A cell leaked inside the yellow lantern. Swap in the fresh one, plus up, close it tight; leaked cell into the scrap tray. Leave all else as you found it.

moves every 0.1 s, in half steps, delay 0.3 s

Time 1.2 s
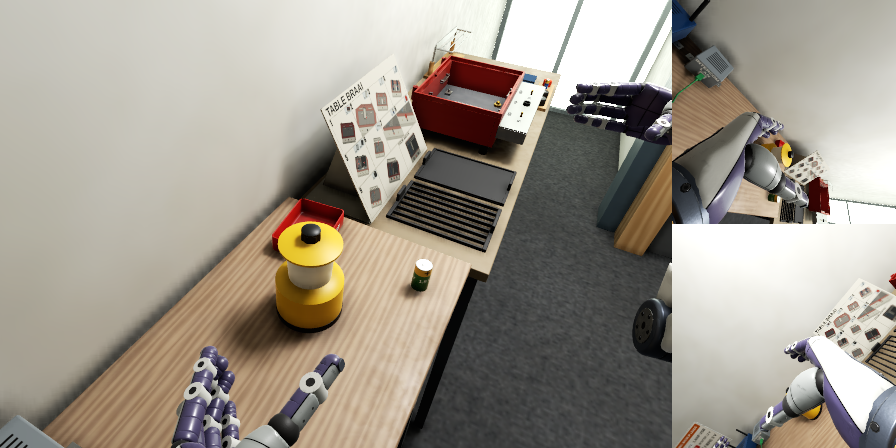C540 R600563386408498460460496592096t515488623i521606624m504606625r487607622l472604602e649646359 L493581297528492596586457471096t515512623i521394624m504394625r487393622l472396602e514620176

hold
B500495505
B500483516
B500468531
B499455543
B497447550
B496445552
B494451548
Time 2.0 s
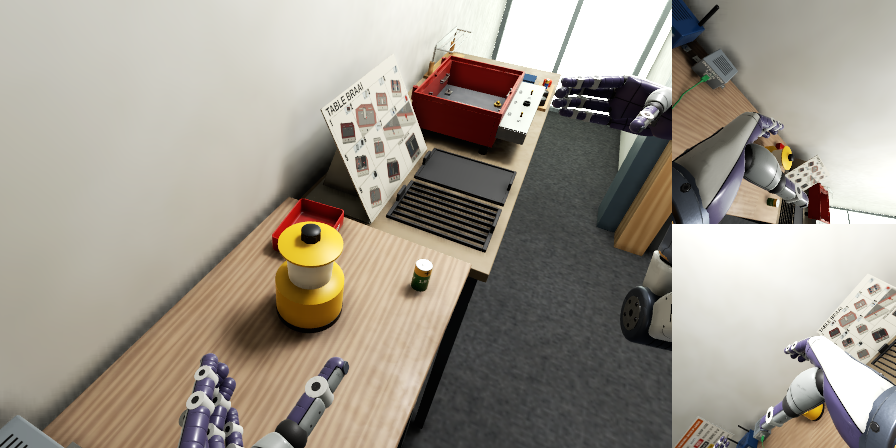C540 R594563394412498453453496588096t515488623i521606624m504606625r487607622l472604602e646646371 L495581296520492598588457478096t515512623i521394624m504394625r487393622l472396602e526620178

B493462537
B496478523
hold
hold
hold
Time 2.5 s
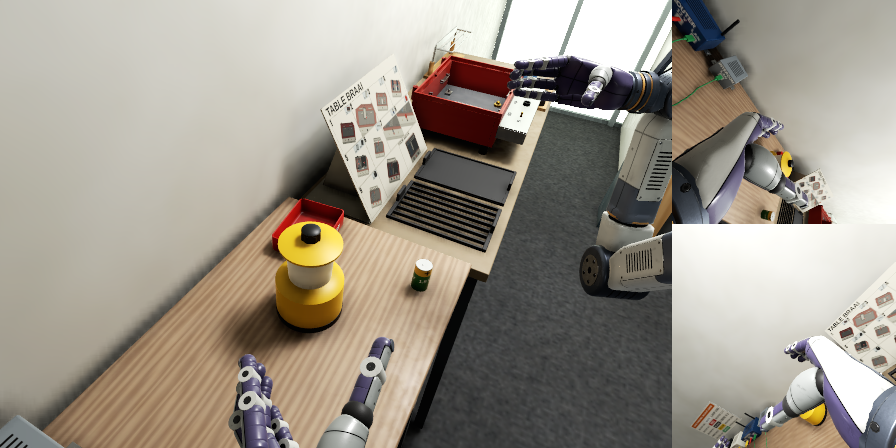C540 R586564409421498439439496579096t515488623i521606624m504606625r487607622l472604602e640646394 L503580298505492600590457492096t515512623i521394624m504394625r487393622l472396602e551620185

hold
hold
hold
hold
hold
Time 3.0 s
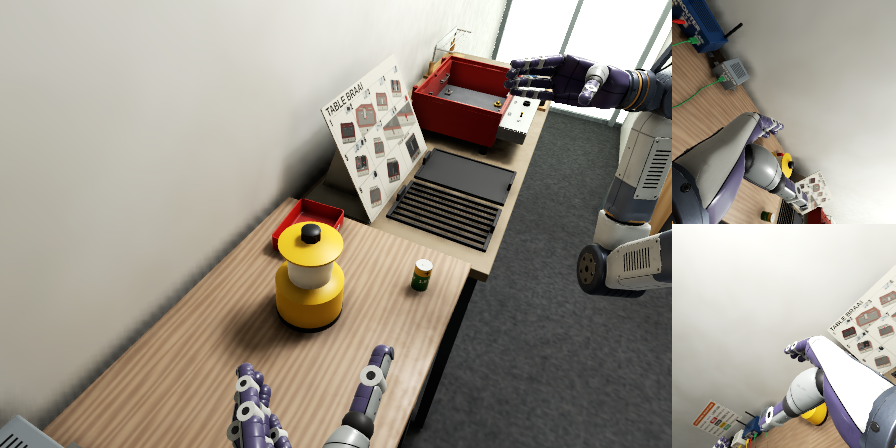C540 R585563408420498439440496580096t515488623i521606624m504606625r487607622l472604602e640646394 L503580297505492600590457492096t515512623i521394624m504394625r487393622l472396602e551620184

hold
hold
hold
hold
Ri501500500r500487501l500497502
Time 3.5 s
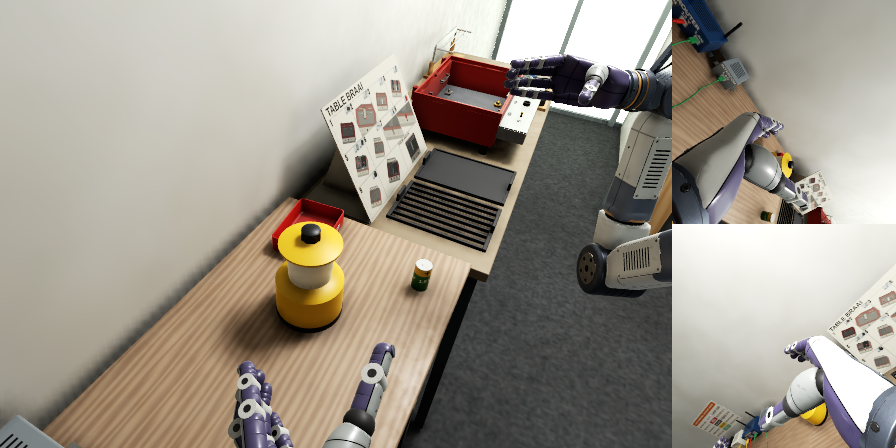C540 R585563408420498439440496580096t515488623i521606624m504606625r487607622l472604602e640646394 L503581297505492600590457492096t515512623i521394624m504394625r487393622l472396602e551620184

Ri502500500m501500500r500460494l502476507
Rm502500500r502439468l506444494
Ri502500500m502500500r503448451l507438465
Rr502474452l504460454
Rr501495473l502489463
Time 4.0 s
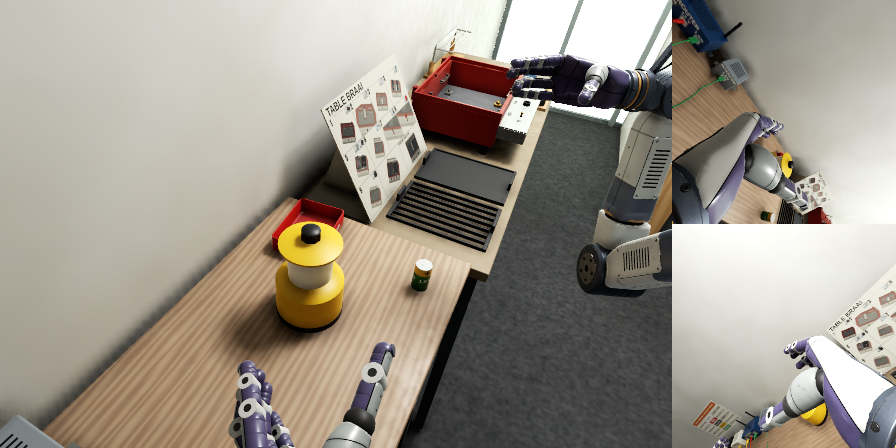C540 R585563408420498439440496580096t515488623i523605624m505606625r487566615l474578609e640646394 L503581297505492600590457492096t515512623i521394624m504394625r487393622l472396602e551620184

Rr500500490l501501487
Rl500502496
Rr500500499l500501498
R497500499500498500500l500500498
R492500498
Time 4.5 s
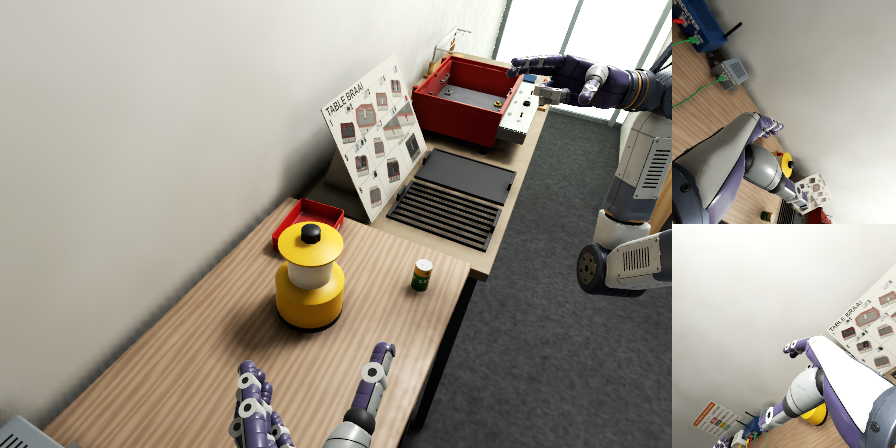C540 R585563408420498439440496580096t515488623i524605624m506606625r490540567l479539562e640646394 L503581297505492600590457492096t515512623i521394624m504394625r487393622l472396602e551620184

R485500498497496499500e488498503
R478500495497492499500e480498505
R473500493497490499500e477496505
R469498491496490498500e475496506
R465498489496488498500e472494508
R458498486496486498500e469494510
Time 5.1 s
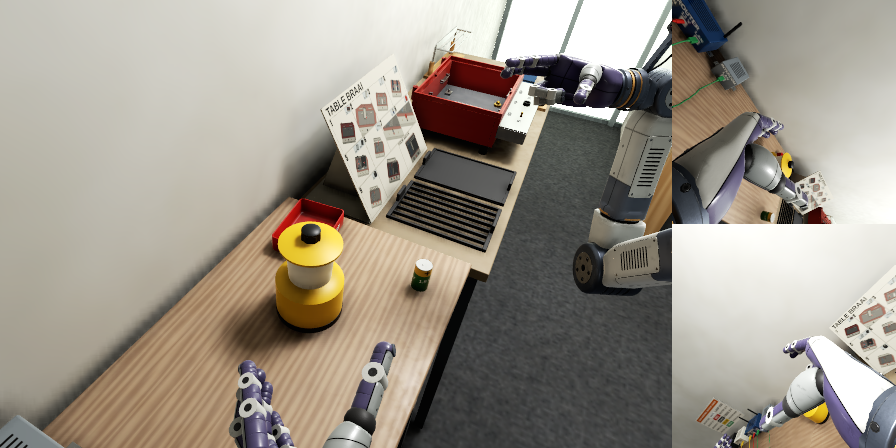C540 R582563407423498436436497577096t515488623i524605624m506606625r490540566l479539560e636645395 L503581297505492600590457492096t515512623i521394624m504394625r487393622l472396602e551620184

R451496481495484496500e464492510
R447496479495482496500e461488510
R444496473497482495500e458486507
R440494467499482494500e454484509
R437492461500480493500e451482511
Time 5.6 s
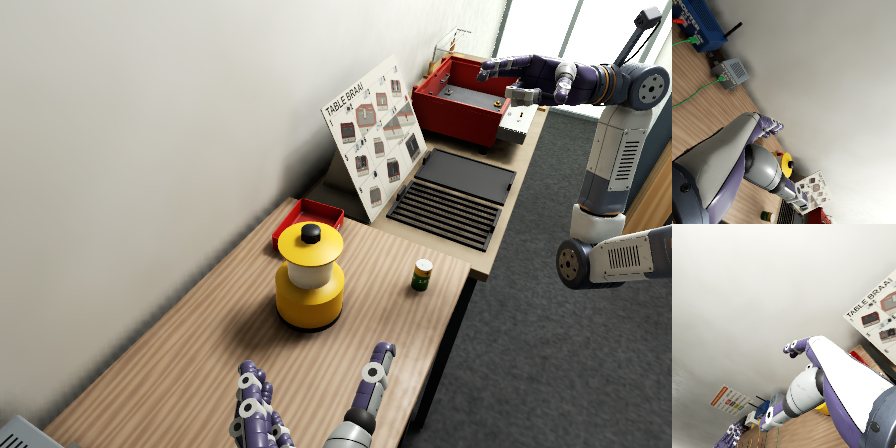C540 R569562402434497425425503566096t515488623i524605624m506606625r490540566l479539560e627643397 L503580297505492600590457492096t515512623i521394624m504394625r487393622l472396602e551620184

R433492456501478490500e449478512
R430492451501478490500e449474512
R431494444504478488500e450472510
R431494437506478487500e447468509
R432494431508480486500e445464510
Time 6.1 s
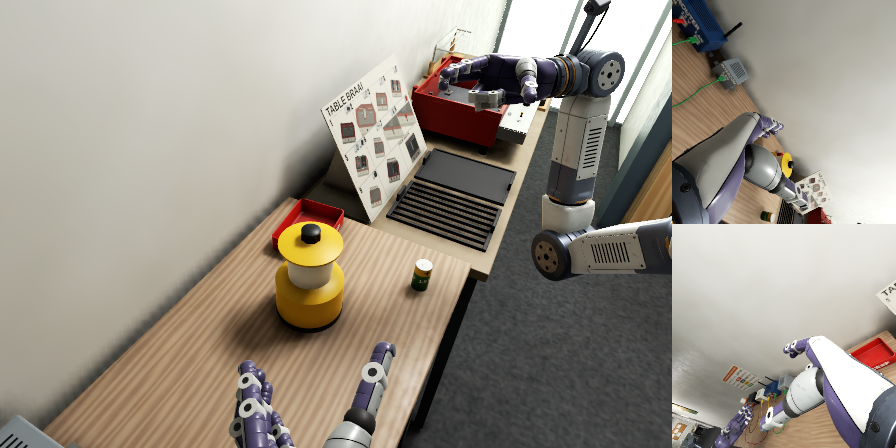C540 R554561393448501415415508552096t515488623i524605624m506606625r490540566l479539560e614638400 L503581297505492600590457492096t515512623i521394624m504394625r487393622l472396602e551620184

R433496429509482485500e445462510
R435500425513482483500e448458511
R439504423515482482500
R440508422519484481500
R443512422521488480500e453446508
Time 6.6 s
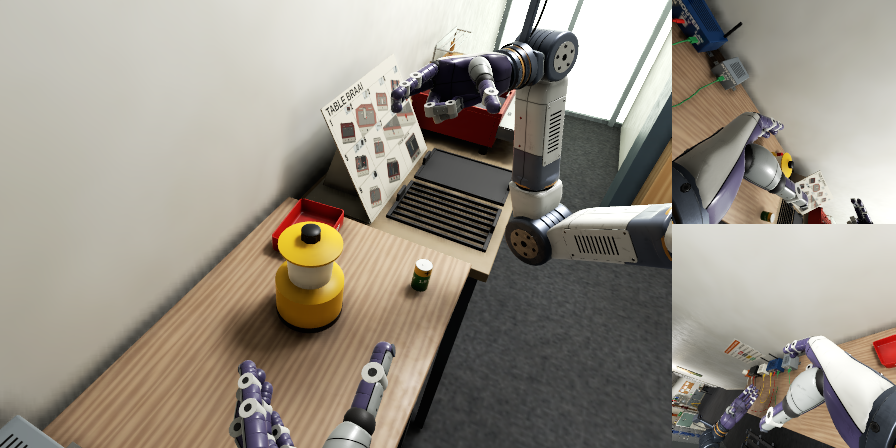C540 R536560375466512407408517535096t515488623i524605624m506606625r490540566l479539560e600628403 L503581297505492600590457492096t515512623i521394624m504394625r487393622l472396602e551620184

R449518424524490481500e459444509
R452524429526492482500e460442508
R454528432528494481500e462440507
R456534440528498481500e465438505
R461538449531500481500e470438504
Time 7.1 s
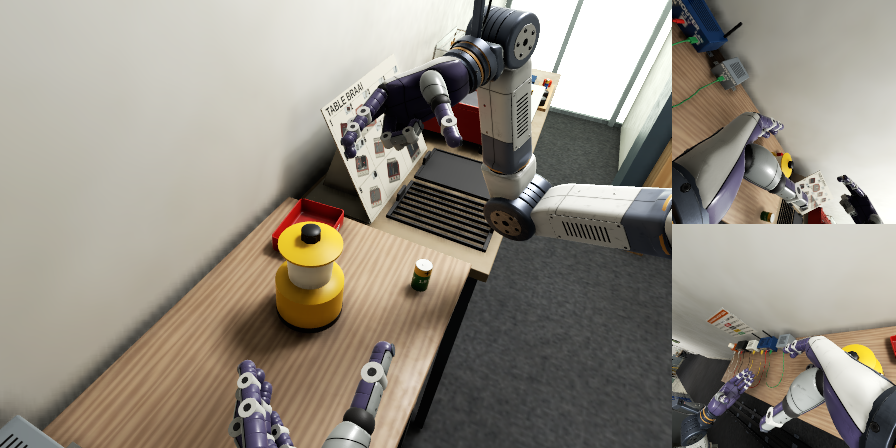C540 R520565352485537408408529527096t515488623i524605624m506606625r490540566l479539560e588614405 L503581297505492600590457492096t515512623i521394624m504394625r487393622l472396602e551620184

R466542460532502483500e474436504
R467544469532504483500e475434501
R470544478533506485500e480436503
R471544487534506486500e481434500
R474544500534508486500e486434499
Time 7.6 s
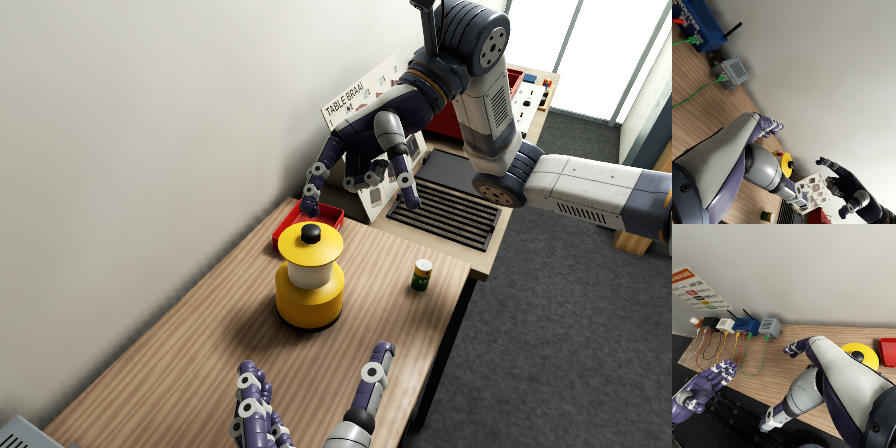C540 R511575341493561421413536535096t515488623i524605624m506606625r490540566l479539560e580597406 L503581297505492600590457492096t515512623i521394624m504394625r487393622l472396602e551620184

R477544512532510487500e490440499
R479540522530512488500e497442502
R479538531531514490500e497440499 Le502502499
R482532539531516490500e499440498
R483528548530516491500e502448499
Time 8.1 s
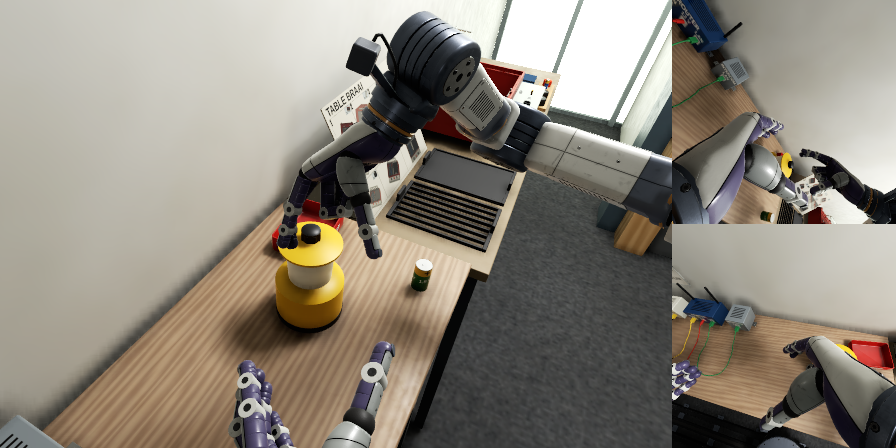C540 R504588341499582443421534551096t515488623i524605624m506606625r490540566l479539560e576581406 L503580297505492600590457492096t515512623i521394624m504394625r487393622l472396602e551620184

R485522552529516494500e504452500
R488518557527516495500e507454500
R490514560526516496500e510456501
R493510561523516495500e509458499
R494506560521516496500e508462498
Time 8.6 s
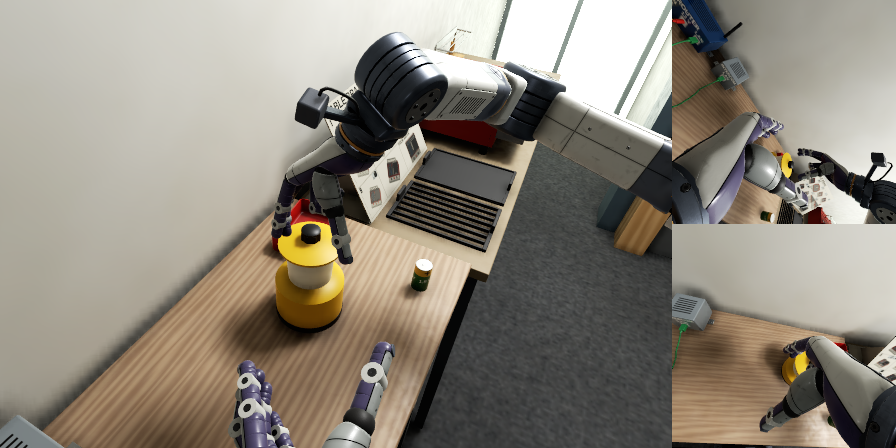C540 R499597356499595470434522572096t515488623i524605624m506606625r490540566l479539560e577567406 L503581297505492600590457492096t515512623i521394624m504394625r487393622l472396602e551620184

R497504556520516497500e508466498
R497500553520514497500e508470498
R500498549518512498500e508472498
R501498544513510499500e510478501
R501496539512510500500e507482500
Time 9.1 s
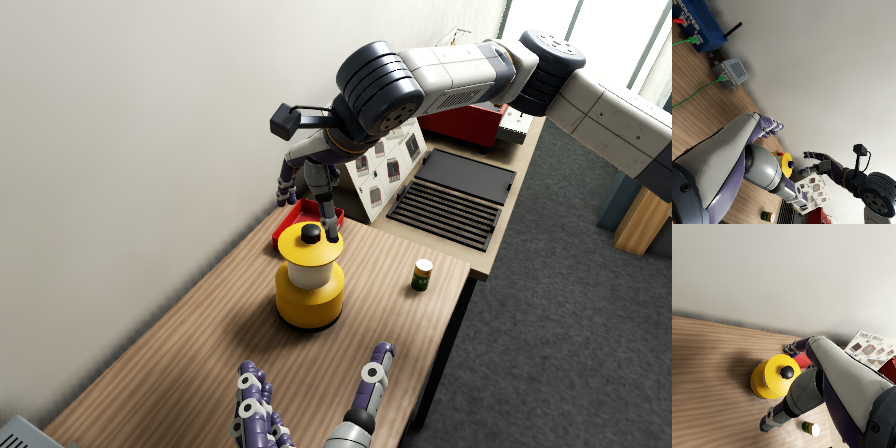C540 R498599371500599487445511583096t515488623i524605624m506606625r490540566l479539560e580557406 L503581297505492600590457492096t515512623i521394624m504394625r487393622l472396602e551620184

R501496532509508499500e506482499
R501498525507506500500e503488498
R502496518504506500500e502494499
R502498511504504500500e502494499
hold
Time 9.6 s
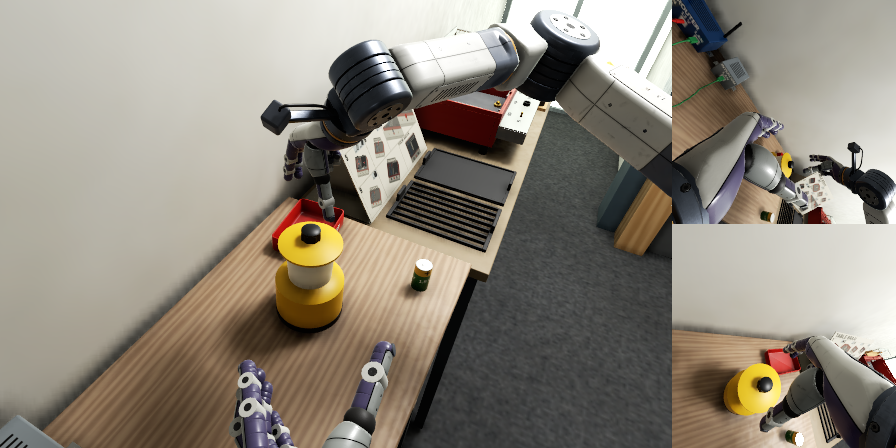C540 R499598382500600498452502588096t515488623i524605624m506606625r490540566l479539560e581552406 L503581297505492600590457492096t515512623i521394624m504394625r487393622l472396602e551620184

hold
hold
hold
R500502500500516500500t500504501i500494501m500495500 L497516518500500504500
R500506500500534500500t500512501i500485501m500488500 L493534539500502507500
R497510499499554498500t500511501i500486501m500488500 L489552558498504513500
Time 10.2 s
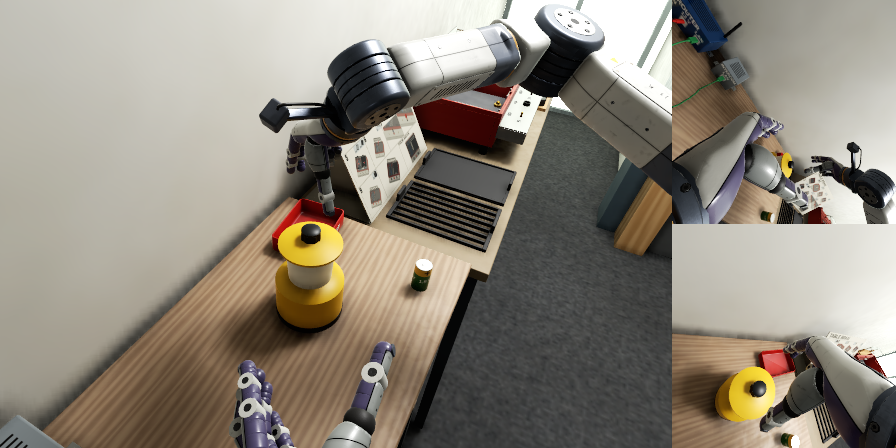C540 R499598384500600500454500589096t515488623i524605624m506606625r490540566l479539560e582551406 L503581297505492600590457492096t515512623i521394624m504394625r487393622l472396602e551620184

R497512499499568498500t500513500i500489500m500488500e456492452 L486562572498504515500
R499514498500576500500t500512500i500489500m500488500e458470439 L485570579499504517500
R500512500500578500500t500513500i500489500m500488500e462460430 L487570578499504517500
R500510500500574500500t500513500i500489500m500488500e462470430 L488568580499504517500
R500508500500568500500t500505500i500499500m500498500e465492442 L486570581499502517500
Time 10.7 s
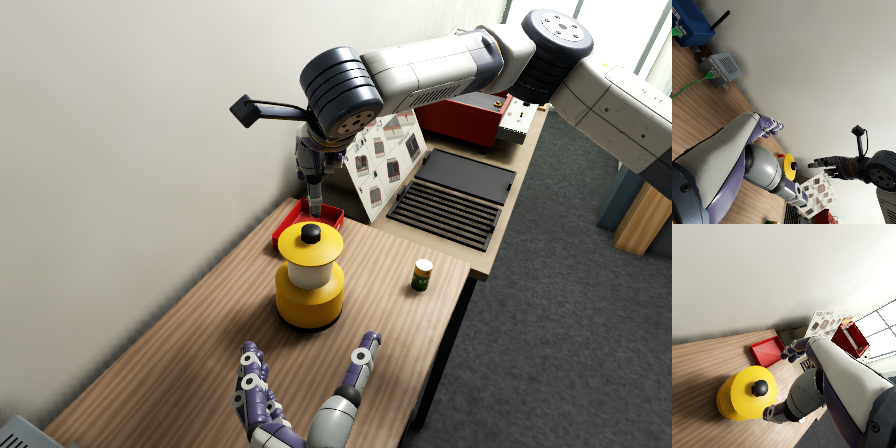C540 R499600384500600499496501600073t515502624i524589626m506592625r490540566l479539560e572549396 L500592311508494599594467490096t515512623i521394624m504394625r487393622l472396602e550630197

R498506501500554500500t501518498i499493499m500492499r500500498l501501498 L486570581499502517500
R499506503500538500500t500503500i500498500m500496500r501500500l500501500 L486572581499504517500
R501504502500520500500t501513498i499490499m500491498r500500499l500501499 L485570579499504517500
R502502499t499494500i500501500m500499500r500500501l500500501 L487568578499502517500
Rt499495500m500501500 L487566578498502515500
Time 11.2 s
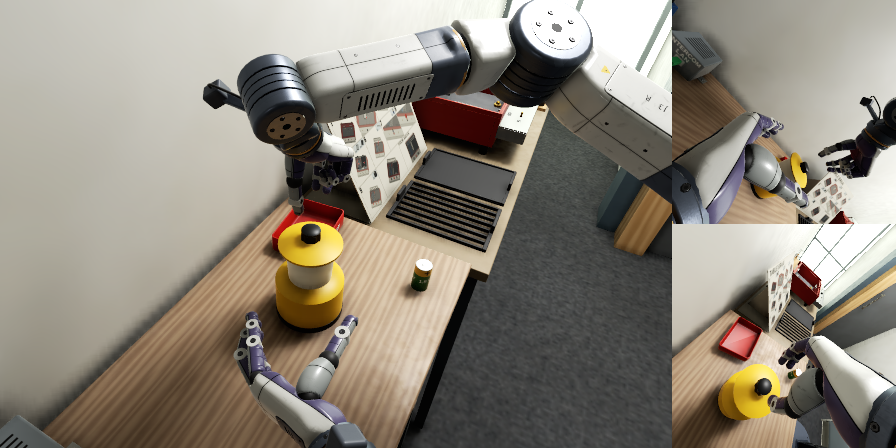C540 R498602384499600500554501584042t516521624i523577625m506578625r490540565l479539559e564547383 L497611332513496599597482486096t515512623i521394624m504394625r487393622l472396602e551639215

Rt499493501 L488564573498502515500
L489552558498502513500
L492536540498502508500
L495518519
hold
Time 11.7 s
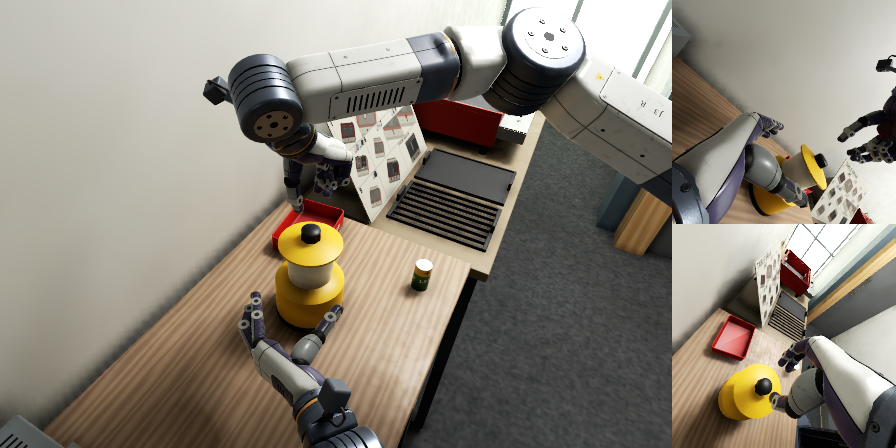C540 R499603384499600500558501581043t515518624i523576625m506576625r490540566l479539560e564548382 L495629353517499599598497483096t515512623i521394624m504394625r487393622l472396602e549641231

L500500500500500500500
hold
hold
hold
hold
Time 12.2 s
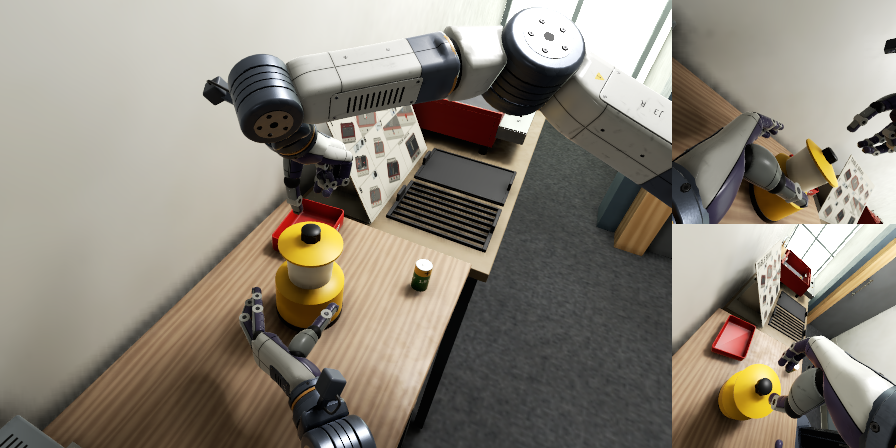C540 R499603384499600500558501581044t515517624i523576625m506576625r490540566l479539560e564548382 L494632357518500598598500482096t515512623i521394624m504394625r487393622l472396602e548640233

R500518500 L505498523t500496501i500502501m500501500r500505500l500503502
R500538500 L510498548t500483504i500509503m500505501
R500554500499508498500 L514500576t500496501i500502501m500501500
R500556500499516498500 L515500589500498500500t500481503i500511502m500508500
R499546498500524500500 L516498587t500506498i500499499m500502499
R500530500500530500500 L514500573e511490571
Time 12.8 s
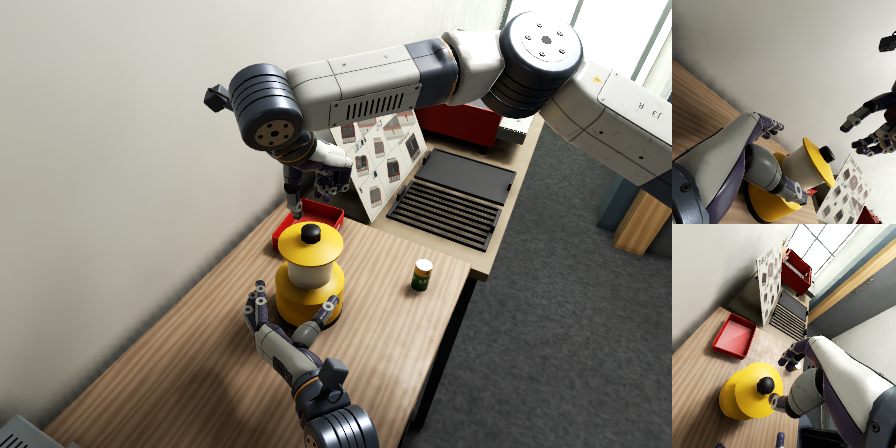C540 R499608384499600500559500581044t515517624i523576625m506576625r490540566l479539560e563552383 L495632363518500598598500482091t515503625i521399626m504396626r488398622l472398604e550641242

R502522499500530500500 L509498553t500511498m500498500
R501520497500526500500 L507500538t500498499i500504500m500505500r500505500l500504502
R500514500500520500500 L503500524t500495500
R500508500500514500500 L500498512t500496500i500505500r500505500
R500502500500508500500 L499500503t500496500i500504500m500505500r500505500l500502501
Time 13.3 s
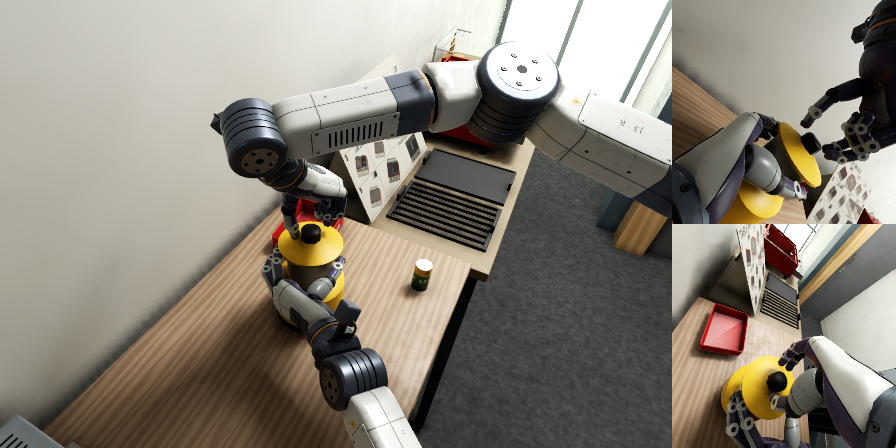C540 R499618383500600499576500565044t515517624i523576625m506576625r490540566l479539560e559559380 L499632383518500598598500482093t515507624i521399625m504399625r488398622l472399604e553639260

Lt500496500i500504500m500505500r500505500l500502501
Li500504500m500505500r500505500l501502501
Rt500506500i500496500m500496500 Lt500501500i500501500m500505500r500505500l501504502
R500502500 Li500499500m500505500r500505500
R500502500i500496500m500496500 Lt500484500i500507500m500503500r500505500l500506502
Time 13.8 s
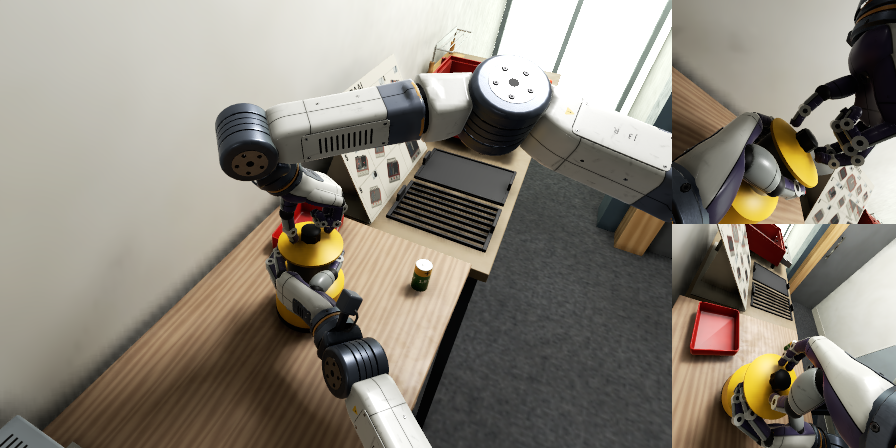C540 R499619383500600499582500557044t515517624i523576625m506576625r490540566l479539560e558561379 L499632385517500598598500483077t515499625i521407626m504408625r488407622l472403606e554639261

Rt500504500i500496500m500496500 Lt502465497i500517500m500507499
Rt500504500i500496500m500496500 Lt503452492i499524499m500511499r500506500l499503501
Ri500496500m500496500 L500500500500500500500m500512499l498500500
Rt500504500i500496500m500496500 L500500500t503454491i499525498m500514498r500507500l498502500
Rt500499500i500496500m500496500 Lt503455491
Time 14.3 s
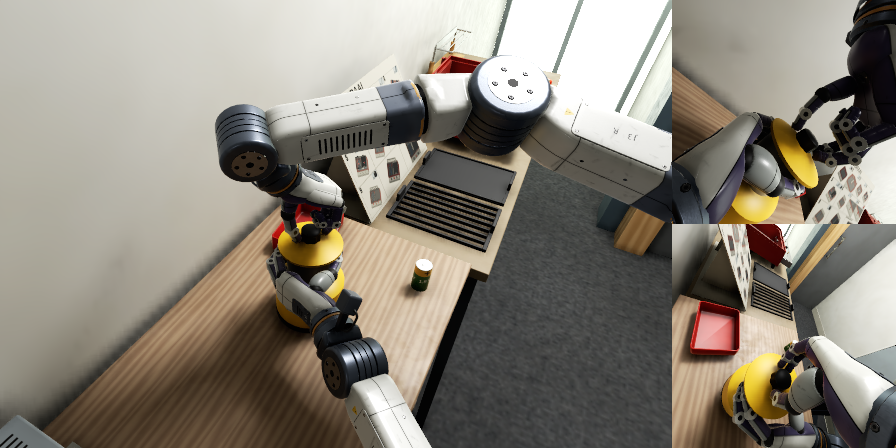C540 R499619383500600499582500558030t515525624i523570625m506570625r490540566l479539560e558561379 L499632385517500598598500483072t515497625i521409625m504410625r487410621l473409608e554639261

Ri500496500m500501500
Rt501509498i500497499m500497499l500500499 Lr501508500l499503501
Rt502526492i499491497m500490496r500500497l500500497
Rt504536485i498484494m500483493
Rt502528490i498486496m500486495r500500497l501500497
Ri498485495r500500497l501501498
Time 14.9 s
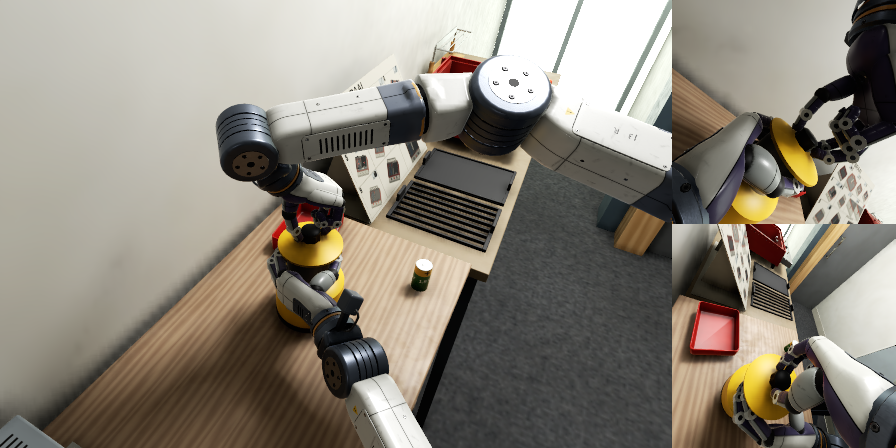C540 R499619383500600499582500558025t515527624i524566625m506568625r490540565l479539559e558561379 L499632385517500598598501483071t515496624i520409625m504410625r487410621l473411608e553639261

Rt502528490m499485495r500500497l501501498
Rt502529489m499485494r500500497l500501498
Rt502530488i498485495r500500497l500500498 Ll498502501
R500500500500494500500t503531488l500500498
R500500500500456500500t503532487i498484495m499484493r500501497l500501498e516472518
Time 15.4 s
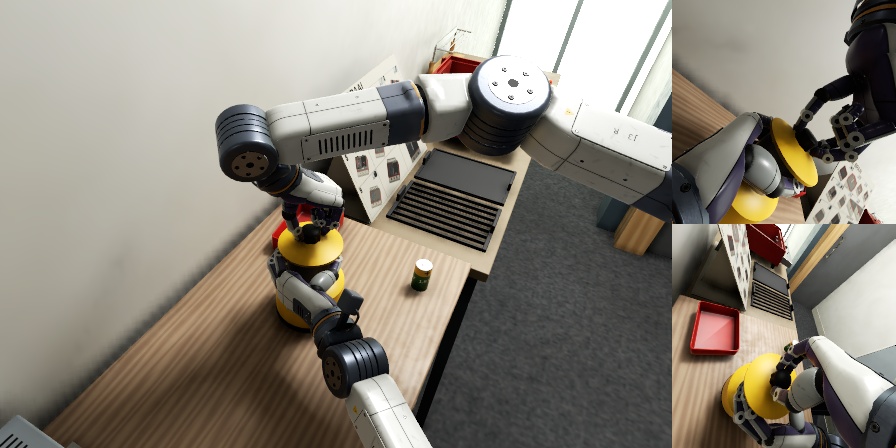C540 R499619383500600499582500558023t516528624i524566625m506567625r490540560l479540555e558561379 L499632385517500598598501483071t515496624i520409625m504410625r487410621l473411608e554639261

R500500500501414502500l500501498 Li500525499l498501500
R501500502501396502500t501533486i497483494m500483493
R499500503500392500500t501537483i497481493m500482492r499501499l500501499e551460560 L500502500
R499500503500392500500t502538482m500482492
R501500502500392500500r500502499e564474566
R499500503500392500500
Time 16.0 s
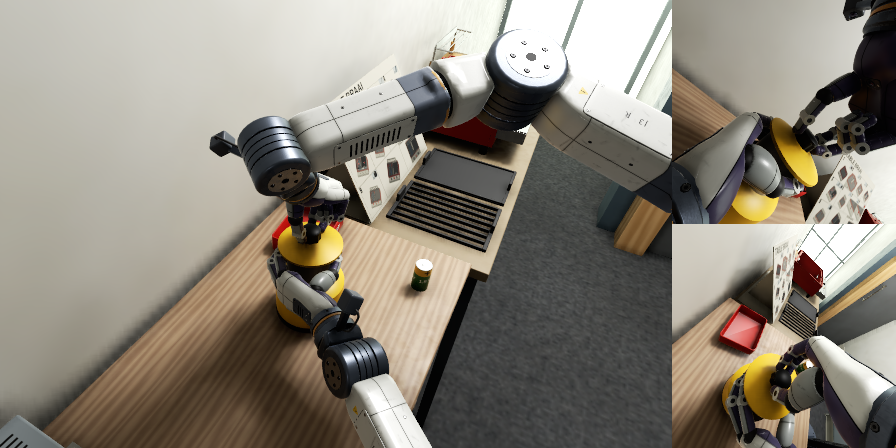C540 R499619383500600500533500594023t517528624i524565625m506566625r490541557l478541552e567552390 L499632385517500598598501483071t515496624i520409625m504410625r487410621l472410608e554639262

R499500503500390500500e573496570
R499500503498390501500
R499500503498392501500e575518565
R498500504499400503500
R498500504499406503500 Lt501455491m501514499l497501500
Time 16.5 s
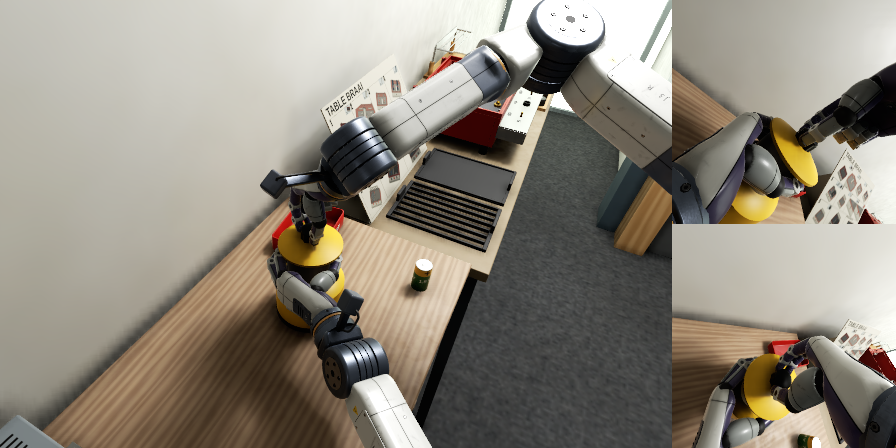C540 R499619383501600500438501578022t517529624i525565625m506567625r490543556l478542551e585549407 L499632385517500598598501483071t516496624i521409625m504410625r487410621l473410608e553639262

R498500504498414501500e540526532
R496500505498420501500
R495500503498424501500 Li500526498l497499500
R495500503498426501500e501552513
R495500503498424501500e489570509
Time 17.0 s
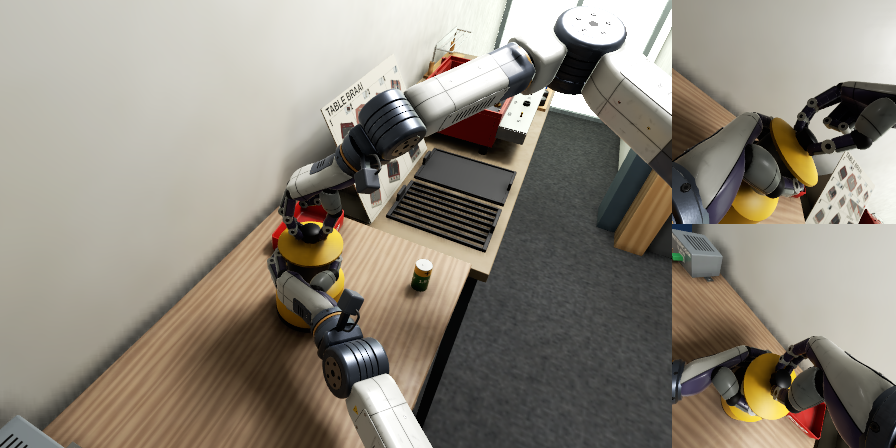C540 R499619383501600501400501502022t517529624i525565625m507567625r490543556l478542551e598556417 L499632385517500599598501483071t515496624i521409625m504410625r487410621l472411608e554639262

R495500503498422501500t501538482e477572500
R496500505499414498500
R497500502499408498500
R496500500497400499500
R496500500497394499500e406514435
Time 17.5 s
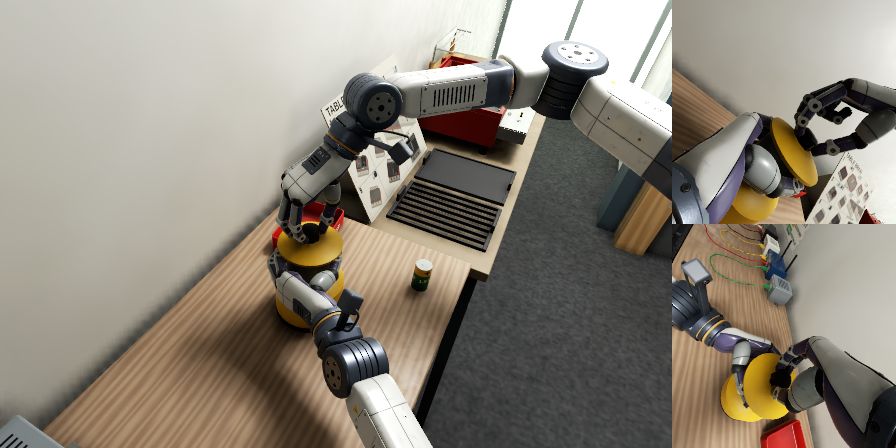C540 R499619383500600501423501436022t517529624i525565625m507567625r490543556l478542551e594571418 L499632385517500599599501483071t515496624i521409625m504410625r487410621l472410608e554638262

R496500500499390498500
R496500500499392498500t500534485i497483494m499483492
R496500498499418498500t499516495i498492498m499492497
R498500497499454498500t500499500i499500500m500499500
R500502500501512497500t500497500i500502500m500502500e507498507
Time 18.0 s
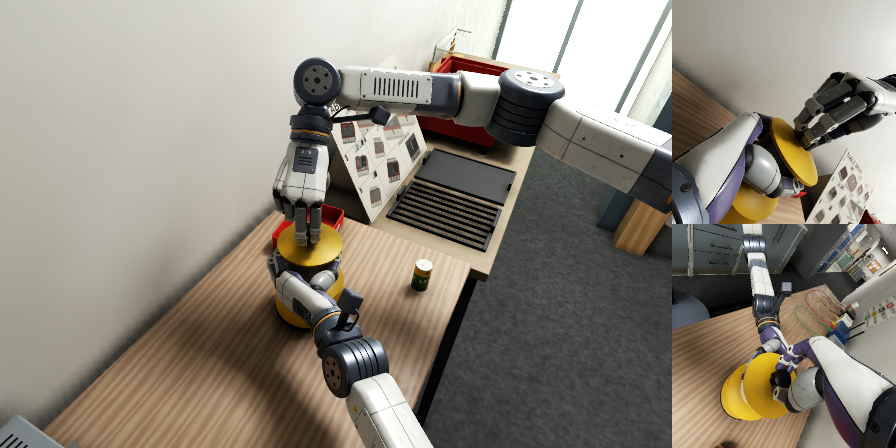C540 R499619384499600501508501400022t517529624i525565625m507567625r490543556l478542551e571574401 L499632385517500599599501483071t515496624i521409625m504410625r487410621l472410608e554638262

R498502501501570497500t500496500i500504500m501504500
R501502502499604498500t498494500i500506500m500507500r500498502l500499501e593500598
R501500502497612499500i499506500r500498506l501497503
R502498499497612499500t498497500m500501500r500499505l500499503e597490574
R499498498498610501500i499500500r500499503l501498505e588474556
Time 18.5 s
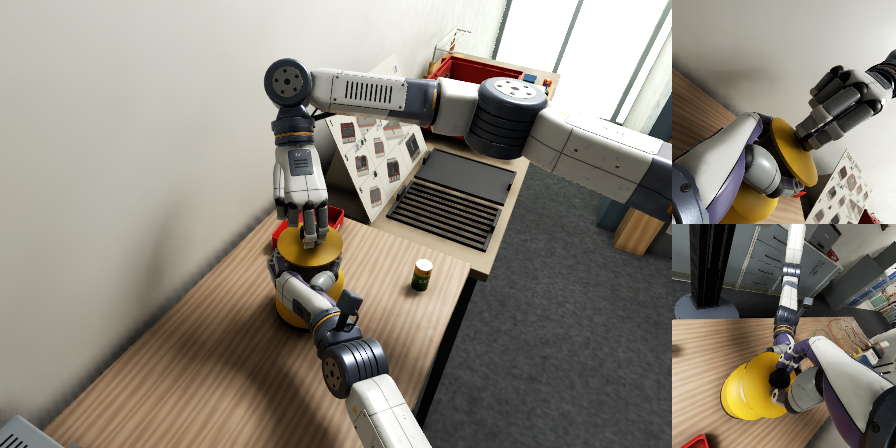C540 R498619384500600502504502400030t517525624i525569625m507570625r490543556l478542551e576574406 L499632385517500598598501483071t515496624i521409625m504410625r488410621l472409608e553638261

R499500498497602502500m500498500r500500502l500499504
R502500499497590502500l500499504e549462522
R500500500498582501500r500500502l500500502
R499500498498580501500r500500502l501500502
R500500500498580501500
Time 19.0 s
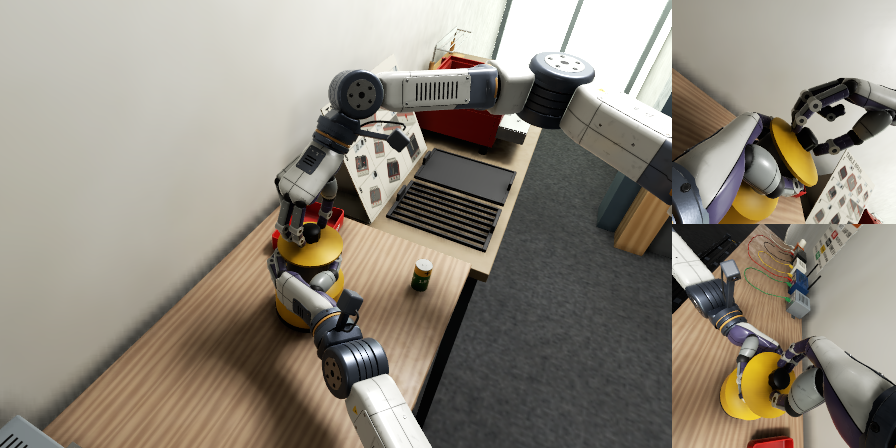C540 R499619383500600501420501439037t515521624i524573625m507572625r491541562l479539557e596567419 L499632385517500598598501483071t515496624i521409625m504410625r488410621l472409608e553638261

R500500500500580500500r499500502e491486494
R498500501500586500500
R497502499500594500500r500500502
R497502499500602500500
R497500499500608500500e429478450
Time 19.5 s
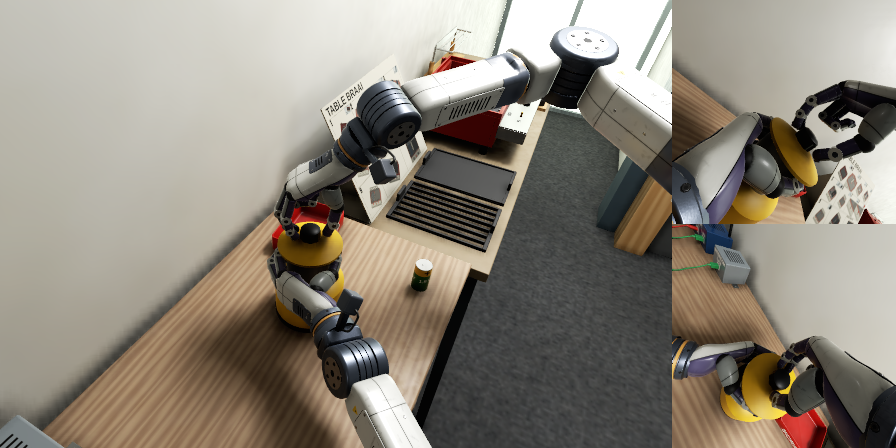C540 R499619383500600500400500509037t515521624i524572625m507572625r490541565l479539559e596561418 L499632385517500598598501483071t515496624i521409625m504410625r488410621l472409608e553638261

R498500501501612497500
R500500500501612497500e419488430
R500502500501612497500
R500502500501612497500e426508426
R502502499501612497500e434504423
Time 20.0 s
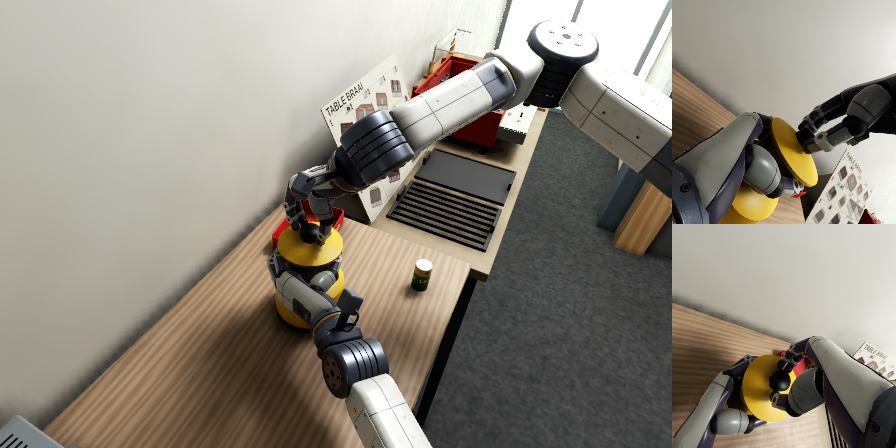C540 R499619384500600499450500587037t515521624i524572625m507572625r490541566l479539560e579557405 L499632385517500598598501483071t515496624i521409625m504410625r488410621l472409608e553638261

R501502497499612498500t500502500i500498500m500498500e440496417
R501502497499612498500t500504500i500495500m500495500e446498416
R499498498499610498500t500504500e452514422
R500500500499576498500t500504500i500495500m500495500 Li500526498l497499500
R500502500499532498500t500503500i500495500m499500500
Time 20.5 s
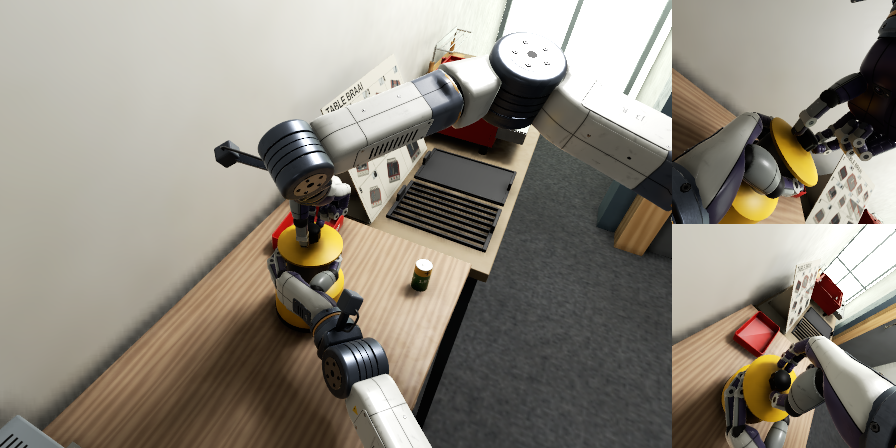C540 R499619384499600500558501582033t515522624i524570625m507570625r490541566l479539560e562557385 L499632385517500598598501483071t515496624i521409625m504410625r488410621l472409608e553638261

Rt500503500i500495500
R500500500500500500500i500499500m500498500
Rt501517495i498493497m500491497r500500498l500500498
R500500500500498500500t502522493i498490496m500489496r500500497l500500497
R498500501500468500500t502519494i498491497m500491496l501500497
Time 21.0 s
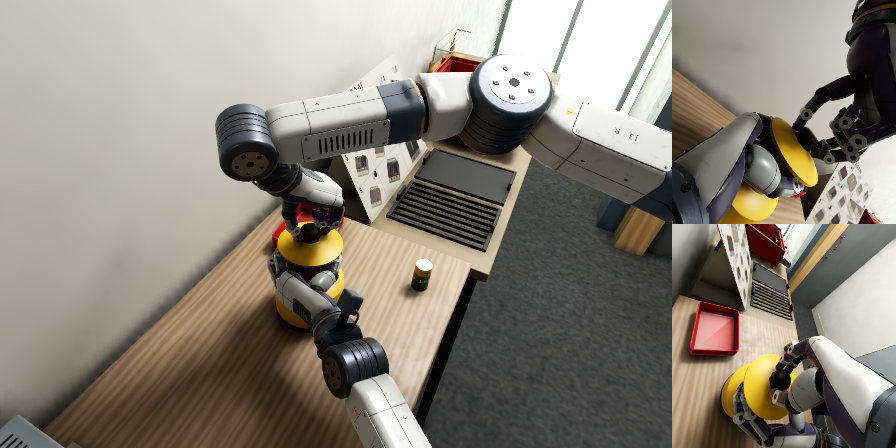C540 R499619383500600500582500557027t515525624i524566626m506568625r490541566l479539560e558560379 L499632385517500598598501483071t515496624i521409625m504410625r488410621l472408608e553639261

R498500501500426500500t502520494i499490497m500490496r500500497l501500497
R498500501500398500500i498489497r500500497e544452553
R498500501500392500500t502522493i498488497m500489496l500500498
R498500501500392500500t502525491i498487496m500488495r499500497l500500498
R498500501498392501500t502527490i498486496m500487495l500500498e565470568
R498500501498392501500r500500497l500501498
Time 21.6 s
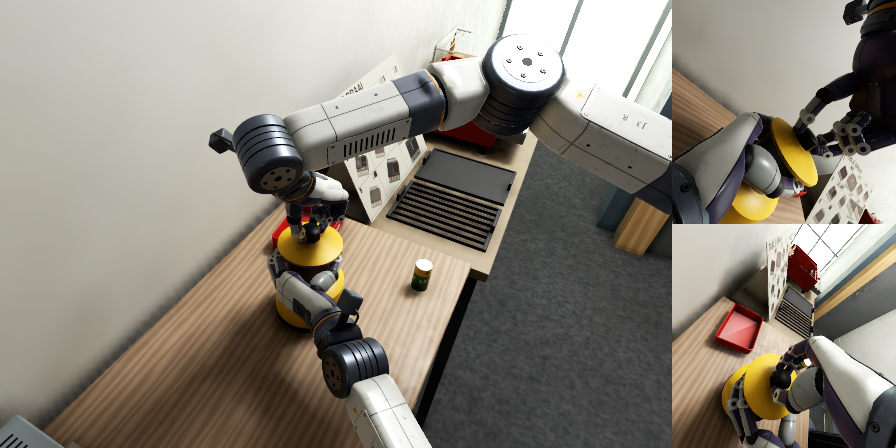C540 R499619383500600500539500592024t515527624i524565625m506566625r491540561l479539555e566552389 L499632385517500598598501483071t515496624i521409625m504410625r488410621l472408608e553638261

R498500501500392500500t503526491i498487496r500501497l500501498
R498500501500392500500e575504569
R498500501498392501500
R498500501498396501500m499488496r500501499l500501499e568522557
R498500501498402501500
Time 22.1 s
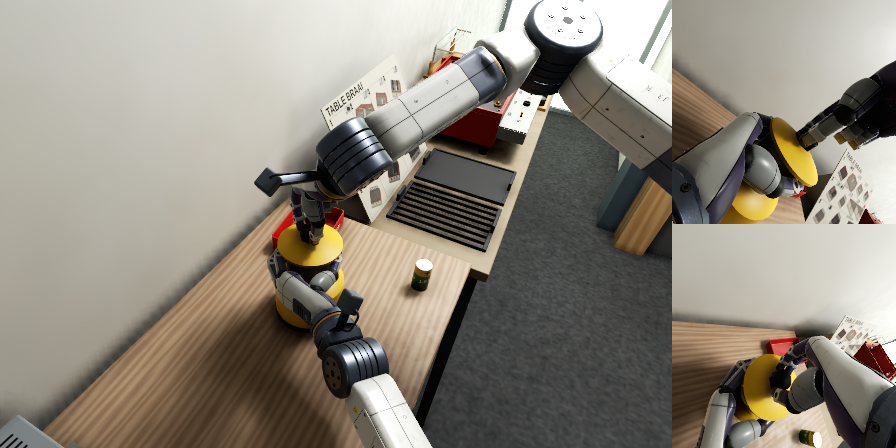C540 R499619383501600500435501576023t515527624i523565625m506566625r490541557l479540552e584549406 L499632385517501598598501483071t515496624i521409625m504410625r488410621l472408608e553638261

R497500499498408501500
R496500500498416501500r499502499l500501500e529530524
R497500502498424501500
R497500499498426501500
R497500499498422501500e495564510
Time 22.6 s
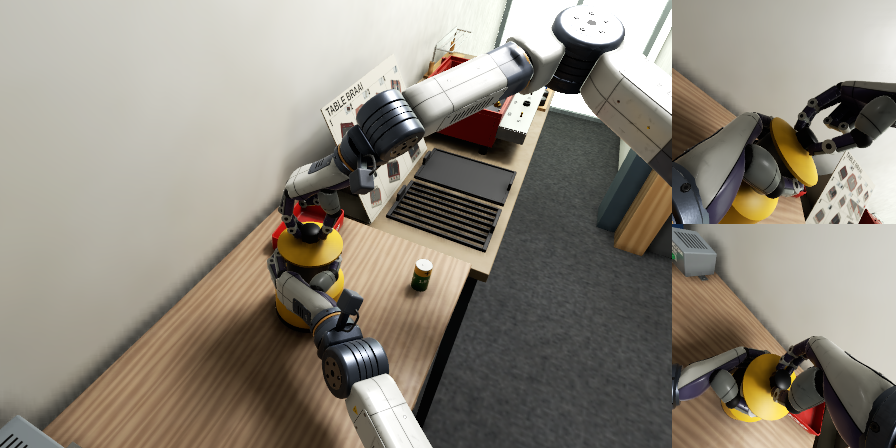C540 R499619383501600501400501498023t516527624i523565625m505565625r490542556l478541551e597556417 L499632385517501598598501483071t515496624i521409625m504410625r488410621l472408608e553638261

R497500499498422501500e480572503
R498500501499416498500
R497500499499408498500t500526491i499488496m501490496
R497500499499398498500
R499500498499394498500
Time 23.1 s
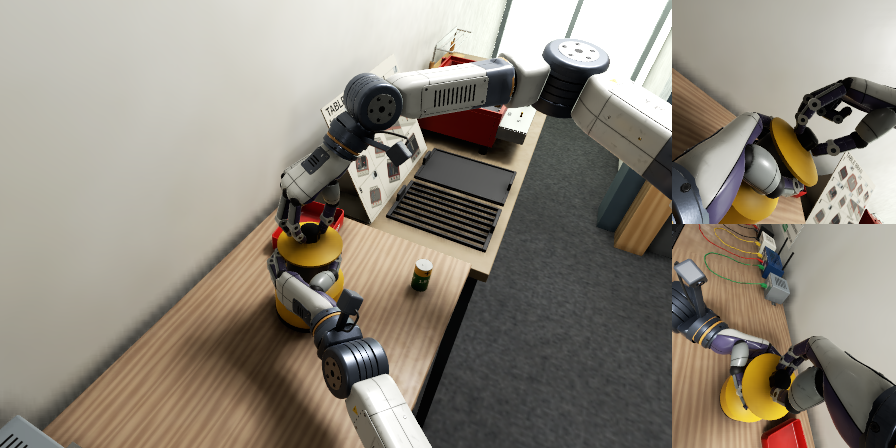C540 R499619383500600501421500439023t517527624i523565625m505565625r489543556l478542551e594570418 L499632385517501599599501483071t515496624i521409625m504410625r488410621l472408608e553639261

R499500498499390498500e402510420
R499500498499390498500t498526491
R501500497499410498500t499513496i499493498m500494498
R501500497501446497500t500499500i500499500m500499500
R502500499501500497500t500497500i500502500m500502500e495494496
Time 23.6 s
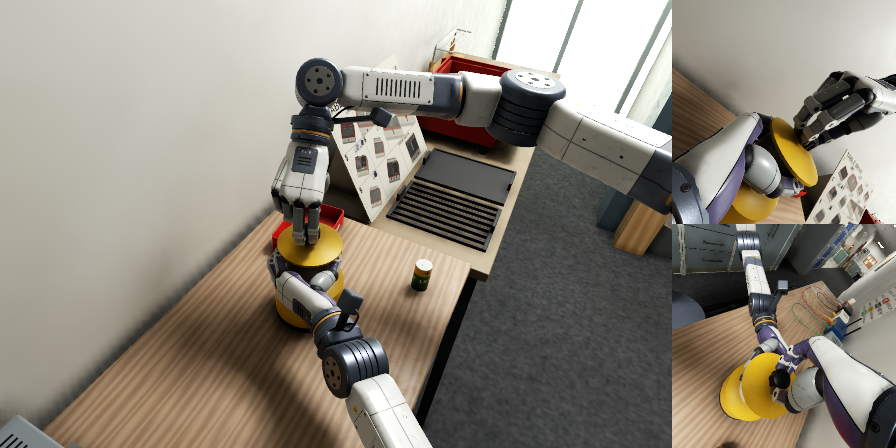C540 R498619383499600500514501401023t517528624i525566625m506566625r489543556l478542551e572574402 L499632385517500599599501483071t515496624i521409625m504410625r488410621l472408608e554638262

R502502499501558497500t500496500i500504500m500504500e551498560 Lt500455491r501508501l498501500
R503502501501596497500t499495500i499506500m500506500r500499502l500499501
R503500501499610498500t499495500i499506500m500505500r500500504l501498505e603498592
R500498500497610499500t498498500i499503500r500499504l500499503
R502498499497608499500r500498506l501499506 Lr501507500l498499500
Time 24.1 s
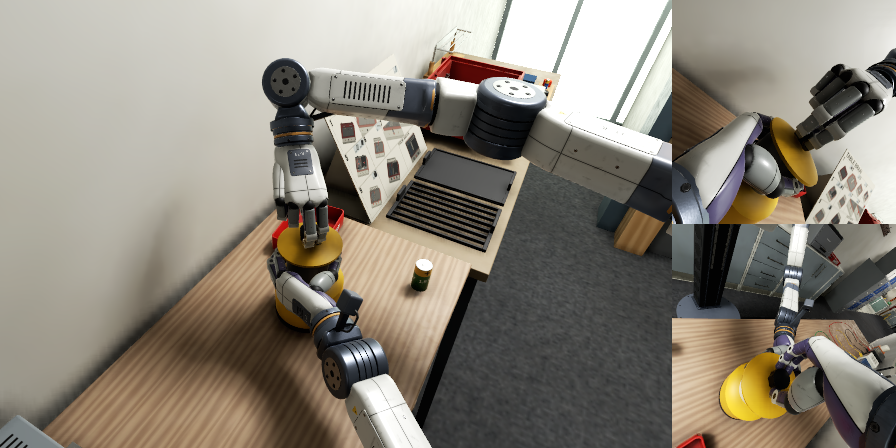C540 R498619383499600501508501400030t517523624i525569625m506569625r489543556l478542551e576574406 L499632385517500598598501483071t515496624i521409625m504410625r488409622l472409608e553639261

R502500499498604501500t499501500r500498505l501499504e573468542
R501500497498594501500r500500503
R499500498498584501500r500500502l500500502e533460512
R499500498498578501500r500500502l500500501
R500500500500578500500
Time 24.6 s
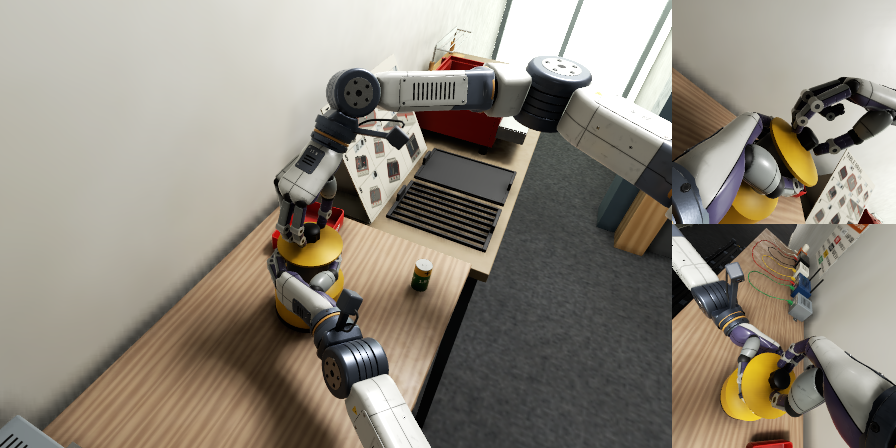C540 R499619383501600501417501444037t515521624i524573625m507573625r490541564l479539558e596568419 L499632385517500598598500483071t515496624i521409625m504410625r488409622l473408607e553638261

R500502500500580500500r500499501
R497500499500586500500e478494487
R498500501500596500500
R498500501500602500500
R498500501502608499500
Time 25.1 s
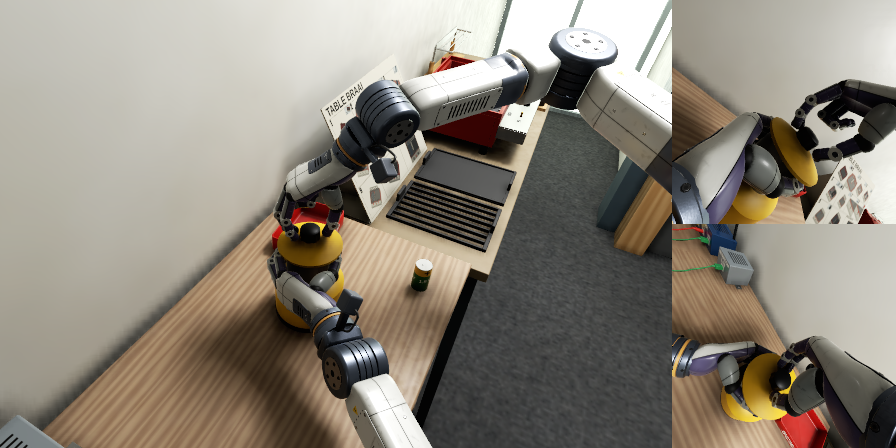C540 R499619383500600500400500506037t515521624i524573625m507573625r490540566l478539559e597561418 L499632385517500598598500483071t515496624i521409625m504410625r488409622l473408607e553638261

R499500498501610497500e421484440 Lt501455491r500507500l497501501
R499500498501612497500e419480430
R500500500501612497500
R500500500501612497500e425502424
R502504499501612497500e430494416 Lt502455491l498500500
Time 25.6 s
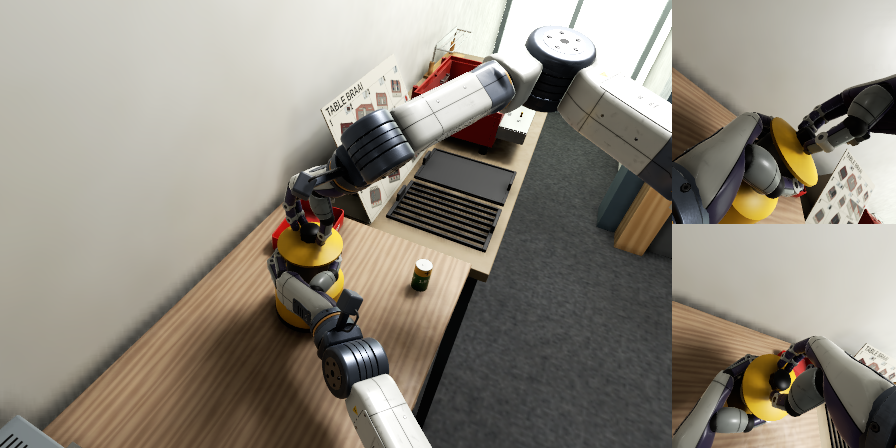C540 R498619383500600499448501586037t515521624i524573625m507573625r490540566l478539559e579558406 L499632385517500598598500483071t515496624i521409625m504410625r488409622l472408608e553639261

R502502499501612497500t500501500i500499500m500498500e439492415
R499500498499610498500t500504500i500495500m500495500e448502419
R500500500499610498500m500495500e453516423
R500500500499582498500t500504500i500495500m500495500
R499500498499536498500t500504500i500495500m500495500
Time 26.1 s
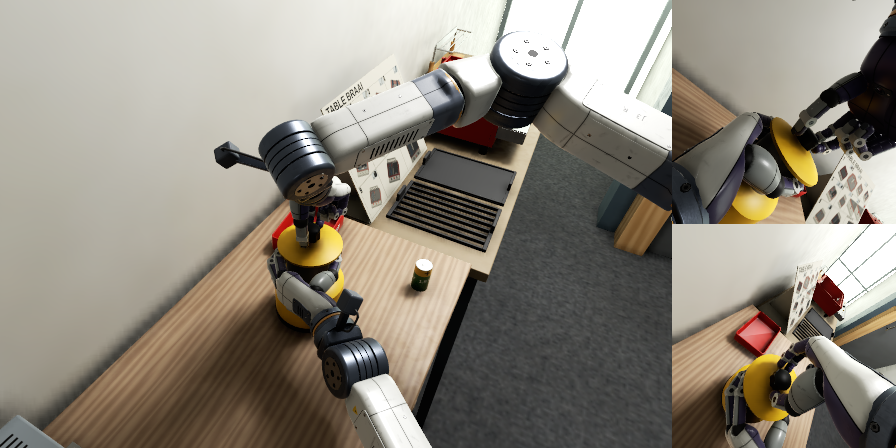C540 R498619383499600500555501583034t515522624i524571625m506571625r490540566l478539559e562557386 L499632385517500598598500483071t515496624i521409625m504410625r488409622l472407608e553638261

Ri500499500m500499500
R499500498500500500500t500505499i499497499m500496498
Rt501516496i498492498m499492497r500501498l501500498
Rt502525491i498487496m499486494r500500497
R500500500500472500500t503526491i498486496m499485494l501500497
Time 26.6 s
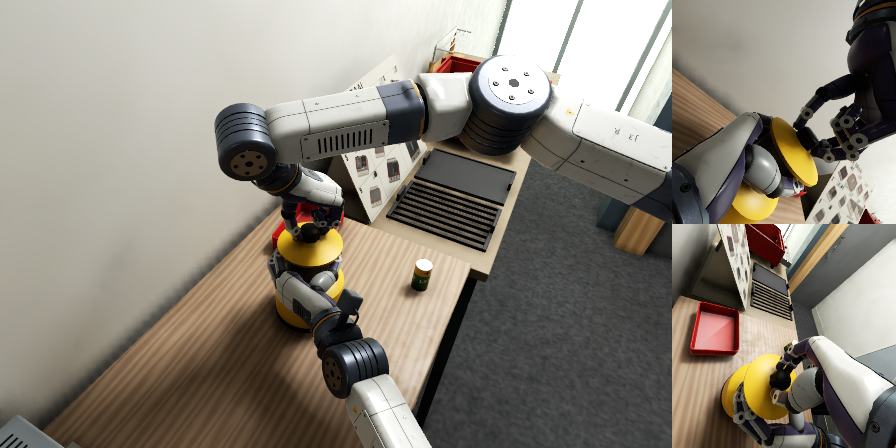C540 R498619383500600500582500557027t515525624i524567626m507568626r490540566l478539559e558561379 L499632385517501598598500483071t515496624i521409625m504410625r488409622l472407608e553639261

R500500500500428500500t503526491i498485495m499484494r500500497e527462537
R501500502500400500500t502525491r500500497l501500498
R499500503500394500500m500485494l500500498e549454557
R498500501500392500500t501526491m501487495r500500497l500500498
R498500501500392500500
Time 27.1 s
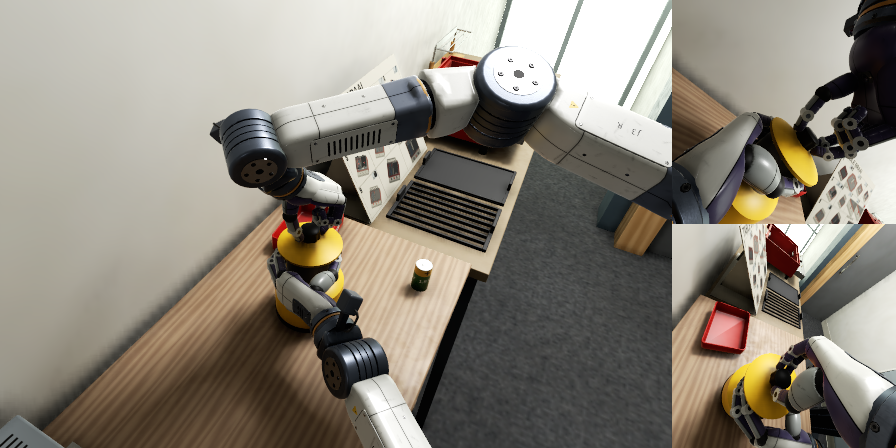C540 R498619383500600500558500581023t517528624i524566625m505566625r490540562l479539556e563555385 L499632385517501598598500483071t515496624i521409625m504410625r488409622l472407608e553638261

R497500499498392501500t500527490r500501497l500501498e565484568
R497500499498392501500
R497500499498392501500e575502569
R497500499500392500500i498487496r500501498l500501498
R499500498501396502500e568520557
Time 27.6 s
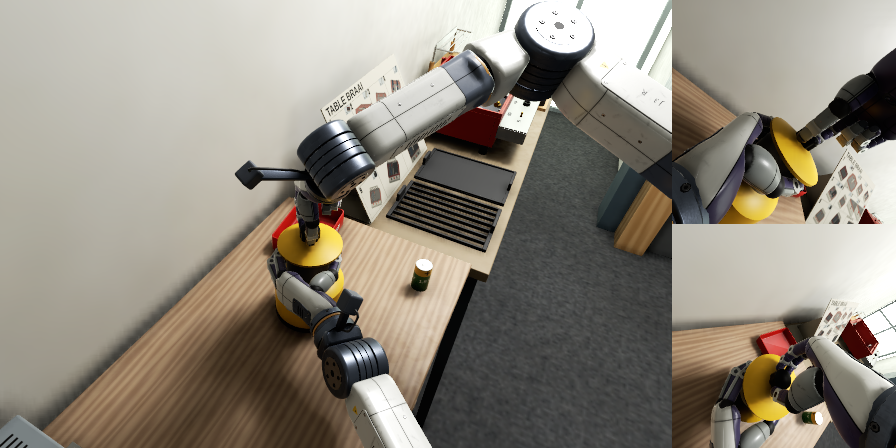C540 R498619383501600500462500593023t516527624i524565625m506566625r490540558l478540553e579549402 L499632385517501598598500483071t515496624i521409625m504410625r488409622l472407608e553638261

R499500498498400501500
R498500501498406501500r500502499l500501500
R498500501498416501500e532528525
R497500499499424503500 Le493498497
R497500499498424501500
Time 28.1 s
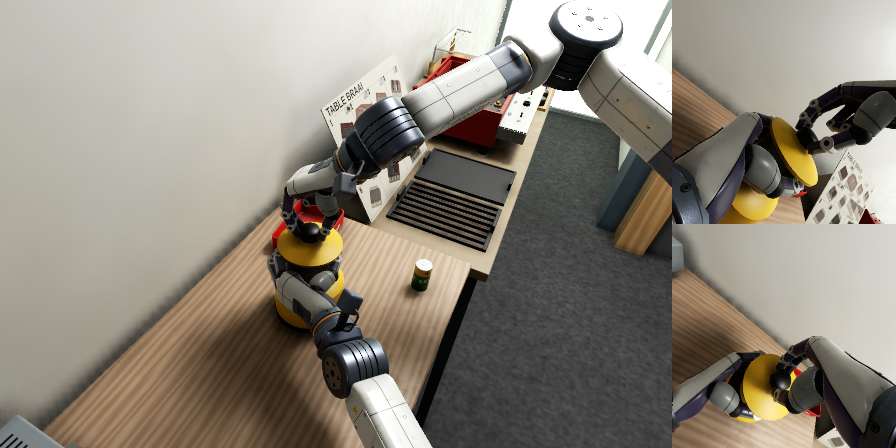C540 R499619383501600500402501522023t515527624i524565625m506566625r490542556l478541551e596554416 L499632385517501598598500483071t515496624i521409625m504410625r488409622l472407608e553638261

R497500499500422500500e492562510
R497500499500422500500e482576504
R498500501500416500500
R500500500499408498500
R499500498499400498500
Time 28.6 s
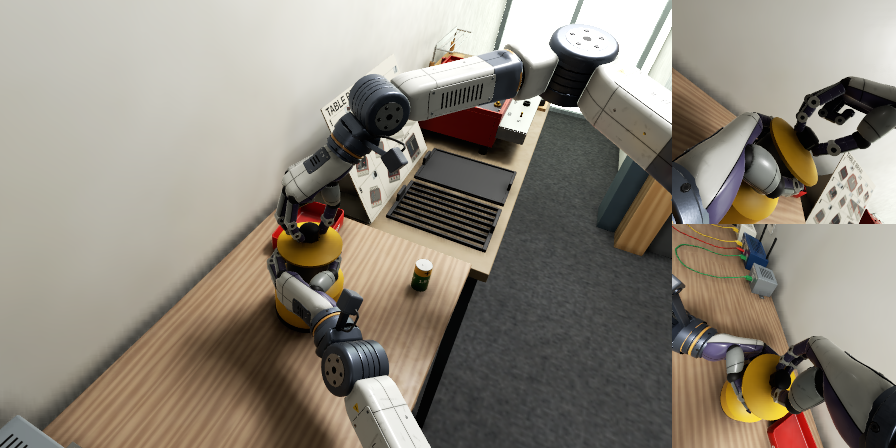C540 R499619383500600501416501446024t516527624i524565625m506565625r490543556l478542551e596567419 L499632385517501599599500483071t515496624i521409625m504410625r488409622l472407608e552638261

R499500498499394498500
R499500498499390498500e404506420
R499500498499390498500
R501500497501406497500t500515496i499492498m500493497
R501500497501442497500t500501500i500499500m500499500
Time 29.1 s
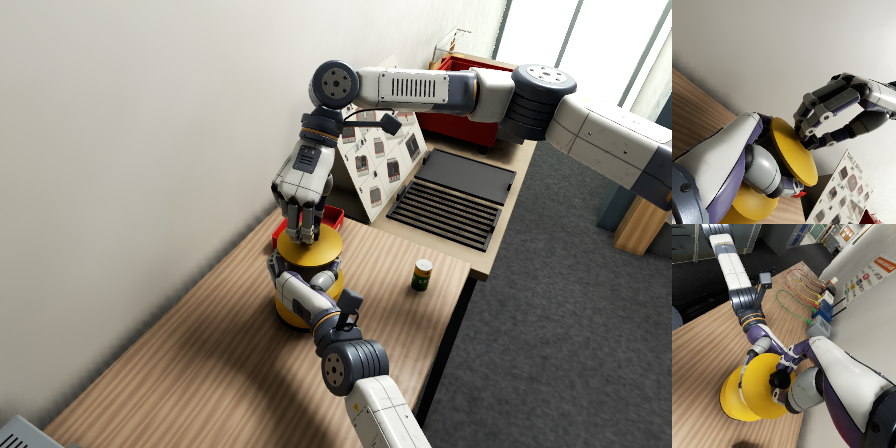C540 R499619383499600500492500400023t516527624i524565625m506565625r490543556l478542551e577574407 L499632385517501599599500483071t515496624i521409625m504410625r488409622l472407608e553638261

R501500497501492497500t499498500i500502500m500502500
R502502499502552499500t499496500i500504500m500504500e544498557
R503502501502594499500t498495500i499506500m500507500r500499502l500499501
R504500502499610498500t498496500i499505500m500505500r500498504l501498503
R502498499499612498500t499498500i500502500r500497505l501498506e596492577
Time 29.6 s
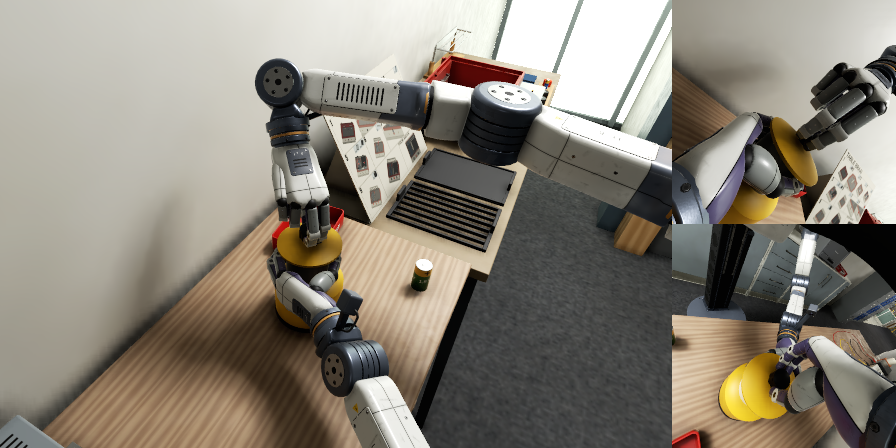C540 R498619383499600501519501402029t517524624i524568625m507567625r490543556l478542551e570574400 L499632385517500598598500483071t515496624i521409625m504410625r488409622l472407608e552638261

R501498497497608499500t499500500r500499506l500499504
R501500497498604501500l500500502e575462543
R502502499498592501500r500500503l500500502
R502500499498582501500r500500502
R502502499500578500500r500500502
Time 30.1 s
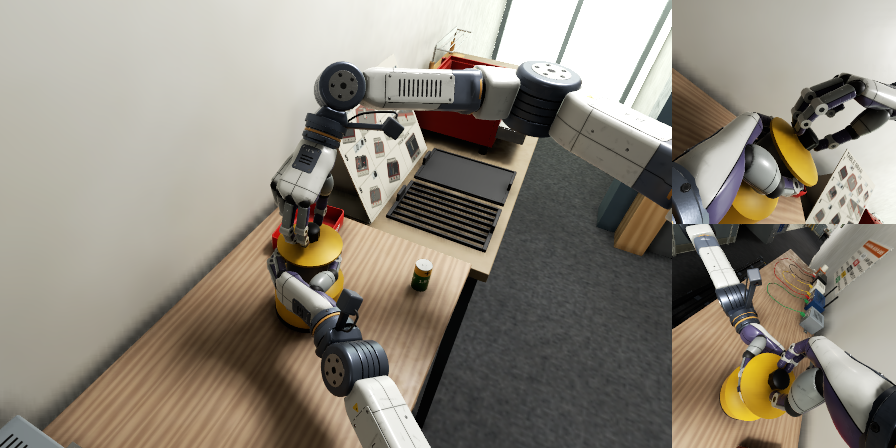C540 R498619383501600501435501424037t515521624i524572625m507572626r490541562l478540556e593570418 L499632385517500598598501483071t515496624i521409625m504410625r488409622l472407608e552638261

R500500500500578500500r500500502l500500501e507458496
R499500498500580500500l501500501e495468491
R499500498500586500500e479496489
R500502500500594500500
R498502501500602500500l500499501
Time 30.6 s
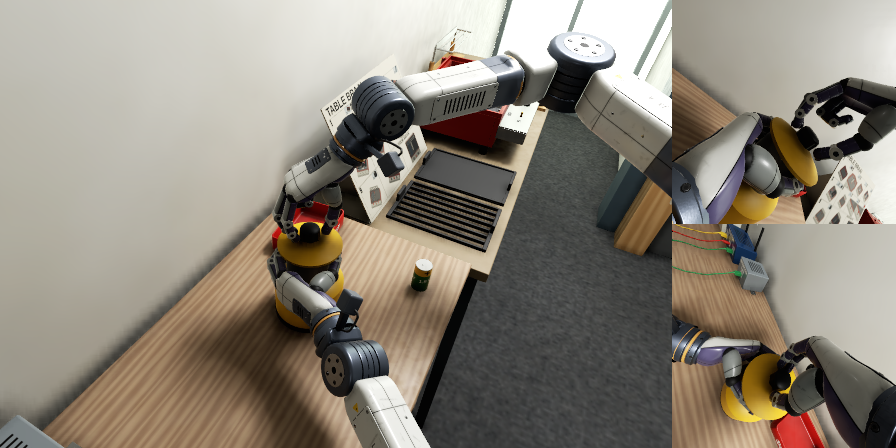C540 R499619383500600500401500490036t515521624i524572625m507572626r490541565l478540558e598561419 L499632385517501598598500483071t515496624i521409625m504410625r488409622l472407608e552638261

R498500501502608499500
R499500498501612497500
R499500498501612497500e421482431
R500502500501612497500e422480423
R500500500501612497500
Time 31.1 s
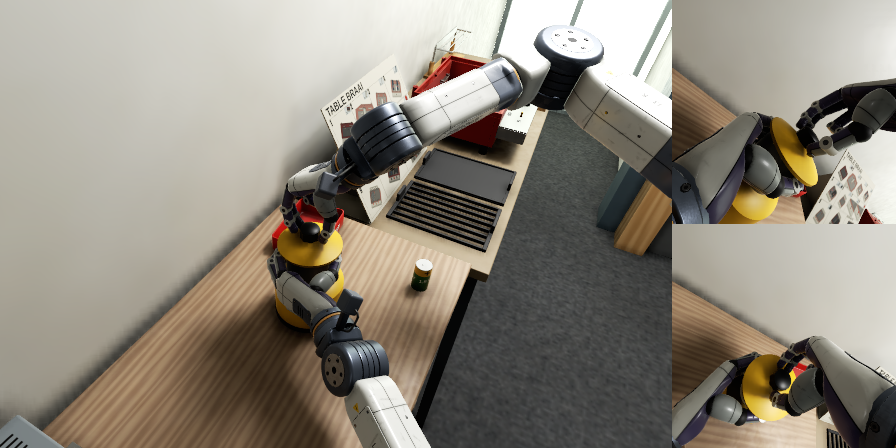C540 R498619383500600500431500572036t515521624i524572625m507572626r490541566l479539560e584559410 L499632385517500598598500483071t515496624i521409625m504410625r488409622l472407608e552638261

R502502499501610497500e433500421
R502502499501612497500e440496417
R502500499499612498500t500505500i500495500m500494500e444498417
R501500497499610498500e453516423
R499498498499586498500t500505500i500495500 Li500527498l499501500
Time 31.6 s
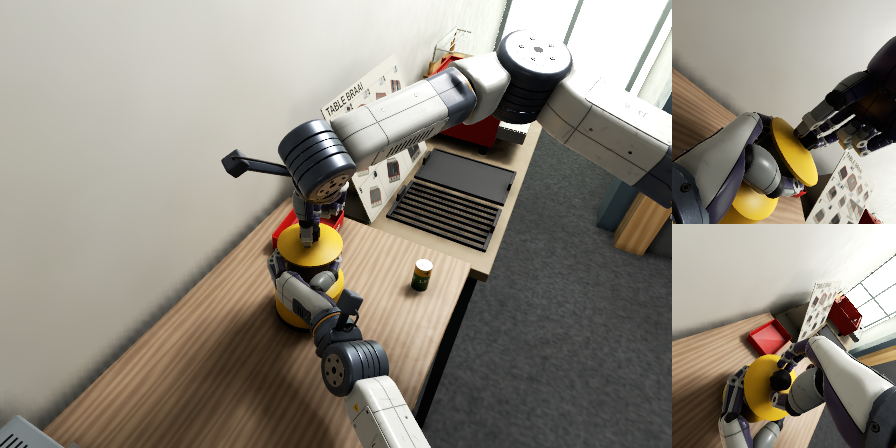C540 R498619383499600500525500597036t515521624i524572625m507572626r490541566l479539560e565557390 L499632385517500598598500483071t515496624i521409625m504410625r488409622l472407608e553638261

R499500498499544498500t500504500i500495500m500499500
Rt500504500i499499500
Rt501505499i499497499m499495498
Rt502516495i498492497m499490496r500500497l500501498
R500502500500474500500t503525491i498486496m499485494l501500497e509480511
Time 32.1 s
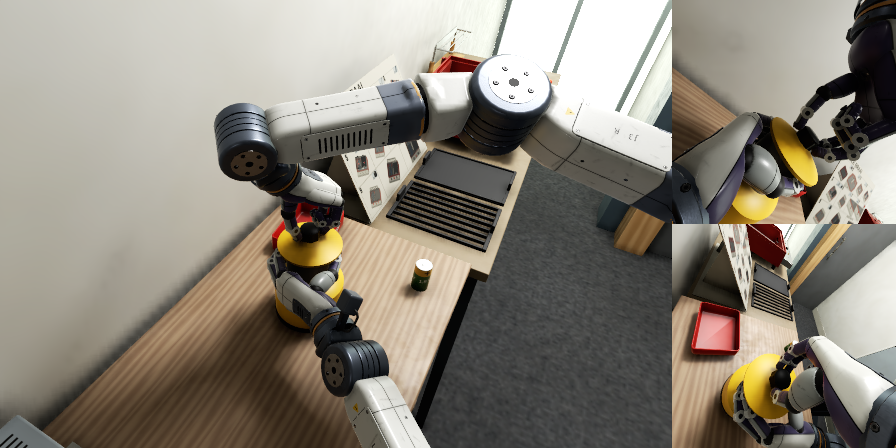C540 R498619383500600500582500557027t515526625i525567626m507569626r490541566l479539560e558561379 L499632385517500598598500483071t516496624i522409625m504410625r488409622l473408607e552638261

R500500500500432500500t502527490i498485495m499485494l501501497
R500498500500402500500r500500497l501501497
R501500502500392500500e550454559
R500500500500392500500r500500497l500500498
R500500500500392500500i498486496r500500497l500500498
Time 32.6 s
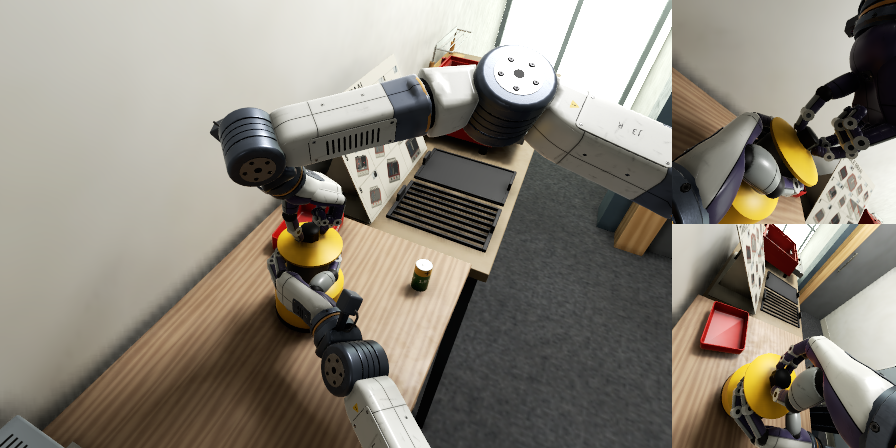C540 R498619383500600500560500580024t516528624i524567625m506567625r490540563l479539557e562555385 L499632385517500598598500483071t515496624i522409625m505410625r488409622l473408607e553638261

R498500501498392501500e566480570
R498500501498392501500t501526491r499501497l500501498
R500500500500392500500e575500569
R500500500500392500500
R498500501498396501500m501486495r500501498l500501498
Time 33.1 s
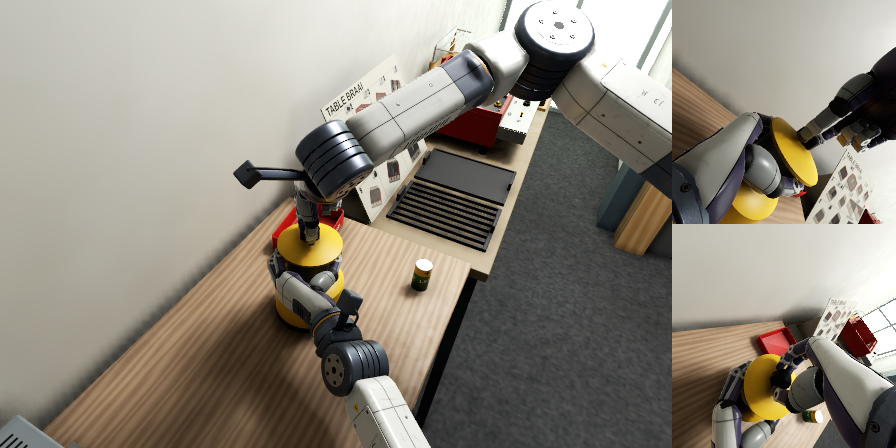C540 R498619383501600500464501593024t515528624i524566625m505567625r491541559l479540553e579548402 L499632385517500598598500483071t515496624i522409625m504410625r488409622l473408607e553638261

R498500501498400501500e561526550 Lm500514498l498501501
R498500501498406501500
R498500501499416503500
R498500501499422503500 Ll498500500
R498500501500424500500
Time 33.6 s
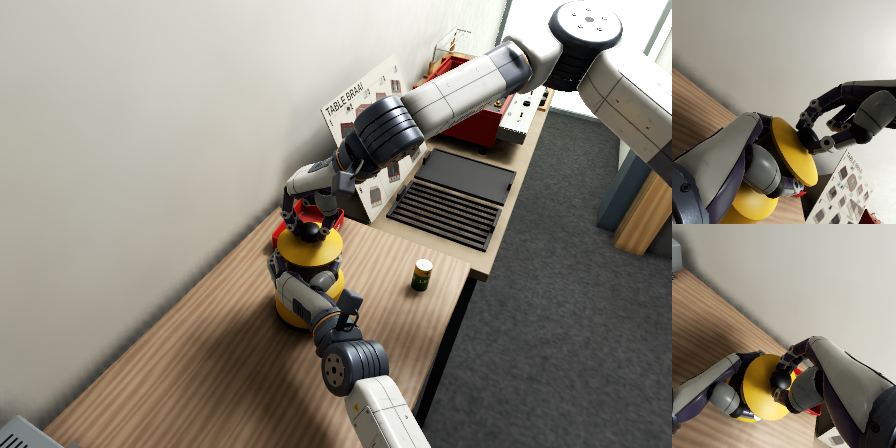C540 R499619383501600500403501524024t514527624i524565625m507567625r490542556l478542551e595554416 L499632385517501598598500483071t515496624i522409625m504410625r488409622l473407608e553638261

R497500499500424500500e495560510
R497500499498422501500e482574504
R498500501497418499500
R498500501499408498500
R497500499499400498500
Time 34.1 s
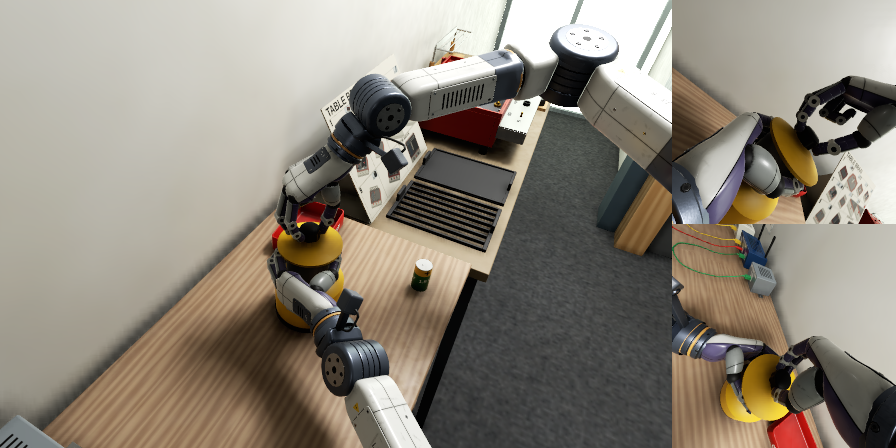C540 R499619383500600501411501454024t515527624i524565625m507566625r490542556l478542551e597567419 L499632385517501599599500483071t515496624i522409625m504410625r488409622l473407607e553638261

R499500498499396498500
R499500498499392498500e406506424
R499500498499388498500
R498500497499404498500t500517495i499492498m499492497r500501500
R500500496501438497500t500503500i500498500m500498500r500501500
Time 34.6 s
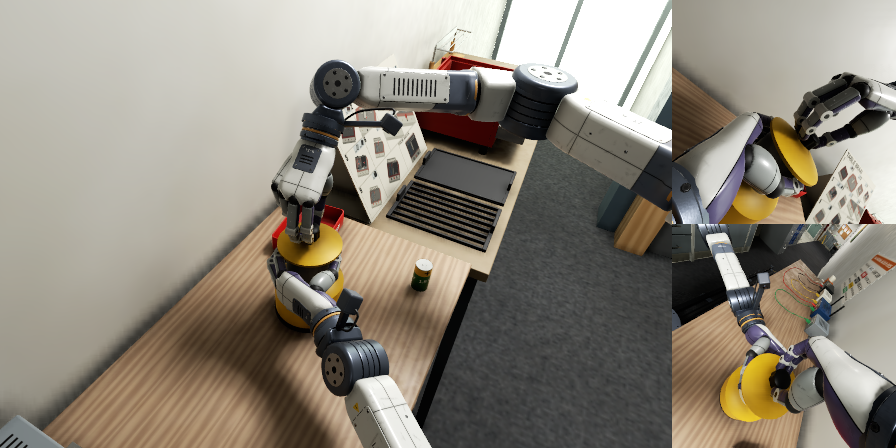C540 R499619383499600501479501402024t515527624i524565625m507566625r490542556l478542551e578574408 L499632385517500599599500483071t515496624i522409625m504410625r488409622l473407607e553638261

R501500497501486497500t500498500i500501500m500502500r500499500
R502502499501546497500t499496500i500503500m500504500r500499500e541496548
R500502500501590497500t499494499i499506499m500506499r500499501l500499501
R503500501499610498500i499506500r500498503
R502498499500612500500t499498500m500502500r500499506l500499504
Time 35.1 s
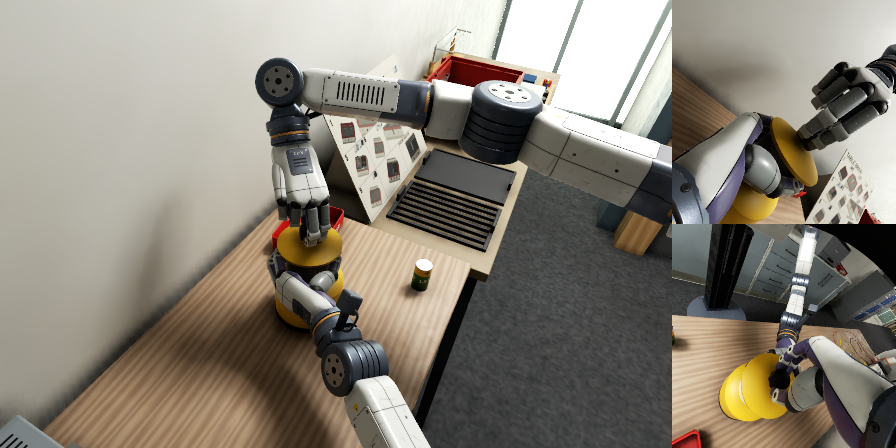C540 R498619383499600500529500404028t517525625i525567626m507568626r490542556l478542551e569574399 L499632385517500598598500483071t515496624i522409625m504410625r488409622l473407607e552638261

R503498498498608501500i500501500r500499504l500499503e591484564
R502498496498604501500r500500503l501499506e578468546
R503498498498594501500t500501500i500499500r500501504
R502500499498584501500l501499504e537462515
R499502498498580501500r500501503l500500502
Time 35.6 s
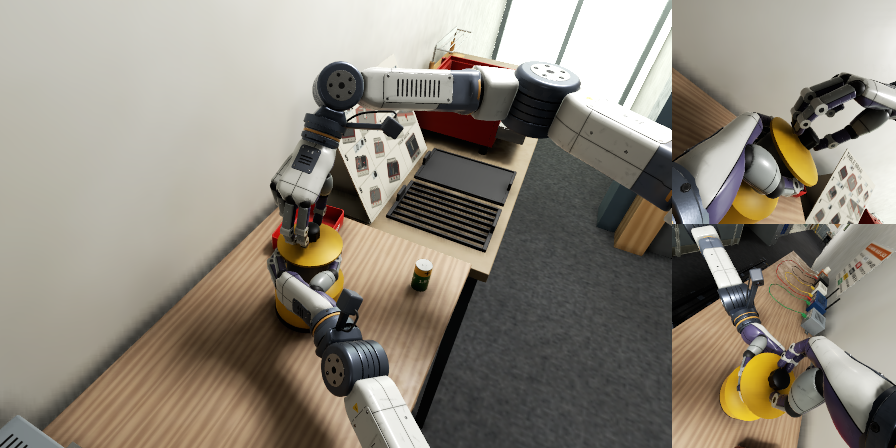C540 R498619383500600501437501422037t515520624i524573625m507572625r490540561l478540554e593570418 L499632385517501598598500483071t515496624i522409625m504410625r488409622l473407607e552638261

R499500498498580501500r500500502
R500500500500578500500l500500501
R500500500500584500500e481490488
R500502500499594498500
R499502498499602498500 Lt503454491i499527498
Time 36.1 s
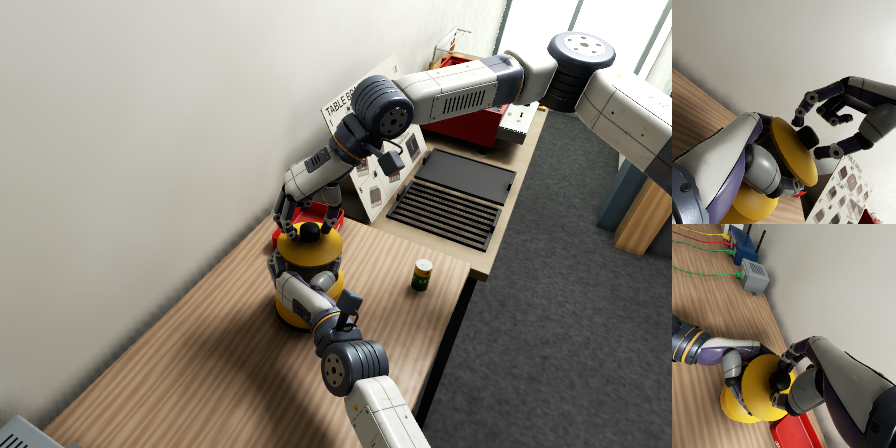C540 R499619383500600500401500488036t515521624i524572625m507572625r490541565l478539559e598561419 L499632385517500598598500483071t515496624i522409625m504410625r488409622l473407607e552638261

R497500499502608499500
R497500499502612499500
R500500500501612497500e422484433
R502502499501612497500e421484424
R500500500501612497500
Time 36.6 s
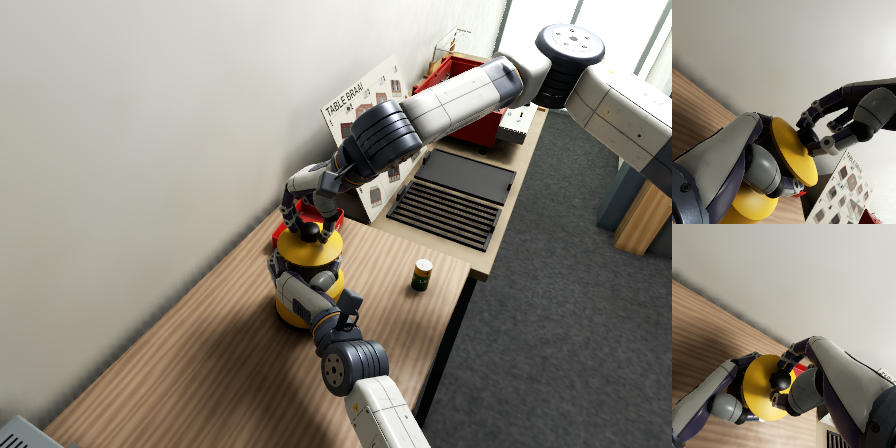C540 R498619383500600499429500570036t515521624i524572625m507572625r490541566l479539560e584559410 L499632385517500598598500483071t516496624i521409625m504410625r488409622l473407607e552638261

R502502499501612497500e430500421
R502502499501612497500e439494415
R501500497501612497500t500505500i500495500m500495500e445498414
R501500497499612498500e449516421
R499500498499590498500i500495500m500495500
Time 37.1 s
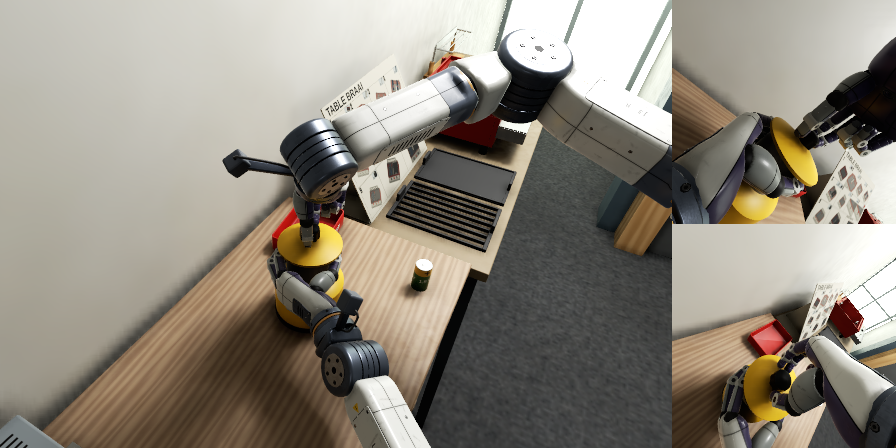C540 R498619383499600500523500597036t515521624i524572625m507572625r490541566l479539560e566557391 L499632385517500598598501483071t516496624i521409625m504410625r488409622l473407607e553638261

R500500500499546498500t500504500i500495500
R502500499t500504500i500499500m499499499
Rt501504499i500498499m499497499
Rt502514496i499493498m499492497r500500498l500500498
R500500500500480500500t502519494i498490497m500489496r500500497l501500497e510482508
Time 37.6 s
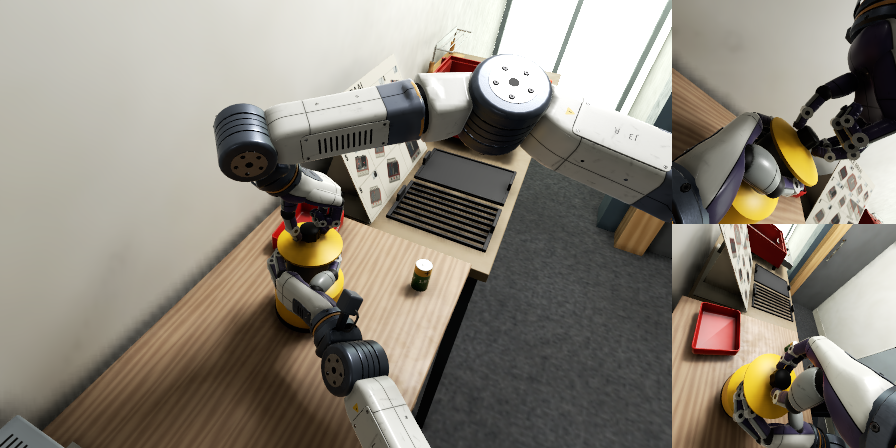C540 R498619383500600500582500557027t515526624i524567626m507568626r490541566l479539560e558561379 L499632385517500598598501483071t516496624i521409625m504410625r488409622l473407607e553638261

R500500500500438500500i498490497
R500500500500404500500t501519494i498489497r500500497l501501497
R500498500498392501500t501520494i499488497m500489497r500500497e551452560
R498498501498390501500t501523492i498487496m500488496l500500498
R498500501500392500500t501526491i498486496m500487495r499500497l500500498
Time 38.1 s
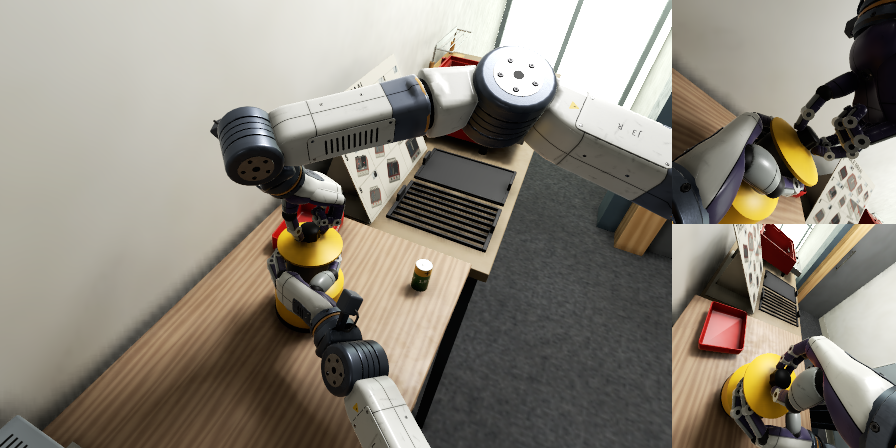C540 R498619383500600500562500579024t516528624i524567625m506567625r491541563l479539557e562555384 L499632385517500598598501483071t516496624i521409625m504410625r488409622l473407607e553638261

R500500500501392502500t502527490l500500498e564478566
R500500500499392503500r500501497l500501498
R500500500498392501500l500501498
R500500500500392500500e573512566
R497500499500394500500r499501498l500501498
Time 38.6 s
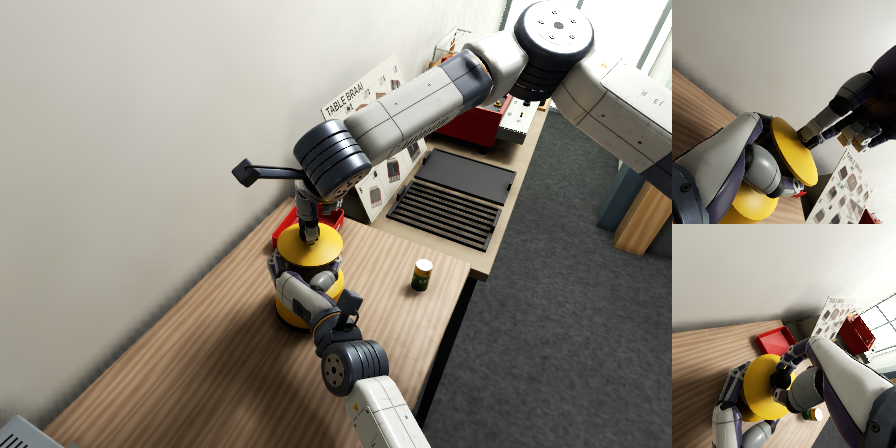C540 R498619383500600500466500594023t515528624i524566625m506566625r490541559l479540553e579548402 L499632385517500598598501483071t516496624i521409625m504410625r488409622l473407607e553638261

R499500498498400501500
R500500500498406501500e549528538
R498500501498414501500
R497500499500422500500
R497500499501424502500
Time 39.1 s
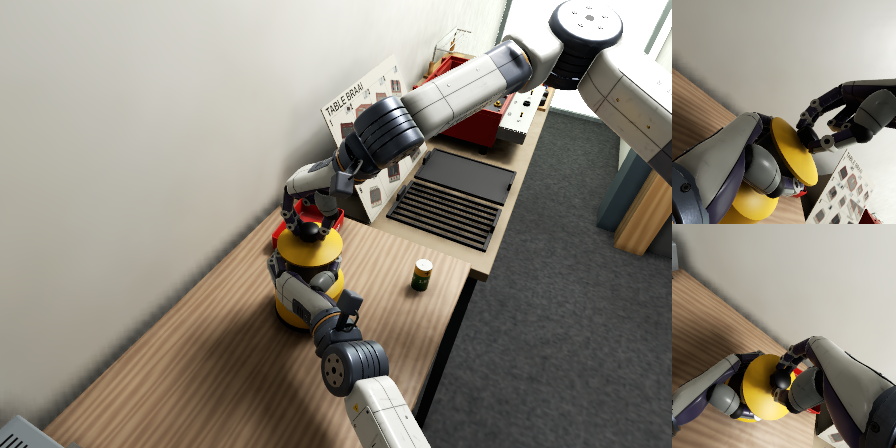C540 R499619383501600500403501526023t515528624i524565625m506566625r490542556l478542551e596553416 L499632385517500598598501483071t516496624i521409625m504410625r488409622l473407607e552638261

R497500499498422501500e496560512
R497500499498422501500e485576507
R500500500500418500500
R500500500502410499500
R499500498502402499500
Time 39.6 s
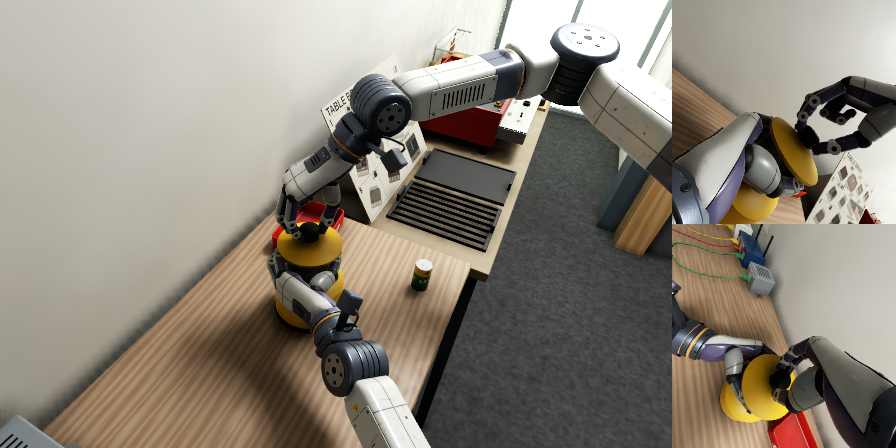C540 R498619383500600500411500455023t515527624i524565625m506566625r490542556l478542551e597567419 L499632385517500599599501483071t516496624i521409625m504410625r488409622l473407607e553638261

R499500498499394498500
R499500498499390498500e402506424
R499500498501390497500
R501500497502400499500t500518494i498491497m500492497r500501500
R501500497501432497500t500504499i500497499m500498499r500501500
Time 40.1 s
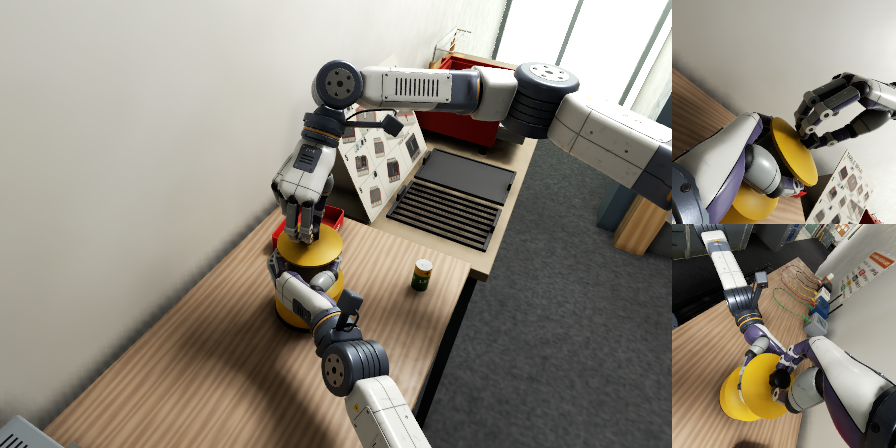C540 R498619383499600500477500403023t516528624i524566625m507566625r490542556l478542551e579574408 L499632385517500599599501483071t516496624i521409625m504410625r488409622l473407607e553638261

R502500499501478497500t500498500i500501500m500501500r500499500
R502500499502538496500t499496500i500503500m500504500r500499500
R503500501503584498500t499494500i499506500m500506500r500499501l500500501e577496587
R504500502500600500500t498495500i499506500r500499504l500499504
R503500501497604499500t499497500i500503500l501497504
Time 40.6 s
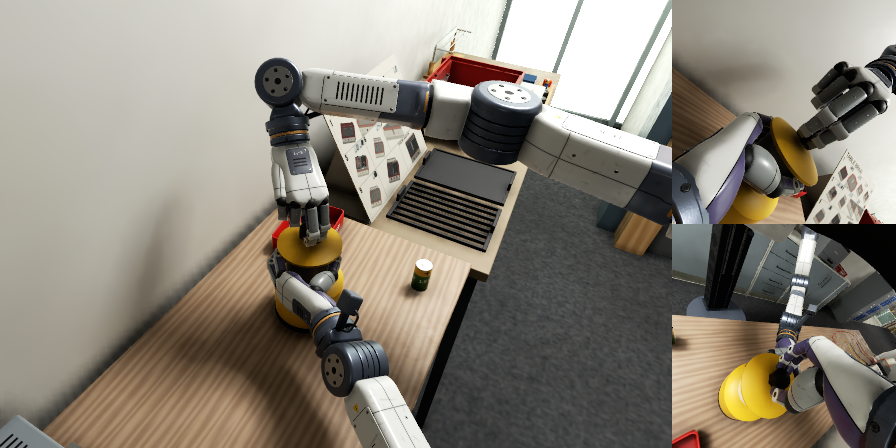C540 R498619383499600500530500405027t517525624i525567625m507567625r490542556l478542551e568574398 L499632385517500598598501483071t516496624i521409625m504410625r488409622l473407607e553638261

R502498499497604499500r500499507l500499504
R502500499500602500500t499501500i500499500e580474550 Lt502454491
R502500499500596500500r500500504l500500502
R502500499498588501500r500500502e545458520
R502502499498582501500r500500502l501500502
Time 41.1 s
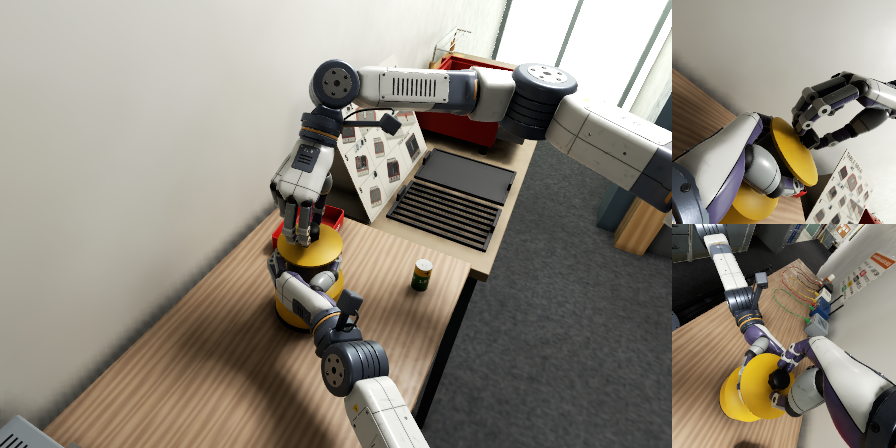C540 R498618383500600501443501418037t515520624i524573625m507572625r490540562l478540555e592571417 L499632385517500598598501483071t516496624i521409625m504410625r488409622l473407607e552638261

R500500500500578500500
R499500498500578500500l500500502e496460490
R499500498500582500500
R500500500500584500500e475462478
R500502500502588499500l501500501
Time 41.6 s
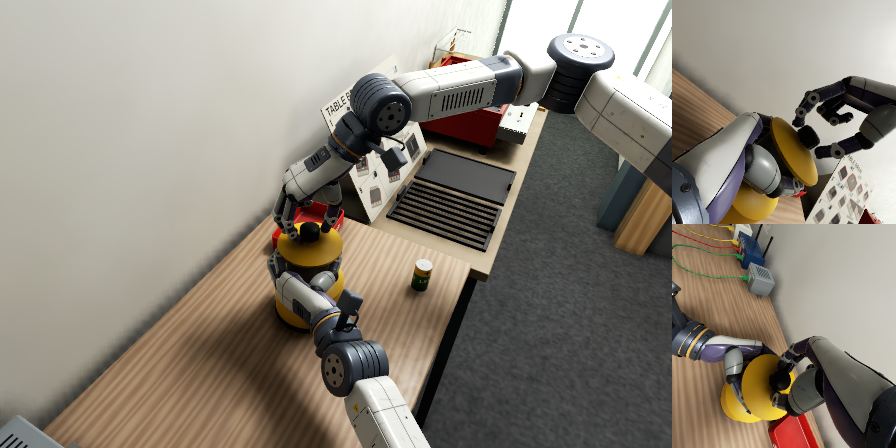C540 R499618383500600500402500482036t515521624i524572625m507572625r490540566l479540558e598561419 L499632385517500598598501483071t516496624i521409625m504410625r488409622l473407607e552638261

R498500501502596499500
R497500499500604500500e432474446
R500500500499606498500
R500500500501606497500
R500502500501604497500l500499500e427498430
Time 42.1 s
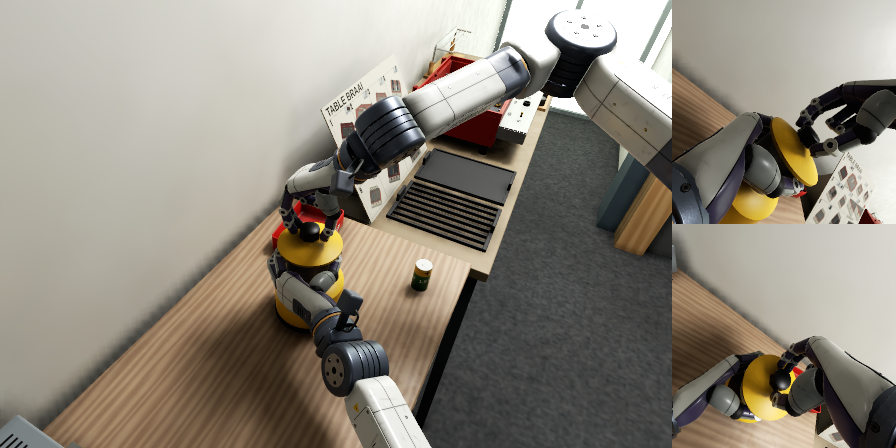C540 R498618383499600499426500567036t515521624i524572625m507572625r490540566l479540559e587553410 L499632385517500598598501483071t516496624i521409625m504410625r488409622l473407607e553638261

R500502500501604497500t500504500i500495500m500495500
R502502499501606497500
R502502496500582496500t500504500i500495500m500495500
R501502497500540496500t500499500i500495500m500495500
R502502499499512498500i500495500m499500500
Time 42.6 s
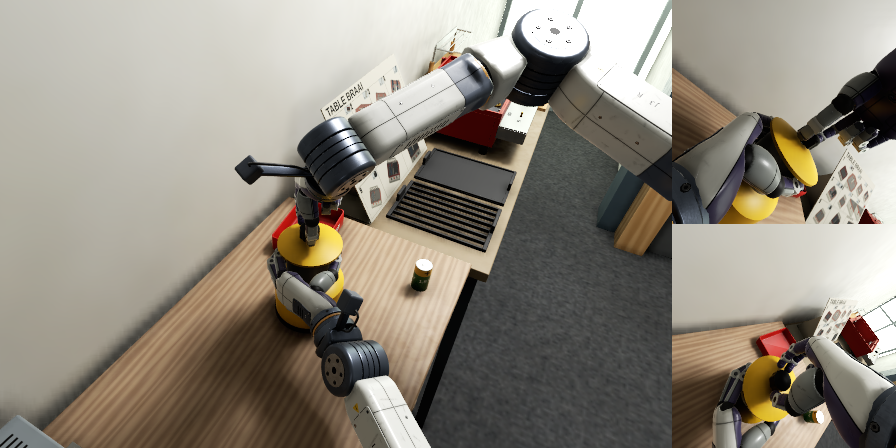C540 R498618383499600500503500600032t515523624i524570625m507570625r490540566l479539559e569554394 L499632385517500598598501483071t516496624i521409625m504410625r488409622l473407607e553638261

Rt501505499i500497499m500497499e500494496
Rt502517496i499493498m499493497r500500497l500501498
Rt503527492i498489496m500488495l501500497
Rt502519495i498490497m500491497r500500497l501501497
R500500500500474500500t502516496r500500497l501501497
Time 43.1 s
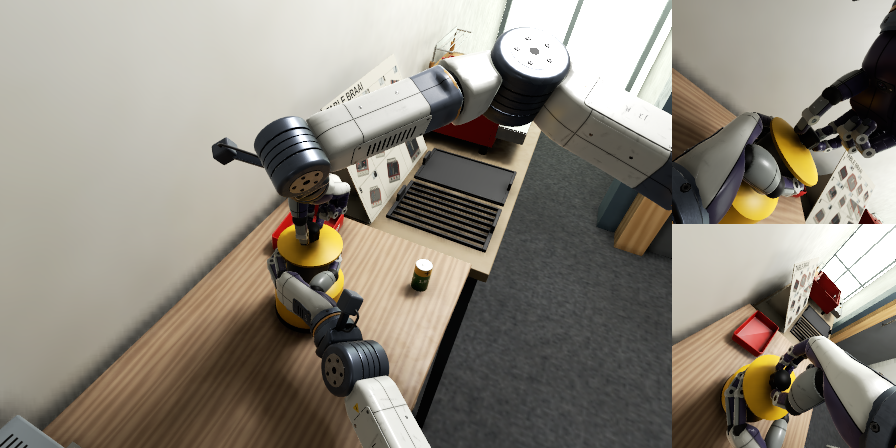C540 R498618383500600500531500595027t515525624i524565625m506567625r490540566l479539559e566555390 L499632385517500598598501483071t516496624i521409625m504410625r488409622l473407607e552638261

R500500500500430500500t502516495r500500497
R500500500500400500500t501517495r500500497l500500498e556480562
R500500500500388500500t501518495r500500497l500500498
R500500500500388500500t501521493i498488496m499489496l500500498e574496572
R500500500498388501500t502523492m499489495r500501497l500501498
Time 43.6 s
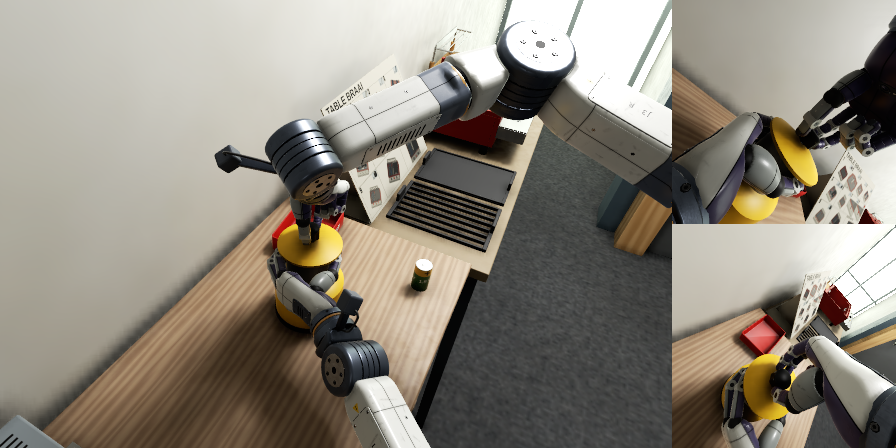C540 R498618383500600500498500600024t515527624i524566625m506566625r490540561l479540555e573552397 L499632385517500598598501483071t516496624i521409625m504410625r488409622l473407607e552638261

R500500500498390501500t502524492i498487496m499488495l500501498e576516563
R500500500498392501500t502525492m500488495
R499500498498400501500r500501499l500501499
R497500499498412501500e538524528
R498500501499420503500
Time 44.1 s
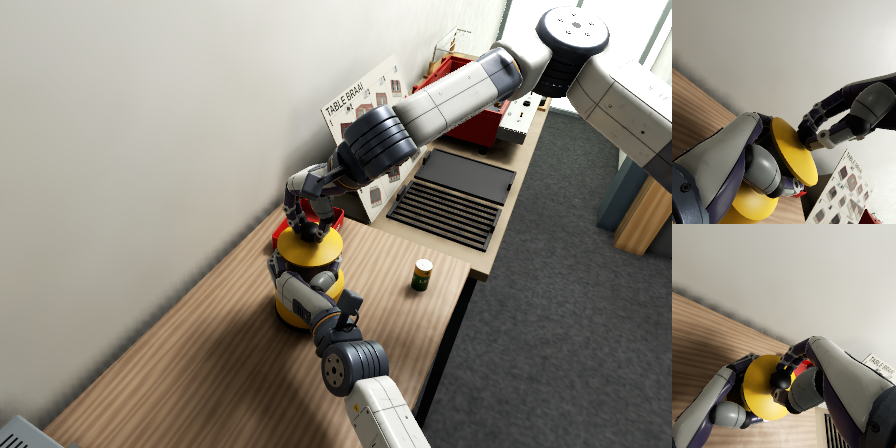C540 R499618383501600500409501541023t515527624i524565625m505566625r490541557l478541552e592555414 L499632385517500598598501483071t516496624i521409625m504410625r488409622l473407607e553638261

R499500498501422502500t502525491r499502499
R497500499500422500500
R498500501500422500500
R500500500498418501500
R500500500500412500500
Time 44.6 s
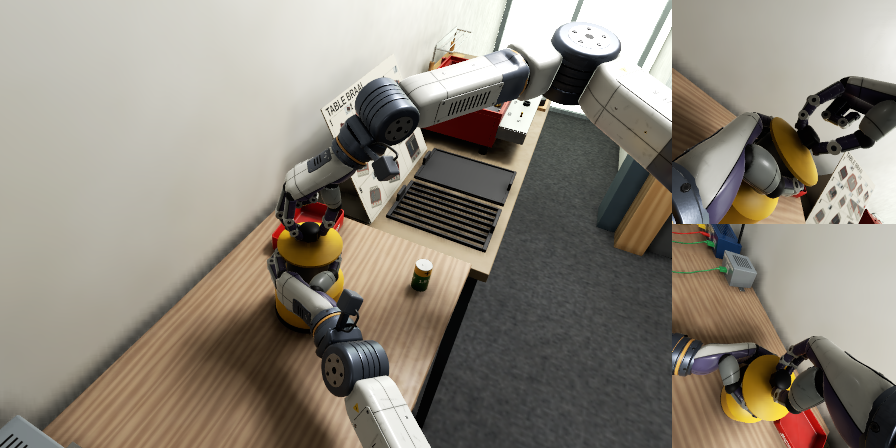C540 R499618383501600501404501474023t515527624i524565625m505566625r490542556l478542551e598562419 L499632385517500599599501483071t516496624i521409625m504410625r488409622l472407607e553638261

R499500498500406500500
R499500498500396500500
R499500498500388500500e406510431
R499500498502386499500
R501498497502394499500t500525491m500489496
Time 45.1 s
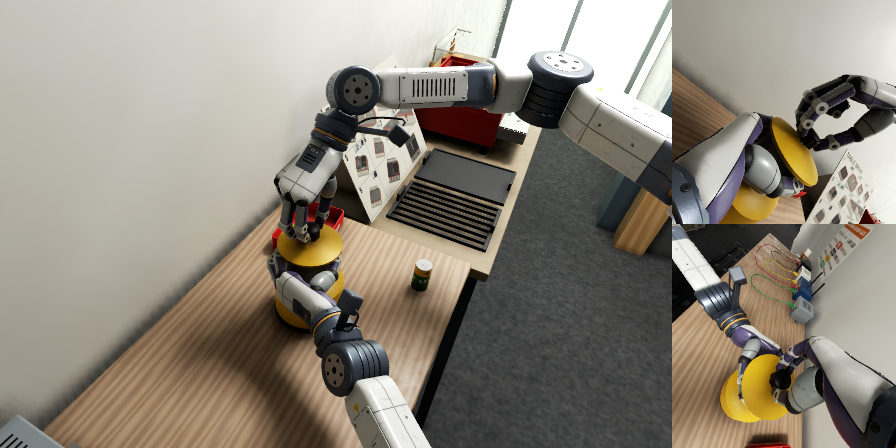C540 R499618383500600501452500413023t516527624i524565625m506565625r490543556l478542551e586572414 L499632385517500599599501483071t516496624i521409625m504410625r488409622l473407607e553638261

R501496497501424497500
R501494497501458497500
R502494499501480497500
hold
hold
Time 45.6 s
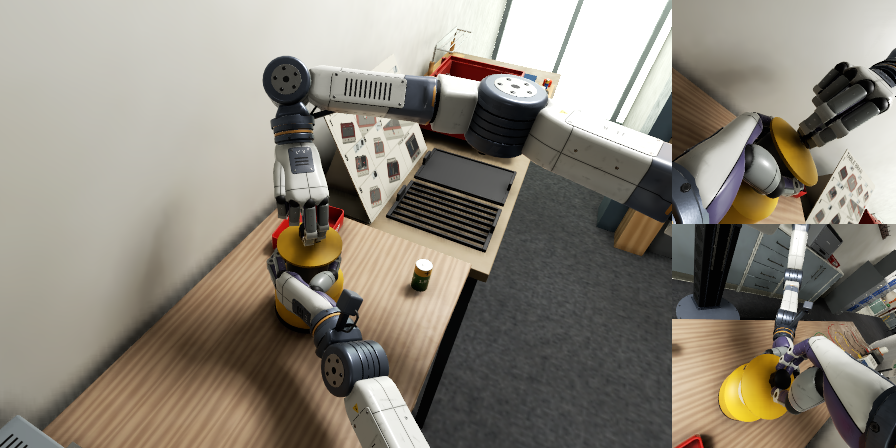C540 R498618383499600499536500407023t515527624i524565625m506566625r490543556l478542551e566573395 L499632385517500598598500483071t516496624i521409625m504410625r488409622l473407607e552638261

R501498497503500498500
R501488497
R502476499502504499500
R513478502502524499500e536482544
R529488506502546499500
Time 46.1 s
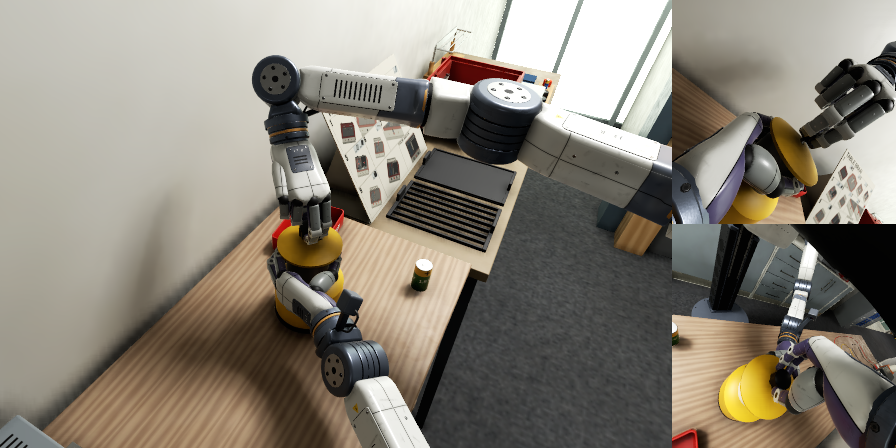C540 R499617383499600499539500408023t515527624i524565625m506566625r490543556l478542551e564572393 L499632385517500598598501483071t516496624i521409625m504410625r488409622l472407607e552638261

R547500509500566500500 Lt501454491m501514497
R555508506499578498500
R559514504499588498500
R563516504500596500500e642498579
R566516504498600501500e641490562
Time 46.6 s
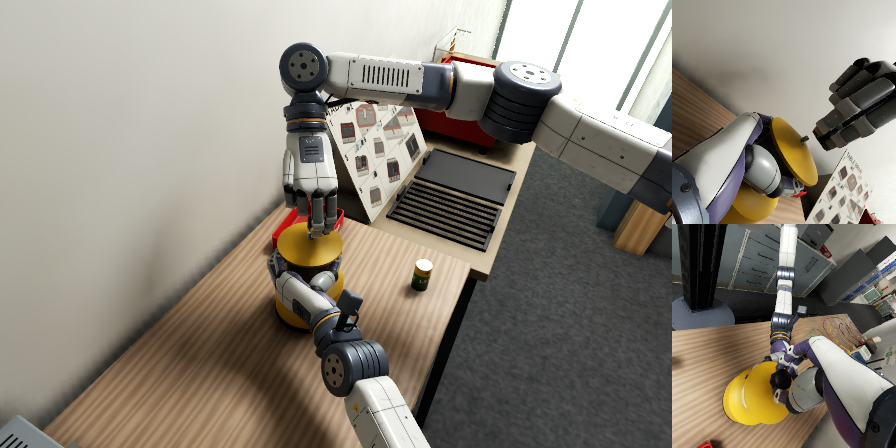C540 R505614383499600501503501400023t514528624i524565625m506566625r490543556l478542551e584571412 L499632385517500598598501483071t516496624i521409625m505410625r488409622l473407607e552638261

R565514503498596501500
R559518501498590501500
R550526502498584501500
R544534503497582499500
R536550501499580498500 L500494500
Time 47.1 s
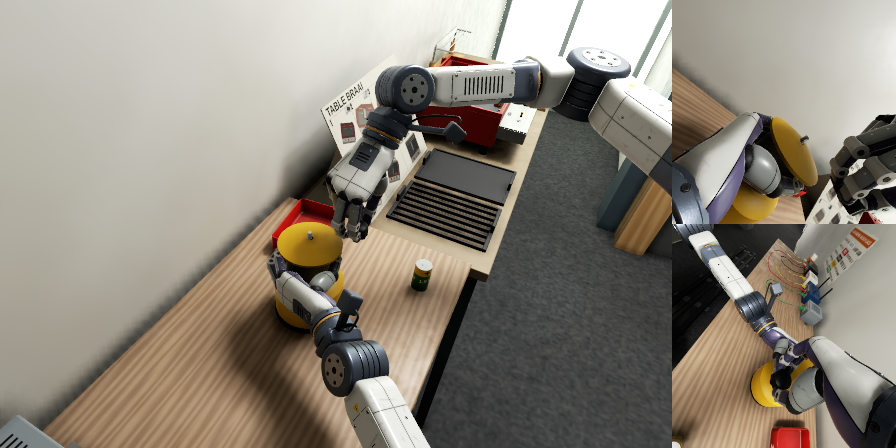C540 R521618384500600501426501433023t514528624i524565625m506566625r490543556l478542551e618570426 L499632385517501598598500483071t515496624i521409625m505410625r488409622l473407607e552638261

R526572500500580500500 L500482500
R514590501500576500500 L501462502
R505598501500568500500 L501440502e474474492
R503600501500562500500e446532493 L500424500e461462486
R500598500503558501500 L500418500e454454486
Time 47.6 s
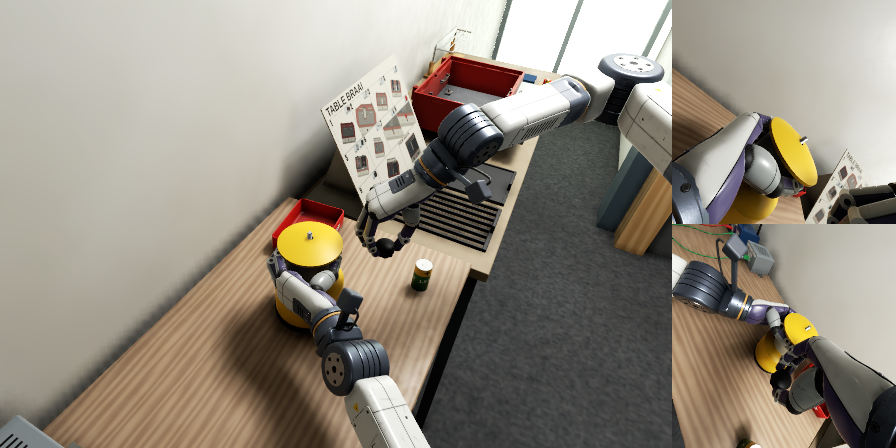C540 R531632384501600500400501501023t514528624i524565625m506566625r490543556l478542551e625574428 L499630385517501598598500483071t515496624i521409625m505410625r488409622l472407607e551638260

R498586501503550501500 L500412500e451450485
R498566501500536500500 L500398500e450440491
R501548502500522500500 L500390500e452434494
R503534501 L503386501e456430497
R502524499t501514496i499493498m500493497 L498396485500498500500e462440488
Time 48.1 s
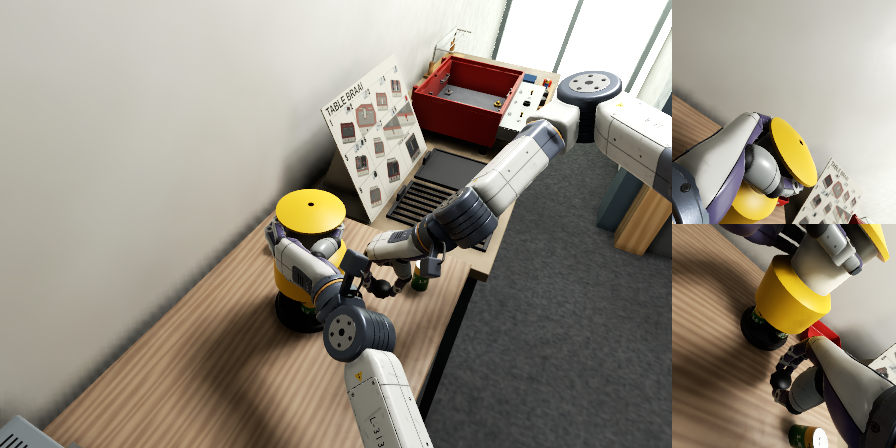C540 R532658384501600500415501552023t514528624i524565625m506566625r490543556l478542551e612582425 L499606385517500599599500483071t514496624i521409625m505410625r488409622l472407607e540625257

Rt500501500i500499500m500499500 L486420457500494500500t503454491m500514498r501507500e471462468
Rt500498500i500502500m500502500 L475450429500490500500e481488446
Rt500497500i500504500m500504500 L467476408501486502500e489506429
Rt500492500i500510500m500509500r500499502l500499501 L465496397500484500500e499520421
R500502500t501489500i500512500m500512500r500498504l501498503 L464502395500484500500e502520419
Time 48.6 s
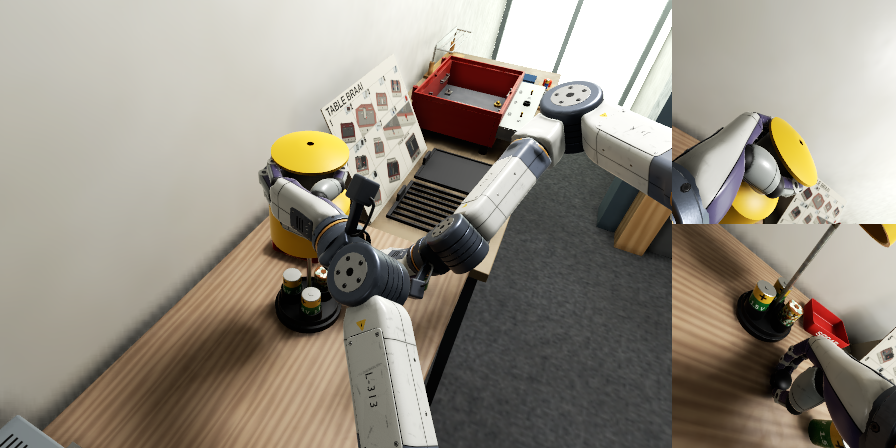C540 R532663384500600500417500556026t513525624i524566625m506567625r490543556l478542551e609585425 L496583377513500599599500487071t515496624i521409625m504410625r488409622l472407607e531613251

Rt501492500i500509500m501507500r501497505l501498506 L465504397500484500500e505516420
Rt501497500i500506500m501504500r500499506l500500504 L464502395501484502500e510514421
Rl500499503 L464504395500482500500e513512422
Ri499500500r500500504l500500502 L464502395500482500500e514508423
Rr500500502 L466502399500484500500e517504424
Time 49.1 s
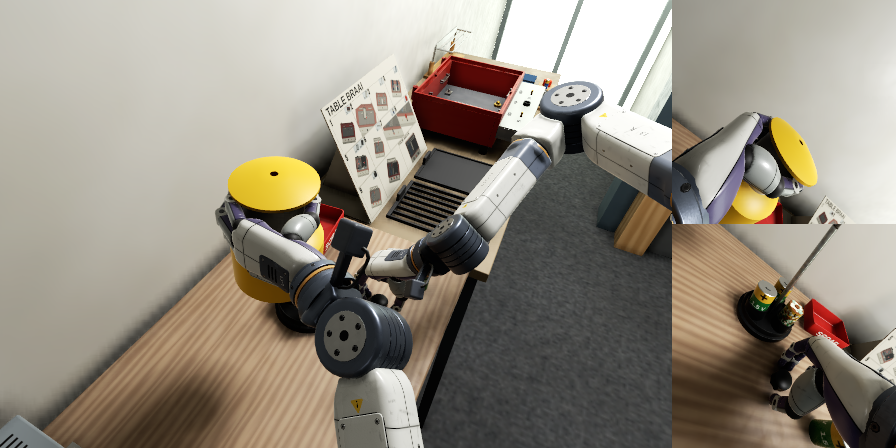C540 R532663384500600500417500556047t514516624i524578625m506578625r490540560l479540555e609585425 L487583352499500600600500501071t515496624i521409625m504410625r488409622l472407607e531618230

Ri500499500r500500502l501500502 L466502402500484500500e520502429
L470502413500486500500t504454491l499501500e519500439
Rm500499500r500500501 L478502434500490500500e516500453
Ri500499500 L487500459500494500500e510498470
L492498484l499501501e504498488
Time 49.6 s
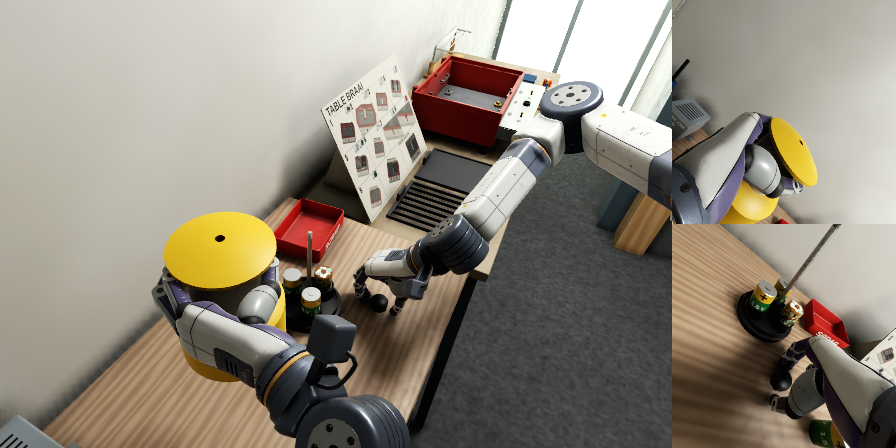C540 R532663384500600500417500556047t514516624i523578625m506578625r490540565l479540558e609585425 L477584325483500599599500517071t515496624i521409625m504410625r488409622l472407607e536619210

Le501500497
hold
Ll499500500
R500490500t501499500i500501500m500501500
R500470500
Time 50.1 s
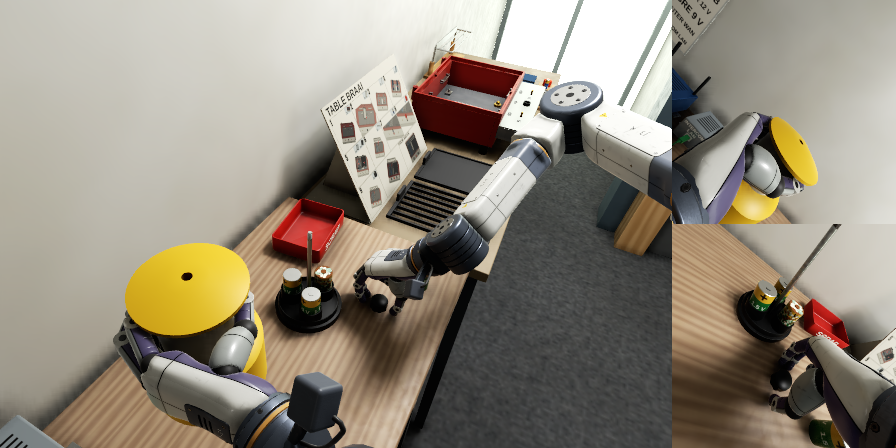C540 R532663384500600500417500556046t514516624i524577625m506577625r490540566l479539559e609585425 L474584317480500598598500520071t516496624i521409625m504410625r488409622l472407608e537619206

R490448504498504504500
R470434512494512513500
R449434520487522522500
R431442526486528530500 L500500500
R426454524485530533500e482498494
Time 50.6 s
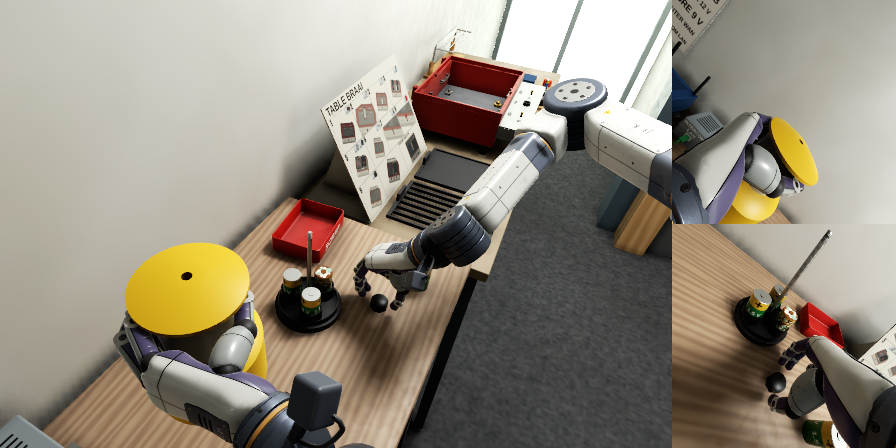C540 R529654385496600498419498559048t515515624i524578625m507578625r490540566l479539559e611582425 L474584317480500598598500520071t516496624i521409625m504410625r488409622l472407608e537619206

R427462519488528531500e470500490
R437474508491522524500e464502487 Lt501454491l501500500
R453492491
R469504484499504505500
R487504489
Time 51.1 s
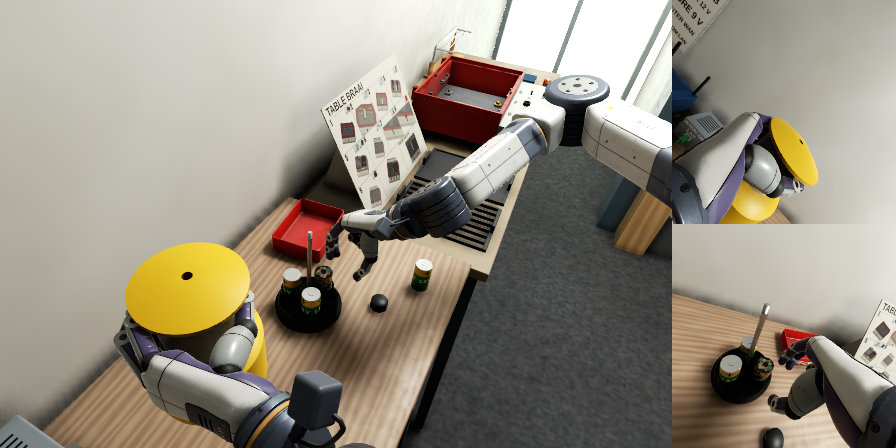C540 R511642390471595491437488576048t515515624i524578625m507578625r490540566l479539559e606582424 L474584317480500598598500520071t516496624i521409625m504410625r488409622l472407608e537619206

hold
hold
hold
Ll499500500
hold
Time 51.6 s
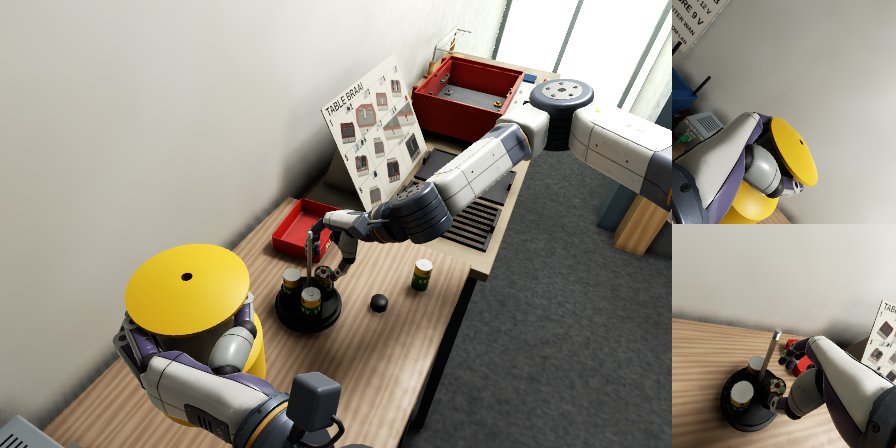C540 R505642388467594491440486579048t515515624i524578625m507578625r490540566l479539559e602583422 L474584317480500598598500520071t515496624i521409625m504410625r488409622l473407608e537619206

hold
R502518499
R501536497
R499542498
R499534498t500505500i500495500m500495500
R502522499
R503510501
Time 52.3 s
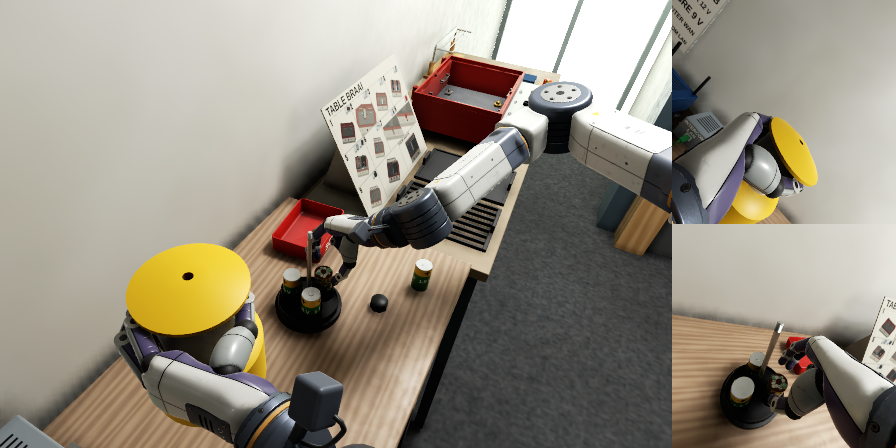C540 R505647388467594491440486579048t515515624i524578625m507578625r490540566l479539559e601585421 L474584317480500598598500520071t515496624i521409625m504410625r488409622l473406607e537619206

R501504502t500504500i500496500m500495500
Ri500496500
Rt500503500i500496500m500496500
Rt500503500i500496500m500495500
Rt500503500i500496500
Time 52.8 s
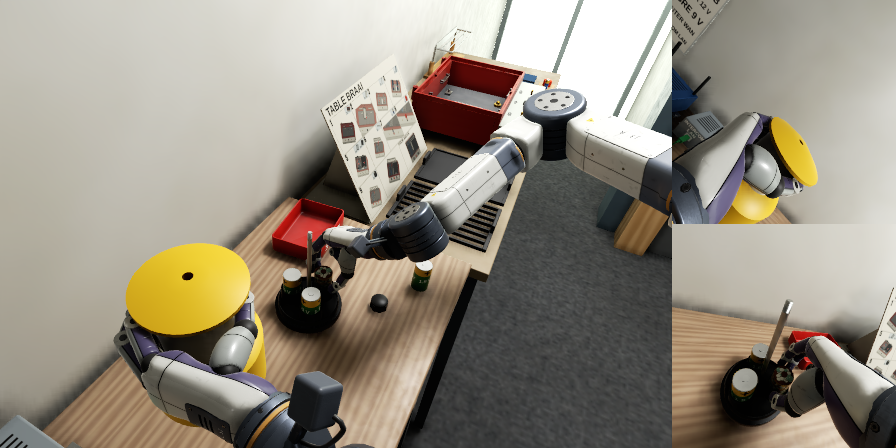C540 R505651388467594491440486579036t515521624i524572625m506572625r490540566l479539559e601587421 L474584317480500598598500520071t515496624i521409625m504410625r488409622l473406607e537619206

Rt500503500i500496500m500495500
Rt499499500i500495500m500501500
Rt500503499i500499499m500498499
Rt501511498i499496499m500495498r500500498l500500499 Lt503454491r500507500l498500500
Rt502518496i499494498m499492497r500500497l500500497
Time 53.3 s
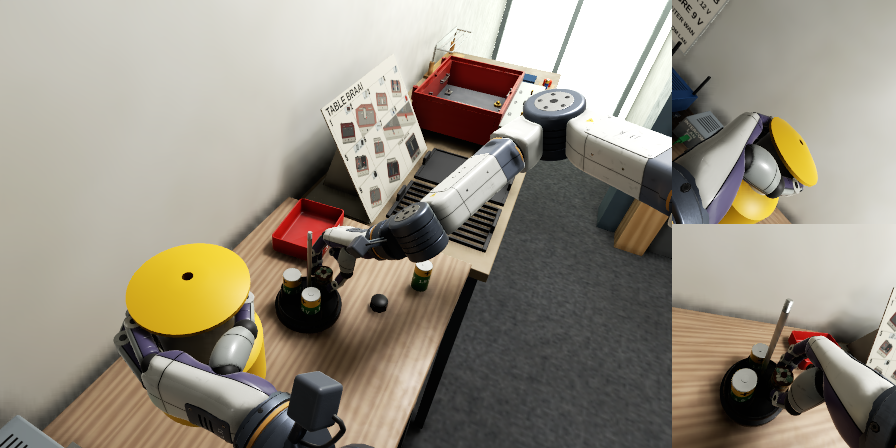C540 R505651388467594491440486579029t515523624i524567625m507567626r490540566l479539559e601587421 L474584317480500598598500520071t515496624i521409625m504410625r488409622l473406607e537619206

Rt501514497i499495499m499494498
R500492500i499493498m500493498r500500497
R500478500r500500497l501501498
R500468500l501501498
R502466499r500500497l501501498e502480503
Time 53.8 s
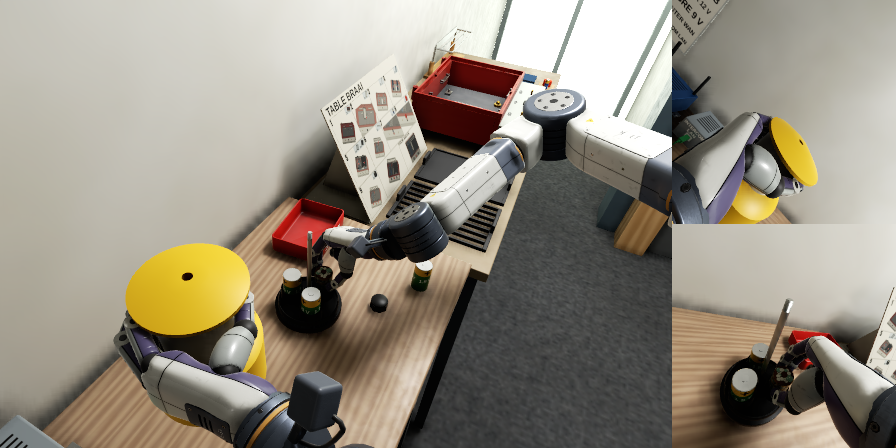C540 R505651388467594491440486579026t515525624i524567625m506567625r490540563l479540556e601587421 L474584317480500598598500520071t515496624i521409625m504410625r488409622l472407607e537619206

R505464501t501514497m499492498l500500498
R511460510t501516496i499492498m499492497r500501497l500500498
R516464530500502500500t501518495i499491498m499491497l500500498
R515476559500508500500t501519495r500501498l500501498 Ll500501500
R502488583500518500500r500501498
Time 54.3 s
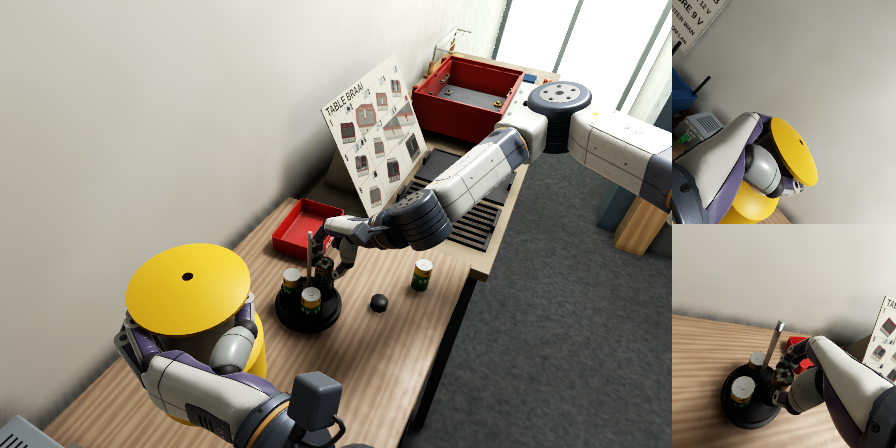C540 R506643388467594491440486579026t515525624i524566625m506566625r490540559l479540553e603582423 L474584317480500598598500520071t515496624i521409625m504410625r488409622l472407607e537619206

R482498593500524500500e503494501
R466502598500526500500e485494495
R461500597502526499500r499502499 Ll499501501
R464502595502528499500
R465500592501528502500
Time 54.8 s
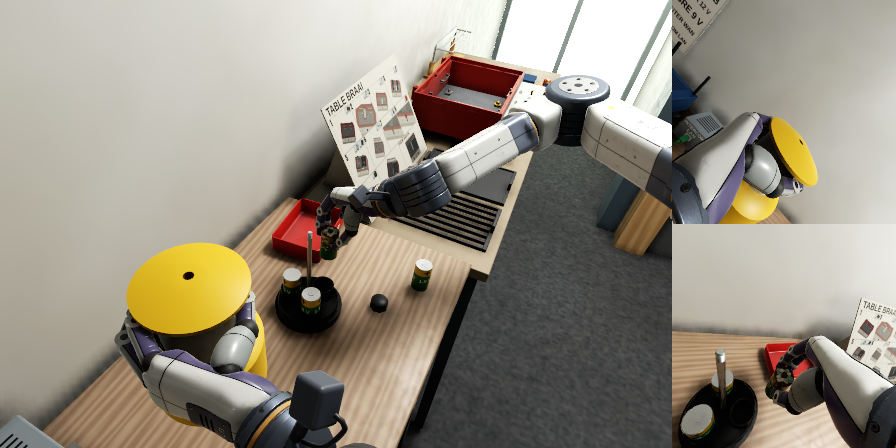C540 R504639410466594496453486587026t515525624i524566625m506566625r490542556l478541551e607581424 L474584317480500598598500520071t515496624i521409625m504410625r488409622l472408607e537619206

R470508577501522502500 Lm501513499l499499500
R482520546501514502500
R493524519
R499514505 Ll500495498
hold
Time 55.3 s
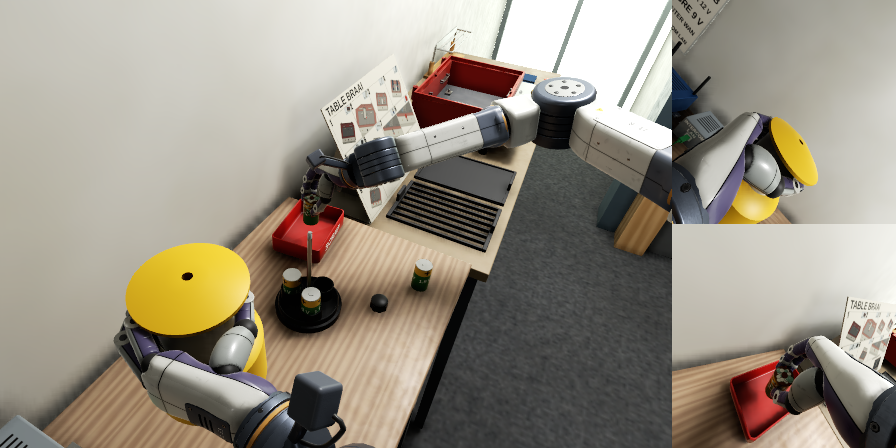C540 R497641431466594503471486595026t515525624i524566625m506566625r490543556l478542551e600583421 L474584317480500598598500520071t516496624i521409625m504410625r488409622l472406608e537619206

hold
Lt501455491i499526499m500513498r500506500l500503501
hold
R502500499
R502514499499500498500e493500497
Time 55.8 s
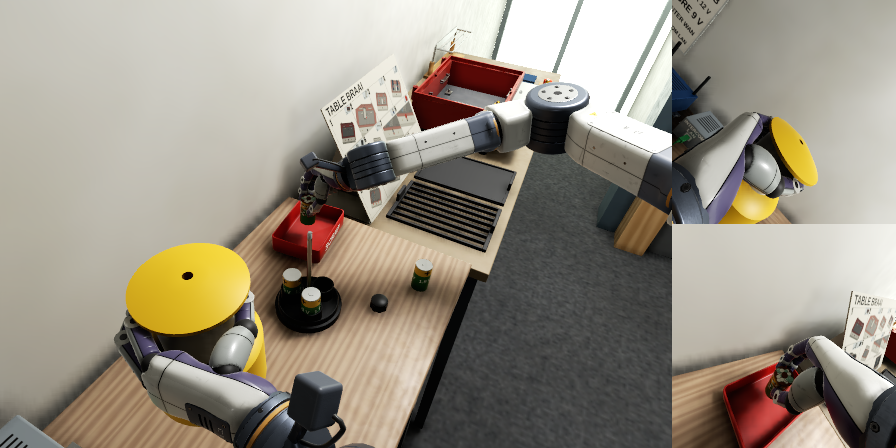C540 R496644432466594504473486595026t515525624i524566625m506566625r490543556l478542551e600584421 L474584317480500598598500520071t515496624i521409625m505410625r488409622l472403606e537619206

R500528500498500497500e487504494
R497536499497500495500e487508494 Lt502454491i500527498m501514498r501507500l498499500
R500536500e490514495
R500526500499500498500e492512495
R502520499t502515496i499493498m500492497e493504497 Ll499497499
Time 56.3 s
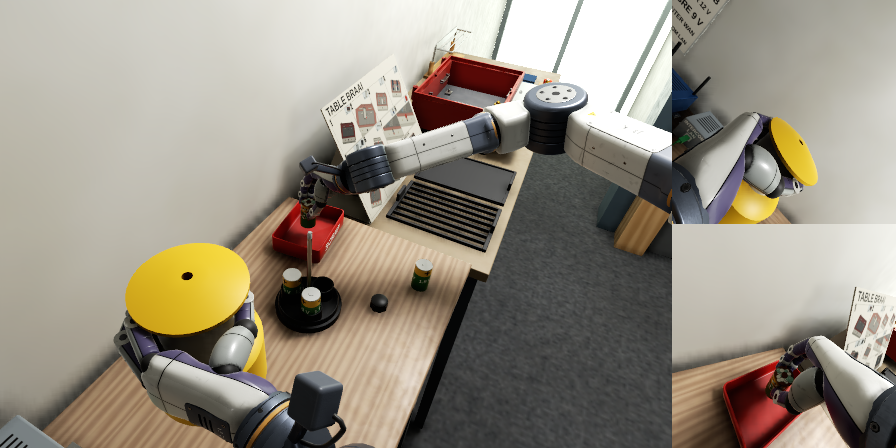C540 R496648432468595503473487595026t515525624i524566625m506566625r490543556l478542551e598585420 L474584317480500598598500520071t515496624i520409625m504410625r487409622l473408608e537619206

R502512499t501506499i499497499m500497499
Rt500499500i500501500m500501500
R500500500t500497500i500503500m500503500 Ll499498499
Rt500496500i500505500m500505500
Rt500490500i500512500m500512500r500499502l501498502
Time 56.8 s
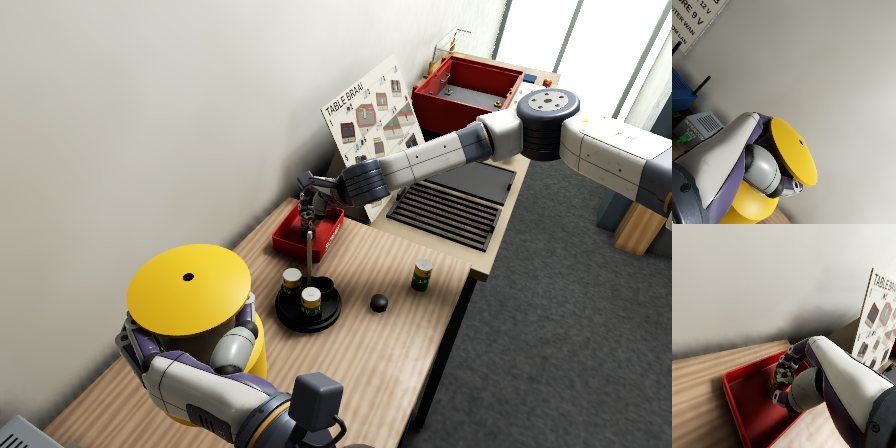C540 R496654432469595502473489595027t515524624i524566625m506566625r490543556l478542551e597586420 L474584317480500598598500520071t515496624i521409625m504410625r488409622l472405607e537619206

Rt500492500i500510500m500510500r500498506l500498505
Rt500495500r500498504l500499504
Rr500499506l500499503
Rr500499505l501500502
Rr500499505
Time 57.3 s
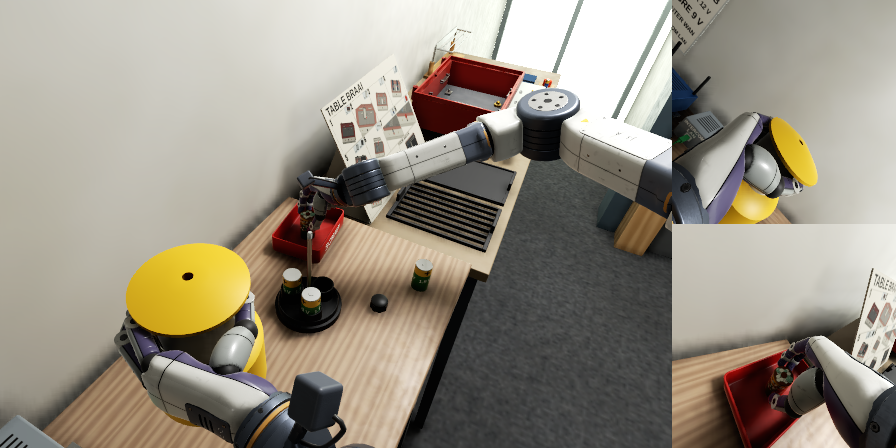C540 R496654432469595502473489595048t515515624i524578625m506578625r490542559l478540554e597586420 L474584317480500598598500520071t515496624i521409625m504410625r488409622l472405607e537619206

Rr500500502l501500502
Rr500500501l500500502
hold
Rl500500502
R500496500
R500478500
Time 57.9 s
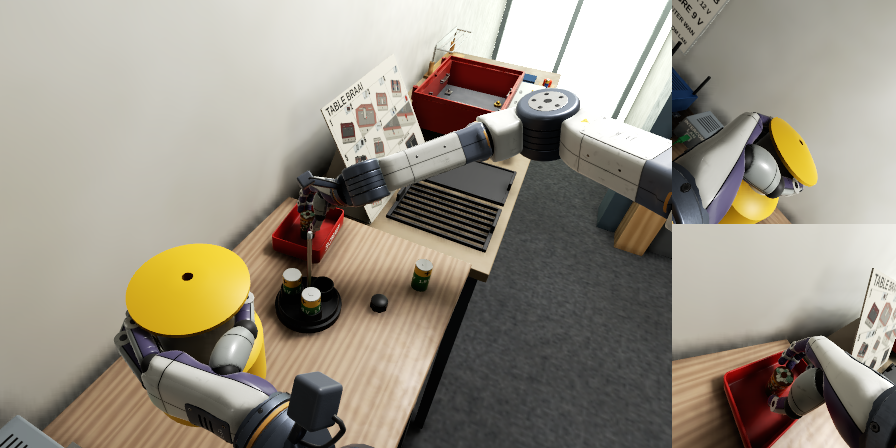C540 R496654432469595502473489595049t515515624i524579625m506579625r490540566l478539558e597586420 L474584317480500598598500520071t515496624i521409625m504410625r488409622l472405607e537619206

R503458498
R525450487500504500500
R551456471500508500500
R571472459501512502500
R585490451501514502500e543492516
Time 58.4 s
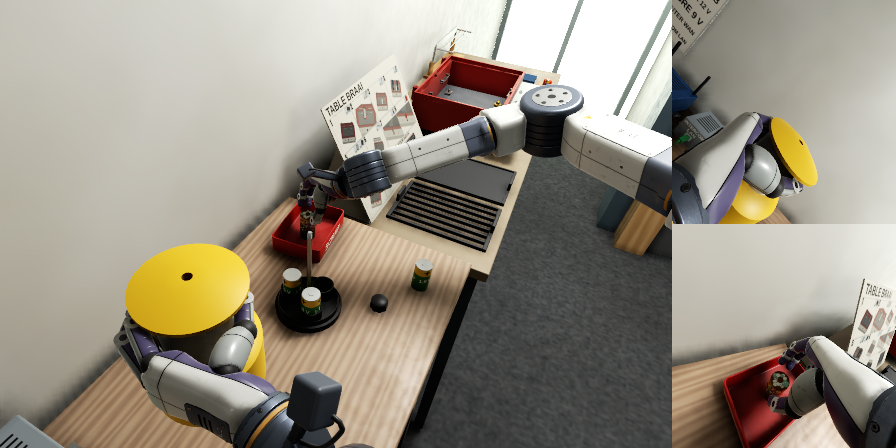C540 R498647431469595503474489596049t515515624i524579625m506579625r490540566l478539560e600584421 L474584317480500598598500520071t515496624i521409625m504410625r488409622l472405607e537619206

R594500447500516500500e544494515
R594502447500516500500e541496513 Lt503454491l499497499
R594504447502516499500
R593502445502514499500
R593502445500514500500 Lt502455491i500526499m500513498r500506500l501502501
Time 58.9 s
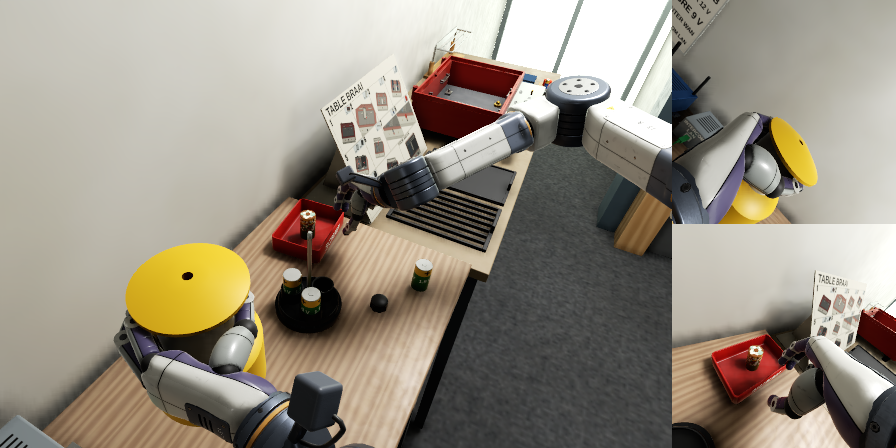C540 R520643418468594508486487598049t515515624i524579625m506579625r490540566l478539560e612582425 L474584317480500598598500520071t515496624i521409625m504410625r488409622l472404607e537619206

R595502444500516500500 Ll501501501
R593502448500516500500e513500502
R585502451500514500500e508500502 Ll499499499
R562510464500510500500
R540520478501508497500 Lt503455491i500527498m501514498l498499500
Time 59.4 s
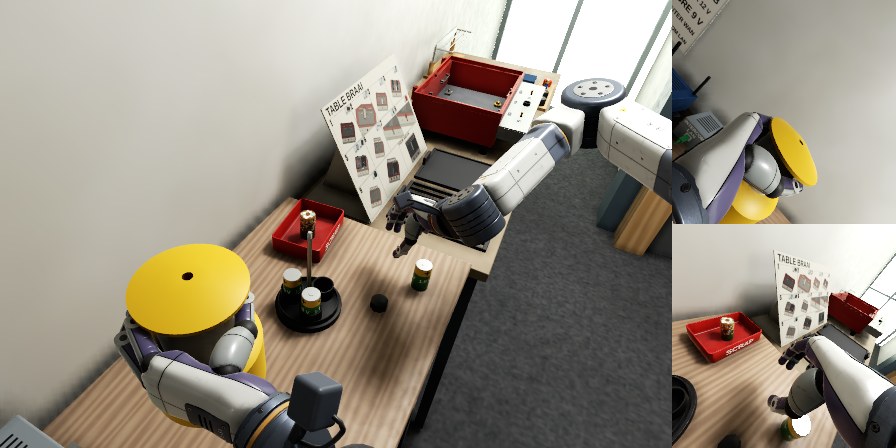C540 R544643404468594513500486599049t515515624i524579625m506579625r490540566l478539560e618583427 L474584317480500598598500520071t515496624i521409625m504410625r487409622l473404607e537619206

R520516490
hold
hold
Ll499498499
hold
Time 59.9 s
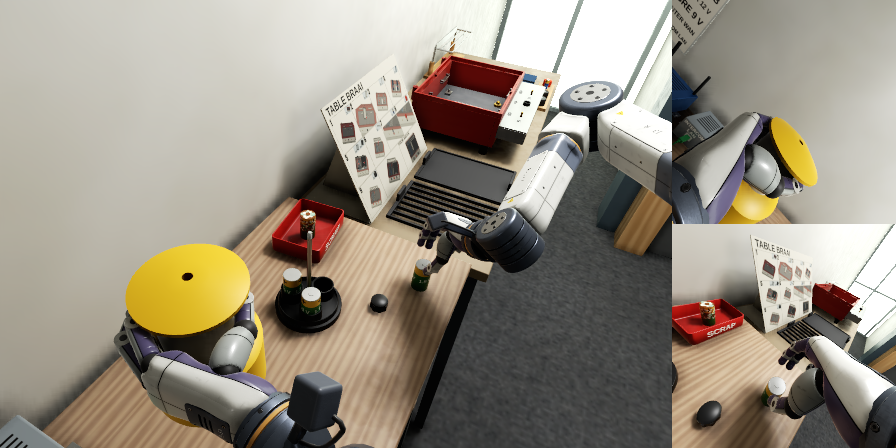C540 R554646399470594515506486599049t515515624i524579625m506579625r490540566l478539560e618585427 L474584317480500598598500520071t515496624i521409625m504410625r487409622l472404607e537619206

hold
R499520498 Li500526498m500513498l501500500
R499538498 Ll501499500
R500540500
R500532500t500505500i500495500m500495500 Ll501502501
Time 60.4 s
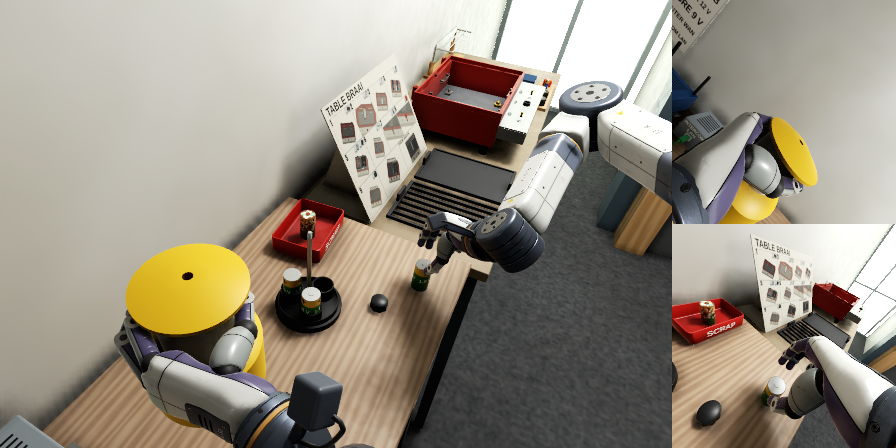C540 R553648398470594515506486599049t515515624i524579625m506579625r490540566l478539560e618585426 L474584317480500598598500520071t515496624i521409625m504410625r487409622l471402606e537619206

R502522499498500501500 Ll500503501
R502512499t500505500i500495500m501495500
Rt500504500i500495500m501495500
Rt500504500i500495500m500495500 Ll500509503
Rt500504500i500495500m500495500
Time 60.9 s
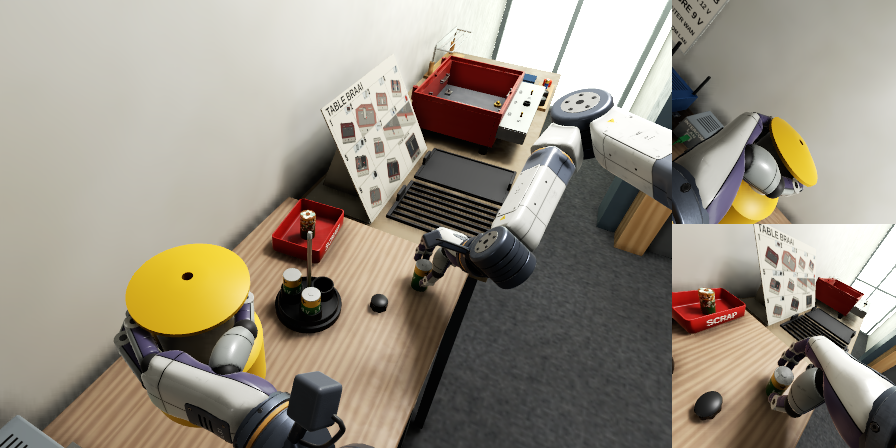C540 R553655398469594515506486599040t515519624i524574625m506574625r490540566l478539560e617588426 L474584317480500598598500520071t515496624i521409625m504410625r487409622l473405607e537619206

Rt500504500i500495500m500495500 Lr501507500l499504502
R500500500t500504500i500495500m500495500
Rt500504500i500495500m500499500 Lt502454491i500527498m501514498r501507500l499499500
Rt500506499i499498500m500497499 Ll500498499
Rt501513496i499495498m500494497r500500497l501500497
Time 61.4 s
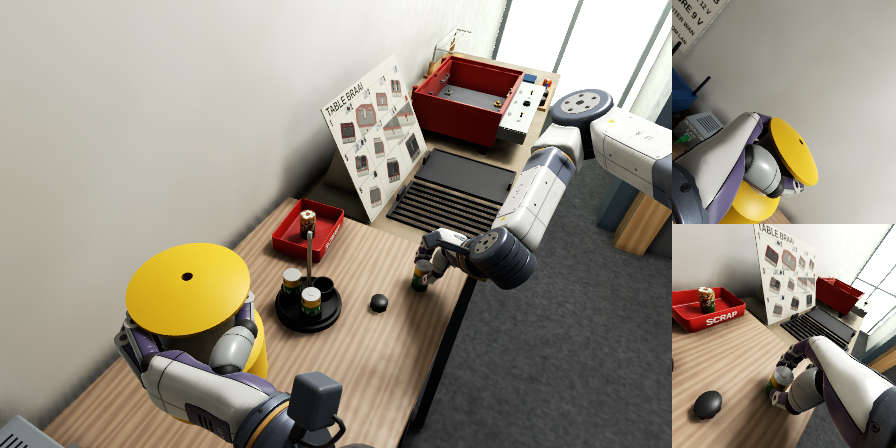C540 R553655398469594515506486599029t515524625i524567626m506568626r490540566l478539560e617588426 L474584317480500598598500520071t516496624i521409625m504410625r488410622l472409609e537619206

Rt502520494i498491497m499490496
R500490500i499491497r500500497
R500470500t501520495i499490498m499490497r500500497l501500497
R486456499501492502500
R459458495501478502500r500500497
R431466491500466500500i499490497r500501497l500500498e487478498
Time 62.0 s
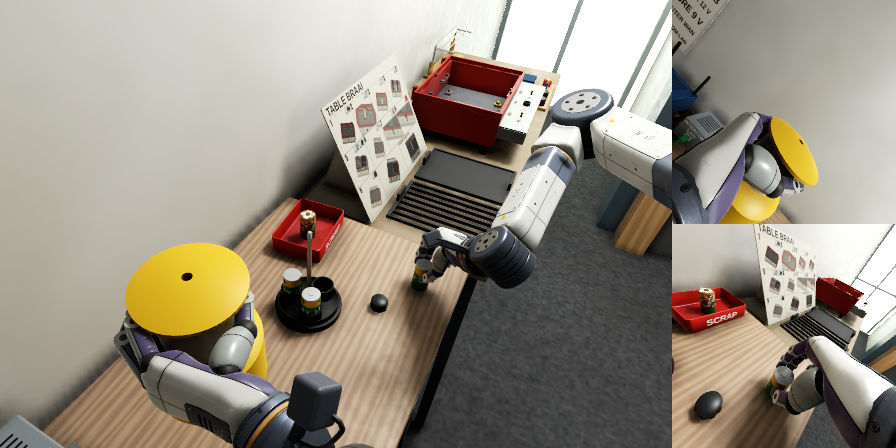C540 R553652398469594515506487599026t515526624i524566625m506567625r490540562l479539556e617588426 L474584317480500598598500520071t516496624i521409625m504410625r488410622l473408608e537619206

R414474489500458500500
R407478489500454500500r500501497l500501498
R406480487500454500500
R404480488501452502500
R404480488499452503500i498491497r500501499l500501499e481486495
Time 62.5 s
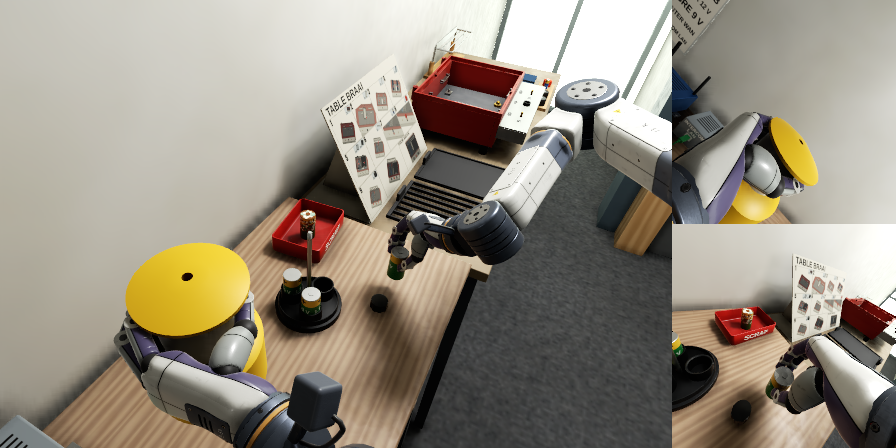C540 R535644396467594505475486596026t515526624i524566625m506566625r490541558l479540553e615583426 L474584317480500598598500520071t516496624i521409625m504410625r488410622l473408608e537619206

R412482486498460501500e471488492
R427490481498472501500e465496489
R446500477501482502500t503520494r499501499l500501499e461500486
R461508475
R473508479 Lt501454491l499498499
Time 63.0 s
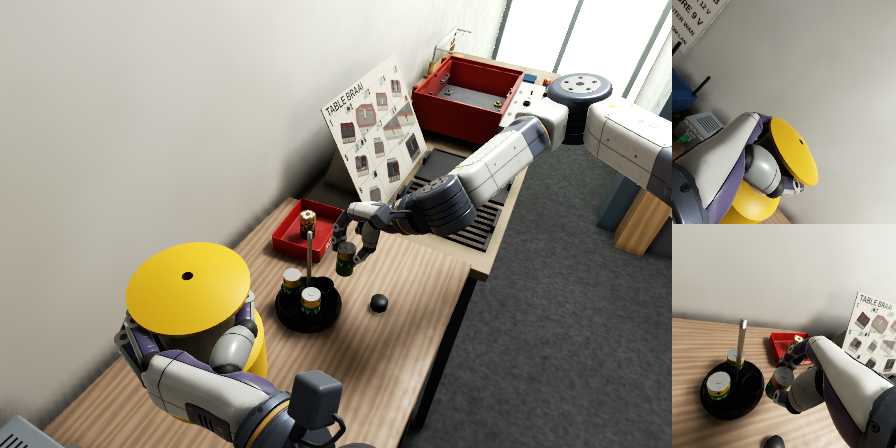C540 R511640392467594492442487580026t515526624i524566625m506566625r490542557l478541552e608581424 L474584317480500598598500520071t516496624i521409625m504410625r488410622l473408608e537619206

hold
R498500497
R502498499498500501500
hold
hold
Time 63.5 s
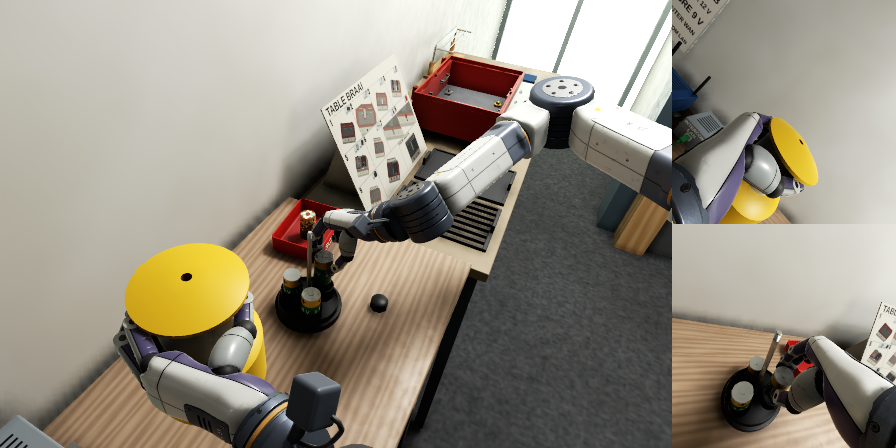C540 R505641388467594491439486578026t515526624i524566625m506566625r490542556l478542551e601581422 L474584317480500598598500520071t516496624i521409625m504410625r488410622l473408608e537619206

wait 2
R500506500502500496500
R500516500503500493500
R498522501503500493500
R499522503
R500524500
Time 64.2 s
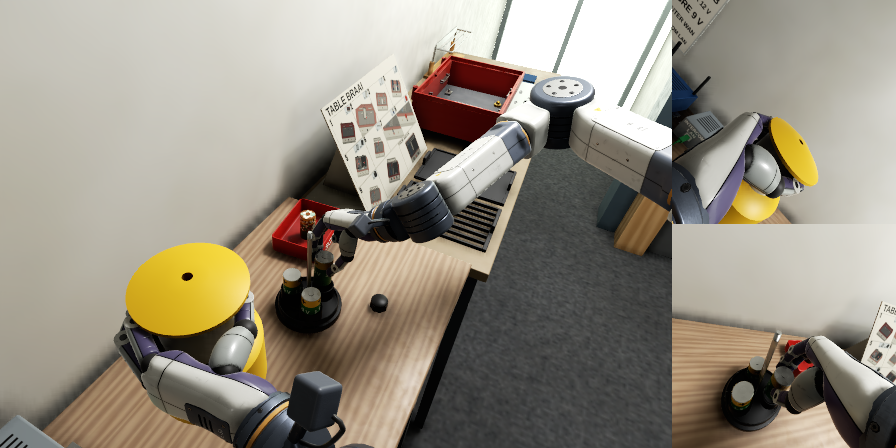C540 R505642388469595492439487578026t515526624i524566625m506566625r490542556l478542551e600582422 L474584317480500598598500520071t516496624i521409625m504410625r488410622l473408608e537619206

R502526499
R502524499t501520494r500501500
R500520500
R502512499
Lt500454491l499497499
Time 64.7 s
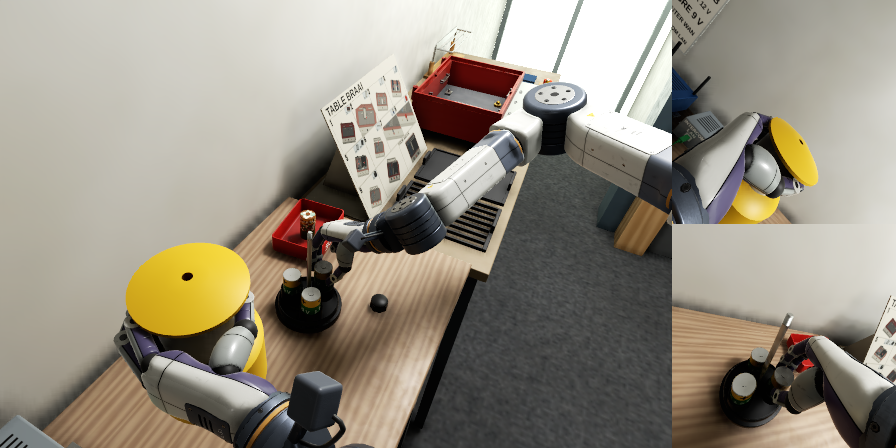C540 R505650388471595493439487578026t515526624i523566625m506566625r490543556l478542551e599585421 L474584317480500598598500520071t516496624i521409625m504410625r488410622l473408608e537619206

hold
hold
R500502500t501510498i499495499m500495499 Lt502454491i499526498m500513498r501507500l499496498
Rt500499500i500499500m500499500
Rt500498500i500502500m500502500
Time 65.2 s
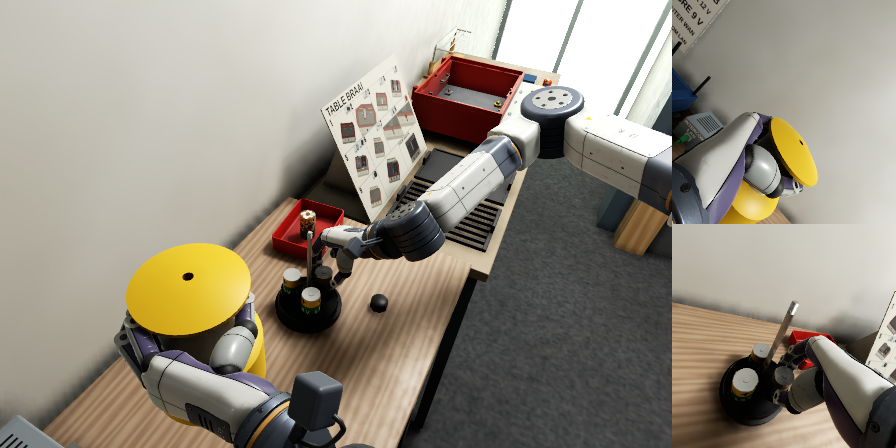C540 R505651388470595493439487578026t515526624i524566625m506567625r490543556l478542551e599586421 L474584317480500598598500520071t514496624i521409625m504410625r488409622l473406607e537619206

Rt500496500i500504500m500504500
Rt500491500i500510500m500511500r500499502l500499501
Ri500510500r500498505l501497503
Rt500495500i500506500m501506500r500499504l500499504 Lt504454492i500526499l498497499
Rr500497504l500499503
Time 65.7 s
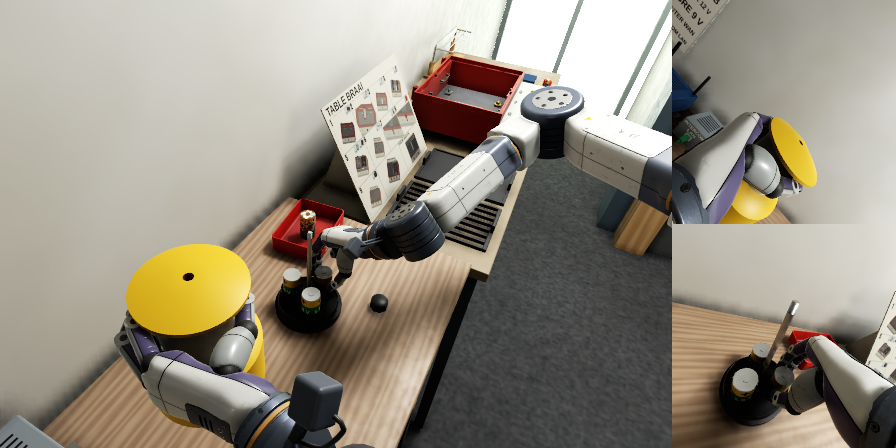C540 R505652388471595493439487578032t515522624i524569625m506570626r490543556l478542551e599586421 L474584317480500598598500520071t514496624i521409625m504410625r488409622l473405607e537619206

Rr500498504l501499505
Lt503454491l499496498
Rl501500504 L506500513
Rr500500502l500500502 L513500537500504500500
L521500565500510500500e484500543
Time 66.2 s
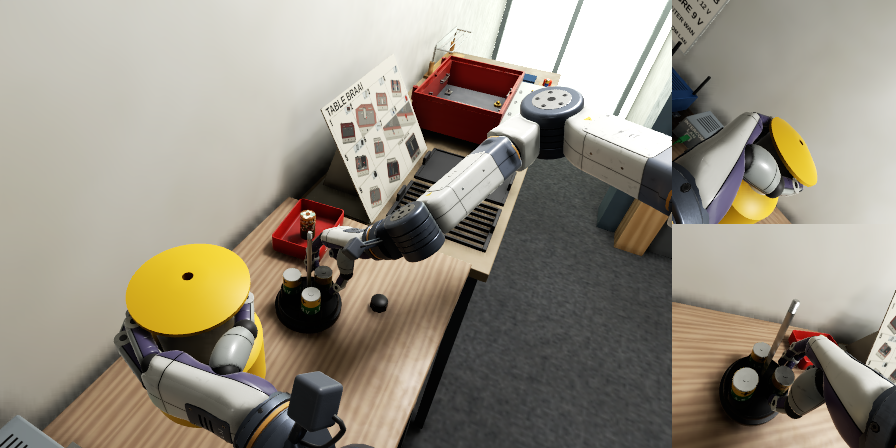C540 R505652388471595493439487578047t515516624i524577625m507578626r490539563l479539557e599586421 L474584317480500598598500520071t515496625i521409625m504410625r488409622l472402606e537619206

L528498588500514500500e479496557
R500488500r500501501e501488502 L537496602500518500500e479498569
R500464500e504478502 L539498605500518500500t503455491r500506500l500503501e483498576
R514452508e521476511 L536498605500516500500e486494577
R538456524501498497500 L537498606500516500500r500507500l499499500e487490578
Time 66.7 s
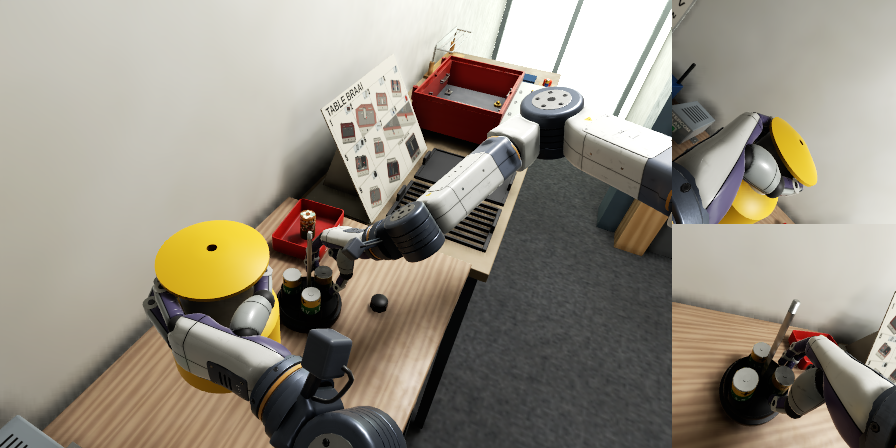C540 R505651388471595493439487578047t515516624i524577625m507578626r490539565l478539559e599585421 L479584333488500599599500512071t515495624i521409625m504410625r488409622l472401605e533619219

R564484520503492489500 L539498605500518500500i500527498m500514498l498499500e490486579
R577518495507484477500 L539500605498518501500e494484579
R581540472511478468500 L536498605498516501500t503455491l499498499e497480579
R579548464513476464500 L533500600500516500500e500478580
R562548471511482472500 L529500586500514500500e501478567
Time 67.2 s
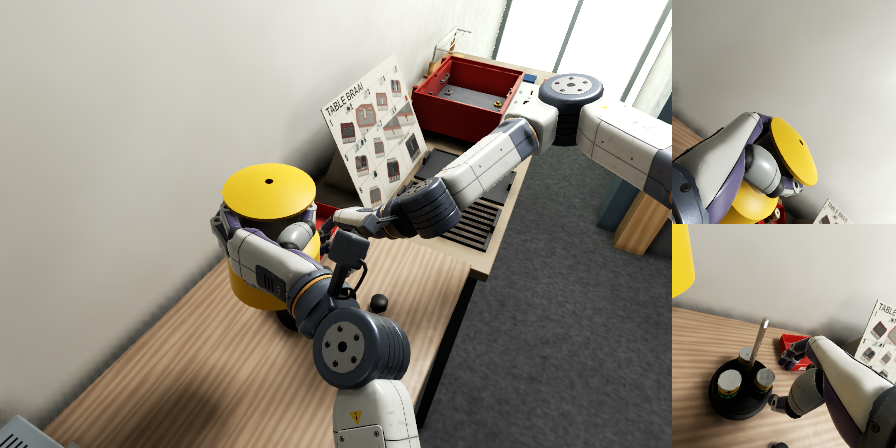C540 R515644391476597493435489575047t515516624i524577625m507578626r490540566l478539559e608580425 L490584361504500600600500496071t515495624i521409625m504410625r488409622l472405607e531616241

R539546483507490484500 L522498566500510500500e503480555
R516534492503496493500 L513498541500506500500e502486534
L506498517
hold
hold
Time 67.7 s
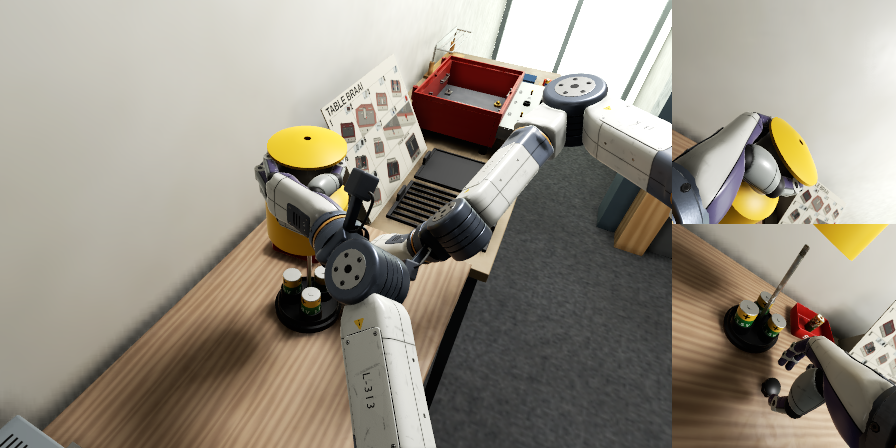C540 R532657384500600500423500564047t515516624i524577625m507578626r490540566l478539559e608582424 L499584385517500599599501483071t515496624i521409625m504410625r488409622l472405607e531611257

hold
hold
R501514502 L500524500497500499500
R501526502 L501552497t504454491m501514498l498497499
R500528500 L501582497
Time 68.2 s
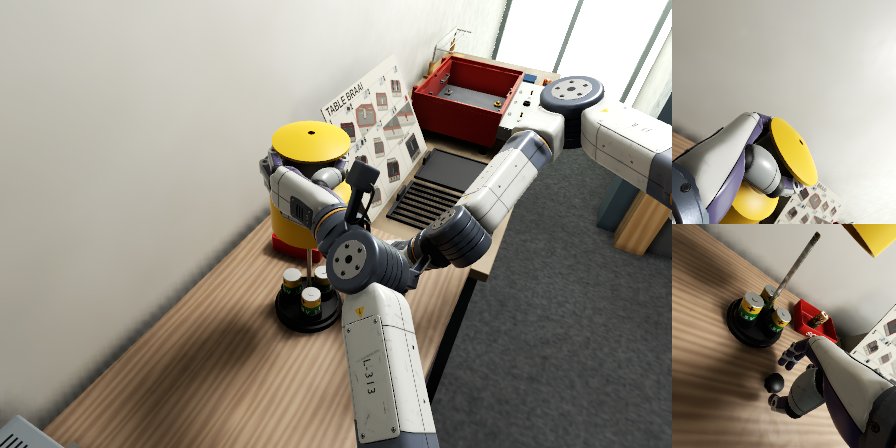C540 R532657384500600500423500564047t515516624i524577625m507578626r490540566l478539559e608582424 L499584385517500599599500483071t515496624i521409625m504410625r488409622l472404607e531611257

R500524500t500505500i500495500m500494500 L499598498
R500514500 L500604500l499497498e537558499
R502506499t500505500i500495500m500494500 L500598500
R502502499t500504500i500495500m500494500 L502586499
Rt500504500i500495500m500494500 L502574499e527532502
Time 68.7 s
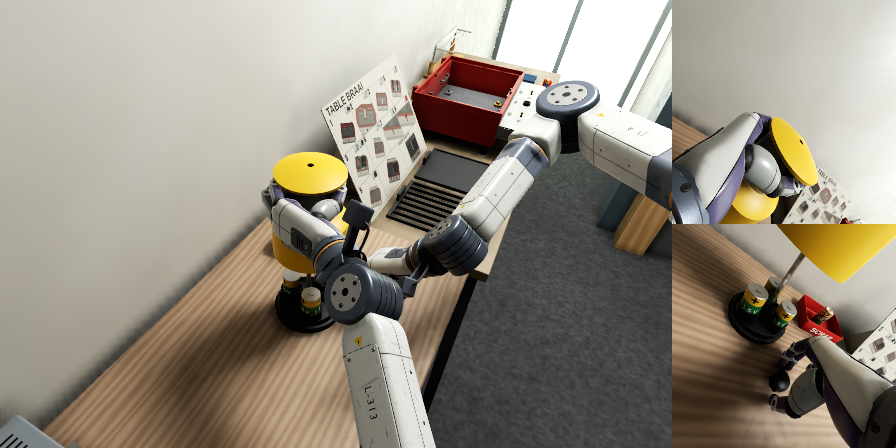C540 R531663385500600500423500564042t515518624i524575625m507575626r490540566l478539559e607585424 L499603385517501598599500483071t516496625i521409625m504410625r488409621l471402606e538624257

Rt500504500i500495500m500494500 L503562501t502454491l500498499e518520503
Rt500504500i500495500m500494500 L500556500e519518505
Rt501500500i500495500m500499500 L500546500e518518506
Ri500495500m500499499 L500532500t502455491i499526498m500513498l500503501
Rt500505499i500498499m500496498 L500526500
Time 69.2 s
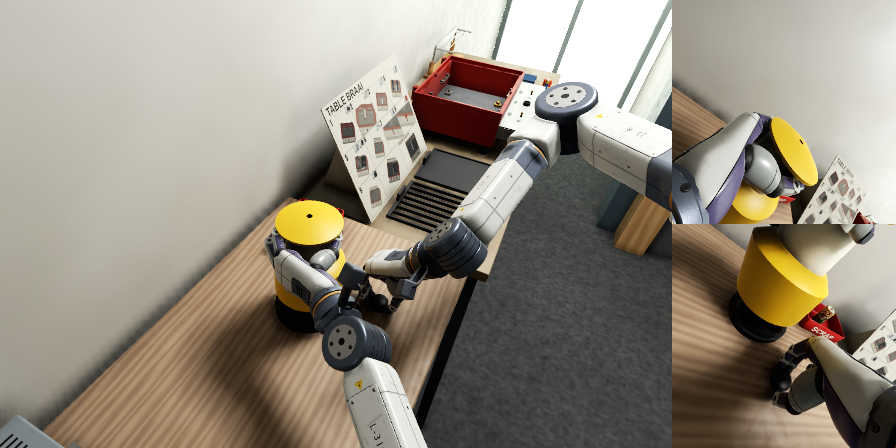C540 R532663384500600500423500564029t515523625i524567625m507567626r490540566l478539559e607585424 L499624385517501598598500483071t516496625i521409625m504410625r488409621l472402606e546633258

Rt500514497i499496498m499493497r500500498l500501499 L500522500l499499500
Rt501518496i499495498m499492498r500500497l501500497 L502516499i500527498m501514498r501507500l499499500
Rl501501497
Rt501515497i499494499m500492498r500500497 Ll499498499
Rr500500497l501501498
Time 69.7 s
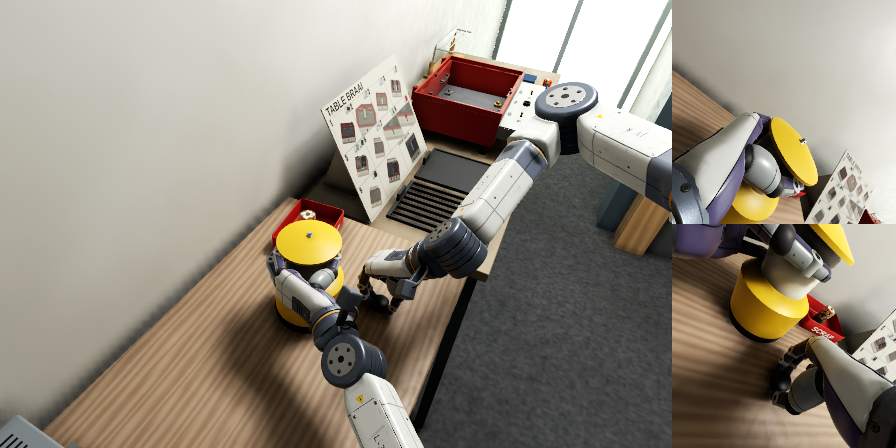C540 R532663384500600500423500564026t515524624i524564625m506565625r490540565l478539559e607585424 L499632385517501598598500483071t515496624i521409625m504410625r488409621l473406607e550636259

R500496500500498500500t501517496i499492498m500491497l500500498 Ll498496498
R500474500500492500500t501521494i499491497m500489496r500500497l500500498 Ll499505502
R500448500500482500500l500500498 Li499526498m500513498r500506500l501511504
R499418498500462500500t501523493i498490497m500487495r500501497l500501498e547462516 L499500498r500507500l500507503
R500398500500442500500t501522494l500501498e565454519 Lm500514498l499502501
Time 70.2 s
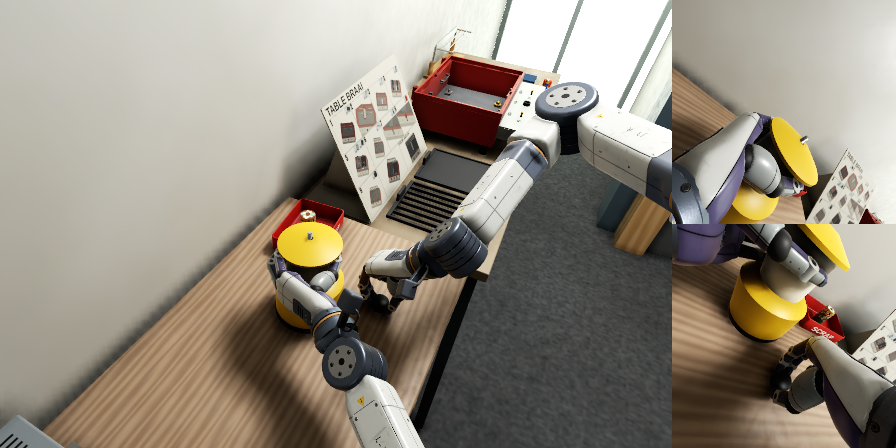C540 R532662384500600500422500563025t515525625i524564625m506565626r490540561l479540555e608584424 L499632385517501598598500483071t516496624i521409625m505410625r488409621l472403606e550636259

R500388500500432500500t501523493r500501498l500501498
R500388500499430498500t502526492i499489497m499486495r500501498 Li500527498l498499500
R493392497499426498500t502529490i499487496m499485494l500501499
R486398497500422500500t503530489m499484493r500501499 Ll498496498
R474422492498418501500r499502499
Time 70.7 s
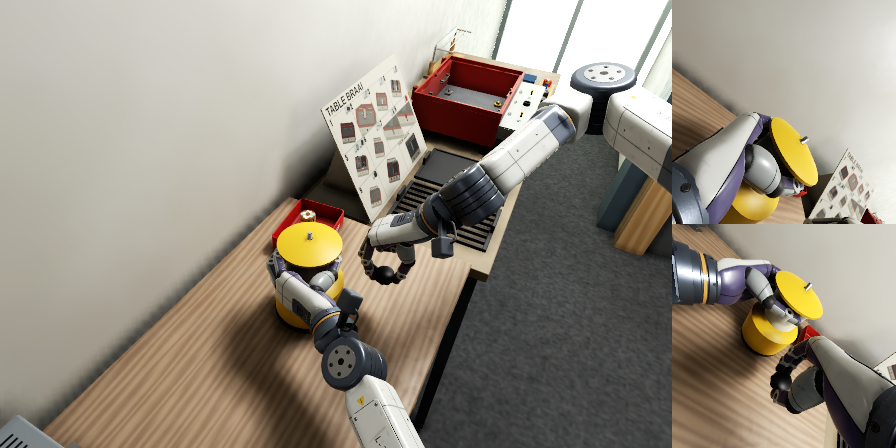C540 R532638384500600500403500523024t515525624i523563625m507565626r490541557l478541552e624574428 L499632385517501598598500483071t516496624i521409625m504410625r488409621l473407608e550636259

R461448486498416501500t503529490m499483493
R446466481500412500500
R437482478500408500500e398512478
R430492475500404500500e379526466
R428500471500400500500e360522447
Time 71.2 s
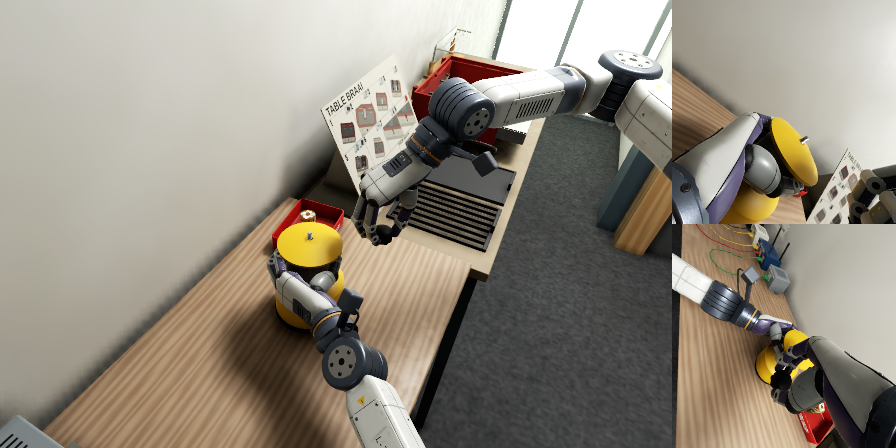C540 R526617382500600501413500451023t515526624i525563625m506565626r490543556l478542551e619570427 L499632385517501599599500483071t516496624i521409625m505410625r488409621l473406607e550636259

R427498472500398500500e355510427
R439498477498414501500e376502424
R456498482498438501500
R479500492501466502500
Rt503526491i497489496m499484493
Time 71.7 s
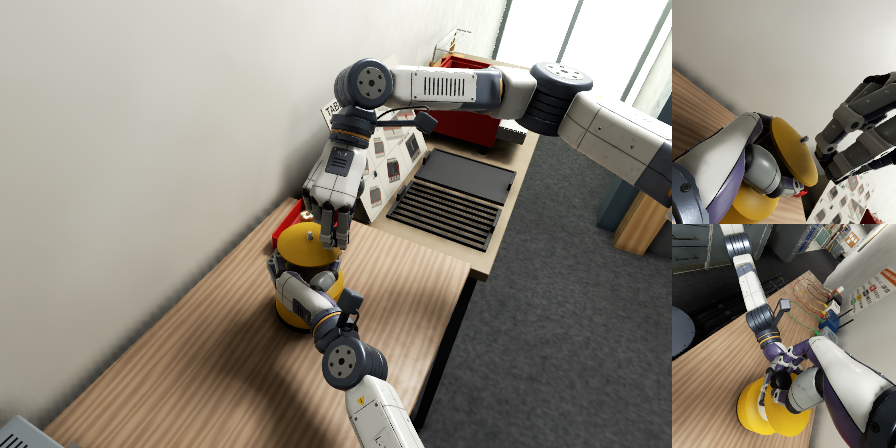C540 R506615375500600500490500400023t515526624i525562625m506565626r489543556l478542551e584574412 L499632385517501599599500483071t516496624i522409625m505410625r488409621l473406607e550636259

R499500503t502521494i497491497m499487495
hold
hold
hold
hold
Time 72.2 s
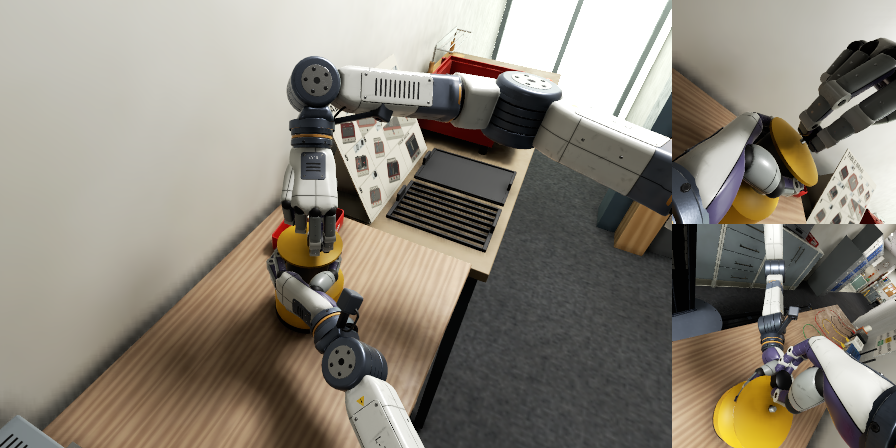C540 R503615374500600500505500400023t515526624i524563625m506565626r489543556l478542551e577574407 L499632385517501599599500483071t516496624i522409625m505410625r488409621l473406607e550636259

R493500519
R485500537
R483502541
R484504535 Ll497497499
R490504522
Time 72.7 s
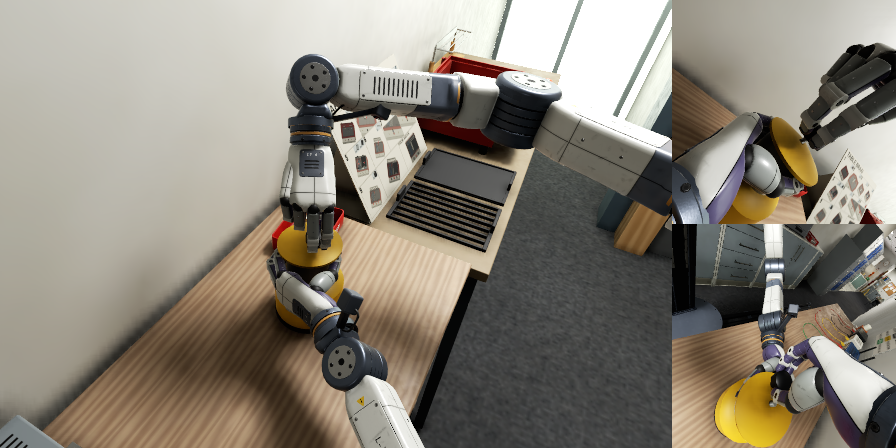C540 R501615378499600500505500400023t515526625i523563625m505565626r489543556l478542551e576574406 L499632385517501599599500483071t516496624i522409625m505410625r488409621l473405607e550636259

R497506507502498499500
R500508500502488499500 Li499526499m500513499l497496498
R500508500500478500500 Ll498496498
R500506500500470500500
R500506500500464500500
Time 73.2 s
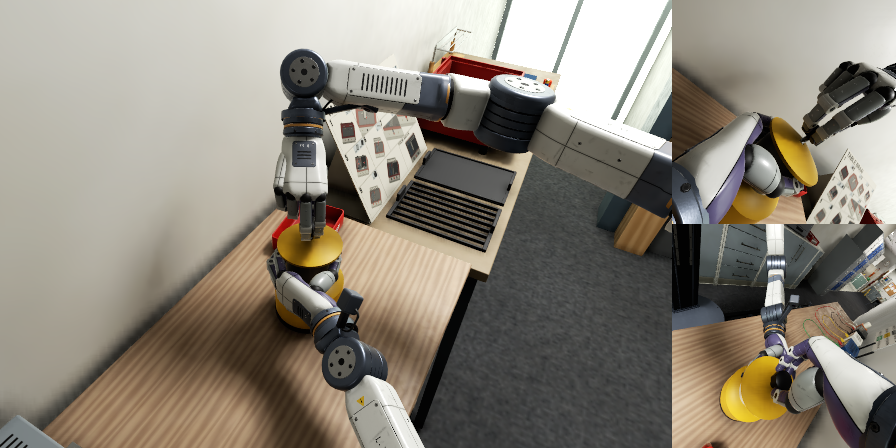C540 R499616383500600500508500400024t515526625i523563625m505565626r489543556l478542551e573575403 L499632385517501599599500483071t516496624i521409625m505410625r488409621l471402606e550636259

R500508500500466500500 Ll499497498
R500508500502472499500
R499506503502484499500t501521493i499491497
Rt501523493i499490497
R501500502500498500500t500521494i499491497m501488495 Ll500498499
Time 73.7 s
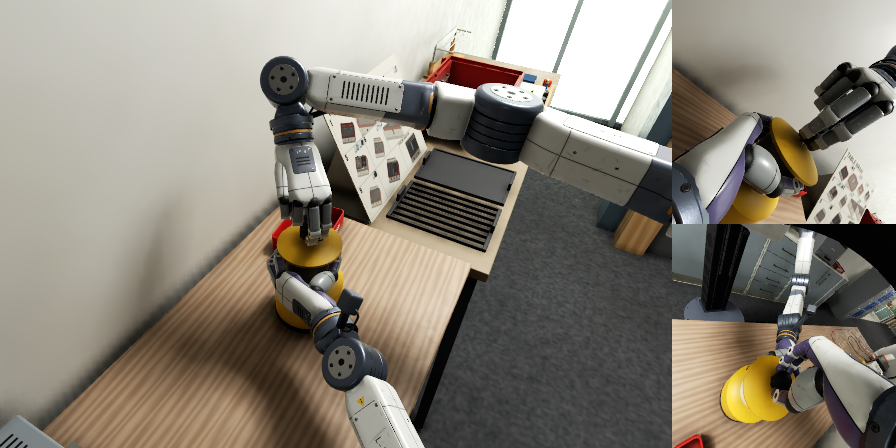C540 R499618383500600500538500407023t515526625i523563625m505565626r489543556l478542551e566575395 L499632385517501599599500483071t516496624i521409625m504410625r488409621l470400605e550636259

Rt500524492i498489496m500486494
R500502500500508500500t501528490i498487495m500484493
R500502500502546499500t501529489e541500552 Lt501455491m500513498l501502501e499500498
R499502498501584502500t501526491i498489496m500486494
R499502498500604500500t502528491i498488497m499484494
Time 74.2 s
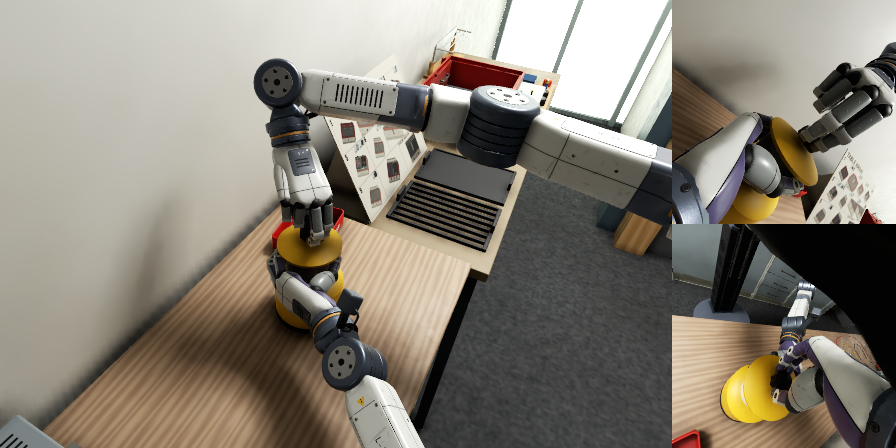C540 R499618383500600500537500407023t515526624i524563625m506565626r489543556l478542551e566575395 L499632384517501599599500483071t516495624i521409625m504410625r488409621l471399604e550636259

R499500498498608501500t503529490i498488496m499484493e597498581 Lr500507500l501502501
R498502497498608501500
R498502497499606503500m500483493
R496500498499598503500e560468533 Ll500502501
R496500498498590501500
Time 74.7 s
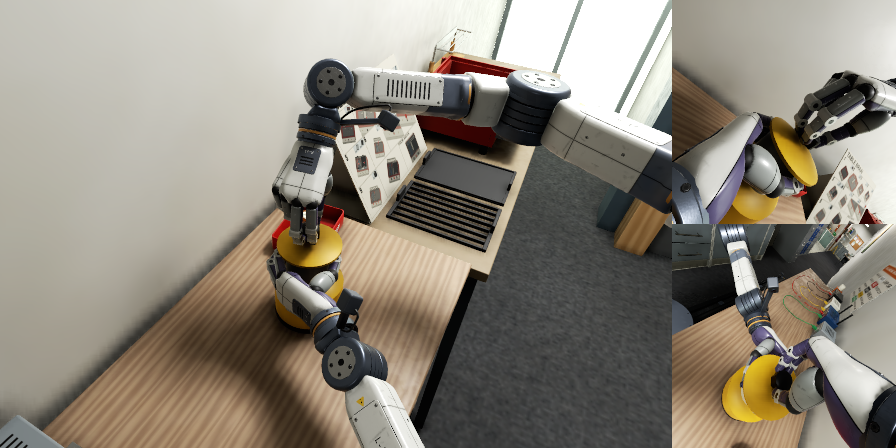C540 R499619382501600501443501418023t513526624i524562625m506565626r489543556l478542551e588575415 L499632384517501598599500483071t515495624i521409625m504410625r488409621l472402606e550636259

R496502498498584501500
R496502498500584500500e513466502 Lt502455491l499498499
R496500498500582500500
R495502499500584500500t506530490e481462484
R495502499502590499500
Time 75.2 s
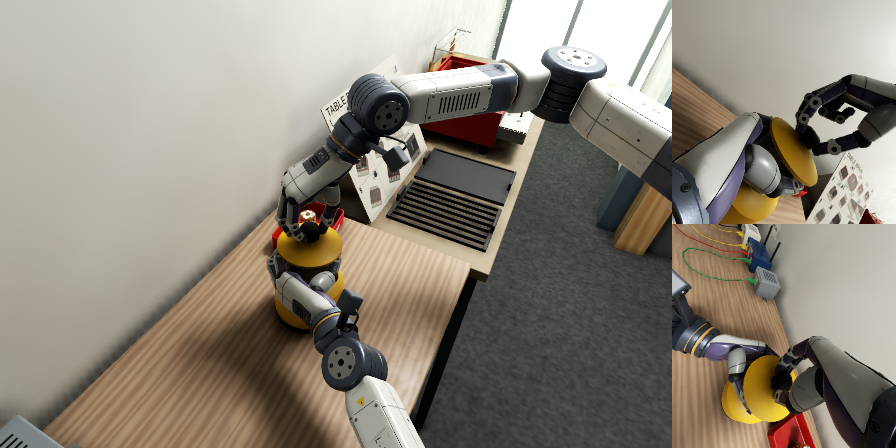C540 R499619382500600500403500478023t512526624i524562625m508565626r489543556l478542551e598567420 L499632385517501598599500483071t515495624i521409625m504410625r488409621l472403606e550636259

R496502500502596499500
R494502501502602499500e437476454
R494502501502608499500
R494502501502610499500t507530489e422484433
R495502503502608499500
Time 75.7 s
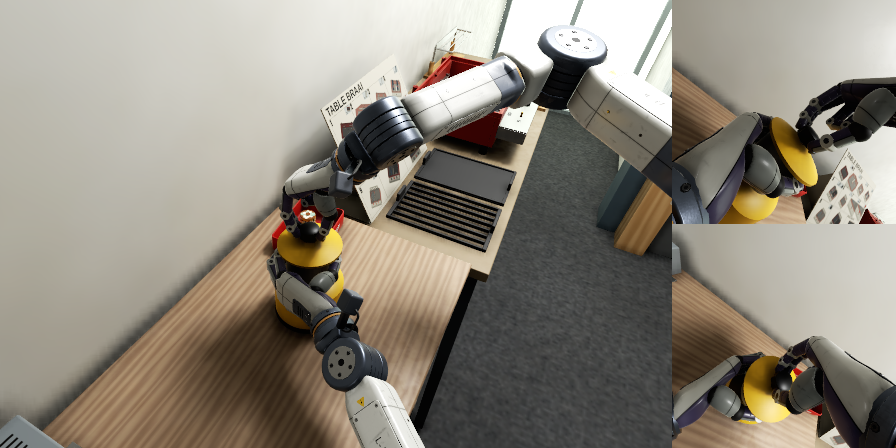C540 R498619382500600499418501558023t513526624i524561625m508565626r489543556l478542551e588559413 L499632384517501599599500483071t515495624i521409625m504410625r488409621l472403606e550636259

R497502502502610499500
R497502502501610497500e433508426
R498502504501610497500e438496418
R499502503501610497500e444498417
R499502503500610500500e450502418
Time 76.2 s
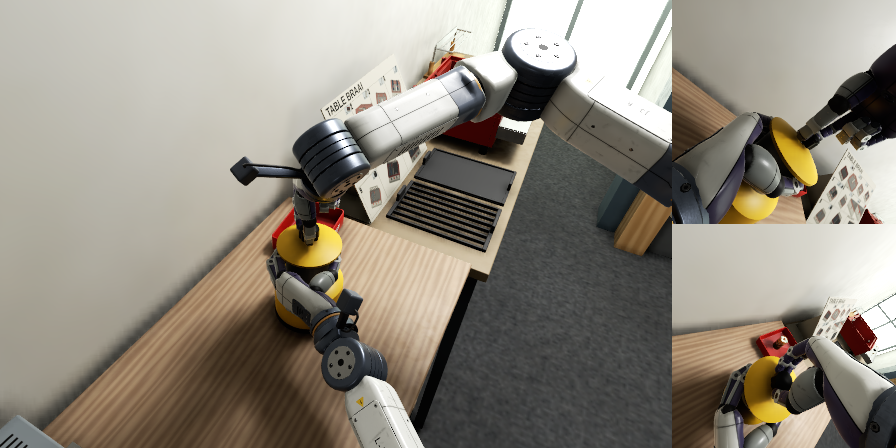C540 R497619383500600500515501599023t513526624i524561625m508565626r489543556l478542551e569558396 L499632384517501598598500483071t515495624i521409625m504410625r488409621l472402606e550636259

R499502503500596500500t505519495i498493498m499490496
R499500503500562500500t501503500i500499500m500498500
R498500501499514498500t500498500i500502500m500501500e495500484
R498502501500452500500t500496500i500503500m500503500
R499502498500408500500t501493500i500508500m500507500r500499501l500499501
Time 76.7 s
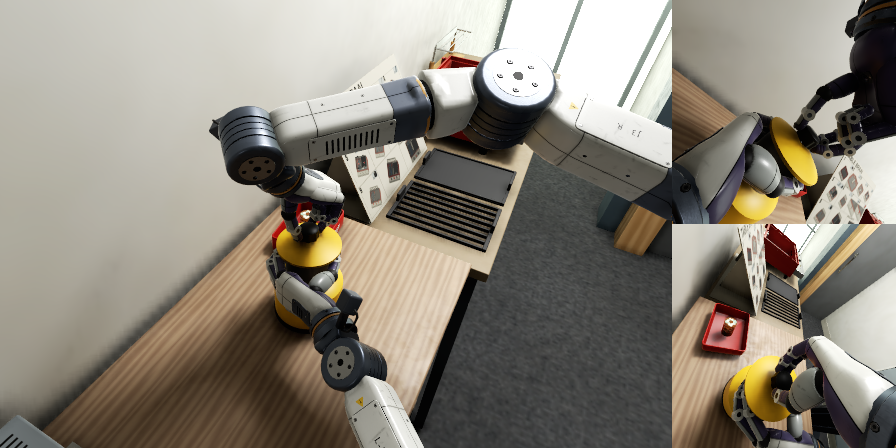C540 R498619384500600500579500561024t513525624i524562625m507566626r489543556l478542551e558561379 L499632384517501598598500483071t515495624i521408625m504410625r488409621l472402606e550636259

R502500499497390499500t502495500i500508500m499507499r500499502l500500503e549452561
R502498499499388498500t502498500m499504499r500498506l500499504
R502498499500390500500t501502499i500503500r500499504l501498506
R501500497500390500500t500502500m500499500r500499507e566480570
R501500497498390501500t500502500m500499500l501500502
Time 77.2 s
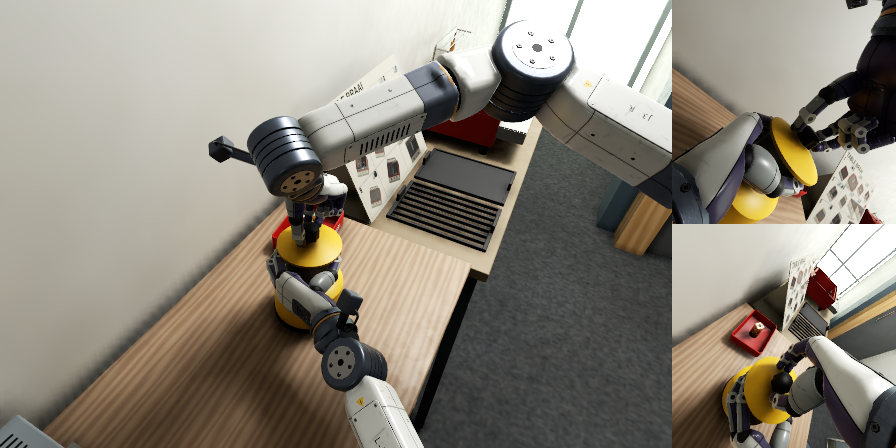C540 R498619384500600500516500599039t515519625i524571625m507574625r490542558l478541554e568551391 L499632384517501599599500483071t515495624i521408625m504410625r488409621l472402606e550636259

R502500499498390501500r500499503l500500502e576500571
R502500499498392501500r500500502
R500500500500394500500e569520559
R500500500498400501500l501499501
R501500502498410501500
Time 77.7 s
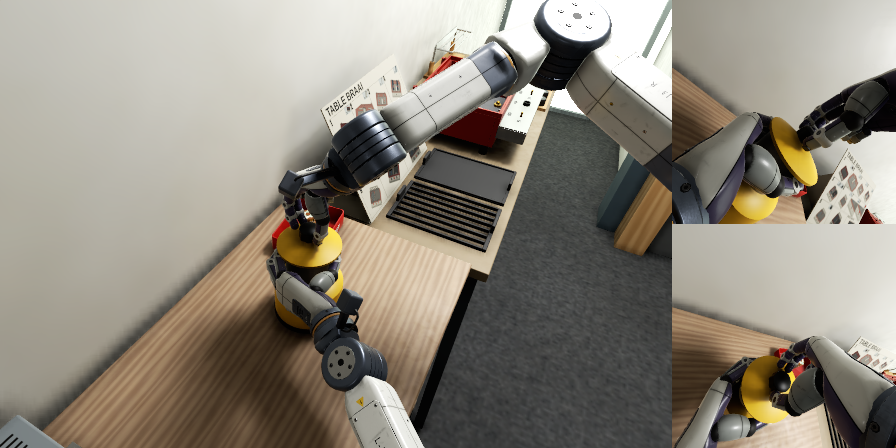C540 R498619383501600500425501566036t515521624i524572625m507573625r490540565l478540559e587549408 L499632384517501599599500483071t515495624i521408625m504410625r488409621l472402606e550636259

R499500503498416501500
R498500504498422501500e521530520 Ll501499500
R498502501498424501500
R498500501498422501500e496564512 Ll500502501
R498500501500420500500e483582506 Ll499500500
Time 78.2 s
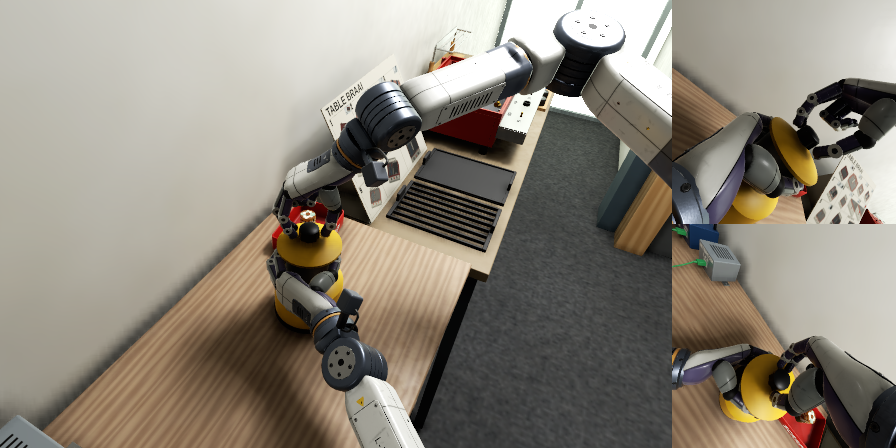C540 R498619383500600501402501481036t515521624i524572625m506573625r490541566l479539560e598557418 L499632384517501599599500483071t515495624i521408625m504410625r488409621l472402606e550636259

R499502503499416498500e464578491
R500502500499406498500
R501502497500396500500
R499500498500392500500
R499502498500390500500t500505500i500496500m500495500
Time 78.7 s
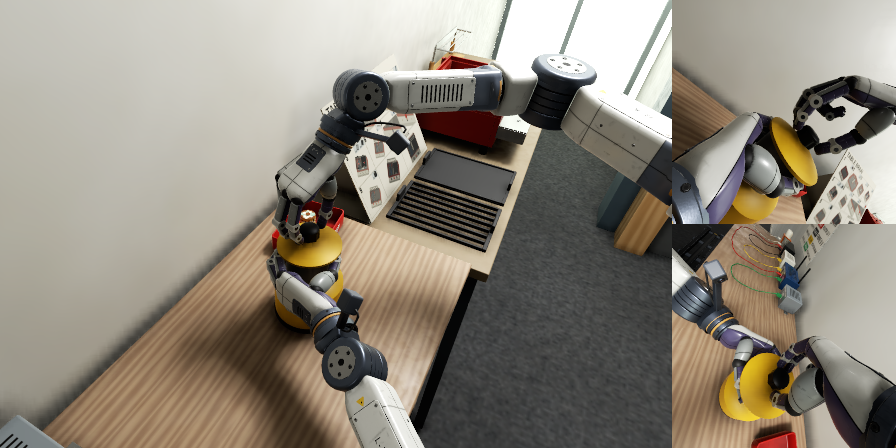C540 R498619383501600501437501422036t515521624i524572625m506573625r490541566l479539560e591574417 L499632385517501599599500483071t515495624i521409625m504410625r488409621l473403606e550636259

R501502497500388500500
R501500497502398499500t500505500m500495500
R501498497503440498500t500504500i500496500m500495500
R500498500503478498500t500499500i499500500m500495500
Rm500495500
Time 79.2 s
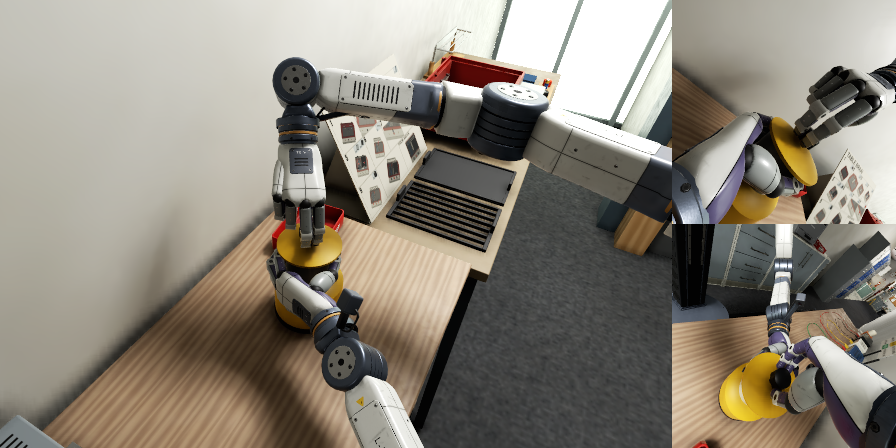C540 R498619383499600499535499406028t515525625i524568625m506568625r490541566l479539560e567576396 L499632384517501599599500483071t515495624i521409625m504410625r488409621l473403606e550636259

Rt500508498i499497499m500497498
Rt501518495i499492498m499493496r500500497l500500498
Rt502527491i499487496m499488494l501500497
R501498502500528500500t502524492i499488497e525496536
R500498500500572500500t502523493r500500497l501501497
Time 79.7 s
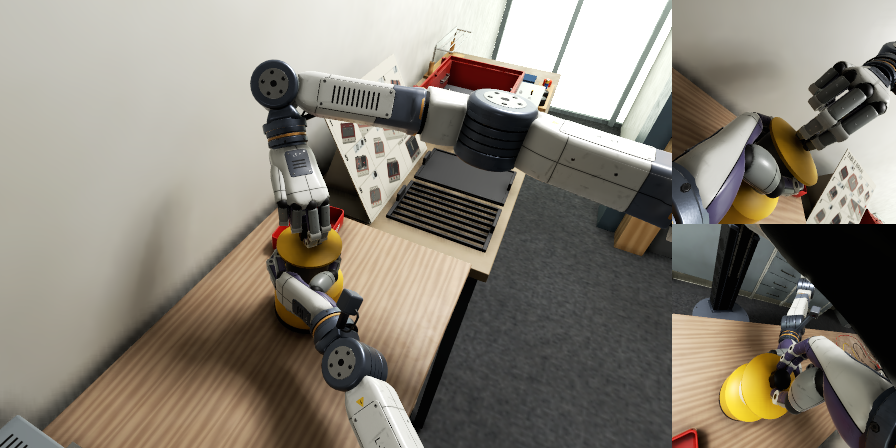C540 R498619383500600500539500408025t515526624i523567625m506566625r490541566l479539559e564575392 L499632384517501599599500483071t515495624i521409625m504410625r488409621l473403606e550636259

R501498502500600500500t502524492i498488497
R499498503498608501500t503527491i498487496m500487495r500500497l501500498e599504592
R498498501498608501500t503526491r500500497l500500498
R500498500499606503500l500500498
R500498500499602503500r500501497l500500498e574468544
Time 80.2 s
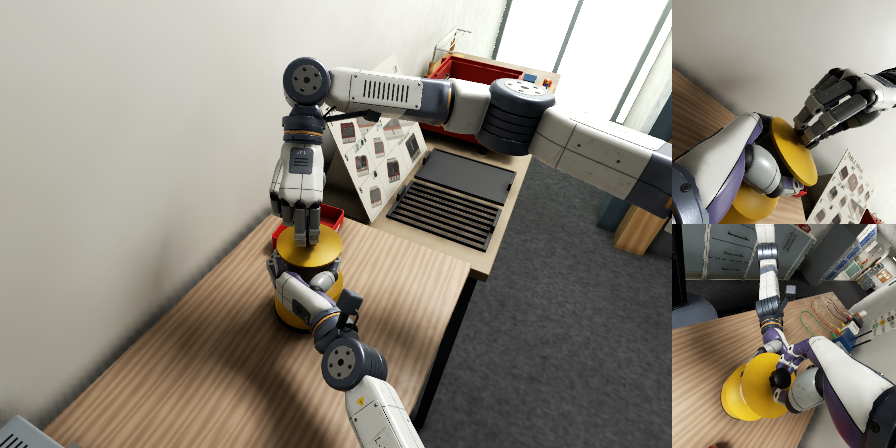C540 R498619383501600501468501405023t515528624i524567625m506566625r490540561l479540555e580576410 L499632385517501599599500483071t515495624i521408625m504410625r488409621l473403606e550636259

R498498501499594503500
R498498501498586501500r500501498l500501498
R498498501498584501500
R500498500498582501500
R500500500500582500500t503527490i497487496r500501499l500501499e492460491
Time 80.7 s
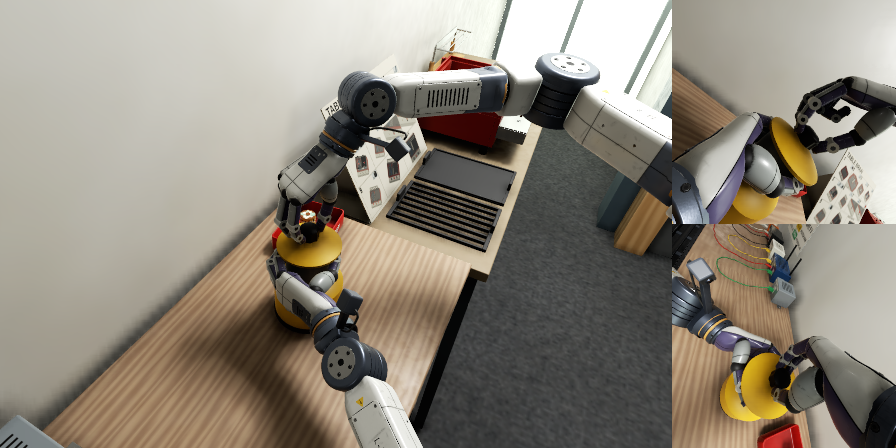C540 R498619383501600501410501457023t515528624i525566625m506565625r490541558l479540552e597570420 L499632384517501598598500483071t515495624i521408625m504410625r488409621l473403606e549637259

R498500501500588500500
R498500501500594500500
R498500501500602500500e444476462 Lt503455491i499527498m500514498l499498499
R498500501502608499500
R498500501502610499500
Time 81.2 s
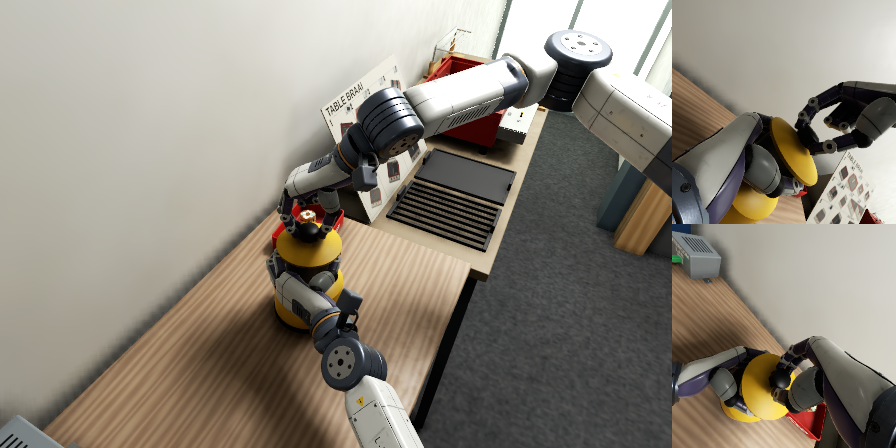C540 R498619383500600499406500534023t516527624i524566625m506565625r490542556l478541551e594562417 L499632385517501598598500483071t515495624i521408625m504410625r488409621l473403606e550636259

R499500503501610497500e423490435
R499498503501610497500
R499500503501610497500e427508427
R502500499501610497500e436498422
R503500501501612497500e440484413
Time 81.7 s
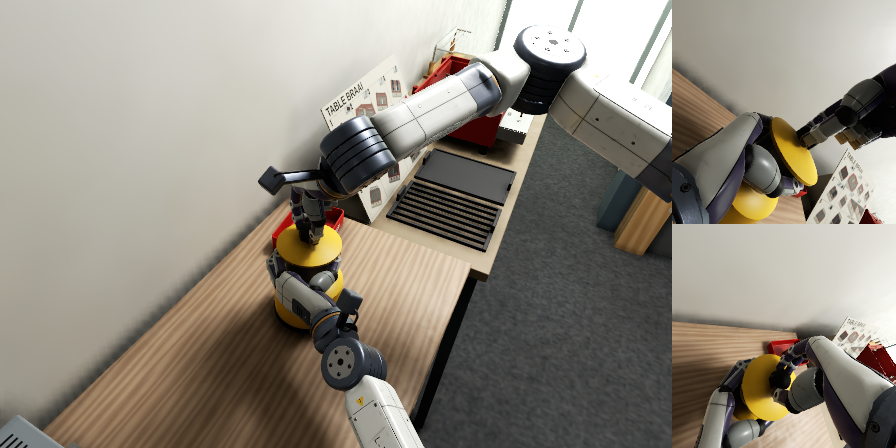C540 R498619383499600499477500597023t515527624i523566625m506564625r490542556l478541551e575558402 L499632385517501598598500483071t515495624i521408625m504410625r488409621l472403606e550636259

R501500502499612498500e449490416
R500498500499606498500t503523492i499490497m500491496r500501500
R500498500499576498500t501509498i500496499m500496499e467524450
R503500501499536498500t501499500i500501500m500501500r500499500
R503498501500476500500t501497500i499503500m500502500r500499500
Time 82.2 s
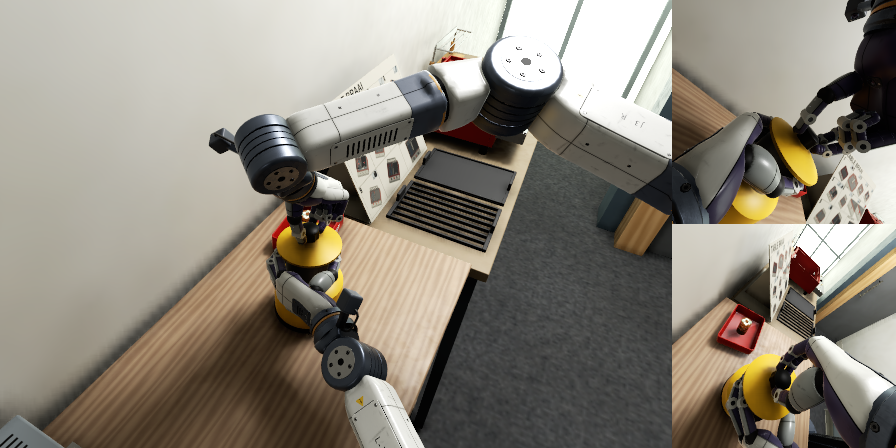C540 R498619383499600500570500572023t514527624i523565625m506565625r490542556l478541551e560559382 L499632385517501598598500483071t515495624i521409625m504410625r488409621l472403606e550636260

R500500500499422498500t502496500i499505500m500504500e528460534
R500500500499398498500t502495500i500507500m500506500r500499502l500500503
R502500499499392498500i501503501m500506500r500499506l500499503
R502500499498390501500t500499500i501501500m500503500l501498506e559464565
R501500497498390501500l500499503
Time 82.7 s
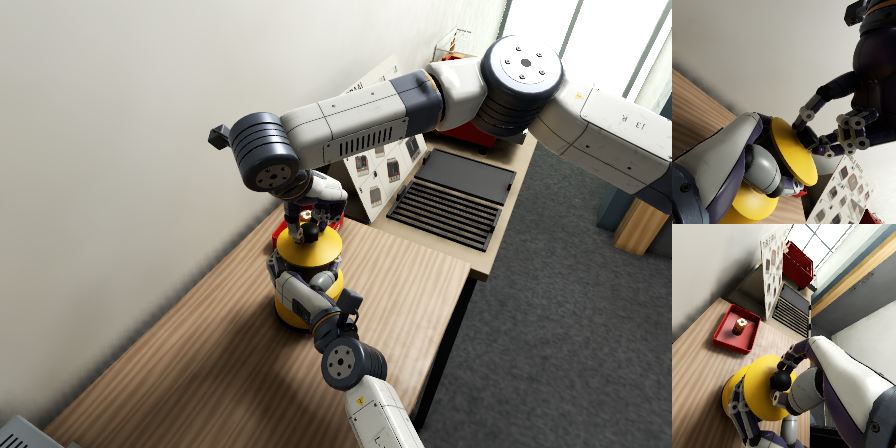C540 R498619383500600500543500590033t515522624i523571625m506570625r490542557l478541551e564553386 L499632385517501598598500483071t515495624i521409625m504410625r488409621l472402606e550636259

R502500496500390500500r500500502l500500502
R502502499500390500500t500501500i500501500r500500502l500500502e574498572
R500500500498390501500
R500500500498392501500r500500502e575520565
R500500500500398500500r500500502l500500502
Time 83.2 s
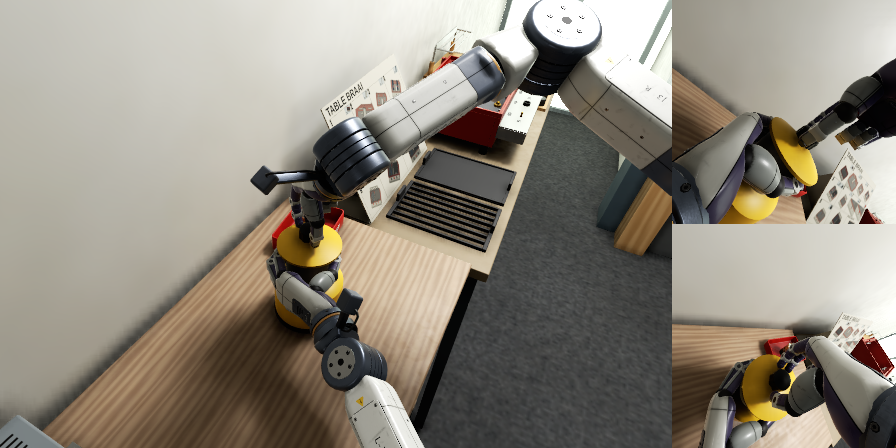C540 R498619383500600500446500584036t515521624i524572625m506573625r490541563l478540556e581548404 L499632385517501598598500483071t515495624i521409625m504410625r488409621l472402606e550636259

R501502502500406500500
R498502501498416501500l501500501e538528531
R498500501497422499500
R498500501497426499500l501499501
R498502501497426499500e501552513
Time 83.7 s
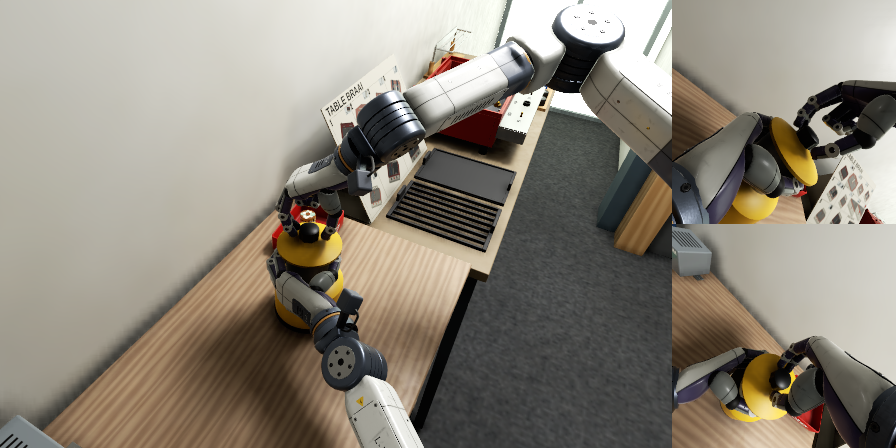C540 R499619383500600501400500508036t515521624i524572625m506573625r490541565l478540559e596555416 L499632385517501598598500483071t515495624i521409625m504410625r488409621l472402606e550636259

R498500501498422501500e490576511
R499500503498418501500e477580500
R500502504500410500500e457568484
R500502500500402500500
R499502498500394500500
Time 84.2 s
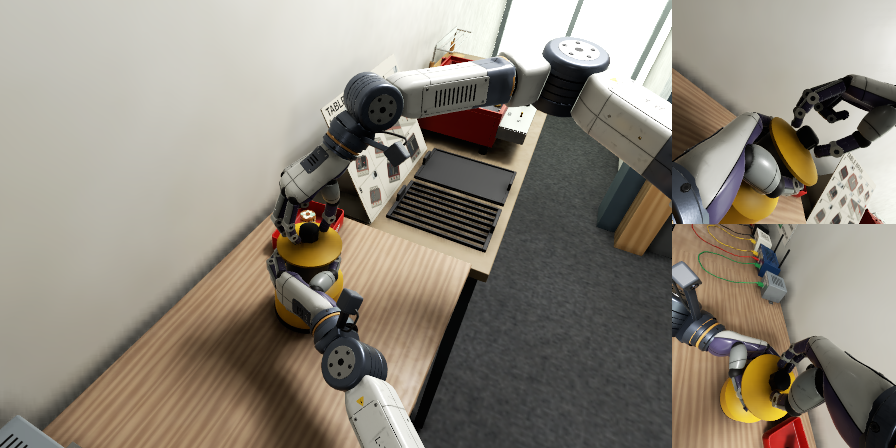C540 R498619383500600500419500441036t515521624i524572625m506573625r490541566l479539560e595569419 L499632385517501598598500483071t515495624i521409625m504410625r488409621l472402606e550636259

R499500498500390500500t500501500m500499500
R499500498502388499500t500505500i500496500m500495500
R498500497502390499500e393488390
R498500497502418499500t500504500i500496500m500495500
R501498497503462498500t500504500i500496500m500495500
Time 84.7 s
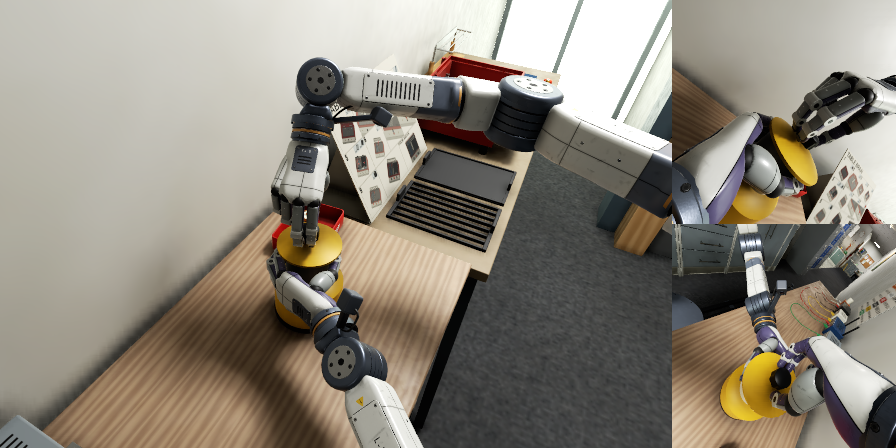C540 R498619383499600500503500400034t515522624i524572625m506571625r490541566l479539560e574577405 L499632385517501598599500483071t515495624i521409625m504410625r488409621l472402606e549637259

R504500502503490498500t500499500i500496500m500495500 Lt502455492l500503501
Ri500496500m500499500 Lt502455491l499499500
Rt500506499i499498500m500496499l500500499
R499500503502528499500t501518495i499494498m500492496r500500498l500500498 Ll498499500
R498500504502572499500t502528491i498489496m500487494r500500497l500500497e564504578 Ll499498499e499502498
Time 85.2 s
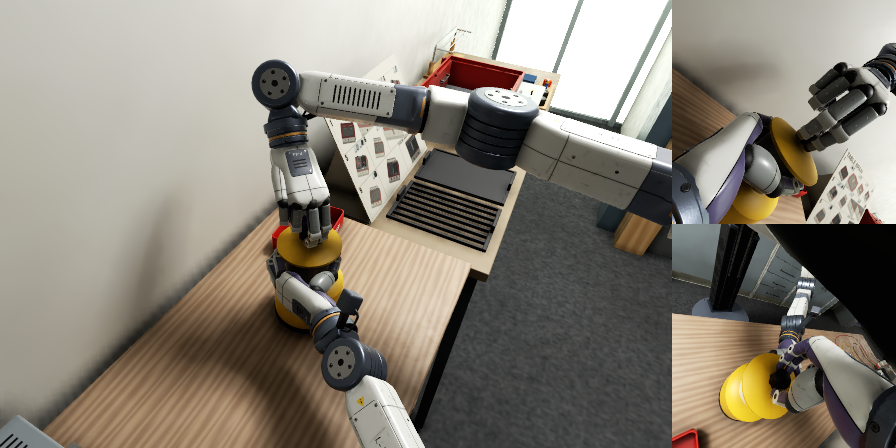C540 R498619383500600499539499408028t515524624i524566625m506566626r490541566l479539560e564575393 L499632385517501599599501483071t515495624i521409625m504410625r488409621l473405607e550636259

R500500504500600500500t503528490i498487496m499486494l501500497
R500500504500608500500i498486496m499485494r500500497
R499500503500608500500r499500497l501501497e598492576
R498498501501610502500t503525491
R499498503499604503500r500500497l500500498e575474546
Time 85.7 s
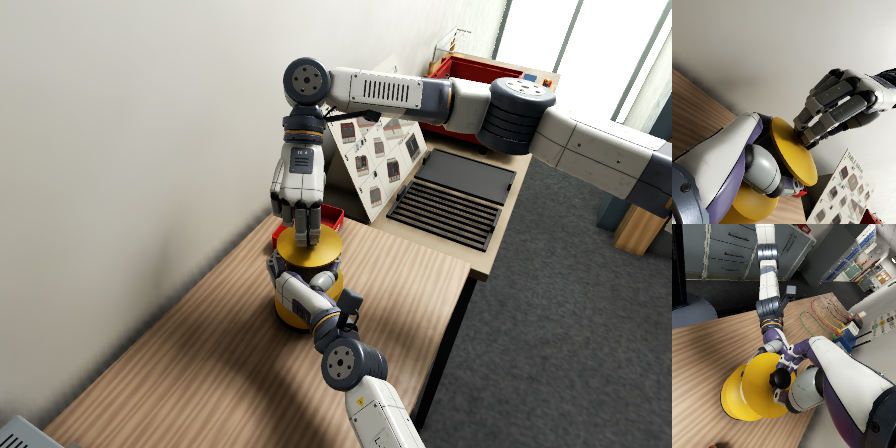C540 R498619383501600501478501403023t515528624i524567625m505566625r491540562l479539557e580577410 L499632385517501599599501483071t515495624i521409625m504410625r488409621l472404606e550636259

R499498503499594503500t503526491r500501497l500500498
R499500503499586503500e535464516
R498500501501584502500
R498500501500582500500r500501498l500501499
R498500501500582500500e492466491
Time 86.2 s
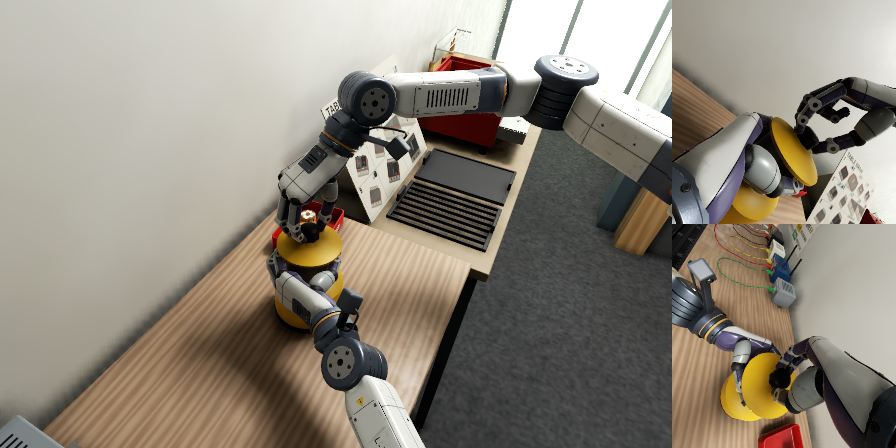C540 R498619383501600500407501464023t516528624i525566625m506565625r490541558l479540553e597570420 L499632385517501598599500483071t515495624i521409625m504410625r488409621l472404606e550636259

R499500503500586500500
R499500503500590500500t502527491m500487495r499501499l500501499e464470475
R498500501500598500500
R498500501502606499500
R498500501502610499500e424482441
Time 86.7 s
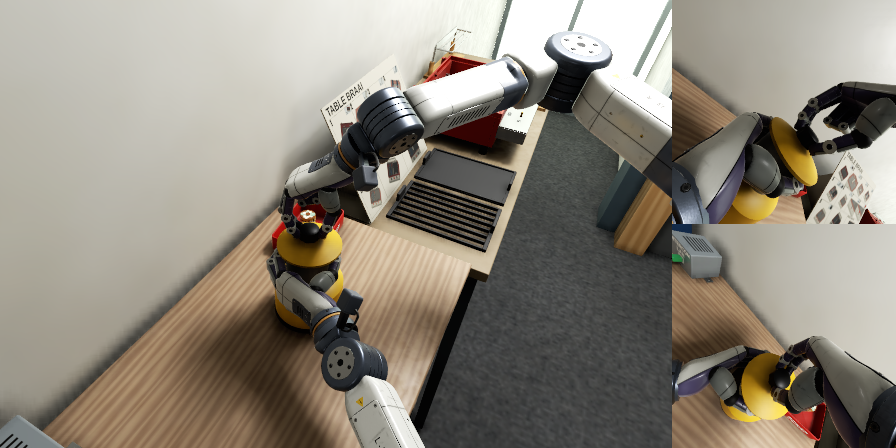C540 R499619383500600499409501541023t516527624i524565625m506564625r490542556l478541552e594562417 L499632385517501598599500483071t515495624i521409625m504410625r488409621l472403606e550636259

R499500503502610499500
R501500502502612499500
R501500502499610498500e428504429
R500502500499610498500t503529490i498489496m500488495e432492420
R500500500501610497500e441484414 Li500527498m501514498l498498499
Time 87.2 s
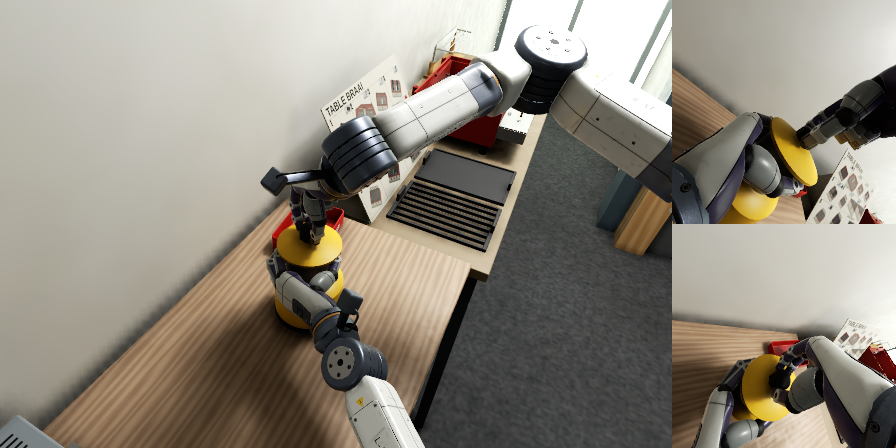C540 R499619383499600500485500599023t514526624i524564625m506564625r489543556l478541551e575559403 L499632385517501598598500483071t515495624i521409625m504410625r488409621l472403606e550636260

R502500499501610497500e446492416
R500500500499608498500t504525492i498491497m500490496
R500500500499580498500t502511498i499496499m500495498e469524449
R502500499499540498500t501499500i500501500m499500500
R502500499500482500500t501497500i500503500m500502500
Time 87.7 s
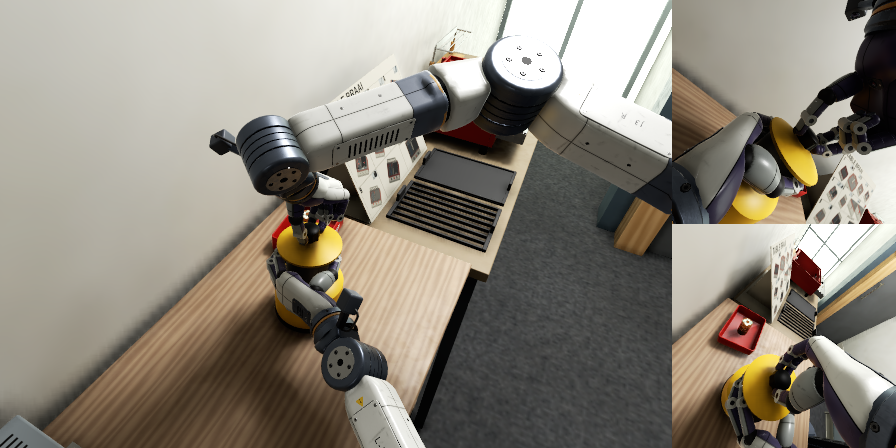C540 R498619383500600500569500573023t512526624i524564625m506565625r489543556l478541551e560559383 L499632385517501598598500483071t515495624i521409625m505410625r488409621l472403606e550636260

R500500500498426501500t501496500i500505500m500504500e527462537
R500500500497398499500t502495499i500507500m500507499r500500503l500499502
R502500499499390498500t502496500i500505501m500506500r500499504l501498505e552454558
R499500498500388500500t502499500m500504500r500498507
R502500499500390500500m500501500
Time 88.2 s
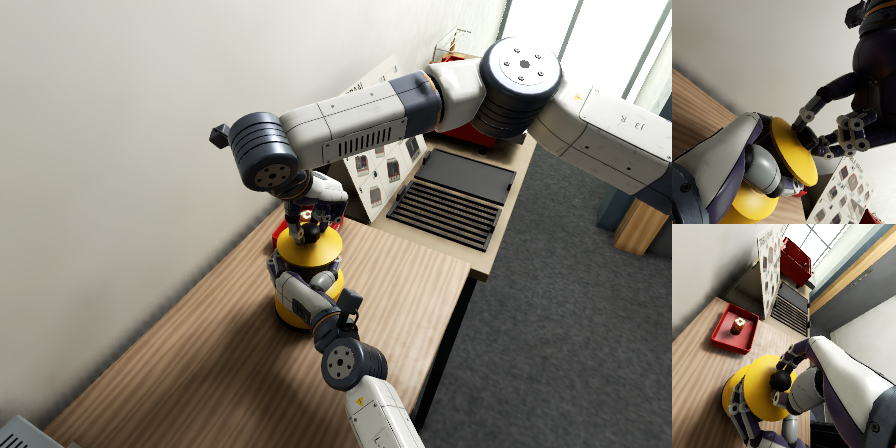C540 R499619383500600500537500593035t514521624i524571625m506571625r490542557l478541552e564554386 L499632385517501598598500483071t515495624i521409625m505410625r488409621l472403606e550636259

R502500499500390500500t500502500r500501503l500500502e569486570
R500500500498390501500t500501500i499500500r500500502l500500502
R499500498498390501500r500500502e575508569
R500500500498390501500r500499503l500500502
R500500500498398501500r500500502e568520554
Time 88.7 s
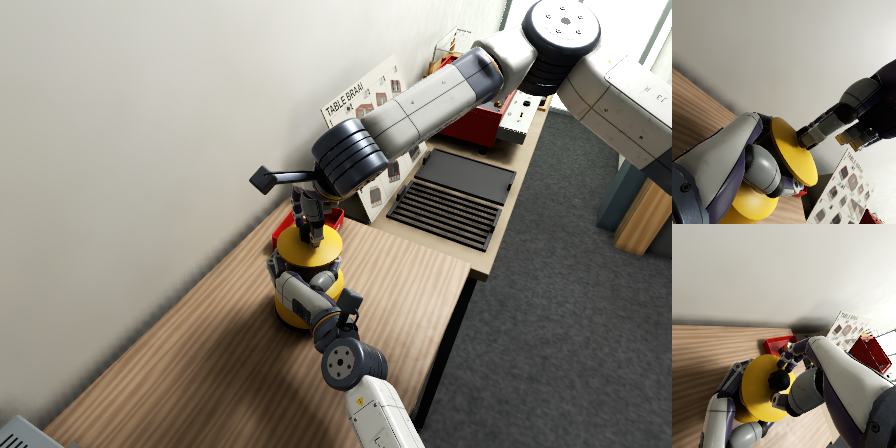C540 R499619383501600500448500585037t515521624i524572626m506573625r490541563l478539557e581549404 L499632385517501598598500483071t515495624i521409625m505410625r488409621l472403606e550636259

R500502500498408501500r500500501l501500501
R498500501498412501500
R499500503498420501500
R498500504498426501500
R497500502498426501500e500548512
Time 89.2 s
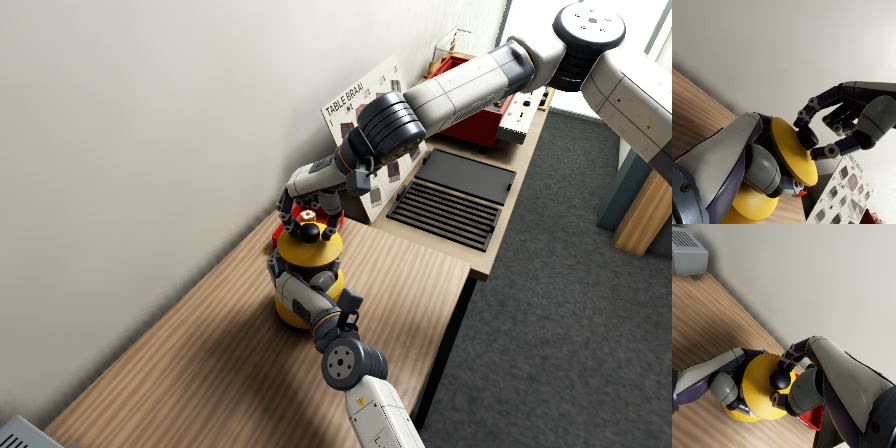C540 R499619383501600501400501510037t515521624i523572626m506573625r490541566l479539559e596554416 L499632385517501598598500483071t515495624i521409625m505410625r488409621l472403606e550636259

R497500499500422500500e489570509
R498500501500418500500e477578500
R499502503499412498500e458574486 Lt503455491m500514498l499498499
R500502500499402498500 Le493496497
R500504500500394500500
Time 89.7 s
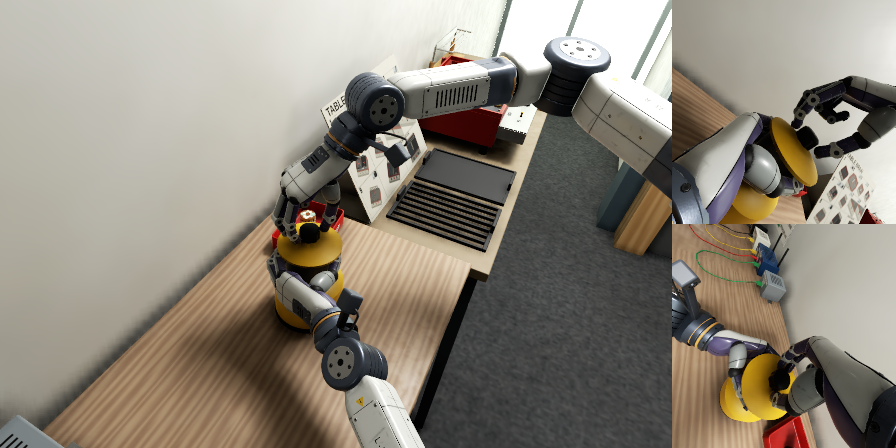C540 R498619383500600501423501436037t515521624i523572626m506573625r490541566l479539559e596569419 L499632385517501599599500483071t515495624i521409625m505410625r488409621l472403606e550636259

R499502498500392500500
R499500498500390500500t500505500i500494500m500495500e397494413
R499500498502388499500
R499496498503412501500i500494500m500495500
R499498498502456499500t500504500i500499499m500501500
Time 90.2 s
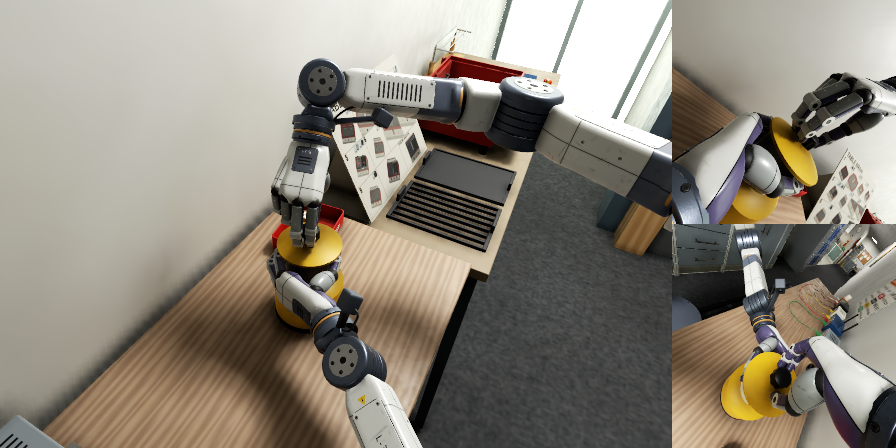C540 R499620384500600499500499400035t515522624i523571626m506572625r490541566l479539559e575577405 L499632385517501599599500483071t515495624i521409625m504410625r488409621l472402606e549636259

Rt500504499i500496499m500498499 Ll500498499
Rt501515496i499491497m500493497r500500498l500500498
Rt502524492i498485496m500487496r500500497
R500498500502524499500t502526491i498484495m500487495l501500497 Lt502455491i499526498l500502501
R498498501502566499500i498484495m499487495r500500497e559504574
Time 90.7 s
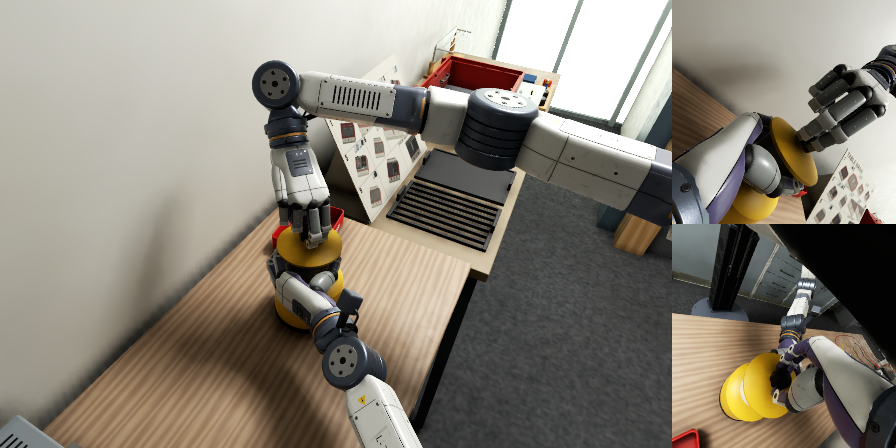C540 R498619383500600499539499408026t515527624i524567625m506568625r490541566l479539559e564575393 L499632385517501599599500483071t515495624i521409625m504410625r488409621l472401605e549636259

R499500503501598502500t502526491r500500497l501501498
R502500503501608502500l500500498e602502597 Ll500502501e502502499
R501498502498610501500r500500497l500500498 Ll499498499
R498498501498608501500
R497498502499604503500r500501497l500501498e574468544
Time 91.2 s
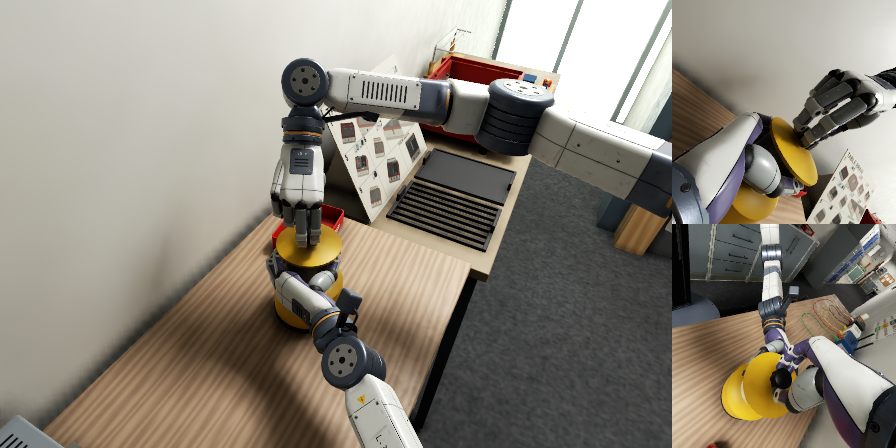C540 R499619383500600501479501402024t515528624i524566625m505567625r490541561l479540555e580576410 L499632385517501599599500483071t515495625i521409625m504410625r488409621l472403606e550635259

R499498503499594503500
R499498503499588503500
R497498502498584501500t503526491r500501498l500501498
R499498503500582500500
R499498503501582502500e492460491
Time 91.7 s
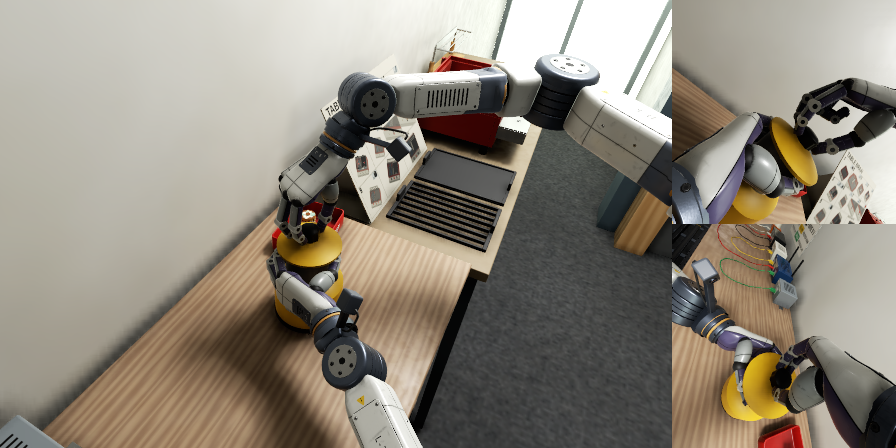C540 R499619383501600500407501463023t515528624i524566625m505567624r490541558l478540553e597570420 L499632385517501598598500483071t515495624i521409625m504410625r488409621l472402606e549636259

R498498501501588502500m501488496r500501499
R499498503500594500500
R499500503502600499500e445476463
R499500503502604499500
R498500501502610499500e424480441
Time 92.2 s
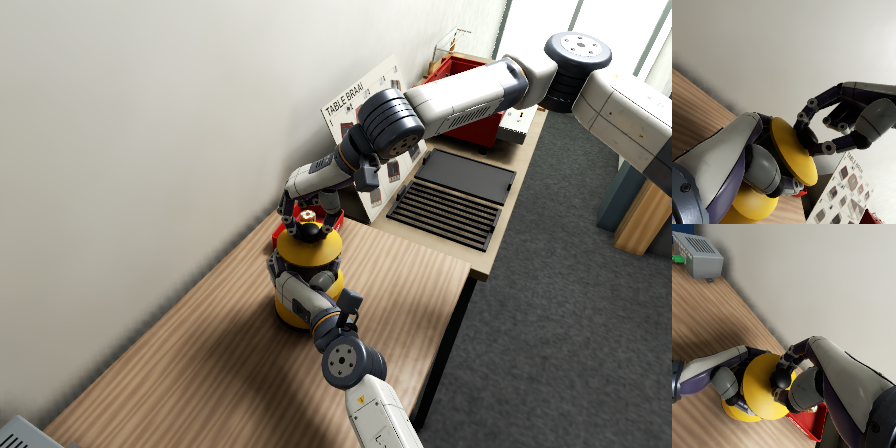C540 R499619383500600499409501541024t515528624i524566625m507566625r490543556l478541551e594562417 L499632385517501598598500483071t515495624i521409625m504410625r488409621l472402606e549636259

R499500503502610499500
R499498503502612499500e424496429
R499500503499610498500
R501500502499610498500t505528490i498487496m499489496l500501500e434496423
R503500501501610497500e442484416
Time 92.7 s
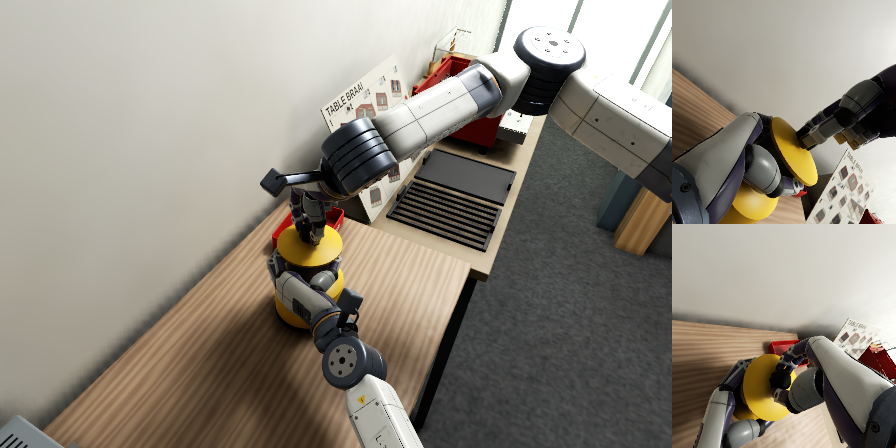C540 R498619383499600500476500597024t514527624i524564625m507566625r490543556l478541551e575559403 L499632385517501598598500483071t515495624i521409625m504410625r488409621l472402606e549636259

R503500501501610497500e445488414
R500498500499608498500t505524492i498489497m500491497
R500498500499580498500t502510498i499495499m500496499e466524448
R501500502499542498500t500499500i500501500m500501500
R500500500500482500500t500497500i500503500m500502500e508484505
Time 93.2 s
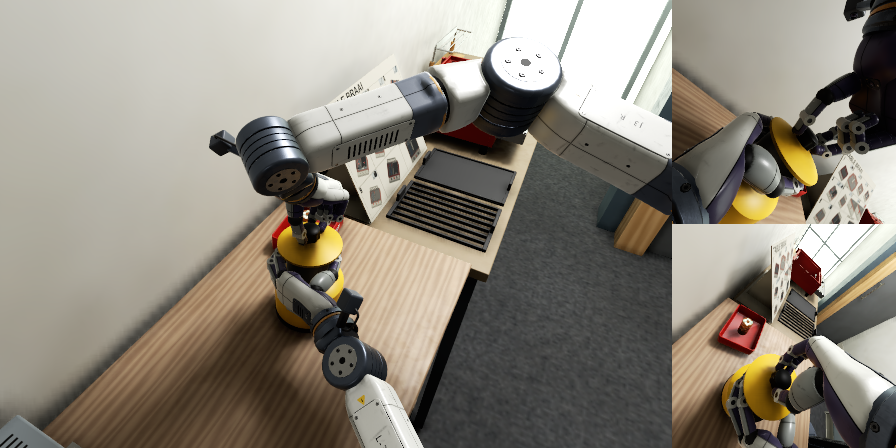C540 R498619383500600500568500573023t514527624i525565625m506566625r490543556l478542551e560559383 L499632385517501598598500483071t515495624i521409625m504410625r488409621l472402606e550636259

R500500500498426501500t501496500i500505500m500504500
R502498499498396501500t501495500i500507500m500506500r500499502l500499501e545448554 Ll501499500
R502500499499390498500t501496500i499505500m500504500r500498506l501497503
R501500497500390500500t501498500r500499505l501498506 Li500526499l500502501
R501500497500390500500t501500500r500499503l501499504e563476569 Ll499500500
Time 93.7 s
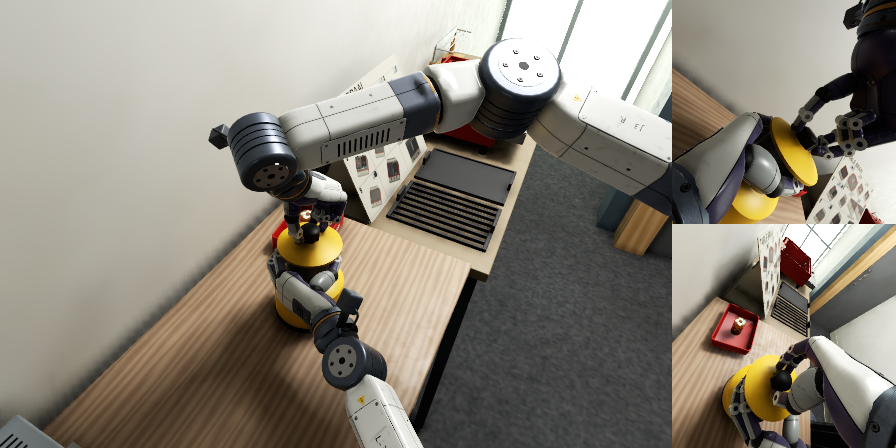C540 R498619384500600500546500589033t514522624i525570625m506571625r490543556l478542551e564554386 L499632385517501598598500483071t515495624i521409625m504410625r488409621l472402606e549636259

R502500499500390500500t500501500r500500502l500500502
R502500499500390500500t500501500r500500502l500500502e573494570
R499500498498390501500r500500502
R499500498498392501500r500500502e575518565
R500500500498398501500r500500502l500500502
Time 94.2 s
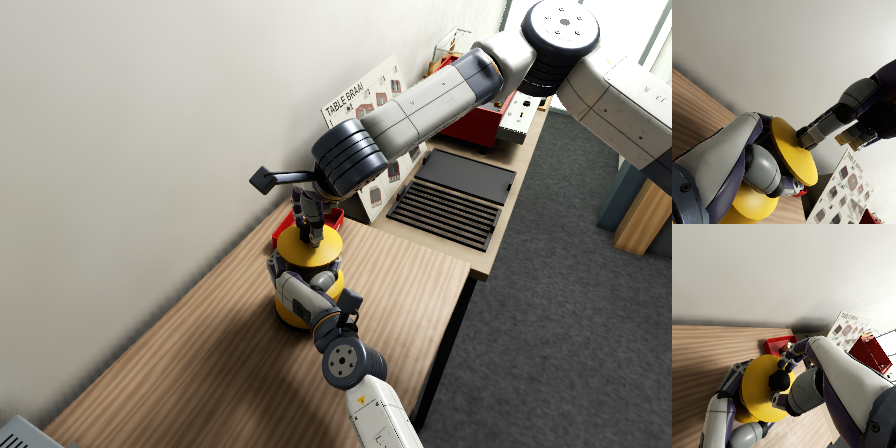C540 R499619383501600501439500579037t515521624i524572625m506573625r490541563l478540557e581549404 L499632385517501598598500483071t515495624i522409625m504410625r488409621l473403606e549636259

R499500503498406501500
R498500501498412501500r500500502e540526532
R498500501498422501500r500499501
R498500501498426501500l501499501
R498502501497426499500e504554514
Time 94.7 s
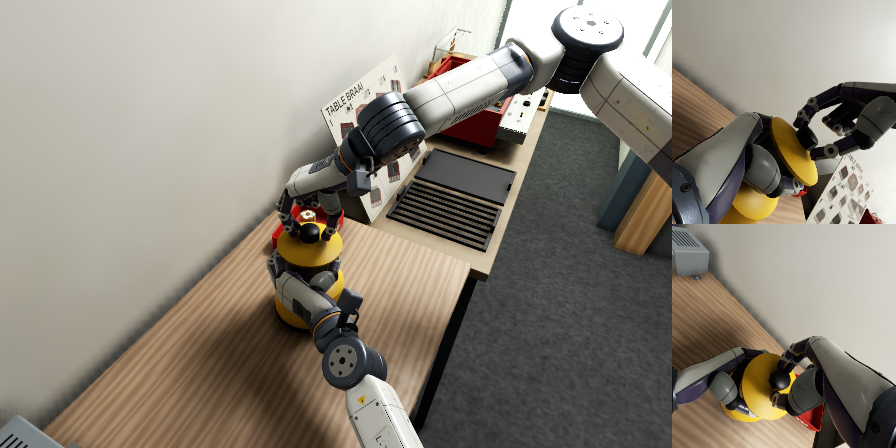C540 R499619383500600501400500509037t515521624i524572625m506573625r490541565l478540559e596555417 L499632385517501598598500483071t515495624i522409625m504410625r488409621l473403606e549636259

R497500502499422498500e488570507
R499502503500420500500e477578500
R499502503500412500500e461570486
R501502502500402500500
R499500498500394500500
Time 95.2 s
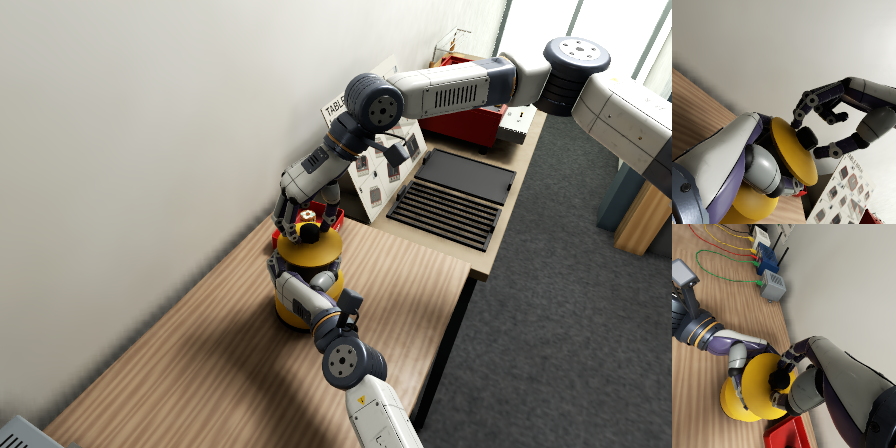C540 R498619383500600501418501442037t515521624i524572625m506573625r490540566l479539560e596569419 L499632385517501598598500483071t515495624i522409625m504410625r488409621l473403606e549636259

R498500497500392500500
R498502497500390500500t500505500i500495500m500495500
R499500498502388499500e394490392
R499500498502412499500t500505500i500495500m500495500
R499498498503456498500t500505500i500499500m501500500
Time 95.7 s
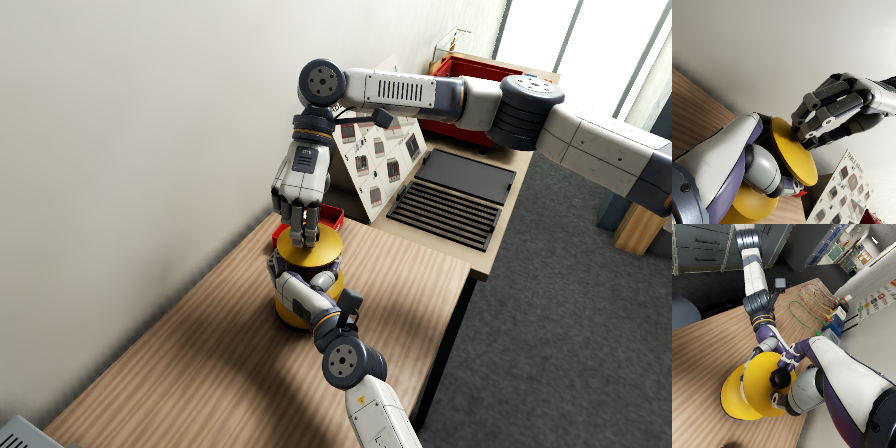C540 R498619384499600500500500400035t515522624i524572625m506572625r490540566l479539560e575577405 L499632385517501599599500483071t515495624i522409625m504410625r488409621l473403606e549636259

R501498502503488498500t500504499i500497499m500498499
R502498503t501515496i499492498m500493498r500500498l500501498
Rt503524492i498486496m499488496r500500497l501500497
R500498500502524499500t504526491i498485496m500487495
R498498501502566499500t504527491i498484496m500486495r500500497l501500497e562506579
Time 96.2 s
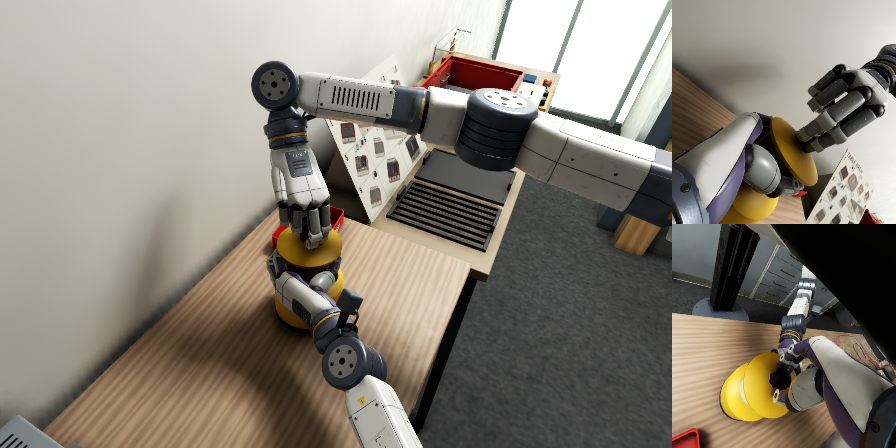C540 R498619383500600499539499408026t514527624i524568625m506568625r490540566l479539560e564575392 L499632385517501599599500483071t515495624i522409625m504410625r488409621l473403606e549636259

R500500504501598502500t503527490r500500497 Le500496500
R502500503501610502500l500500497e605500600 Le495500499
R501500502498610501500t503526490i498484495r500500497l500500498
R499500503498608501500
R499498503499602503500r500501497l500501498e575474546
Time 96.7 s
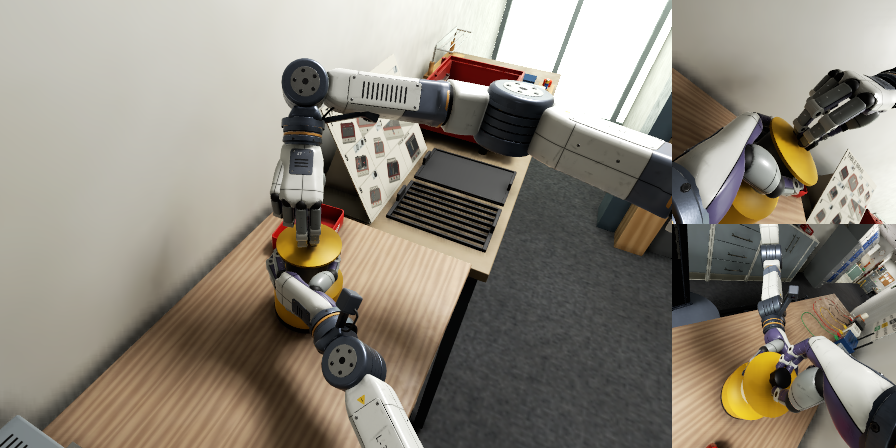C540 R498620383500600501479501402024t515529624i524567626m507567625r491540561l479539555e580577410 L499632385517501599599500483071t515495624i522409625m504410625r488409621l473403606e549635259

R501498502499594503500
R501500502499588503500e535462516
R498500501500584500500r499501499l500501499
R498498501500582500500
R498500501500582500500e496464493
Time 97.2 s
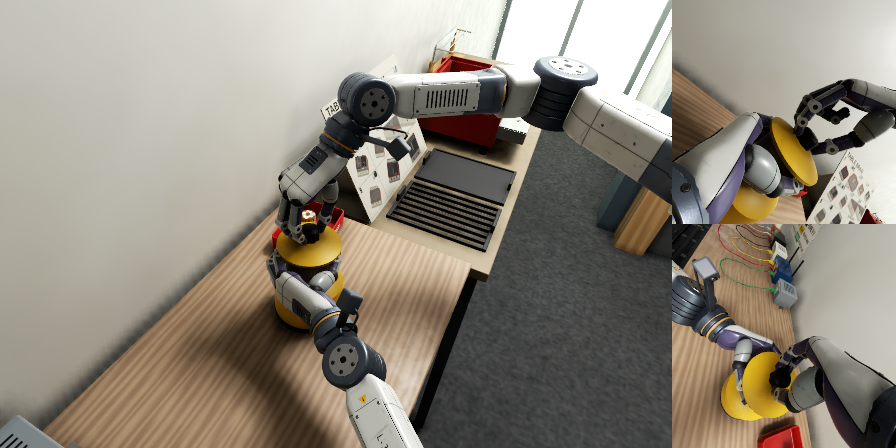C540 R499620383500600500410501456023t516528624i525567626m507566625r491541558l479540552e597570420 L499632385517501599599500483071t515495625i522408625m504410625r488409621l473403606e549635259

R501500502500586500500m499488495r500501499l500501499 Lt503455491i499527498l500498499
R500500500500590500500
R498500501500598500500e449476466
R498500501500604500500 Ll499503501
R499500503502608499500
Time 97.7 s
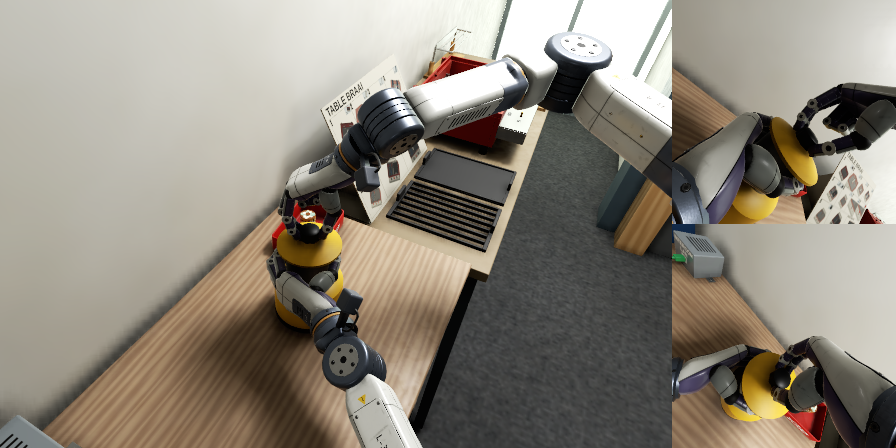C540 R499620383500600499408500540023t516528624i525566625m506565625r490542556l478542551e594563418 L499632385517501599599500483071t515495625i521409625m504410625r488409621l473402605e549636259

R499500503502612499500e420488434 Ll499499499
R498500501501610497500 Lr501508501l499499500
R498498501501610497500e427502427
R501500502499610498500e437490424
R501500502499610498500e443482418 Lr500507500l499497499
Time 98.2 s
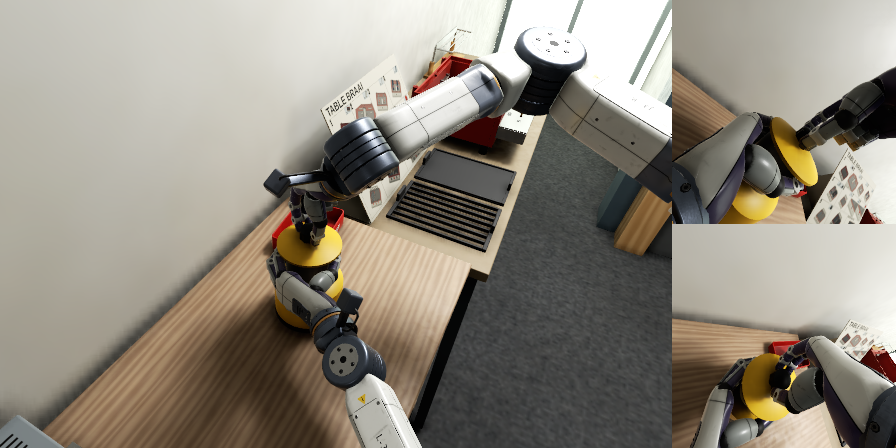C540 R499620383500600500474500596023t515526624i525565625m506565625r490542556l478542551e576559403 L499632385517501599599500483071t515495625i521409625m504410625r488409621l473405607e549635259

R500500500501610497500e448492415
R500500500499608498500t504526491i497489496m500491496r500501499e451514424
R500498500500584500500t502512497i499495498m500496498r500501500
R500498500500546500500t500499500i500501500m500501500r500499500 Lm500514498l499498499
R501498502498488501500t501497500i501502500m500502500r500499500e503488505
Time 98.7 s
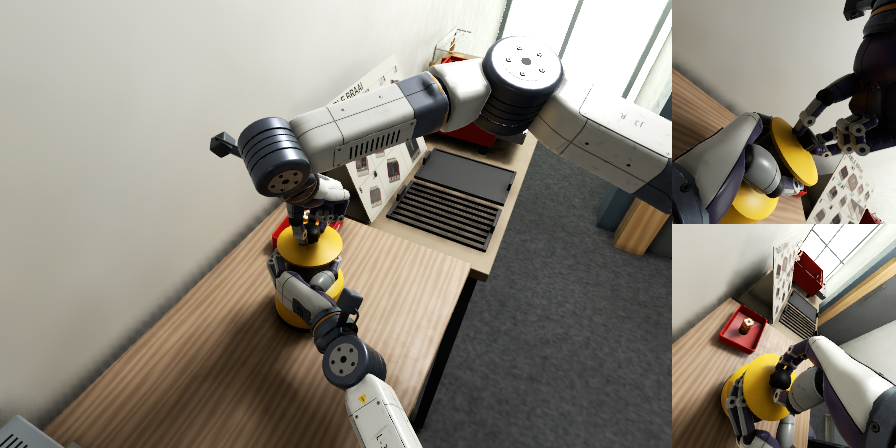C540 R499620383500600500573500568024t514527624i524565625m506565625r490542556l478542551e560558383 L499632385517501598598500483071t515495625i521409625m504410625r488409622l473403606e549636259

R500500500497430499500t501496500i500504500m500504500
R502500499497398499500t502495500i500506500m500506500r500500503l500499501
R502500499499390498500i499505500r500499504l501498505e550458559
R500500500500388500500t501499500m500502500r499501505l500499504
R501500497500390500500r500499506l500499503e563470565
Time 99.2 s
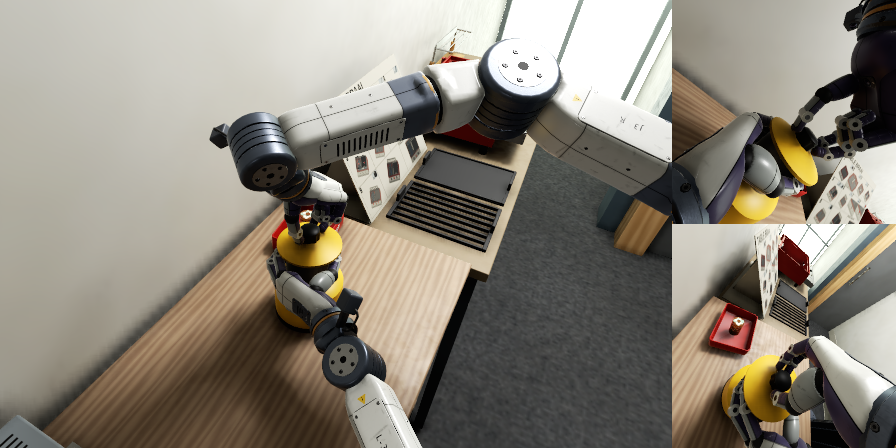C540 R499620384500600500548500588033t514522624i525569625m506570625r490541556l478542551e563555386 L499632385517501598598500483071t515495625i521409625m504410625r488409622l473403606e549635259

R501500497498390501500t500501500l500500502
R501500497498390501500t500501500
R500500500498390501500r500500502l500500502e575506569
R500500500498390501500r500500502
R500500500498398501500l500500502
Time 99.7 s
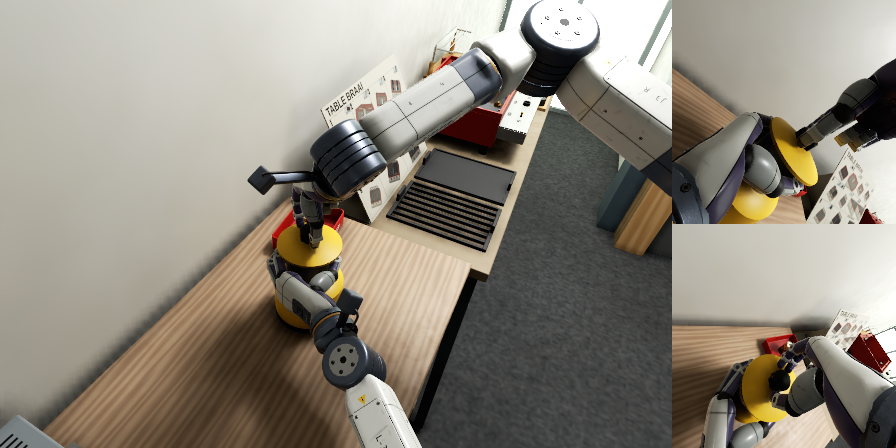C540 R499620383501600500449500586036t515521624i524572625m506572625r490540564l478540556e581549404 L499632385517501598598500483071t515495624i521409625m504410625r488409622l473402606e549635259

R500500500498408501500e554526542
R498500501498414501500l501499502
R498500501498420501500
R499500503498426501500
R497500502498426501500
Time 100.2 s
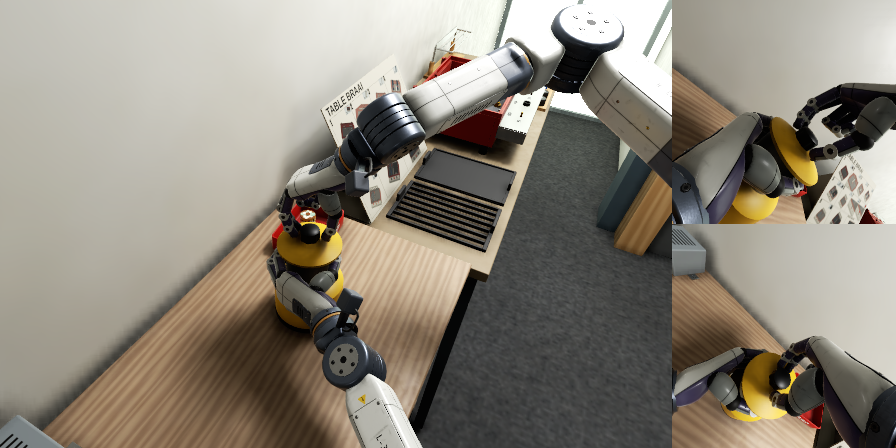C540 R499619383501600501400501504036t515521624i524572625m506572625r490540566l479539559e596555416 L499632385517501598598500483071t515495624i521409625m504410625r488409622l473402606e549636259

R497500502498424501500e492566510 Ll500498499
R498500501500422500500e478578502
R501502502499416498500e462574488 Lr501506500l500503501
R500502500499406498500 Ll500502501
R499502498500396500500 Ll499503501
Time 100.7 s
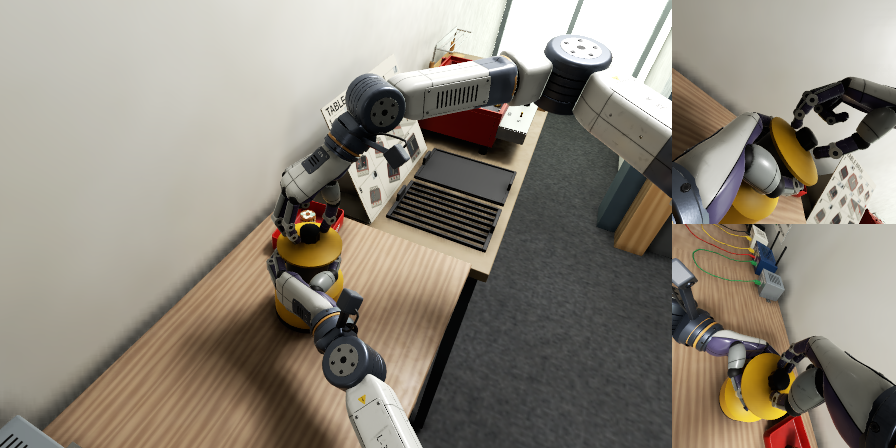C540 R499619384500600501417501445036t515521624i524572625m506572625r490540566l479539560e596569419 L499632385517501598598500483071t515495624i521409625m504410625r488409622l473401605e549635259

R499500498500392500500 Lr500507500l499498499
R499500498500388500500t500505500i500496500m500496500 Ll499496498
R499500498502388499500e394490396 Ll500504502
R499500498502406499500i500496500m500496500 Lr500506500l500511504
R499498498502448499500t500504500i500501500m500501500 Ll500499500
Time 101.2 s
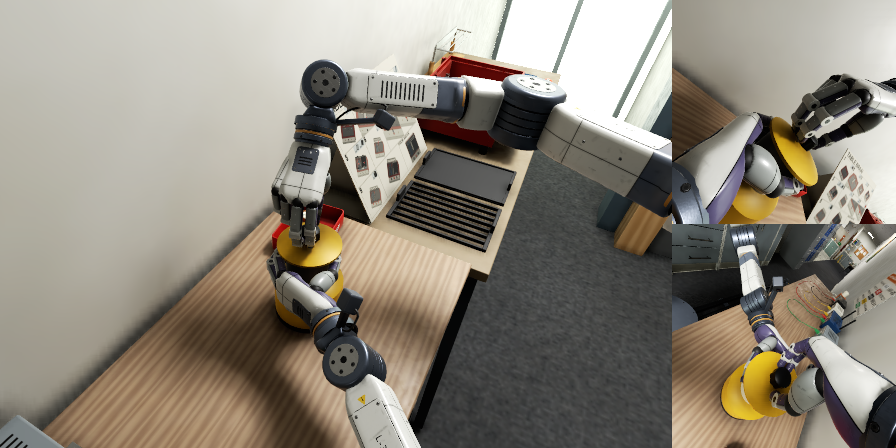C540 R499620384499600500496500400035t515522624i524572625m506571625r490540566l479539560e576577406 L499632385517501598599500483071t515495624i521409625m504410625r488409622l473403606e548636259

Rt500504500 Lr500507500l499501500
Rt500503499i500499500m500499500
Rt501513497i499492499m500492498r500500498l500500498 Ll499498499
R500500500502516499500t502523492i498487497m499486496r500500497 Lt503455491r501507500l498499500
R500500500502556499500t503527490i498486496m499485495l501500497e552506566
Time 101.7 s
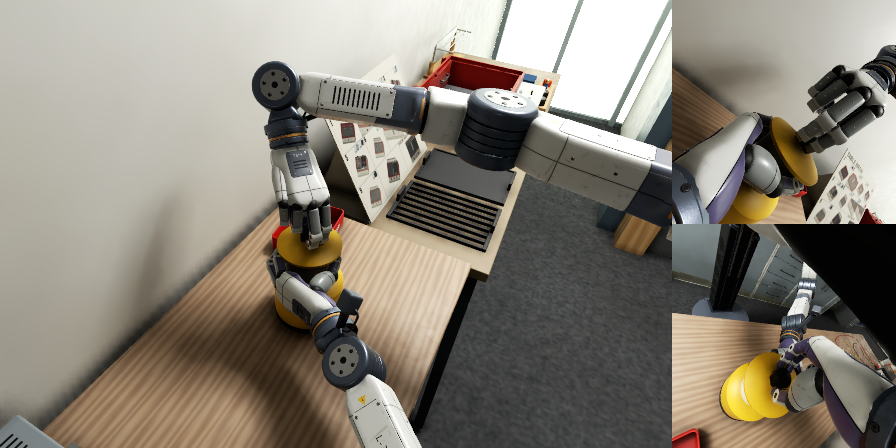C540 R499620384500600499539499408028t515527624i524570625m506570625r490540566l479539560e564575393 L499632385517501598599501483071t516495624i521409625m504410625r488409622l473407608e549636259

R501500502501592502500t502523492i499488497m500488496r500500497l501501497 Ll498498499
R502500503500608500500t502526490i498486496m500486495r500500497e601502600 Le503502501
R501500502498610501500t503529488i498485495m500485494l500500498
R500500500498606501500t504532487i497483495m499483493r500500497l500500498
R498500501499602503500l500500498e579476548
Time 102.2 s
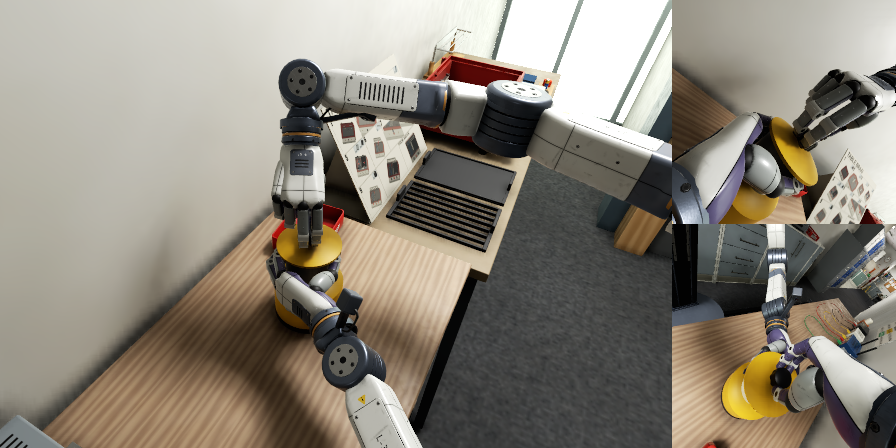C540 R499620384501600501483501401023t515529624i524567625m506568625r490540562l479540556e579576409 L499632385517501599599501483071t516495624i521409625m504410625r488409622l473406607e549635259

R498500501499594503500t504531487r500500497l500501498
R498500501498586501500t503530487i498485495m500485494l500501498e542464519
R498500501500584500500t503532486i498483494m500484493r499501498
R498500501500582500500
R498500501500582500500i497484495l500501499e500468496
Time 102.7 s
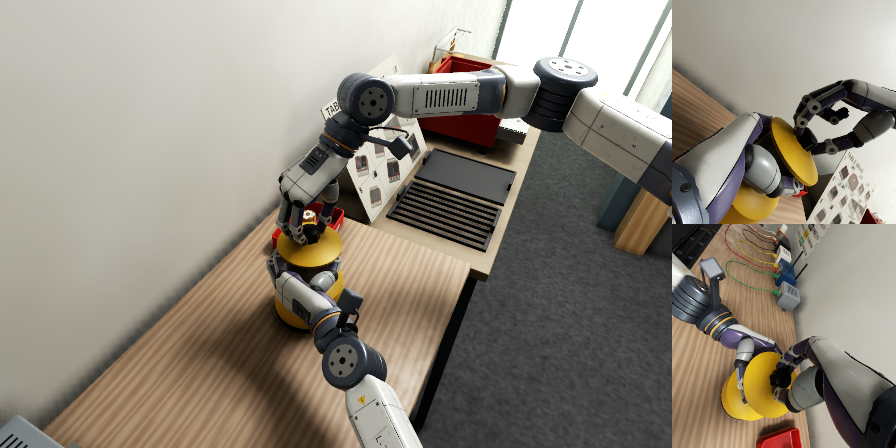C540 R499620383500600500412500452023t516529624i524567625m506567625r491540558l479540553e597571420 L499632385517501598599501483071t516495624i521409625m504410625r488409622l473406608e549636259

R498500501500586500500m499484494r500501499
R498500501500588500500e469472479
R498500501502594499500
R497500502502602499500r500502499
R497500502502608499500e427482446
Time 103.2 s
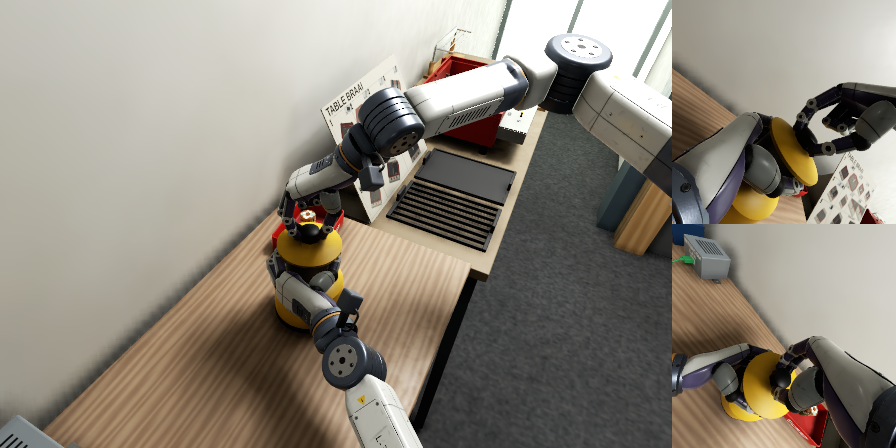C540 R499620383500600499404500527023t516529624i524567625m505566625r490541557l478542551e595563418 L499632385517501598599501483071t516495624i521409625m504410625r488409622l473406608e549636259

R499500503502610499500
R499500503501608497500e423492432
R499500503499610498500
R499500503501610497500e431504425
R501502502501610497500e438488418
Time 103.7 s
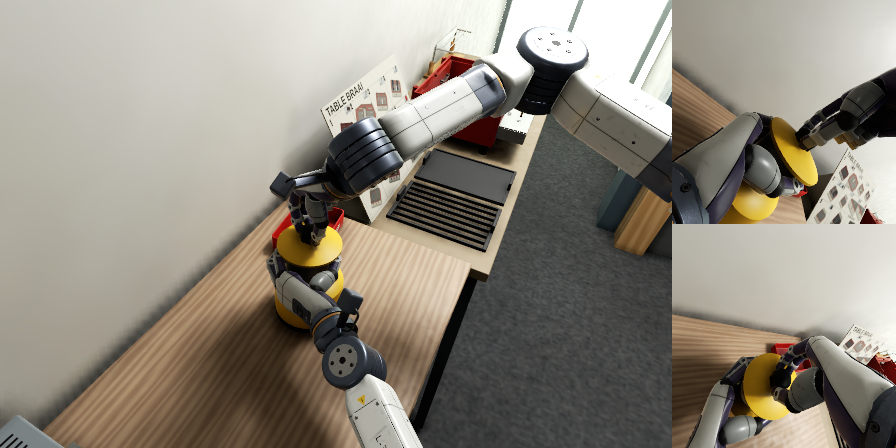C540 R499620383500600499467500594023t515528624i524566625m505566625r490543556l478542551e577559404 L499632385517501599599501483071t516495624i521409625m504410625r488409622l473406608e549636259

R501500502501604497500e447482417
R501500502499590498500e459498433
R503500501499572498500
R504500500499556498500e476516465
R503500498499538498500t512533487i498488496m500484493 Lr500507500l498497499
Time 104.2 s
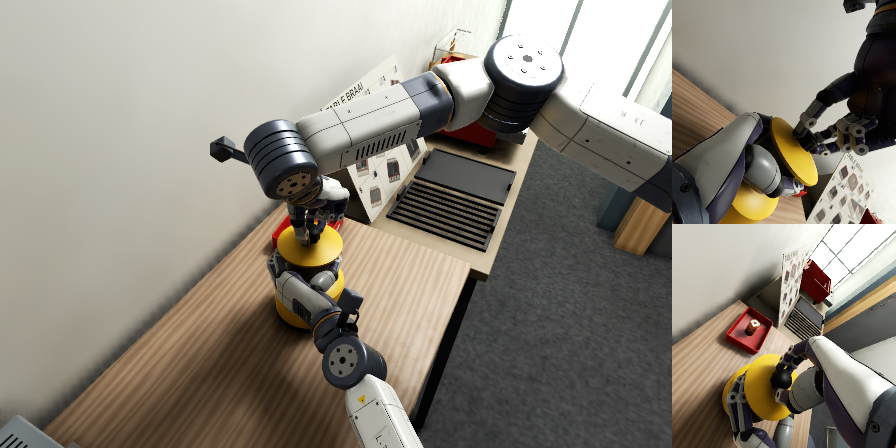C540 R498620383499600500557500582022t510528624i524564625m506567625r490543556l478542551e562558385 L499632385517501598598501483071t516495624i521409625m504410625r488409622l473406608e549636259

R502500496497520499500
Rt515534486i497488496m499483493
Ll498496498
hold
Rt508518495i499493498m500491497 Lt501476498i500513500m500507499r500503500l499498499
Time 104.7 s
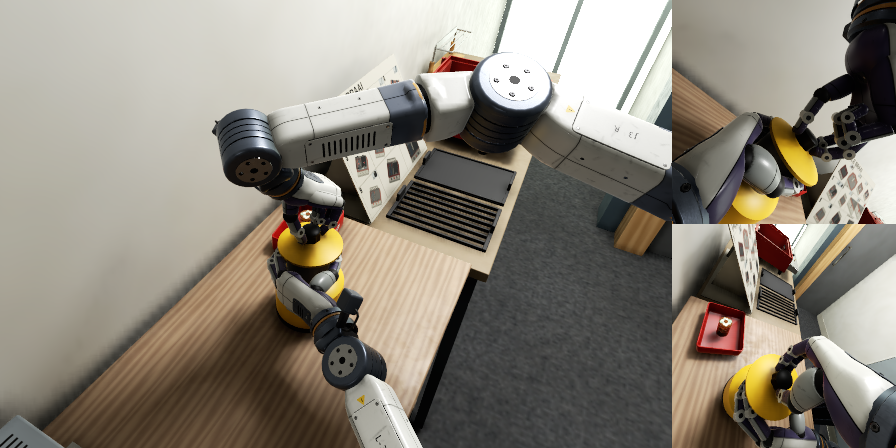C540 R498620384500600500578500563022t508529623i525563625m507567625r490543556l478542551e558560380 L499632385518501598598500482071t516496624i521409625m504410625r488409622l472404607e549636259

Rt499500500i501500500m501500500 Lt500499500i500500501m500501500r500500501l500501500
Rt499498500i501502500m501502500 Lt500502500i500498500m500498500r500498500l500499499
Rt500496500i500504500m500504500 Lt500503500i500496500m500496500r500496500l500497499
Rt503489500i500511500m500510500r500499502l500499501 Lt500510500i500490500m500489500r500490499l499493497
R502500499500500500500t505485500i500517500m500515500r500497503l500499504 L500500500500500500500t500516498i500489500m500484500r500486500l499491496
Rt505489500i499514500m500509500r500499505l500499503 Lt500513498m500488500l499493496
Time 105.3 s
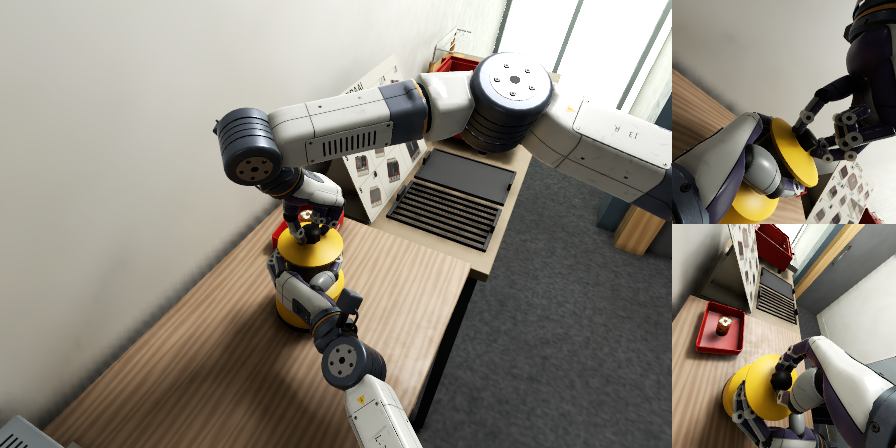C540 R498620384500600500578500563026t507526624i525565625m507569625r490543556l478542551e558560380 L499632385517501598598500483076t515499624i521407625m504409625r488408622l473405607e549636259

Rt504495500i499506500r500499503l501499505 Lt500505499i500496499l500496498
Rt503500501i499500500m499499500r500501505l500500503
Rr500499505l500500503 L500500500
Rr500499505l500500502
hold
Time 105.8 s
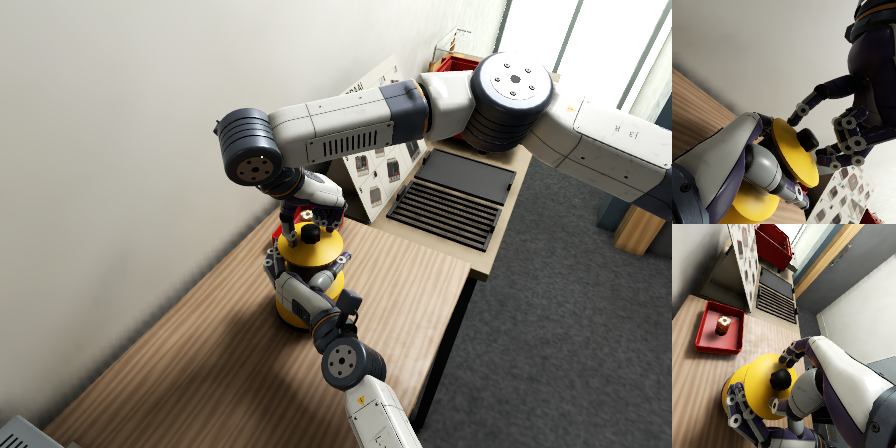C540 R499620383500600500578500563054t514513624i524581625m507581625r490541561l478540556e559560380 L499632385517501598598500483096t515513623i522394624m504393625r488393622l472395602e549636259

R500488500
R501468502500496500500l501500501
R505454509504480502500e518460515
R513456518509454506500l500499501e540440539
R521462527513432511500l500499501
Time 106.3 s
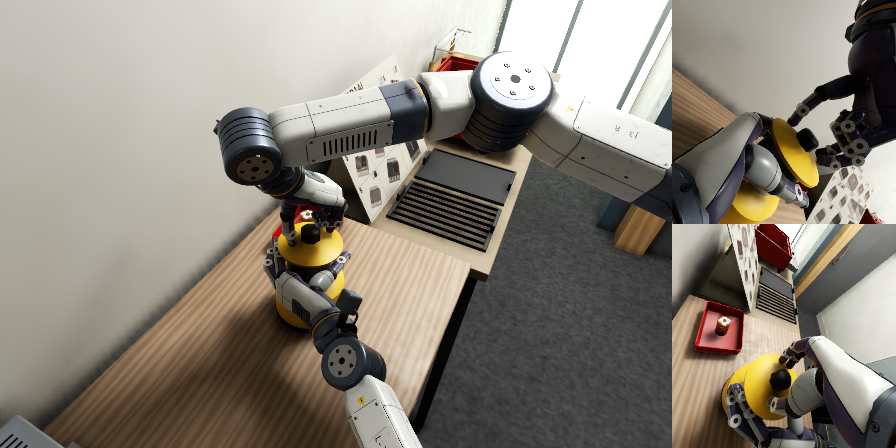C540 R499618383500600500578500563052t514513625i524581625m506581625r490540566l478540558e559559381 L499632385517501598598500483096t515513623i522394624m504393625r488393622l473396602e549636259

R525468534516420511500
R527470537516416511500 L500500493
R527472537516414511500e597462581 L495500477
R525474534516416511500e604474577 L493500462
R527474533516418511500e609510586 L492498453
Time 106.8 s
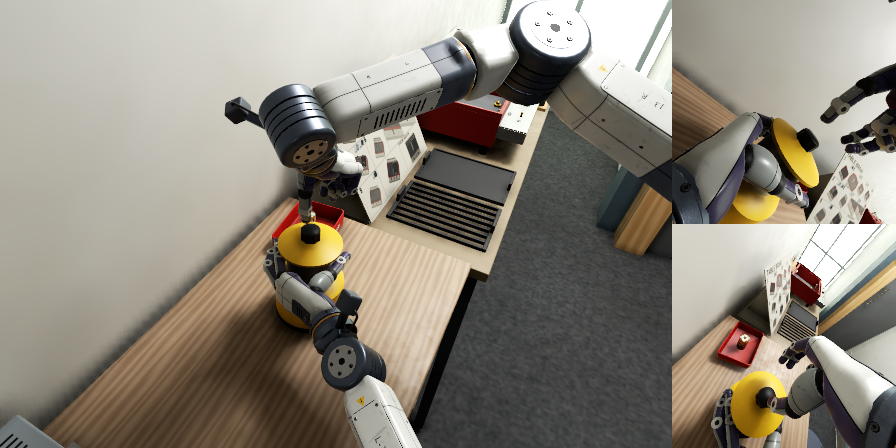C540 R503608390490599508534496594052t514513625i524581625m506581625r490540566l479539560e576544397 L499632384518501598598500482096t515513623i522394624m504393625r488393622l473396602e549636258

R522478529515430509500e599532578 L491498442
R517484525511446507500 L488498427
R508490514506468506500 L484500416
R502496503502486503500 L483500412
L486500424t500494502i500501500m500501500r500504500l499502501
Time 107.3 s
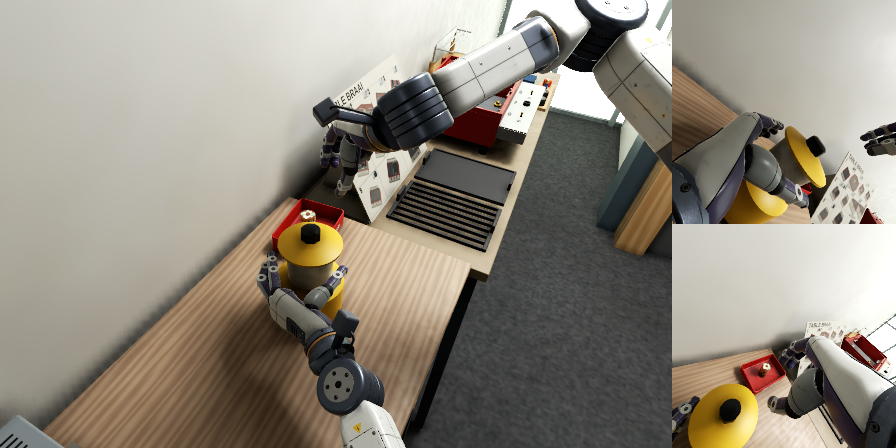C540 R509600400474596509462481590052t514513625i524581625m506581625r490540566l479539560e602546416 L497632370517502599599500483096t515513623i522394624m504393625r488393622l473396602e545636244

R500500500 L492500444t500487503i499505501m500503500
L495500468t500497501i500503501m500504500
L497500488
hold
hold
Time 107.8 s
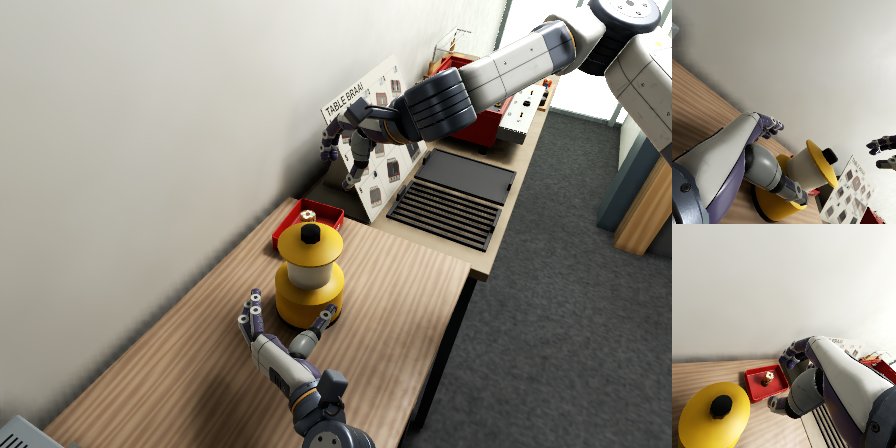C540 R509600400472596508456479587052t514513625i524581625m506581625r490540566l479539560e605547417 L493632353517501599599500483094t516505625i521397625m504395625r488397622l472400605e544636228

hold
hold
hold
hold
hold
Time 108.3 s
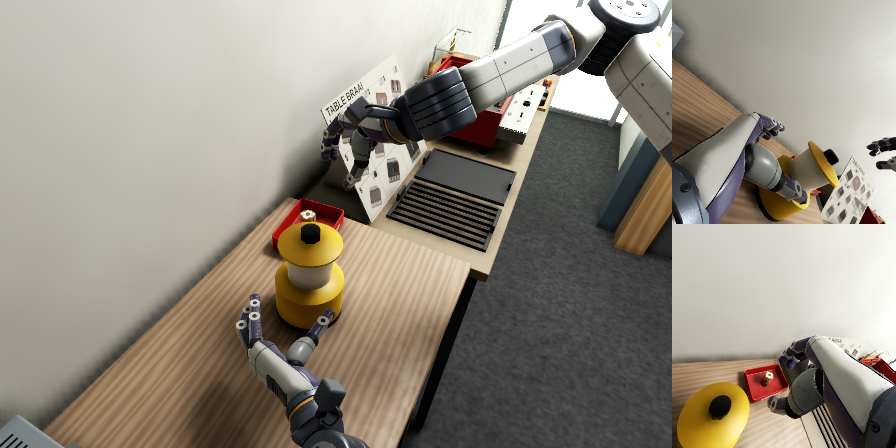C540 R509600400472596508457479588052t514513625i524581625m506581625r490540566l479539560e605547417 L493632353517501598598500483096t515509624i521397625m504397625r488397622l472401605e544635227

hold
hold
hold
hold
hold
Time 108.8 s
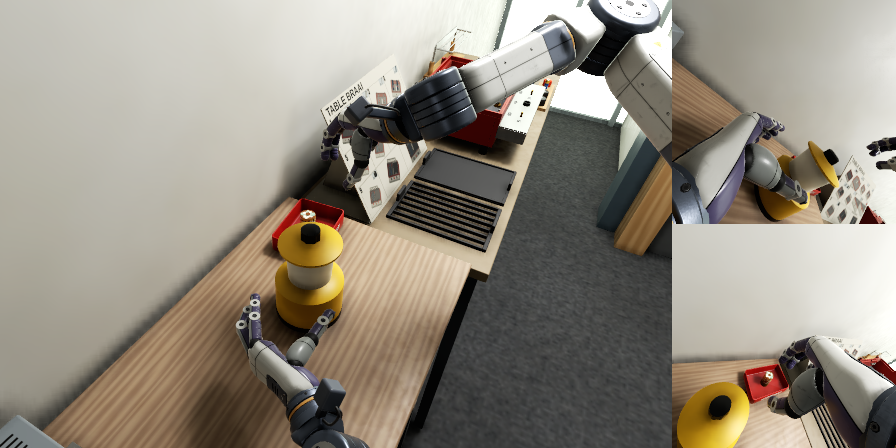C540 R509600400472596508457479588052t514513625i524581625m506581625r490540566l479539560e605547417 L493632353517501598598500483096t515509624i521397625m504397625r488397622l472401605e544635227

done
